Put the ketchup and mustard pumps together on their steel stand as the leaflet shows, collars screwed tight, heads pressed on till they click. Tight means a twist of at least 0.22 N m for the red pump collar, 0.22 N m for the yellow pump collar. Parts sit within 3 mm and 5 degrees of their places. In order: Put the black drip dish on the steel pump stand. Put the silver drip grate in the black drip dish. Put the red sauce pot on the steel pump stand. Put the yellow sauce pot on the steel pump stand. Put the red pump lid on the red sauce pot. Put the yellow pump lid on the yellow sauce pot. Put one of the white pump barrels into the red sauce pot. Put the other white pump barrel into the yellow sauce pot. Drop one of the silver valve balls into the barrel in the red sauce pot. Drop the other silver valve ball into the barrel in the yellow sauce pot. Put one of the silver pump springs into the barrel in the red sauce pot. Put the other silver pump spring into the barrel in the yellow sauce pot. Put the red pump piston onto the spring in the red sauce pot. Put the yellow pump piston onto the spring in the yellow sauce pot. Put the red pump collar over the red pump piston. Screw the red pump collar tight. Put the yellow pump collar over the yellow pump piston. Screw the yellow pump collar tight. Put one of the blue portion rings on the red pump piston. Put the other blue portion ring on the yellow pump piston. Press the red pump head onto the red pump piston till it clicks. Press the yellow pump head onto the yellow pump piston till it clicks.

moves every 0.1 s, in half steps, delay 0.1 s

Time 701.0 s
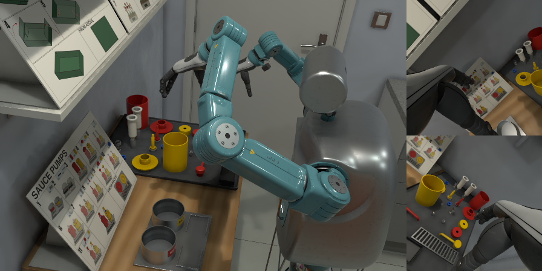C534 R540677596500600500403500523096t515488623i521606624m504606625e609669631 L496635506500600500597500477096t515512623i521394624m504394625e515628440

hold
R500498500 L500498500
R500490500e503490500 L501490498e503492500
R501480498e504480498 L503480500e506482499
R503470500e504472498 L503472500e507474501
R503466500e502468497 L503464500e509468502
R500458500e500464497 L500458500e510464503
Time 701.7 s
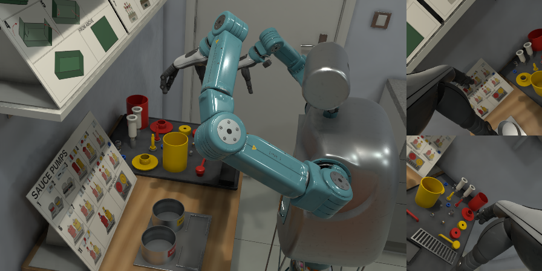C534 R540673596500600500403500523096t515488623i521606624m504606625e609665631 L496631506500600500597500477096t515512623i521394624m504394625e516624440

R500450500e492462497 L500450500e511460506
R500450500e491462495 L500450500e511458506
R498452499e498460496 L500452500e510458503
R500454500e501458496 L500454500e509458502
R500452500e501456496 L500454500e509458502
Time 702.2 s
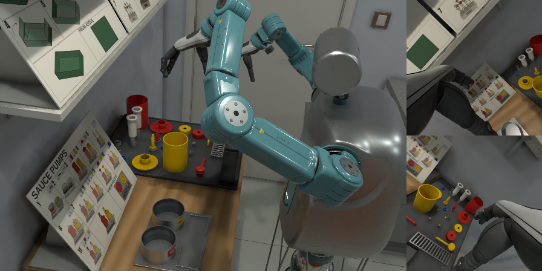C534 R540660596500600500403500523096t515488623i521606624m504606625e608655630 L496618506500600500597500477096t515512623i521394624m504394625e519613441

R500454500e502456497 L500454500e509458502
R500456500e502458497 L500456500e508460503
R500456500e501460496 L500456500e508460503
R500454500e500458497 L500454500e508458503
R498456499e502458497 L499458502e506460502
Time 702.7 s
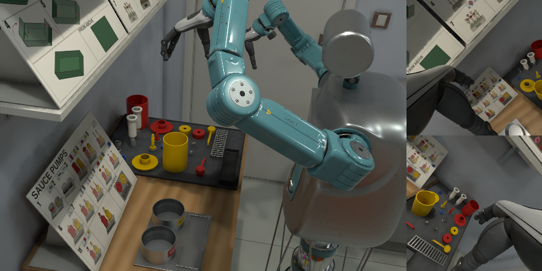C534 R540648596500600500403500523096t515488623i521606624m504606625e608644629 L496606506500600500597500477096t515512623i521394624m504394625e521602442

R498458499e504458498 L499458502e506462502
R500456500e502458497 L500456500e506460502
R500454500e501458498 L500454500e506458502
R500458500e504458498 L500458500e504460501
R499458502e504458498 L498460499e504460501
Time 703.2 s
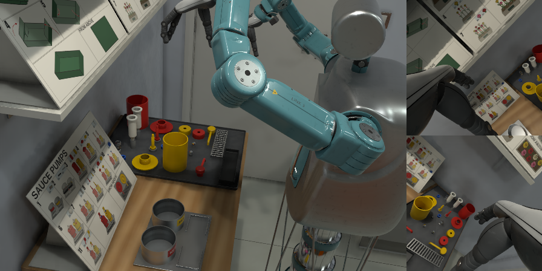C534 R540636596500600500403500523096t515488623i521606624m504606625e608632628 L496594506500600500597500477096t515512623i521394624m504394625e523591443

R499458502e501458498 L498458499e504460501
R498458499e500460497 L499458502e505460504
R498458499e501458498 L499458502e503460502
R500454500e501456498 L500454500e504458501
R500458500e503458500 L500458500e504460501
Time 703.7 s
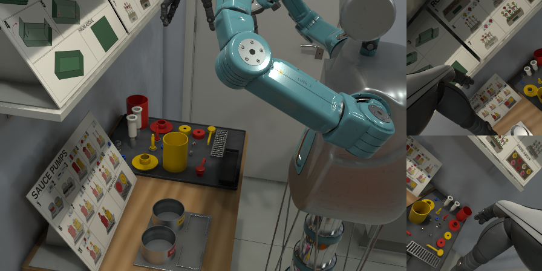C534 R540624596500600500403500523096t515488623i521606624m504606625e608621627 L496583506500600500597500477096t515512623i521394624m504394625e524580444

R500462500e503462500 L500464500e502464501
R500460500e501462498 L499462502e502462501
R500456500e501458498 L499456502e503456502
R500458500e503458500 L500458500e503458500
R500466500e506460499 L500466500e500464497
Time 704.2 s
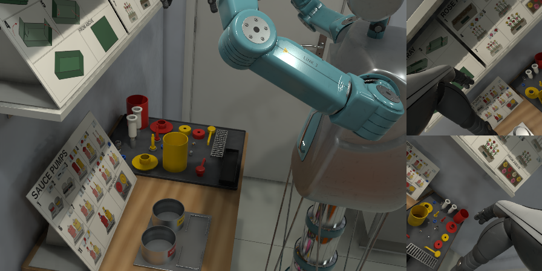C534 R540613596500600500403500523096t515488623i521606624m504606625e608610627 L496572506500600500597500477096t515512623i521394624m504394625e524569444

R499476502e508466499 L498474499e497472498
R499484502e506478499 L498484499e498482499
R500492500 L500492500
hold
hold
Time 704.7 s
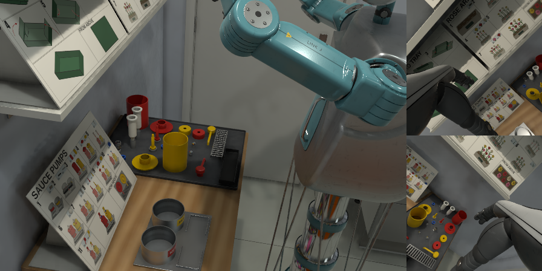C534 R540607596500600500403500523096t515488623i521606624m504606625e610602627 L496566506500600500597500477096t515512623i521394624m504394625e524563444

L500498500
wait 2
B500499503
B499498511
B499497520
B499496529
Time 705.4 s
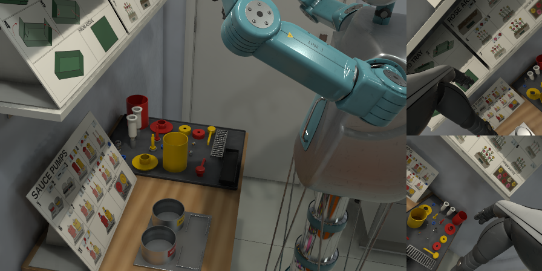C534 R539607596500600500402500522096t515488623i521606624m504606625e608603627 L496566505500600500598500478096t515512623i521394624m504394625e525563443

B499494537
B498492545
B498491552
B497490558
B497489564
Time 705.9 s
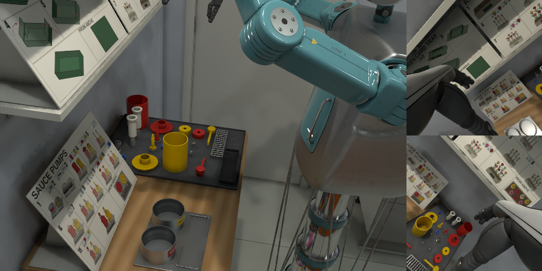C534 R525607587500600500400500507096t515488623i521606624m504606625e589603628 L497566490500600500600500493096t515512623i521394624m504394625e535563433

B497489569
B498488573
B497487577
B497487579
B497487580
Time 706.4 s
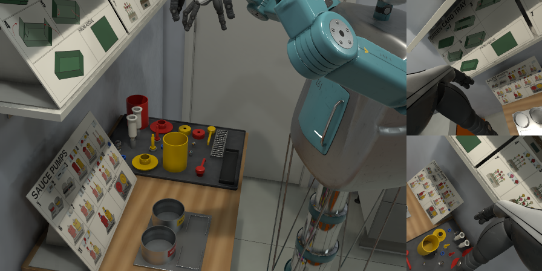C534 R506607566500600500402500480096t515488623i521606624m504606625e556603623 L504566465500600500598500520096t515512623i521394624m504394625e557563421

B497486580
B497486579
B497487577
B497488575
B498488571
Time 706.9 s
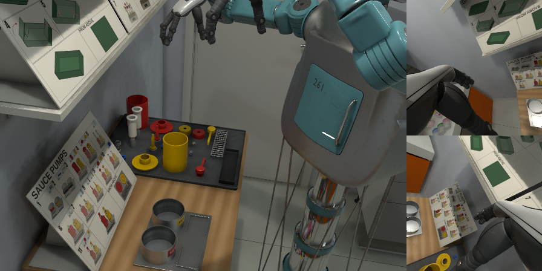C534 R492607537500600500413500451096t515488623i521606624m504606625e522603606 L520566441500600500587500549096t515512623i521394624m504394625e584563414

B498489566
B498490560
B498491554
B498492547
B498494540
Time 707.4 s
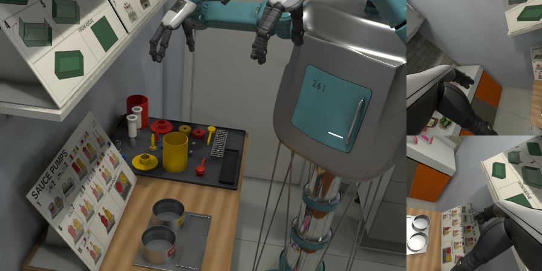C534 R487607511500600500427500431096t515488623i521606624m504606625e499603586 L538566425500600500573500569096t515512623i521394624m504394625e606563415

B498495532
B499496523
B499498514
hold
hold
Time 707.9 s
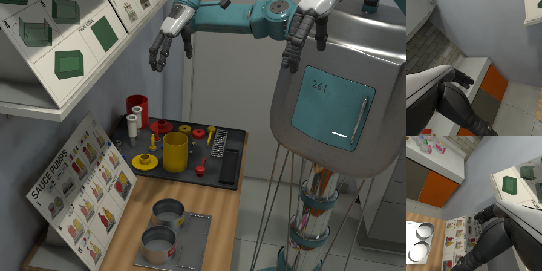C534 R487607500500600500435500424096t515488623i521606624m504606625e491603575 L548565420500600500565500576096t515512623i521394624m504394625e616563417

hold
hold
hold
hold
Ri501500500
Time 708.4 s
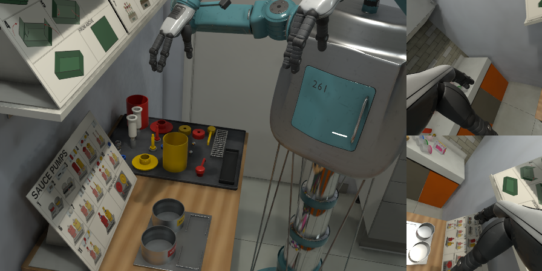C534 R487607500500600500435500424096t515488623i521606624m504606625e491603575 L548565420500600500564500576096t515512623i521394624m504394625e616563417

Ri502500500m501500500
Rm502500500
Rm502500500
hold
Ri501500500
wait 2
R505512494t500505501i500492501m500494500e502494504
R511526486t500510501i500486501m500489500e502494507
R514546476500504500500t500512501m500488500e500506503
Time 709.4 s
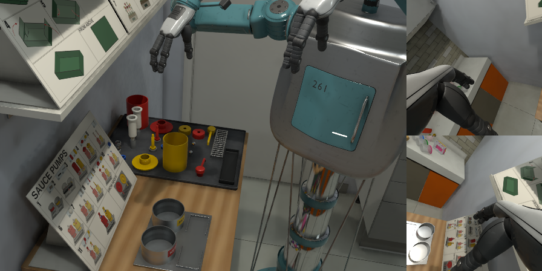C534 R487608499500600500435500424096t515489623i524604625m506605625e491602576 L548565420500600500565500576096t515512623i521394624m504394625e616563417

R515562468500508500500t500506500i500496500m500495500e499522489
R514582463500514500500t500505500i500499500m500495500
R511596463500518500500t500507501i500496500m500496500
R511604470500522500500t500502500i500499500m500498500
R509606479500522500500t500506500i500498500m500498500
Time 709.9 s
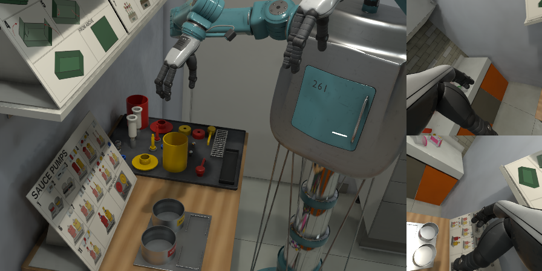C534 R491626491500600501428501430076t515502624i524591625m506593625e491609573 L548566419500600500564500576096t515512623i521394624m504394625e616563417

R507608491499522502500t500498500i500502500m501500500
R507608501497522500500t500498500i500501500
R510608513498524499500
R511606524500524500500
R516602535500522500500m499500500
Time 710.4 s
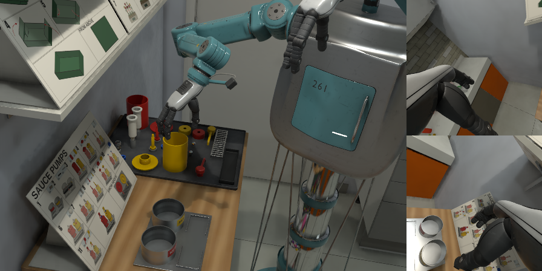C534 R493655489501600500415501447074t515502625i524591626m507592625e495621573 L548565420500600500564500576096t515512623i521394624m504394625e616563417

R519598543500522500500
R523592551500522500500
R527588557502522501500
R532584563502524501500
R536580567500524500500
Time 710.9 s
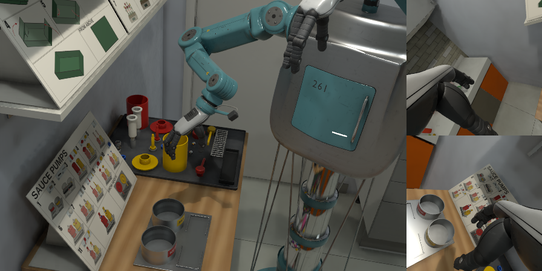C534 R498681502501600500406501466075t515502625i524591626m506592625e502628581 L548565420500600500564500576096t515512623i521394624m504394625e616563417

R540574569500522500500
R543570572500522500500
R546568574500524500500
R547564576500524500500
R550560575502522501500
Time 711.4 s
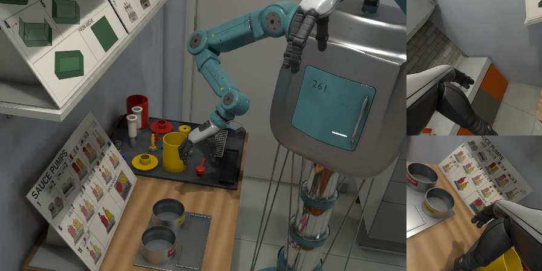C534 R509701520500600500401500487075t515502625i524591626m506592625e510632590 L548565420500600500564500576096t515512623i521394624m504394625e616563417

R555558576502522501500e530514524
R556554577500524500500
R559552577500524500500
R562550577501522498500
R560546575501520498500
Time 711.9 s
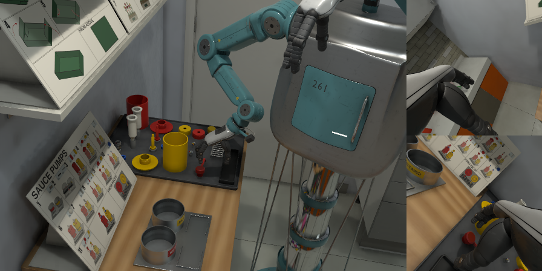C534 R523716541500600499400500508075t515502625i524591626m506592625e519636597 L548565420500600500564500576096t515512623i521394624m504394625e616563417

R555540566500516500500
R548536556500510500500e527512511
R536528538
R521520525
R511510511
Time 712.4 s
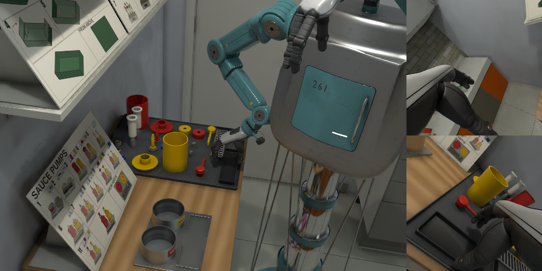C534 R537726557500600499402500520075t515502625i524591626m506592625e527639601 L548566420500600500564500576096t515512623i521394624m504394625e616563417

hold
R500500500
hold
Rt500501500i500498500m500497500
R500508503502496501500t500507500i500492500m500492500
R499518504502492501500t500511500i500488500m500488500
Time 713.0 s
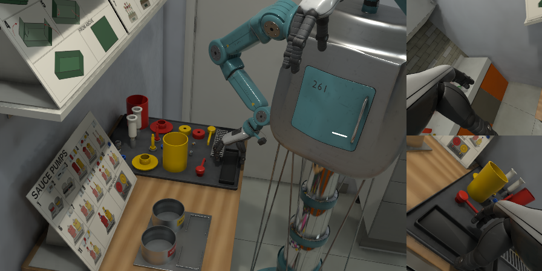C534 R538728559500600500402500520073t515502625i524590625m506590625e528639602 L548565420500600500564500576096t515512623i521394624m504394625e616563417

R499522504t500510500i500489500m500488500
R500522503500496500500t500510500i500495500m500495500
R500516500t500503500i500495500m500495500
R500510500500500500500t500505499i500497499m500497499
R500506500500502500500t500506499i500496499m500496499
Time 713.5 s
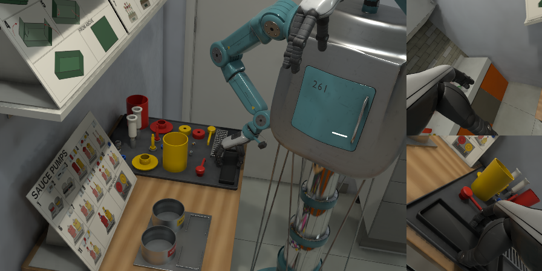C534 R538732559500600500401500515053t515511625i524579626m506579626e529641601 L548565420500600500564500576096t515512623i521394624m504394625e616563417

Rt501509499i499495499m500495499
R500504500500502500500t501511499i499494500m500494499
Rt501512499
R500504500500502500500t501513499i500493500m500493499
Rt502514499
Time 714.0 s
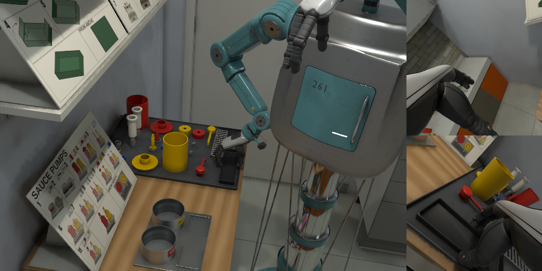C534 R538733559500600500401499517052t515512624i524578625m506578625e529641601 L548565419500600500564500576096t515512623i521394624m504394625e616563417

Rt502515499i499492499m500492499
Rt502517498i499492499
hold
Rt503519498i499491499m500491498
R500504500500502500500
Rt503521498i499490499m500490498
R500500500t503522497
R498488499
R498476493t503524496i499488498m499488497
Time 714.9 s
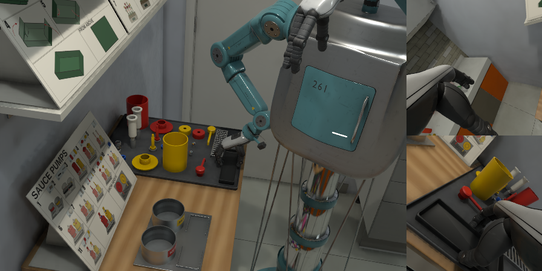C534 R538732559500600500402500518051t515512624i524578626m506578625e530641601 L548566420500600500564500576096t515512623i521394624m504394625e616563417

R490466474501500498500
R482462452t502526496i499487498m500488497
R474466426500500497500t502527495m500487497e481512472
R470474405498500496500
R469480394499500494500t502529494i499486497m500486496
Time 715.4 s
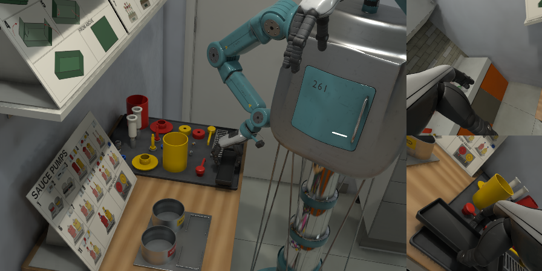C534 R534724547501600500402501518050t516512624i524578625m506577625e526641599 L548565420500600500564500576096t515512623i521394624m504394625e616563417

R473486392499500494500t502530494i499485497
R473488392498500496500t502529494
R473490392498500496500t502528495i498486498e494542427
R473492389t502527495i498487498m499487497e494538417
R474494388t502526495m499488497e501536412
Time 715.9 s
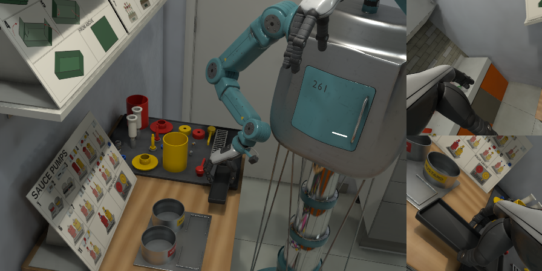C534 R527721518506600500402506518050t516512624i524577625m507577625e526652583 L548565420500600500564500576096t515512623i521394624m504394625e616563417

R474496391t502525496i499488498e505530410
R473496392500498503500e505524407
R470498392499498504500t502524496m500489497e504518404
R467500393499500507500e504510401
R462504393499500507500
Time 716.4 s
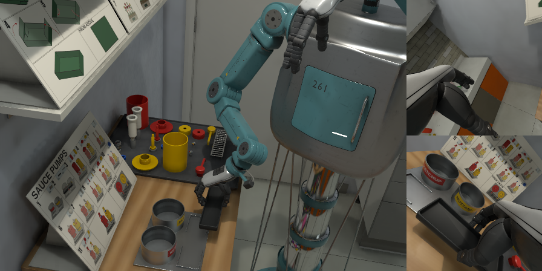C534 R519720489504600500402504517050t516512624i524578625m506577625e527660558 L548566420500600500564500576096t515512623i521394624m504394625e616563417

R457508400
R455514419499500504500
R455520441
R465526467
R477526487
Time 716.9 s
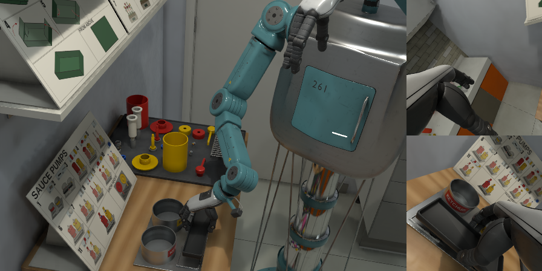C534 R508724467500600501402500518050t516512624i524578625m506577625e529658535 L548565419500600500564500576096t515512623i521394624m504394625e616563417

R491518498
R497506500
hold
hold
R502500501498498509500
R503500502498496516500
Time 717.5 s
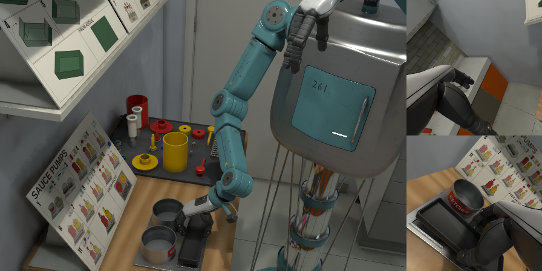C534 R506727466500600500402500518050t516512624i524578625m506577625e529658532 L548565420500600500564500576096t515512623i521394624m504394625e616563417

R503500502499496514500
R500500503499498512500
R500502503498498509500
hold
R500504500500500503500t501525496
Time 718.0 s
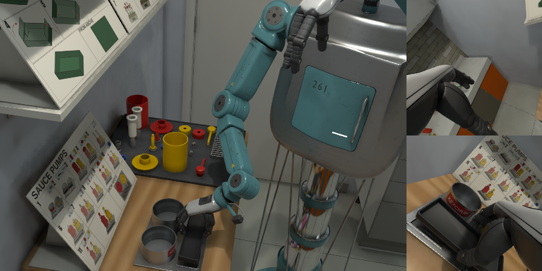C534 R506727467489599498402489515050t516512624i524578625m506577625e531659533 L548565420500600500564500576096t515512623i521394624m504394625e616563417

R501508498501500506500
R501510498
R502510501
R501506506
R501504508501500498500
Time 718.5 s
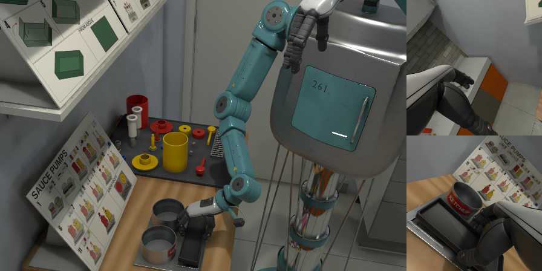C534 R506729467486599498402486515050t516512624i524578625m506577625e532659532 L548565419500600500564500576096t515512623i521394624m504394625e616563417

R499506504504500498500
R500508500507500498500
R500508500508502499500
R501506498508502499500
R504504498
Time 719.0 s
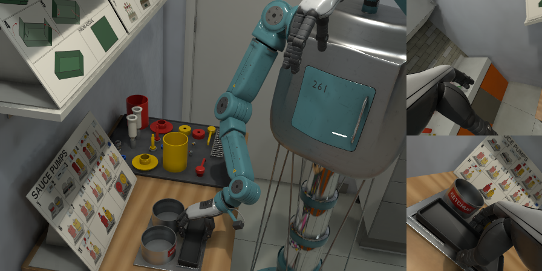C534 R506731467487599502402487515050t516512625i524578625m507577625e533659531 L548566419500600500564500576096t515512623i521394624m504394625e616563417

R507502498500500497500
R506502499496500492500e488496506
R499504502497500485500
R494506501496500482500
R494504501496500482500
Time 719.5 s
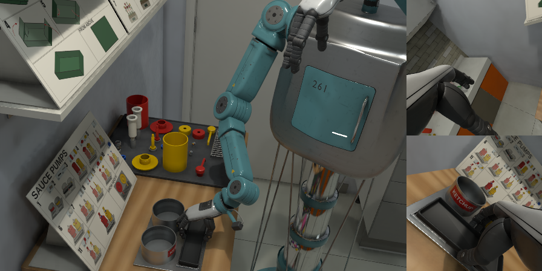C534 R507731467493600503401492515050t516513625i524578625m506578625e531658530 L548565420500600500565500576096t515512623i521394624m504394625e616563417

R496502499
Rt500525495m499487496
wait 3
Rt501520497i499490499m500490498
Rt500507500i500497500m500497500
Rt500499500i500501500m500501500
R500502500500502500500t500499500i500501500m500501500
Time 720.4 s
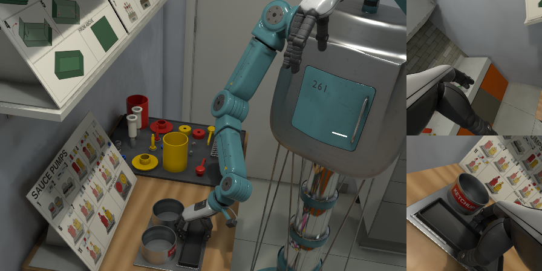C534 R506732467500600501401500515052t515511625i524578625m506578625e530658531 L548565420500600500564500576096t515512623i521394624m504394625e616563417

Rt500499500i500502500m500502500
R500498500t500498500i500502500m500502500
R502486501t500495500i500506500m500506500
R503470502t500495500i500507500m500507500
R514458508500500497500t500497500
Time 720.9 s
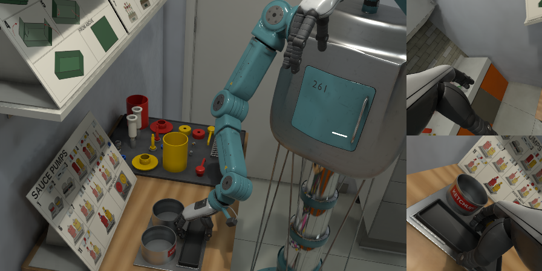C534 R506730467500600501401500516061t515507625i524583625m506583625e530658532 L548566419500600500564500576096t515512623i521394624m504394625e616563417

R528452517
R539456541499500492500
R546462567499500489500t500501500
R545472589498500486500e485502590
R539480599498502480500e483494599
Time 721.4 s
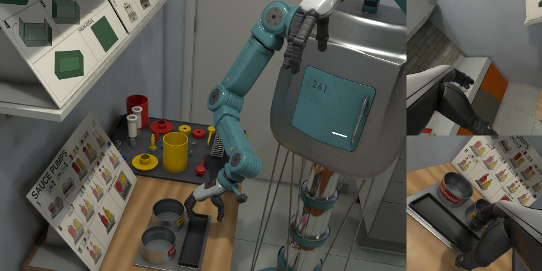C534 R515718478507600500401507516066t515506625i524587625m506587625e527659544 L548566419500600500564500576096t515512623i521394624m504394625e616563417

R534488606499502479500e486486606
R530494608498500480500e487478610
R526498609498500483500
R521500609500500484500
R519504609499500489500
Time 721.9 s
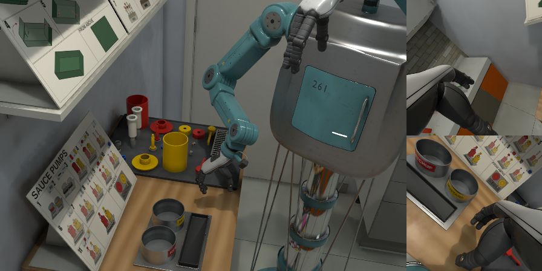C534 R524716506523597497404523516066t515506625i524587625m506587625e523655572 L548566420500600500564500576096t515512623i521394624m504394625e616563417

R519506609
R516508609500500503500e490438581
R513510610502502507500e490436568
R512512611503502512500e497440559
R510514610504502518500e503448551
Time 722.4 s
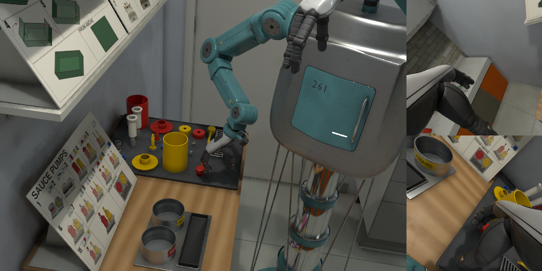C534 R528718535523597497404523516066t515506625i524587625m506587625e520639595 L548565420500600500564500576096t515512623i521394624m504394625e616563417

R509518609504502521500
R506520609504504521500
R504524608502502520500
R501526605502500517500
R498526593503500512500
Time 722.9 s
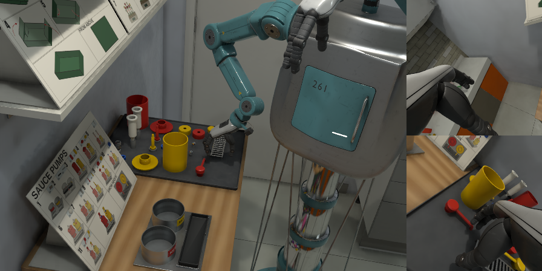C534 R528723564505600499402505518066t515506625i524587625m506587625e522628606 L548565420500600500564500576096t515512623i521394624m504394625e616563417

R496526576
R496524553502500504500
R497518536
R499510517
hold
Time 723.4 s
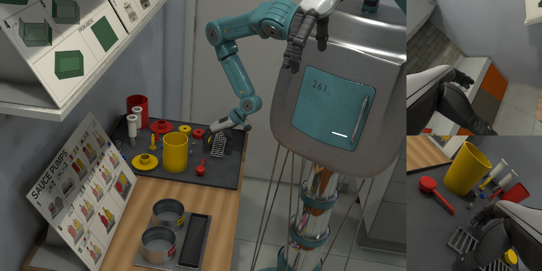C534 R527729580500600500402500518066t515506625i524587625m506587625e524625610 L548565420500600500564500576096t515512623i521394624m504394625e616563417

hold
hold
R503512500500498500500t500505500i500495500m501494500
R506522499500494500500t500511500i500489500m501489500
R504526501t500511500i500488500m500488500
R503522500t500511500i500488500m500488500
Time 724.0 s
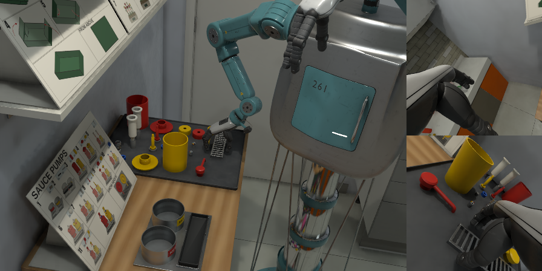C534 R528731580500600500401500516057t515511625i524583626m507582625e526627610 L548565420500600500564500576096t515512623i521394624m504394625e616563417

R501512498t500508500i500495500m500495500
Rt501505499m500497499
R501502498t502518496i499492498m500492497
Rt503529492i498485497m499486495
R500502500501502498500t503530492m499485495
Rt503532491i498482496m499482495
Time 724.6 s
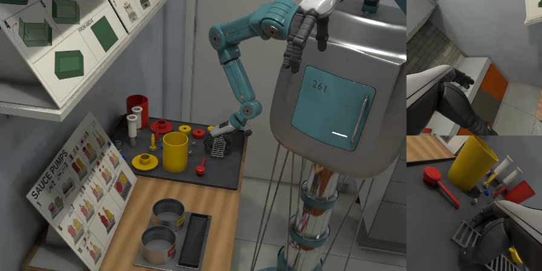C534 R528734580500600500401500515042t515519624i524575625m507575625e527629609 L548565420500600500564500576096t515512623i521394624m504394625e616563417

R500500500500502500500
hold
hold
R508500499
R517500498t503530491i499484496m500484494
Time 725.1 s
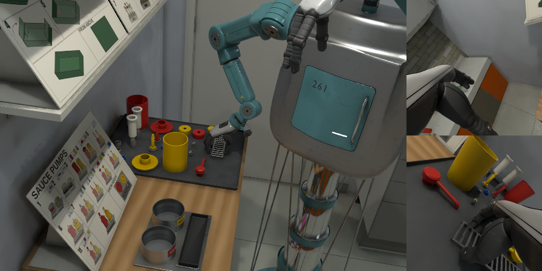C534 R528734580500600500401500517041t515518624i524574625m506574625e527629609 L548565420500600500564500576096t515512623i521394624m504394625e616563417

R521500496
R518500496t504529492m499484495
R511500499t504529492i498485497
hold
Rt505528492i498486497m499485495
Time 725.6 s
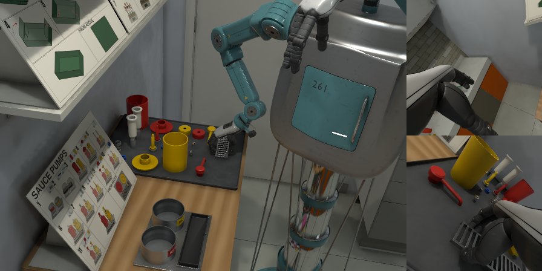C534 R532734579500600500401500517041t514518624i524574625m506574625e529630610 L548565420500600500564500576096t515512623i521394624m504394625e616563417

hold
Rt504521496i499489498m500489497
Rt501507499i500496499m500496499e492500497
R500500500500502500500t499500500i500501500m500501500
Rt499499500
Rt500499500i500502500m500502500
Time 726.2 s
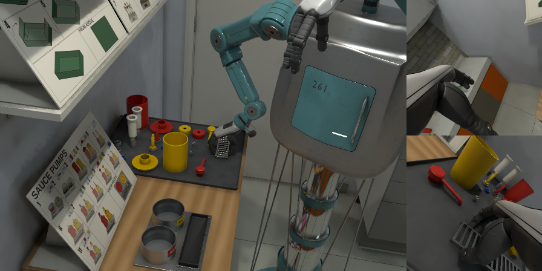C534 R532734580500600500401500517043t514516624i525574625m507575625e529630609 L548566419500600500564500576096t515512623i521394624m504394625e616563417

R500500500500502500500t500498500i500502500m500502500
R500500503t500495500i500505500m500505500
R501500511t501496500
R503500522500498500500t501499500m500502500
R506500535
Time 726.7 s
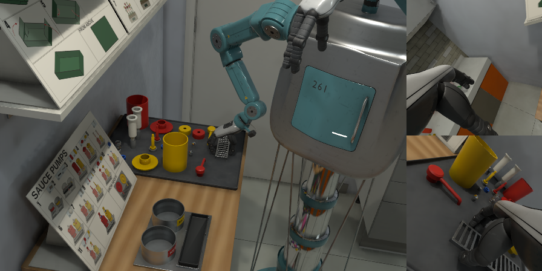C534 R532734581500600500402500518053t514512624i524579625m507580625e529630610 L548565420500600500564500576096t515512623i521394624m504394625e616563417

R509500543500496500500
R510500546500496500500t501501500
R508500545500496500500i499500500
R507500539500496500500
R505502529
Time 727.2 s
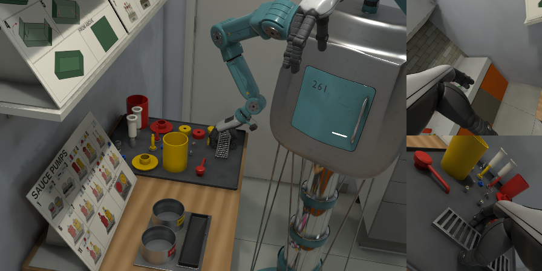C534 R534734591500600500401500515053t515513624i524580625m507580625e529627612 L548565420500600500564500576096t515512623i521394624m504394625e616563417

R502502517
R501500506
hold
hold
Rt500506500i500495500m500495500
Rt500510500i500490500
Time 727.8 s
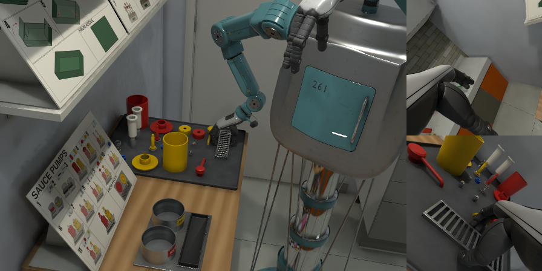C534 R535734595500600500401500514052t515513624i523580625m507580625e529626612 L548565420500600500564500576096t515512623i521394624m504394625e616563417

Rt500505500i500495500m500495500
Rt500499500i501500500m500499500
Rt501511498i500495499m500494498
Rt502524495i499488498m499489497
Rt503533490i498483496m499484495
Rt503531491
R498496499t503532490i498482496m499483495
R498488496
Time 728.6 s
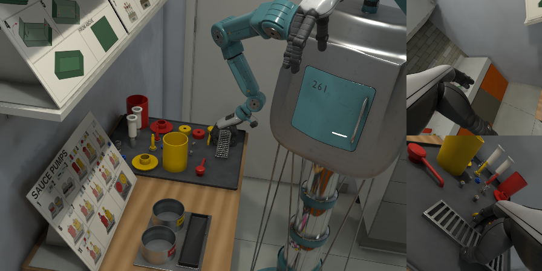C534 R535734595500600500401500514041t515520624i524576625m506576625e529626612 L548565420500600500564500576096t515512623i521394624m504394625e616563417

R498484483
R497484465
R493482441
R489480420
R487478403
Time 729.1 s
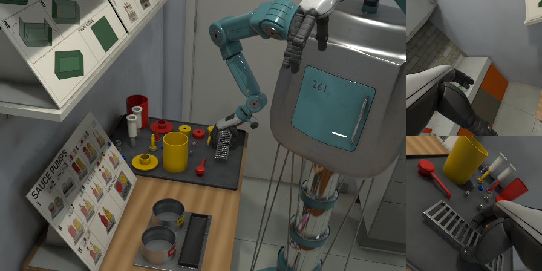C534 R534730586500600500401500514041t515520624i523575625m506575625e528625612 L548565420500600500564500576096t515512623i521394624m504394625e616563417

R486478395498500499500e492526478
R486478392
R485476389
R487476390500502500500t502531490i499483496m500484495
R484478391
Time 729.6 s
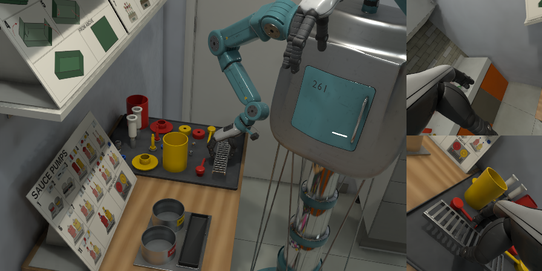C534 R530724557500600500401500514041t515520624i523575625m506575625e527633606 L548566420500600500564500576096t515512623i521394624m504394625e616563417

R481478391498500499500e504554452
R481478391498500499500e502556443
R481478391e506558434
R480480390e508556425
R479482391e506552418
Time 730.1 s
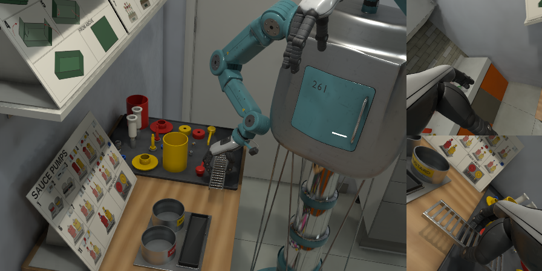C534 R526719528501600500401501515041t515519624i524575625m506575625e529648593 L548565420500600500564500576096t515512623i521394624m504394625e616563417

R477484390500502500500e504548411
R476486392e503540406
R473488392499502502500e501530402
R470492392e500522400
R467496393e500516400
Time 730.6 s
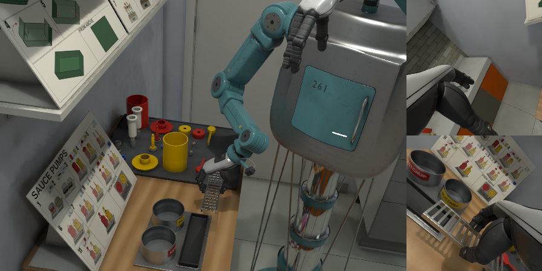C534 R519716499501600500401501517041t515519624i524575625m506575625e530660569 L548565420500600500564500576096t515512623i521394624m504394625e616563417

R464506393e500508400
R461514398e501500402
R459524409499500502500e502494410
R461532426e504490424
R470534448e505492442
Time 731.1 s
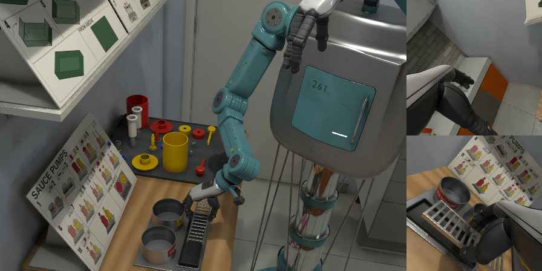C534 R510720473500600501401500517041t515519624i524575625m506575625e531661543 L548566419500600500564500576096t515512623i521394624m504394625e616563417

R478530470
R488522486
R495510496
hold
hold
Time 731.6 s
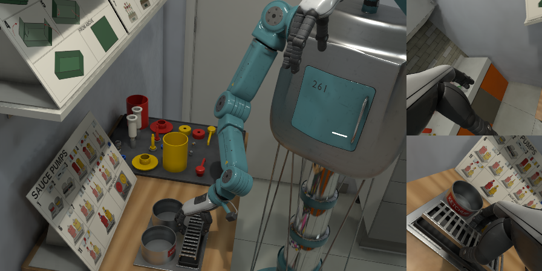C534 R506726466500600500401500517041t515519624i524575625m506575625e532660533 L548565420500600500564500576096t515512623i521394624m504394625e616563417

R503500500495500509500
R506502499495500516500
R507504501496500515500
R504504501497500510500
R502506501
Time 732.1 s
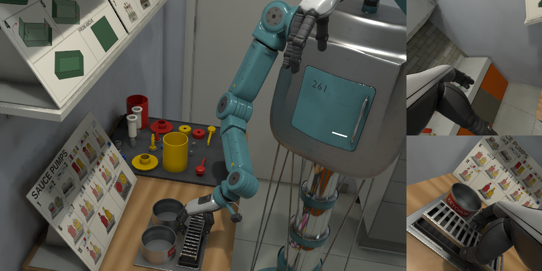C534 R506726466491600497402492517041t515519624i524575625m506575625e534661534 L548565420500600500564500576096t515512623i521394624m504394625e616563417

R500510500
R500510500
R500506500
R502502504
R502502507503500500500
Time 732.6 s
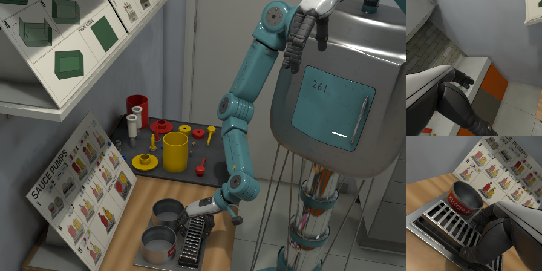C534 R506728466490599496402491517041t515519624i524575625m506575625e535661534 L548566419500600500564500576096t515512623i521394624m504394625e616563417

R501502506506502499500
R499504502507502498500
R498504499507500498500
R501504498506500499500
R504504498t504532490i498483496
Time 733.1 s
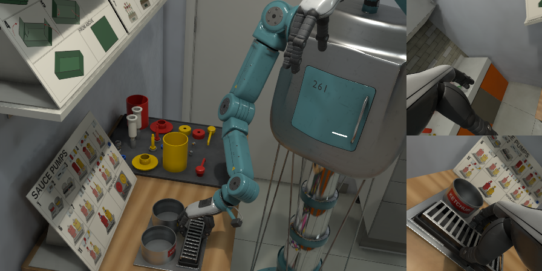C534 R507729467491600501402491517041t515519624i524575625m506575625e535661532 L548565419500600500564500576096t515512623i521394624m504394625e616563417

R505504497
R504506498499500494500
R501506498497500488500
R497504500497500488500
R496502499497500488500
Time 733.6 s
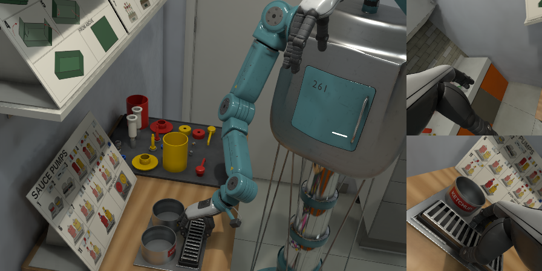C534 R507730467496600501402496518041t515519624i524575625m506575625e535661532 L548565420500600500564500576096t515512623i521394624m504394625e616563417

hold
Rt504531491m500485496
hold
hold
R500500500500500500500
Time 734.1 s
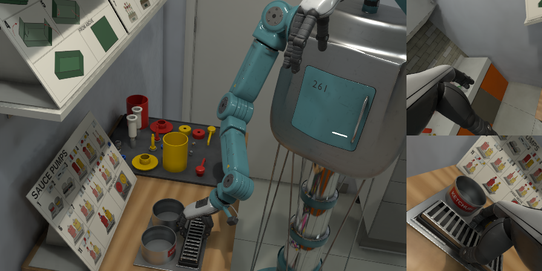C534 R507729467500600500402500518041t515519624i524575625m507575625e534660532 L548565420500600500564500576096t515512623i521394624m504394625e616563417

hold
R498500499
hold
R500498500500500500500
hold
R500500500
hold
R500502500t502523495i498489498m499490497
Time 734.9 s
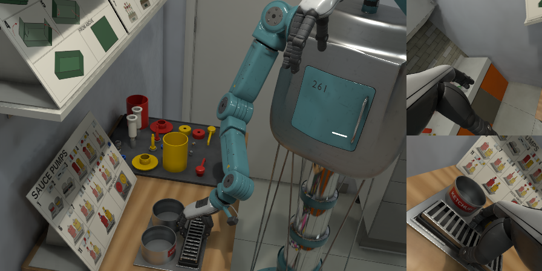C534 R507729467500600500402500518041t515519624i524575625m507575625e534660533 L548565420500600500564500576096t515512623i521394624m504394625e616563417

R500504500t501507499i499497499m500497499
R500506500500500497500t500499500i500501500m500501500
Rt500499500i501502500m500502500
Rt500499500i500502500m500503501
Rt500499500i500503500m500504501
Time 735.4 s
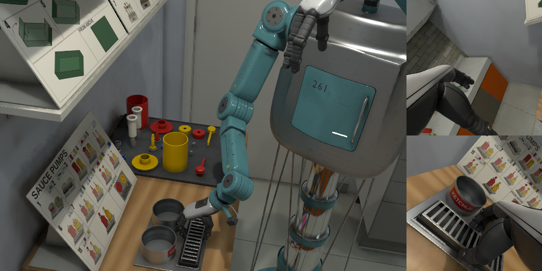C534 R507730467500600500402500518045t515516625i524576625m507575624e534660532 L548565420500600500564500576096t515512623i521394624m504394625e616563417

Rt500494499i500505500m500507501
Rt500496499i500504500m500509501
R500502503t500497500i500501501m500509502
R500490503t500495500i500506500m500514501
R500474500t500490500i500511500m500512500
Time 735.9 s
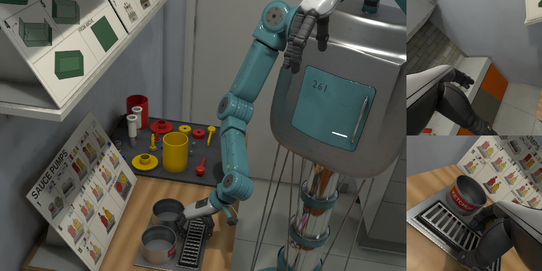C534 R507730467501600500402501518056t515512624i524581625m506584626e534660532 L548566420500600500564500576096t515512623i521394624m504394625e616563417

R500466500t500485500i500516500m500514499
R499468502t500484501i500514501m500514500
R500480500t500484499i500514499m500512500
hold
hold
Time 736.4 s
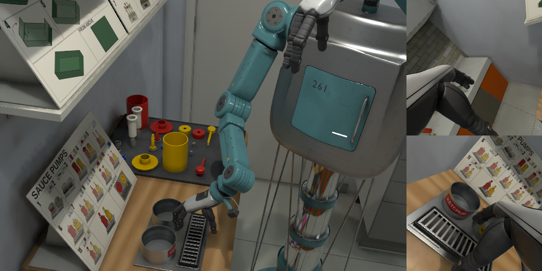C534 R507723467501600500402501518096t515490624i524603625m506604625e532660534 L548565420500600500564500576096t515512623i521394624m504394625e616563417

R500500500
R500498500
R498486503i500501500
R491470508500502500500
R479460524500504500500
R467458545500508497500
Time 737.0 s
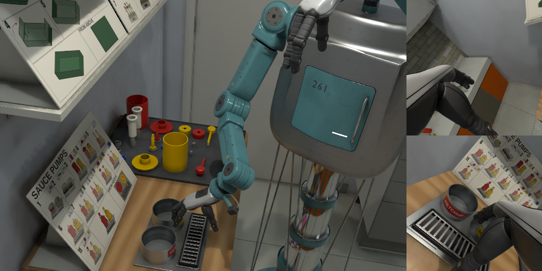C534 R506719467501600500402501518096t515487623i524605624m507606625e531660535 L548565419500600500564500576096t515512623i521394624m504394625e616563417

R456460569500514497500e464492558
R448462586500520497500
R447466596499524494500
R451470601498526493500
R454472601498526493500
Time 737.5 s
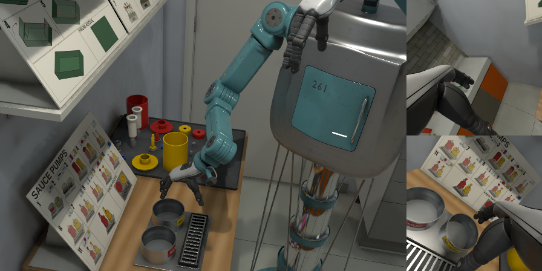C534 R495709486504600499405504532096t515487623i524606624m506606625e524658552 L548566420500600500565500576096t515512623i521394624m504394625e616563417

R455472602499526494500e481476576
R457472603499526494500e482472578
R458474605498526493500e488470580
R460476606497526495500e494466579
R461476607498526496500
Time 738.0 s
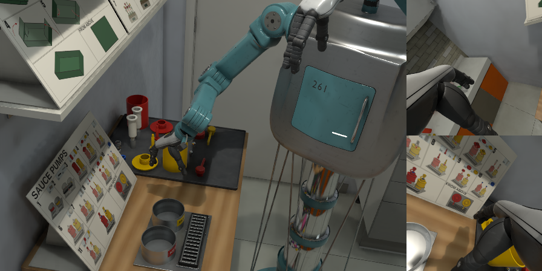C534 R483701513509599494416510554096t515487623i524606624m506606625e519652573 L548566419500600500564500576096t515512623i521394624m504394625e616563417

R461476607500526497500
R463478606500526497500
R464480607498526499500
R464480607500526500500
R466480608503526500500
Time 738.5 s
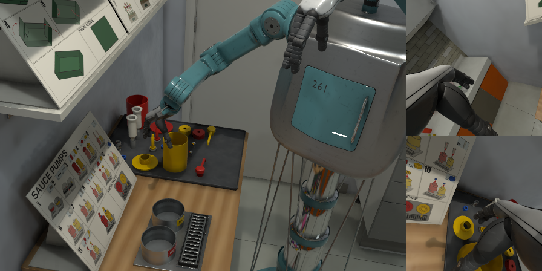C534 R472695542510599490432514572096t515487623i524606624m507606625e520642593 L548566419500600500564500576096t515512623i521394624m504394625e616563417

R466482608504526501500e515466545
R466484608505526504500e516470538
R466486608506526505500e516478531
R467490609508526503500e516484525
R467492609508526503500e511486519
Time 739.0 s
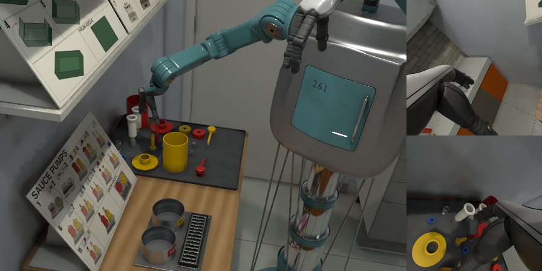C534 R463690570506599490451511586096t515487623i524606624m507606625e525634604 L548566420500600500564500576096t515512623i521394624m504394625e616563417

R467494609508526503500
R467498606509526502500
R467502606509526502500
R466508608509526505500
R469516608508524503500e481488495
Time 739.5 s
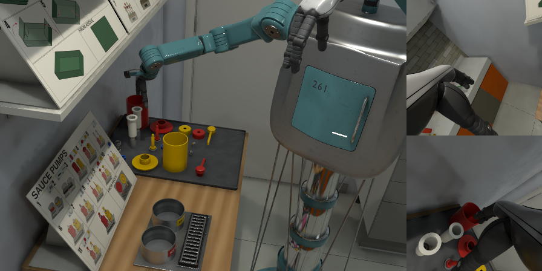C534 R454689600502600495473505596096t515487623i524606624m507606625e526631607 L548565420500600500564500576096t515512623i521394624m504394625e616563417

R470526603506522502500
R472536587504516501500
R478546567504512501500
R486542540
R494536518
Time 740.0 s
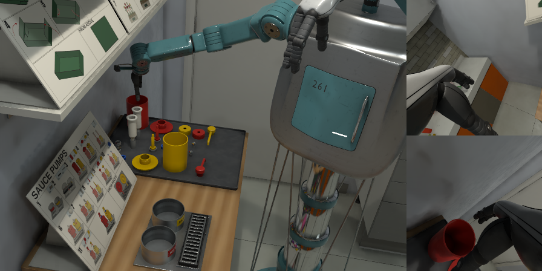C534 R446697624501600499490501600096t515487623i524606624m506606625e519629603 L548565420500600500564500576096t515512623i521394624m504394625e616563417

R498522506
R500508500502500501500
hold
hold
R497516500500498500500t500503501i500494501m500497500
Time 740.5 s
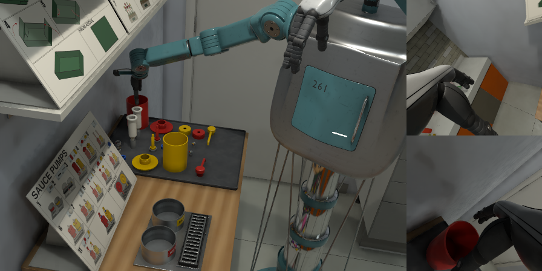C534 R445702627500600500491500600096t515487623i524606624m506606625e518631600 L548565420500600500564500576096t515512623i521394624m504394625e616563417

R497530500t500508501i500492501m500492500
R499534502500498500500t500511501i500493501m500488500
R500528500t500507501i500495500m500495500
R500516500t500505500i500495500m500495500
Rt500507501i500497500m500497500
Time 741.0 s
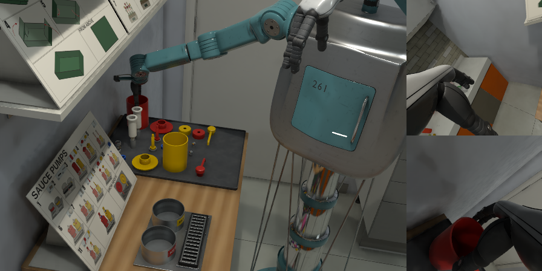C534 R445708627500600500490500599087t515496624i524598625m506597625e516634597 L548565420500600500564500576096t515512623i521394624m504394625e616563417

Rt500521502i499492502m500490500
R500502500500502500500t501534500i499486502m500484499
Ri499485502
Rt502533499i499484501m500483499
Rt502533499i499483501m500482499
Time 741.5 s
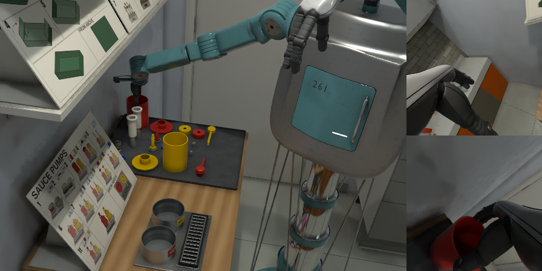C534 R445709627500600500490500600083t515499625i524596626m506597625e516634596 L548566419500600500564500576096t515512623i521394624m504394625e616563417

Rt502534499
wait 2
R502486501
R504470501
R516448500500496500500
R532432495498492499500
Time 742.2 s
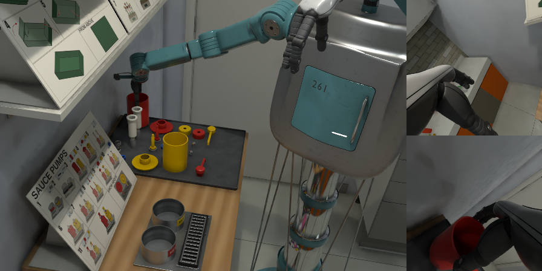C534 R446705627500600500490500600083t515499625i524596626m507596625e517633598 L548566420500600500564500576096t515512623i521394624m504394625e616563417

R552422482496482499500
R565420470494472498500
R570426453492468497500
R568434436490466497500e583508530
R563446423489464494500e572530508
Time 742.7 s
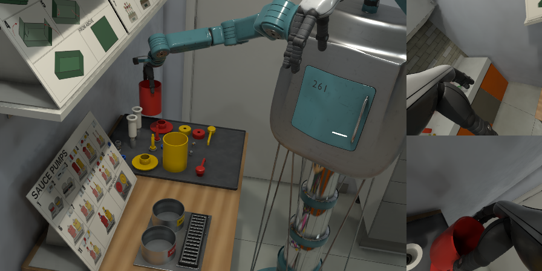C534 R461685619501600496469504595083t515499625i524596626m507596625e536627615 L548565420500600500564500576096t515512623i521394624m504394625e616563417

R557456415489464494500
R549464406488464493500
R545472401489464491500
R539478396489464491500
R534482392489464491500e487498497
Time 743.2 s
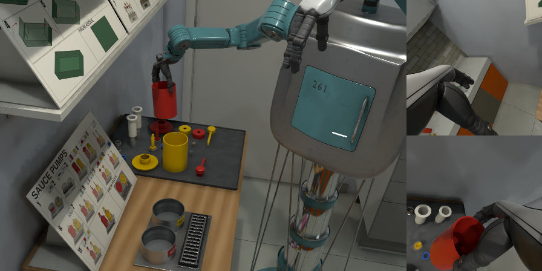C534 R475675595509599489441515579083t515499625i524596626m507596625e549631617 L548565420500600500564500576096t515512623i521394624m504394625e616563417

R528484390492464491500e472496496
R525488387493464492500e458496492
R521492386493464492500e443486491
R518494387495464493500e431482487
R515496384495464496500e422482477
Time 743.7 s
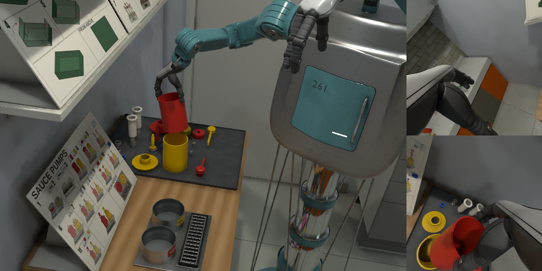C534 R483672566520597488420523555083t515499625i524596626m507596625e541629615 L548565420500600500564500576096t515512623i521394624m504394625e616563417

R513498383497464498500
R509500382499462502500
R508502384500464503500e404472445
R506502395499468504500e415474440
R503502408499472504500e432484441
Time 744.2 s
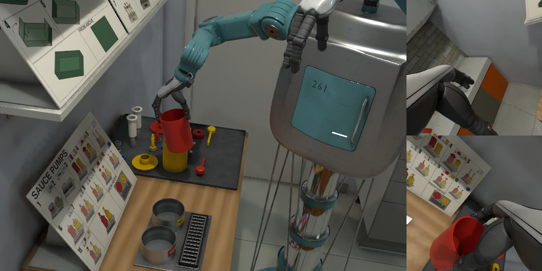C534 R486672536522597495406523526083t515499625i524596626m507596625e517623605 L548565420500600500564500576096t515512623i521394624m504394625e616563417

R501504412498472506500e451510436
R498506402498470509500e469548422
R500508390500468510500e481570408
R499510385499464512500t503534499i498484501
R498512384497464513500
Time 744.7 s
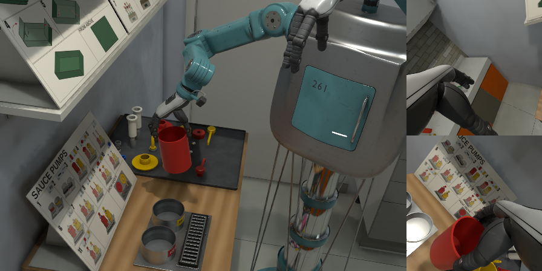C534 R486674510516599501401516499083t515499625i524596626m507596625e505630585 L548565420500600500564500576096t515512623i521394624m504394625e616563417

R495514387497464513500
R494518388496466512500
R491522389496470512500
R488524389495478509500
R487528390497486508500
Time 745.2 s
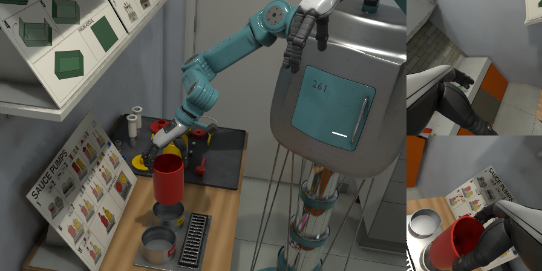C534 R485679480505600502405505470083t516499625i524596626m506596625e505641562 L548565420500600500564500576096t515512623i521394624m504394625e616563417

R486536398495494506500
R485540412496498505500
R486542433498500503500
R491538460
R495530483
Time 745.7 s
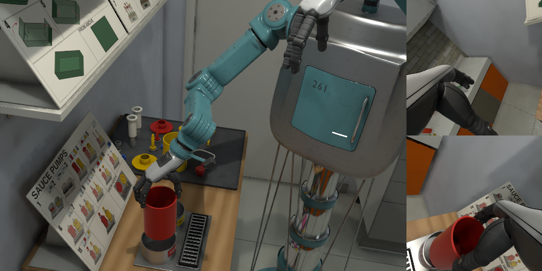C534 R481689457501600501406501465083t516499625i524596626m506596625e509645540 L548566419500600500564500576096t515512623i521394624m504394625e616563417

R498516496
Rt501534499
hold
hold
R498500499499500502500e507508501
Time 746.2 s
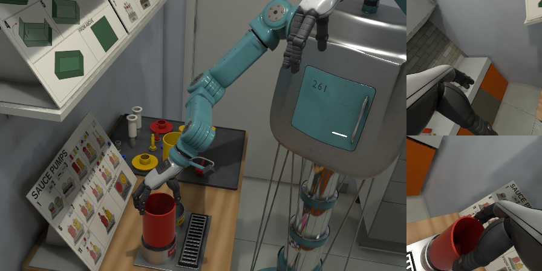C534 R481692456500600501406501465083t516499625i524596626m506596625e511646538 L548565420500600500564500576096t515512623i521394624m504394625e616563417

Re527524495
Re543536491
Re551538487
Rt500534499e555536482
Re557532479
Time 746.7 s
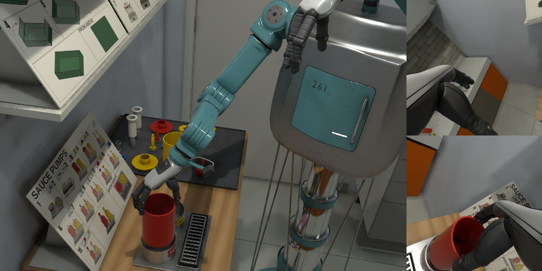C534 R481692456500600500406500465083t516499625i524596626m506596625e518652536 L548565420500600500564500576096t515512623i521394624m504394625e616563417

R500498500e558528475
R500498500e561522471
Re547516476
hold
hold
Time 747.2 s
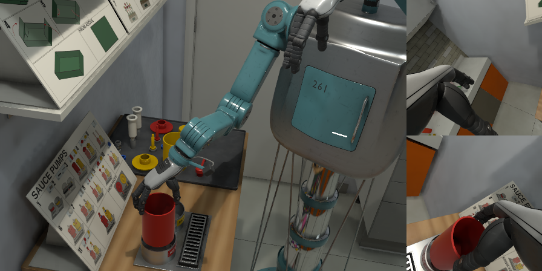C534 R481692456500600500406500465083t515499625i524596626m506596625e533659530 L548566419500600500564500576096t515512623i521394624m504394625e616563417

hold
R500500500
hold
R503502500
R503504500
R504504498498500499500e491498508
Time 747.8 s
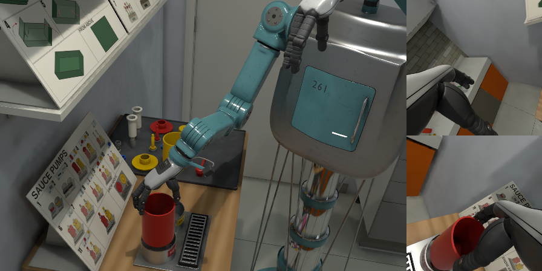C534 R481692456500600500406500465083t515499625i524596626m506596625e534659530 L548565420500600500564500576096t515512623i521394624m504394625e616563417

R503504500e486496512
R500510500e487496510
R500516500e491498508
R501522498e487498510
R500526500e482496514
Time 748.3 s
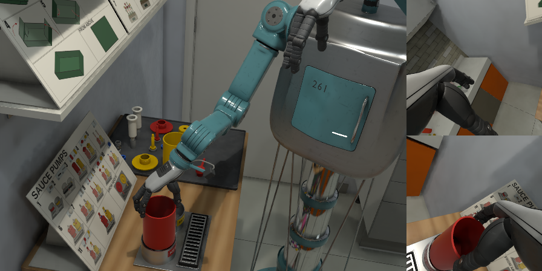C534 R482694456500600500406500465083t515499625i524596626m506596625e531659532 L548565420500600500564500576096t515512623i521394624m504394625e616563417

R500534500e482494514
R499540502e490496510
R500538500e499500504
R500532500
R501524498
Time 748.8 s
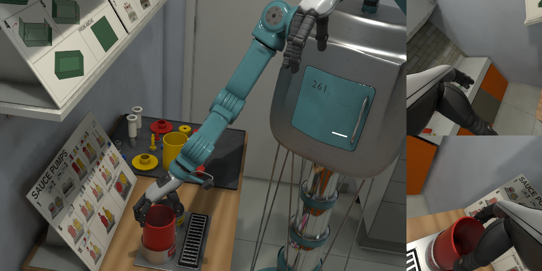C534 R481704456500600500406500465083t515499625i524596626m506596625e528658534 L548565420500600500565500576096t515512623i521394624m504394625e616563417

R500518500
hold
R500502500
hold
hold
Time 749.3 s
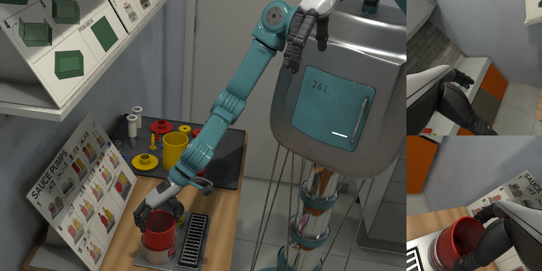C534 R482708456500600500406500465083t515499625i524596626m506596625e529658534 L548565420500600500564500576096t515512623i521394624m504394625e616563417

R500500500t501522501i499489501m500488500
R500500500500502500500t500505500i500498500m500497500
Rt500499500i500501500m500501500
Rt500499500i500502500m500502500
Rt500499500i500502500m500502500
R500496500500502500500t500499500i500502500m500502500
R502488501t500494499i499502500m500507500
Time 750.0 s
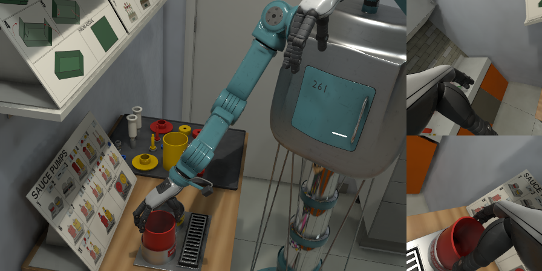C534 R482708456500600500406500466088t515496624i524599625m506599625e529658534 L548565420500600500564500576096t515512623i521394624m504394625e616563417

R500478503t501492498i500504500m500507500
R500474516t501494499i500504500
R498470532i500504499
R496466553501500498500t500499500
R494462572501500496500
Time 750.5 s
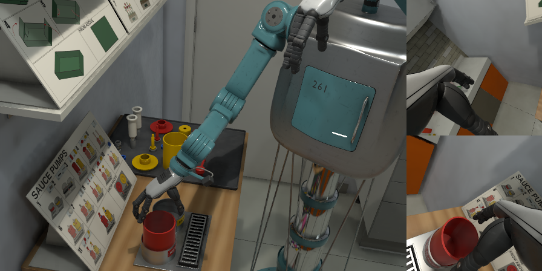C534 R481701460500600500406500467096t515488623i524603625m507606625e528659537 L548566419500600500564500576096t515512623i521394624m504394625e616563417

R495460588502500494500i500503499
R495460597503498492500
R495462600505498491500
R494464602506500489500e483484583
R494468602505500491500
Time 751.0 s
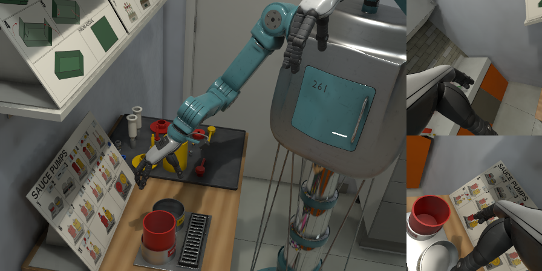C534 R480691484506600501406506466096t515488623i524606624m507606625e525659557 L548565420500600500565500576096t515512623i521394624m504394625e616563417

R494472605503500492500
R497474607503500492500
R498476606
R501482605501500498500
R503488606500500503500
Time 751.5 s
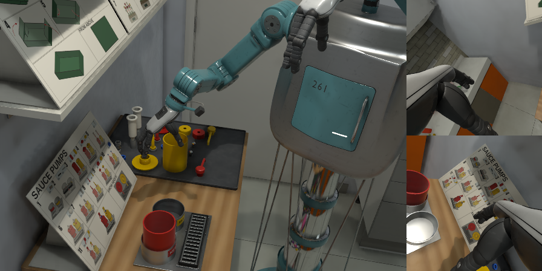C534 R479683512511599503407512466096t515488623i524606624m506606625e525653581 L548565420500600500565500576096t515512623i521394624m504394625e616563417

R506496609499500504500
R511504608498500506500
R517516605498500509500
R522528601498500509500
R527542595498500509500
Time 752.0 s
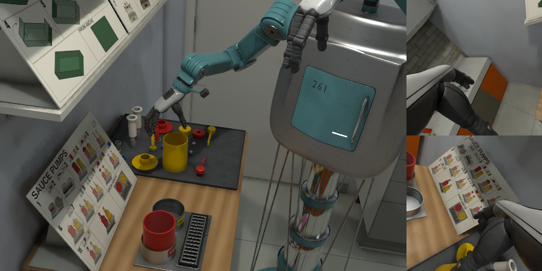C534 R481684541505600501406505466096t515488623i524606624m506606625e543645604 L548565420500600500565500576096t515512623i521394624m504394625e616563417

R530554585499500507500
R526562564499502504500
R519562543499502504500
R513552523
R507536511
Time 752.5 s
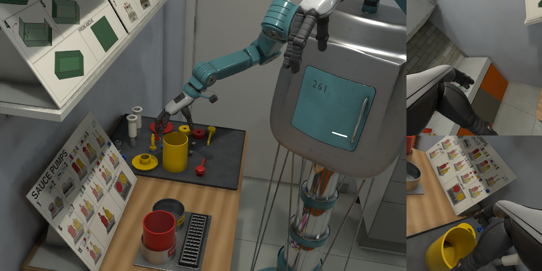C534 R488699558500600500406500466096t515488623i524606624m506606625e566640612 L548565420500600500564500576096t515512623i521394624m504394625e616563417

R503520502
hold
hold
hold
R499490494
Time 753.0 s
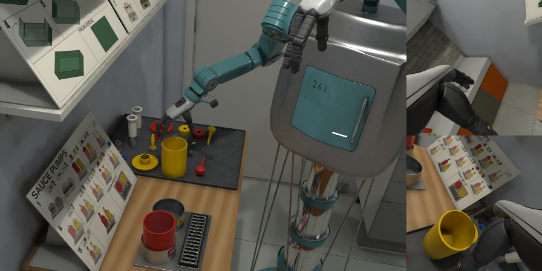C534 R488702559500600500406500466096t515488623i524606624m506606625e568641611 L548565420500600500564500576096t515512623i521394624m504394625e616563417

R499484489
R496486482
R496496479
R496506482
R497514490
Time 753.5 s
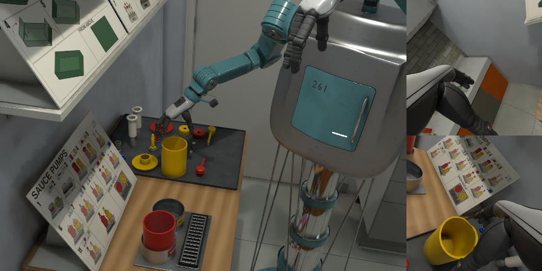C534 R488700555500600500406500466096t515488623i524606624m506606625e566643610 L548565420500600500564500576096t515512623i521394624m504394625e616563417

R500512497
R501504498500498500500
hold
R500500500
R498502499t500502501i500497501m500497500
R498504493
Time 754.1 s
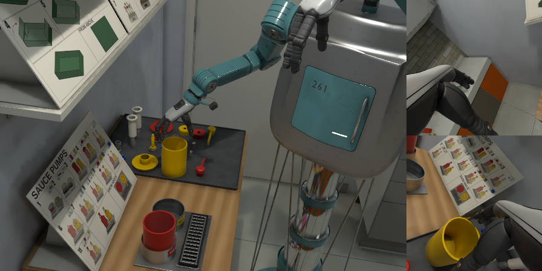C534 R488702554500600500406500465096t515488623i524606624m506606625e566644609 L548565420500600500564500576096t515512623i521394624m504394625e616563417

R497508488m500498500
R497510488500502500500
R499512492
R500518497
R501522498
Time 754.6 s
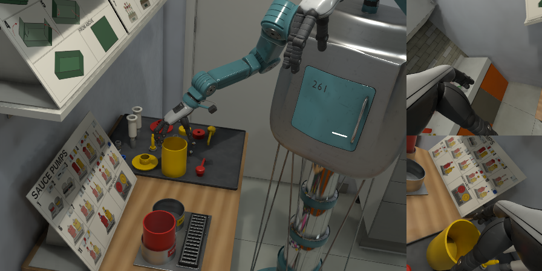C534 R487704552500600500406500466096t515490624i524603625m506603625e565646607 L548566419500600500564500576096t515512623i521394624m504394625e616563417

R500522500
R500518500
R500510500
hold
hold
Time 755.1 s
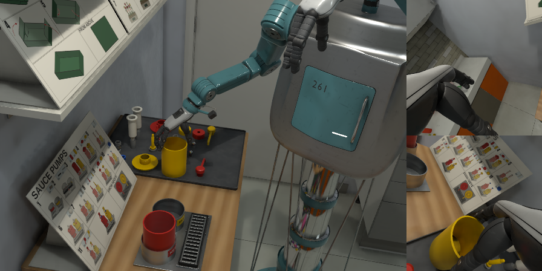C534 R487709552500600500406500466096t515490624i524603625m506603625e566648605 L548565420500600500564500576096t515512623i521394624m504394625e616563417

Rt500504501i500497500m500497500
Rt500507501i500492500m500491500
Ri500495500m500495500
Rt500504500i500496500m500495500
Rt500504501
Rt500517502i500491501m500491500
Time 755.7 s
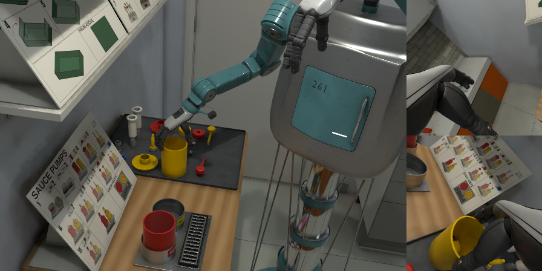C534 R487709552500600500406500466087t515495624i524597625m506597625e566648605 L548565420500600500564500576096t515512623i521394624m504394625e616563417

Rt501531502i499485502m500485500
Rt501535500i499483501m500483499
R500498500t501535499i499482501m500482499
R500490500
R500480497i498481501
R498474486t502533499
R496468469
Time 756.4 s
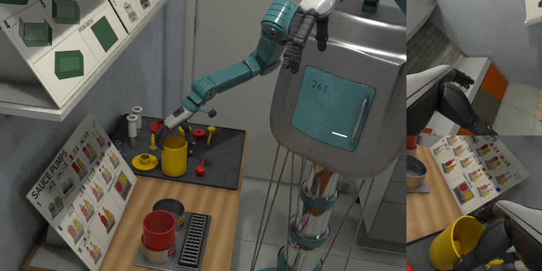C534 R487707552500600500406500466083t515499625i525596625m506596625e565647606 L548565420500600500564500576096t515512623i521394624m504394625e616563417

R495460448
R496452431499500502500
R495446419
R496444411500500503500
R499450405
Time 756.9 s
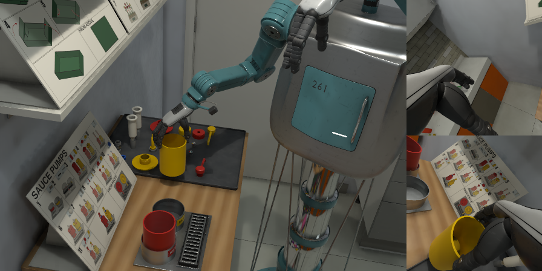C534 R486696537499600499406499466083t515498625i524596626m506596625e559653599 L548565420500600500564500576096t515512623i521394624m504394625e616563417

R500458400499498502500
R499474398
R500488393
R501500392500500497500
R500506396
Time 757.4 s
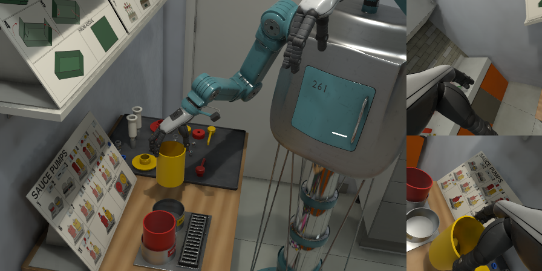C534 R486687510498600499406498466083t515498625i524596626m506596625e546663578 L548565420500600500564500576096t515512623i521394624m504394625e616563417

R500512406500500497500
R501514422
R501514444
R499512466
R500508484
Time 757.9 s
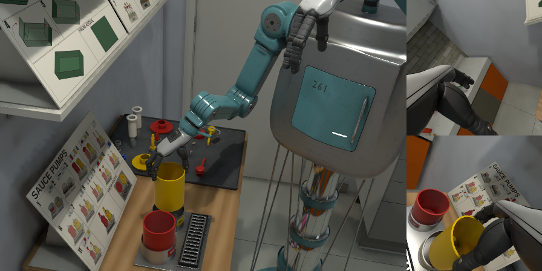C534 R486690488500600500406500466083t515498625i524596626m506596625e541666557 L548566419500600500564500576096t515512623i521394624m504394625e616563417

hold
hold
hold
R502508501502500501500
R502518501502500504500e500500510
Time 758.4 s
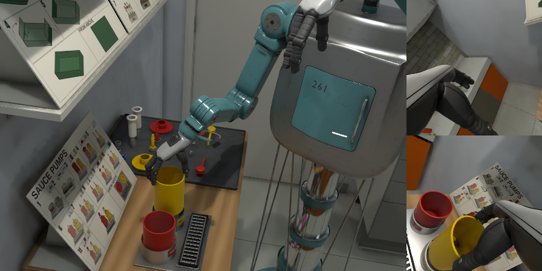C534 R486691486500600499406500466083t515498625i524596626m506596625e541666556 L548565420500600500564500576096t515512623i521394624m504394625e616563417

R502522501
R499522502
R500524500
R500528500
R500534500
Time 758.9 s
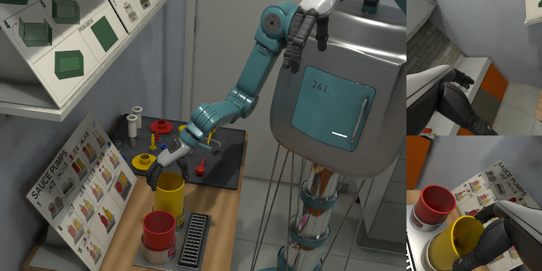C534 R486698486498600500406498466083t515498625i524596626m506596625e542666558 L548565420500600500564500576096t515512623i521394624m504394625e616563417

R500540500
R500536500
R500530500
R500522500
R502514501
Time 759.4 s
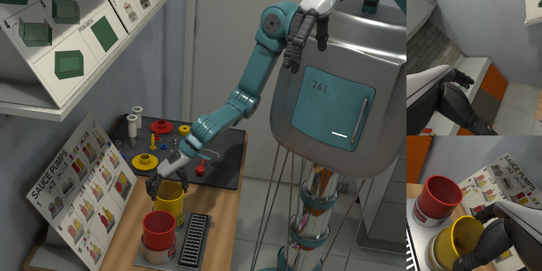C534 R486707486498600500406498466083t515498625i524596626m506596625e544667559 L548565420500600500564500576096t515512623i521394624m504394625e616563417

R501506498
hold
R500500500
hold
Rt502525500i498486501m501486499
Rt500508501i499495501m500495500
R500502500500502500500t500499500i500501500m500501500
Rt500499500i500502500m500502500
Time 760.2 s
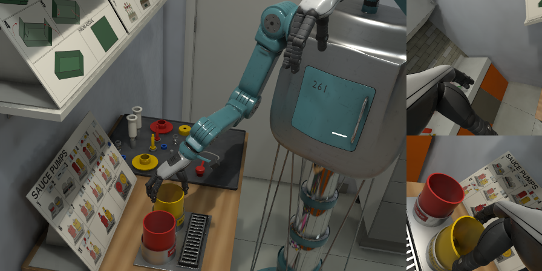C534 R486708486498600500406498466084t516497625i524596625m506596625e545667559 L548565420500600500564500576096t515512623i521394624m504394625e616563417

Rt500499500i500502500m500502500
Rt500499500i500502500m500502500
R500498500t500498500i500503500m500503500
R500490500500502500500i500502500
R500482500i500502500m500503500
R500474500500500500500t500499500
R500470500t500499500
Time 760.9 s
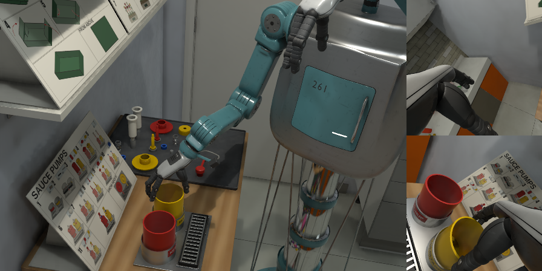C534 R486707486498600500405499467093t515493624i524602625m506601625e545667558 L548565420500600500564500576096t515512623i521394624m504394625e616563417

R500478500t500499500
Rt500499500
hold
hold
R498494503t500505500i499494500m500495500
R496486512t500511500i499488500m500489500
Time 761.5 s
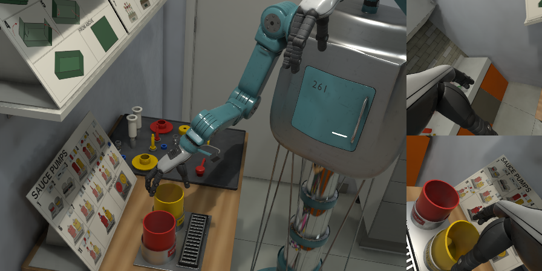C534 R486702486498600500406499467096t515492624i524602625m506602625e544667558 L548565420500600500564500576096t515512623i521394624m504394625e616563417

R492482529t500512500i500489500m500488500
R487480549t500510500i500490500m500488500
R483476570t500503500i500498500m500498500
R482476588501500498500t500514500i500492500m500493499
R483478599501500496500t500503500i500498500m500498500
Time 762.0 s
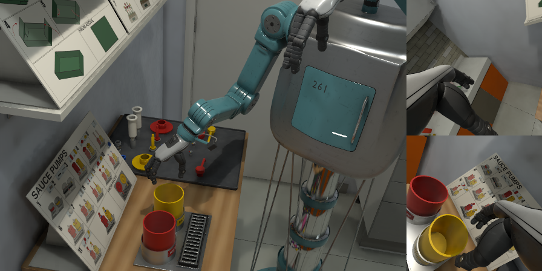C534 R484697496498600500406498467068t515505625i524588626m506588625e543665566 L548566419500600500564500576096t515512623i521394624m504394625e616563417

R485482603t500511500i500495500m500493500e502470588
R488486605502500497500t500496500i500501500m500500501
R491488608502500497500m500501500
R494492607501500496500
R496498609
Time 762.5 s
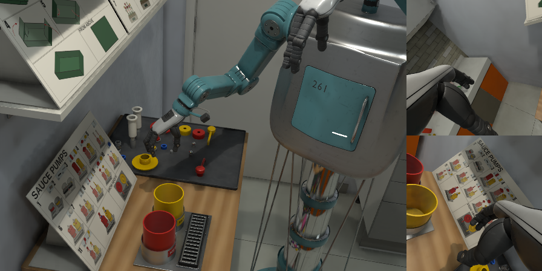C534 R480693523501600501406502467059t515511625i524585626m506585626e545657589 L548566420500600500564500576096t515512623i521394624m504394625e616563417

R497504610501500498500
R500506610501500498500
R500510610501500498500
R501514608501500498500
R500518607
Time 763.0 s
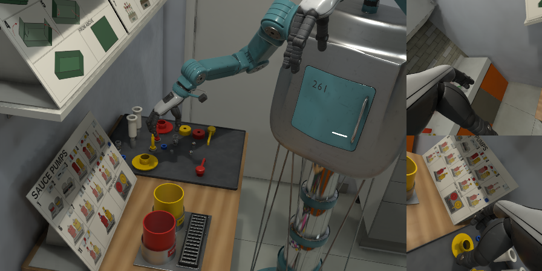C534 R479693553503600501406504466062t515508625i524585626m506586625e556645607 L548565420500600500564500576096t515512623i521394624m504394625e616563417

R500522607
R499524608e535470523
R497528607500500503500e537496501
R494532605499500504500e529508492
R494536602e517514488
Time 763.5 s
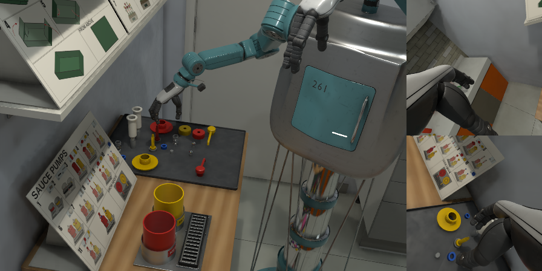C534 R479699581503600501406503466062t515508625i524585626m506586625e566637615 L548565420500600500564500576096t515512623i521394624m504394625e616563417

R489540601500500503500e499508494
R486544599e482500501
R481548595500498503500e466502501
R478552590
R477554574
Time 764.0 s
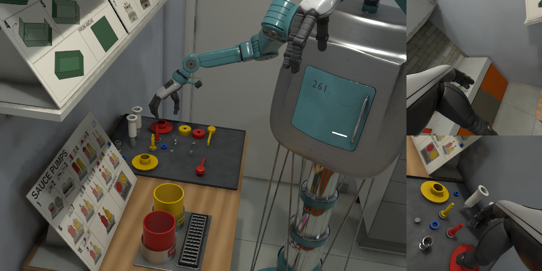C534 R475710608501600500406501466062t515508625i524585626m506586625e564638614 L548565420500600500564500576096t515512623i521394624m504394625e616563417

R481552556
R488544534
R494534518
R499518507
hold
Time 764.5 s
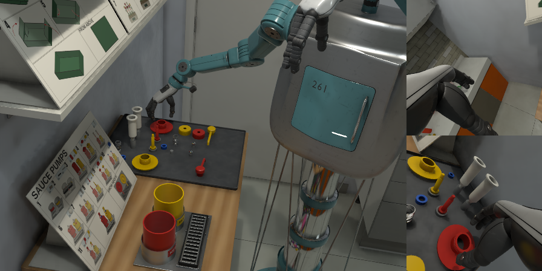C534 R471722621500600500406500465062t515508625i524585626m506586625e552643609 L548565420500600500564500576096t515512623i521394624m504394625e616563417

R500500500
hold
R500504500t500501500i500498500m500497500
R498516499t500507500i500492500m500492500
R498530499499498502500t500510500i500489500m500488500
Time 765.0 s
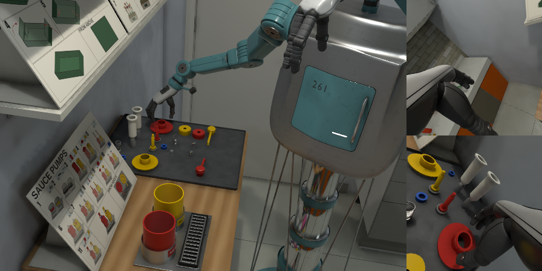C534 R471723621500600500406500465062t515508625i524585626m506585625e551644608 L548565420500600500564500576096t515512623i521394624m504394625e616563417

R498532499t500510500i500488500m500488500
R500528500t500510500i500495500m500490500
R500518500t500508500i500494500m500495500
Rt500504500m500499500
Rt501510497i499493498m500495498
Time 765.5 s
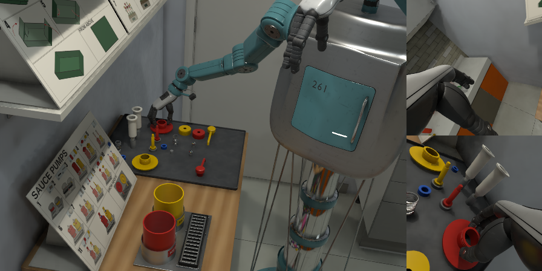C534 R471730621500600500407499464037t515520625i524572626m506571626e547647604 L548565420500600500564500576096t515512623i521394624m504394625e616563417

R502502501500502500500t502522494i499489497m500489496
Rt502524493i499488497m500488496
R500500500t502517496i499491498m500492497
R500500500500502500500
Rt502517496
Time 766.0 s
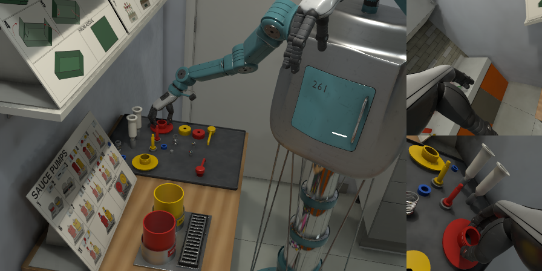C534 R471730621500600500406499465034t515522624i524571625m506570625e547647604 L548565420500600500564500576096t515512623i521394624m504394625e616563417

Rm500492498
hold
Rt502518496i499490498m500491498
Rt502519495
R500498500m499491497
R501484498
R501466498
R505444494
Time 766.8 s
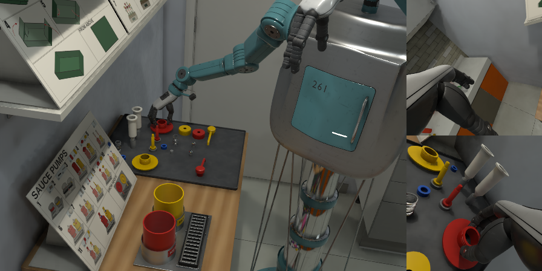C534 R471729621500600500406500466034t516522624i524571625m506570625e548646605 L548566420500600500564500576096t515512623i521394624m504394625e616563417

R510426485
R517416462
R521416438t501520495i498489498m500490497
R522426418i498489497e558486510
R519438405499500502500e549506493
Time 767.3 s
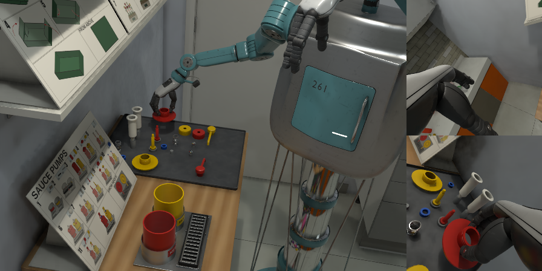C534 R474710613499600501406500466034t516522624i524571625m506570625e562637614 L548565420500600500564500576096t515512623i521394624m504394625e616563417

R515450397498500503500m500491497e536514487
R511460392e524518483
R511468389
R509474388497500500500
R508478387
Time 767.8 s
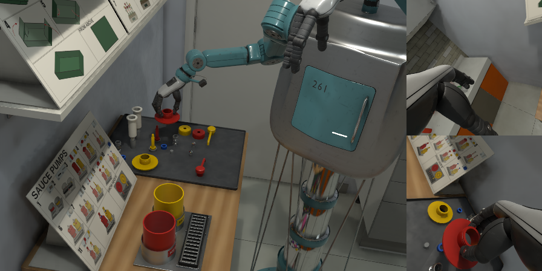C534 R478697586498600500406498466033t516522624i524571625m506570625e571641610 L548565420500600500564500576096t515512623i521394624m504394625e616563417

R508482387499500502500t501521494m500490496
R506484385e481540460
R505486387499498502500e472540458
R503488386e466542450
R503492386t501523494i499488497
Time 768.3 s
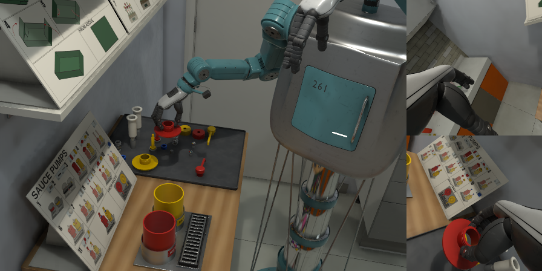C534 R481693556497600499406497466033t516522624i524570625m506569625e568652600 L548565420500600500564500576096t515512623i521394624m504394625e616563417

R502492384498500499500m500489496
R502494384
R502496384
R501498386
R501498386501500498500t501522495m500490497
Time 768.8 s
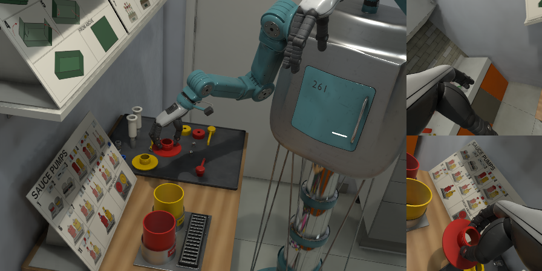C534 R481691525497600499406497466033t515522624i524570625m506569625e558663581 L548565420500600500564500576096t515512623i521394624m504394625e616563417

R499500385e454514416
R499500385500498497500e452506422
R498502386t501521495i498490498m500491497e446498430
R499504385t501520495e449494426
R498504386500500500500t501519495e447488425
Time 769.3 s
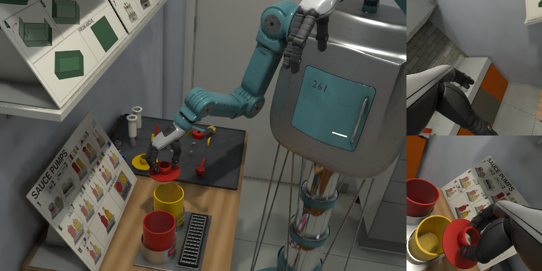C534 R482691494499600500406499466033t515522624i524570625m506570625e546667559 L548565420500600500564500576096t515512623i521394624m504394625e616563417

R498506386500500497500t501518496i499491498e446480427
R495510389m500492498e449474426
R498512399e455472434
R498514415m500492497e459472445
R499516440e468476462
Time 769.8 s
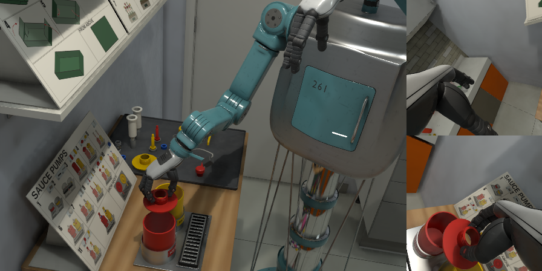C534 R481694465500600501406500466034t515522624i524571625m507570625e532661539 L548566419500600500564500576096t515512623i521394624m504394625e616563417

R497518465e485486478
R500512484e496494489
R501504496
hold
hold
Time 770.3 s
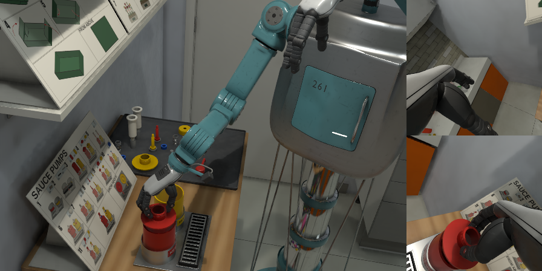C534 R481697456500600500406500466034t515521624i524570625m507570625e528658533 L548565420500600500564500576096t515512623i521394624m504394625e616563417

R502504501499500502500
R503506502
R504508501499500502500
R503508500
R500512500
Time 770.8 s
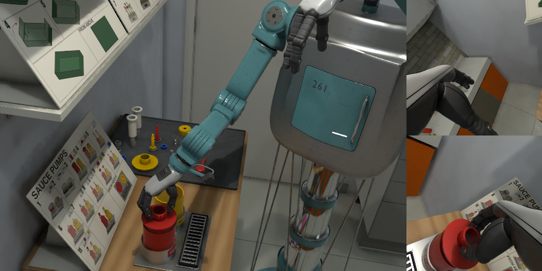C534 R481698456499600499406499466034t515521624i524570625m507570625e529658534 L548565420500600500564500576096t515512623i521394624m504394625e616563417

R500512500
R500514500
R500514500
R500508500502500501500
hold
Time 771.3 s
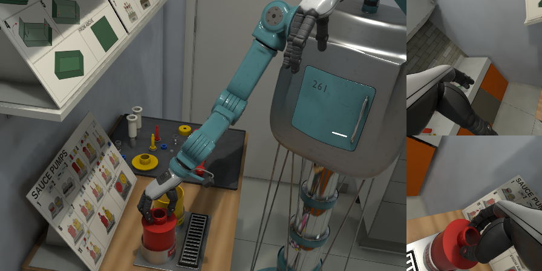C534 R481701456499600499406499466034t515521624i524570625m507570625e530659534 L548565420500600500564500576096t515512623i521394624m504394625e616563417

hold
hold
R500500500t500509498i500495499m500496499
R500500500500502500500t499500500i500499500m500499500
Rt500499500i500501500m500501500
Rt500499500i500502500m500502500
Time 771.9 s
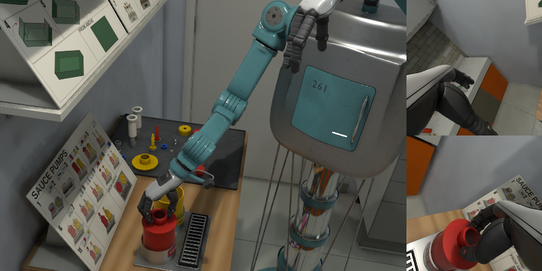C534 R481702456498600500406498467036t515520624i524571625m507570625e530659534 L548565420500600500564500576096t515512623i521394624m504394625e616563417

Rt500499500i500503500m500503500
R500498500t500498500i500503500m500503500
R500490500t500492500i500508500m500508500
R500480503t500489500i500512500m500512500
R496478512500502500500
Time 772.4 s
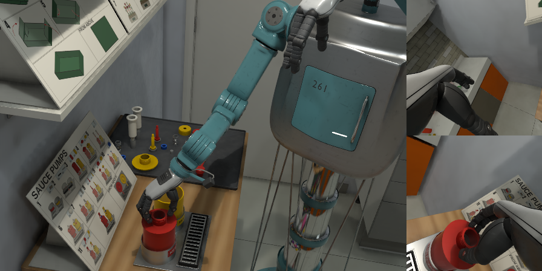C534 R481700456498600499406498467047t515515624i524577626m507577625e530659534 L548565420500600500564500576096t515512623i521394624m504394625e616563417

R490482525
R483484545
R478486564
R473488583
R470494596
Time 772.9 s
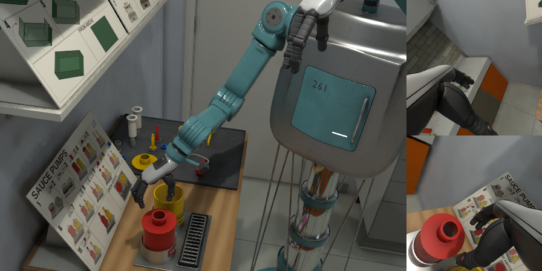C534 R477695467498600499405498467063t515508624i524585625m507585625e528659541 L548566419500600500564500576096t515512623i521394624m504394625e616563417

R469502601501500498500
R472508603e490490594
R475512603500498497500
R477518604
R478522602501500498500
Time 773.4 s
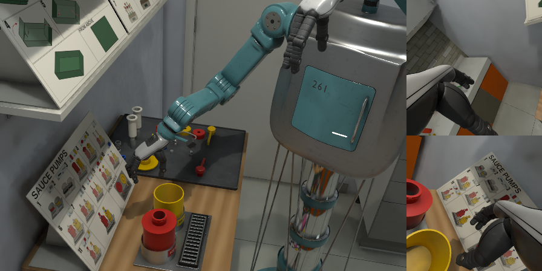C534 R469697494499600499406499467063t515508624i524585625m507585625e526658565 L548566420500600500564500576096t515512623i521394624m504394625e616563417

R481524602
R484524602501500498500
R484526602
R485530603
R485532603
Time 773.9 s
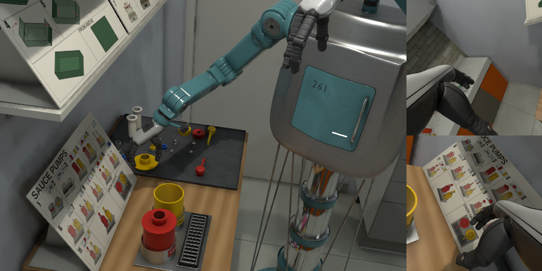C534 R464703522500600500406500466063t515508624i524585625m507585625e529652588 L548565420500600500564500576096t515512623i521394624m504394625e616563417

R488532603
R489534601
R490538599
R493542593502498501500
R493546576
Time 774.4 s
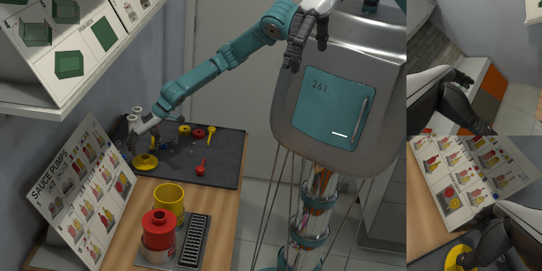C534 R461713549500600500406500466063t515508624i524585625m507585625e535643603 L548565420500600500564500576096t515512623i521394624m504394625e616563417

R495548558
R497544533
R499534514
R500518503
hold
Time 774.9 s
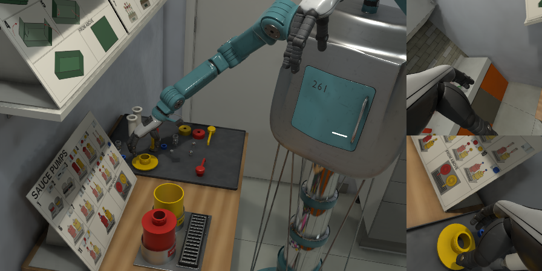C534 R460723559500600500406500465063t515508624i524585625m507585625e536642604 L548566420500600500564500576096t515512623i521394624m504394625e616563417

R500500500
hold
R500502500t500504500i500497500m500497500
R498514499t500509500i500492500m500492500
R498526499499498502500t500513500i500488500m500488500
R498532499t500512500i500488500m500488500
R500528500t500506500i500496500m500497500
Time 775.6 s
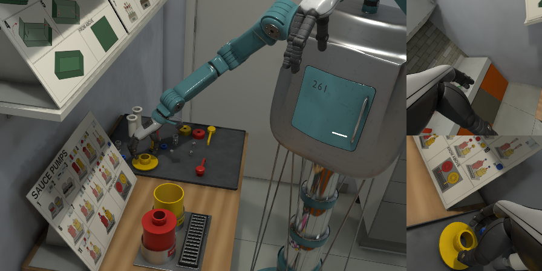C534 R460726559500600500406500465048t515515625i524578626m507578625e536643603 L548565420500600500564500576096t515512623i521394624m504394625e616563417

R500516500t501507499i499496499m500497499
Rt502517496i499492498m499492497
Rt503528491i498486496m499486495
R500500500498502499500t503528491i498485497m499486496
R500500500t502529490i498483496m500484495
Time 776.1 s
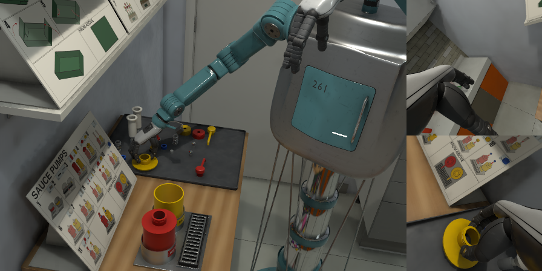C534 R460730559499600500406499465034t516523624i524572625m506572624e535645601 L548565420500600500564500576096t515512623i521394624m504394625e616563417

hold
hold
R500500500500502500500t501527492m499487496
Rt501524493i498486497
Rt501522494i498487497m500489497
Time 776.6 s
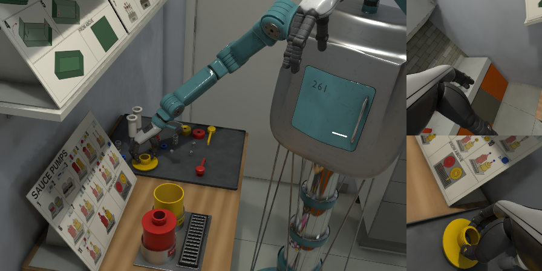C534 R460730559500600499406499466033t515523624i524572625m506571625e536645601 L548565420500600500564500576096t515512623i521394624m504394625e616563417

Rt501520494i499488497m500490497
Rt501518496i499489498m500491498
Rt501517496i499490498m500492498
R501492498
R503482492
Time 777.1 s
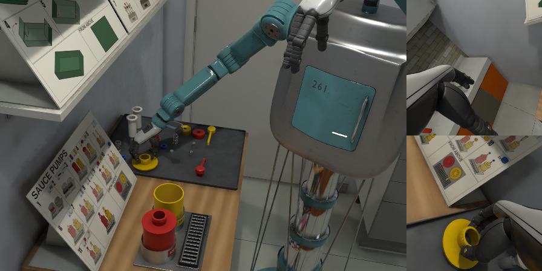C534 R460730559500600499406499466034t515522624i524571625m506571625e536645601 L548565420500600500564500576096t515512623i521394624m504394625e616563417

R506468479
R512458466501500498500
R516446447502500497500
R520436432502500494500t501519495m500491497
R523430422502500494500e486500492
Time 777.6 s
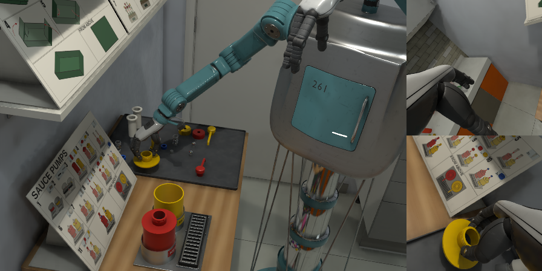C534 R463721552501600500406501466034t515522624i524571625m506571625e538645602 L548565420500600500564500576096t515512623i521394624m504394625e616563417

R527430417502500494500
R528432413502498494500
R529434411502498494500t502520495i499489498m500490497
R529440408t502521495
R531446405500500500500
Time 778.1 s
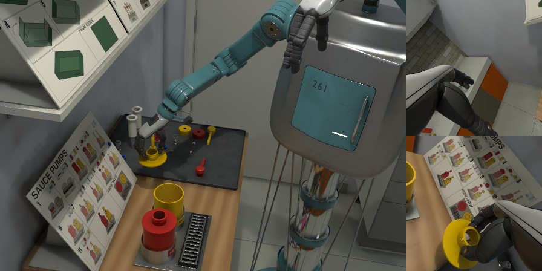C534 R470703530506600502406506466034t515523624i524571625m507571625e533647597 L548565420500600500564500576096t515512623i521394624m504394625e616563417

R534456402498500503500t502520495
R536464399496500505500
R538476397496500505500t501518495i498490497m499491497
R538488397498500506500t501518496i498491498
R535504408
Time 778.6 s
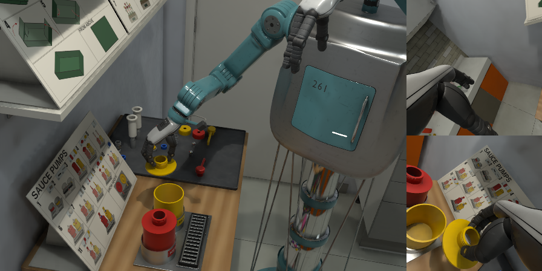C534 R479692504503600501406503466034t515522624i524571625m507571625e529656579 L548565420500600500564500576096t515512623i521394624m504394625e616563417

R528516423498500503500t502519495i499490498
R519524446t502520495
R514524470
R506514487
hold
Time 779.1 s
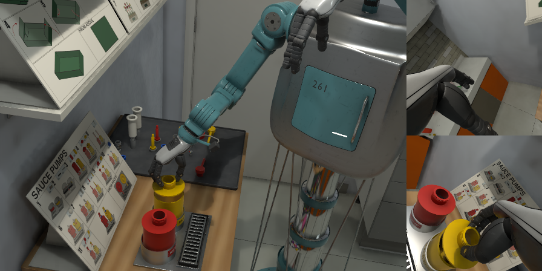C534 R486696486500600500406500466034t514522624i524571625m506571625e531661563 L548565419500600500564500576096t515512623i521394624m504394625e616563417

hold
hold
R502504504500500503500
R502508504502500504500
R502510504
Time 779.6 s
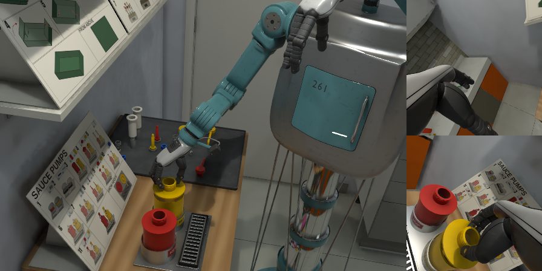C534 R486697486499600500406499466034t514522624i524571625m506571625e532661563 L548565420500600500564500576096t515512623i521394624m504394625e616563417

R502510501500500503500
R500512500e498498506
R500514500e496498505
R499514502e500500503
R500512500
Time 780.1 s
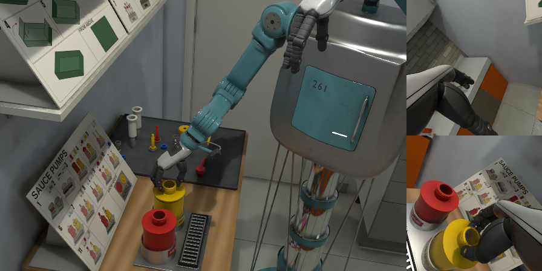C534 R486700486497600500406498466034t514522624i524571625m506571625e532661564 L548566420500600500564500576096t515512623i521394624m504394625e616563417

R500508500
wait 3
Rt501510498i499495499m500495499
Rt499500500i500499500m500499500
Rt500499500i500501500m500501500
R500500500500502500500t500499500i500502500m500502500
Rt500499500i500503500m500502500
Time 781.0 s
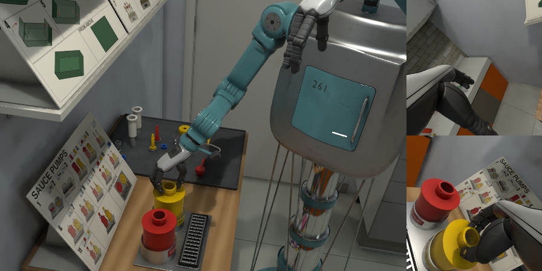C534 R486701486497600500406498467037t514520624i524572626m506572625e532662564 L548565420500600500564500576096t515512623i521394624m504394625e616563417

Rt500498500i500503500m500503500
R500490500t501491500i500508500m500508500
R500480503t501493500
R493480515
R485486529
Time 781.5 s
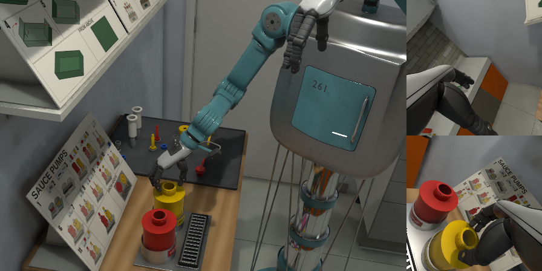C534 R486699487497600500406498467052t515513624i524580626m506580625e532661564 L548565419500600500564500576096t515512623i521394624m504394625e616563417

R476486550
R471484569500500497500
R465484587
R459484597502500497500
R458484602501500496500
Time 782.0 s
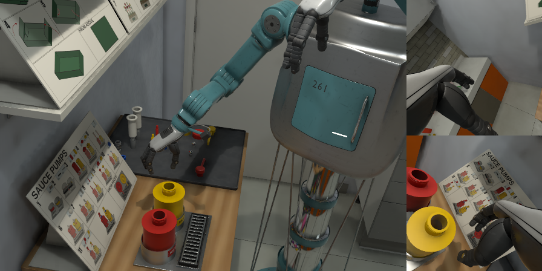C534 R479695504499600500406499467053t515513624i524581626m506581625e530657577 L548565420500600500565500576096t515512623i521394624m504394625e616563417

R460484603501500496500
R461486604
R461488604501498498500
R461490604
R461494604501500498500
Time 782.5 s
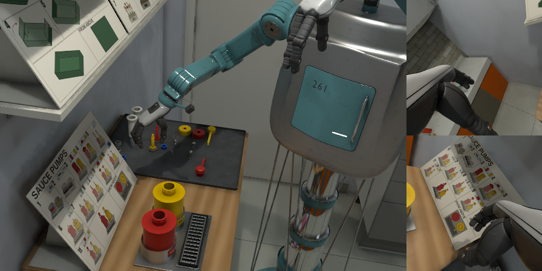C534 R468691531502600501406502466053t515513624i524581626m506581625e530643599 L548565420500600500565500576096t515512623i521394624m504394625e616563417

R461498604
R458500605500500500500e518458542
R458504605500500503500e517460536
R461508604500500503500e515466530
R460512603500500503500
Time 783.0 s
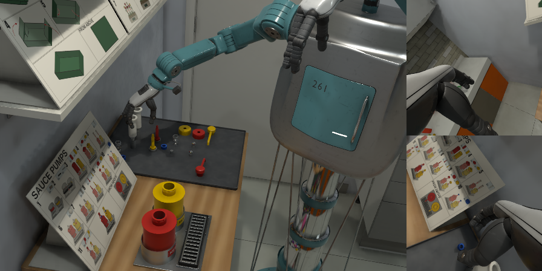C534 R457691559501600501406501466053t515513624i524581626m506581625e535632611 L548565420500600500565500576096t515512623i521394624m504394625e616563417

R459516600
R462520590500500503500
R469522575
R476520553
R485518532
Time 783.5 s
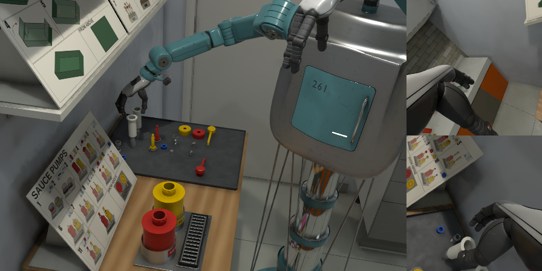C534 R447695583500600500406500466053t515513624i524581626m506581625e534626615 L548565420500600500564500576096t515512623i521394624m504394625e616563417

R493512515
hold
hold
hold
hold
R501508498t500502500i500498500m500498500
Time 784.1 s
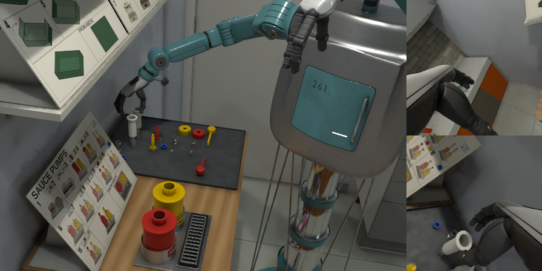C534 R446697585500600500406500466053t515513624i524581626m506581625e533626614 L548565420500600500564500576096t515512623i521394624m504394625e616563417

R501518498498500499500t500506500i499498500
R502526501t500502500
R502532501i500499500
R500530500
R500524500
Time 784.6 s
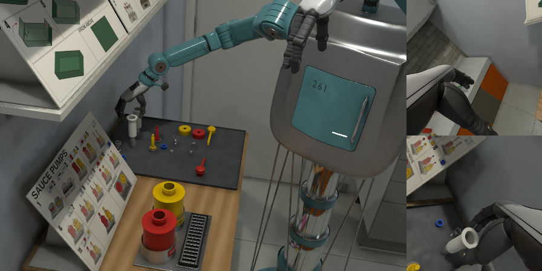C534 R446703585500600500406500466049t515516624i524579626m506579625e532628613 L548565420500600500564500576096t515512623i521394624m504394625e616563417

R500512500
R500504500
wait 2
Rt500502500i500497500m500497500
Rt500508500i500491500m500491500
Rt500512500i500488500m500488500
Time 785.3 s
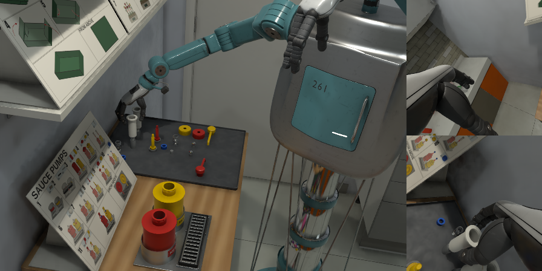C534 R446706585500600500406500466047t515516624i524578626m506578625e532630612 L548565420500600500564500576096t515512623i521394624m504394625e616563417

Rt500511500i500487500m500488500
Rt500509500i500494500m500495500
Rt500499500i500495500
Rt501510497i499494498m500495498
Rt502521493i498488496m500489495
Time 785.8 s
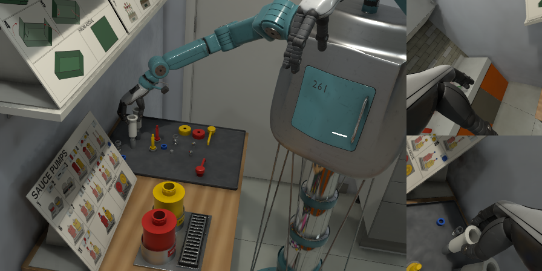C534 R446706585500600500406500466027t515525625i524566626m506567626e532630612 L548565420500600500564500576096t515512623i521394624m504394625e616563417

R500498500t503530489i497486495m500486494
R500486500i497485495m499486494
R502472501m499486494
R502460501i498485495
R501456498t502523492i498487496m500488495
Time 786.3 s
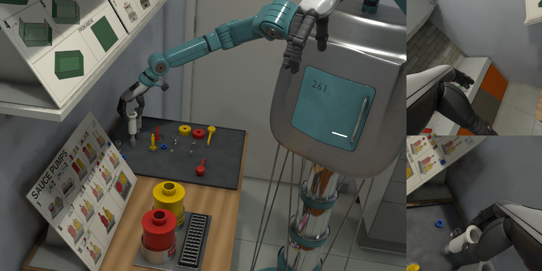C534 R446702585500600500406500466022t515528623i523565625m506566625e532628613 L548566420500600500564500576096t515512623i521394624m504394625e616563417

R502462497t502522493
R503470492t502520493i498488496
R507472475500498500500t502519494m500489496
R513468457i499489497m500490496e513512500
R521462438499494502500t502516496i499491498m500492497e515518497
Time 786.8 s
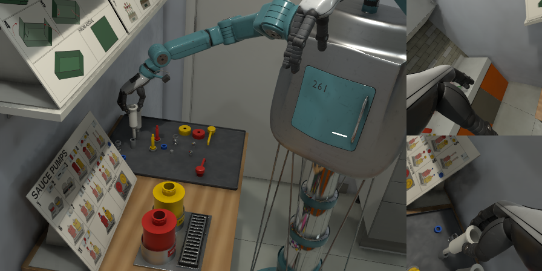C534 R447692582500600500406500465023t515528624i524565625m506566625e534625615 L548565420500600500564500576096t515512623i521394624m504394625e616563417

R526458421498490503500
R532456411498488503500t502517495i498490497m500491497
R534458405498488503500t502520494i498489496m500490496
R535462403498486503500t502522493i498488496m499489496
R535464403498486503500t503524492m499487495
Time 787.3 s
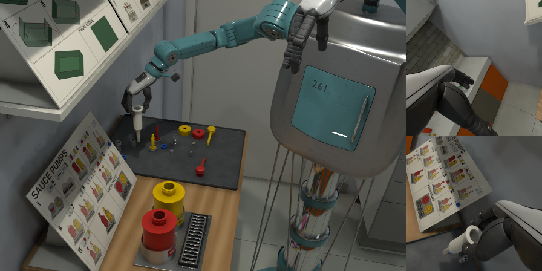C534 R455681559497600498410496457023t515528624i524565625m507566625e536628614 L548565420500600500564500576096t515512623i521394624m504394625e616563417

R537466402498486503500t503525491i498487496
R537468402498486503500
R537472402498486503500e461498482
R537474402496486505500
R535476400496486505500
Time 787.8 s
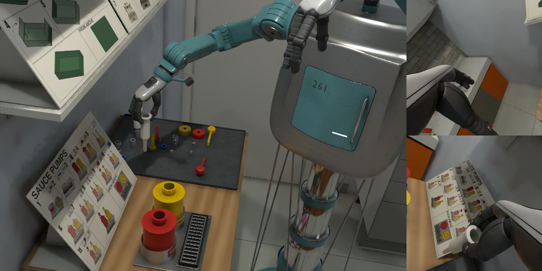C534 R465673533494600496416492446022t515529623i524565625m506566625e529629610 L548566420500600500564500576096t515512623i521394624m504394625e616563417

R536476399496486505500t503522492
R536478399493486505500
R534480399492486507500t502521493i498488496m500488495
R532480398492486507500
R532482398492486507500
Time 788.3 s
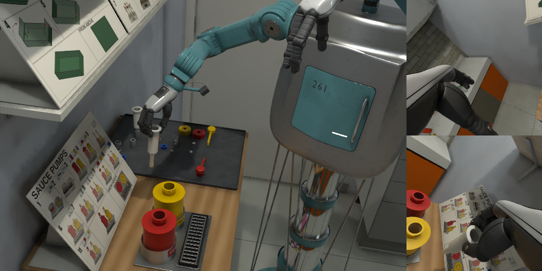C534 R474667506489599491424485436022t515528623i524565625m506566625e516631599 L548565420500600500564500576096t515512623i521394624m504394625e616563417

R533486396492486507500
R532488395492486507500
R532490395492486507500
R529492398493486505500
R526498409495488503500
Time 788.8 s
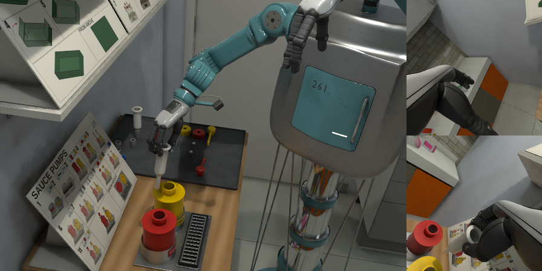C534 R483664478485597483434477429022t515528623i524565625m506566625e511643576 L548565420500600500564500576096t515512623i521394624m504394625e616563417

R521504425495492503500
R514512447
R508514468
R504510485
hold
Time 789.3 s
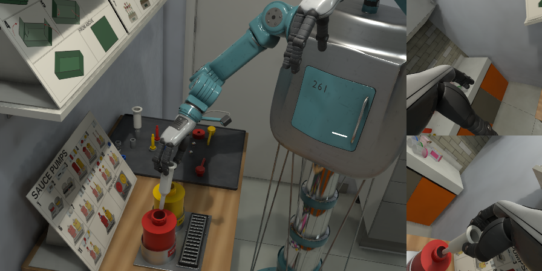C534 R487666463484597480438474426022t515528623i524565625m506566625e512649560 L548565419500600500564500576096t515512623i521394624m504394625e616563417

hold
hold
R502504501499500504500
R502510501497500508500
R503514500498500506500
R501514498499500504500
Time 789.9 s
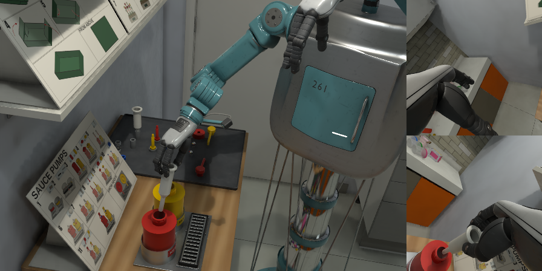C534 R487667462481596479439472426022t515528623i524565625m506566625e513650561 L548566419500600500564500576096t515512623i521394624m504394625e616563417

R497514495503500500500
R493516492507500495500
R489518489510500490500
R487522484513500490500
R486524482513500490500
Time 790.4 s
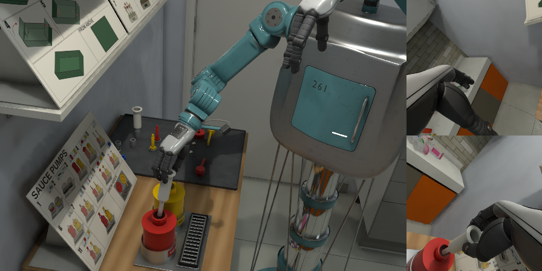C534 R486672461483597483438476425022t515528623i524565625m506566625e513650558 L548565420500600500564500576096t515512623i521394624m504394625e616563417

R485524483514500488500
R485524483514500488500
R487522484511500489500
R489520489509500492500
R493520492507500495500
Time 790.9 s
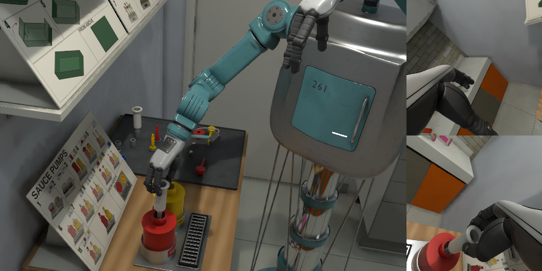C534 R483678457493600495436492423022t515528623i524565625m506566625e511649549 L548565420500600500564500576096t515512623i521394624m504394625e616563417

R498522496
R498524499
R500528500
R500532500
R500540500
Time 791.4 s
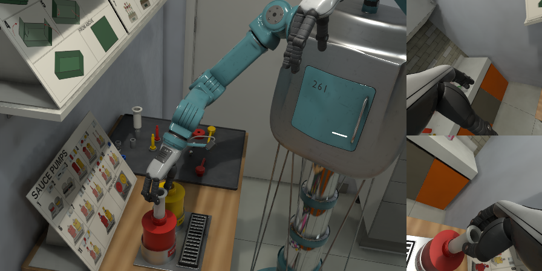C534 R482684456495600498436496423022t515528623i524565625m506566625e512649547 L548565420500600500564500576096t515512623i521394624m504394625e616563417

R500544500
R500542500t503521493
R500534500
R500524500
R500516500
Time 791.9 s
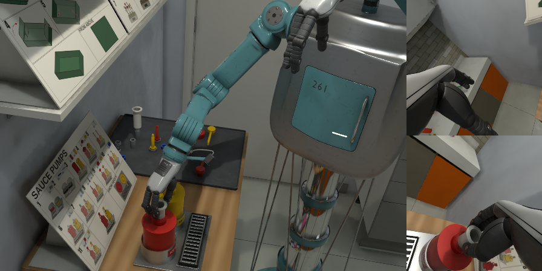C534 R482695456495600498436496423022t515528623i524565625m506566625e515652547 L548565420500600500564500576096t515512623i521394624m504394625e616563417

R502510501
hold
R500500500
hold
Rt502516495i499491497m500491496
Rt501506499i500497499m500497499
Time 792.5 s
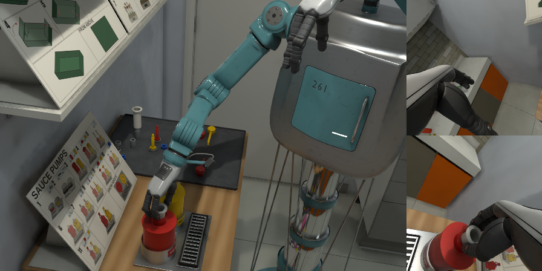C534 R482697456495600498436496423022t515528623i524565625m506566625e516652547 L548565420500600500564500576096t515512623i521394624m504394625e616563417

Rt500499500i500501500m500501500
R500500500500502500500t500499500m500501500
Rt500499500i499502500m500502500
Rt500498500i500502500m500502500
R500500500500502500500t500495500i500507500m500506500
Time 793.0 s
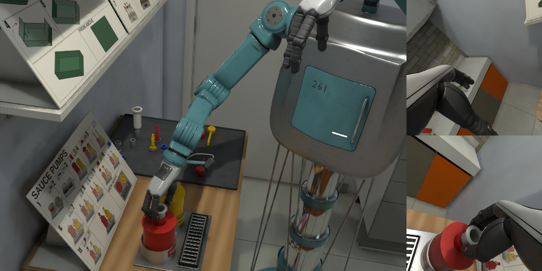C534 R482697456495600498436496424027t515526624i524567625m506568625e516653547 L548565420500600500564500576096t515512623i521394624m504394625e616563417

Rt500488500i500511500m500510500
Rt500488501i500512500m500511500
hold
R500498500
R500486500
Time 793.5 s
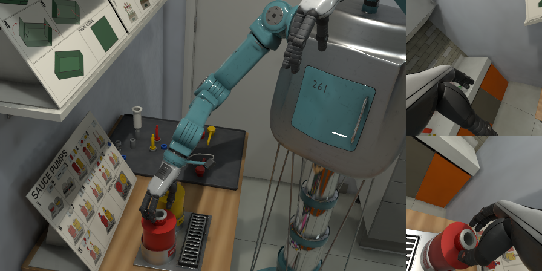C534 R482697456495600498435496424053t515513625i524580625m506580625e516653547 L548565420500600500564500576096t515512623i521394624m504394625e616563417

R499476502500502500500
R500470510
R501468521500502500500
R503462538500506500500
R502454555501514498500
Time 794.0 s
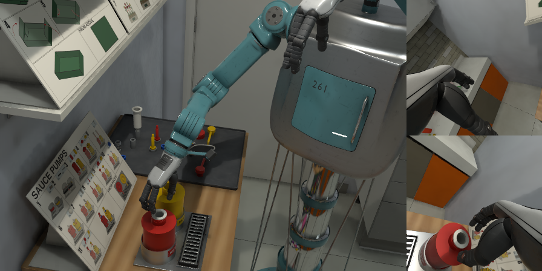C534 R482690459495600498434495425054t515512625i524581625m506581625e515652549 L548566419500600500564500576096t515512623i521394624m504394625e616563417

R502448572501524498500e489488553
R500444587502532497500
R497446594502538497500
R495452597502538497500
R491458602502538497500
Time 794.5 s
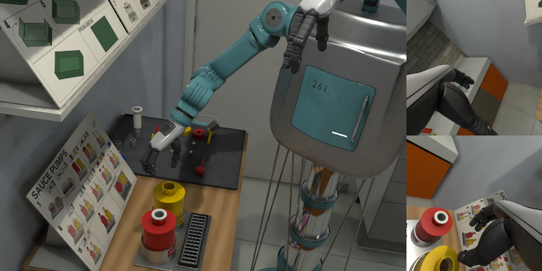C534 R482676480496600500417497445054t515512625i524581625m506581625e513649563 L548565420500600500564500576096t515512623i521394624m504394625e616563417

R490462604501538496500
R488468605502538494500
R484474607504540495500
R481482608502540497500
R479488608502538497500
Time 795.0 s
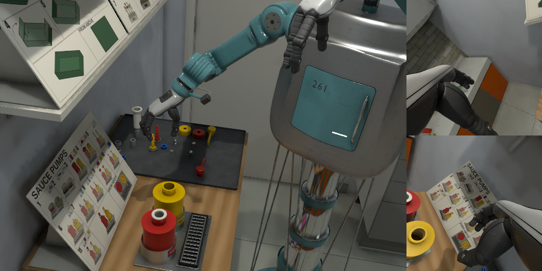C534 R478667508500600501403500477054t515512625i524581625m506581625e514645580 L548565420500600500564500576096t515512623i521394624m504394625e616563417

R476494608502538497500
R476500608500538497500
R473506609500540500500
R471512607500540500500
R470520606501538498500
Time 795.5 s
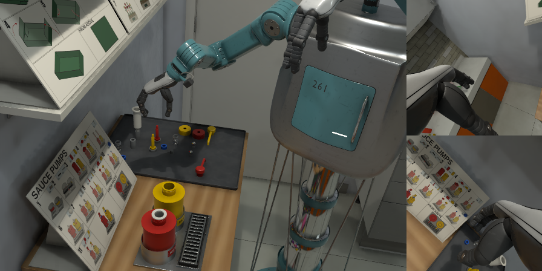C534 R472667536502600500401502511054t515512625i524581625m506581625e524642596 L548565420500600500565500576096t515512623i521394624m504394625e616563417

R467526606503538500500
R466530605502540501500e540504521
R468534602502540501500e535504517
R466538601502538501500e528506509
R466542598502536501500e522508505
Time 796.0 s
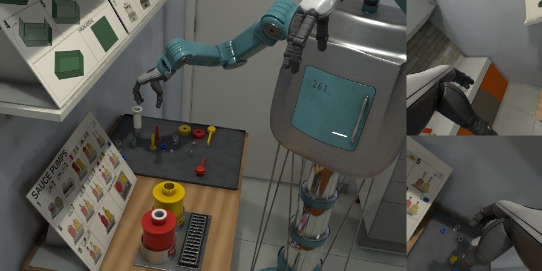C534 R463674564502600499411502545054t515512625i524581625m506581625e535643602 L548565420500600500564500576096t515512623i521394624m504394625e616563417

R466548595500534503500e516506502
R465550592502528504500
R465554590503516502500
R465556587
R469554575
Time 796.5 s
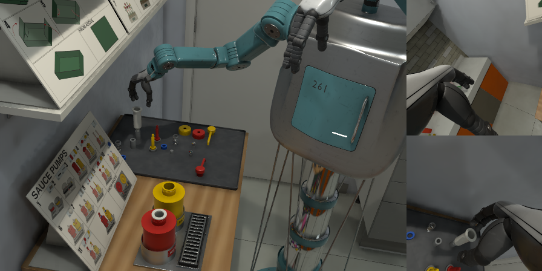C534 R454687588501600500423501564054t515512625i524581625m506581625e539644603 L548565420500600500564500576096t515512623i521394624m504394625e616563417

R475548561500500503500
R482538542
R489528527
R494516513
hold
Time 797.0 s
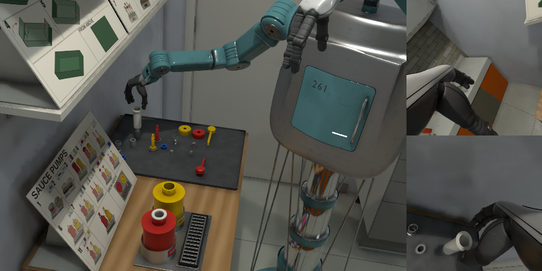C534 R448697601500600500423500564054t515512625i524581625m506581625e539644603 L548565420500600500564500576096t515512623i521394624m504394625e616563417

hold
hold
R501508498t500504500i500499500m500499500
R500518497t501509499i499496500m500497499
R500528497t500503500i500499500m500499500e497502495
R501532498t500499500i500499500m500499500e497504495
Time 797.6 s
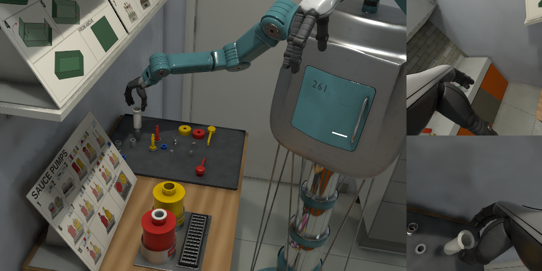C534 R448700601500600500423500564047t515517624i524579625m506579625e539645602 L548565420500600500564500576096t515512623i521394624m504394625e616563417

R500528500
R500524500
R500514500
hold
hold
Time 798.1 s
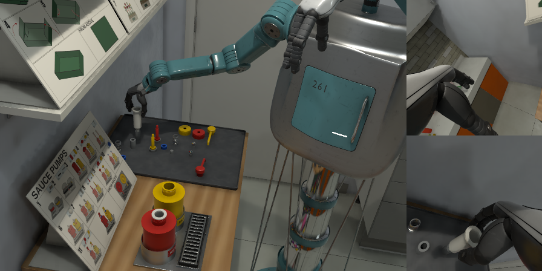C534 R448706601500600500423500564050t515515625i524579625m506579625e539646601 L548565420500600500564500576096t515512623i521394624m504394625e616563417

hold
Rt500505500i500494500m500495500
Rt500511500i500489500m500489500
Rt500512500i500488500m500488500
Rt500511500i500489500m500489500
Rt501507498i499496499m500497499
Rt502517495i499492498m500492497
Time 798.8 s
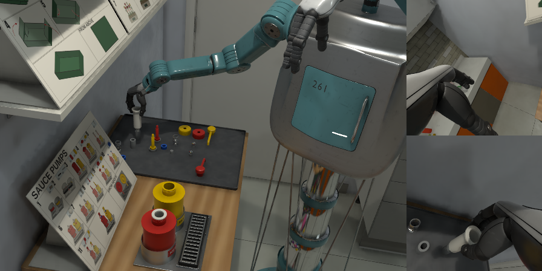C534 R448706601500600500423500564027t515526625i524567626m506567625e539646601 L548565420500600500564500576096t515512623i521394624m504394625e616563417

Rt503528489i498487495m499488494
Rt503529489i498485495m499486494
R500492500i498483495m499485494
R500476500t502524492i498485496m500486495
R500462500t501518494i498489497m500489496
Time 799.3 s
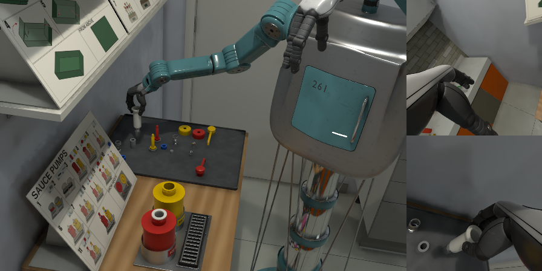C534 R448705601500600500423500564022t516530623i524566625m506567625e539646601 L548565420500600500564500576096t515512623i521394624m504394625e616563417

R501454498
R501456496t501517495i498490497
R501466493m500490497
R502468481501498498500
R503464464501494498500t500517495i498491497
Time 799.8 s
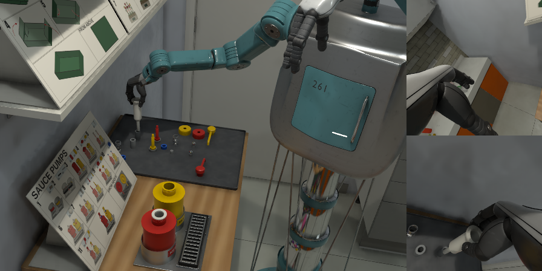C534 R449695600499600500423500564023t516529624i524566625m506566625e539644604 L548565420500600500564500576096t515512623i521394624m504394625e616563417

R506458444500484500500
R513454429500474500500e499486512
R519452421500466500500m500490496
R523454416500462500500t502521493i498489497m500488495
R526456411500460500500t503525491i498487496m500487494
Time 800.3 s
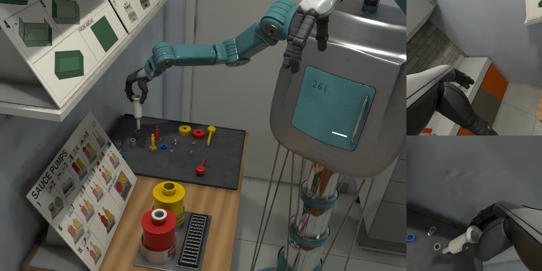C534 R451684585499600501413499550023t514528624i524565625m506567625e539641606 L548565420500600500564500576096t515512623i521394624m504394625e616563417

R529458411500460500500t503527490i498486496m500485494
R531460412500460500500e488486509
R532464411500460500500t503527490e484484508
R535466410500460500500t503526490m499486494e479486501
R533468409497462500500t503525491e474488497
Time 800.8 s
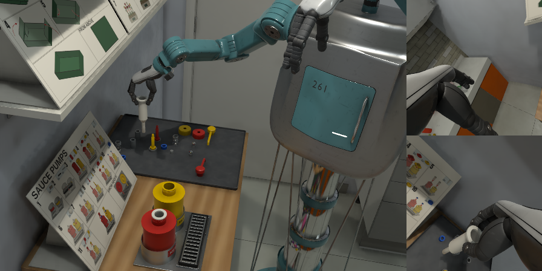C534 R459673561498600501401498515022t515529624i524565625m507566625e536638608 L548566420500600500564500576096t515512623i521394624m504394625e616563417

R535472408498460499500t503523492i498488496m499487495e468486495
R535474408498460499500t503522493e462484490
R535476408498460499500t502521493i498489496m500488495
R537480407498460499500t502520493
R536482406498460499500t502520494
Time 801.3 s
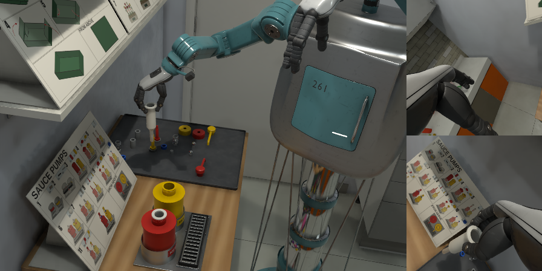C534 R469665537498600500402498478022t515529624i524565625m506566625e527634605 L548565420500600500564500576096t515512623i521394624m504394625e616563417

R534484405500462497500i498489497
R533488404500462497500t502522493i498488497m500487495
R533492404498460499500t502523492
R533496404498460499500
R530498404498460499500
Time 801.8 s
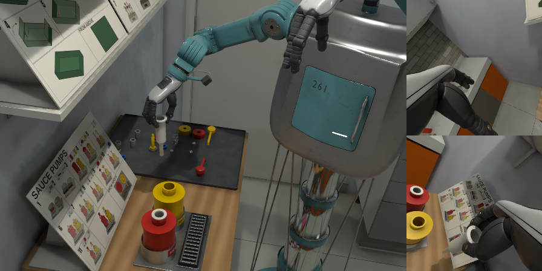C534 R479662511499600500416499445022t515528624i524565625m507566625e512629596 L548565420500600500564500576096t515512623i521394624m504394625e616563417

R526504409500466497500
R522510413498474499500t502522493i498489496m499488495
R518514428498482499500
R513516451498490499500t503521493
R507514475t502518495i498491497m500490496
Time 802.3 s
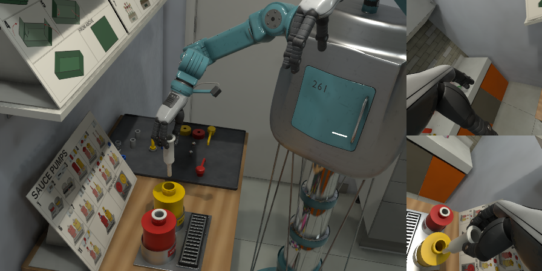C534 R485664489500600501434501424022t515529624i524565625m506566625e505636577 L548566419500600500564500576096t515512623i521394624m504394625e616563417

R502508491t502514496i498493498m500491497
R501502498499500502500t502515496i498492498
hold
R500500500t502516495m500491496
R500502500499500502500t501517495i498491497m500490496
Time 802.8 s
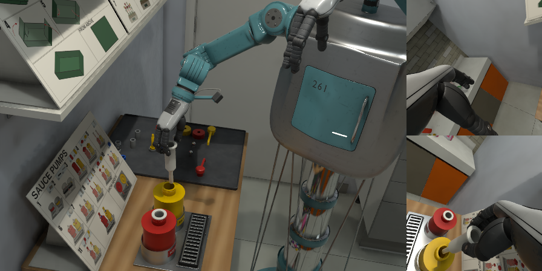C534 R486666485500600500436500423023t515528624i524565625m506566625e505638574 L548565420500600500564500576096t515512623i521394624m504394625e616563417

R502506501499500507500
R503508502498500509500t501518495i498490497
R503510502498500506500t502519494
R500514503m499489496
R500520500
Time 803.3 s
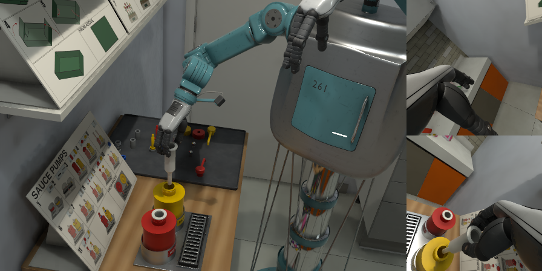C534 R487667486495600499436496423023t515528624i523565625m507566625e507638576 L548565420500600500564500576096t515512623i521394624m504394625e616563417

R500530500
R500540500502500501500
R500542500
R500540500
R500534500
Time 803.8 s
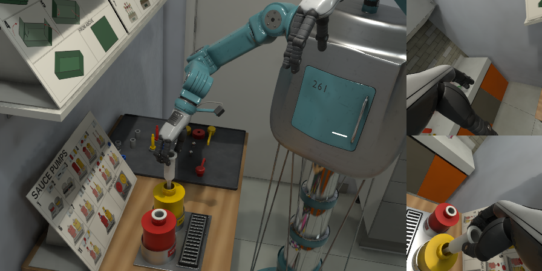C534 R487676486494600500436496423023t515528624i523565625m506566625e509641577 L548565420500600500564500576096t515512623i521394624m504394625e616563417

R500528500
R500524500
R500522500
R500526500
R500532500
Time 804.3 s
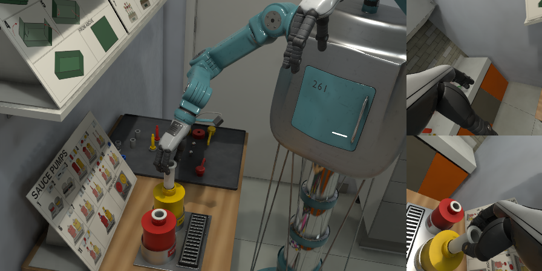C534 R487683486494600500436496423023t515528624i523565625m506566625e512643577 L548565420500600500564500576096t515512623i521394624m504394625e616563417

R500544503t501522493i499488496m500488495
R498558506t500525492i498486496m500487495
R497556508t499527490i498486496m500485494
R495548509t498526490i498488496
R498534506t498525490m500484493
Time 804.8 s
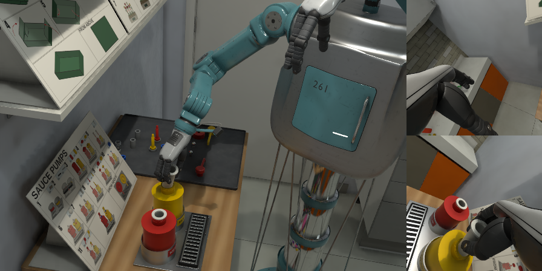C534 R487692485494600499436496423019t518530623i523562624m506567625e514646577 L548566419500600500564500576096t515512623i521394624m504394625e616563417

R499518502t497519494i499494498m500487495
R500512500t497513496i499498499m500489496
Rt497512496m500490496
hold
Rt499514496m500489496
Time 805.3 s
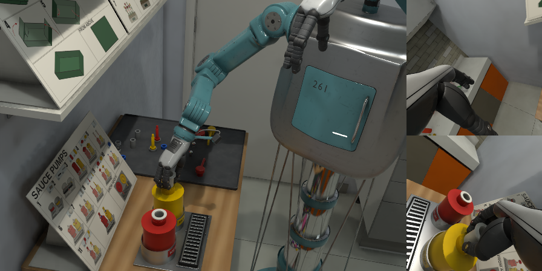C534 R487697486494600500436496423020t515529624i523562624m506567625e516648577 L548565419500600500564500576096t515512623i521394624m504394625e616563417

Rt499519494i499495499m499487495
R500500500t500522493i499494499m499486494
Rt500523492i499492498m499484493
hold
hold
hold
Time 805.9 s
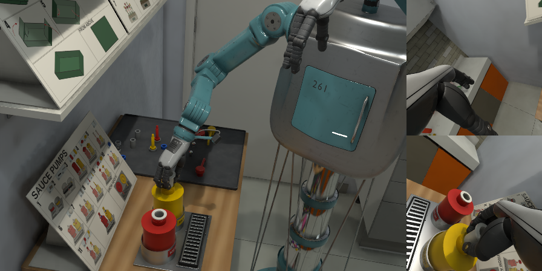C534 R487697486495600500436496423019t515529624i523560624m506567625e516648577 L548565420500600500564500576096t515512623i521394624m504394625e616563417

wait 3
Rt500516496i499496499m500488496
R500502500t500505499i500499500m500496499
R500502500500502500500t500499500i500501500m500501500
Rt500499500i500501500m500501500
R499502502t500499500i500502500m500502500
Rt500498500i500503500m500502500
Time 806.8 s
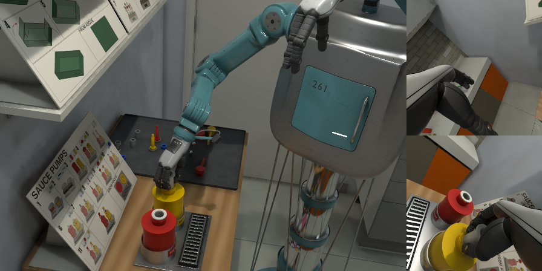C534 R487697486495600500435496424023t515527624i524562624m506569625e516648577 L548565420500600500564500576096t515512623i521394624m504394625e616563417

R500500500500502500500t500493499i500508500m500506499
Rt500488500i500516501m500512500
R500500500t500490500i500515501m500508500
R500498500i500508500m500503500
R500488500i500501500
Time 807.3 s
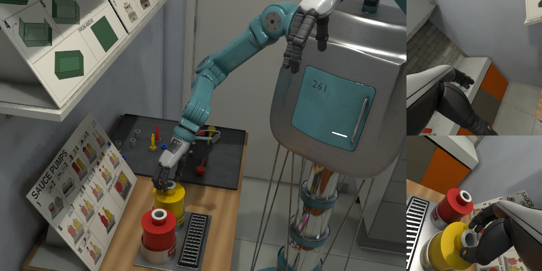C534 R487697486495600500435496425045t515517624i524576625m506579625e516648577 L548565420500600500564500576096t515512623i521394624m504394625e616563417

R499478502i500499500
R494478508
R489482517500502500500
R480488538499506502500
R473494557497512500500
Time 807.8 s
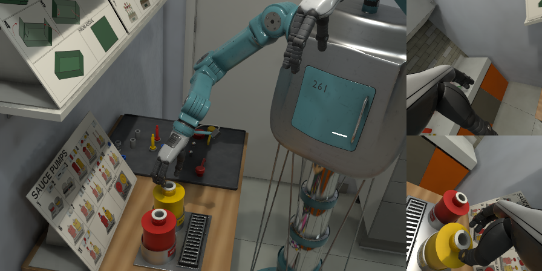C534 R485693487494600500434496425048t515515624i524578625m506578625e515646579 L548565419500600500564500576096t515512623i521394624m504394625e616563417

R468498579496520502500
R467502594496528502500
R472504603496530505500
R478508605495530506500
R488512605495532506500
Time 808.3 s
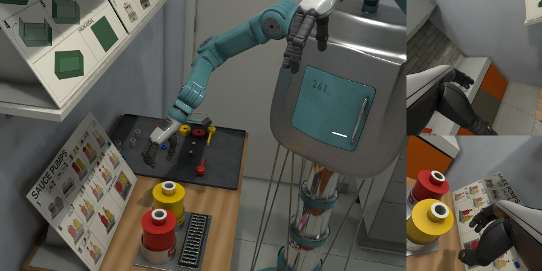C534 R477692509492600497421492439048t515515624i524578625m506578625e518637596 L548565420500600500565500576096t515512623i521394624m504394625e616563417

R496516606496532505500
R506520606499532504500
R514524605499532504500
R524526603500532500500
R532528599501532496500e582496532
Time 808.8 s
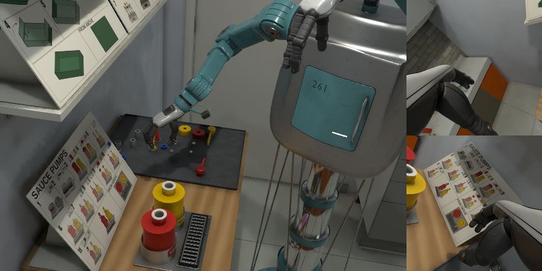C534 R477697537487599496407486465048t515515624i524578625m506578625e536633611 L548566420500600500565500576096t515512623i521394624m504394625e616563417

R541534593502532494500e578496523
R548538588501532493500e580498517
R555542582500532490500e579502509
R560546575501532488500e577504502
R563554565500532490500e575510493
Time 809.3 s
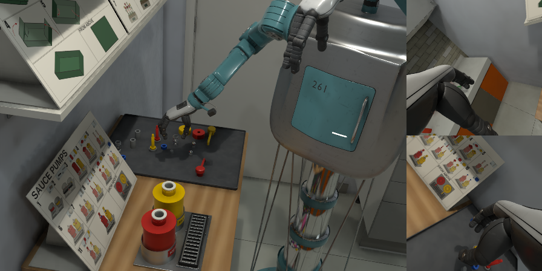C534 R488706562492600499401492493048t515515624i524578625m506578625e558632618 L548566420500600500564500576096t515512623i521394624m504394625e616563417

R561562555499530492500
R549566541501522493500
R535564527499514494500
R516552515
R503536505
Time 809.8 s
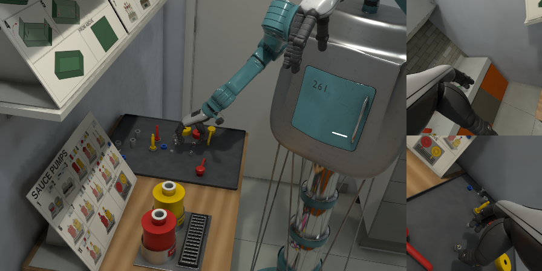C534 R502722575500600500401500516048t515515624i524578625m506578625e574637614 L548565420500600500564500576096t515512623i521394624m504394625e616563417

R499518502
R500506500
hold
hold
R500512500500498500500t500503500i500498500m501498500
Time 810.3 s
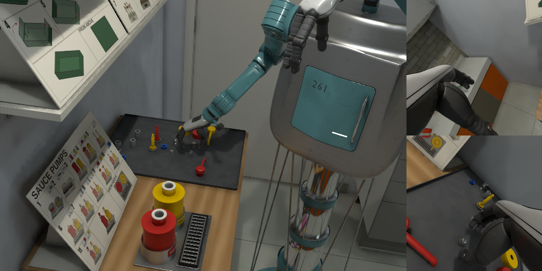C534 R503727576500600500401500517048t515515624i524578625m506578625e575639612 L548565420500600500564500576096t515512623i521394624m504394625e616563417

R500524500500496500500t500505500i500495500m501495500
R500528500
R500524500t500504500i500495500m500495500
R500514500t500504500i500495500m500495500
Rm500495500
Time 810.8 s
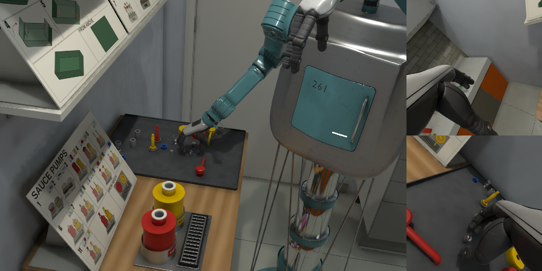C534 R503732576500600500401500515038t515520624i524573625m507573625e574642610 L548565420500600500564500576096t515512623i521394624m504394625e616563417

Rt500503500i500495500m500495500
R500500500t500503500i500495500m500495500
Rt500503500m500495500
R500500500500502500500t500503500i500495500m500495500
Rt500504500i500495500m500495500
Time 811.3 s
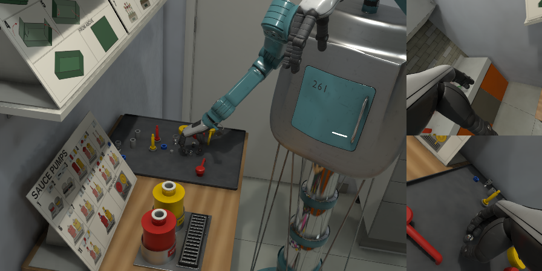C534 R503732576500600500401500515027t515524624i524566625m507565625e574642609 L548565420500600500564500576096t515512623i521394624m504394625e616563417

Ri500495500m500495500
Rt500504500i500495500m500495500
R500500500500502500500t500504500i500495500m500495500
Rt500504500i500495500m500495500
Rt500504500i500495500m500495500e496500502
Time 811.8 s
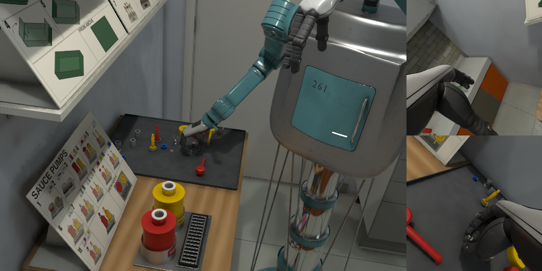C534 R503732576500600500401500516014t515529624i524559625m507558625e575643609 L548565420500600500564500576096t515512623i521394624m504394625e616563417

Rt500504500i500495500m500499500
R501502498500502500500t499500500m500499499
Rt500504499i499498499m499496498
Rt501508497i499497498m499494497
R502500501t502510497i499497498m499493497
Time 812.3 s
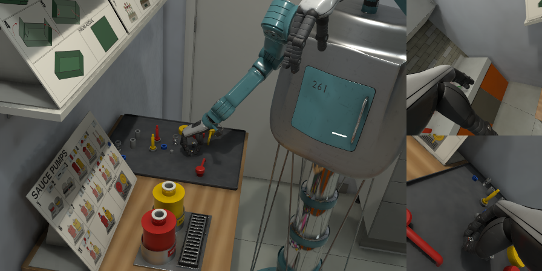C534 R502732576500600500402500517009t515531624i524554626m507556626e574643609 L548565420500600500564500576096t515512623i521394624m504394625e616563417

R502500501t502510497i499496498m500493497
Rt501510497i498495498m500492496
Rt500506499i499497499m500495498
R500498497t500507498i499496498m499494497
R499486494t500508498
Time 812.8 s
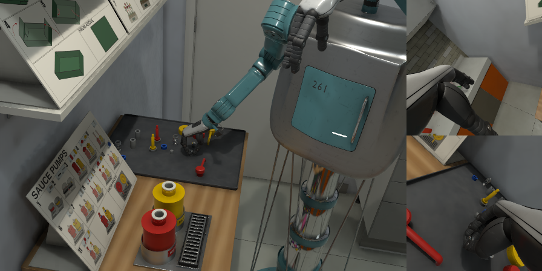C534 R503733576500600500402500518006t516534624i524554625m507555625e575643609 L548565420500600500564500576096t515512623i521394624m504394625e616563417

R500472487t500509497
R497458465t500510497i499495498m500493497
R495450442t500508498i499496499m500495498
R489446423t500506498i499497499m500496498e480518487
R485446409e470530476
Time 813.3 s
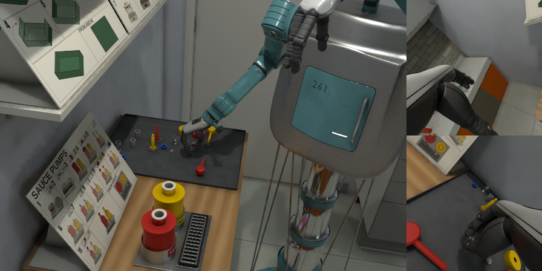C534 R502724569500600500402500517005t516534624i524554625m507555625e574642609 L548565420500600500564500576096t515512623i521394624m504394625e616563417

R483446402501500498500e463542463
R480446400t500507498e459550452
R477448400t500509498m500495498e453552440
R472450399t500510497i499496499m499494498e448552431
R470450400t500509498m499495498e442550421
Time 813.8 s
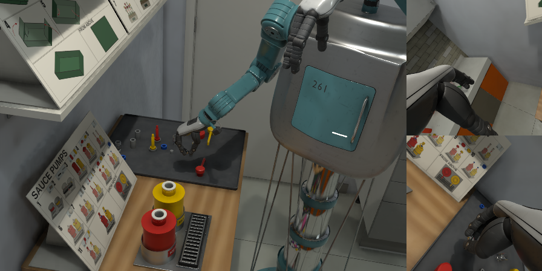C534 R498710543500600500402500518006t516533624i524554625m507555625e565653599 L548565420500600500564500576096t515512623i521394624m504394625e616563417

R470452400t500509497m499494497e440544415
R468454398t499508497
R465456399t499509497
R466460397t500510497i499495498
R469464397
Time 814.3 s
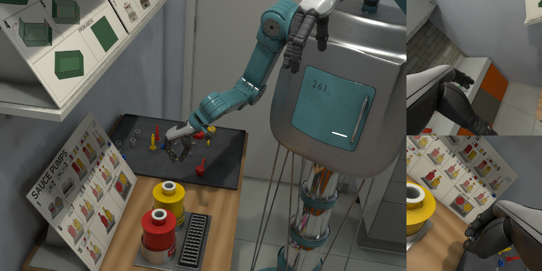C534 R489698516500600500402500518005t515534623i524553625m506554625e549664574 L548565420500600500564500576096t515512623i521394624m504394625e616563417

R472468394
R473472392e455492396
R477478390e461484398
R481482388e471478398
R488490386e480474400
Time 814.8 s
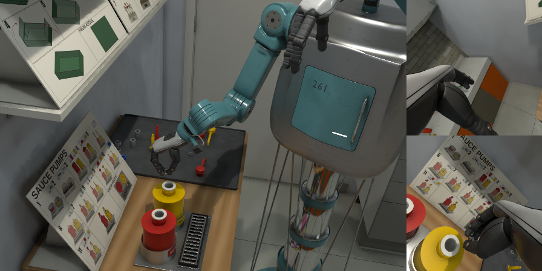C534 R482690488501600501402501518005t515534623i524553625m506554625e537664546 L548565420500600500564500576096t515512623i521394624m504394625e616563417

R492498387
R497508401
R500516416
R502522443
R502524468
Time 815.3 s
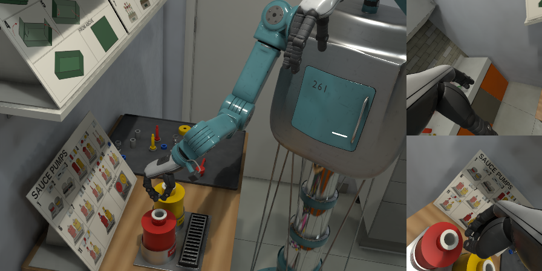C534 R480690460501600501402501518005t515534623i524553625m506554625e534656521 L548566419500600500564500576096t515512623i521394624m504394625e616563417

R500516487
R500506497t499506498i499498499m500496498
R500500500499500502500
hold
R500502500
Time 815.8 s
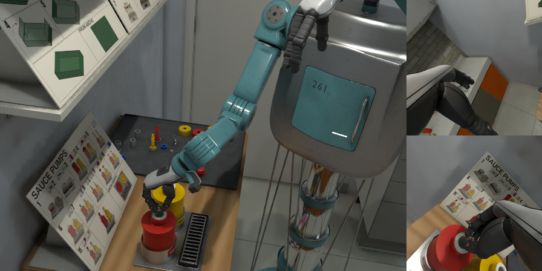C534 R481693456500600500402500518006t515533623i523553625m506554625e535655518 L548565420500600500564500576096t515512623i521394624m504394625e616563417

R500510500
R500516500
R500514500
R500510500
hold
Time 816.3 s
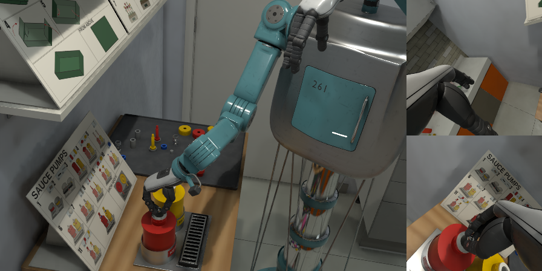C534 R481696456500600500402500518006t515533623i523553625m506554625e535655518 L548565420500600500564500576096t515512623i521394624m504394625e616563417

hold
hold
Rt499503499i500499499m500498499
Rt501500500i500499500m500499500
R500500500500502500500t500499500i500501500m500501500
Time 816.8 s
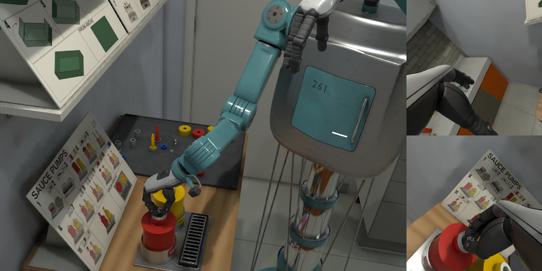C534 R481696456500600500402500518007t515533623i523554625m506555625e535655518 L548565420500600500564500576096t515512623i521394624m504394625e616563417

Rt500498500i500502500m500502500
Rt500498500i500503500m500503500
Rt500497500i500503500m500503500
R501492508t500492500i500512500m500512500
R502486520i500512501
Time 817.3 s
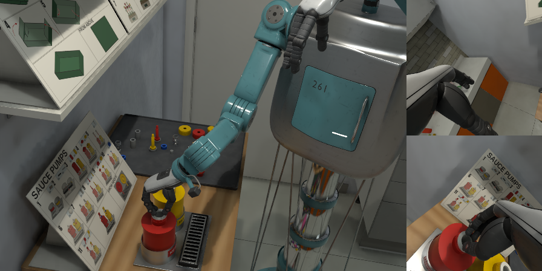C534 R481696456500600500402500519013t515529624i524557625m506558625e535655518 L548565420500600500564500576096t515512623i521394624m504394625e616563417

R505480542t500496501m500509500
R506478563
R509480589i500502500
R512484604500502500500e508530590
R515492611e510526597
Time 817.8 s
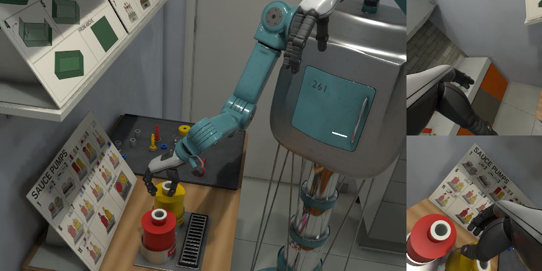C534 R482691472500600499402500519030t515524625i524569626m506569625e537660530 L548566419500600500565500576096t515512623i521394624m504394625e616563417

R515498614502504501500
R517504615503510500500
R518510613501514498500
R519516612501516498500
R519520612500516500500
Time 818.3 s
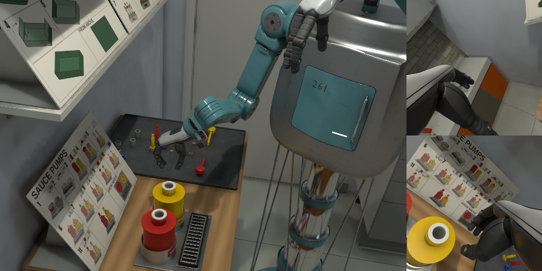C534 R486691502499600499403499526030t515524625i524569626m506569625e542666555 L548566419500600500564500576096t515512623i521394624m504394625e616563417

R520524610502516501500e542494592
R520528610503516500500
R521532609501516498500
R523534607500516500500
R523536607500516500500
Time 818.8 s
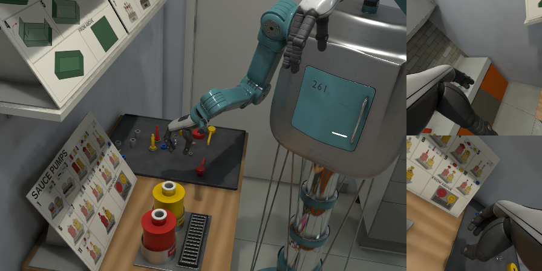C534 R492698532499600500408500540030t515524625i524569626m506569625e555664579 L548565420500600500565500576096t515512623i521394624m504394625e616563417

R524538605500516500500e557464570
R524540605500516500500e555460563
R524542605501516498500e555458553
R525544604503516500500e553460542
R525546601502516501500e551462535
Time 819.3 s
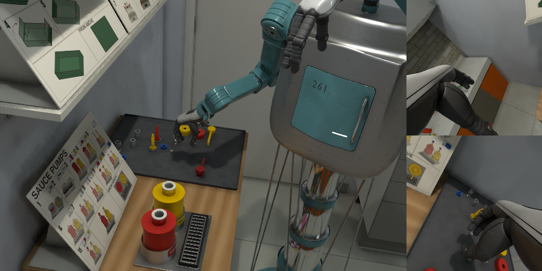C534 R498709560500600500415500553030t515524625i524569626m506569625e571654597 L548565420500600500565500576096t515512623i521394624m504394625e616563417

R525548601500516500500e546466529
R525548598500514500500e538470523
R522548589500512500500e529476515
R519544573500510500500e520484510
R513538548e510492503
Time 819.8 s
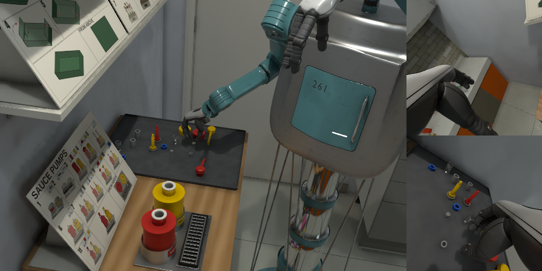C534 R504722585500600500422500563030t515524625i524569626m506569625e581646604 L548565420500600500564500576096t515512623i521394624m504394625e616563417

R508530529e504498498
R503516512e501500498
hold
hold
hold
R500512497t500504500i500497500m500497500
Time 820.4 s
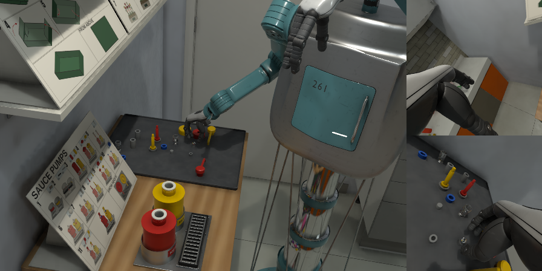C534 R505727591500600500423500564030t515524625i524569626m506569625e583645605 L548566419500600500564500576096t515512623i521394624m504394625e616563417

R500526497500498500500t500507500i500495500m500495500
R500528497i500495500
R498522499500498500500t500506500i500494500m500495500
R500514500t500505500i500494500m500495500
Rt500505500i500494500m500495500
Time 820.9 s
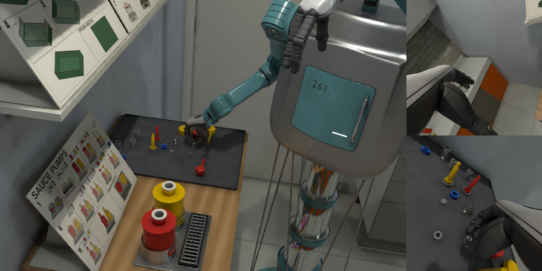C534 R505732591500600500422500563018t515531625i524564626m506564625e582647603 L548565420500600500564500576096t515512623i521394624m504394625e616563417

R500500500500502500500t500505500i500494500m500495500
R500500500t500506500i500494500m500495500
Rt500501500i500499500m500495500
Rt500503499i500497499m500499499
R500500500500502500500t501508497i499495498m500498498e495498506
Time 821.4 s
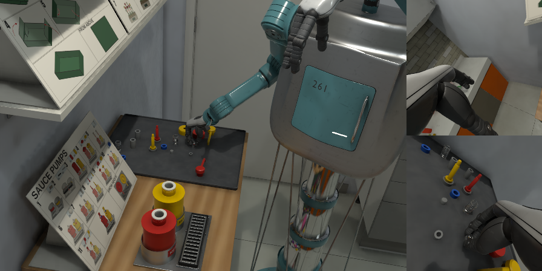C534 R505732591500600500423500564007t515535625i524557626m506557626e582647602 L548565420500600500564500576096t515512623i521394624m504394625e616563417

Rt501513496i499493498m500496498e490496510
R500500500t501512496m500496498
Rm500495498
Rt502510497
hold
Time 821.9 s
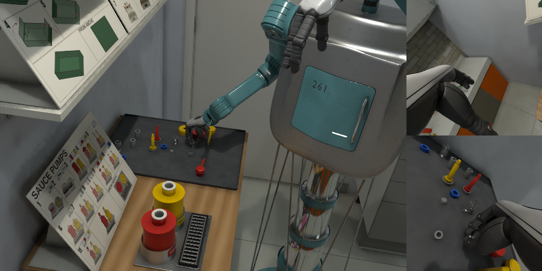C534 R505732591500600500423500564005t515537624i525557626m506557625e580647603 L548565420500600500564500576096t515512623i521394624m504394625e616563417

R500498500
R500492497
R500484490
R495478473
R490474454500496500500
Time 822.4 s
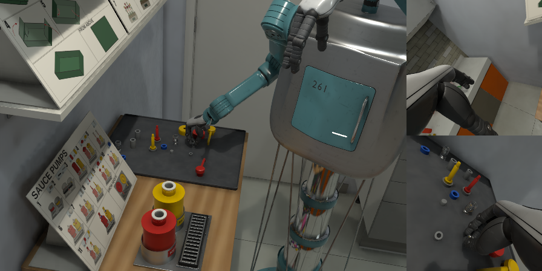C534 R505731590500600500423500564005t515537624i525557626m506557625e581646603 L548565420500600500564500576096t515512623i521394624m504394625e616563417

R486468430502492501500e486514489
R484460414502488501500
R480454406502486501500
R480452400500484500500
R478450399500482500500e463528473
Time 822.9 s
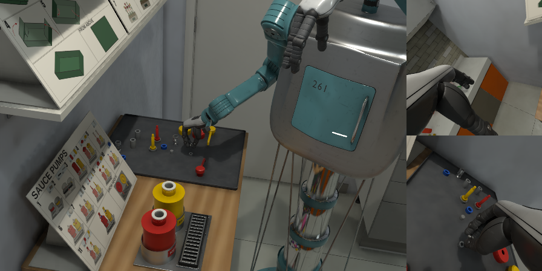C534 R502721571499600501419499558005t515537624i525557626m506557625e578651599 L548565420500600500564500576096t515512623i521394624m504394625e616563417

R478448401500482500500i498493497e455530470
R477448403502484501500e453532463
R478446401500484500500e450532453
R478446401500484500500t502511497e447530448
R478448401500484500500e443530440
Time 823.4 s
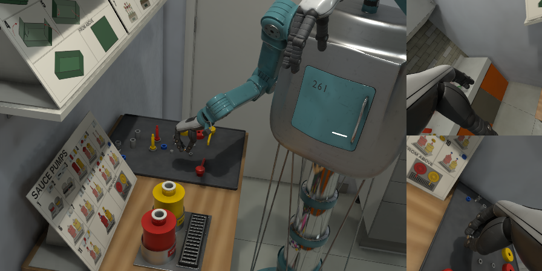C534 R496707544498600501411498545005t515537624i525556626m506557625e566659589 L548565420500600500564500576096t515512623i521394624m504394625e616563417

R478450401498484499500e441528433
R478454399498484499500t502512496e441522426
R480460396498482499500e443516420
R480468393498482499500i498492497m500494497e447512415
R481476391500484497500t503513495e452506412
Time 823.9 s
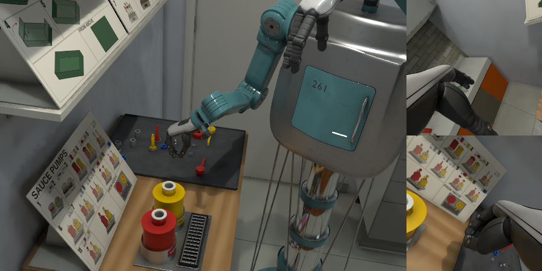C534 R491695517498600501405498531005t515537625i525557626m506557625e551666571 L548565420500600500564500576096t515512623i521394624m504394625e616563417

R483484392500484497500e460500412
R485494402498486499500e469496422
R490502416497490500500e480494436
R491508440
R496512463
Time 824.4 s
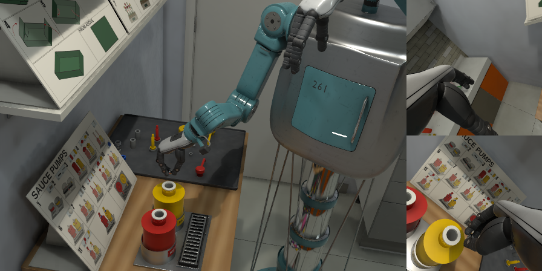C534 R487692490500600501402500518005t516537624i525556626m507557625e541666549 L548566419500600500564500576096t515512623i521394624m504394625e616563417

R498508483
hold
hold
R502502501
hold
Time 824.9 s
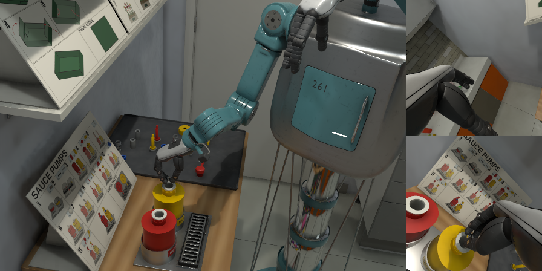C534 R486693485500600500402500518005t516537624i525556626m507557625e541665545 L548565420500600500564500576096t515512623i521394624m504394625e616563417

R500500500
R500502500
R500506503501500498500
R502510504
R502510504
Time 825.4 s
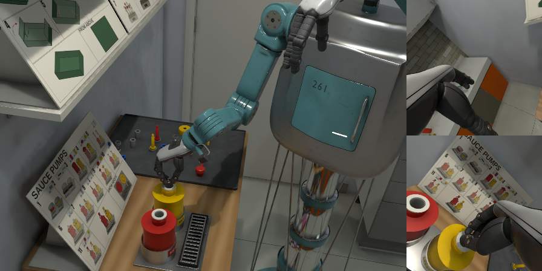C534 R486694486500600500402500518005t516537624i525556626m507557625e541665545 L548565420500600500564500576096t515512623i521394624m504394625e616563417

R502510501
R500510500e493498509
R500508500e488498509
hold
hold
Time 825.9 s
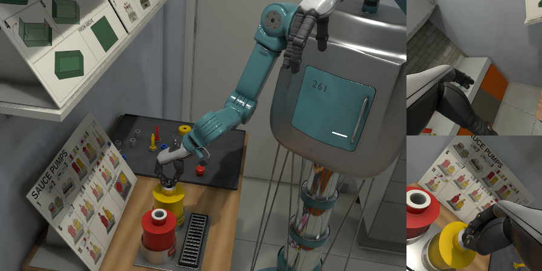C534 R486697486500600500402500518005t516537624i525556626m507557625e540665547 L548566420500600500564500576096t515512623i521394624m504394625e616563417

hold
Rt501507498i498496499m500497499
Rt501500500i500499500m500499500
Rt500499500i500501500m500501500
Rt500499500i500502500m500502500
R500500500500502500500t500499500i500503500m500503500
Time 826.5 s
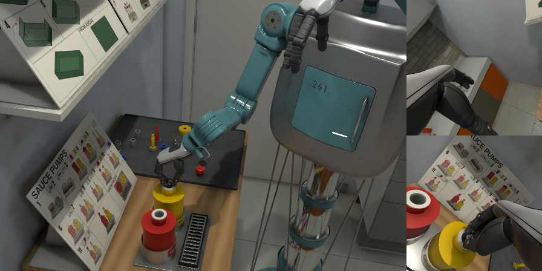C534 R486696486500600500402500518008t516535625i525558626m507557625e540665547 L548565420500600500564500576096t515512623i521394624m504394625e616563417

Rt500498500i500503500m500503500
R498492506t500491500i500510500m500509500
R490484515t500487500i500515499m500513500
R477484535t500488500i499512500
R467490555
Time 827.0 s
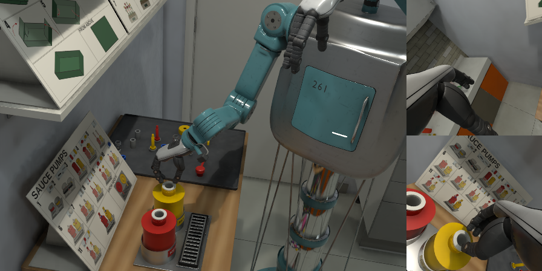C534 R485694488500600500402500519029t516525625i525570625m507569625e539665548 L548565419500600500564500576096t515512623i521394624m504394625e616563417

R456494575500500497500
R449498587m500501500
R446502595500498497500e483486573
R447506596500498497500e485482574
R447508596500500497500e488480570
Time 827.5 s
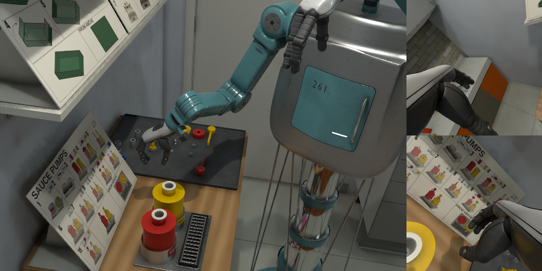C534 R472694510503600500402503518038t516521625i524574626m507573625e536663563 L548565420500600500564500576096t515512623i521394624m504394625e616563417

R448510599500500497500
R448512599500500497500
R449514597
R452518597
R452520597502498501500
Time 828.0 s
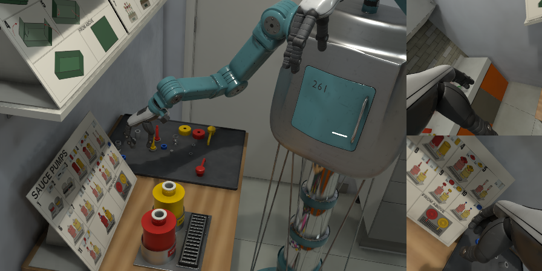C534 R458697536505600499402505518038t516520625i524574626m507573625e534658580 L548565420500600500565500576096t515512623i521394624m504394625e616563417

R452524597
R453528595500500503500
R451532594501500506500
R449538590501500506500e489478524
R449546584501500506500
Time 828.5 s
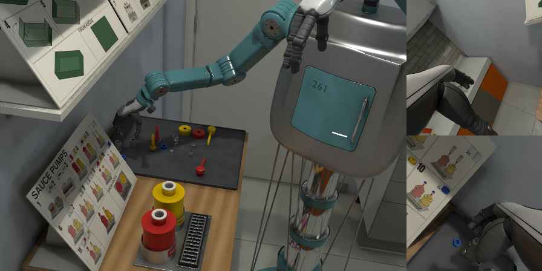C534 R445704561503600500401503517038t516520625i524574626m507573625e533652590 L548565420500600500564500576096t515512623i521394624m504394625e616563417

R449552577
R455556561
R464556543502502504500
R477548523
R488536509
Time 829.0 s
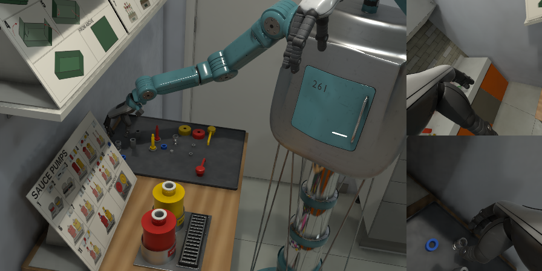C534 R433718578501600500402500517038t516520625i524574626m507573625e526649589 L548566420500600500564500576096t515512623i521394624m504394625e616563417

R497520500
hold
hold
R500500500
R500502500t500504500i500496500m500497500
R500514503498498499500t500509500i500490500m500492500
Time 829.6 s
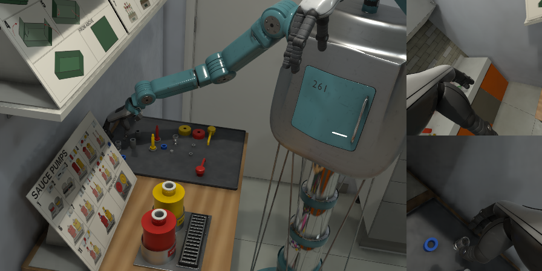C534 R433722578500600501402500517038t516520625i524574626m507573625e524649586 L548565420500600500564500576096t515512623i521394624m504394625e616563417

R502524507498496499500t500513500i500486500m500488500
R501526506t499506500i500496500m500494500
R500524503t500509497i499495498m499496498
R500516500t501520493i498489496m499491496
Rt503530488i497483494m499485494
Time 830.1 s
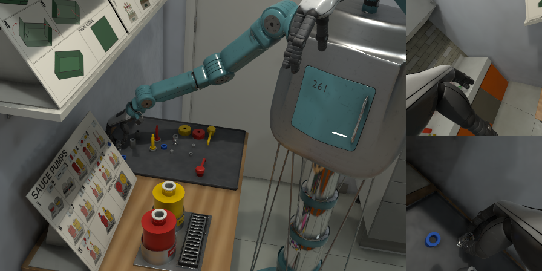C534 R433727579500600500401500516016t515532624i524563625m506563624e522649584 L548565420500600500564500576096t515512623i521394624m504394625e616563417

Rt504529488i497483494m499485494
R502502501500502500500
hold
hold
R500502500m501488495
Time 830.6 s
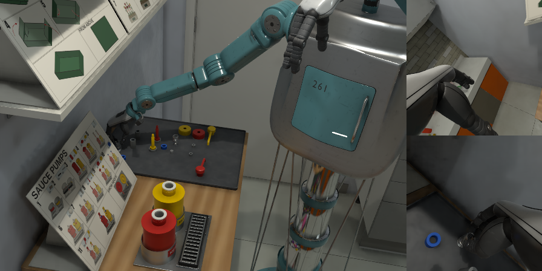C534 R433727579500600500401500516012t515534624i523561625m505561624e522650583 L548565419500600500564500576096t515512623i521394624m504394625e616563417

Rt503527489i498485495
Rt503526489m501489495
Rt503525490i498486495
R500500500t503523491i498487495m499490495
R500490500t502521492i498488496m499490496
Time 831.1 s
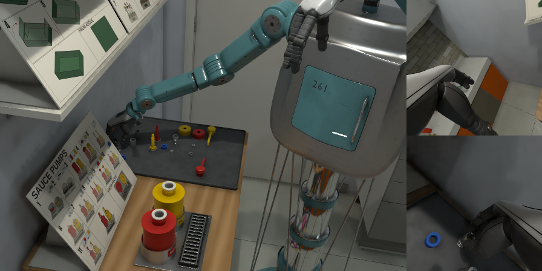C534 R433727579500600500401500517013t515534624i523561625m507561625e522650583 L548565420500600500564500576096t515512623i521394624m504394625e616563417

R501478498
R505470494t502520492m500491496
R513470490t502520493
R526468477500494500500t502519493
R537460463500488500500t502520493
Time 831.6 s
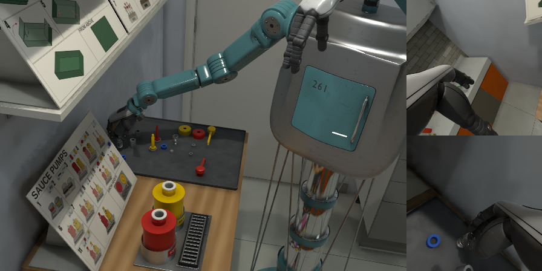C534 R435721578500600500401500516013t515534624i523561625m506561625e526650587 L548565420500600500564500576096t515512623i521394624m504394625e616563417

R548452446500480497500
R552444431500474497500
R550442420500468497500
R548446413500466497500
R542450408498466496500e493484515
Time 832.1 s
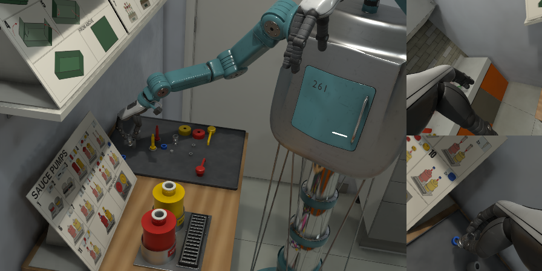C534 R447707561501600501400501494013t514533624i523561625m506561625e535649596 L548565420500600500564500576096t515512623i521394624m504394625e616563417

R539452406499468494500e481484508
R537454402501468496500
R534458399500466497500
R530462397500466497500
R529466395500468497500
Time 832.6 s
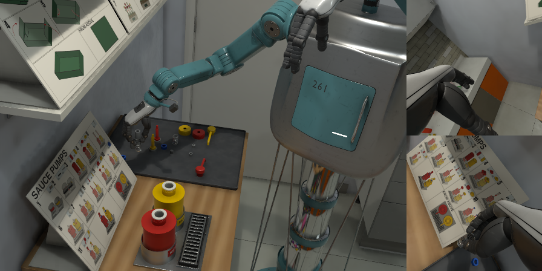C534 R458696535503600502406504465013t514533624i523561625m506561625e531646596 L548565420500600500564500576096t515512623i521394624m504394625e616563417

R530470394498468499500
R529472395497468500500
R529474395499466502500
R530478394499468502500
R529482393497468500500
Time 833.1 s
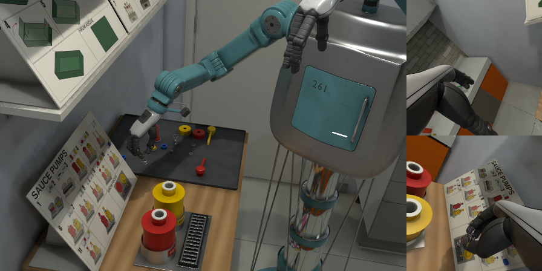C534 R466688507502600503421504439013t514533624i523561625m506561625e521647586 L548565420500600500564500576096t515512623i521394624m504394625e616563417

R529484393497468500500
R531486392496476502500
R531490392496484502500
R531494392
R529496395
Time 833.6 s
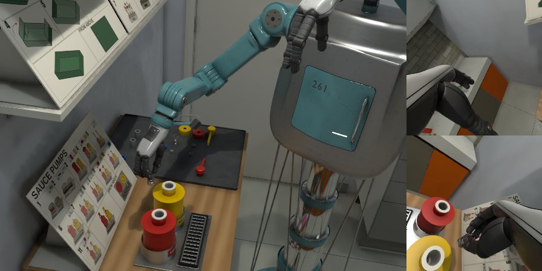C534 R474685479501600501436501423013t514533624i523561625m506561625e515650566 L548565420500600500564500576096t515512623i521394624m504394625e616563417

R529500405499500502500t504520493
R525504420
R519508444
R513510464497500500500
R505508484
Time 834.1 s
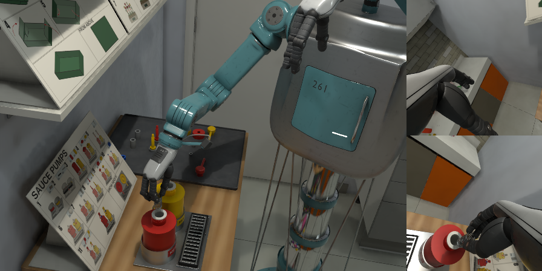C534 R481686458501600501436501423013t515533624i523561625m506561625e517653545 L548565419500600500564500576096t515512623i521394624m504394625e616563417

hold
R500500500
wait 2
R503504500
R503508500499500502500
R503510500497500500500
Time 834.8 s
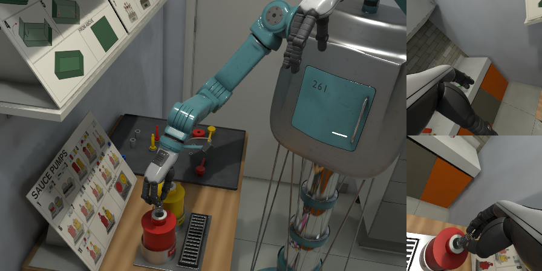C534 R481687456500600500436500423013t515533624i523561625m506561625e517653543 L548565420500600500564500576096t515512623i521394624m504394625e616563417

R501512498
R501516498
R500522500
R500524500
R500524500
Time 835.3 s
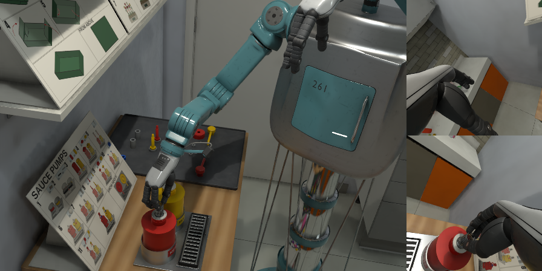C534 R482691456500600499436499423013t515533624i523561625m506561625e519654544 L548565420500600500564500576096t515512623i521394624m504394625e616563417

R500524500
R500520500
R500512500
hold
hold
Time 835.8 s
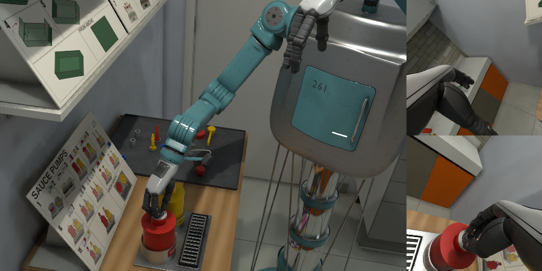C534 R482696456500600499436499423013t515533624i523561625m506561625e520655544 L548565420500600500564500576096t515512623i521394624m504394625e616563417

Rt502521492
Rt501516495i499491497m500493497
Rt500505499i500497499m500498499
R500500500500502500500t500499500i500501500m500501500
Rt501499500i499502500
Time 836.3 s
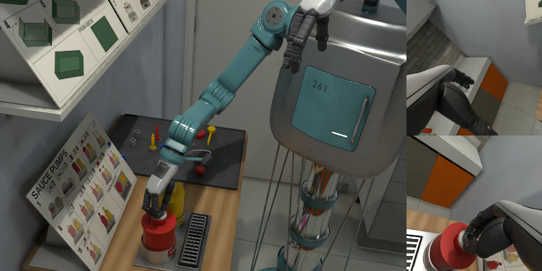C534 R482696456500600498436499423014t515532624i524561625m506562625e520655544 L548565420500600500564500576096t515512623i521394624m504394625e616563417

Rt501499500i499502500m500502500
Rt501498500i500502500m500502500
R500498500t500494500i500506500m500506500
R502490501500502500500t500489500i500510500m500510500
R502482504t500491500i500508500m500508500
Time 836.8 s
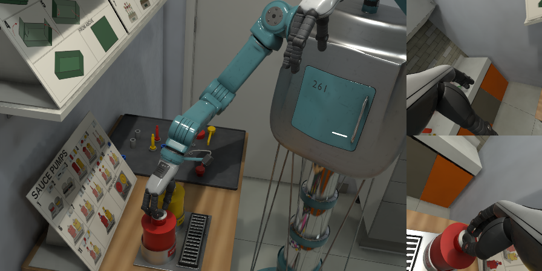C534 R482696456500600499436499424024t515528624i523567625m506566625e520655544 L548565420500600500564500576096t515512623i521394624m504394625e616563417

R505480519500500500500
R509482537
R509482563500498500500
R510482584500496500500
R510484600501494498500
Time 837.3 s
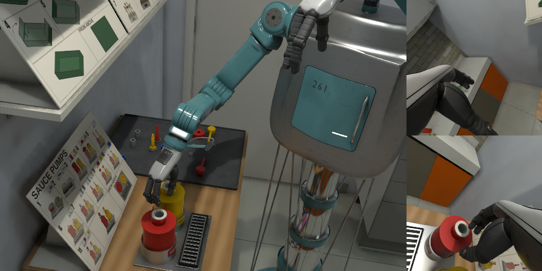C534 R483690466500600498436499423038t515520624i523573626m506573625e520656552 L548566419500600500564500576096t515512623i521394624m504394625e616563417

R509486609501494498500
R505490613503494500500
R502494614503494500500
R502498614502494497500
R501500612502494497500
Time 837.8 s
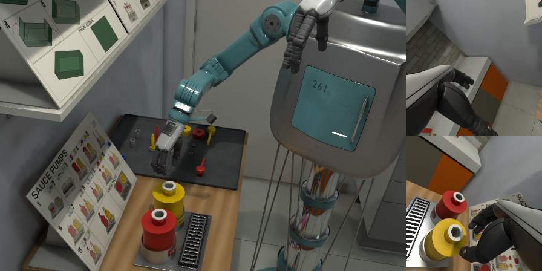C534 R485688496500600499440499420038t515520624i523573626m506573625e520649581 L548565420500600500565500576096t515512623i521394624m504394625e616563417

R498504613501492498500
R498508613503492500500
R498512613503494500500
R498516613503494500500e554450568
R498520613503494500500e559458557
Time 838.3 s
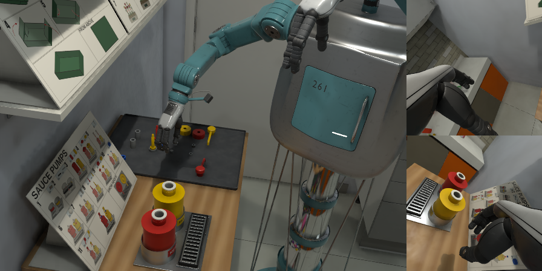C534 R484689526501600500446501416038t515520624i523573626m506573625e527631608 L548565420500600500565500576096t515512623i521394624m504394625e616563417

R498524613500494500500e569476544
R499528611500494500500e580504527
R499532611502494501500e583524512
R501536608502494501500e578536498
R503540606502494501500e567542486
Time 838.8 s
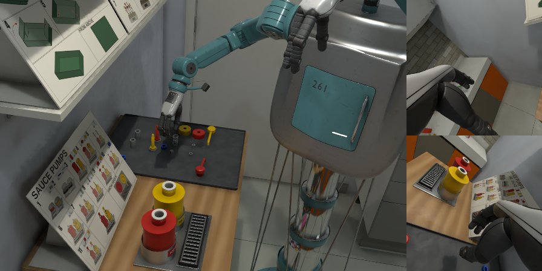C534 R483696555500600500450500413038t515520624i523573626m506573625e547628618 L548565420500600500565500576096t515512623i521394624m504394625e616563417

R505546603502492501500e547530489
R506550602500492500500e525514494
R508556600500492500500
R508560593502494501500
R509562576502496501500
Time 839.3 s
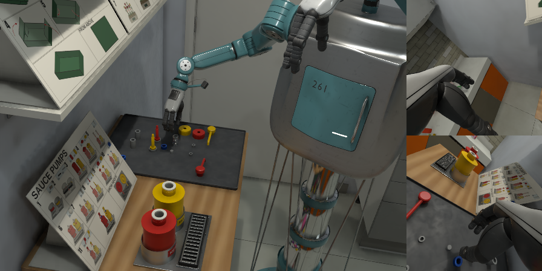C534 R485709583500600499456499410038t515520624i523573626m506573625e558635616 L548565420500600500564500576096t515512623i521394624m504394625e616563417

R509558560502496501500
R506548538
R504536521
R502518507
R502506501
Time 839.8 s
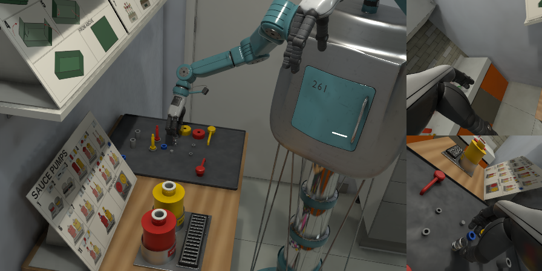C534 R487722594500600499458499409038t515520624i523573626m506573625e556641611 L548565420500600500564500576096t515512623i521394624m504394625e616563417

R500500500
hold
R500502500t500503500i500497500m500498501
R499512502501498498500t500509500i500491500m500493501
R498524503t500512500i500488500m500489500
R496526502500498500500t500512500i500489500m500488500
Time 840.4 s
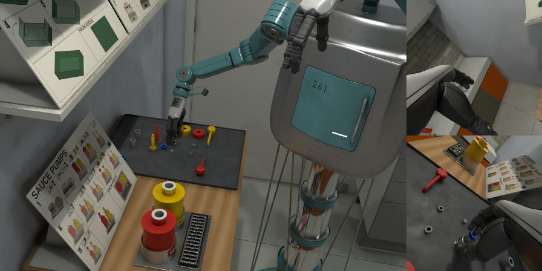C534 R487724595500600500458500409029t515525624i524568626m506569626e555641611 L548565420500600500564500576096t515512623i521394624m504394625e616563417

R497522500t500507499i500496499m500496499
R500514500t500499500i500499500m500498500
Rt501510497i499493498m500495498
Rt502521492i498487496m500489495
R500500500500502500500t503531487i497483494m499486493
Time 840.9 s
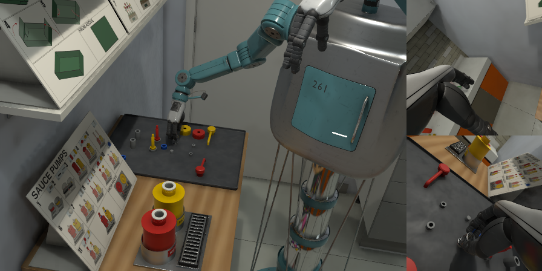C534 R486728595500600500459500409015t515532624i524561626m506561625e553644608 L548565420500600500564500576096t515512623i521394624m504394625e616563417

Rt503529488i498485494m499487494
Rt503527489
Rt503525490m500488495
Rt503524490i497487495m500489495
Rt503522492i497488496m500490496
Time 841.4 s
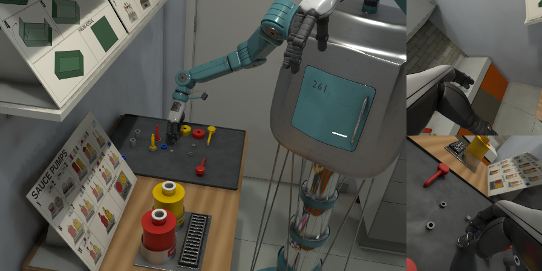C534 R487728595500600500458500409012t515533624i525560625m506560625e553644608 L548565420500600500564500576096t515512623i521394624m504394625e616563417

Rt502520493i497489496m500491496
R500498500t502518494i497490497
R500488500t502517494m500492497
R498476499t502516495i498491497
R501474493m500493497
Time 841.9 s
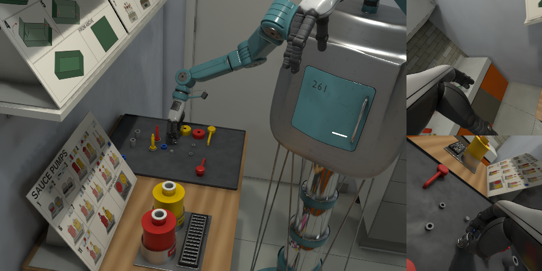C534 R486726595500600500458500409013t515533624i524561626m506561625e554643609 L548565420500600500564500576096t515512623i521394624m504394625e616563417

R501476483t502515495
R503476461
R503472441
R503464421
R502458407501500498500t502517495
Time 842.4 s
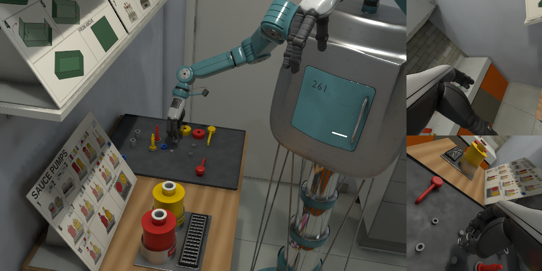C534 R487719585500600500458500409013t516532624i524560626m507561625e557640612 L548565420500600500564500576096t515512623i521394624m504394625e616563417

R501454399
R499454398
R499454398500500500500
R498452396
R498452396
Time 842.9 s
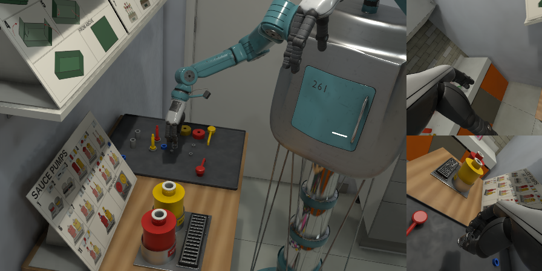C534 R487707558500600502458502409013t516532624i524560626m507561625e555638613 L548565420500600500564500576096t515512623i521394624m504394625e616563417

R496454398t502515495
R495454397
R495454397
R495456397
R495458397
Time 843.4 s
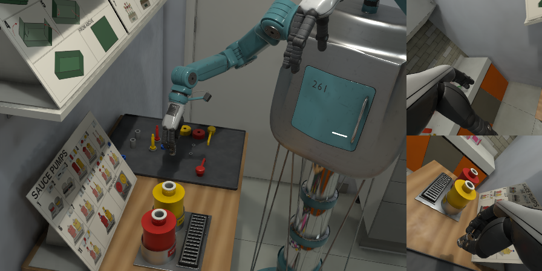C534 R486694530500600502458502409013t516532624i524560625m507561625e543643606 L548565420500600500564500576096t515512623i521394624m504394625e616563417

R495460397
R494464394497500500500
R496470392
R499476395
R503490403
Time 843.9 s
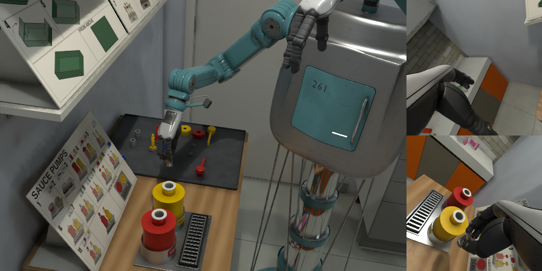C534 R485685502500600501458501409013t516532624i524560625m507561625e527650589 L548565420500600500564500576096t515512623i521394624m504394625e616563417

R504502417
R505512442
R503516467
R503512487
hold
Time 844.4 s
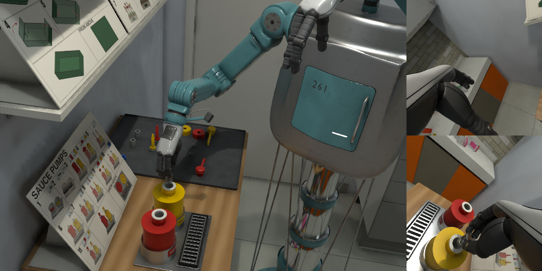C534 R486687486500600501458501409013t516532624i524560625m507561625e522654572 L548565419500600500564500576096t515512623i521394624m504394625e616563417

hold
R500500500
R500502500
R500508500499500502500
R500514503498500503500
R500520503
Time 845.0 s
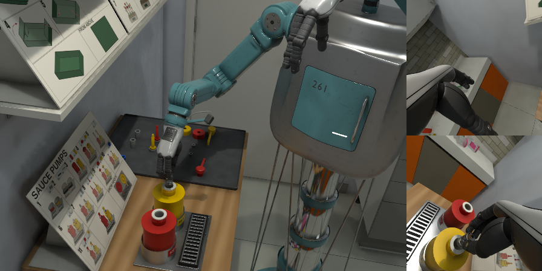C534 R486688486500600500458500409013t516532624i524560625m507561625e523655572 L548565420500600500564500576096t515512623i521394624m504394625e616563417

R499522502e514508498
R498524499
R500524500
R502524501
R500520500
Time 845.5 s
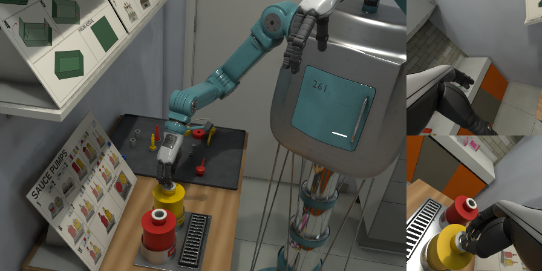C534 R486694486499600500458499409013t516532624i524560625m507561625e526656572 L548566419500600500564500576096t515512623i521394624m504394625e616563417

R500512500
hold
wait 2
Rt501508498i499495499m500497499
Rt500499500i500499500m500499500
R500500500500502500500i500501500m500501500
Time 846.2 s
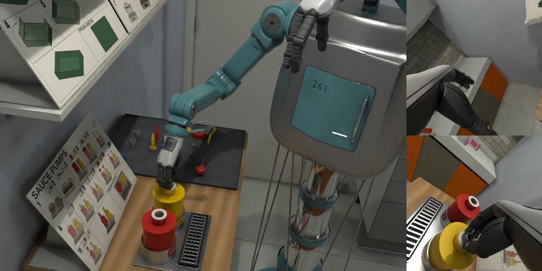C534 R486696486499600500458499409014t516532624i524560626m507561625e527657572 L548565420500600500564500576096t515512623i521394624m504394625e616563417

Rt500499500i500502500m500502500
Rt500499500i500503500m500503500
R500498500t500498500i500503500m500503500
R500492500t500495500i500506500m500505500
R499484504t500496500
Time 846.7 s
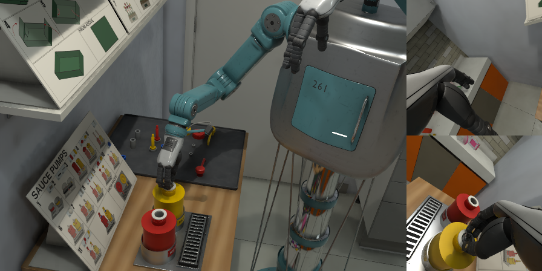C534 R486696486499600500457499410019t516529625i524564626m507564625e527657572 L548565420500600500564500576096t515512623i521394624m504394625e616563417

R498482516i499503500
R496486535500502500500
R491488557
R489490575
R485492593
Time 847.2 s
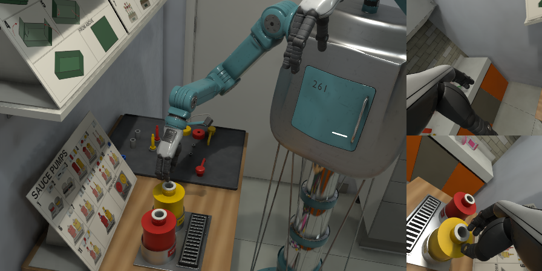C534 R485692493499600499456499410027t515526625i524568626m507568625e527654579 L548566419500600500564500576096t515512623i521394624m504394625e616563417

R482498600
R480504604501498498500e523460574
R478508605
R478512605
R478516605
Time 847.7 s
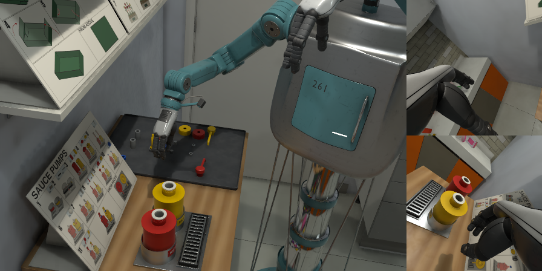C534 R480692519499600499457499410027t515526625i524568626m507568625e532644599 L548565420500600500565500576096t515512623i521394624m504394625e616563417

R480520604
R480522604
R482526603
R482526603
R482528603
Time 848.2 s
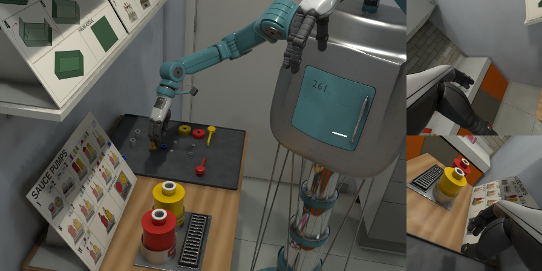C534 R474697547499600499457499410027t515526625i524568626m507568625e540636611 L548565420500600500564500576096t515512623i521394624m504394625e616563417

R485530603
R488530603
R488530603
R489532601
R489532598
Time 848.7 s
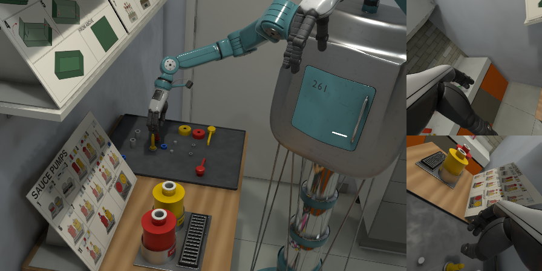C534 R470705575500600499457499410027t515526625i524568626m507568625e544635613 L548565420500600500564500576096t515512623i521394624m504394625e616563417

R492530588
R494528572
R498524552
R498518532
R499510514
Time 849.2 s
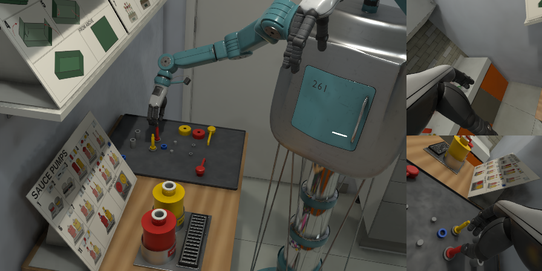C534 R469712596500600499457499410027t515526625i524568626m507568625e540637610 L548565420500600500564500576096t515512623i521394624m504394625e616563417

R499504504
hold
hold
R499514502501498498500t500504500i500495500m500497500
R500528503501496498500t500506500i500493500m500495500
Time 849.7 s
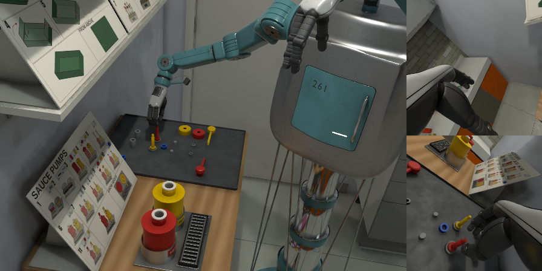C534 R468714598500600500457500409027t515526625i524568626m507568625e539638609 L548565420500600500564500576096t515512623i521394624m504394625e616563417

R499534502t500506500i500493500m500495500
R500534500500498500500t500505500i500493500m500494500
R500526500t500505500i500493500m500494500
R500518500t500505500i500493500m500494500
R500510500t499505500i500492499m500494500
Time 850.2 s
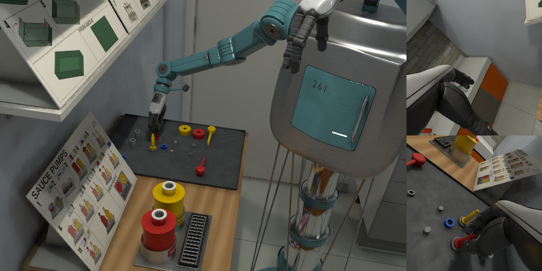C534 R468722598500600500459500409010t516534625i524557626m507559626e534641604 L548565420500600500564500576096t515512623i521394624m504394625e616563417

Rt499505500m500494500
R500500500500502500500t500503499i500497499m500498499
Rt501509497i499497499m499497498
R502502501t502514495i498495498m499495497
Rt502514495m499494497
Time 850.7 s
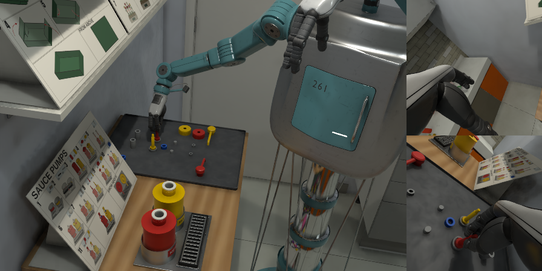C534 R468723598500600500459500409003t515536625i524553626m507557626e534641604 L548565420500600500564500576096t515512623i521394624m504394625e616563417

R500500500t501514495i498492497m500492496
hold
hold
R500484500
R502468497
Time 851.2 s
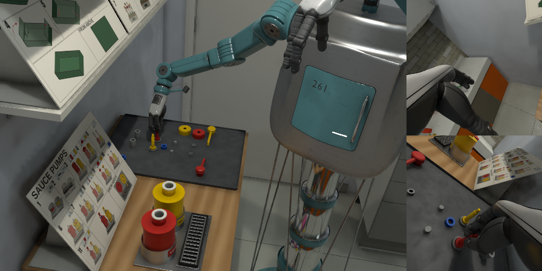C534 R468722598500600500459500409002t516538624i524552626m507556626e534641604 L548566420500600500564500576096t515512623i521394624m504394625e616563417

R511454486
R520446468
R527438443
R529438421
R525440407500500500500
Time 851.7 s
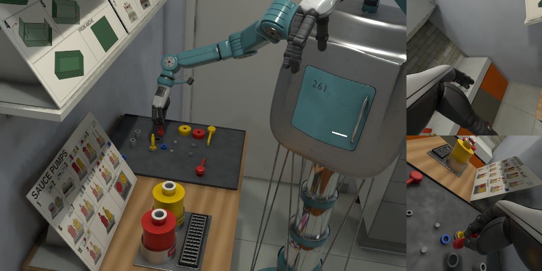C534 R473709589500600501459501409002t516538624i524552626m507556626e545637612 L548565420500600500564500576096t515512623i521394624m504394625e616563417

R517444401e512476520
R512450397498500499500
R509454395
R507458394498500499500
R503460393
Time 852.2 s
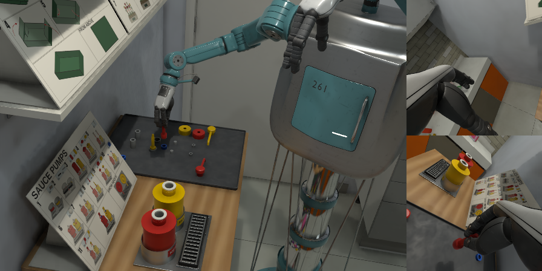C534 R477695563500600501458501409002t516538624i524552626m507556626e547632616 L548565420500600500564500576096t515512623i521394624m504394625e616563417

R501462392
R501464392
R500468390
R500470390
R500474390
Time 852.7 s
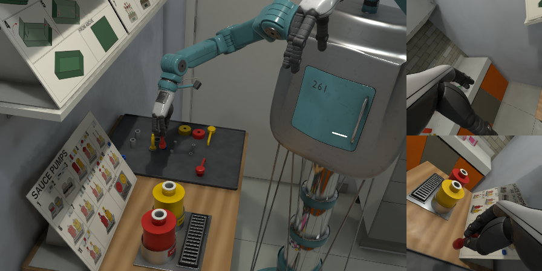C534 R477686534500600501458501409002t516538624i524552626m507556626e533632611 L548565420500600500564500576096t515512623i521394624m504394625e616563417

R499476388
R499478388
R499480388e443528420
R501484389i498494498e458540408
R502486387e468544398
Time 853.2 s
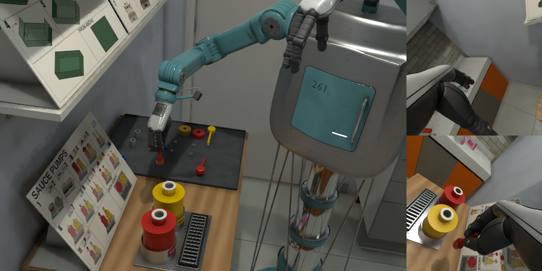C534 R477680504500600501458501409002t516538624i524552626m507556626e515636594 L548565420500600500564500576096t515512623i521394624m504394625e616563417

R503488386
R506492385
R509496385
R509500388
R510506401
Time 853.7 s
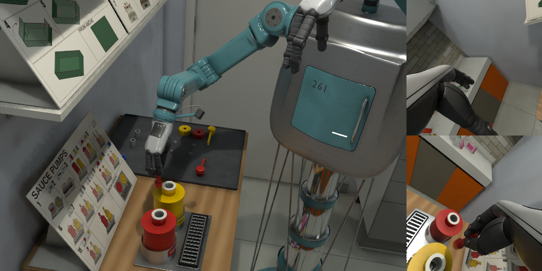C534 R479678473501600501458501409002t516538624i524552626m507556626e509645565 L548565420500600500564500576096t515512623i521394624m504394625e616563417

R510512416
R509516443
R506518467
R502512484
hold
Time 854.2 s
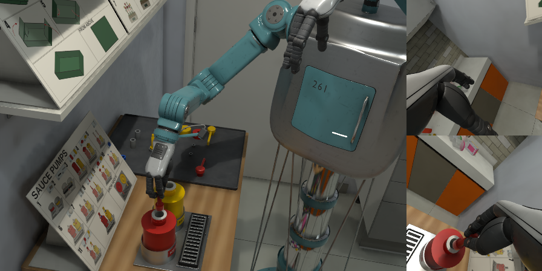C534 R481682457501600501458501409002t516538624i524552626m507556626e511648546 L548565419500600500564500576096t515512623i521394624m504394625e616563417

hold
hold
R500504500496500505500
R501508498494500508500
R503510500495500506500
R503512500498500503500
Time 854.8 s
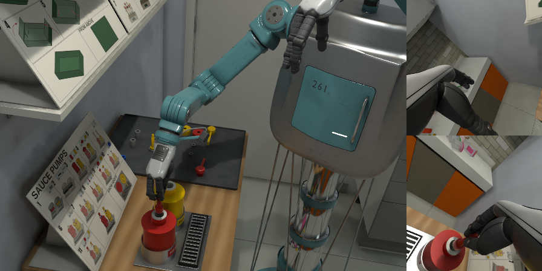C534 R481683456498600498458498409002t516538624i524552626m507556626e512649547 L548565420500600500564500576096t515512623i521394624m504394625e616563417

R500516500t501513496m499491496
R500522500
R500526500
R500526500
R500520500
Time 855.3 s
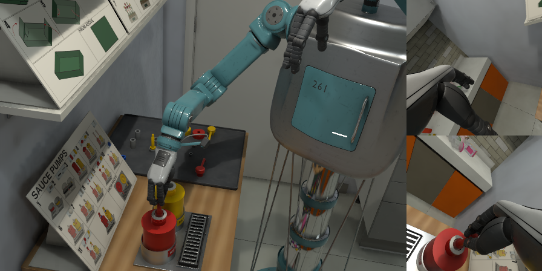C534 R482688456496600497458496409002t516537624i524552626m507556626e513650548 L548565420500600500564500576096t515512623i521394624m504394625e616563417

R500516500
hold
hold
R500500500
hold
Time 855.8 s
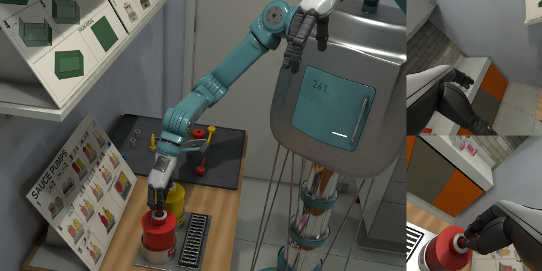C534 R482691456496600497458496409002t516537624i524552626m507556626e514651548 L548565420500600500564500576096t515512623i521394624m504394625e616563417

Rt501510497i499496499m499493497
Rt500503499i500498499m500498499
Rt500499500i500501500m500501500
R500500500500502500500t500499500
Rt500498500i500502500m500502500
Rt500498500i500502500m500502500
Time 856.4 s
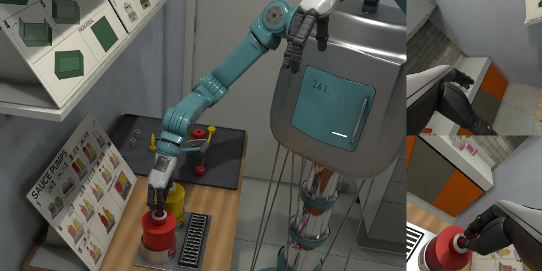C534 R482691456496600497458496409005t516536625i524553626m507558626e514651548 L548565420500600500564500576096t515512623i521394624m504394625e616563417

R500498500t500494500i500508500m500506500
R500486500t500490499i500517500m500511499
R500470500t500492500i500514500m500509500
R503454502i499507500m500505500
R509444512
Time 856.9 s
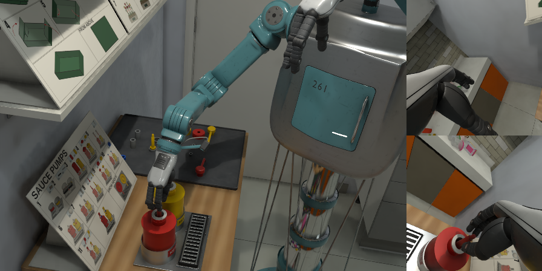C534 R482688456496600497458496410025t516527624i524567626m507567625e514651548 L548565420500600500564500576096t515512623i521394624m504394625e616563417

R510444536
R511450560499500502500m499500500
R509462586
R504476605497500500500
R499488614496500502500
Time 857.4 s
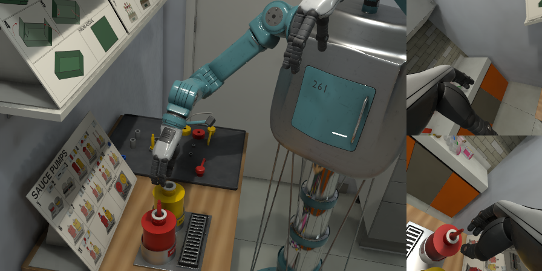C534 R484675468495600496457494410028t516525625i523568626m506568626e511648560 L548566419500600500565500576096t515512623i521394624m504394625e616563417

R498496616496500502500
R497502614497500500500e528456623
R495508613497500500500
R493512612497500500500
R492516611497500500500
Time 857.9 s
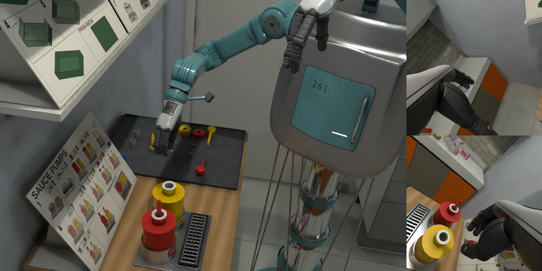C534 R483674498493599492457490410028t516525625i523568626m506568626e516638593 L548565420500600500565500576096t515512623i521394624m504394625e616563417

R489520611e566468578
R486524611
R486528611
R485530610
R481534608504500498500e560502524
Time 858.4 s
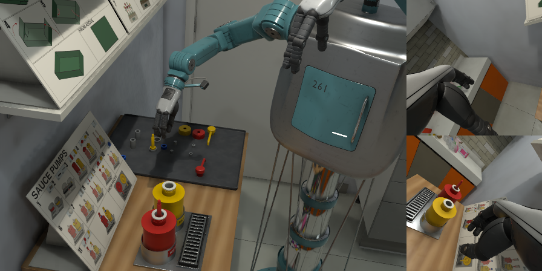C534 R480679527493599490458488410028t516525625i523568626m506568626e533628613 L548565420500600500564500576096t515512623i521394624m504394625e616563417

R480538606507500498500e558526507
R480542604507500498500e547528499
R479544601505500497500e526512500
R476548598507500495500e508504499
R476554595508500496500
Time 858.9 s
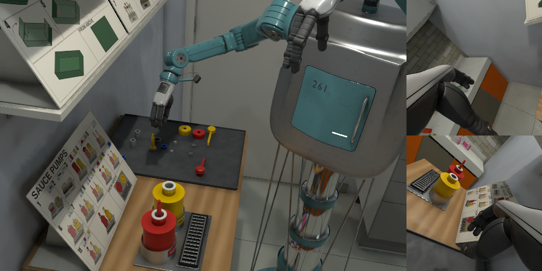C534 R475689556495600494457492410028t516525625i523568626m506568626e546631616 L548565420500600500565500576096t515512623i521394624m504394625e616563417

R472562590508500496500
R471568582507498495500
R473568563
R478566547504500498500
R485554529
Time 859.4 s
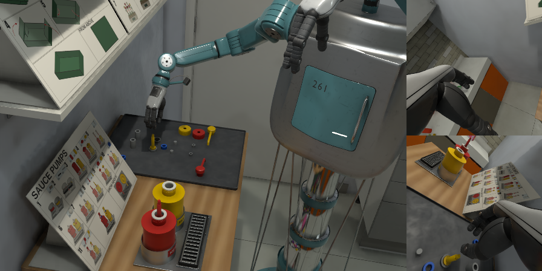C534 R468705578499600498458498409028t516525625i523568626m506568626e541635612 L548565420500600500564500576096t515512623i521394624m504394625e616563417

R492538514
R498520503
hold
hold
hold
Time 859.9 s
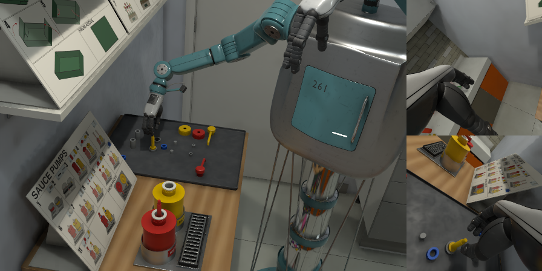C534 R465714582500600499458499409028t516525625i523568626m506568626e538639608 L548565420500600500564500576096t515512623i521394624m504394625e616563417

R500512503t500506500i501493500m500494500
R500526503502498501500
R502534501t499506500i500492500m500494500
R500534500t499505499i500492499m500494499
R500526500t500505499i500492499m500494499
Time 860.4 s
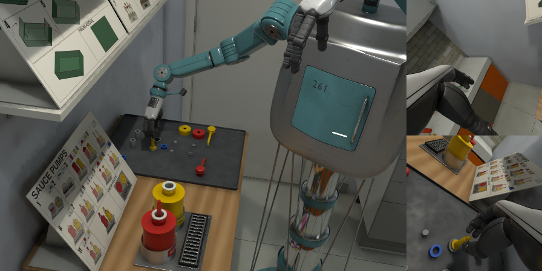C534 R466718582499600500459500409017t516531625i524561626m506563626e537641606 L548565420500600500564500576096t515512623i521394624m504394625e616563417

R499516502t500505500i500493500m500495500
R499510502501500498500i500494500m500496500
R500504500t500503500m500496500
Rt500503499i499497499m500499499
R502500501500502500500t501508497i498497498m500497498
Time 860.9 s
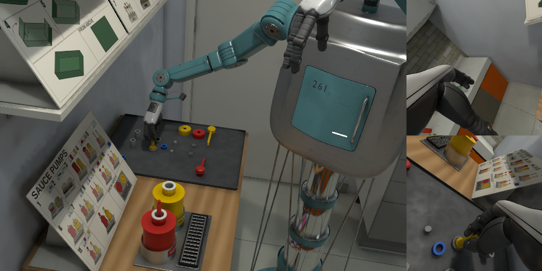C534 R466723582500600500459500409004t515535625i525552626m506556625e535643603 L548565420500600500564500576096t515512623i521394624m504394625e616563417

Rt501513495i498495497m500496497
R500500500
Rt501512496i499493498m500494498
Rm500493497
Ri498494498
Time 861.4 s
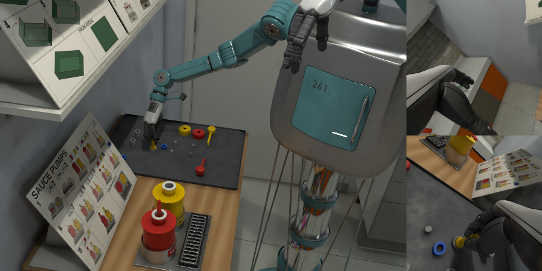C534 R466723582500600500458500409002t515538623i524552625m506557625e536643603 L548565420500600500564500576096t515512623i521394624m504394625e616563417

Rm499492497
R500498500
R500488500
R501478498
R504476488
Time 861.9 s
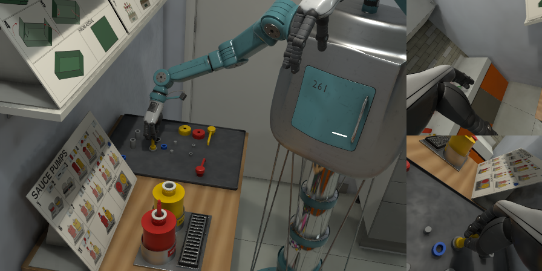C534 R466722582500600500458500409001t515538624i523550625m506556625e536642604 L548566420500600500564500576096t515512623i521394624m504394625e616563417

R510478475
R516476454
R522470436e521484522
R527462417
R530454407
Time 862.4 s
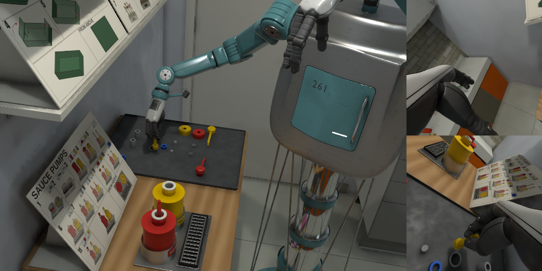C534 R469715573500600501458501409001t515538624i523550625m506556625e540639608 L548565420500600500564500576096t515512623i521394624m504394625e616563417

R530450404
R528448403501498498500
R525448403501492498500
R523446403498482499500
R521446405498472499500
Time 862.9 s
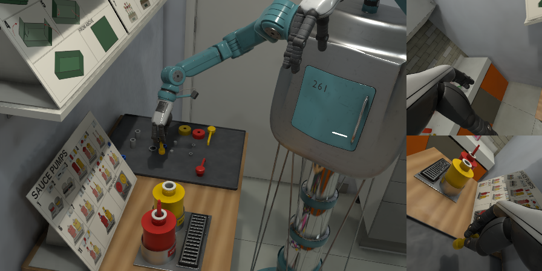C534 R477702548500600502460502408001t515538624i523550625m506556625e539635611 L548565420500600500564500576096t515512623i521394624m504394625e616563417

R520446404498468499500t500511496i499496498
R517446401498466499500
R514446401498464499500
R511450402498464499500
R511454399497466500500
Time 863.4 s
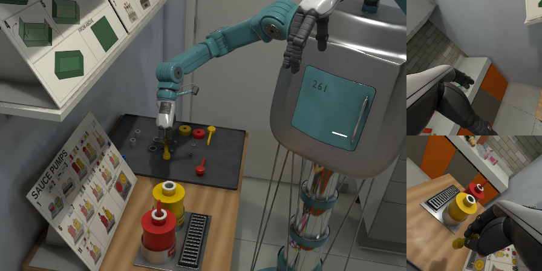C534 R482687522500600502488502401001t515538623i524551625m506556625e522632604 L548565420500600500564500576096t515512623i521394624m504394625e616563417

R510464396497474500500
R509476395498482499500
R508490402
R510500416497498500500
R509510441
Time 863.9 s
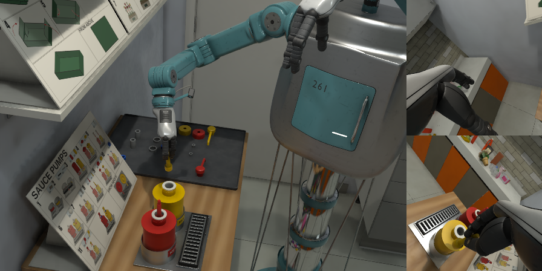C534 R485680495500600501509501400001t515538623i524551625m506556625e508635583 L548565419500600500564500576096t515512623i521394624m504394625e616563417

R506514464
R502510484i499497499m500492496
hold
R501500498
hold
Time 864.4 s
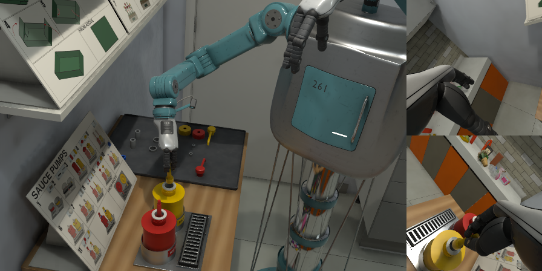C534 R486682486500600500509500400001t515538623i524551625m506556625e508640575 L548565420500600500564500576096t515512623i521394624m504394625e616563417

hold
R500504503495500503500
R502508504489500507500t499510497
R503508505492500507500
R503508502496500505500
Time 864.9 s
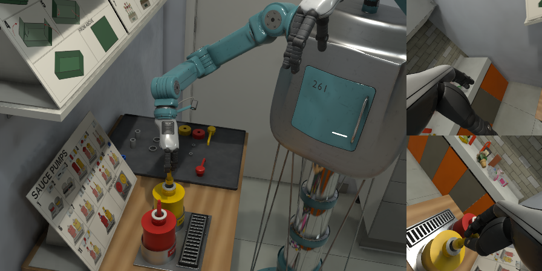C534 R486683486498600496509497400001t515538623i524551625m506556625e509640578 L548566419500600500564500576096t515512623i521394624m504394625e616563417

R500514500498500503500t499506498i500498500m500493497
R500522500
R500526500
R500526500
R500522500
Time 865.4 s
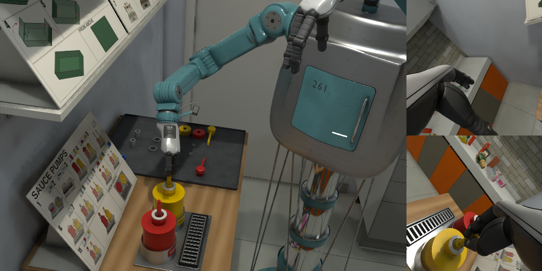C534 R486687486495600494509495401001t515537624i524551626m506556625e511642579 L548566419500600500564500576096t515512623i521394624m504394625e616563417

R500516500
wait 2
R500500500
hold
Rt499505498i499500499m500495497
Rt500502499i499500500m500498499
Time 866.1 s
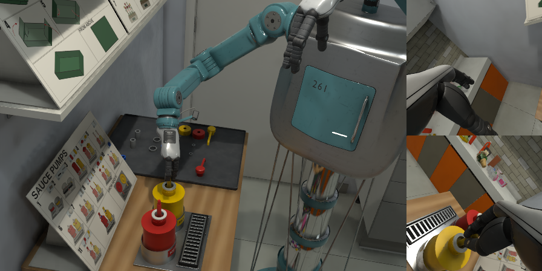C534 R486691486495600494509495401001t515537624i524550626m506556625e512643578 L548565420500600500564500576096t515512623i521394624m504394625e616563417

Rt500499500i500501500m500501500
Rt500499500i500501500m500501500
R500500500500502500500t500498500i500502500m500502500
Rt500497500i500503500m500502500
R500498500t500494500i501510501m500506500
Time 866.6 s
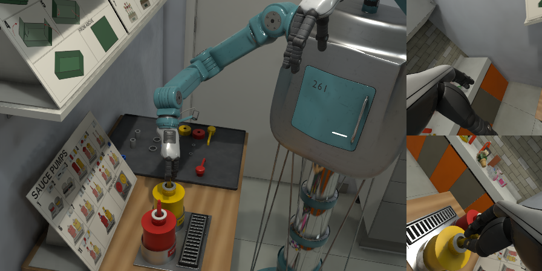C534 R486691486495600494508495400005t515535624i524552625m506558626e512643578 L548565420500600500564500576096t515512623i521394624m504394625e616563417

R500484500t500489500i501518499m500512499e502502501
R499470502t500485501i500521500m500515500
R498458506t500482501i499519500m500517500
R493450515t500481500i499517500m500517500
R492458537498500499500t500481500i500517500m500517500
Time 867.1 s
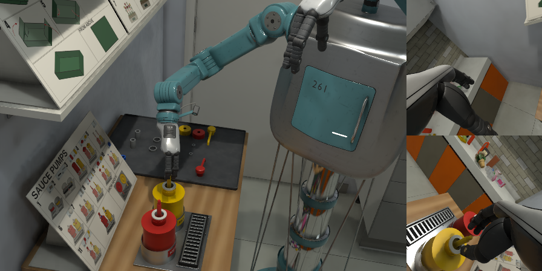C534 R486685487495600494508495400039t515520625i524574625m506574625e511642579 L548565419500600500564500576096t515512623i521394624m504394625e616563417

R492472562t500488500i500512500
R495488588497500498500t500494500i500507500
R501498602496500499500e535454591
R509508609496500499500e557470586
R512516611496500499500
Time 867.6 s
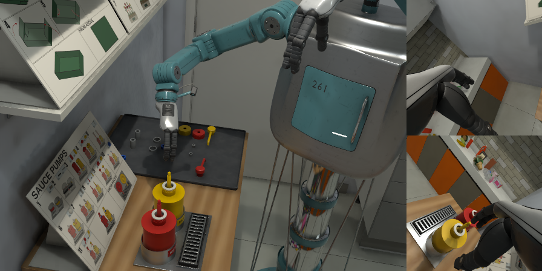C534 R485678505496600492508492401074t515502625i524590626m506591625e514631596 L548566420500600500565500576096t515512623i521394624m504394625e616563417

R515522611496500499500
R516526612
R517530610498500499500
R520532610
R523534607500498497500
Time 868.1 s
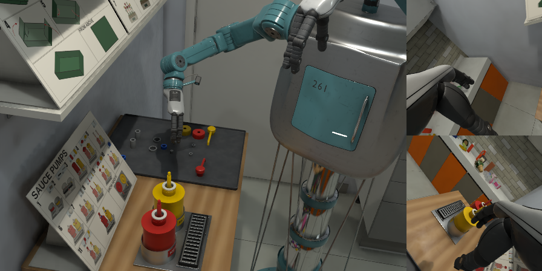C534 R488684534496599487508488401074t515502625i524591626m506591625e536631613 L548566420500600500564500576096t515512623i521394624m504394625e616563417

R524536605502498497500
R526538607e566516506
R527540605505500497500e564520500
R528542601507500498500e555524492
R529544599507500498500e543514493
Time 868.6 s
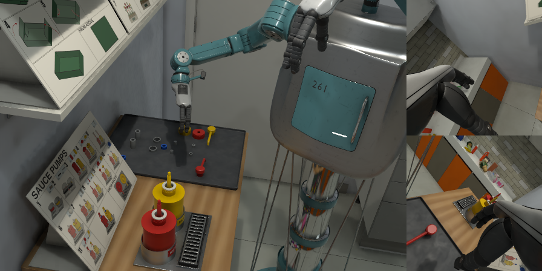C534 R495693562498599488508488401074t515502625i524591626m506591625e554633617 L548566420500600500564500576096t515512623i521394624m504394625e616563417

R530548598508500496500e532506498
R530550598510500497500e526512493
R531552596510500497500e522514492
R531556593510500497500
R530562588508500499500
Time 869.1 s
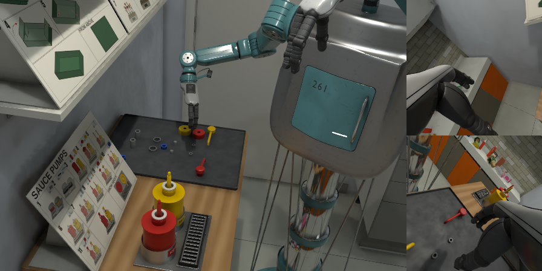C534 R502705589500600495508495400074t515502625i524591626m506591625e563637615 L548566420500600500564500576096t515512623i521394624m504394625e616563417

R530566582507500501500
R525566568
R519564550
R511552529503498500500
R503538512
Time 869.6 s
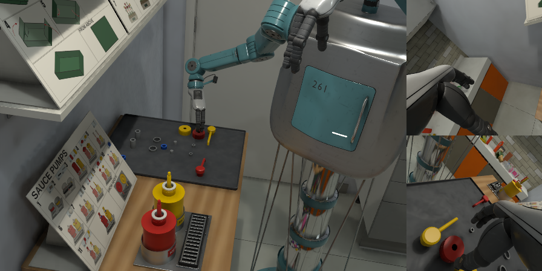C534 R509722609500600498508498400074t515502625i524591626m506591625e560640612 L548565420500600500564500576096t515512623i521394624m504394625e616563417

R502520504503500500500
hold
hold
R500500500
R498504499t500502500i500498500m500497500
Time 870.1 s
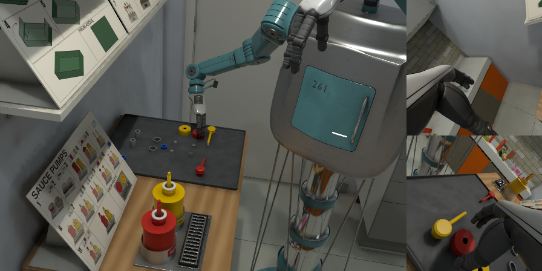C534 R510727611500600500509500400074t515502625i524591626m506591625e557642611 L548565420500600500564500576096t515512623i521394624m504394625e616563417

R498516499500498500500t500507500i500492500m500492500
R499526502t500511500i500489500m500488500
R499530502500498500500t500511500i500489500m500488500
R497528500t500510500i500494500m500495500
R500516500t500503500i500495500m500495500
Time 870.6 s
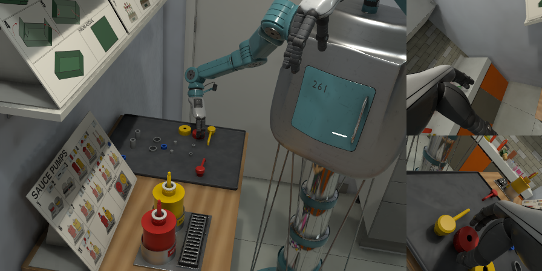C534 R510732611500600500510500401054t515512625i524580626m506580625e554644609 L548565420500600500564500576096t515512623i521394624m504394625e616563417

R500506500t500498500i500499500m500499500
Rt501509498i499494499m500494498
R500502500500502500500t502523496i499488498m500489497
Rt503532492i498484497m500484495
R500500500t502530493
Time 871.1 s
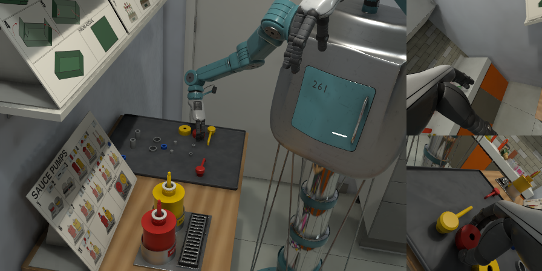C534 R510734611500600500510500400046t515516624i524577625m506576625e552645607 L548565420500600500564500576096t515512623i521394624m504394625e616563417

Rt502531493i498482497m500484496
R500500500500502500500t502528493i499484497m499485496
Rt502525494i499486497m500487497
Rt501521496i499489498m500490498
Rt501517497i499491498m500492498
Rt501514498i499492499m500493499
R500498500t501511499i499494499m500494499
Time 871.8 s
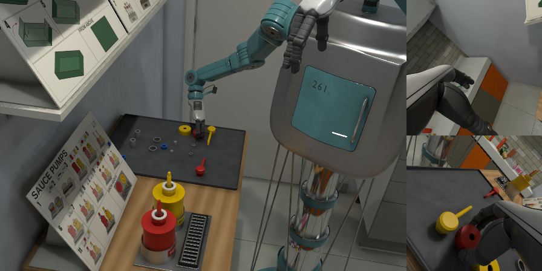C534 R510734611500600500508500400045t515515624i524576625m506575625e552645607 L548565420500600500564500576096t515512623i521394624m504394625e616563417

R500490497m500495499
R499478489m500494498
R494466472500498500500t501514498i499493499
R489456453t501516498i499492499m500493498
R485448432500496500500t501517497
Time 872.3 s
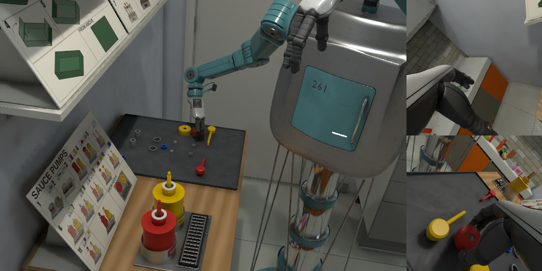C534 R509728607500600500509500400046t515514624i524575625m506575625e556643609 L548565420500600500564500576096t515512623i521394624m504394625e616563417

R482444417500492500500t501518497i499491499m500492498
R478444409500490500500
R477444406498490499500
R479446404497490500500t501517497
R480448403497488500500
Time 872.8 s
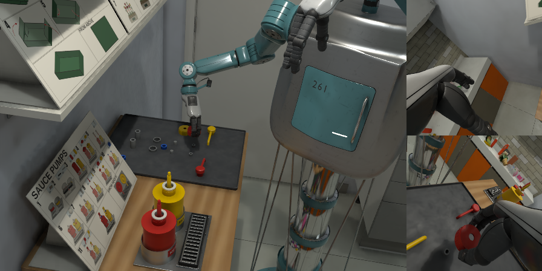C534 R503714584500600501517501401045t515515624i524575626m506575625e561641612 L548565420500600500564500576096t515512623i521394624m504394625e616563417

R480448403498488499500t501516498i499492499
R480450403498490499500
R478452401497490500500t501515498m500493499
R480452400499490502500
R481454401500490500500
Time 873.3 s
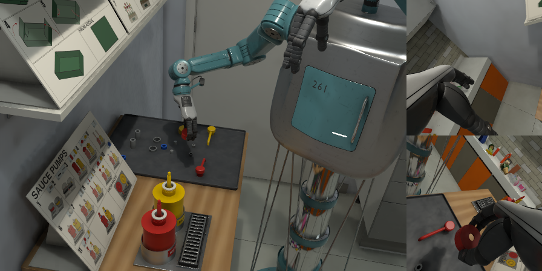C534 R498700557500600500526500404045t515515624i524575626m507575625e552642610 L548565420500600500564500576096t515512623i521394624m504394625e616563417

R481456401498490499500t501514498
R480456400498488499500t501513498i499493498m500494498
R479458397498488499500
R481460398497490500500t501512499i499494499
R481462398499490502500t501516498i499493499m500493498
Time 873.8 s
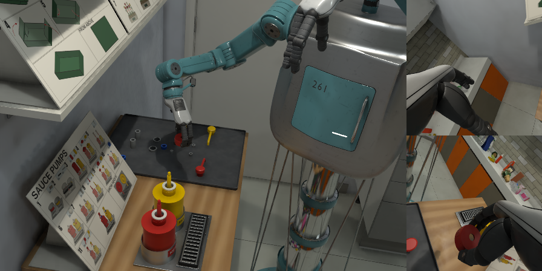C534 R493689530500600501536501407046t515514624i524575625m507575625e533643602 L548565420500600500564500576096t515512623i521394624m504394625e616563417

R482464397499490502500t502520497i498491499m500492498
R480464396498490499500
R480468393498490499500
R480470393497490500500t501519497
R481472391497490500500
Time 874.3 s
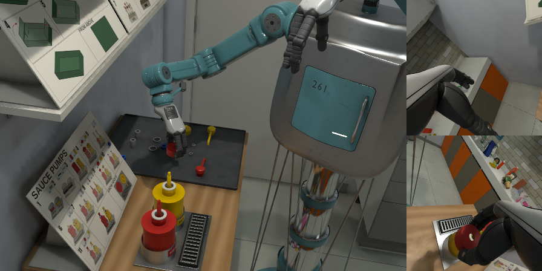C534 R488680502500600501545501411045t515515624i524575625m507575625e514643582 L548565420500600500564500576096t515512623i521394624m504394625e616563417

R483474392499490502500t501517497
R481478391499490502500
R481482391497490500500
R483488390499490502500
R483494392499490502500i499491499
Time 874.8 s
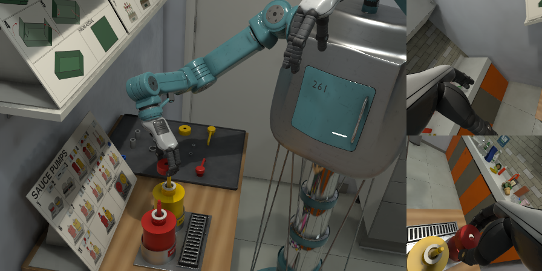C534 R484674473501600500553500415045t515515624i524575625m507575625e505642553 L548565420500600500564500576096t515512623i521394624m504394625e616563417

R484504404499492502500t501516498
R487514419
R492520445
R495522471t501515498i499492498m500493498
R497514488
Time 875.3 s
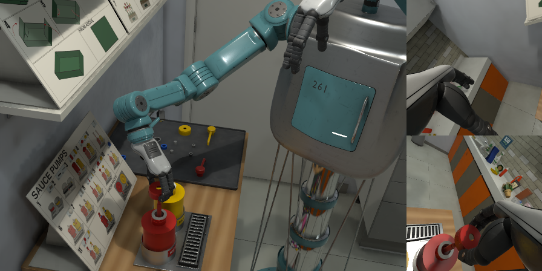C534 R481677453500600501557500418045t515515624i524575626m507574625e504635528 L548566419500600500564500576096t515512623i521394624m504394625e616563417

R498504496t501514498m500494498
Rt501516498
Rt501518497m499493498
R500502503t501519497i499491499m499492498
R501506508
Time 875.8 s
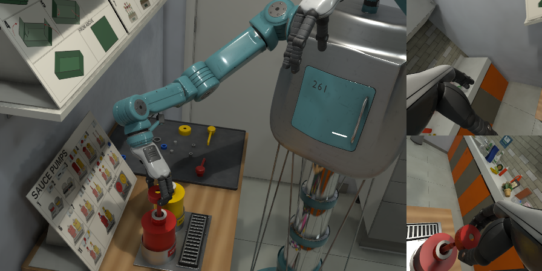C534 R481678452500600500557500418045t515515624i524575625m506575625e505634526 L548565420500600500564500576096t515512623i521394624m504394625e616563417

R502512514t501519497
R503514515
R502516514t501518497
R501514508498498499500
R501516506t501517497
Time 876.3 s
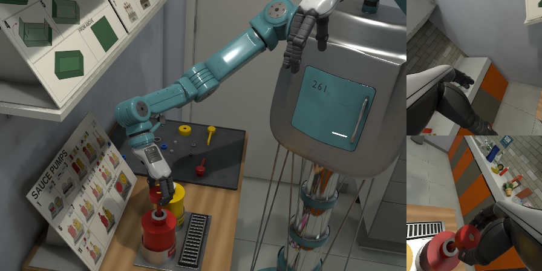C534 R481681455500600500557500418045t515515624i524575625m506575625e505637530 L548565420500600500564500576096t515512623i521394624m504394625e616563417

R500518503500500500500m501493498
R502520501t501516498
R500522500i499491499
R500524500
R500524500
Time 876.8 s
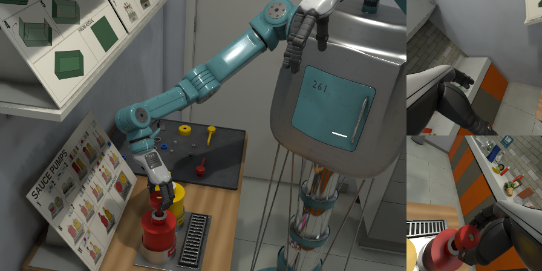C534 R481686455500600500557500418045t515515624i524575626m507575625e506638530 L548565420500600500564500576096t515512623i521394624m504394625e616563417

R500524500
R500524500t501515498i499492499m500493499
R500524500
R501524498m500494499
R500524497t501514498i499493498
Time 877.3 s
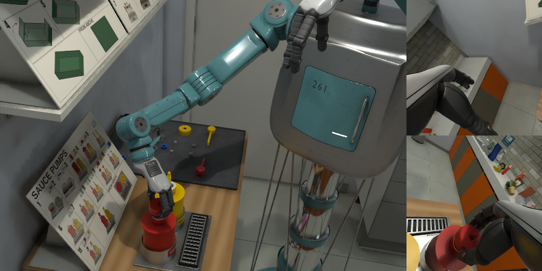C534 R481693455500600500557500418045t515515624i524575626m507575626e507639529 L548565420500600500564500576096t515512623i521394624m504394625e616563417

R498522499t501513498
R500518500
R500516500t501514498i499493499
R500516500t501518498i499491499m499492498
R500510500t501519497
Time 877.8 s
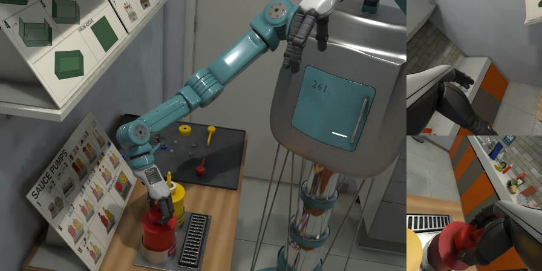C534 R481698455500600500557500418046t515515624i524575625m507575625e508639527 L548565420500600500564500576096t515512623i521394624m504394625e616563417

hold
hold
Rt501518497
hold
R500510500t501517498
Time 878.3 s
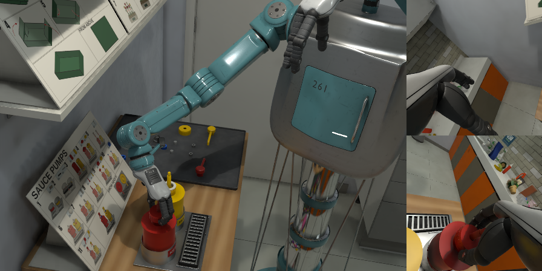C534 R481698455500600499557499418045t515515624i524575625m506574625e509639526 L548565420500600500564500576096t515512623i521394624m504394625e616563417

R500512500500504500500i499492499
R500512500500530500500m500494499
R499512502503560500500
R499512504501584498500
R499512504500600500500
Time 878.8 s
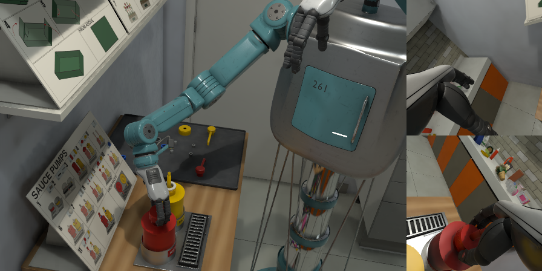C534 R481699455500600500531500405045t514514624i524575625m506574625e510644532 L548565420500600500564500576096t515512623i521394624m504394625e616563417

R500512503500606500500e555556543
R500510503498606499500e567552515
R500510503498608499500t503516498e574548490
R499510504501608498500i499493499e572538467
R500510503501608498500t503515498e544518461
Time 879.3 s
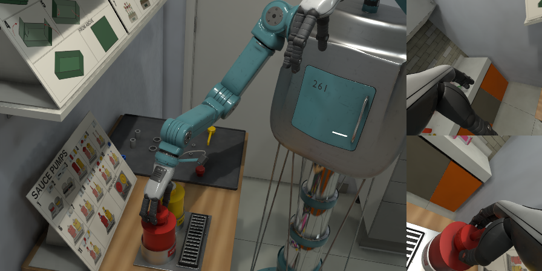C534 R480699455500600499440500420045t514515624i524575625m506574625e524657541 L548565420500600500564500576096t515512623i521394624m504394625e616563417

R500510503501608498500e509494459
R502510504502608501500e487478452
R502510504502608501500e482466435
R500510503502608501500e500464416
R500508503501606498500e518460400
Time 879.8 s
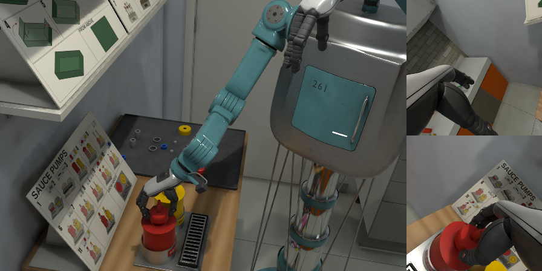C534 R480699456500600499400500504045t514514624i524575625m506574625e527655528 L548565420500600500564500576096t515512623i521394624m504394625e616563417

R500508503501594498500t503517498e520454404
R500508503503578500500t503518498i498492499
R500504503503546500500
R500500503500518500500
Rt503517497
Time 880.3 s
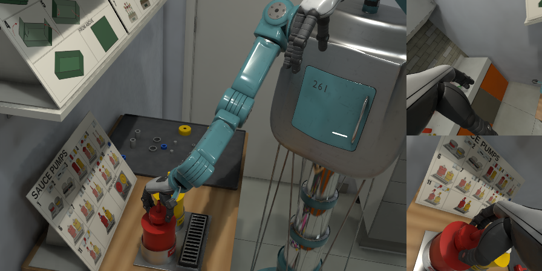C534 R481699456500600500423500564045t514514624i524575625m506574625e530644507 L548565419500600500564500576096t515512623i521394624m504394625e616563417

hold
Rt502515498i499492499m501494498
hold
Rt501511499i499494499m500496499
Rt500504500i500498500m500499500
Rt499500500i500501500m499501500
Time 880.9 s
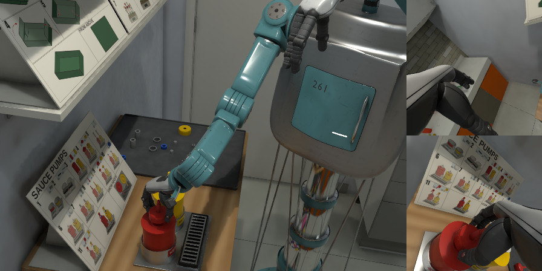C534 R481699456500600499423500564046t515514624i524575626m506574625e530644507 L548565420500600500564500576096t515512623i521394624m504394625e616563417

R500502500501498498500t500499500i500502500m500502500
Rt500499500i500502500m500502500
R501498496t500498500i500503500m500503500
R502494494499494502500t500496500i500505500m500506500
R501496496499470502500t500498500
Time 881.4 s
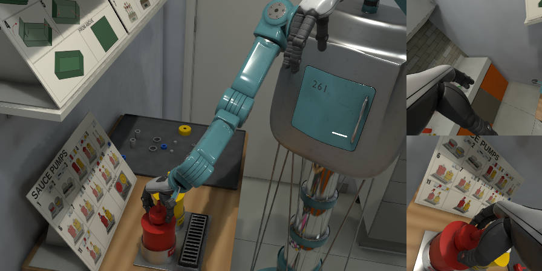C534 R481699456501600500423501563052t515511624i524578626m506577625e530644507 L548565420500600500564500576096t515512623i521394624m504394625e616563417

R500500500500442500500t500501500
R500500503500420500500t500502500
R502500501500406500500
R502500501500400500500m501500500e464526601
R500500500500400500500
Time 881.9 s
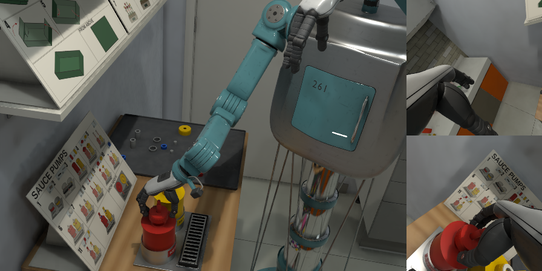C534 R481698456500600500400500504056t515511624i524582626m506582625e528653523 L548565420500600500565500576096t515512623i521394624m504394625e616563417

R500500500498400499500
R500500500498398499500
R499500502498398499500e441466568
R497500500498400499500
R497498500498402499500
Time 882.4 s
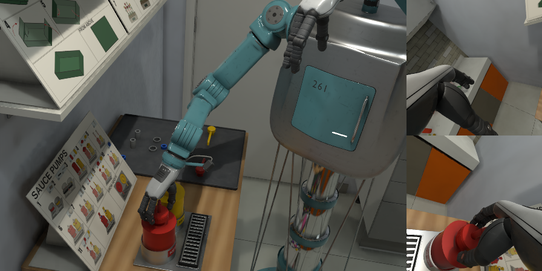C534 R482699456500600501438500422056t515511624i524582626m507582625e515651545 L548565420500600500565500576096t515512623i521394624m504394625e616563417

R497498500498404499500
R496498499498406499500
R493498499500408497500
R494498498500416497500
R497498498498424499500
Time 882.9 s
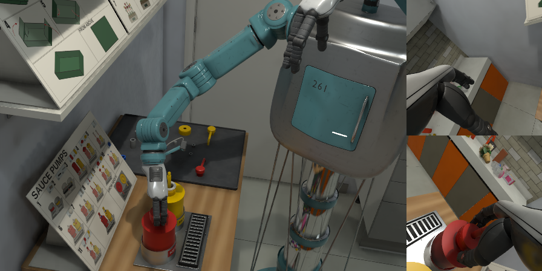C534 R481699456500600501519501402056t515511624i524582626m507582625e504640544 L548565420500600500564500576096t515512623i521394624m504394625e616563417

R501498498498448499500
R501498498498476499500
R500498500
hold
hold
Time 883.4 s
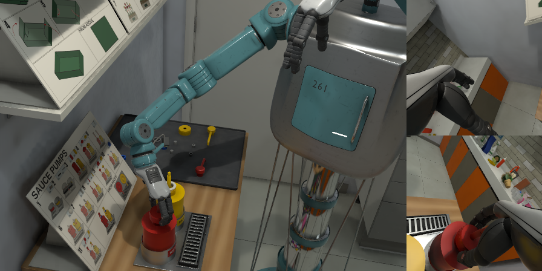C534 R481698456501600499549499413056t515511624i524582626m507582625e503636534 L548565420500600500564500576096t515512623i521394624m504394625e616563417

hold
Rt500504500i500496500m500496500
R500502500502502501500t500505500i500495500m500495500
Rt500505500i500495500m500495500
R499500502500502500500t500504500i500495500m500495500
Rt500506499i500497499m500497499
R500502500t501518497i499491499m499492498
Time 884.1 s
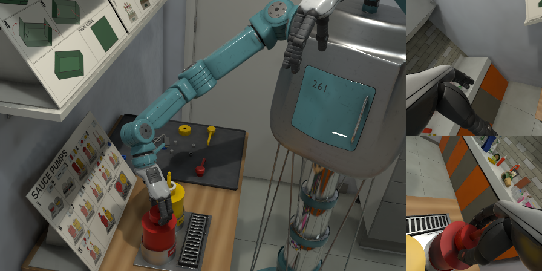C534 R481698456500600500548500412048t515515625i524578626m507578626e503636534 L548565420500600500564500576096t515512623i521394624m504394625e616563417

R500506500t502530493i499486497m499487496
R500510500500506500500t503532491i498484497m499485495
R499510502500530500500t503533491i498482496m500483495
R500508500502558501500t503532492m500484496
R502508501500578500500t503530492i498483497m500485496
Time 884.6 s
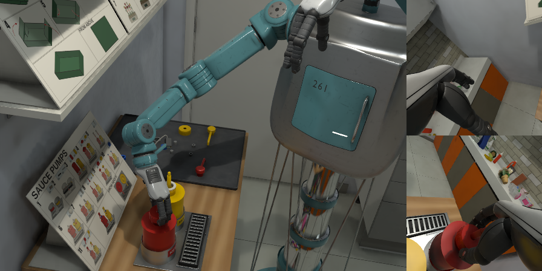C534 R481699456500600500539500408044t515517624i524576625m506576625e503637537 L548565420500600500564500576096t515512623i521394624m504394625e616563417

R502508501498586499500t502528493i498485497m500487496
R502508501501590498500t502525494i498487498m500488497
R502508501501592498500t502522496i499489499m500490498e534542514
R502508501500594500500t502520496
R502508501499600502500t503519496i499490498m500491498
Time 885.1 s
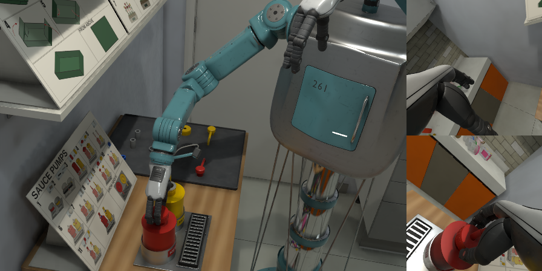C534 R481699456500600500464501407044t514517624i524576625m507576625e507644548 L548565420500600500564500576096t515512623i521394624m504394625e616563417

R500508500500604500500t503518497
R500508500500606500500t503517497i498491498
R501506498500606500500t503522496i498489499m499490498
R501506498502606501500t503525494i498488498m499489497
R500506500503606500500t503527494i498487498m500488497e540484397
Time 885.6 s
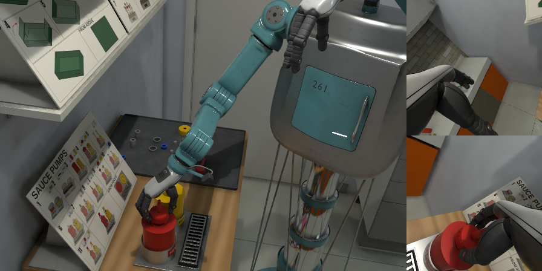C534 R481699456501600499404500473045t514516624i524576625m507576625e522654535 L548565420500600500564500576096t515512623i521394624m504394625e616563417

R500506500503606500500t504526494m500488497
R500506500502600501500
R501506498500588500500t504525495i499488498
R503504500501564498500e500442432
R503500500501532498500t503524495m500489498
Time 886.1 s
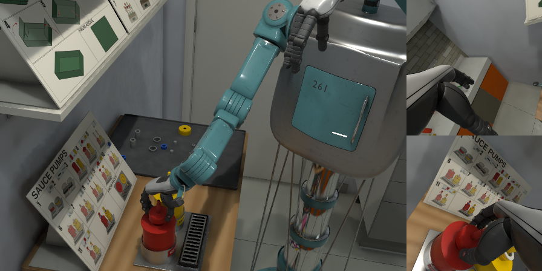C534 R481699456500600499419501559044t515517624i524576625m506576625e530645508 L548565420500600500564500576096t515512623i521394624m504394625e616563417

R502498501t503523495i498489498m500490498
R502498501500502500500t502522496
Rt502521496m500491498
Ri499490498
hold
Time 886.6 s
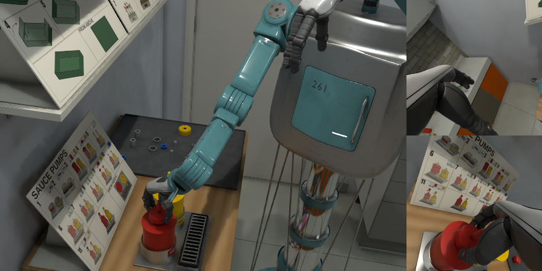C534 R481699456500600500428500570045t516516624i524576625m506576625e529641504 L548565420500600500564500576096t515512623i521394624m504394625e616563417

hold
Rt501519497
Rt500509499i499496499m500496499
R500500500500498500500t500499500i500501500m500501500
hold
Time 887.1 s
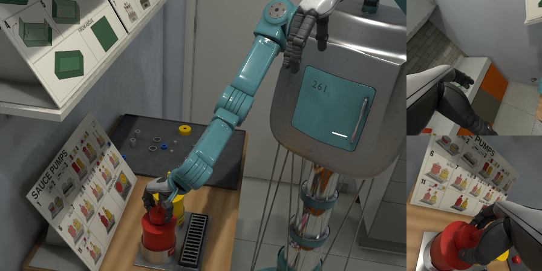C534 R481699456500600500428500570046t515515624i524576625m506576625e529641504 L548565420500600500564500576096t515512623i521394624m504394625e616563417

Rt500499500i500502500m500502500
R500500500500494500500t500498500i500502500m500502500
R498500499500468500500t500497500i500504500m500504500e490526538
R499500502500438500500t500497500m500504500
R500502503500414500500t500498500
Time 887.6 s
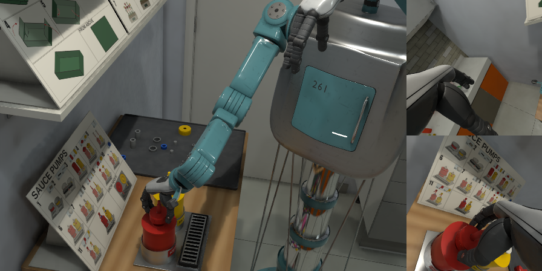C534 R481699455500600500418500557053t516512624i524580625m506580625e528643508 L548566419500600500564500576096t515512623i521394624m504394625e616563417

R502500501500400500500
R502500501500394500500t500501500
R502500501500392500500e451508607
R499500502498392499500
R499500502498392499500
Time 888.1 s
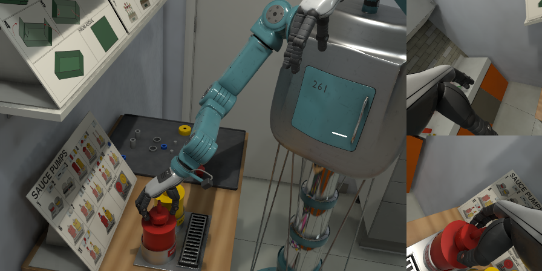C534 R481699456500600501405500467055t515512624i524582625m506582625e520653534 L548566420500600500564500576096t515512623i521394624m504394625e616563417

R499500502498392499500
R497500500498392499500
R496500499498400499500
R496498499497408498500
R493498499498412499500e465452480
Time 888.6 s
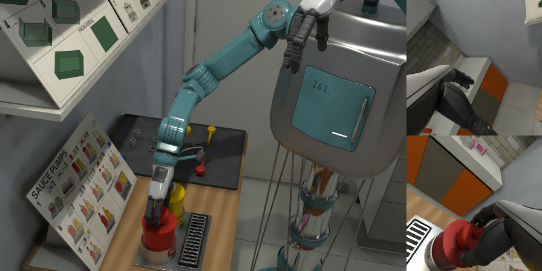C534 R482699456499600501473501404055t515512624i524582625m506582625e506644548 L548565420500600500564500576096t515512623i521394624m504394625e616563417

R493496499498414499500
R494496498498416499500
R497498498498418499500
R497496498498428499500
R500496497500458500500
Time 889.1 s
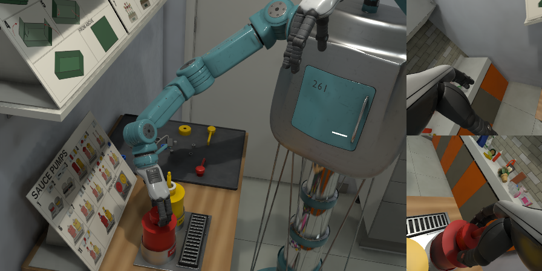C534 R481699456500600500548500412055t515512624i524582625m506582625e502635537 L548566420500600500564500576096t515512623i521394624m504394625e616563417

hold
R499502502502498501500
hold
hold
Rt500503500i500497500m500497500
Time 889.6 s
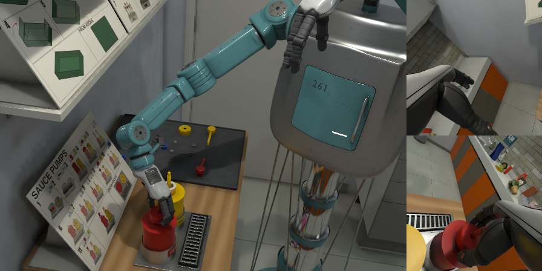C534 R481699456500600500558500419055t515512624i524582625m506582625e503633530 L548565420500600500564500576096t515512623i521394624m504394625e616563417

Rt500505500i500495500m500495500
Ri500495500m500495500
R500500500500502500500t500504500i499500500m500495500
Rt500504500i500498500m500498500
Rt501517497i499492499m500492498
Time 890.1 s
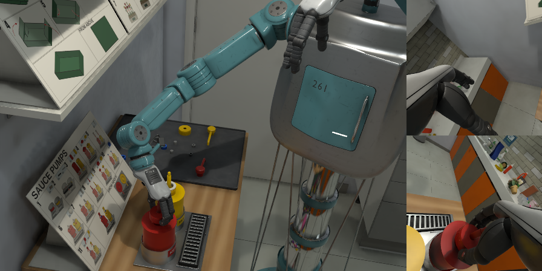C534 R481699456500600500557500418048t515515625i524579625m506578626e503633530 L548565420500600500564500576096t515512623i521394624m504394625e616563417

R500504500t502529493i499485498m500487496
R500510500500506500500t502532491i499483497m500484495
R500510500500530500500t503532491i498482497m500483495
R500508503500558500500
R502508504500574500500t503530492i498483497m499484496
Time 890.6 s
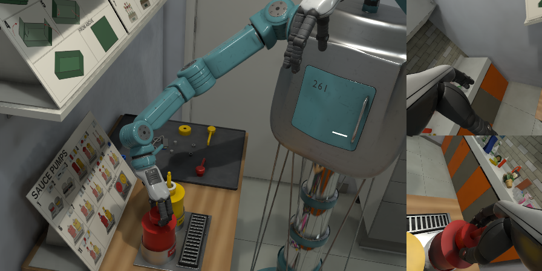C534 R481699456500600500545500411044t515518624i524577625m506577625e502634533 L548565420500600500564500576096t515512623i521394624m504394625e616563417

R502510504501582498500t503528492i498484497m500486496
R503508502501584498500t503525494i498485498m500487497
R503508502500584500500t503523495i498487498m500488497e518528535
R503508502500584500500t503521495m500489497e529540518
R502508501498592499500t503520496i499488498m500490498
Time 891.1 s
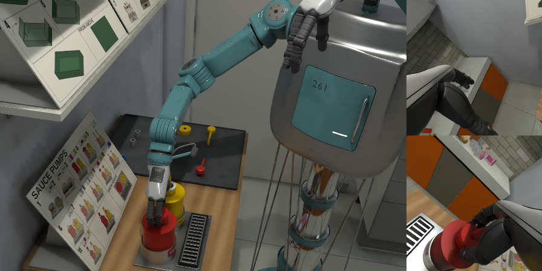C534 R481699456500600500473500404045t515518624i524577625m506577625e503639548 L548565420500600500564500576096t515512623i521394624m504394625e616563417

R500508500500600500500t502520496i499489498
R500508500500606500500t502521496i499489498
R501506498500606500500t502523495i498488498
R500506500502606501500
R500506500502606501500t503525494m500489497e549508406
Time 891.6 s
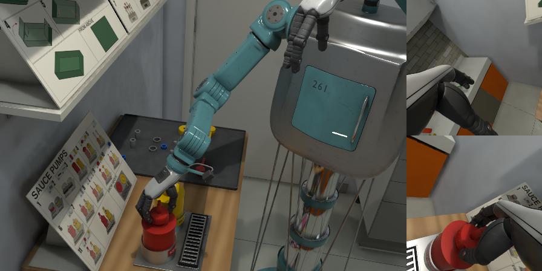C534 R481699456501600499407500463045t515517624i524577625m506576625e515651540 L548565420500600500564500576096t515512623i521394624m504394625e616563417

R500506500502606501500i499487498
R500506500503604500500t504526494m500488497
R500506500503594500500
R500504500502576501500
R502500501502546501500
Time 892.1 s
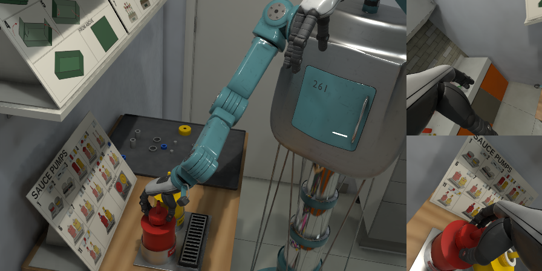C534 R481700455500600499413501550045t515517624i525577625m506576625e527648514 L548565420500600500564500576096t515512623i521394624m504394625e616563417

R502498501t504525495i498488498m500489498
hold
R499498502
Rt503523495i498488498m500490497
Rt502522495i498489498
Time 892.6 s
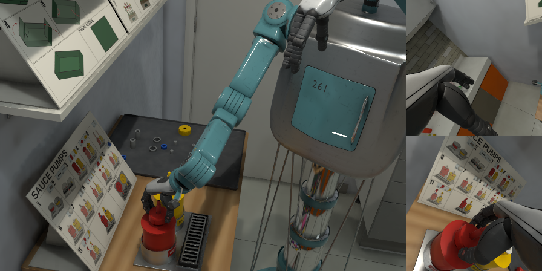C534 R481699456500600500420500561045t516517624i524577625m506576625e528644508 L548565420500600500564500576096t515512623i521394624m504394625e616563417

Rt501518497i499491499m500492498
Rt500508499i500496499m500497499
Rt499500500i501500500m500501500
Rt500499500i500501500m500501500
R500500500500498500500t500499500i500502500m500502500
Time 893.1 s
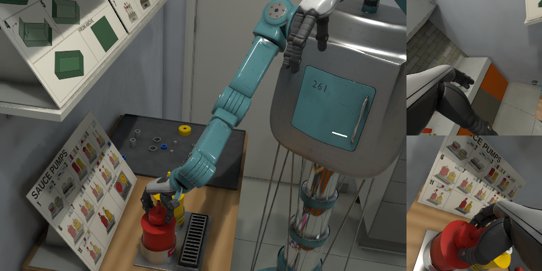C534 R481699456500600500421500561048t516515625i525578625m506577625e528644508 L548565420500600500564500576096t515512623i521394624m504394625e616563417

Rt500498500i500502500m500502500
R500500500500496500500t500496500i500504500m500504500
R500500500500476500500
R500500500500448500500i499502500
R500500500500424500500t499500500i499500500e473538583
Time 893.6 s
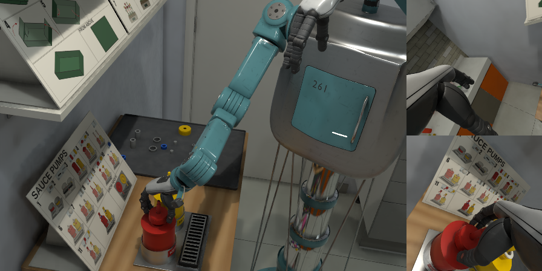C534 R481699456500600500413500550056t516511625i525582625m506581625e528646511 L548566419500600500564500576096t515512623i521394624m504394625e616563417

R502500501500408500500
R502502501500400500500
R502502501498398499500
R500500500498398499500e449486590
R500500500498398499500
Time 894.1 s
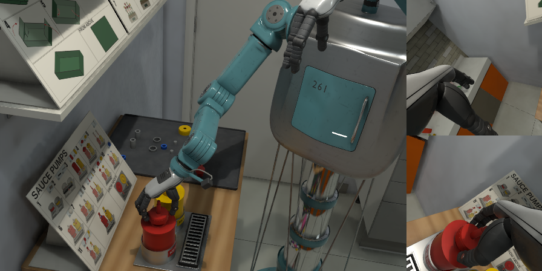C534 R481699456500600500406500466056t515511625i524582625m506582625e519652534 L548565420500600500565500576096t515512623i521394624m504394625e616563417

R499500502498398499500
R499500502498400499500
R497498500498404499500
R497498500498408499500
R496498499498412499500
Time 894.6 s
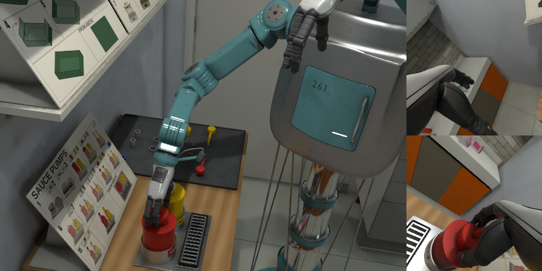C534 R482700456500600501469500405056t515511625i524582625m506582625e506643549 L548565420500600500564500576096t515512623i521394624m504394625e616563417

R496498499498416499500
R494498498500418500500
R497498498500422500500
R500498497498432499500
R501498498498460499500
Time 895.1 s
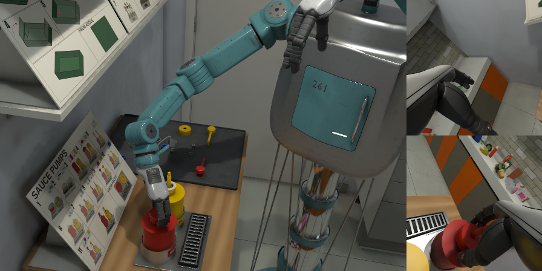C534 R481699456500600500542500409056t515511625i524582625m506582625e502635538 L548565420500600500564500576096t515512623i521394624m504394625e616563417

R500498500500486500500
hold
hold
Rt500503500i500497500m500496500
Rt500505500i500495500m500495500
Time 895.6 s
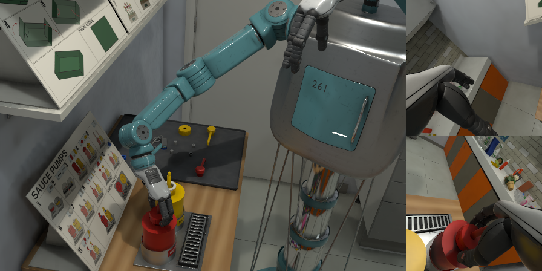C534 R481699456500600500552500415056t515511625i524582625m506582625e502634533 L548565420500600500564500576096t515512623i521394624m504394625e616563417

Ri500495500m500495500
R500500500500502500500t500504500i500495500m500495500
Rt500501500i500499500m500499500
Rt501513498i500495499m500494498
R500506500t502525494i499489498m500489496
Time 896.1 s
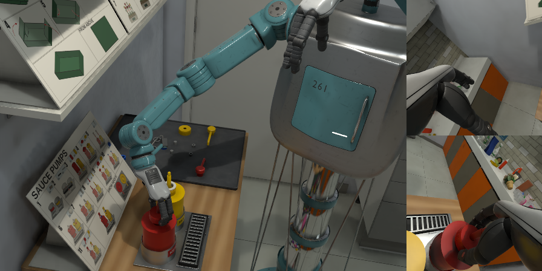C534 R481699456500600500551500414048t515515625i524578625m506577626e502634533 L548565420500600500564500576096t515512623i521394624m504394625e616563417

R500510500500506500500t503533491i498484497m500485495
R499510502500530500500
R499508502502558501500t502532491i498483497m499484496e492512562
R500508503502574501500e497516569
R503510502501582498500t502529492i498484497m500485496
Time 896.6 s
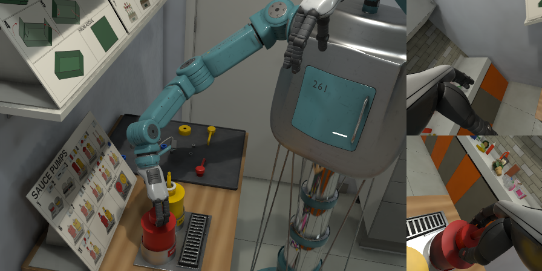C534 R481700456499600500525500403044t515518624i524577625m506576625e501635539 L548565420500600500564500576096t515512623i521394624m504394625e616563417

R503510502500584497500t503527494i499486498m500486497
R503508502498584499500t503524495i499487498m500487497
R503508502500584500500t503522495i499488498m500488497
R504508501500592500500t503520496i498489498m500489497
R503508500500602500500t503519497i498490499m500490498
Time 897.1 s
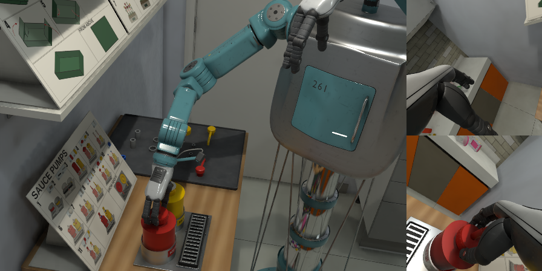C534 R481700456500600500452500412044t514517624i524577625m506577625e504641548 L548565420500600500564500576096t515512623i521394624m504394625e616563417

R502508501500606500500
R502508501501606498500t503521496m500489498
R502508501501606498500t503522495i499489498
R501506498503606500500
R501506498503606500500
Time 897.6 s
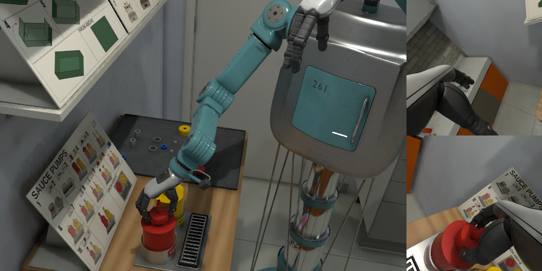C534 R481700456501600499401501489045t515517624i524576625m506576625e518651534 L548565420500600500564500576096t515512623i521394624m504394625e616563417

R501506498502604501500t503523495m500489497
R502506501502592501500t503524495i498489498
R502504501503576500500t504525495
R502502501501546498500
R502498501
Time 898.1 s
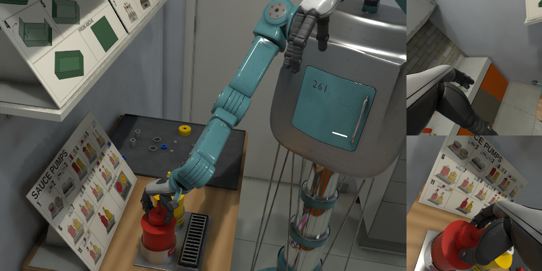C534 R481700455500600500423500564045t515516624i524576625m506576625e528643508 L548565419500600500564500576096t515512623i521394624m504394625e616563417

hold
hold
hold
hold
Rt501519497i499491499m500492498
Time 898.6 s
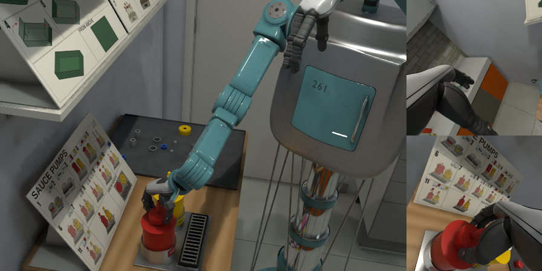C534 R481700456500600500425500566045t517517624i524576625m506576625e528642506 L548565420500600500564500576096t515512623i521394624m504394625e616563417

Rt500506500i500497500m500497500
Rt500499500i500501500m500501500
R500498500500498500500t500499500i500501500m500501500
R500496500t500499500i500502500m500502500
R500492500500496500500t500498500i500502500m500502500
R500482500500484500500t500496500i500504500m500504500e487512523
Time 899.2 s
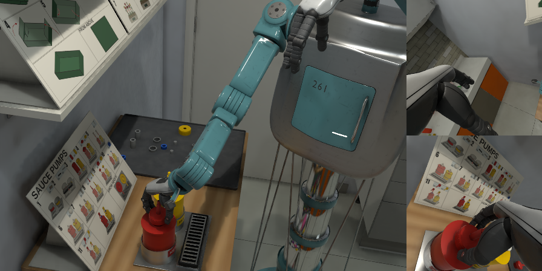C534 R481699456500600500424500566049t516514625i524578625m506578625e528642506 L548565420500600500564500576096t515512623i521394624m504394625e616563417

R502474501500466500500i500503500
R502480501500448500500
R502492501500436500500t499500500
R499500502500420500500
R499502502500408500500e463518593
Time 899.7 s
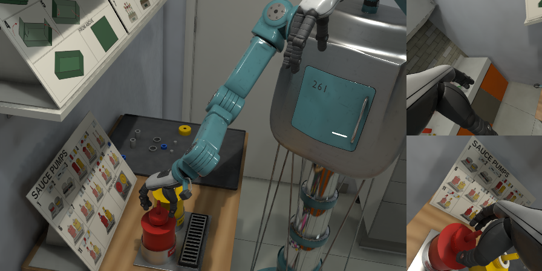C534 R481695456500600500406500535056t516510625i524582625m506582625e524648518 L548565420500600500565500576096t515512623i521394624m504394625e616563417

R500502500500402500500
R500500500500402500500
R499500502498402499500
R499500502498400499500e449468574
R499500502498400499500
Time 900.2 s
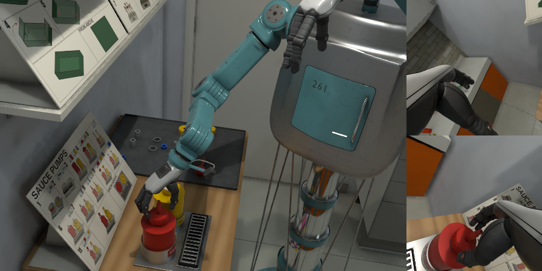C534 R481695456500600501414500450056t516511625i524582625m506582625e513649541 L548565420500600500565500576096t515512623i521394624m504394625e616563417

R497498500498402499500
R497498500498406499500
R496498499498408499500
R494498498498412499500
R494498498498414499500
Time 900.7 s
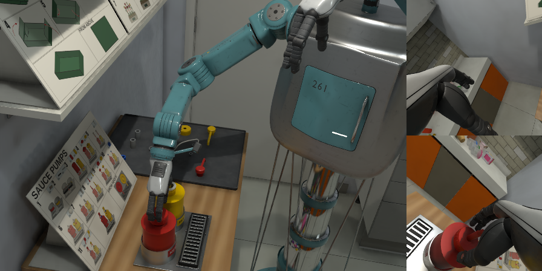C534 R482695456499600501485501401056t516511625i524582625m506582625e502638549 L548565420500600500564500576096t515512623i521394624m504394625e616563417

R497498498500418497500
R497498498498424499500
R500498497498444499500
R501498498500472500500
hold
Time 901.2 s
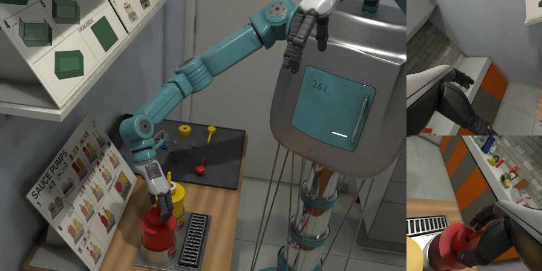C534 R481695456501600499551499414056t516511625i524582625m506582625e501633535 L548566419500600500564500576096t515512623i521394624m504394625e616563417

hold
hold
Rt500505500i500495500m500495500
R498500499500502500500t500511500
Ri500495500m500495500
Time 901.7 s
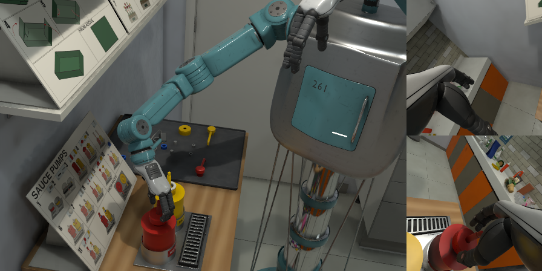C534 R481695456500600500554500416054t516512625i524581625m506581625e501632533 L548565420500600500564500576096t515512623i521394624m504394625e616563417

R499500502t500504500i500495500m500495500
R499502502500502500500t500503500i500495500m500495500
Rt500507498m500496499
R500504500t500502500m500498500
R502508501t500507498i500496499m500497499
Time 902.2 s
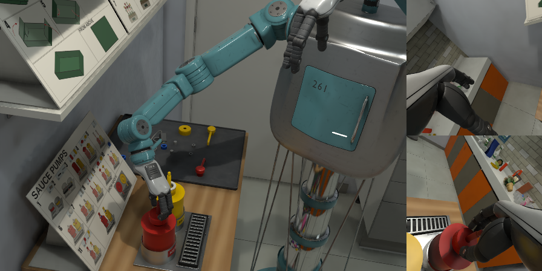C534 R481695456500600500553499415036t516522625i524573625m506573625e501633534 L548565420500600500564500576096t515512623i521394624m504394625e616563417

R502512501t499497501i500499500m500500501
R500514500502504501500
R499514502502526501500i500501500
R499516504503552500500t500497500i500501500
R498516506503572500500t500497500m500503502
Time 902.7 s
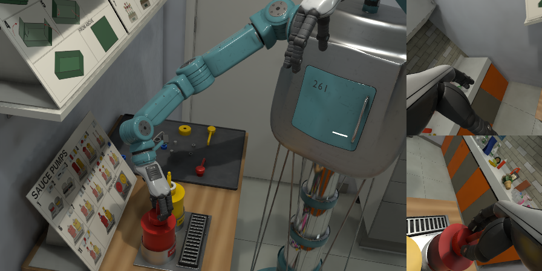C534 R481696455500600499547499412032t515523624i524571625m506570624e501634535 L548565420500600500564500576096t515512623i521394624m504394625e616563417

R499516507501580498500m500504502
R501516506501582498500
R502516504501582498500t500497500
R502516504502586497500m500504502
R502516504502590497500m500504503
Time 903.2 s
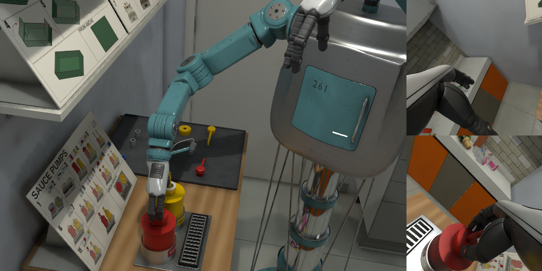C534 R481696455500600499479499402034t515523624i524572625m506570624e502638549 L548565420500600500564500576096t515512623i521394624m504394625e616563417

R502516504501590498500t500497501m500504503
R499516504503580500500t500499500m500504502
R499516504504568498500t500505500i500498500m500500501
R502518504502554497500t500502500i500500501m500502501
R502520504502544497500t500502500
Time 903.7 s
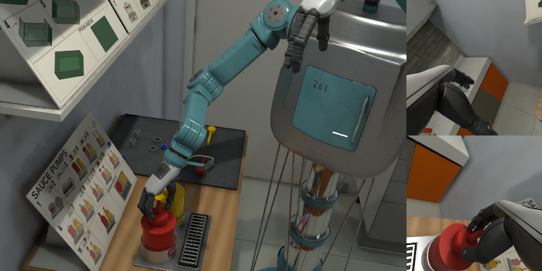C534 R481696455499600499419499442036t515520624i524571625m506571624e511647543 L548565420500600500564500576096t515512623i521394624m504394625e616563417

R502522504502540497500i500501500
R502524504502544497500m500503503
R502522504502552497500
R502522504502556497500t501501500
R502522504502558497500i500501500m500504503
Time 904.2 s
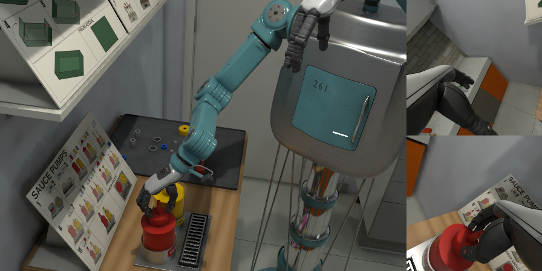C534 R481696455499600498402498480035t514521624i524571625m507571624e517650534 L548565420500600500564500576096t515512623i521394624m504394625e616563417

R503524505504554495500
R504526508504548495500m499504504
R504528508501544496500t502501500
R504530508501542496500t503501500
R505534509502538494500m499504504
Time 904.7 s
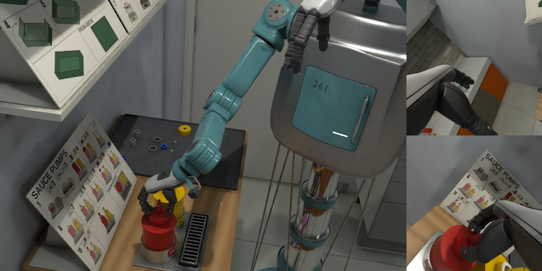C534 R480696455498600499403498524036t514521624i524572625m507572624e523649521 L548565420500600500564500576096t515512623i521394624m504394625e616563417

R508534509502528494500
R510536510502520494500t502501500m498504504
R510536510501516493500
R509538512501514493500t501501500
R509538512499514492500
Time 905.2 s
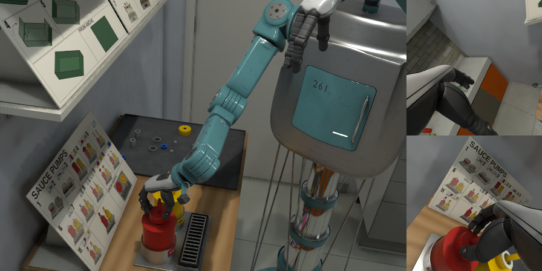C534 R480696454496600499411497546036t516522624i524572625m507572624e525646513 L548565420500600500564500576096t515512623i521394624m504394625e616563417

R510540510500516490500t500501500m498503505
R510540510500516490500
R511540511499516492500m497503505
R511542511499516492500
R513542510499516492500t499501500
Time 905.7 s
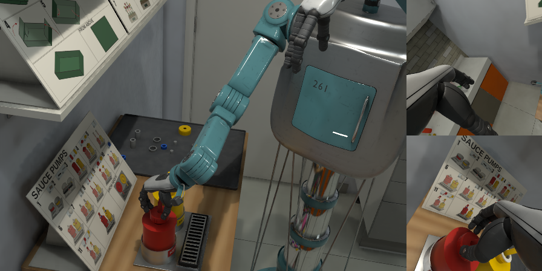C534 R479696454496600500417497555035t516522624i524572625m507572624e526643509 L548565420500600500564500576096t515512623i521394624m504394625e616563417

R514544511499516492500
R516544512497514490500m497504505
R516544512
R497502500500496500500m497504506
Rt500499500
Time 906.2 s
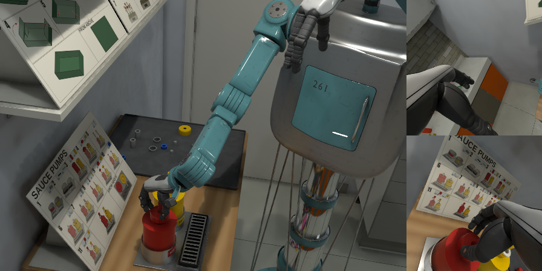C534 R479696454496600500423497563035t515523624i524572625m507572624e527641506 L548565420500600500564500576096t515512623i521394624m504394625e616563417

R499506502498500499500m498504503
R502506501m502498497
Rm503496495
hold
hold
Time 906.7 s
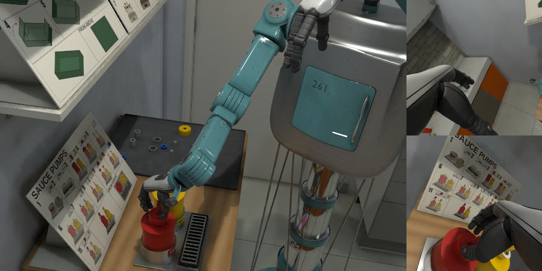C534 R479695454496600500421496562035t516523624i524572625m506573627e527641506 L548565420500600500565500576096t515512623i521394624m504394625e616563417

hold
R506490505t500492500i500505500m500505500
R511478509t500484500i500510500m500511500
R512468507t500482500i500515500m500516500
R511470506t500486500i500514500m500515500
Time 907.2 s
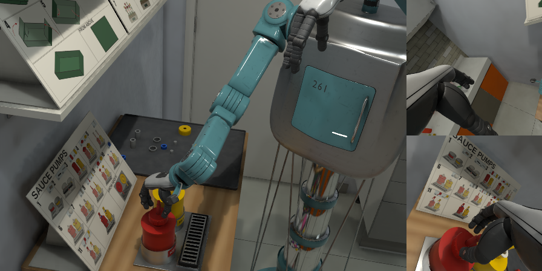C534 R480693455496600500421497562045t515516624i524577625m507576625e527643508 L548565419500600500564500576096t515512623i521394624m504394625e616563417

R494476498
R473486489m500504500
R450490486
R431492494
R425494515498500499500
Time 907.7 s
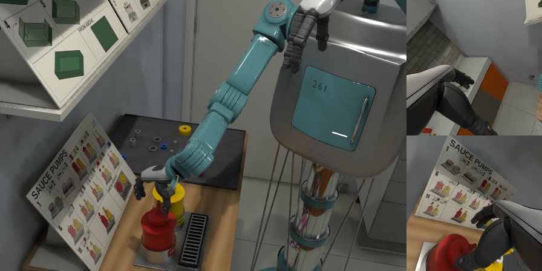C534 R476688454496600500421497562073t515502624i524590626m507591625e524639506 L548565420500600500564500576096t515512623i521394624m504394625e616563417

R426498539497500498500
R434504568497502498500
R445510589498502496500
R461512602497500495500
R473512606497500495500
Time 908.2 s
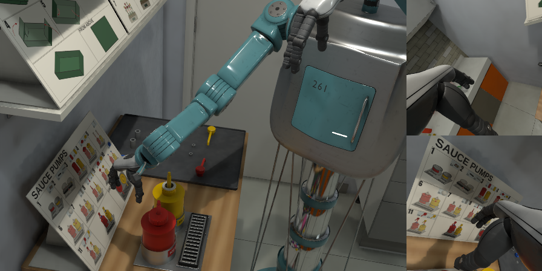C534 R458688466499600499422500563073t515502624i524590625m507591625e516638514 L548565419500600500564500576096t515512623i521394624m504394625e616563417

R485514610497500495500e484538607
R492516611497502495500e489532608
R497516610497502495500
R503516609496500492500
R509516609498500493500
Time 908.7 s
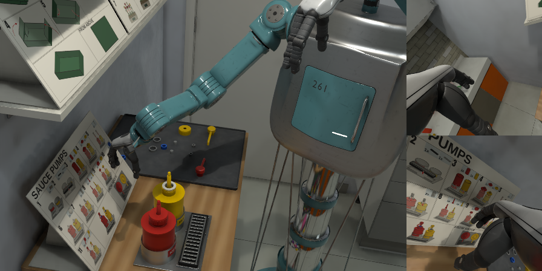C534 R453692495503600495422506563073t515502624i524590625m507591625e512649543 L548566420500600500564500576096t515512623i521394624m504394625e616563417

R511518608498502496500
R516518606498502496500
R518518606498502496500
R523518607e529490599
R526518607500500497500
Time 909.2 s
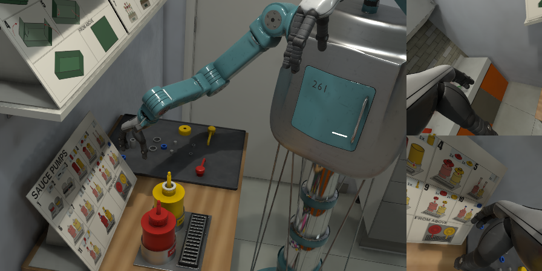C534 R457696524507599492423511563073t515502624i524590625m507591625e517651570 L548565420500600500564500576096t515512623i521394624m504394625e616563417

R528520606
R531520603501502498500
R532520602503502500500
R535522601504502501500
R539522602505502504500
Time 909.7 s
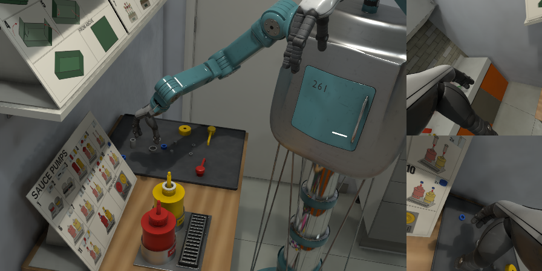C534 R464701552508599492424511564073t515502624i524590625m507591625e529647594 L548565420500600500565500576096t515512623i521394624m504394625e616563417

R540522601e565472564
R542524599505500504500e567468558
R544526599505500504500e570470547
R546526597505500504500e572472541
R550528595505500504500e571474533
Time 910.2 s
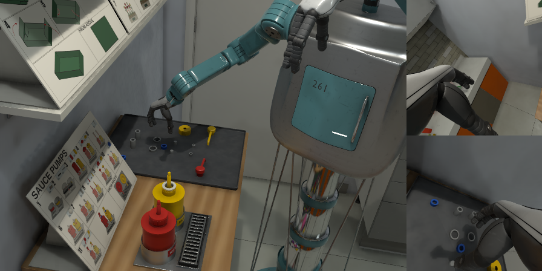C534 R475707579505600495424507564073t515502624i524590625m507591625e547640610 L548565420500600500565500576096t515512623i521394624m504394625e616563417

R551530594503500505500e570474527
R553534590503502505500e577486512
R554538586e579504496
R554542580503500502500e579516483
R548548568503500502500e560516481
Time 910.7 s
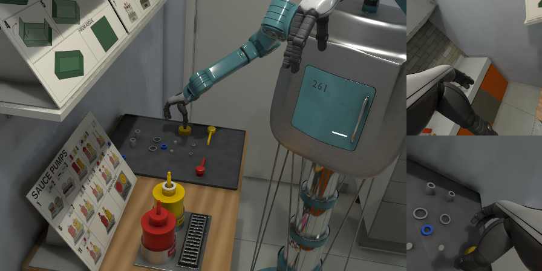C534 R488716604502600498424502565073t515502624i524590625m507591625e567635616 L548565420500600500565500576096t515512623i521394624m504394625e616563417

R540548552
R524542531
R512534514
R503520502
hold
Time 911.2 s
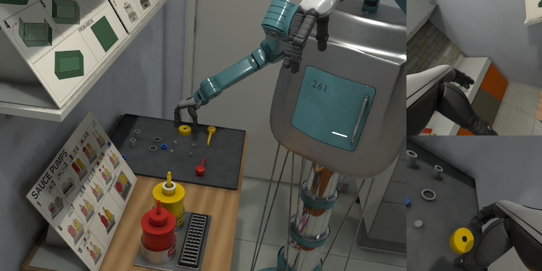C534 R497727616501600499424501565073t515502624i524590625m507591625e575638612 L548565420500600500564500576096t515512623i521394624m504394625e616563417

R500500500
hold
R500502500t500504500i500498500m500497500
R496512502502498501500t500509500i500492500m500492500
R492524504502496501500t500513500i500488500m500488500
R493530502500496500500t500512500i500489500m500488500
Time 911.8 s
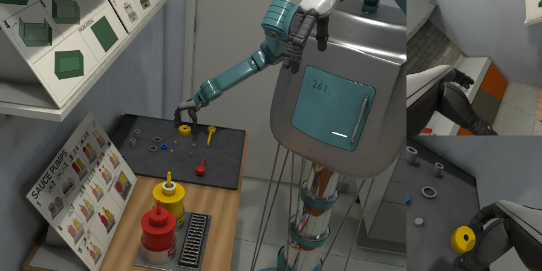C534 R496729616500600500423500564067t515506624i524588626m507588625e575640611 L548565420500600500564500576096t515512623i521394624m504394625e616563417

R494526501t500502500i500499500m500499500
R497514500t501512499i499495500m500494499
Rt502524495i499489498m499490497
Rt502533492i499483497m499484496
R500500500500502500500t502530492
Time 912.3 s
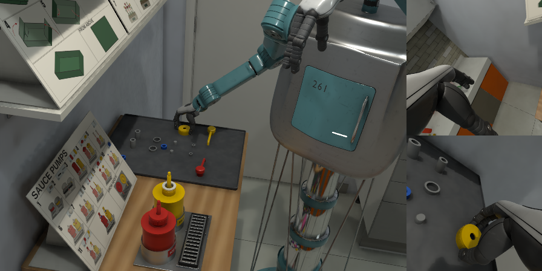C534 R495734617500600500422500563046t516518624i524578626m506578625e573642609 L548565420500600500564500576096t515512623i521394624m504394625e616563417

Rt502530492i498482497m500483496
Rt502529492i498484497m500484496
Rt502526494i498485498m500486497
R500500500499502502500t502523495i499488498m500488497
Rt501519496i499490499m500490498
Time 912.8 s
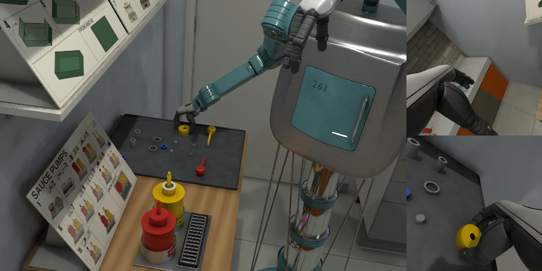C534 R495734617500600500423500564044t515518624i524577625m506577625e573643609 L548565420500600500564500576096t515512623i521394624m504394625e616563417

Rt501516497i499492499m500492498
R500500500t501514498i499493499m500493499
Rt501512498
hold
R501492496t501514498m500493498
R500484490t501516497i499492499m500492498
R499474476500498500500t501517497
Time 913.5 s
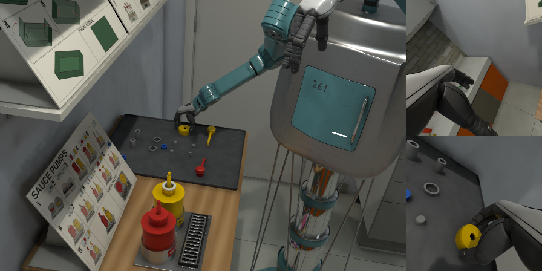C534 R495733616500600499423500564045t515517624i524577626m506577625e574643609 L548565420500600500564500576096t515512623i521394624m504394625e616563417

R497466459501496498500t501518497i499491499
R494456439501488498500m500491498e504486511
R491448424500478500500e500480516
R487444416500470500500e492478519
R484442411500466500500e484478520
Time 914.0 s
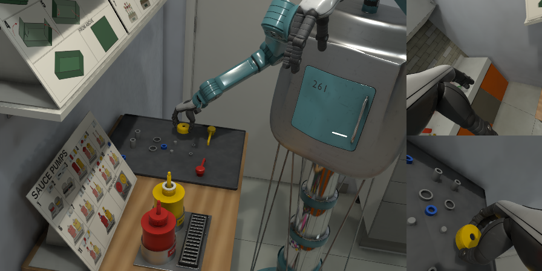C534 R494721601500600500416500555045t515517624i524577626m506577625e575640611 L548565420500600500564500576096t515512623i521394624m504394625e616563417

R482442410500464500500e474478520
R481444408500464500500e465480518
R482446410500464500500t501517497i499492499m500492498e458484515
R481446408500464500500e450488512
R482448407498464499500e443490508
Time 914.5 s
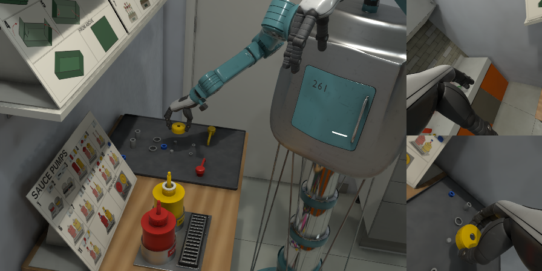C534 R489706577499600501403499525045t515517624i524577626m506577625e568635616 L548565420500600500564500576096t515512623i521394624m504394625e616563417

R480450406497464500500e435492505
R481452404499464502500e427494499
R483454402500464500500
R484456401500464500500
R485458402498464499500
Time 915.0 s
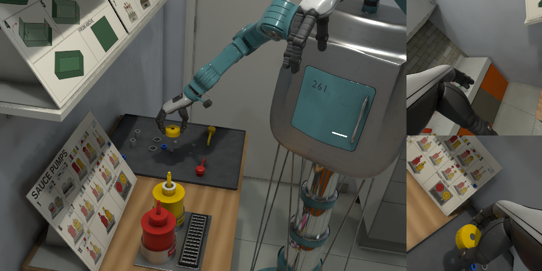C534 R485693551499600500400499492045t515517624i524577626m506577625e550633616 L548565420500600500564500576096t515512623i521394624m504394625e616563417

R487460400498464499500
R488462399498464499500e407490463
R490466396500464500500e406488454
R492468397500466500500
R493470395498468499500
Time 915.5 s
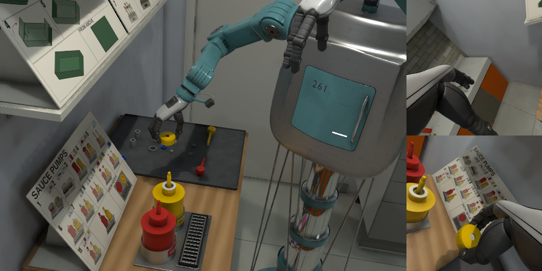C534 R482684524499600501409499460045t515517624i524577626m506577625e526632606 L548565420500600500564500576096t515512623i521394624m504394625e616563417

R496474395498470499500
R496478395498478499500
R499482395498488499500
R501486404
R505492420
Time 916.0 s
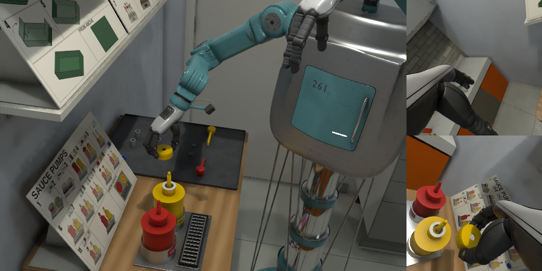C534 R481678497500600501418500443045t515517624i524577626m506577625e511638585 L548565420500600500564500576096t515512623i521394624m504394625e616563417

R505500442
R503504464
R501504483
hold
hold
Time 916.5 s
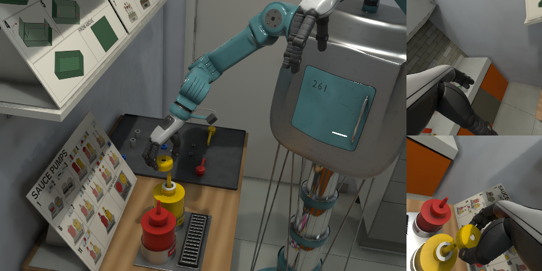C534 R482678485500600500418500443045t515517624i524577626m506577625e511645571 L548565420500600500564500576096t515512623i521394624m504394625e616563417

hold
R509506502
R519512502
R522514502
R517512501
R510514500
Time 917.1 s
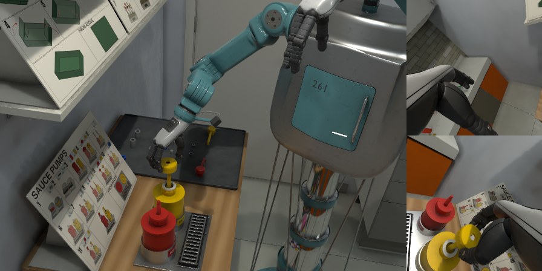C534 R485680486500600500418500443045t515517624i524577626m506577625e512646572 L548565420500600500564500576096t515512623i521394624m504394625e616563417

R504516501
R502518501
R502520501
R500522500
R500524500
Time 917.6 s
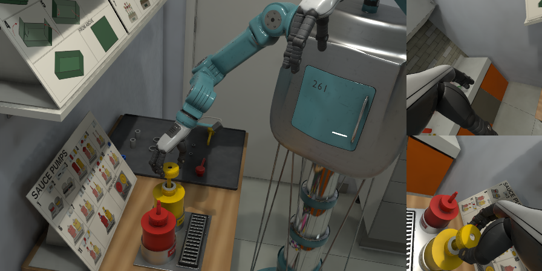C534 R486685486500600500418500443045t515517624i524577626m506577625e514647572 L548565420500600500564500576096t515512623i521394624m504394625e616563417

R500524500
R500522500
R500522500
R500524500
R500526500
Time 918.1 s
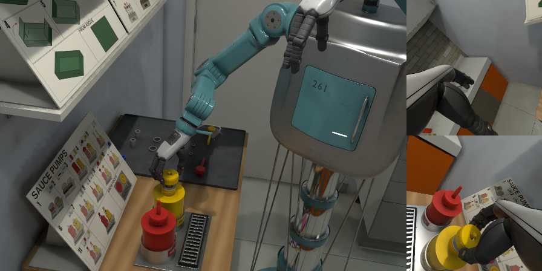C534 R486691486500600500418500443045t515517624i524577626m506577625e516649573 L548565420500600500564500576096t515512623i521394624m504394625e616563417

R500524500i498491499
R499522502
R500520500
R500518500
R500516500
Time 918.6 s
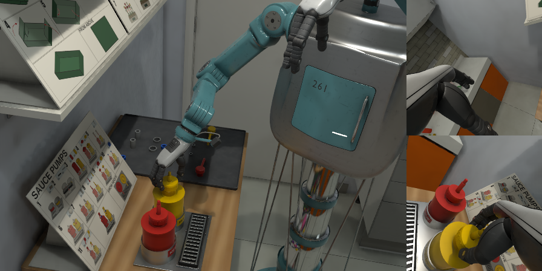C534 R486697486500600500418500443045t515517624i523577626m506577625e518650573 L548565420500600500564500576096t515512623i521394624m504394625e616563417

hold
hold
R500508500500500500500
R500510500500504500500
R502510501500530500500
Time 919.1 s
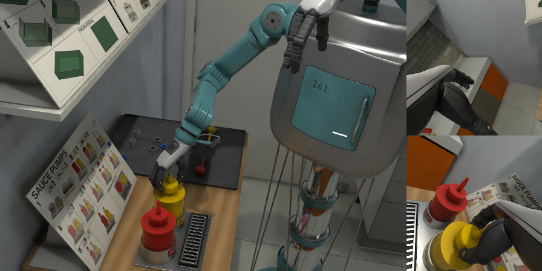C534 R486698486500600499418499443045t515517624i523577626m506577625e518651573 L548565420500600500564500576096t515512623i521394624m504394625e616563417

R499510502501562498500
R500510500501588498500e546548422
R500510500501600498500e547542405
R500510500502596501500e543530404
R500508500502580501500
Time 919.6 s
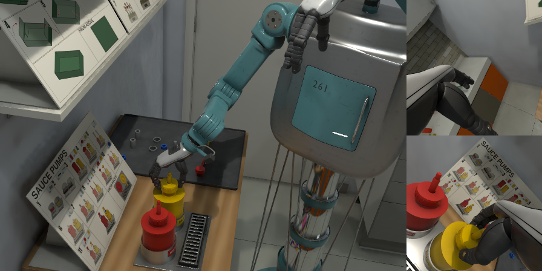C534 R486698486500600499400500506045t514517624i523577626m506577625e527660558 L548565420500600500564500576096t515512623i521394624m504394625e616563417

R500504500503548500500
R500500500501518498500
Rt503519496i499491498
hold
R500500500
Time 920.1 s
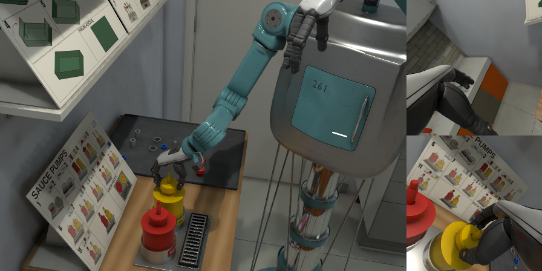C534 R486698486500600499406500534045t514517624i523577626m506577625e531662547 L548565420500600500564500576096t515512623i521394624m504394625e616563417

Rt502520497m500491498
Rt502516497i499492499m500493498
Rt500505500i500497500m500497500
Rt500499500i500501500m500501500
Rt500499500i500501500m500501500
R500500500500498500500t500498500i500502500m500502500
R500498500t500498500i500502500m500502500
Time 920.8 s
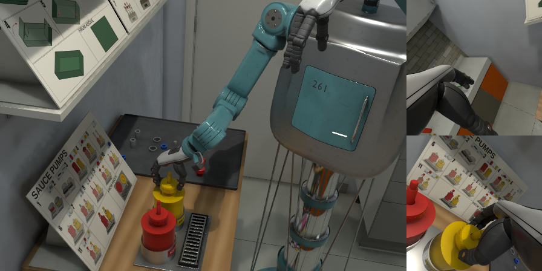C534 R486698486500600500406500534049t515515624i524579625m506578625e531662547 L548565420500600500564500576096t515512623i521394624m504394625e616563417

R499496502500494500500t500497500i500504500m500504500
R499496502500468500500t500497500i500502500m500503500
R502498501500440500500
R500500503500416500500t500499500
R499500502500402500500e452462600
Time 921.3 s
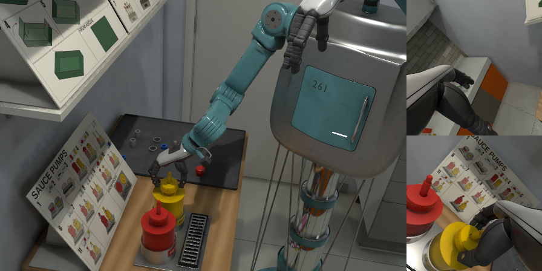C534 R486697486500600500400500504055t515512624i524582625m506582625e529661553 L548565419500600500564500576096t515512623i521394624m504394625e616563417

R500500500500396500500
R502500501500394500500
R502500501498394499500
R500500500498394499500
R499500502498400499500
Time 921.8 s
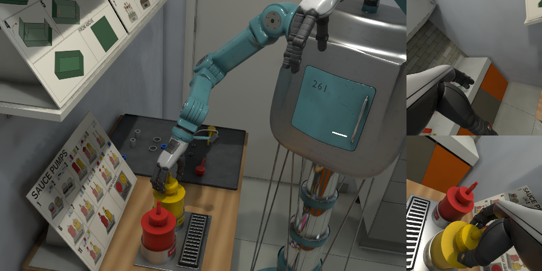C534 R487698486499600501440500420055t515512624i524582625m506582625e515647576 L548565420500600500564500576096t515512623i521394624m504394625e616563417

R497498500498404499500e430412501
R496498499498410499500e434416481
R490498503498418499500e454444469
R493498502498418499500
R497498500498408499500
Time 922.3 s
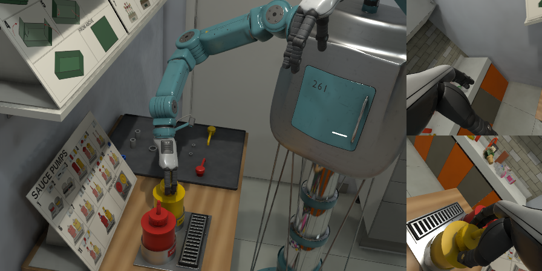C534 R486698486499600501519501402056t515512624i524582625m506582625e499627575 L548565419500600500564500576096t515512623i521394624m504394625e616563417

R500498497500398500500
R501498496500394500500
R500500497500394500500
R498500499502394501500
R498498499502396501500
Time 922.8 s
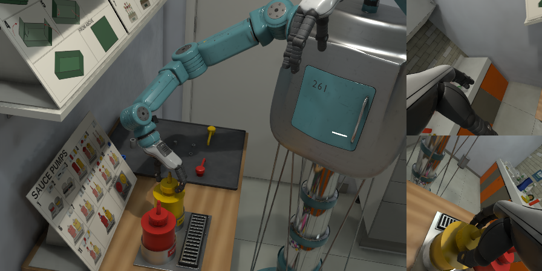C534 R486698486500600499590499457056t515512624i524582625m506582625e497631554 L548566419500600500564500576096t515512623i521394624m504394625e616563417

R498498499503408502500
R500500500503426502500
R500500500503458502500
hold
R497500500502498501500
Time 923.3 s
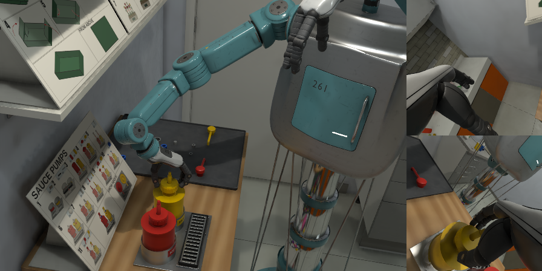C534 R486697486500600499598500518056t515512624i524582625m506582625e499629533 L548566419500600500564500576096t515512623i521394624m504394625e616563417

hold
hold
Rt500504500i500497500m500497500
Rt500505500i500495500m500495500
R502500501500502500500t500505500m500495500
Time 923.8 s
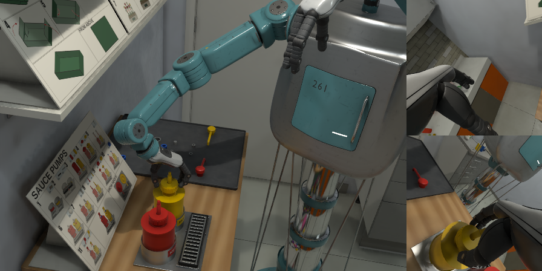C534 R486697486500600500598500518053t515513624i524580625m506581625e499628532 L548565419500600500564500576096t515512623i521394624m504394625e616563417

Rt500504500i500495500m500495500
Rt501505500i500498500m500498500
Rt502518497i499492499m500493498
R498506499t503530493i499487497m500487496
R498510499500506500500t503533491i499484497m500485495
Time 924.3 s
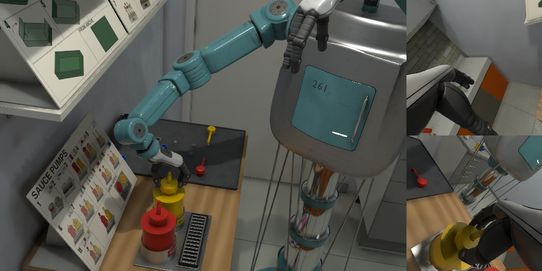C534 R486698486500600500598500517046t515516624i524577626m506577625e499629533 L548565420500600500564500576096t515512623i521394624m504394625e616563417

R500510500500532500500t503533491i498482496m500483495
R499508502500562500500t502531491e489508560
R500508503500586500500t502530492i498484497m499484496e488510590
R500508503500600500500t502528493i498485497m499485496e494512607
R500508503500606500500t502526494i498486498m500487497e502508614
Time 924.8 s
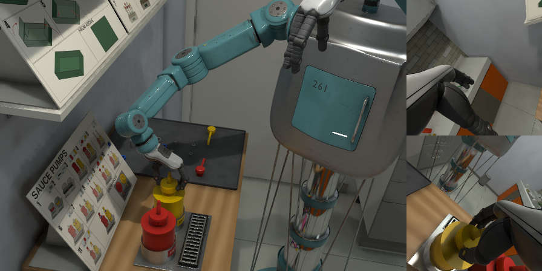C534 R486698486499600500595501469044t515518624i524577625m506577625e497630543 L548565420500600500565500576096t515512623i521394624m504394625e616563417

R499508502498608499500t502524495i498487498m500488497e507500610
R499508502498606499500t501523495i499488498
R499508502500602500500t501521496m500489498
R500508503500592500500i499489498
R502508504498584499500e516500551
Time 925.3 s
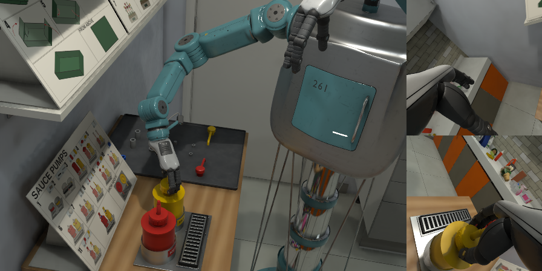C534 R486698486499600501531501405045t515517624i525577625m506577625e498629569 L548565420500600500564500576096t515512623i521394624m504394625e616563417

R503508502498582499500e532532540
R504508501498586499500t502522495i498488498e555568528
R502508501500590500500e570586512
R499506502500598500500t503524495m500488497e575588493
R499506502500606500500t503525494i498487498m500487497
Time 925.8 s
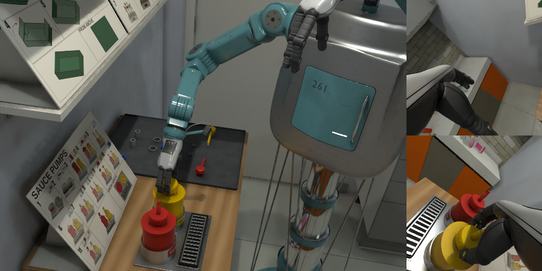C534 R486698486500600500455500411045t514517624i524576625m506577625e508639578 L548565420500600500565500576096t515512623i521394624m504394625e616563417

R499506502500610500500t503526494
R499506502502610501500
R499506502502600501500
R500504500502584501500
R502502501502554501500
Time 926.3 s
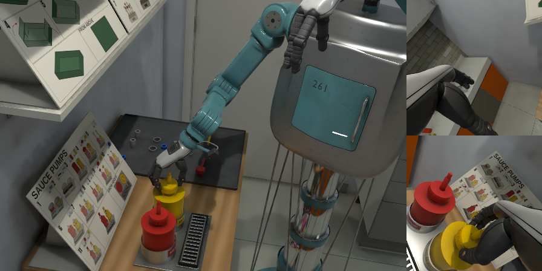C534 R486698486500600499401500483045t515517624i524576625m507577625e526658564 L548565419500600500564500576096t515512623i521394624m504394625e616563417

R502498501t502525495
hold
hold
Rt502523495i498488498m499489497
Rt502522495
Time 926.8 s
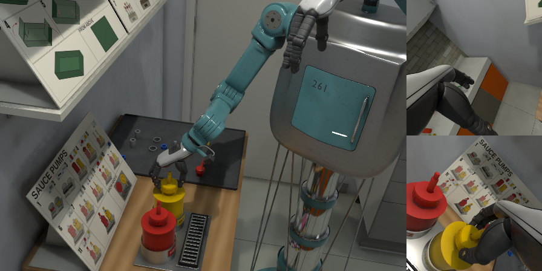C534 R486698486500600500400500499045t515517624i524576625m507577625e530661557 L548565420500600500564500576096t515512623i521394624m504394625e616563417

Rt502519497i499490499m500491498
Rt501508499i500496499m501496499
Rt499500500i501500500m501500500
Rt499499500i500501500m500501500
Rt499499500i500502500m500502500
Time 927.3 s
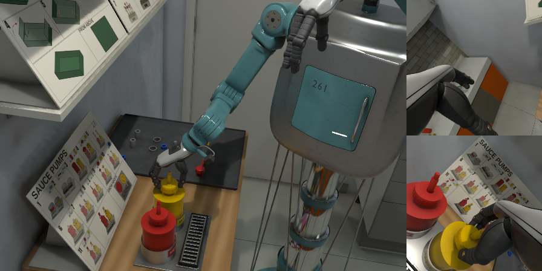C534 R486698486500600500400500499048t516515625i525577625m507578625e530661557 L548565420500600500564500576096t515512623i521394624m504394625e616563417

Rt500498500i499502500m500502500
R500500500500496500500t500495500i499504500m500504500
R500500500500474500500t500496500e481488531
R499500502500446500500t500498500i500502500m500502500
R499500502500420500500
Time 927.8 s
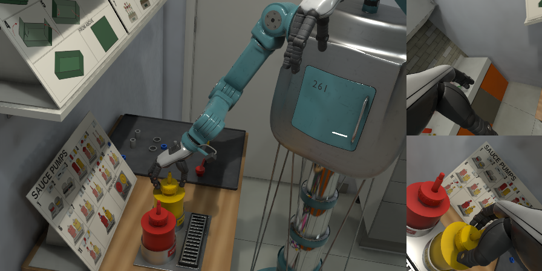C534 R486698486499600500401499486056t515511625i524582625m506582625e528660559 L548566419500600500564500576096t515512623i521394624m504394625e616563417

R500502503500402500500t500501500
R502500501500394500500
R502500501500394497500
R500500500500396497500
R500500500498400499500e429414513
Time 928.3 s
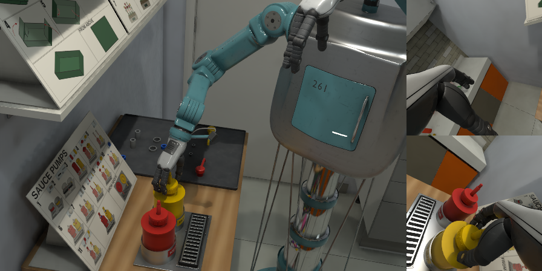C534 R487698486500600501449501414056t515512625i524582625m506582625e514645577 L548565420500600500564500576096t515512623i521394624m504394625e616563417

R497498500498406499500e431414491
R493498502498412499500e444432474
R492498504498414499500
R494498501498410499500
R500498497498402499500
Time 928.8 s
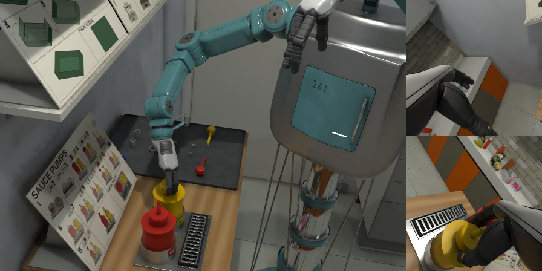C534 R486698486499600501530501405056t515512625i524582625m506582625e499628574 L548565420500600500564500576096t515512623i521394624m504394625e616563417

R500498497500396500500
R501500498500394500500
R501500498502394501500
R500500497502396501500
R498498499502406501500
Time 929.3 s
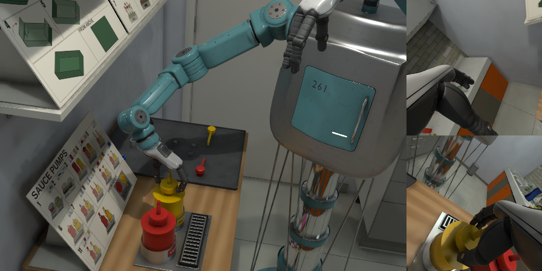C534 R486698486500600499595500469056t515512625i524582625m506582625e497632550 L548565420500600500564500576096t515512623i521394624m504394625e616563417

R498498499503422502500e506480418
R499500502503454502500
hold
hold
hold
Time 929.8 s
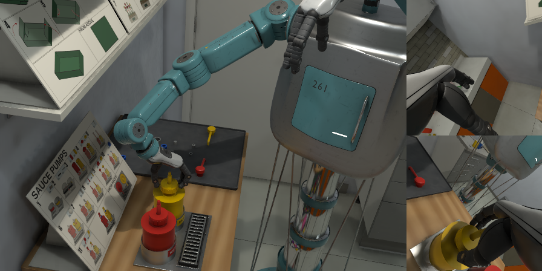C534 R486698486500600499599500515056t515512625i524582625m506582625e499629534 L548566419500600500564500576096t515512623i521394624m504394625e616563417

Rt500503500i500497500m500497500
Rt500505500i500495500m500495500
Ri500495500m500495500
Rt500504500i500495500m500495500
R500500500500502500500t500504499i500498499m500498499
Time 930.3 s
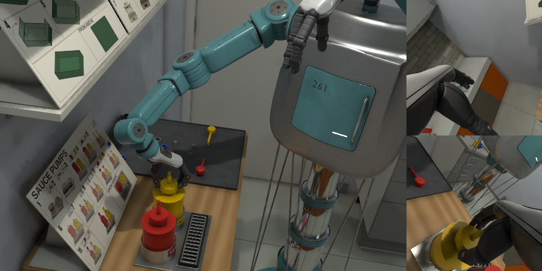C534 R486698486500600500599500514048t515515625i524578625m506578626e499629534 L548565420500600500564500576096t515512623i521394624m504394625e616563417

R500502500t501517497i499493499m500492498
R500506500t502529493i499487498m499487496
R500508500500506500500t503532491i498485497m499485495
R500508500500530500500t503533491i498483497m500483495
R500508500500560500500m500484496
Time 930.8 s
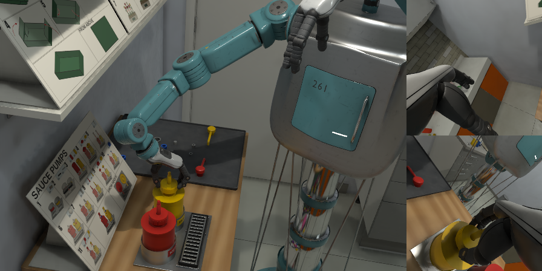C534 R486698486500600500600500509044t515517624i524576625m506577625e499629534 L548565420500600500564500576096t515512623i521394624m504394625e616563417

R500508503500586500500t502531492i498484497
R500508503500602500500t502529493i498485498m500486497e496512609
R499508502500608500500t502526494i499487498m500487497e502504614
R499508502498608499500t502524495i499488498m500488497e506498609
R499508504498604499500t502522495i499489498m500489497
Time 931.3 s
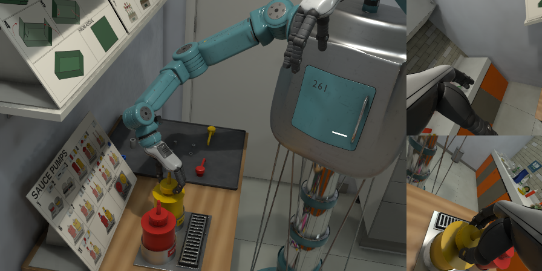C534 R486699486499600500574501433044t515517624i524576625m506577625e497631556 L548565420500600500565500576096t515512623i521394624m504394625e616563417

R499508504500600500500t501519496i498491498m500490498
R499508504500594500500m500491498
R503508502498586499500i498490499m499490498e518504548
R504508501498582499500t502522495i499489498m499488497e537538537
R504506498498586499500t503525495i499487498m500487497e563576524
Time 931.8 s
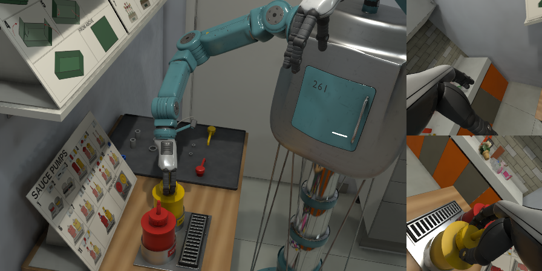C534 R486699486499600500498500400045t514517624i524576625m506577625e500629575 L548565420500600500564500576096t515512623i521394624m504394625e616563417

R503506500500594500500t504526494m500486497e578594508
R499506504500604500500i498487498
R498506503500608500500
R498506503500610500500m500487497
R499506502502608501500
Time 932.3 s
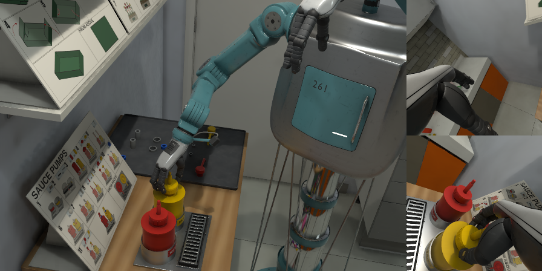C534 R486699486501600499421500439044t515517624i524576625m506576625e517650575 L548565420500600500564500576096t515512623i521394624m504394625e616563417

R499506502502598501500t502525495i499488498m500488497
R500504500502582501500t502524495m500489497
R500502500502552501500t502523495i499489498
R500498500i498490498
Rt502521496m500490498
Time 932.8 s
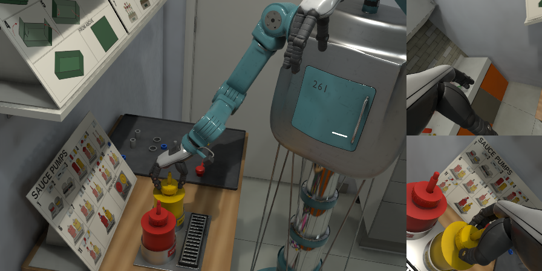C534 R486699486500600499400500503044t515517624i524576625m506576625e531662556 L548566419500600500564500576096t515512623i521394624m504394625e616563417

hold
hold
hold
Rt501512498i499494499m500494498
Rt500501500i500499500m500499500
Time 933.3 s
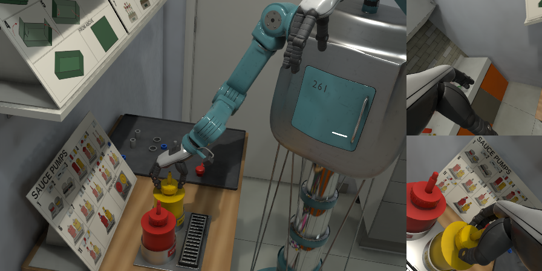C534 R486699486499600500400500503045t516516624i524576625m506577625e531662555 L548565420500600500564500576096t515512623i521394624m504394625e616563417

Rt500499500i500501500m500501500
R500500500500498500500t500499500i500502500m500502500
Rt500499500i500502500m500502500
R502500501500494500500t500498500i500503500m500503500
R500500503500470500500t500496500i500504500m500504500
R499500502500440500500t500497500i500503500m500503500
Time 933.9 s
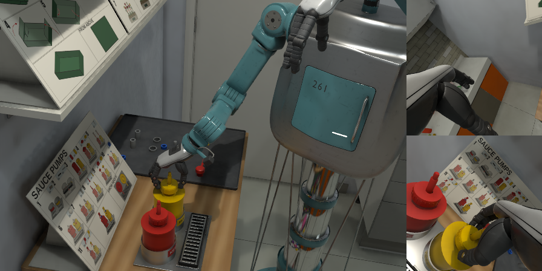C534 R486699486499600500400499501050t516514624i524579625m506579625e531662556 L548565420500600500564500576096t515512623i521394624m504394625e616563417

R499500502500416500500e450458583
R500500500500400500500
R502500501501394498500
R502500501500394497500t500501500
R500498500498398499500
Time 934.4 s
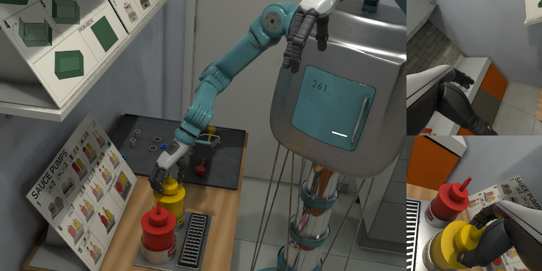C534 R486699486499600501427500432056t515511624i524582625m506582625e518650574 L548565420500600500565500576096t515512623i521394624m504394625e616563417

R500498500498402499500
R496500502498408499500
R493498502498414499500
R496498499498412499500
R498498499500406497500
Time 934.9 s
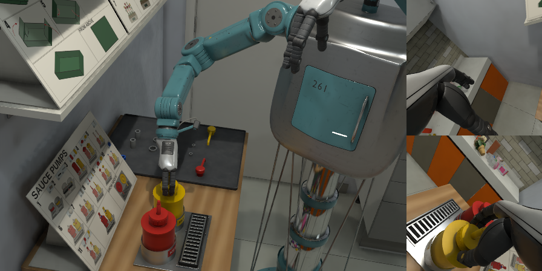C534 R486699486499600501506501400055t516512624i524582625m506582625e503634576 L548565420500600500564500576096t515512623i521394624m504394625e616563417

R500498497500400497500
R500498497500396500500
R500500497500394500500
R500500497502394501500
R501500498502398501500e493478390
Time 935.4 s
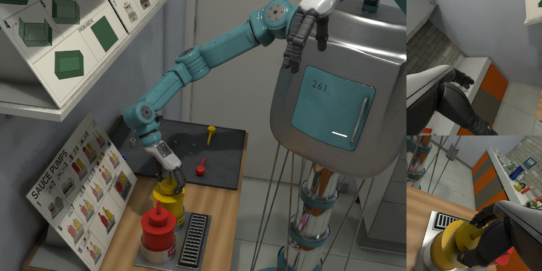C534 R486699486500600499583500444055t516512624i524582625m506582625e500635555 L548565420500600500564500576096t515512623i521394624m504394625e616563417

R500500500502408501500
R499498502502428501500
R500498500503460502500
hold
hold
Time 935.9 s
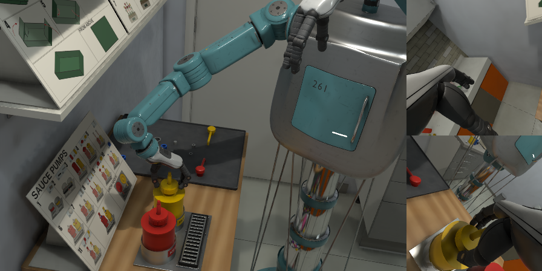C534 R486698486500600499599500511055t516512624i524582625m506582625e500630534 L548566419500600500564500576096t515512623i521394624m504394625e616563417

hold
Rt500504500i500496500m500496500
R500502500t500505500i500495500m500495500
R500502500500502500500i500495500m500495500
Rt500504500i500495500m500495500
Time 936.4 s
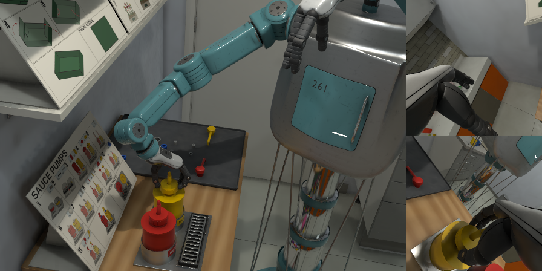C534 R486699486500600500599500511049t516515624i524579625m506579625e500630534 L548565419500600500564500576096t515512623i521394624m504394625e616563417

Rt500506499i499497499m500497499
Rt501519497i499492499m500492498
R500506500t502531493i498487498m499487496
R500510500500506500500t502533491i499485497m499485495
R500508500500532500500t502533491i499483497m500483495
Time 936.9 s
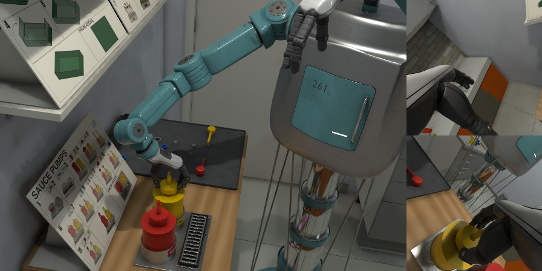C534 R486699486500600500599500510045t516517624i524577625m506577625e500630534 L548565420500600500564500576096t515512623i521394624m504394625e616563417

R500508503500560500500
R500510503500586500500t503532491i498484497m500484496
R500508503498602499500t503529492i498486497m499485496e499514608
R499508504498608499500t503527494i498487498m499486497e504508615
R499508504500608497500t503524494i498488498m500487497e509502609
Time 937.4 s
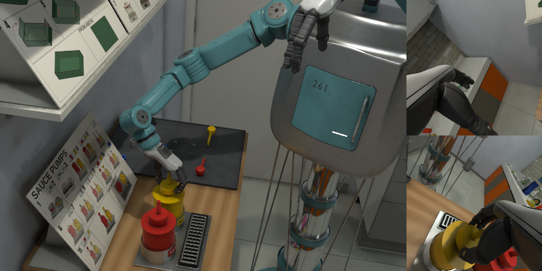C534 R486699486499600500584501445044t515518624i525576625m506577625e499634551 L548565420500600500565500576096t515512623i521394624m504394625e616563417

R499508504501604498500t503522495i498489498m500488497
R499508504500600500500t503520496i498490498m500489497
R503508502498598499500t502520496e525506565
R504508501498594499500t502521496e546538549
R506508499498594499500t502522495i498489498m500488497e572576528
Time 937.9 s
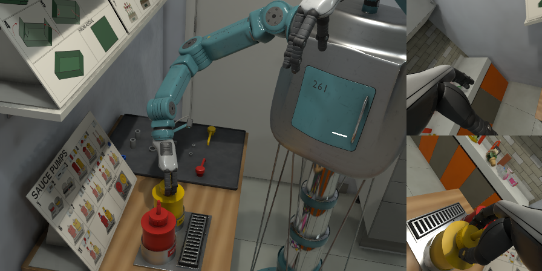C534 R486699486499600501507501400045t515517624i524577625m506577625e502633574 L548565420500600500565500576096t515512623i521394624m504394625e616563417

R503508500498600499500t503525494i498487498m500487497e588590508
R499506504500606500500t503527494m500486497e590590486
R498506503500608500500t503529493i499485498
R499506502500610500500m499485496
R499506502502610501500
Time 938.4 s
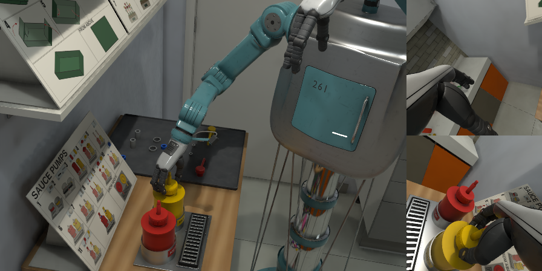C534 R486699486501600499425500434045t515517624i524576625m507577625e522653574 L548565420500600500564500576096t515512623i521394624m504394625e616563417

R499506502502604501500t503527494i498487498m500486497
R502506501502592501500t503525494i498488498m500487497
R502504501502568501500t503524495i498489498m500488497
R502500501502534501500t502523495m500489497
R502498501t502522495i498489498
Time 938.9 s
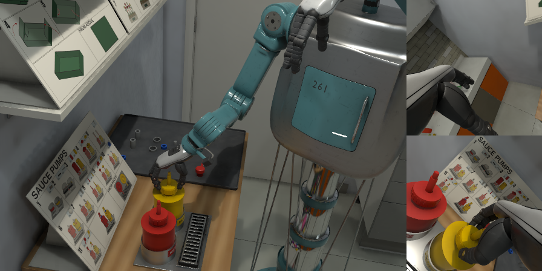C534 R486699486500600499400500505045t516517624i524576625m506577625e538665553 L548565419500600500564500576096t515512623i521394624m504394625e616563417

R502498501500502500500
R500500500i499490498
hold
hold
Rt501515498i499493499m500493499
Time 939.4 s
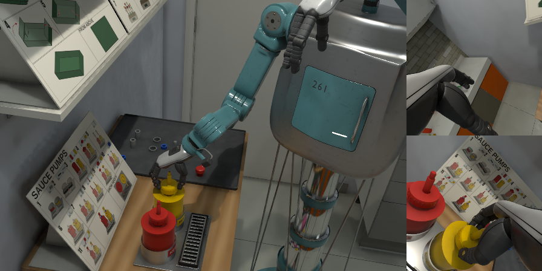C534 R486699486500600500400500507045t516517624i524577625m506577625e539665551 L548565419500600500564500576096t515512623i521394624m504394625e616563417

R500498500500498500500t500503500i499498500m500498500
Rt500499500i500501500m500501500
Rt500499500i500502500m500501500
R500498500t500499500i500502500m500502500
R500494500500496500500t500498500i500502500m500502500
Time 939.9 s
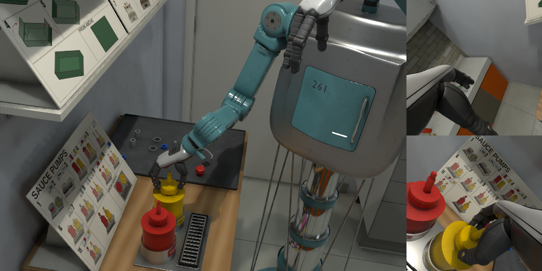C534 R486699486500600500400500506049t516515624i524579625m506579626e538665551 L548565420500600500564500576096t515512623i521394624m504394625e616563417

R500482500500482500500t500496500i500504500m500504500
R500472500500466500500i500503500e476488534
R500480500500448500500m500501500e467482555
R500494503500430500500t499500500
R500500503500412500500
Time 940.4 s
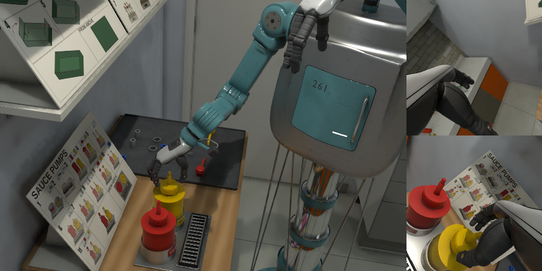C534 R486695486500600500403500476056t516511624i524582625m506582626e534663558 L548565419500600500564500576096t515512623i521394624m504394625e616563417

R502500501500400500500
R500500500500394500500
R500502500500392497500
R499500502500394497500
R497498500498396499500
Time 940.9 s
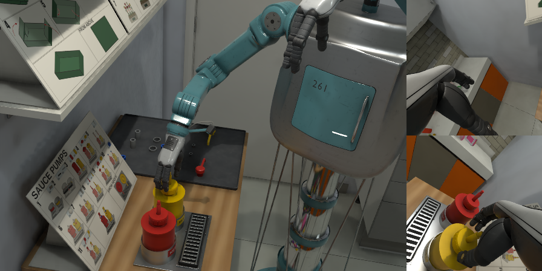C534 R487695486500600501462501408056t515511624i524582625m506582626e517648577 L548565420500600500564500576096t515512623i521394624m504394625e616563417

R497498500498398499500e431430481
R494500501498398499500
R493498502498396499500
R500500497500394497500
R500498497500392500500
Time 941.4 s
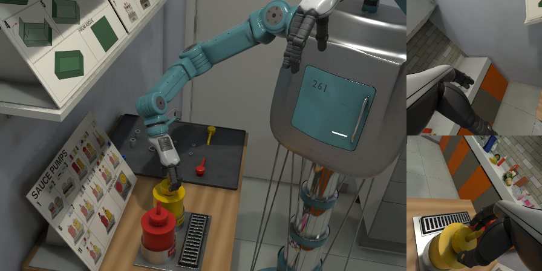C534 R486695486499600500553500415056t515511624i524582625m506582626e502635570 L548565420500600500564500576096t515512623i521394624m504394625e616563417

R500498497500392500500
R501498498502402501500
R500500500503416500500
R500500500503448500500
R500500500502478501500
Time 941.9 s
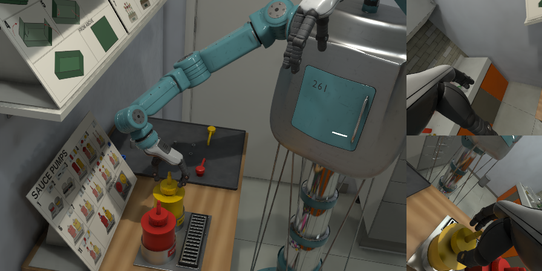C534 R486695486500600499599499484056t515511624i524582625m506582626e499633544 L548565419500600500564500576096t515512623i521394624m504394625e616563417

hold
R499500502502500501500
Rt500502500i500498500m500498500
Rt500507500i500493500m500494500
Rt500510500
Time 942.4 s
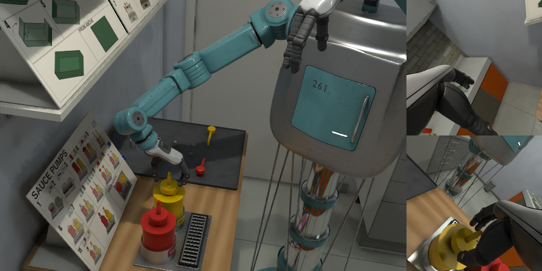C534 R486694486500600500599500489054t515512624i524581625m506581626e499633541 L548565420500600500564500576096t515512623i521394624m504394625e616563417

R500500500500502500500t500504500m500494500
Rt500504500i500495500m500495500
R500500500500502500500t500501500i500498500m500498500
R500502500t501511498i499494499m500495498
R500504500t500502500i500499500m500499500
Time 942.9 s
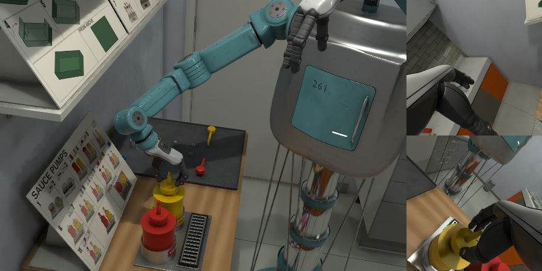C534 R486694486500600500599500488038t515520625i524573625m506573626e499633542 L548565420500600500564500576096t515512623i521394624m504394625e616563417

R500508500t500508499i499495500m500495499
R500512500t499497501i500501501m500501501
R500514500500502500500i500501500
R499514502500524500500t500496501
R499514502501552498500t500495501m500503501
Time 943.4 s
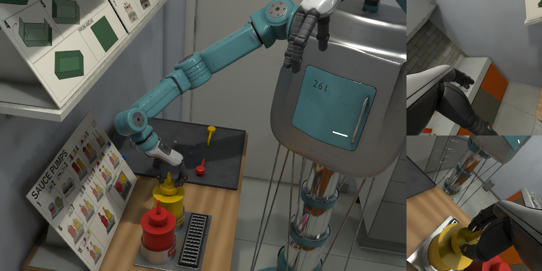C534 R486695486500600499599500485030t515525624i524571625m506570625e500633541 L548565420500600500565500576096t515512623i521394624m504394625e616563417

R499516502501578498500t500495501e504516579
R499516504501594498500t500494500m500503501
R501516506501600498500t500494500m500503501
R499516504500602497500t501493501
R499514504498602499500t501498500m500504502
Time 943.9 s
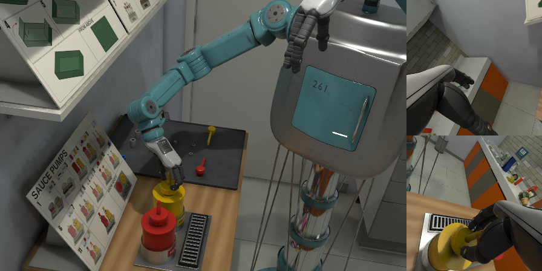C534 R486696485499600500561500421036t515521624i524572625m507571624e501636561 L548565420500600500564500576096t515512623i521394624m504394625e616563417

R501512506501600498500t500502500i500499500m500503502
R503512502501598498500t500508499i500497500m500500501e542528551
R503512502501598498500t501513498i499494499m500496500e563560529
R502512504501594498500t501514497i499494499m500496500e564564512
R500512503501582498500t502510498e559558496
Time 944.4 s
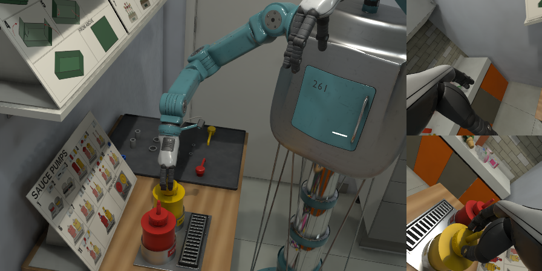C534 R486696486500600500476500403031t514524624i523569625m507570624e509641578 L548565420500600500565500576096t515512623i521394624m504394625e616563417

R499514502500566500500t502506499i500498500m500499501e552552485
R499516502500552500500t502503500i500499500m500501501e543542481
R502518501501544498500t501502500m500502501
R502520501501542498500t501501500i500501500m500503501
R502522501501546498500t501500500
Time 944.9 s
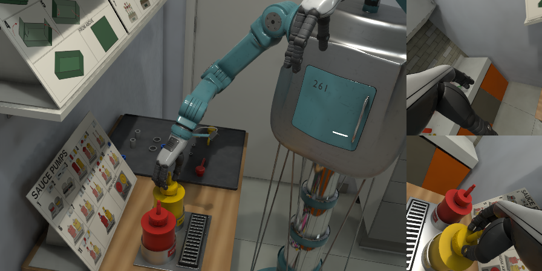C534 R486696486499600499431499428030t514524624i523569625m507568624e521652575 L548565420500600500564500576096t515512623i521394624m504394625e616563417

R500520503501552498500
R502520501501556498500t502499500m500504501
R502520501502558497500t502499501m500504502
R502522501502554497500
R502524501501546498500m500503502
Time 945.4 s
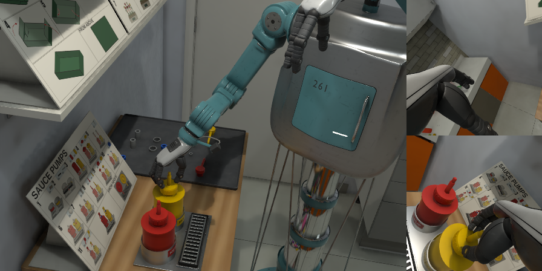C534 R486696486499600499405499468030t513524623i524570625m507569623e531661564 L548565420500600500564500576096t515512623i521394624m504394625e616563417

R500526503501542498500
R502528504502542497500
R502530504502536497500t506499501m499503502e516508470
R503530505502524497500i500501500
R503530505502518497500
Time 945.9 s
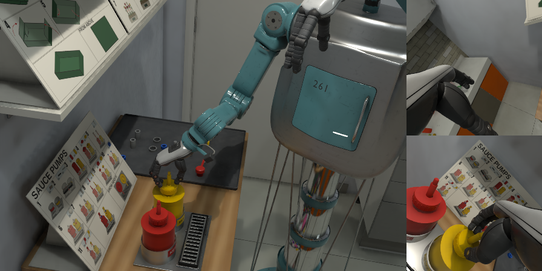C534 R486696485498600499400498501032t507523623i523570625m507570623e537664553 L548565419500600500564500576096t515512623i521394624m504394625e616563417

R497502500500498500500
hold
hold
Ri500499500m500501501
hold
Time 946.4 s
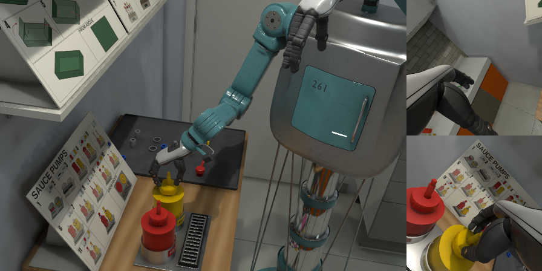C534 R485696485498600499400498501034t513522624i524571625m506571625e536664552 L548565420500600500565500576096t515512623i521394624m504394625e616563417

hold
R502492501i500501500
R505478504t502499500i500502500m500502500
R505466504t501497500i500504500m500503500
R506466505t500495500i500505500m500505500
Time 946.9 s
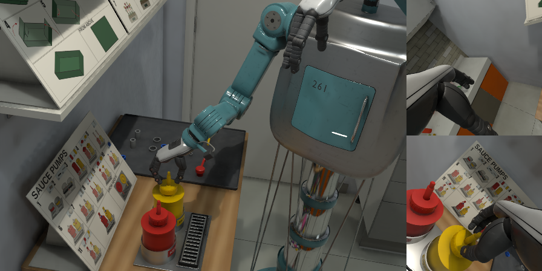C534 R486693485498600499400498501035t515522624i524572625m506572625e536664552 L548565420500600500564500576096t515512623i521394624m504394625e616563417

R502478517t500496500
R495492532
R488502554
R484508572
R481514589501498498500
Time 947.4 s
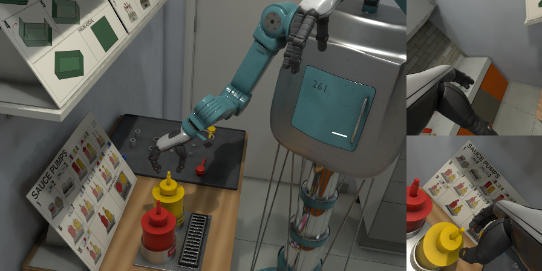C534 R485689494498600499400498501044t515518624i524576625m506576625e536664558 L548565419500600500564500576096t515512623i521394624m504394625e616563417

R475520600500496497500e506480596
R468524602500496497500e506472599
R466526601e511470590
R463530598501498498500
R459534595501496498500
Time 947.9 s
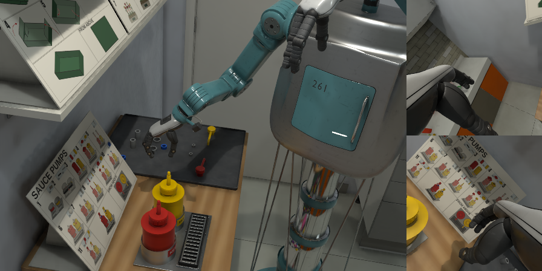C534 R477695520500600499400500498044t515518624i524576625m506576625e538658582 L548566420500600500565500576096t515512623i521394624m504394625e616563417

R454538591
R449542587500498500500
R444546584500498500500
R441548578502498501500e485474526
R437552573502496501500
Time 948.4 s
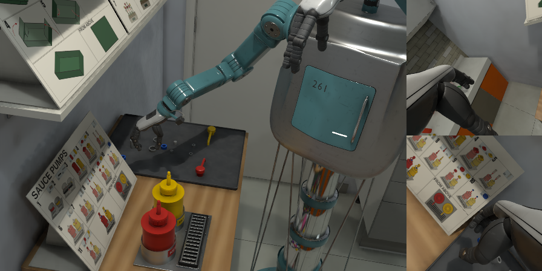C534 R463706544501600499400501496044t515518624i524576625m506576625e540651596 L548565420500600500564500576096t515512623i521394624m504394625e616563417

R434554568
R432558564499498502500
R434560558500498503500
R442556548502498501500
R452550538502498501500
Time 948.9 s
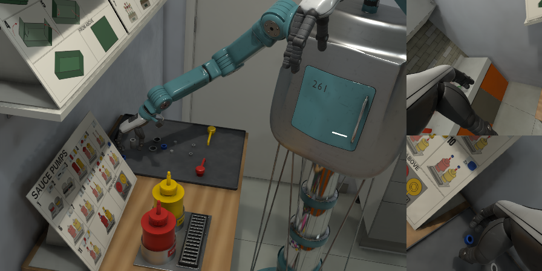C534 R446721561501600500400501493044t515518624i524576625m506576625e531647596 L548565420500600500564500576096t515512623i521394624m504394625e616563417

R467540525
R482530514
R493516505
hold
hold
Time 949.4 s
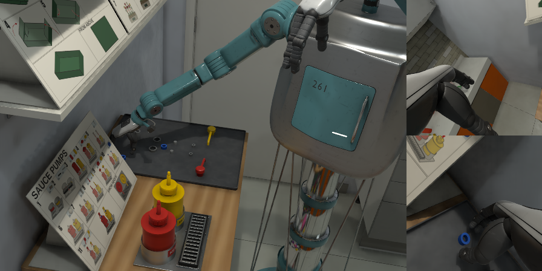C534 R440729566500600500400500492044t515518624i524576625m506576625e524647589 L548565420500600500564500576096t515512623i521394624m504394625e616563417

R500500500
hold
R498506499500498500500t500507500i500495500m500494500
R495518496500496500500t500513500i500489500m500489500
R494524498500496500500t500513500i500489500m500488500
R496522499t500510500i500489500m500489500
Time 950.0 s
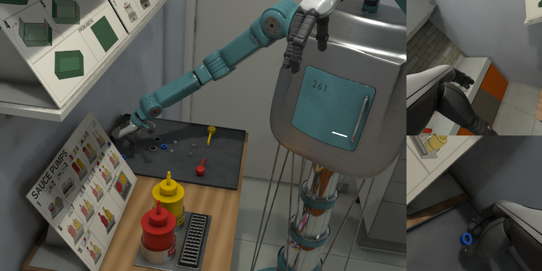C534 R439732565500600500400500490029t515526625i524569625m506569625e523647588 L548565420500600500564500576096t515512623i521394624m504394625e616563417

R497516500t501507498i500497499m500496498
R500508500t502517494i499492497m500492496
Rt503528488i498488495m499489494
Rt503528488i498486496m499488495
Rm499487495
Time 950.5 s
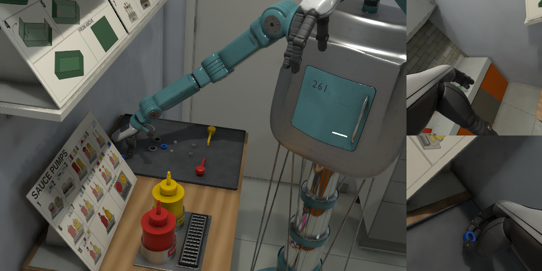C534 R439734565500600500401500490014t515534623i524564625m506563624e521648585 L548565420500600500564500576096t515512623i521394624m504394625e616563417

R500502500500502500500i498485495
hold
Rt502525490
Rt502523490i497487495
Rt502523491i497488496m500489495
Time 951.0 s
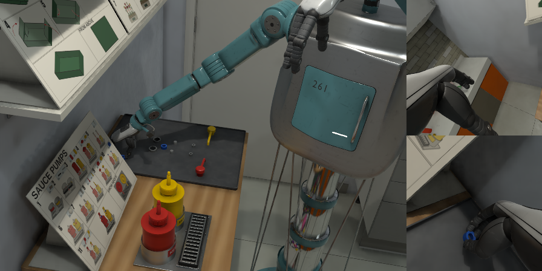C534 R439734565500600500400500491013t515534623i525563625m506562624e522648585 L548565420500600500564500576096t515512623i521394624m504394625e616563417

Rt502522491
Rt502521492m500490496
Ri498489496
R500494500t502520492
R501480498
R505460497t501517494i498490497m500492497
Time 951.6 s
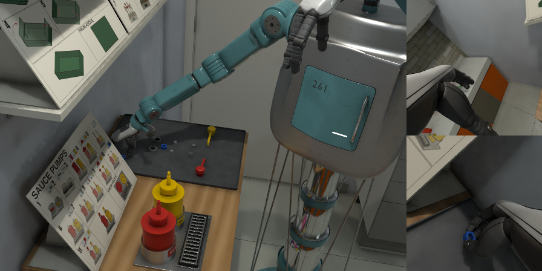C534 R439734565500600500400500491014t515534623i524563625m506562624e522648585 L548566419500600500564500576096t515512623i521394624m504394625e616563417

R513438493t501513496i498492498m501493498
R525422484t501515495i498491497m500492497
R538416468499500502500t501518493i498490496m500491496
R546418455t501520492i498489496m500490495
R549424442t502521491i498489496
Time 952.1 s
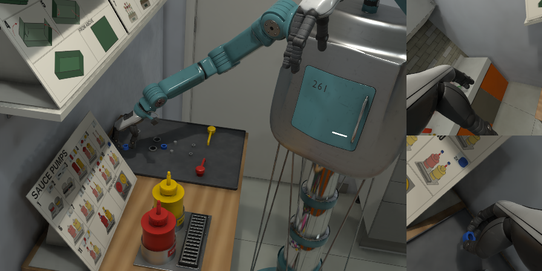C534 R444717561499600500400499491014t515533623i524563625m506562625e528644597 L548565420500600500564500576096t515512623i521394624m504394625e616563417

R548430429500494500500t502524490i498487496m500489495
R547438420500484500500t502525490m499488495
R544446415500474500500t502526489i497486495m499487494e488488506
R539452408499470502500t502525489e476486499
R537456404499468502500t502523490m500488494e469490488
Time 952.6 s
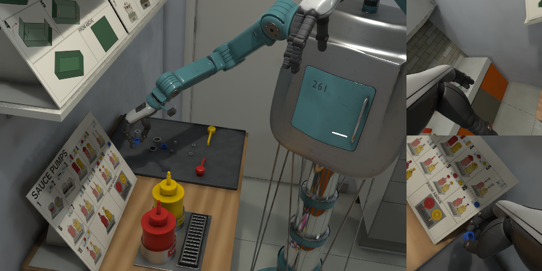C534 R456699543498600500402498481013t515534623i524563625m505562625e531643601 L548566420500600500564500576096t515512623i521394624m504394625e616563417

R534460402498468499500
R532462401500468497500t502522491i498487495m500489495
R530464401500468500500
R529468398500470500500
R528472397498476499500
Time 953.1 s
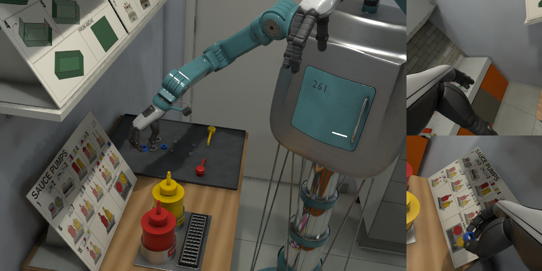C534 R466689517498600499412498453014t515534623i524563624m505562624e522642594 L548565420500600500564500576096t515512623i521394624m504394625e616563417

R526474396500484497500
R526476396
R526478396
R527480394
R526482393500500497500
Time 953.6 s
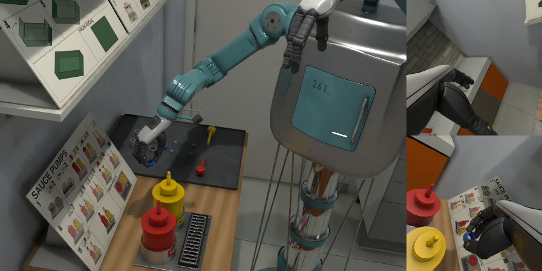C534 R473682489499600499418499443013t515534623i524563624m505562624e515648572 L548565420500600500564500576096t515512623i521394624m504394625e616563417

R526486393t502519493i497489496m501490496
R522490400t501515495i498491497m501492497
R521496412t501514495m501493497
R516504434t501517494i498490497m500492496
R511512457t501515495i498491497m500493497
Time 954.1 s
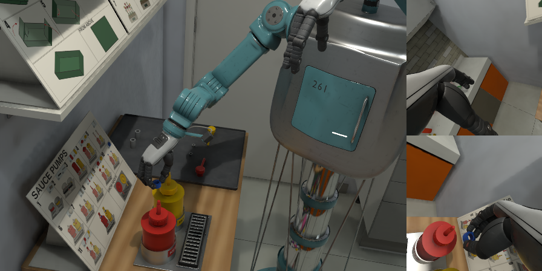C534 R480679462500600500418500443015t515533623i524563624m506562625e515651545 L548566419500600500564500576096t515512623i521394624m504394625e616563417

R506512477
Rt501516494i498490497m500492497
hold
Rt501518494
hold
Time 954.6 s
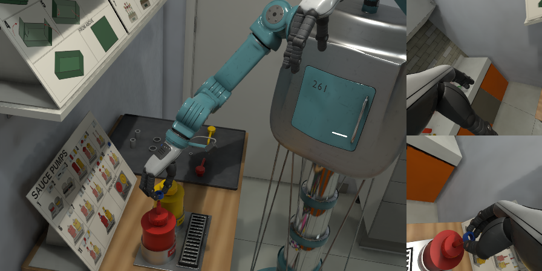C534 R481681456500600500418500443015t515533623i524563625m507563625e516651540 L548565420500600500564500576096t515512623i521394624m504394625e616563417

R498502499502500501500
R498506496502500504500
R500508497503500505500
R500510497
R500512497t502516495
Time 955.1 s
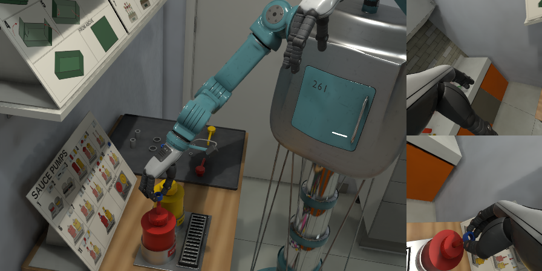C534 R481682456498600501418499443015t515533623i524563625m507563625e516652539 L548565420500600500564500576096t515512623i521394624m504394625e616563417

R500516500
R502522501
R500522500
R500524500
R500526503
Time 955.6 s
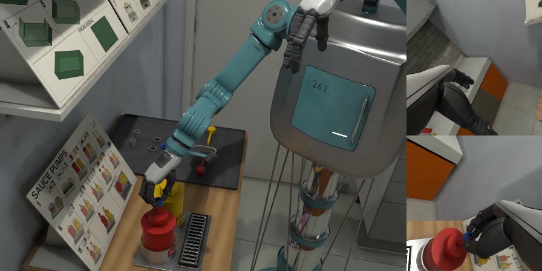C534 R481687456497600501418499443015t515533624i524563625m507562625e518653539 L548565420500600500564500576096t515512623i521394624m504394625e616563417

R502528501
R500528500
R500526500
R500522500
R500512500t501515495i498491497m499493497
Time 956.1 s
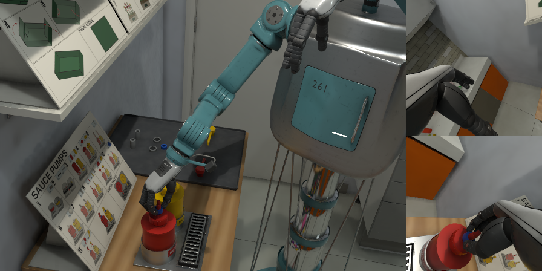C534 R481694456497600501418499443015t515533624i524563625m507562625e519654540 L548565420500600500564500576096t515512623i521394624m504394625e616563417

R502504504
R502500504
R500500503
hold
hold
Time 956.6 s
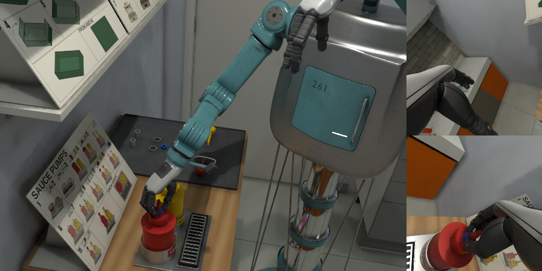C534 R481695456497600501418499443015t515533624i524563625m506562624e520655541 L548565420500600500564500576096t515512623i521394624m504394625e616563417

R498500499t501516494
hold
hold
hold
hold
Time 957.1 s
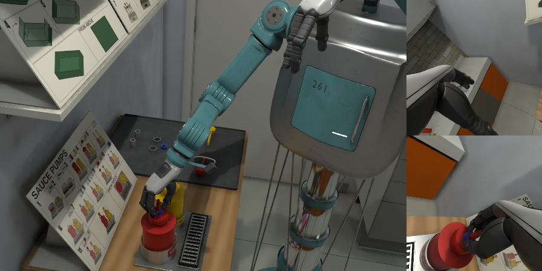C534 R481695456497600501418499443014t515533623i524563625m506562625e520654541 L548565420500600500564500576096t515512623i521394624m504394625e616563417

Rt501517494i498489496m500492496
hold
hold
Rt501513496i498492498m500494498
Rt500504499i499497500m500498500
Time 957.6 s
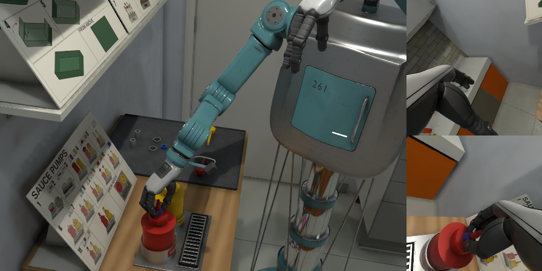C534 R481695456497600501418499443014t515533623i524563624m506562624e520654541 L548565420500600500564500576096t515512623i521394624m504394625e616563417

Rt500499500i500501500m500501500
Rt500499500i500501500m500501500
R500500500500502500500t500499500i500502500m500502500
R500496500t500498500i500502500m500503500
R500484500t500493500i500506500m500506500
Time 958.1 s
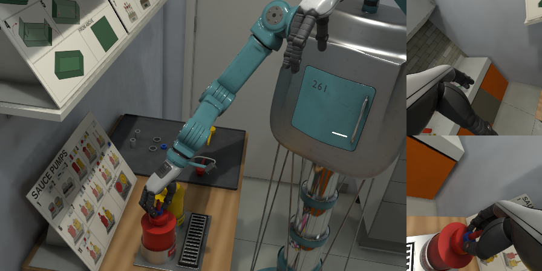C534 R481695456498600501418499443019t515531624i524566625m505565625e520654540 L548565420500600500564500576096t515512623i521394624m504394625e616563417

R498468503t500487500i500512500m501511500
R489450517500498503500i500510500
R483440538500496503500i500505500e470482535
R482442565499490502500
R484452589497484500500
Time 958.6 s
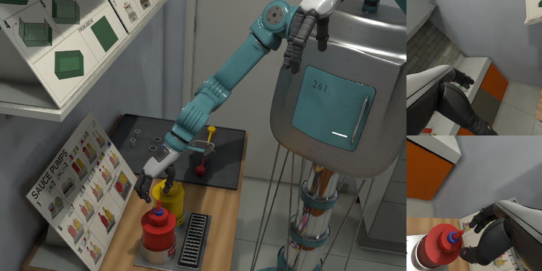C534 R479683461496600501419497442043t515519624i524576625m506576625e516652544 L548565419500600500564500576096t515512623i521394624m504394625e616563417

R488466605497482500500
R494476615499482502500
R498488616498482503500
R500498617496482502500
R500506617496482502500
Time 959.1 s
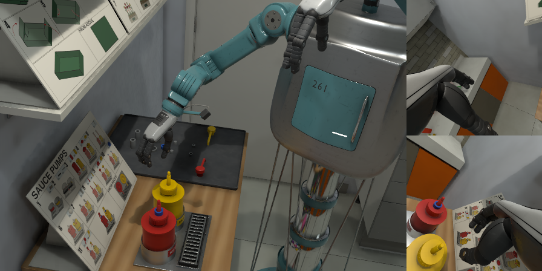C534 R476677490493600497430493429043t515518624i524576625m506576625e512645575 L548566420500600500565500576096t515512623i521394624m504394625e616563417

R502510614497480500500e537436621
R503518612497480500500e558452601
R503524612499482502500e563454588
R501530612500482500500e557448576
R501534612501482498500e550446562
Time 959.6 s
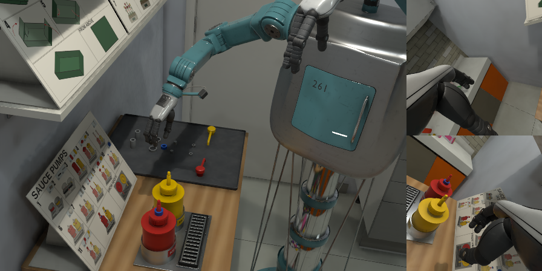C534 R477680520493599493444490418043t515518624i524576625m506576625e523629606 L548565420500600500564500576096t515512623i521394624m504394625e616563417

R499538611504482498500e554470545
R499542608504482498500e562502528
R498546606504482498500e565532511
R500550604504482498500e560544499
R500556600505482497500e538534494
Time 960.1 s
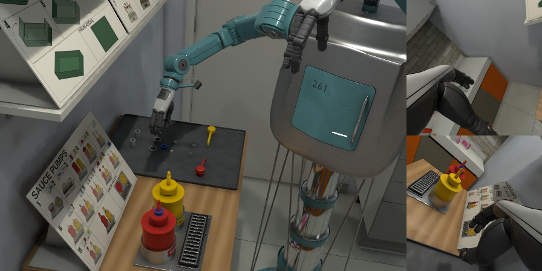C534 R476691549496600494458492410043t515518624i524576625m506576625e539626617 L548565420500600500564500576096t515512623i521394624m504394625e616563417

R500562597507480498500e516522492
R498566593507480498500
R498570590507480498500
R498576583507482498500
R496582576506482499500
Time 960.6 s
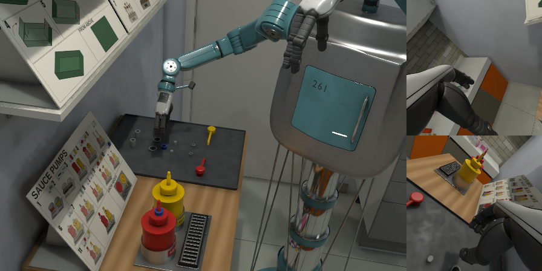C534 R476708574499600497474497404043t515518624i524576625m506576625e544633614 L548565420500600500564500576096t515512623i521394624m504394625e616563417

R496582560506486499500
R497574543506490499500
R499558524
R501540511
R502522504
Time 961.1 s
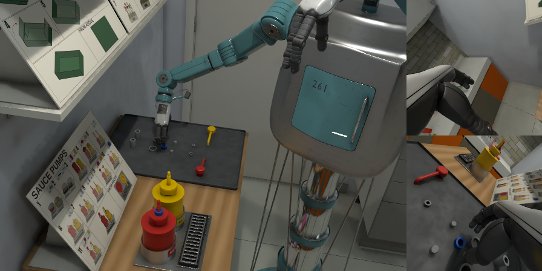C534 R475727586500600500483500401043t515518624i524576625m506576625e535641604 L548565420500600500564500576096t515512623i521394624m504394625e616563417

hold
hold
hold
R499512502500498500500t501505500i500495500m500495500
R500524503500496500500t501511500i500489500m500490500
R502528501i500489500m500489500
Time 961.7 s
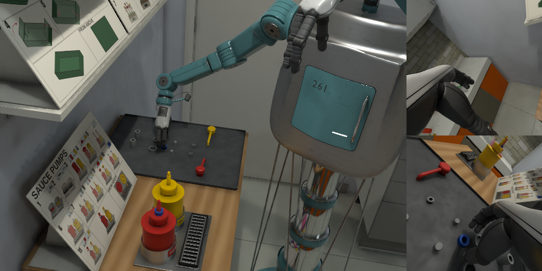C534 R475730587500600500483500401042t515519624i524575625m506575625e534643602 L548565420500600500564500576096t515512623i521394624m504394625e616563417

R502524501t500510500i500489500m500489500
R500514500t500507500i500496500m500496500
Rt499501500i500496500m500496500
Rt500502499m500498499
R500500500500502500500t501514495i499492497m500492497
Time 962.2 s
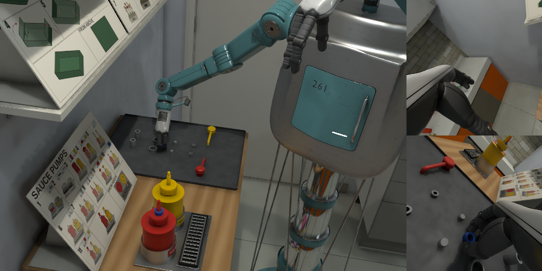C534 R476734587500600500484500401019t515530624i524563625m506563625e531645597 L548565420500600500564500576096t515512623i521394624m504394625e616563417

Rt503526490i498487495m499488494
Rt503528489i498486495m499487494
Rt503528489i497486495m499486494
R500500500500502500500i497485495
hold
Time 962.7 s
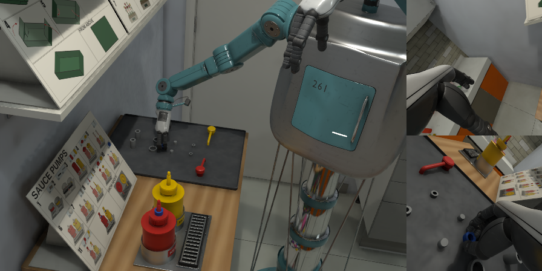C534 R476734587500600500484500401014t515532623i525561625m506562624e531645598 L548565420500600500564500576096t515512623i521394624m504394625e616563417

Rt503524490i497486495
Rt503522492i497488496m500488495
Rt503519493i498489496m500490495
R500498500t502516495i498490497m500491497
R501486498t502515495i498491497m500492497
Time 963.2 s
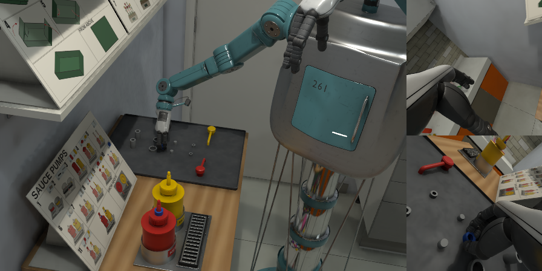C534 R476734587500600500483500402014t515532623i524561625m506561625e531645598 L548565420500600500564500576096t515512623i521394624m504394625e616563417

R502470491500498500500t502514496i498492497
R504454472500492500500t502513496m500493497
R506442454499484502500
R511432435497474500500t502515496e507466536
R512428420498466499500t502517494i498491497m499492496
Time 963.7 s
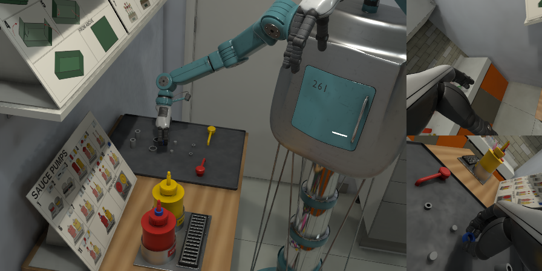C534 R476725581500600500489500401015t516531624i524561625m507561625e536641605 L548565420500600500564500576096t515512623i521394624m504394625e616563417

R512430413498460499500t502518494m499491496
R511432412498460499500
R508434409498460499500t502519493i498490496
R507436407498460499500m500491496
R506438405498460499500
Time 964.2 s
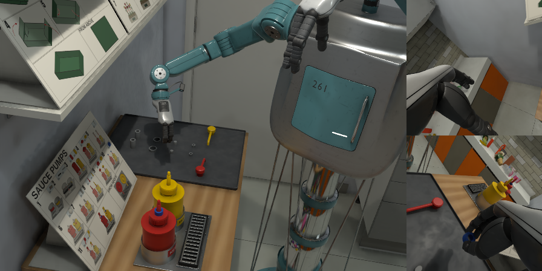C534 R479707559500600500523500403015t516532624i524561625m506561625e530633608 L548565420500600500564500576096t515512623i521394624m504394625e616563417

R504440404498462499500t502520493i498489496m500490496
R505442403498462499500t502521492i498488496
R505444403498460499500
R504448401498460499500
R505452400500462500500t502520493
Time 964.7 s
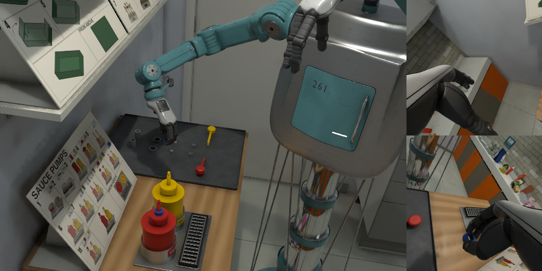C534 R481691533500600500556500417014t516532623i524561625m506561625e514629598 L548565420500600500564500576096t515512623i521394624m504394625e616563417

R506458395500462500500
R506462393499462502500t502518494i498489497
R507468391497462500500m500490496
R510474391497464500500t502517494m500491496
R512484400499470502500t502516495i498491497
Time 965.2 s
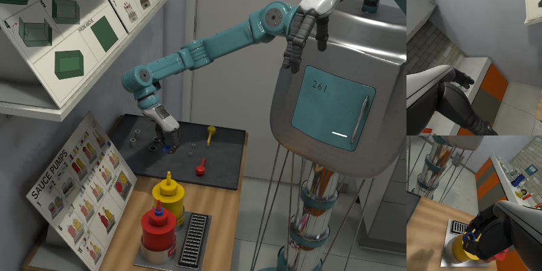C534 R483681506500600500582500442014t515532623i524561625m506561625e502634573 L548565420500600500564500576096t515512623i521394624m504394625e616563417

R510496416500478503500t502515496m500492497
R507508442500488500500t502514496i498492497m500493497
R506516467t502513496
R503512487499498502500i498493497m500494497
R501504496
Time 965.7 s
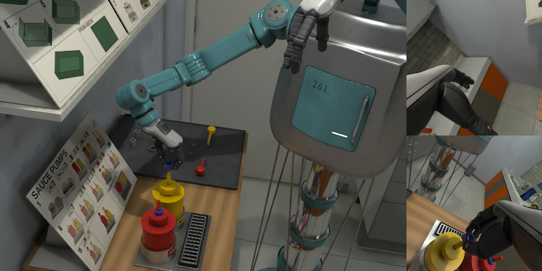C534 R486680486501600500591500458015t515531624i524561625m506561625e500636551 L548566419500600500564500576096t515512623i521394624m504394625e616563417

hold
Rt502517494i498491497m500492497
Rt502520493i498489496m500491496
R497504500499502494500
R497506498499500492500t502520493m499490496
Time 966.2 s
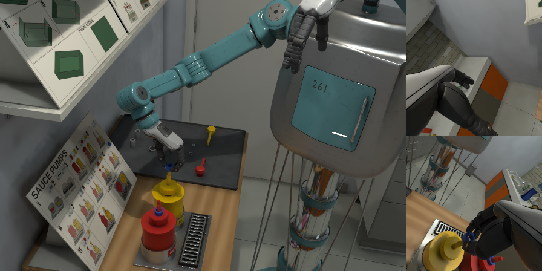C534 R486681486500600500591500458015t516531624i524561625m507561625e500636551 L548565419500600500564500576096t515512623i521394624m504394625e616563417

R497508498499500492500
R498508499
R500514500
R500520500t502519494m500491496
R500522500
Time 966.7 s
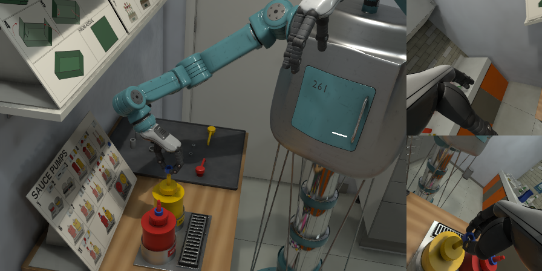C534 R486683485505600499591495458014t516532624i524561625m506561625e501637549 L548565419500600500564500576096t515512623i521394624m504394625e616563417

R500522500
R500524500t502517494i498490497
R499526502m500492496
R499528502t502516495i498491497m500492497
R499528502
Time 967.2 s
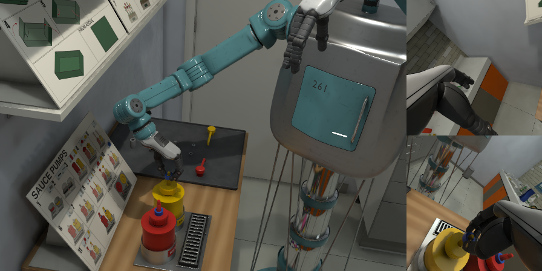C534 R485690486505600499591495458014t516532624i524561625m506561625e502638548 L548565420500600500564500576096t515512623i521394624m504394625e616563417

R499524502t501515495m500493497
R500516500
R504508498
R505502497
R505500497
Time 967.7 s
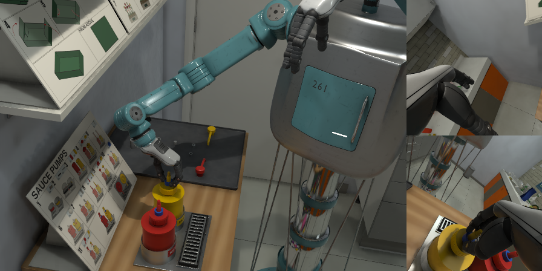C534 R486695486505600499591495458015t515531624i524561625m506561625e503639546 L548565420500600500564500576096t515512623i521394624m504394625e616563417

hold
R500500500
R497500500t502516495m500492497
hold
hold
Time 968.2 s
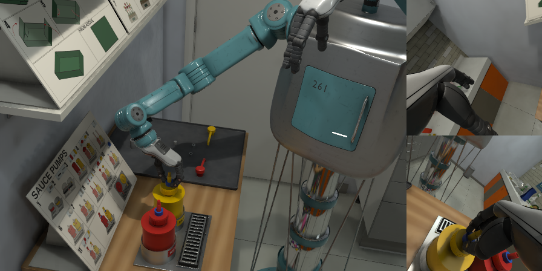C534 R486695485505600499591495458015t515531624i524561625m506561625e503639546 L548565420500600500564500576096t515512623i521394624m504394625e616563417

hold
Rt501508498i499495499m500496499
Rt500501500i500499500m500499500
Rt500499500i500501500m500501500
R500500500501502498500t500499500i500502500m500502500
Rt500498500i500503500
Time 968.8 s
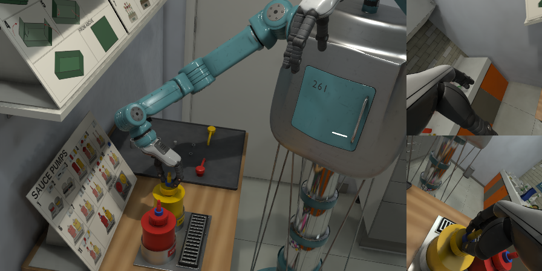C534 R486695485505600499591495458017t515530624i525562626m507562626e503639546 L548565420500600500564500576096t515512623i521394624m504394625e616563417

R500498500t500498500i500503500m500503500
R500490503t500491500i500509500m500510500
R502484507t500487500i499514500m500515500
R512484520499498502500t500485500i499515500m500516500
R523490536499494502500t500490500
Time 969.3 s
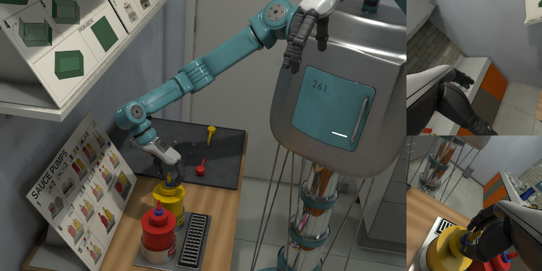C534 R486693486505600500590495457035t515522624i524571626m507572626e503639547 L548565419500600500564500576096t515512623i521394624m504394625e616563417

R535498558499484502500
R545504576500474503500i500502500
R550518588499468504500
R549532592498464503500
R545548591499462502500
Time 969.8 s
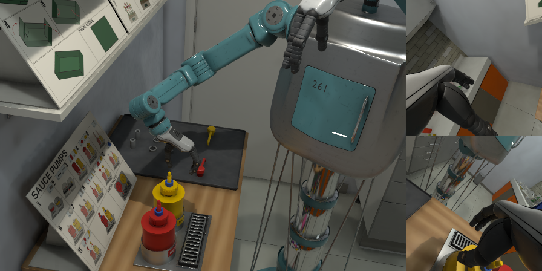C534 R495693502502600499596498473055t515512624i524581626m507582626e505640565 L548565420500600500565500576096t515512623i521394624m504394625e616563417

R539558589498464503500
R533562590498464503500
R529560592498464503500
R528560593498464503500
R527556592496464502500
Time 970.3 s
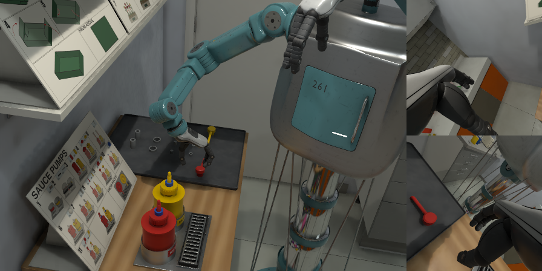C534 R505708527499600497600501507055t515512624i524581626m507582626e510638582 L548565420500600500564500576096t515512623i521394624m504394625e616563417

R522552581497468500500
R518548568499476502500
R512542543499484502500
R507534521
R502520507
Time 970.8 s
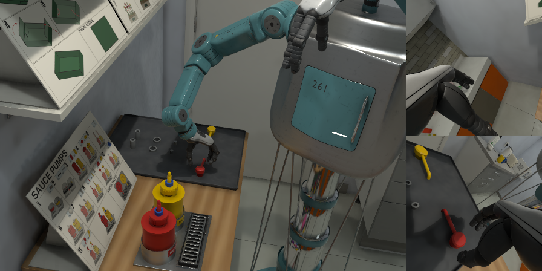C534 R511722546499600494595503532055t515512624i524581626m507582626e513635591 L548565420500600500564500576096t515512623i521394624m504394625e616563417

R500506503
hold
hold
R498514499502496501500t500504500i500497500m500497500
R497528500502492501500t500509500i500492500m500491500
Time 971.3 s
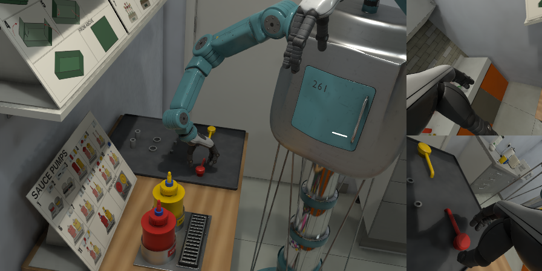C534 R511724547499600494595503533055t515512624i524581626m507582626e514637591 L548565420500600500564500576096t515512623i521394624m504394625e616563417

R498532499t500513500i500488500m500487500
R498526499t500511500i500488500m500487500
R500516500t500510500m500494500
Rt500503500i500494500m500494500
Rt501503499i500497499m500496498
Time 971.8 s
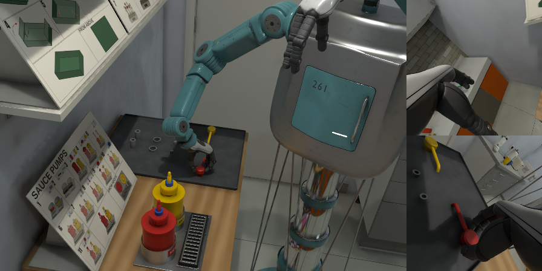C534 R511731547499600494593503536029t515525625i524568626m507569626e515641587 L548565420500600500564500576096t515512623i521394624m504394625e616563417

Rt502515495i499491497m499490496
Rt503528490i498487495m499486494
R497502500500502500500t504531489i498485495m499486494
Ri498484495m500485494
Rm500484494
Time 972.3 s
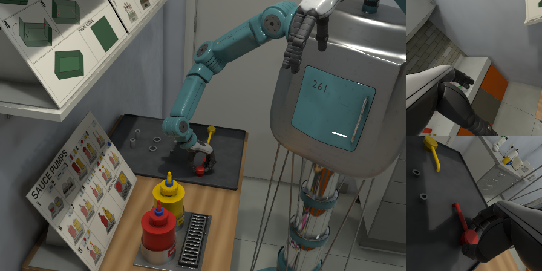C534 R511731547499600494594503535026t515526624i524567625m506567625e515641587 L548565419500600500564500576096t515512623i521394624m504394625e616563417

hold
hold
R499488502
R498476499
R496466489500502500500t503528490i497485496m499485494
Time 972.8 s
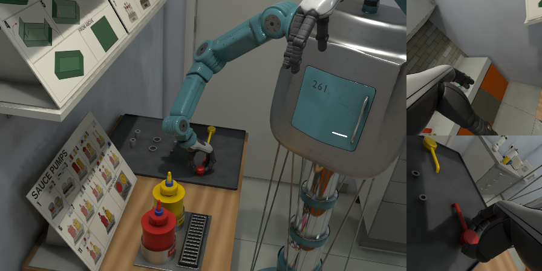C534 R511729547499600494594503535026t515526624i524567625m507567625e515640588 L548566419500600500564500576096t515512623i521394624m504394625e616563417

R493462477500506500500
R488454460500514500500t502527491i497486496m499486495
R487446449500524500500t502526491m499487495
R486442440500532500500t502525492i498486496
R487438436501538498500t502524492i499487496m500488495
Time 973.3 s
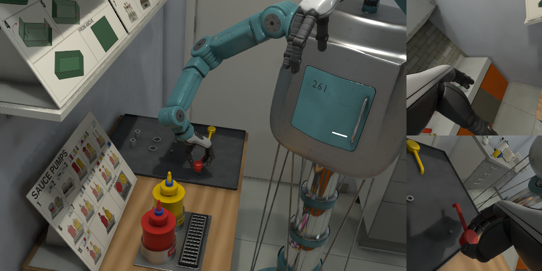C534 R508717537497600495597504522026t516526624i523567625m506566625e512637588 L548565419500600500564500576096t515512623i521394624m504394625e616563417

R489436433501540498500
R490438431503540500500
R489440430500538500500t501523493
R487440429500538500500
R489442427501540498500
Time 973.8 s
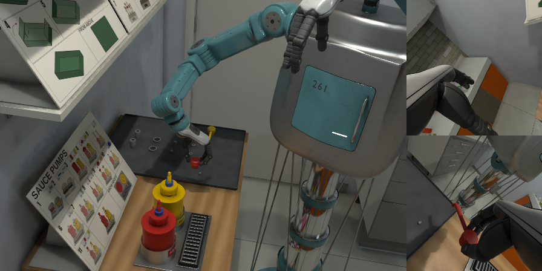C534 R505700519496600497599504486026t516526624i525566625m507566625e509637584 L548565420500600500564500576096t515512623i521394624m504394625e616563417

R487444426501540498500
R485446425500540500500
R484448424500540500500
R481452421500540497500
R478456421500540497500
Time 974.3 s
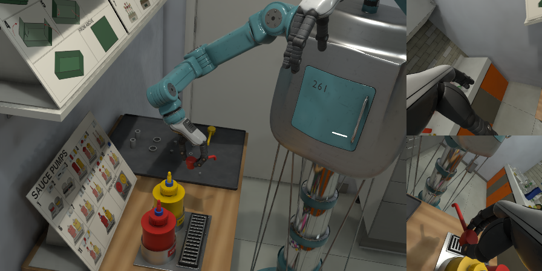C534 R501686499496600500587503451026t515525624i525566625m507566625e506639574 L548565420500600500564500576096t515512623i521394624m504394625e616563417

R476460420500540497500t502524492
R472464419498540499500
R468470418498540499500
R463476418498540499500t502525492i497487496
R460484418498540499500
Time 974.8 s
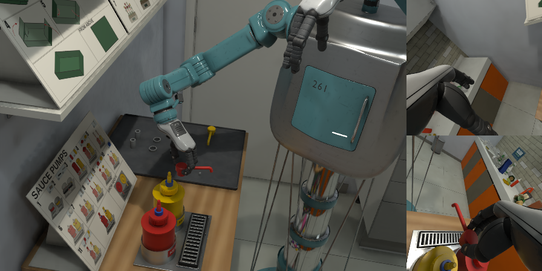C534 R494676478499600501564501423026t515525624i525566625m507566625e504640559 L548565420500600500564500576096t515512623i521394624m504394625e616563417

R458490421498538499500
R457500428500532500500
R460508438499524502500
R467516454499514502500t502526491
R477518471499506502500
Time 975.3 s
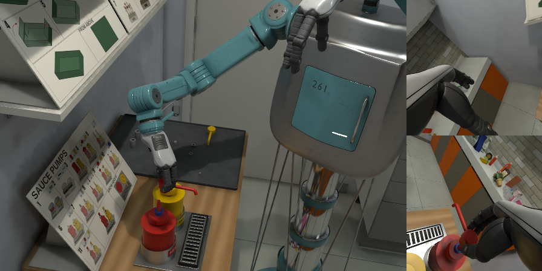C534 R483676459500600501539501408026t515525624i524566625m507566625e503639542 L548565419500600500564500576096t515512623i521394624m504394625e616563417

R489512489
R497504498
hold
hold
R498504499501494498500t502528490i498485495m499486494
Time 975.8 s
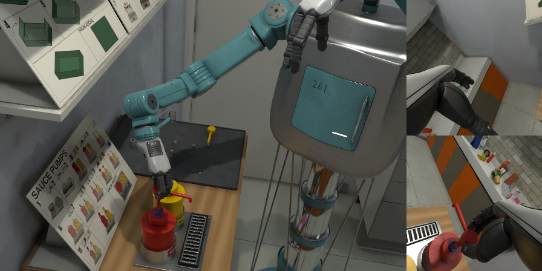C534 R481678456500600500538500407026t515526624i524566625m507566625e504638538 L548565420500600500564500576096t515512623i521394624m504394625e616563417

R498508496500488497500t503530489
R498510496500488497500i498484495
R498510499500492497500m499485494
R498510499501496498500
R500512500
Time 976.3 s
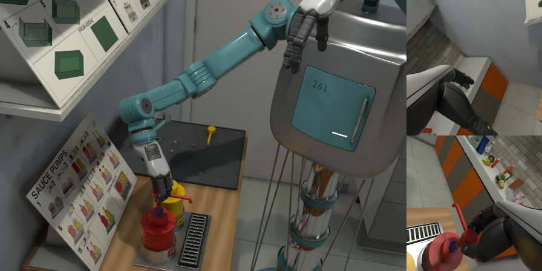C534 R481680455502600501545500411025t515526624i524566625m506566625e504637535 L548566419500600500564500576096t515512623i521394624m504394625e616563417

R500514500
R500514500
R500520500
R500528503
R500530503
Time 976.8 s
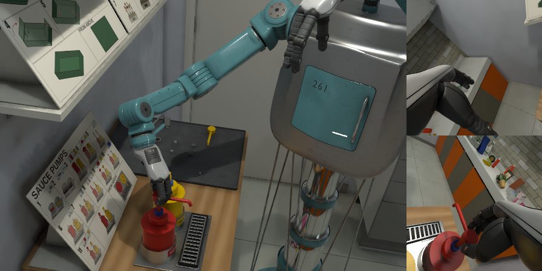C534 R481682455502600500545500411025t515526624i524566625m506566625e504637534 L548565420500600500564500576096t515512623i521394624m504394625e616563417

R500532503
R499520502500500497500
R499512502501500496500
R499506502502500494500
R499502502501500496500
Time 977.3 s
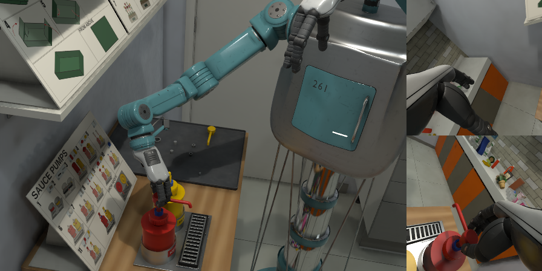C534 R481684455504600500545498411025t515526624i524566625m506566625e504638533 L548565420500600500564500576096t515512623i521394624m504394625e616563417

R500502503500500497500
R500502503
hold
R500502500
Rt502523493i498488497m500488496
Rt501508498i499496499m500496499
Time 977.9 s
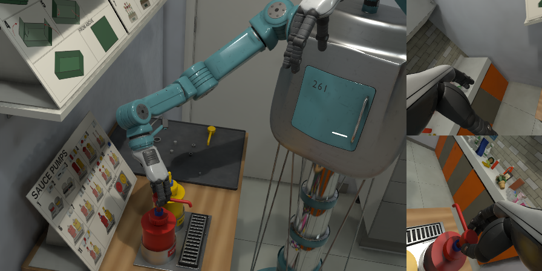C534 R481684455505600500545498411026t515526624i524566625m506566625e504637533 L548565420500600500564500576096t515512623i521394624m504394625e616563417

Rt500499500i500501500m500501500
R500502500500502500500t500499500i500501500
Rt500499500i500502500m500502500
Rt500498500i500502500m500502500
Rt500495500i500506500m500506500
R500500500500502500500t500489500i500511500m500511500
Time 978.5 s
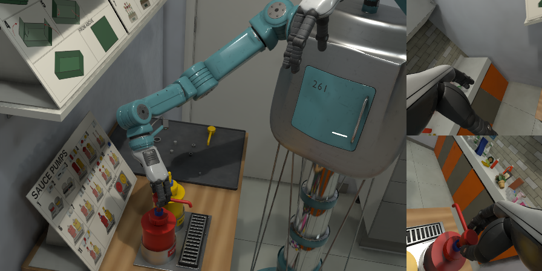C534 R481684455505600500545498411032t516523624i524569626m506569625e504638534 L548565420500600500564500576096t515512623i521394624m504394625e616563417

R500498500i500511500m500512500
R500486500i499508500
R502472504
R509462517
R517460534
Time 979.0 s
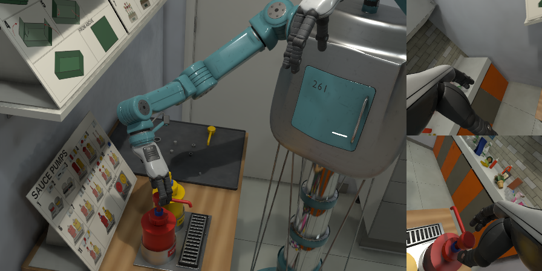C534 R481680456505600500544498410054t515512624i524582626m506582625e504637535 L548565419500600500564500576096t515512623i521394624m504394625e616563417

R524464560
R530472585500500497500
R532482599
R530490605498500496500
R527498608497506498500
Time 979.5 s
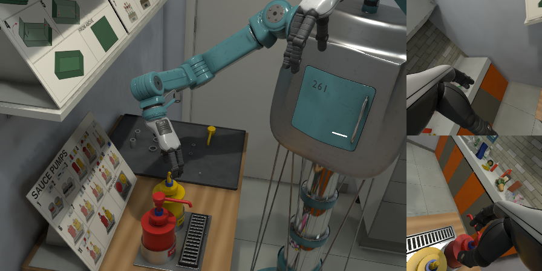C534 R488672476505600499543497410055t516512624i524582626m506582625e503640555 L548565420500600500565500576096t515512623i521394624m504394625e616563417

R524502608498514499500
R523506607498524499500
R522508604498530499500e556482623
R522510604498534499500e583502608
R523514607499536502500e603510596
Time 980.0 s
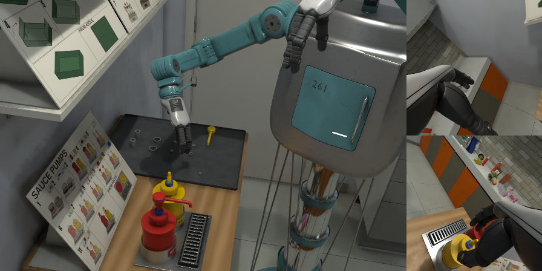C534 R494673504505600495525494403055t515512624i524582626m506582625e512636589 L548565420500600500565500576096t515512623i521394624m504394625e616563417

R521520609500538503500e617510584
R521522609502538501500
R520524607502538501500
R520526607502538501500
R521530609504538501500
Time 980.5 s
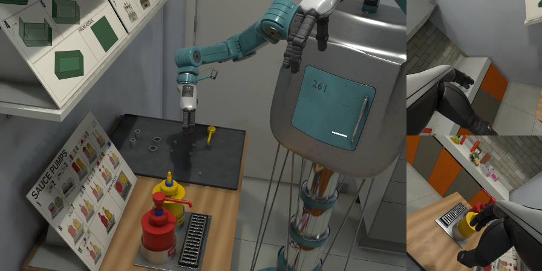C534 R499678532501600493491493401055t515512624i524582626m506582625e543638610 L548565420500600500565500576096t515512623i521394624m504394625e616563417

R520532607504538501500e632502507
R521532603504538501500e629514485
R522534601504538501500e621524463
R525538601504538501500e605516458
R523542600506538499500
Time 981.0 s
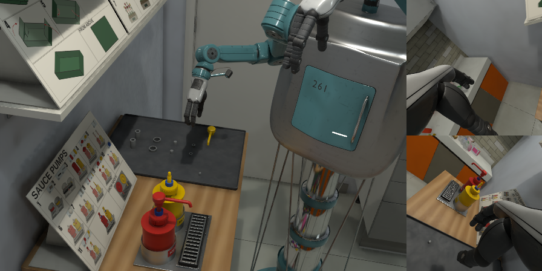C534 R505686561497600496457495410055t515512624i524582626m506582625e577640610 L548566420500600500564500576096t515512623i521394624m504394625e616563417

R525544598506538499500
R525546598506536499500
R525550594506536499500
R527552592507538498500e539492483
R529556589505538497500e531478499
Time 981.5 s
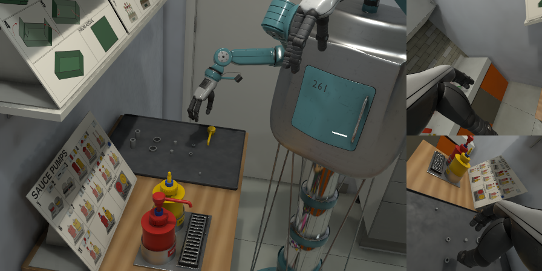C534 R511698587498600501429499429055t516512624i524582626m506582625e596639603 L548565420500600500564500576096t515512623i521394624m504394625e616563417

R529560586504538498500e521472509
R531564580506538499500e514472511
R532568576506536499500e508484506
R532566563503528500500e501502498
R528562548503518500500e497518488
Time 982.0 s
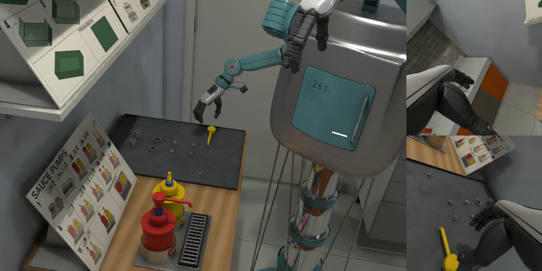C534 R519715609500600505410503457055t516512624i524582626m506582625e601633605 L548565420500600500564500576096t515512623i521394624m504394625e616563417

R521548529
R513536516501504498500
R507520508
R502506501
hold
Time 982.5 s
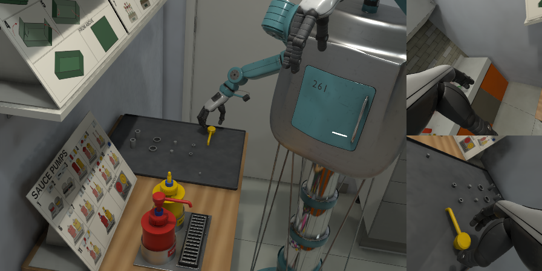C534 R523724615501600506407504463055t516512624i524582626m506582625e600637602 L548565420500600500564500576096t515512623i521394624m504394625e616563417

hold
R502514501500496500500t500503501i500498500m500498500
R500528503502494501500t500509501i500492500m500492500
R499532502t500513500i500488500m500488500
R500526500500498500500t500512500i500488500m500488500
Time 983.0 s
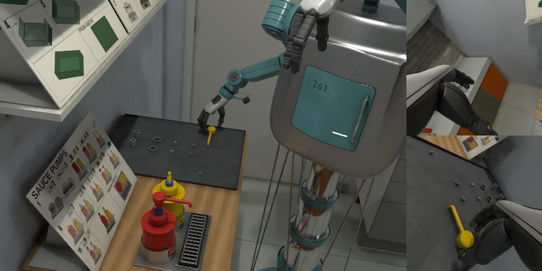C534 R523728615501600507408503460046t516517625i524577626m506577625e598639602 L548565420500600500564500576096t515512623i521394624m504394625e616563417

R500516500i500492500
Rt500507499i500496499m500496499
R500502500500502500500t501519495i499491498m500492497
Rt503530489i498486496m500487495
R501500498500502500500t503530488i498485495m500487494
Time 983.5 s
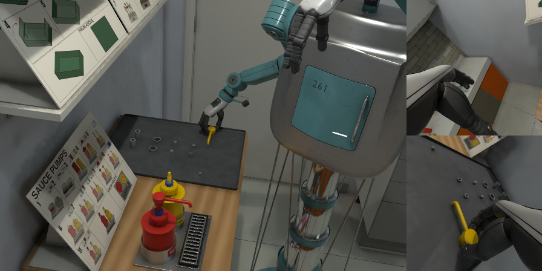C534 R523731615501600506408503461027t515526624i524568625m506568625e596641601 L548565420500600500564500576096t515512623i521394624m504394625e616563417

Rt503524492i498486496m500488496
Rt502521493i499487496m499489496
Ri499487497
hold
hold
R500488500
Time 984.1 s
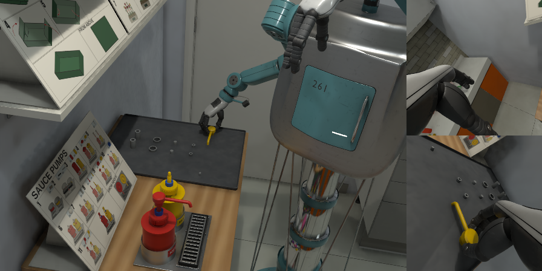C534 R523731615501600506408503461026t515527624i524568625m506568625e597641601 L548565420500600500564500576096t515512623i521394624m504394625e616563417

R498478499t503520494i498488497m500490497
R494476488
R490480474
R481476457500494500500
R473470438500486500500m500491497
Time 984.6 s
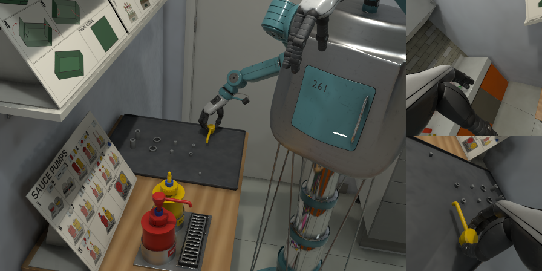C534 R522726612501600506408503461026t516527624i524568626m506567625e599638601 L548565420500600500564500576096t515512623i521394624m504394625e616563417

R465462419497474500500t502519495
R459458409497466500500
R457456405497462500500
R457456405497460500500
R456454407497460500500
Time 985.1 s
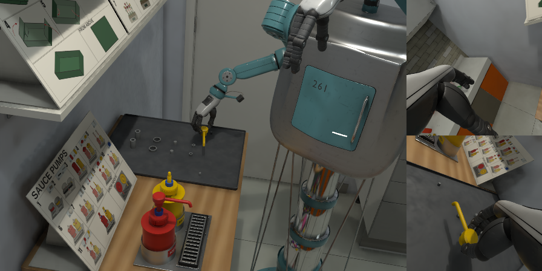C534 R513716591499600506420503440026t516526624i524568626m506567625e595637605 L548565420500600500564500576096t515512623i521394624m504394625e616563417

R456452407497462500500e441512520
R458450408498462499500e434514516
R461448408498460499500
R463446408498460499500t502519494i499490497m500492497
R468444408497462500500
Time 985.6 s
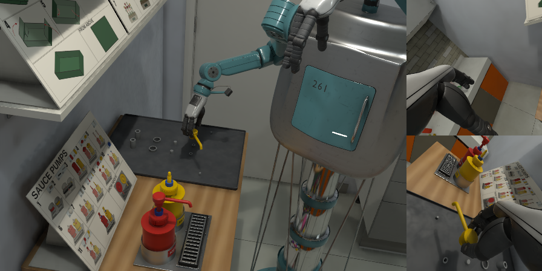C534 R502704566498600504447502415026t516526624i524568626m506567625e578639611 L548565420500600500565500576096t515512623i521394624m504394625e616563417

R475444406497462500500
R480448403498462499500
R484454398498460499500t502521494i498488497m500491497
R486460395497460498500
R484466394497462498500t502523492i498487496m499490496
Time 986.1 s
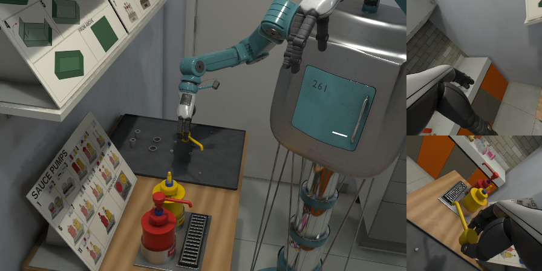C534 R496690540498600502480502402026t516526624i524568625m506567625e552641611 L548565420500600500564500576096t515512623i521394624m504394625e616563417

R483470392498462499500t502526491i498486495m499488495e385504445
R483472392498462499500t503528490i498484495m499487495e388502432
R483472392498462499500t503530489i498483495m500486495e395498420
R480474393498462499500t503531488e406500406
R479476394498464499500e423506394
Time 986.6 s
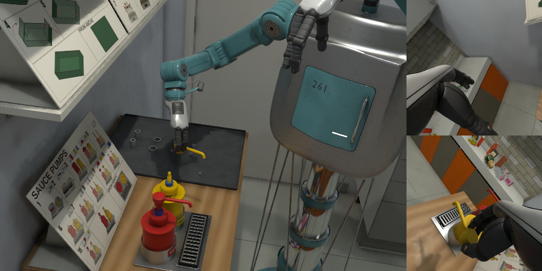C534 R492682512499600501516501401026t516527624i524568625m506567625e522641595 L548565420500600500564500576096t515512623i521394624m504394625e616563417

R481482401498472499500t503529489i497484495m499487495
R484484414498480499500t502527490
R487492439497490500500t502525491i498485495m499488495
R491498460497496500500t502524492i498485496
R496500479i498486496m500489496
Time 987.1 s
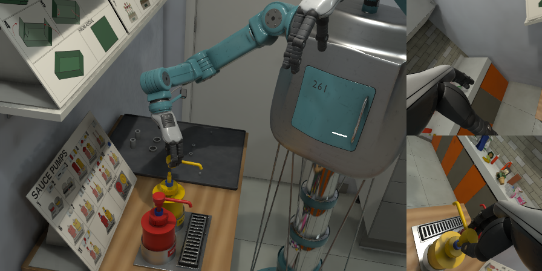C534 R487678488500600501538501407026t516527624i524568625m506567625e508642570 L548566419500600500564500576096t515512623i521394624m504394625e616563417

Rt501520494i498488497m500491497
R500500500
Rt501516495i499490497m501493497
Rt501519494i499488497m500492497
R499504502498494503500t501521494i499487497m500491497
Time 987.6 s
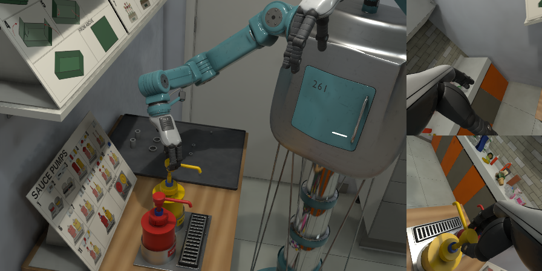C534 R487678485500600500538500408026t516527624i524568625m506567625e508643567 L548565420500600500564500576096t515512623i521394624m504394625e616563417

R499508502495490506500t501522494
R500510500496490505500t502522493
R500508500498494503500m500490496
R500510500
R500512500
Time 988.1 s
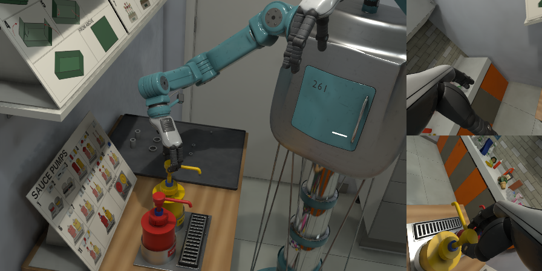C534 R486680486497600497544499410026t515527624i524568626m506567625e508643568 L548565420500600500564500576096t515512623i521394624m504394625e616563417

R500514500
R500516500
R499520502t502524493i498487496
R499526502t503527491i497485495m499488496
R498528503t503530489i497484495m499487495
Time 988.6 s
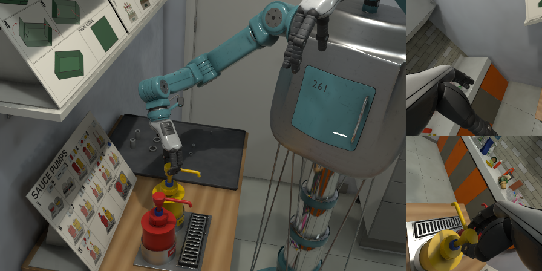C534 R486682485496600497544499410026t515526624i524568626m506567625e509644568 L548565420500600500564500576096t515512623i521394624m504394625e616563417

R499532504t504531488i497483495m499486495
R499520502501500498500
R500510503501498496500t503531488i498484495
R499504502502498494500
R497500500502500494500
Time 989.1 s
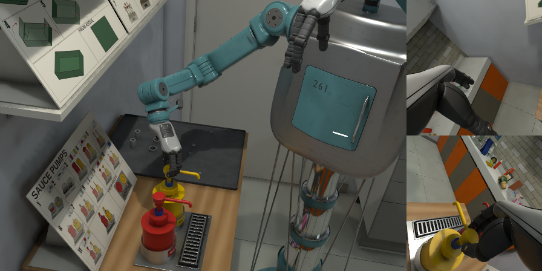C534 R486684486497600496544498410025t516527624i523568625m505567625e509644568 L548565420500600500564500576096t515512623i521394624m504394625e616563417

R500500500
hold
Rt502524492i499486496m500489495
R500500500t502522493i499488496m501490496
Rt501518495i499490497m501492497
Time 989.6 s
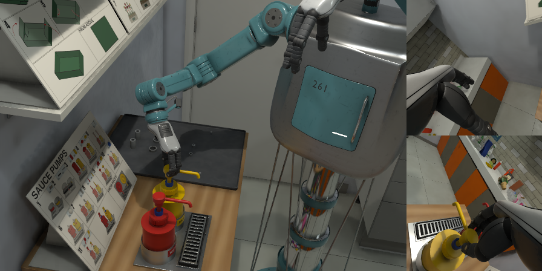C534 R486684486500600497544498410025t515527624i523568625m505567625e509644567 L548565420500600500564500576096t515512623i521394624m504394625e616563417

Rt500507498i499496499m500497499
Rt500500499i499500500m499500500
Rt500499500i499501500m499501500
R500500500500502500500t500499500i500502500m499502500
Rt500499500i500503500m500502500
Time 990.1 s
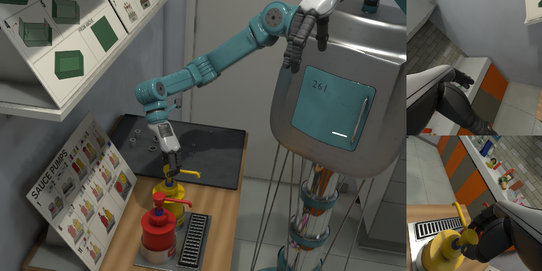C534 R486684486500600497544498410029t515524624i523569625m505568625e509644567 L548565420500600500564500576096t515512623i521394624m504394625e616563417

Rt500495500i500505500m500505500
R500500500500502500500t500494500i500505500m501506500
R500498500t500496500i500502500m501504500
R500486500
R500472500
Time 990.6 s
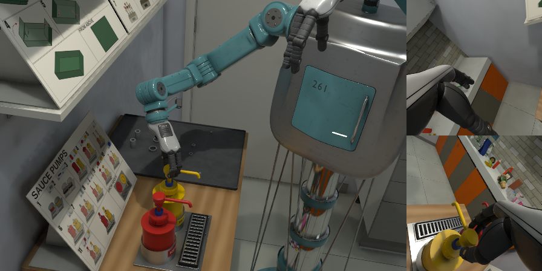C534 R486684486500600497543498410040t515519624i523575626m506574625e509644568 L548565420500600500564500576096t515512623i521394624m504394625e616563417

R501456498
R506444499
R521436496
R539438493
R556452491
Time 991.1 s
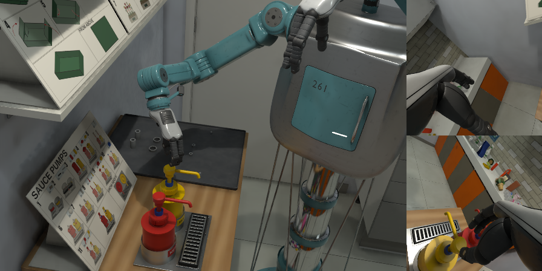C534 R488672485499600497543498410040t515519624i523574625m506574625e506641568 L548565420500600500564500576096t515512623i521394624m504394625e616563417

R567468489
R560486489
R543496491
R521498496
R508500499
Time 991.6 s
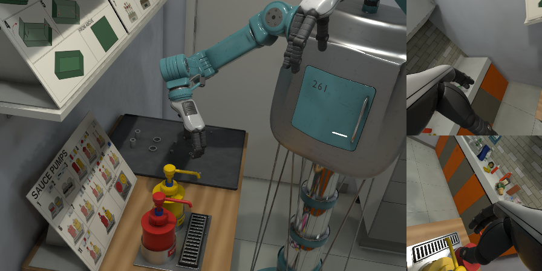C534 R502664483499600497542498409040t515519624i523574626m506574625e507642568 L548565420500600500564500576096t515512623i521394624m504394625e616563417

hold
R500500500
hold
hold
hold
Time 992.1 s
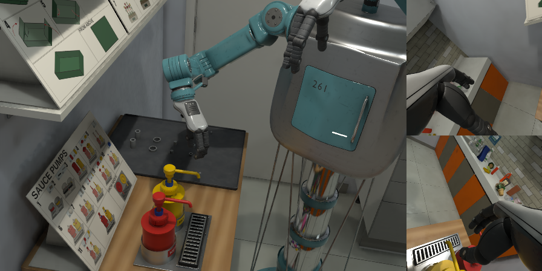C534 R503664483500600497543498410040t515519624i523574626m506574625e507642568 L548565420500600500564500576096t515512623i521394624m504394625e616563417

hold
hold
hold
hold
hold
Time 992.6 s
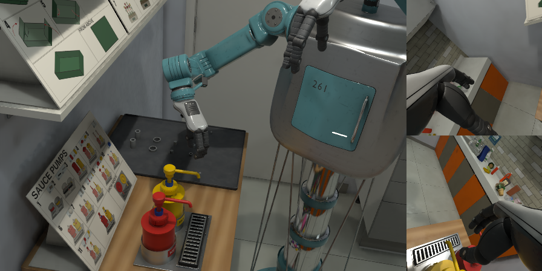C534 R503664483500600497543498410040t515519624i523574625m506574625e507642568 L548565420500600500564500576096t515512623i521394624m504394625e616563417

done
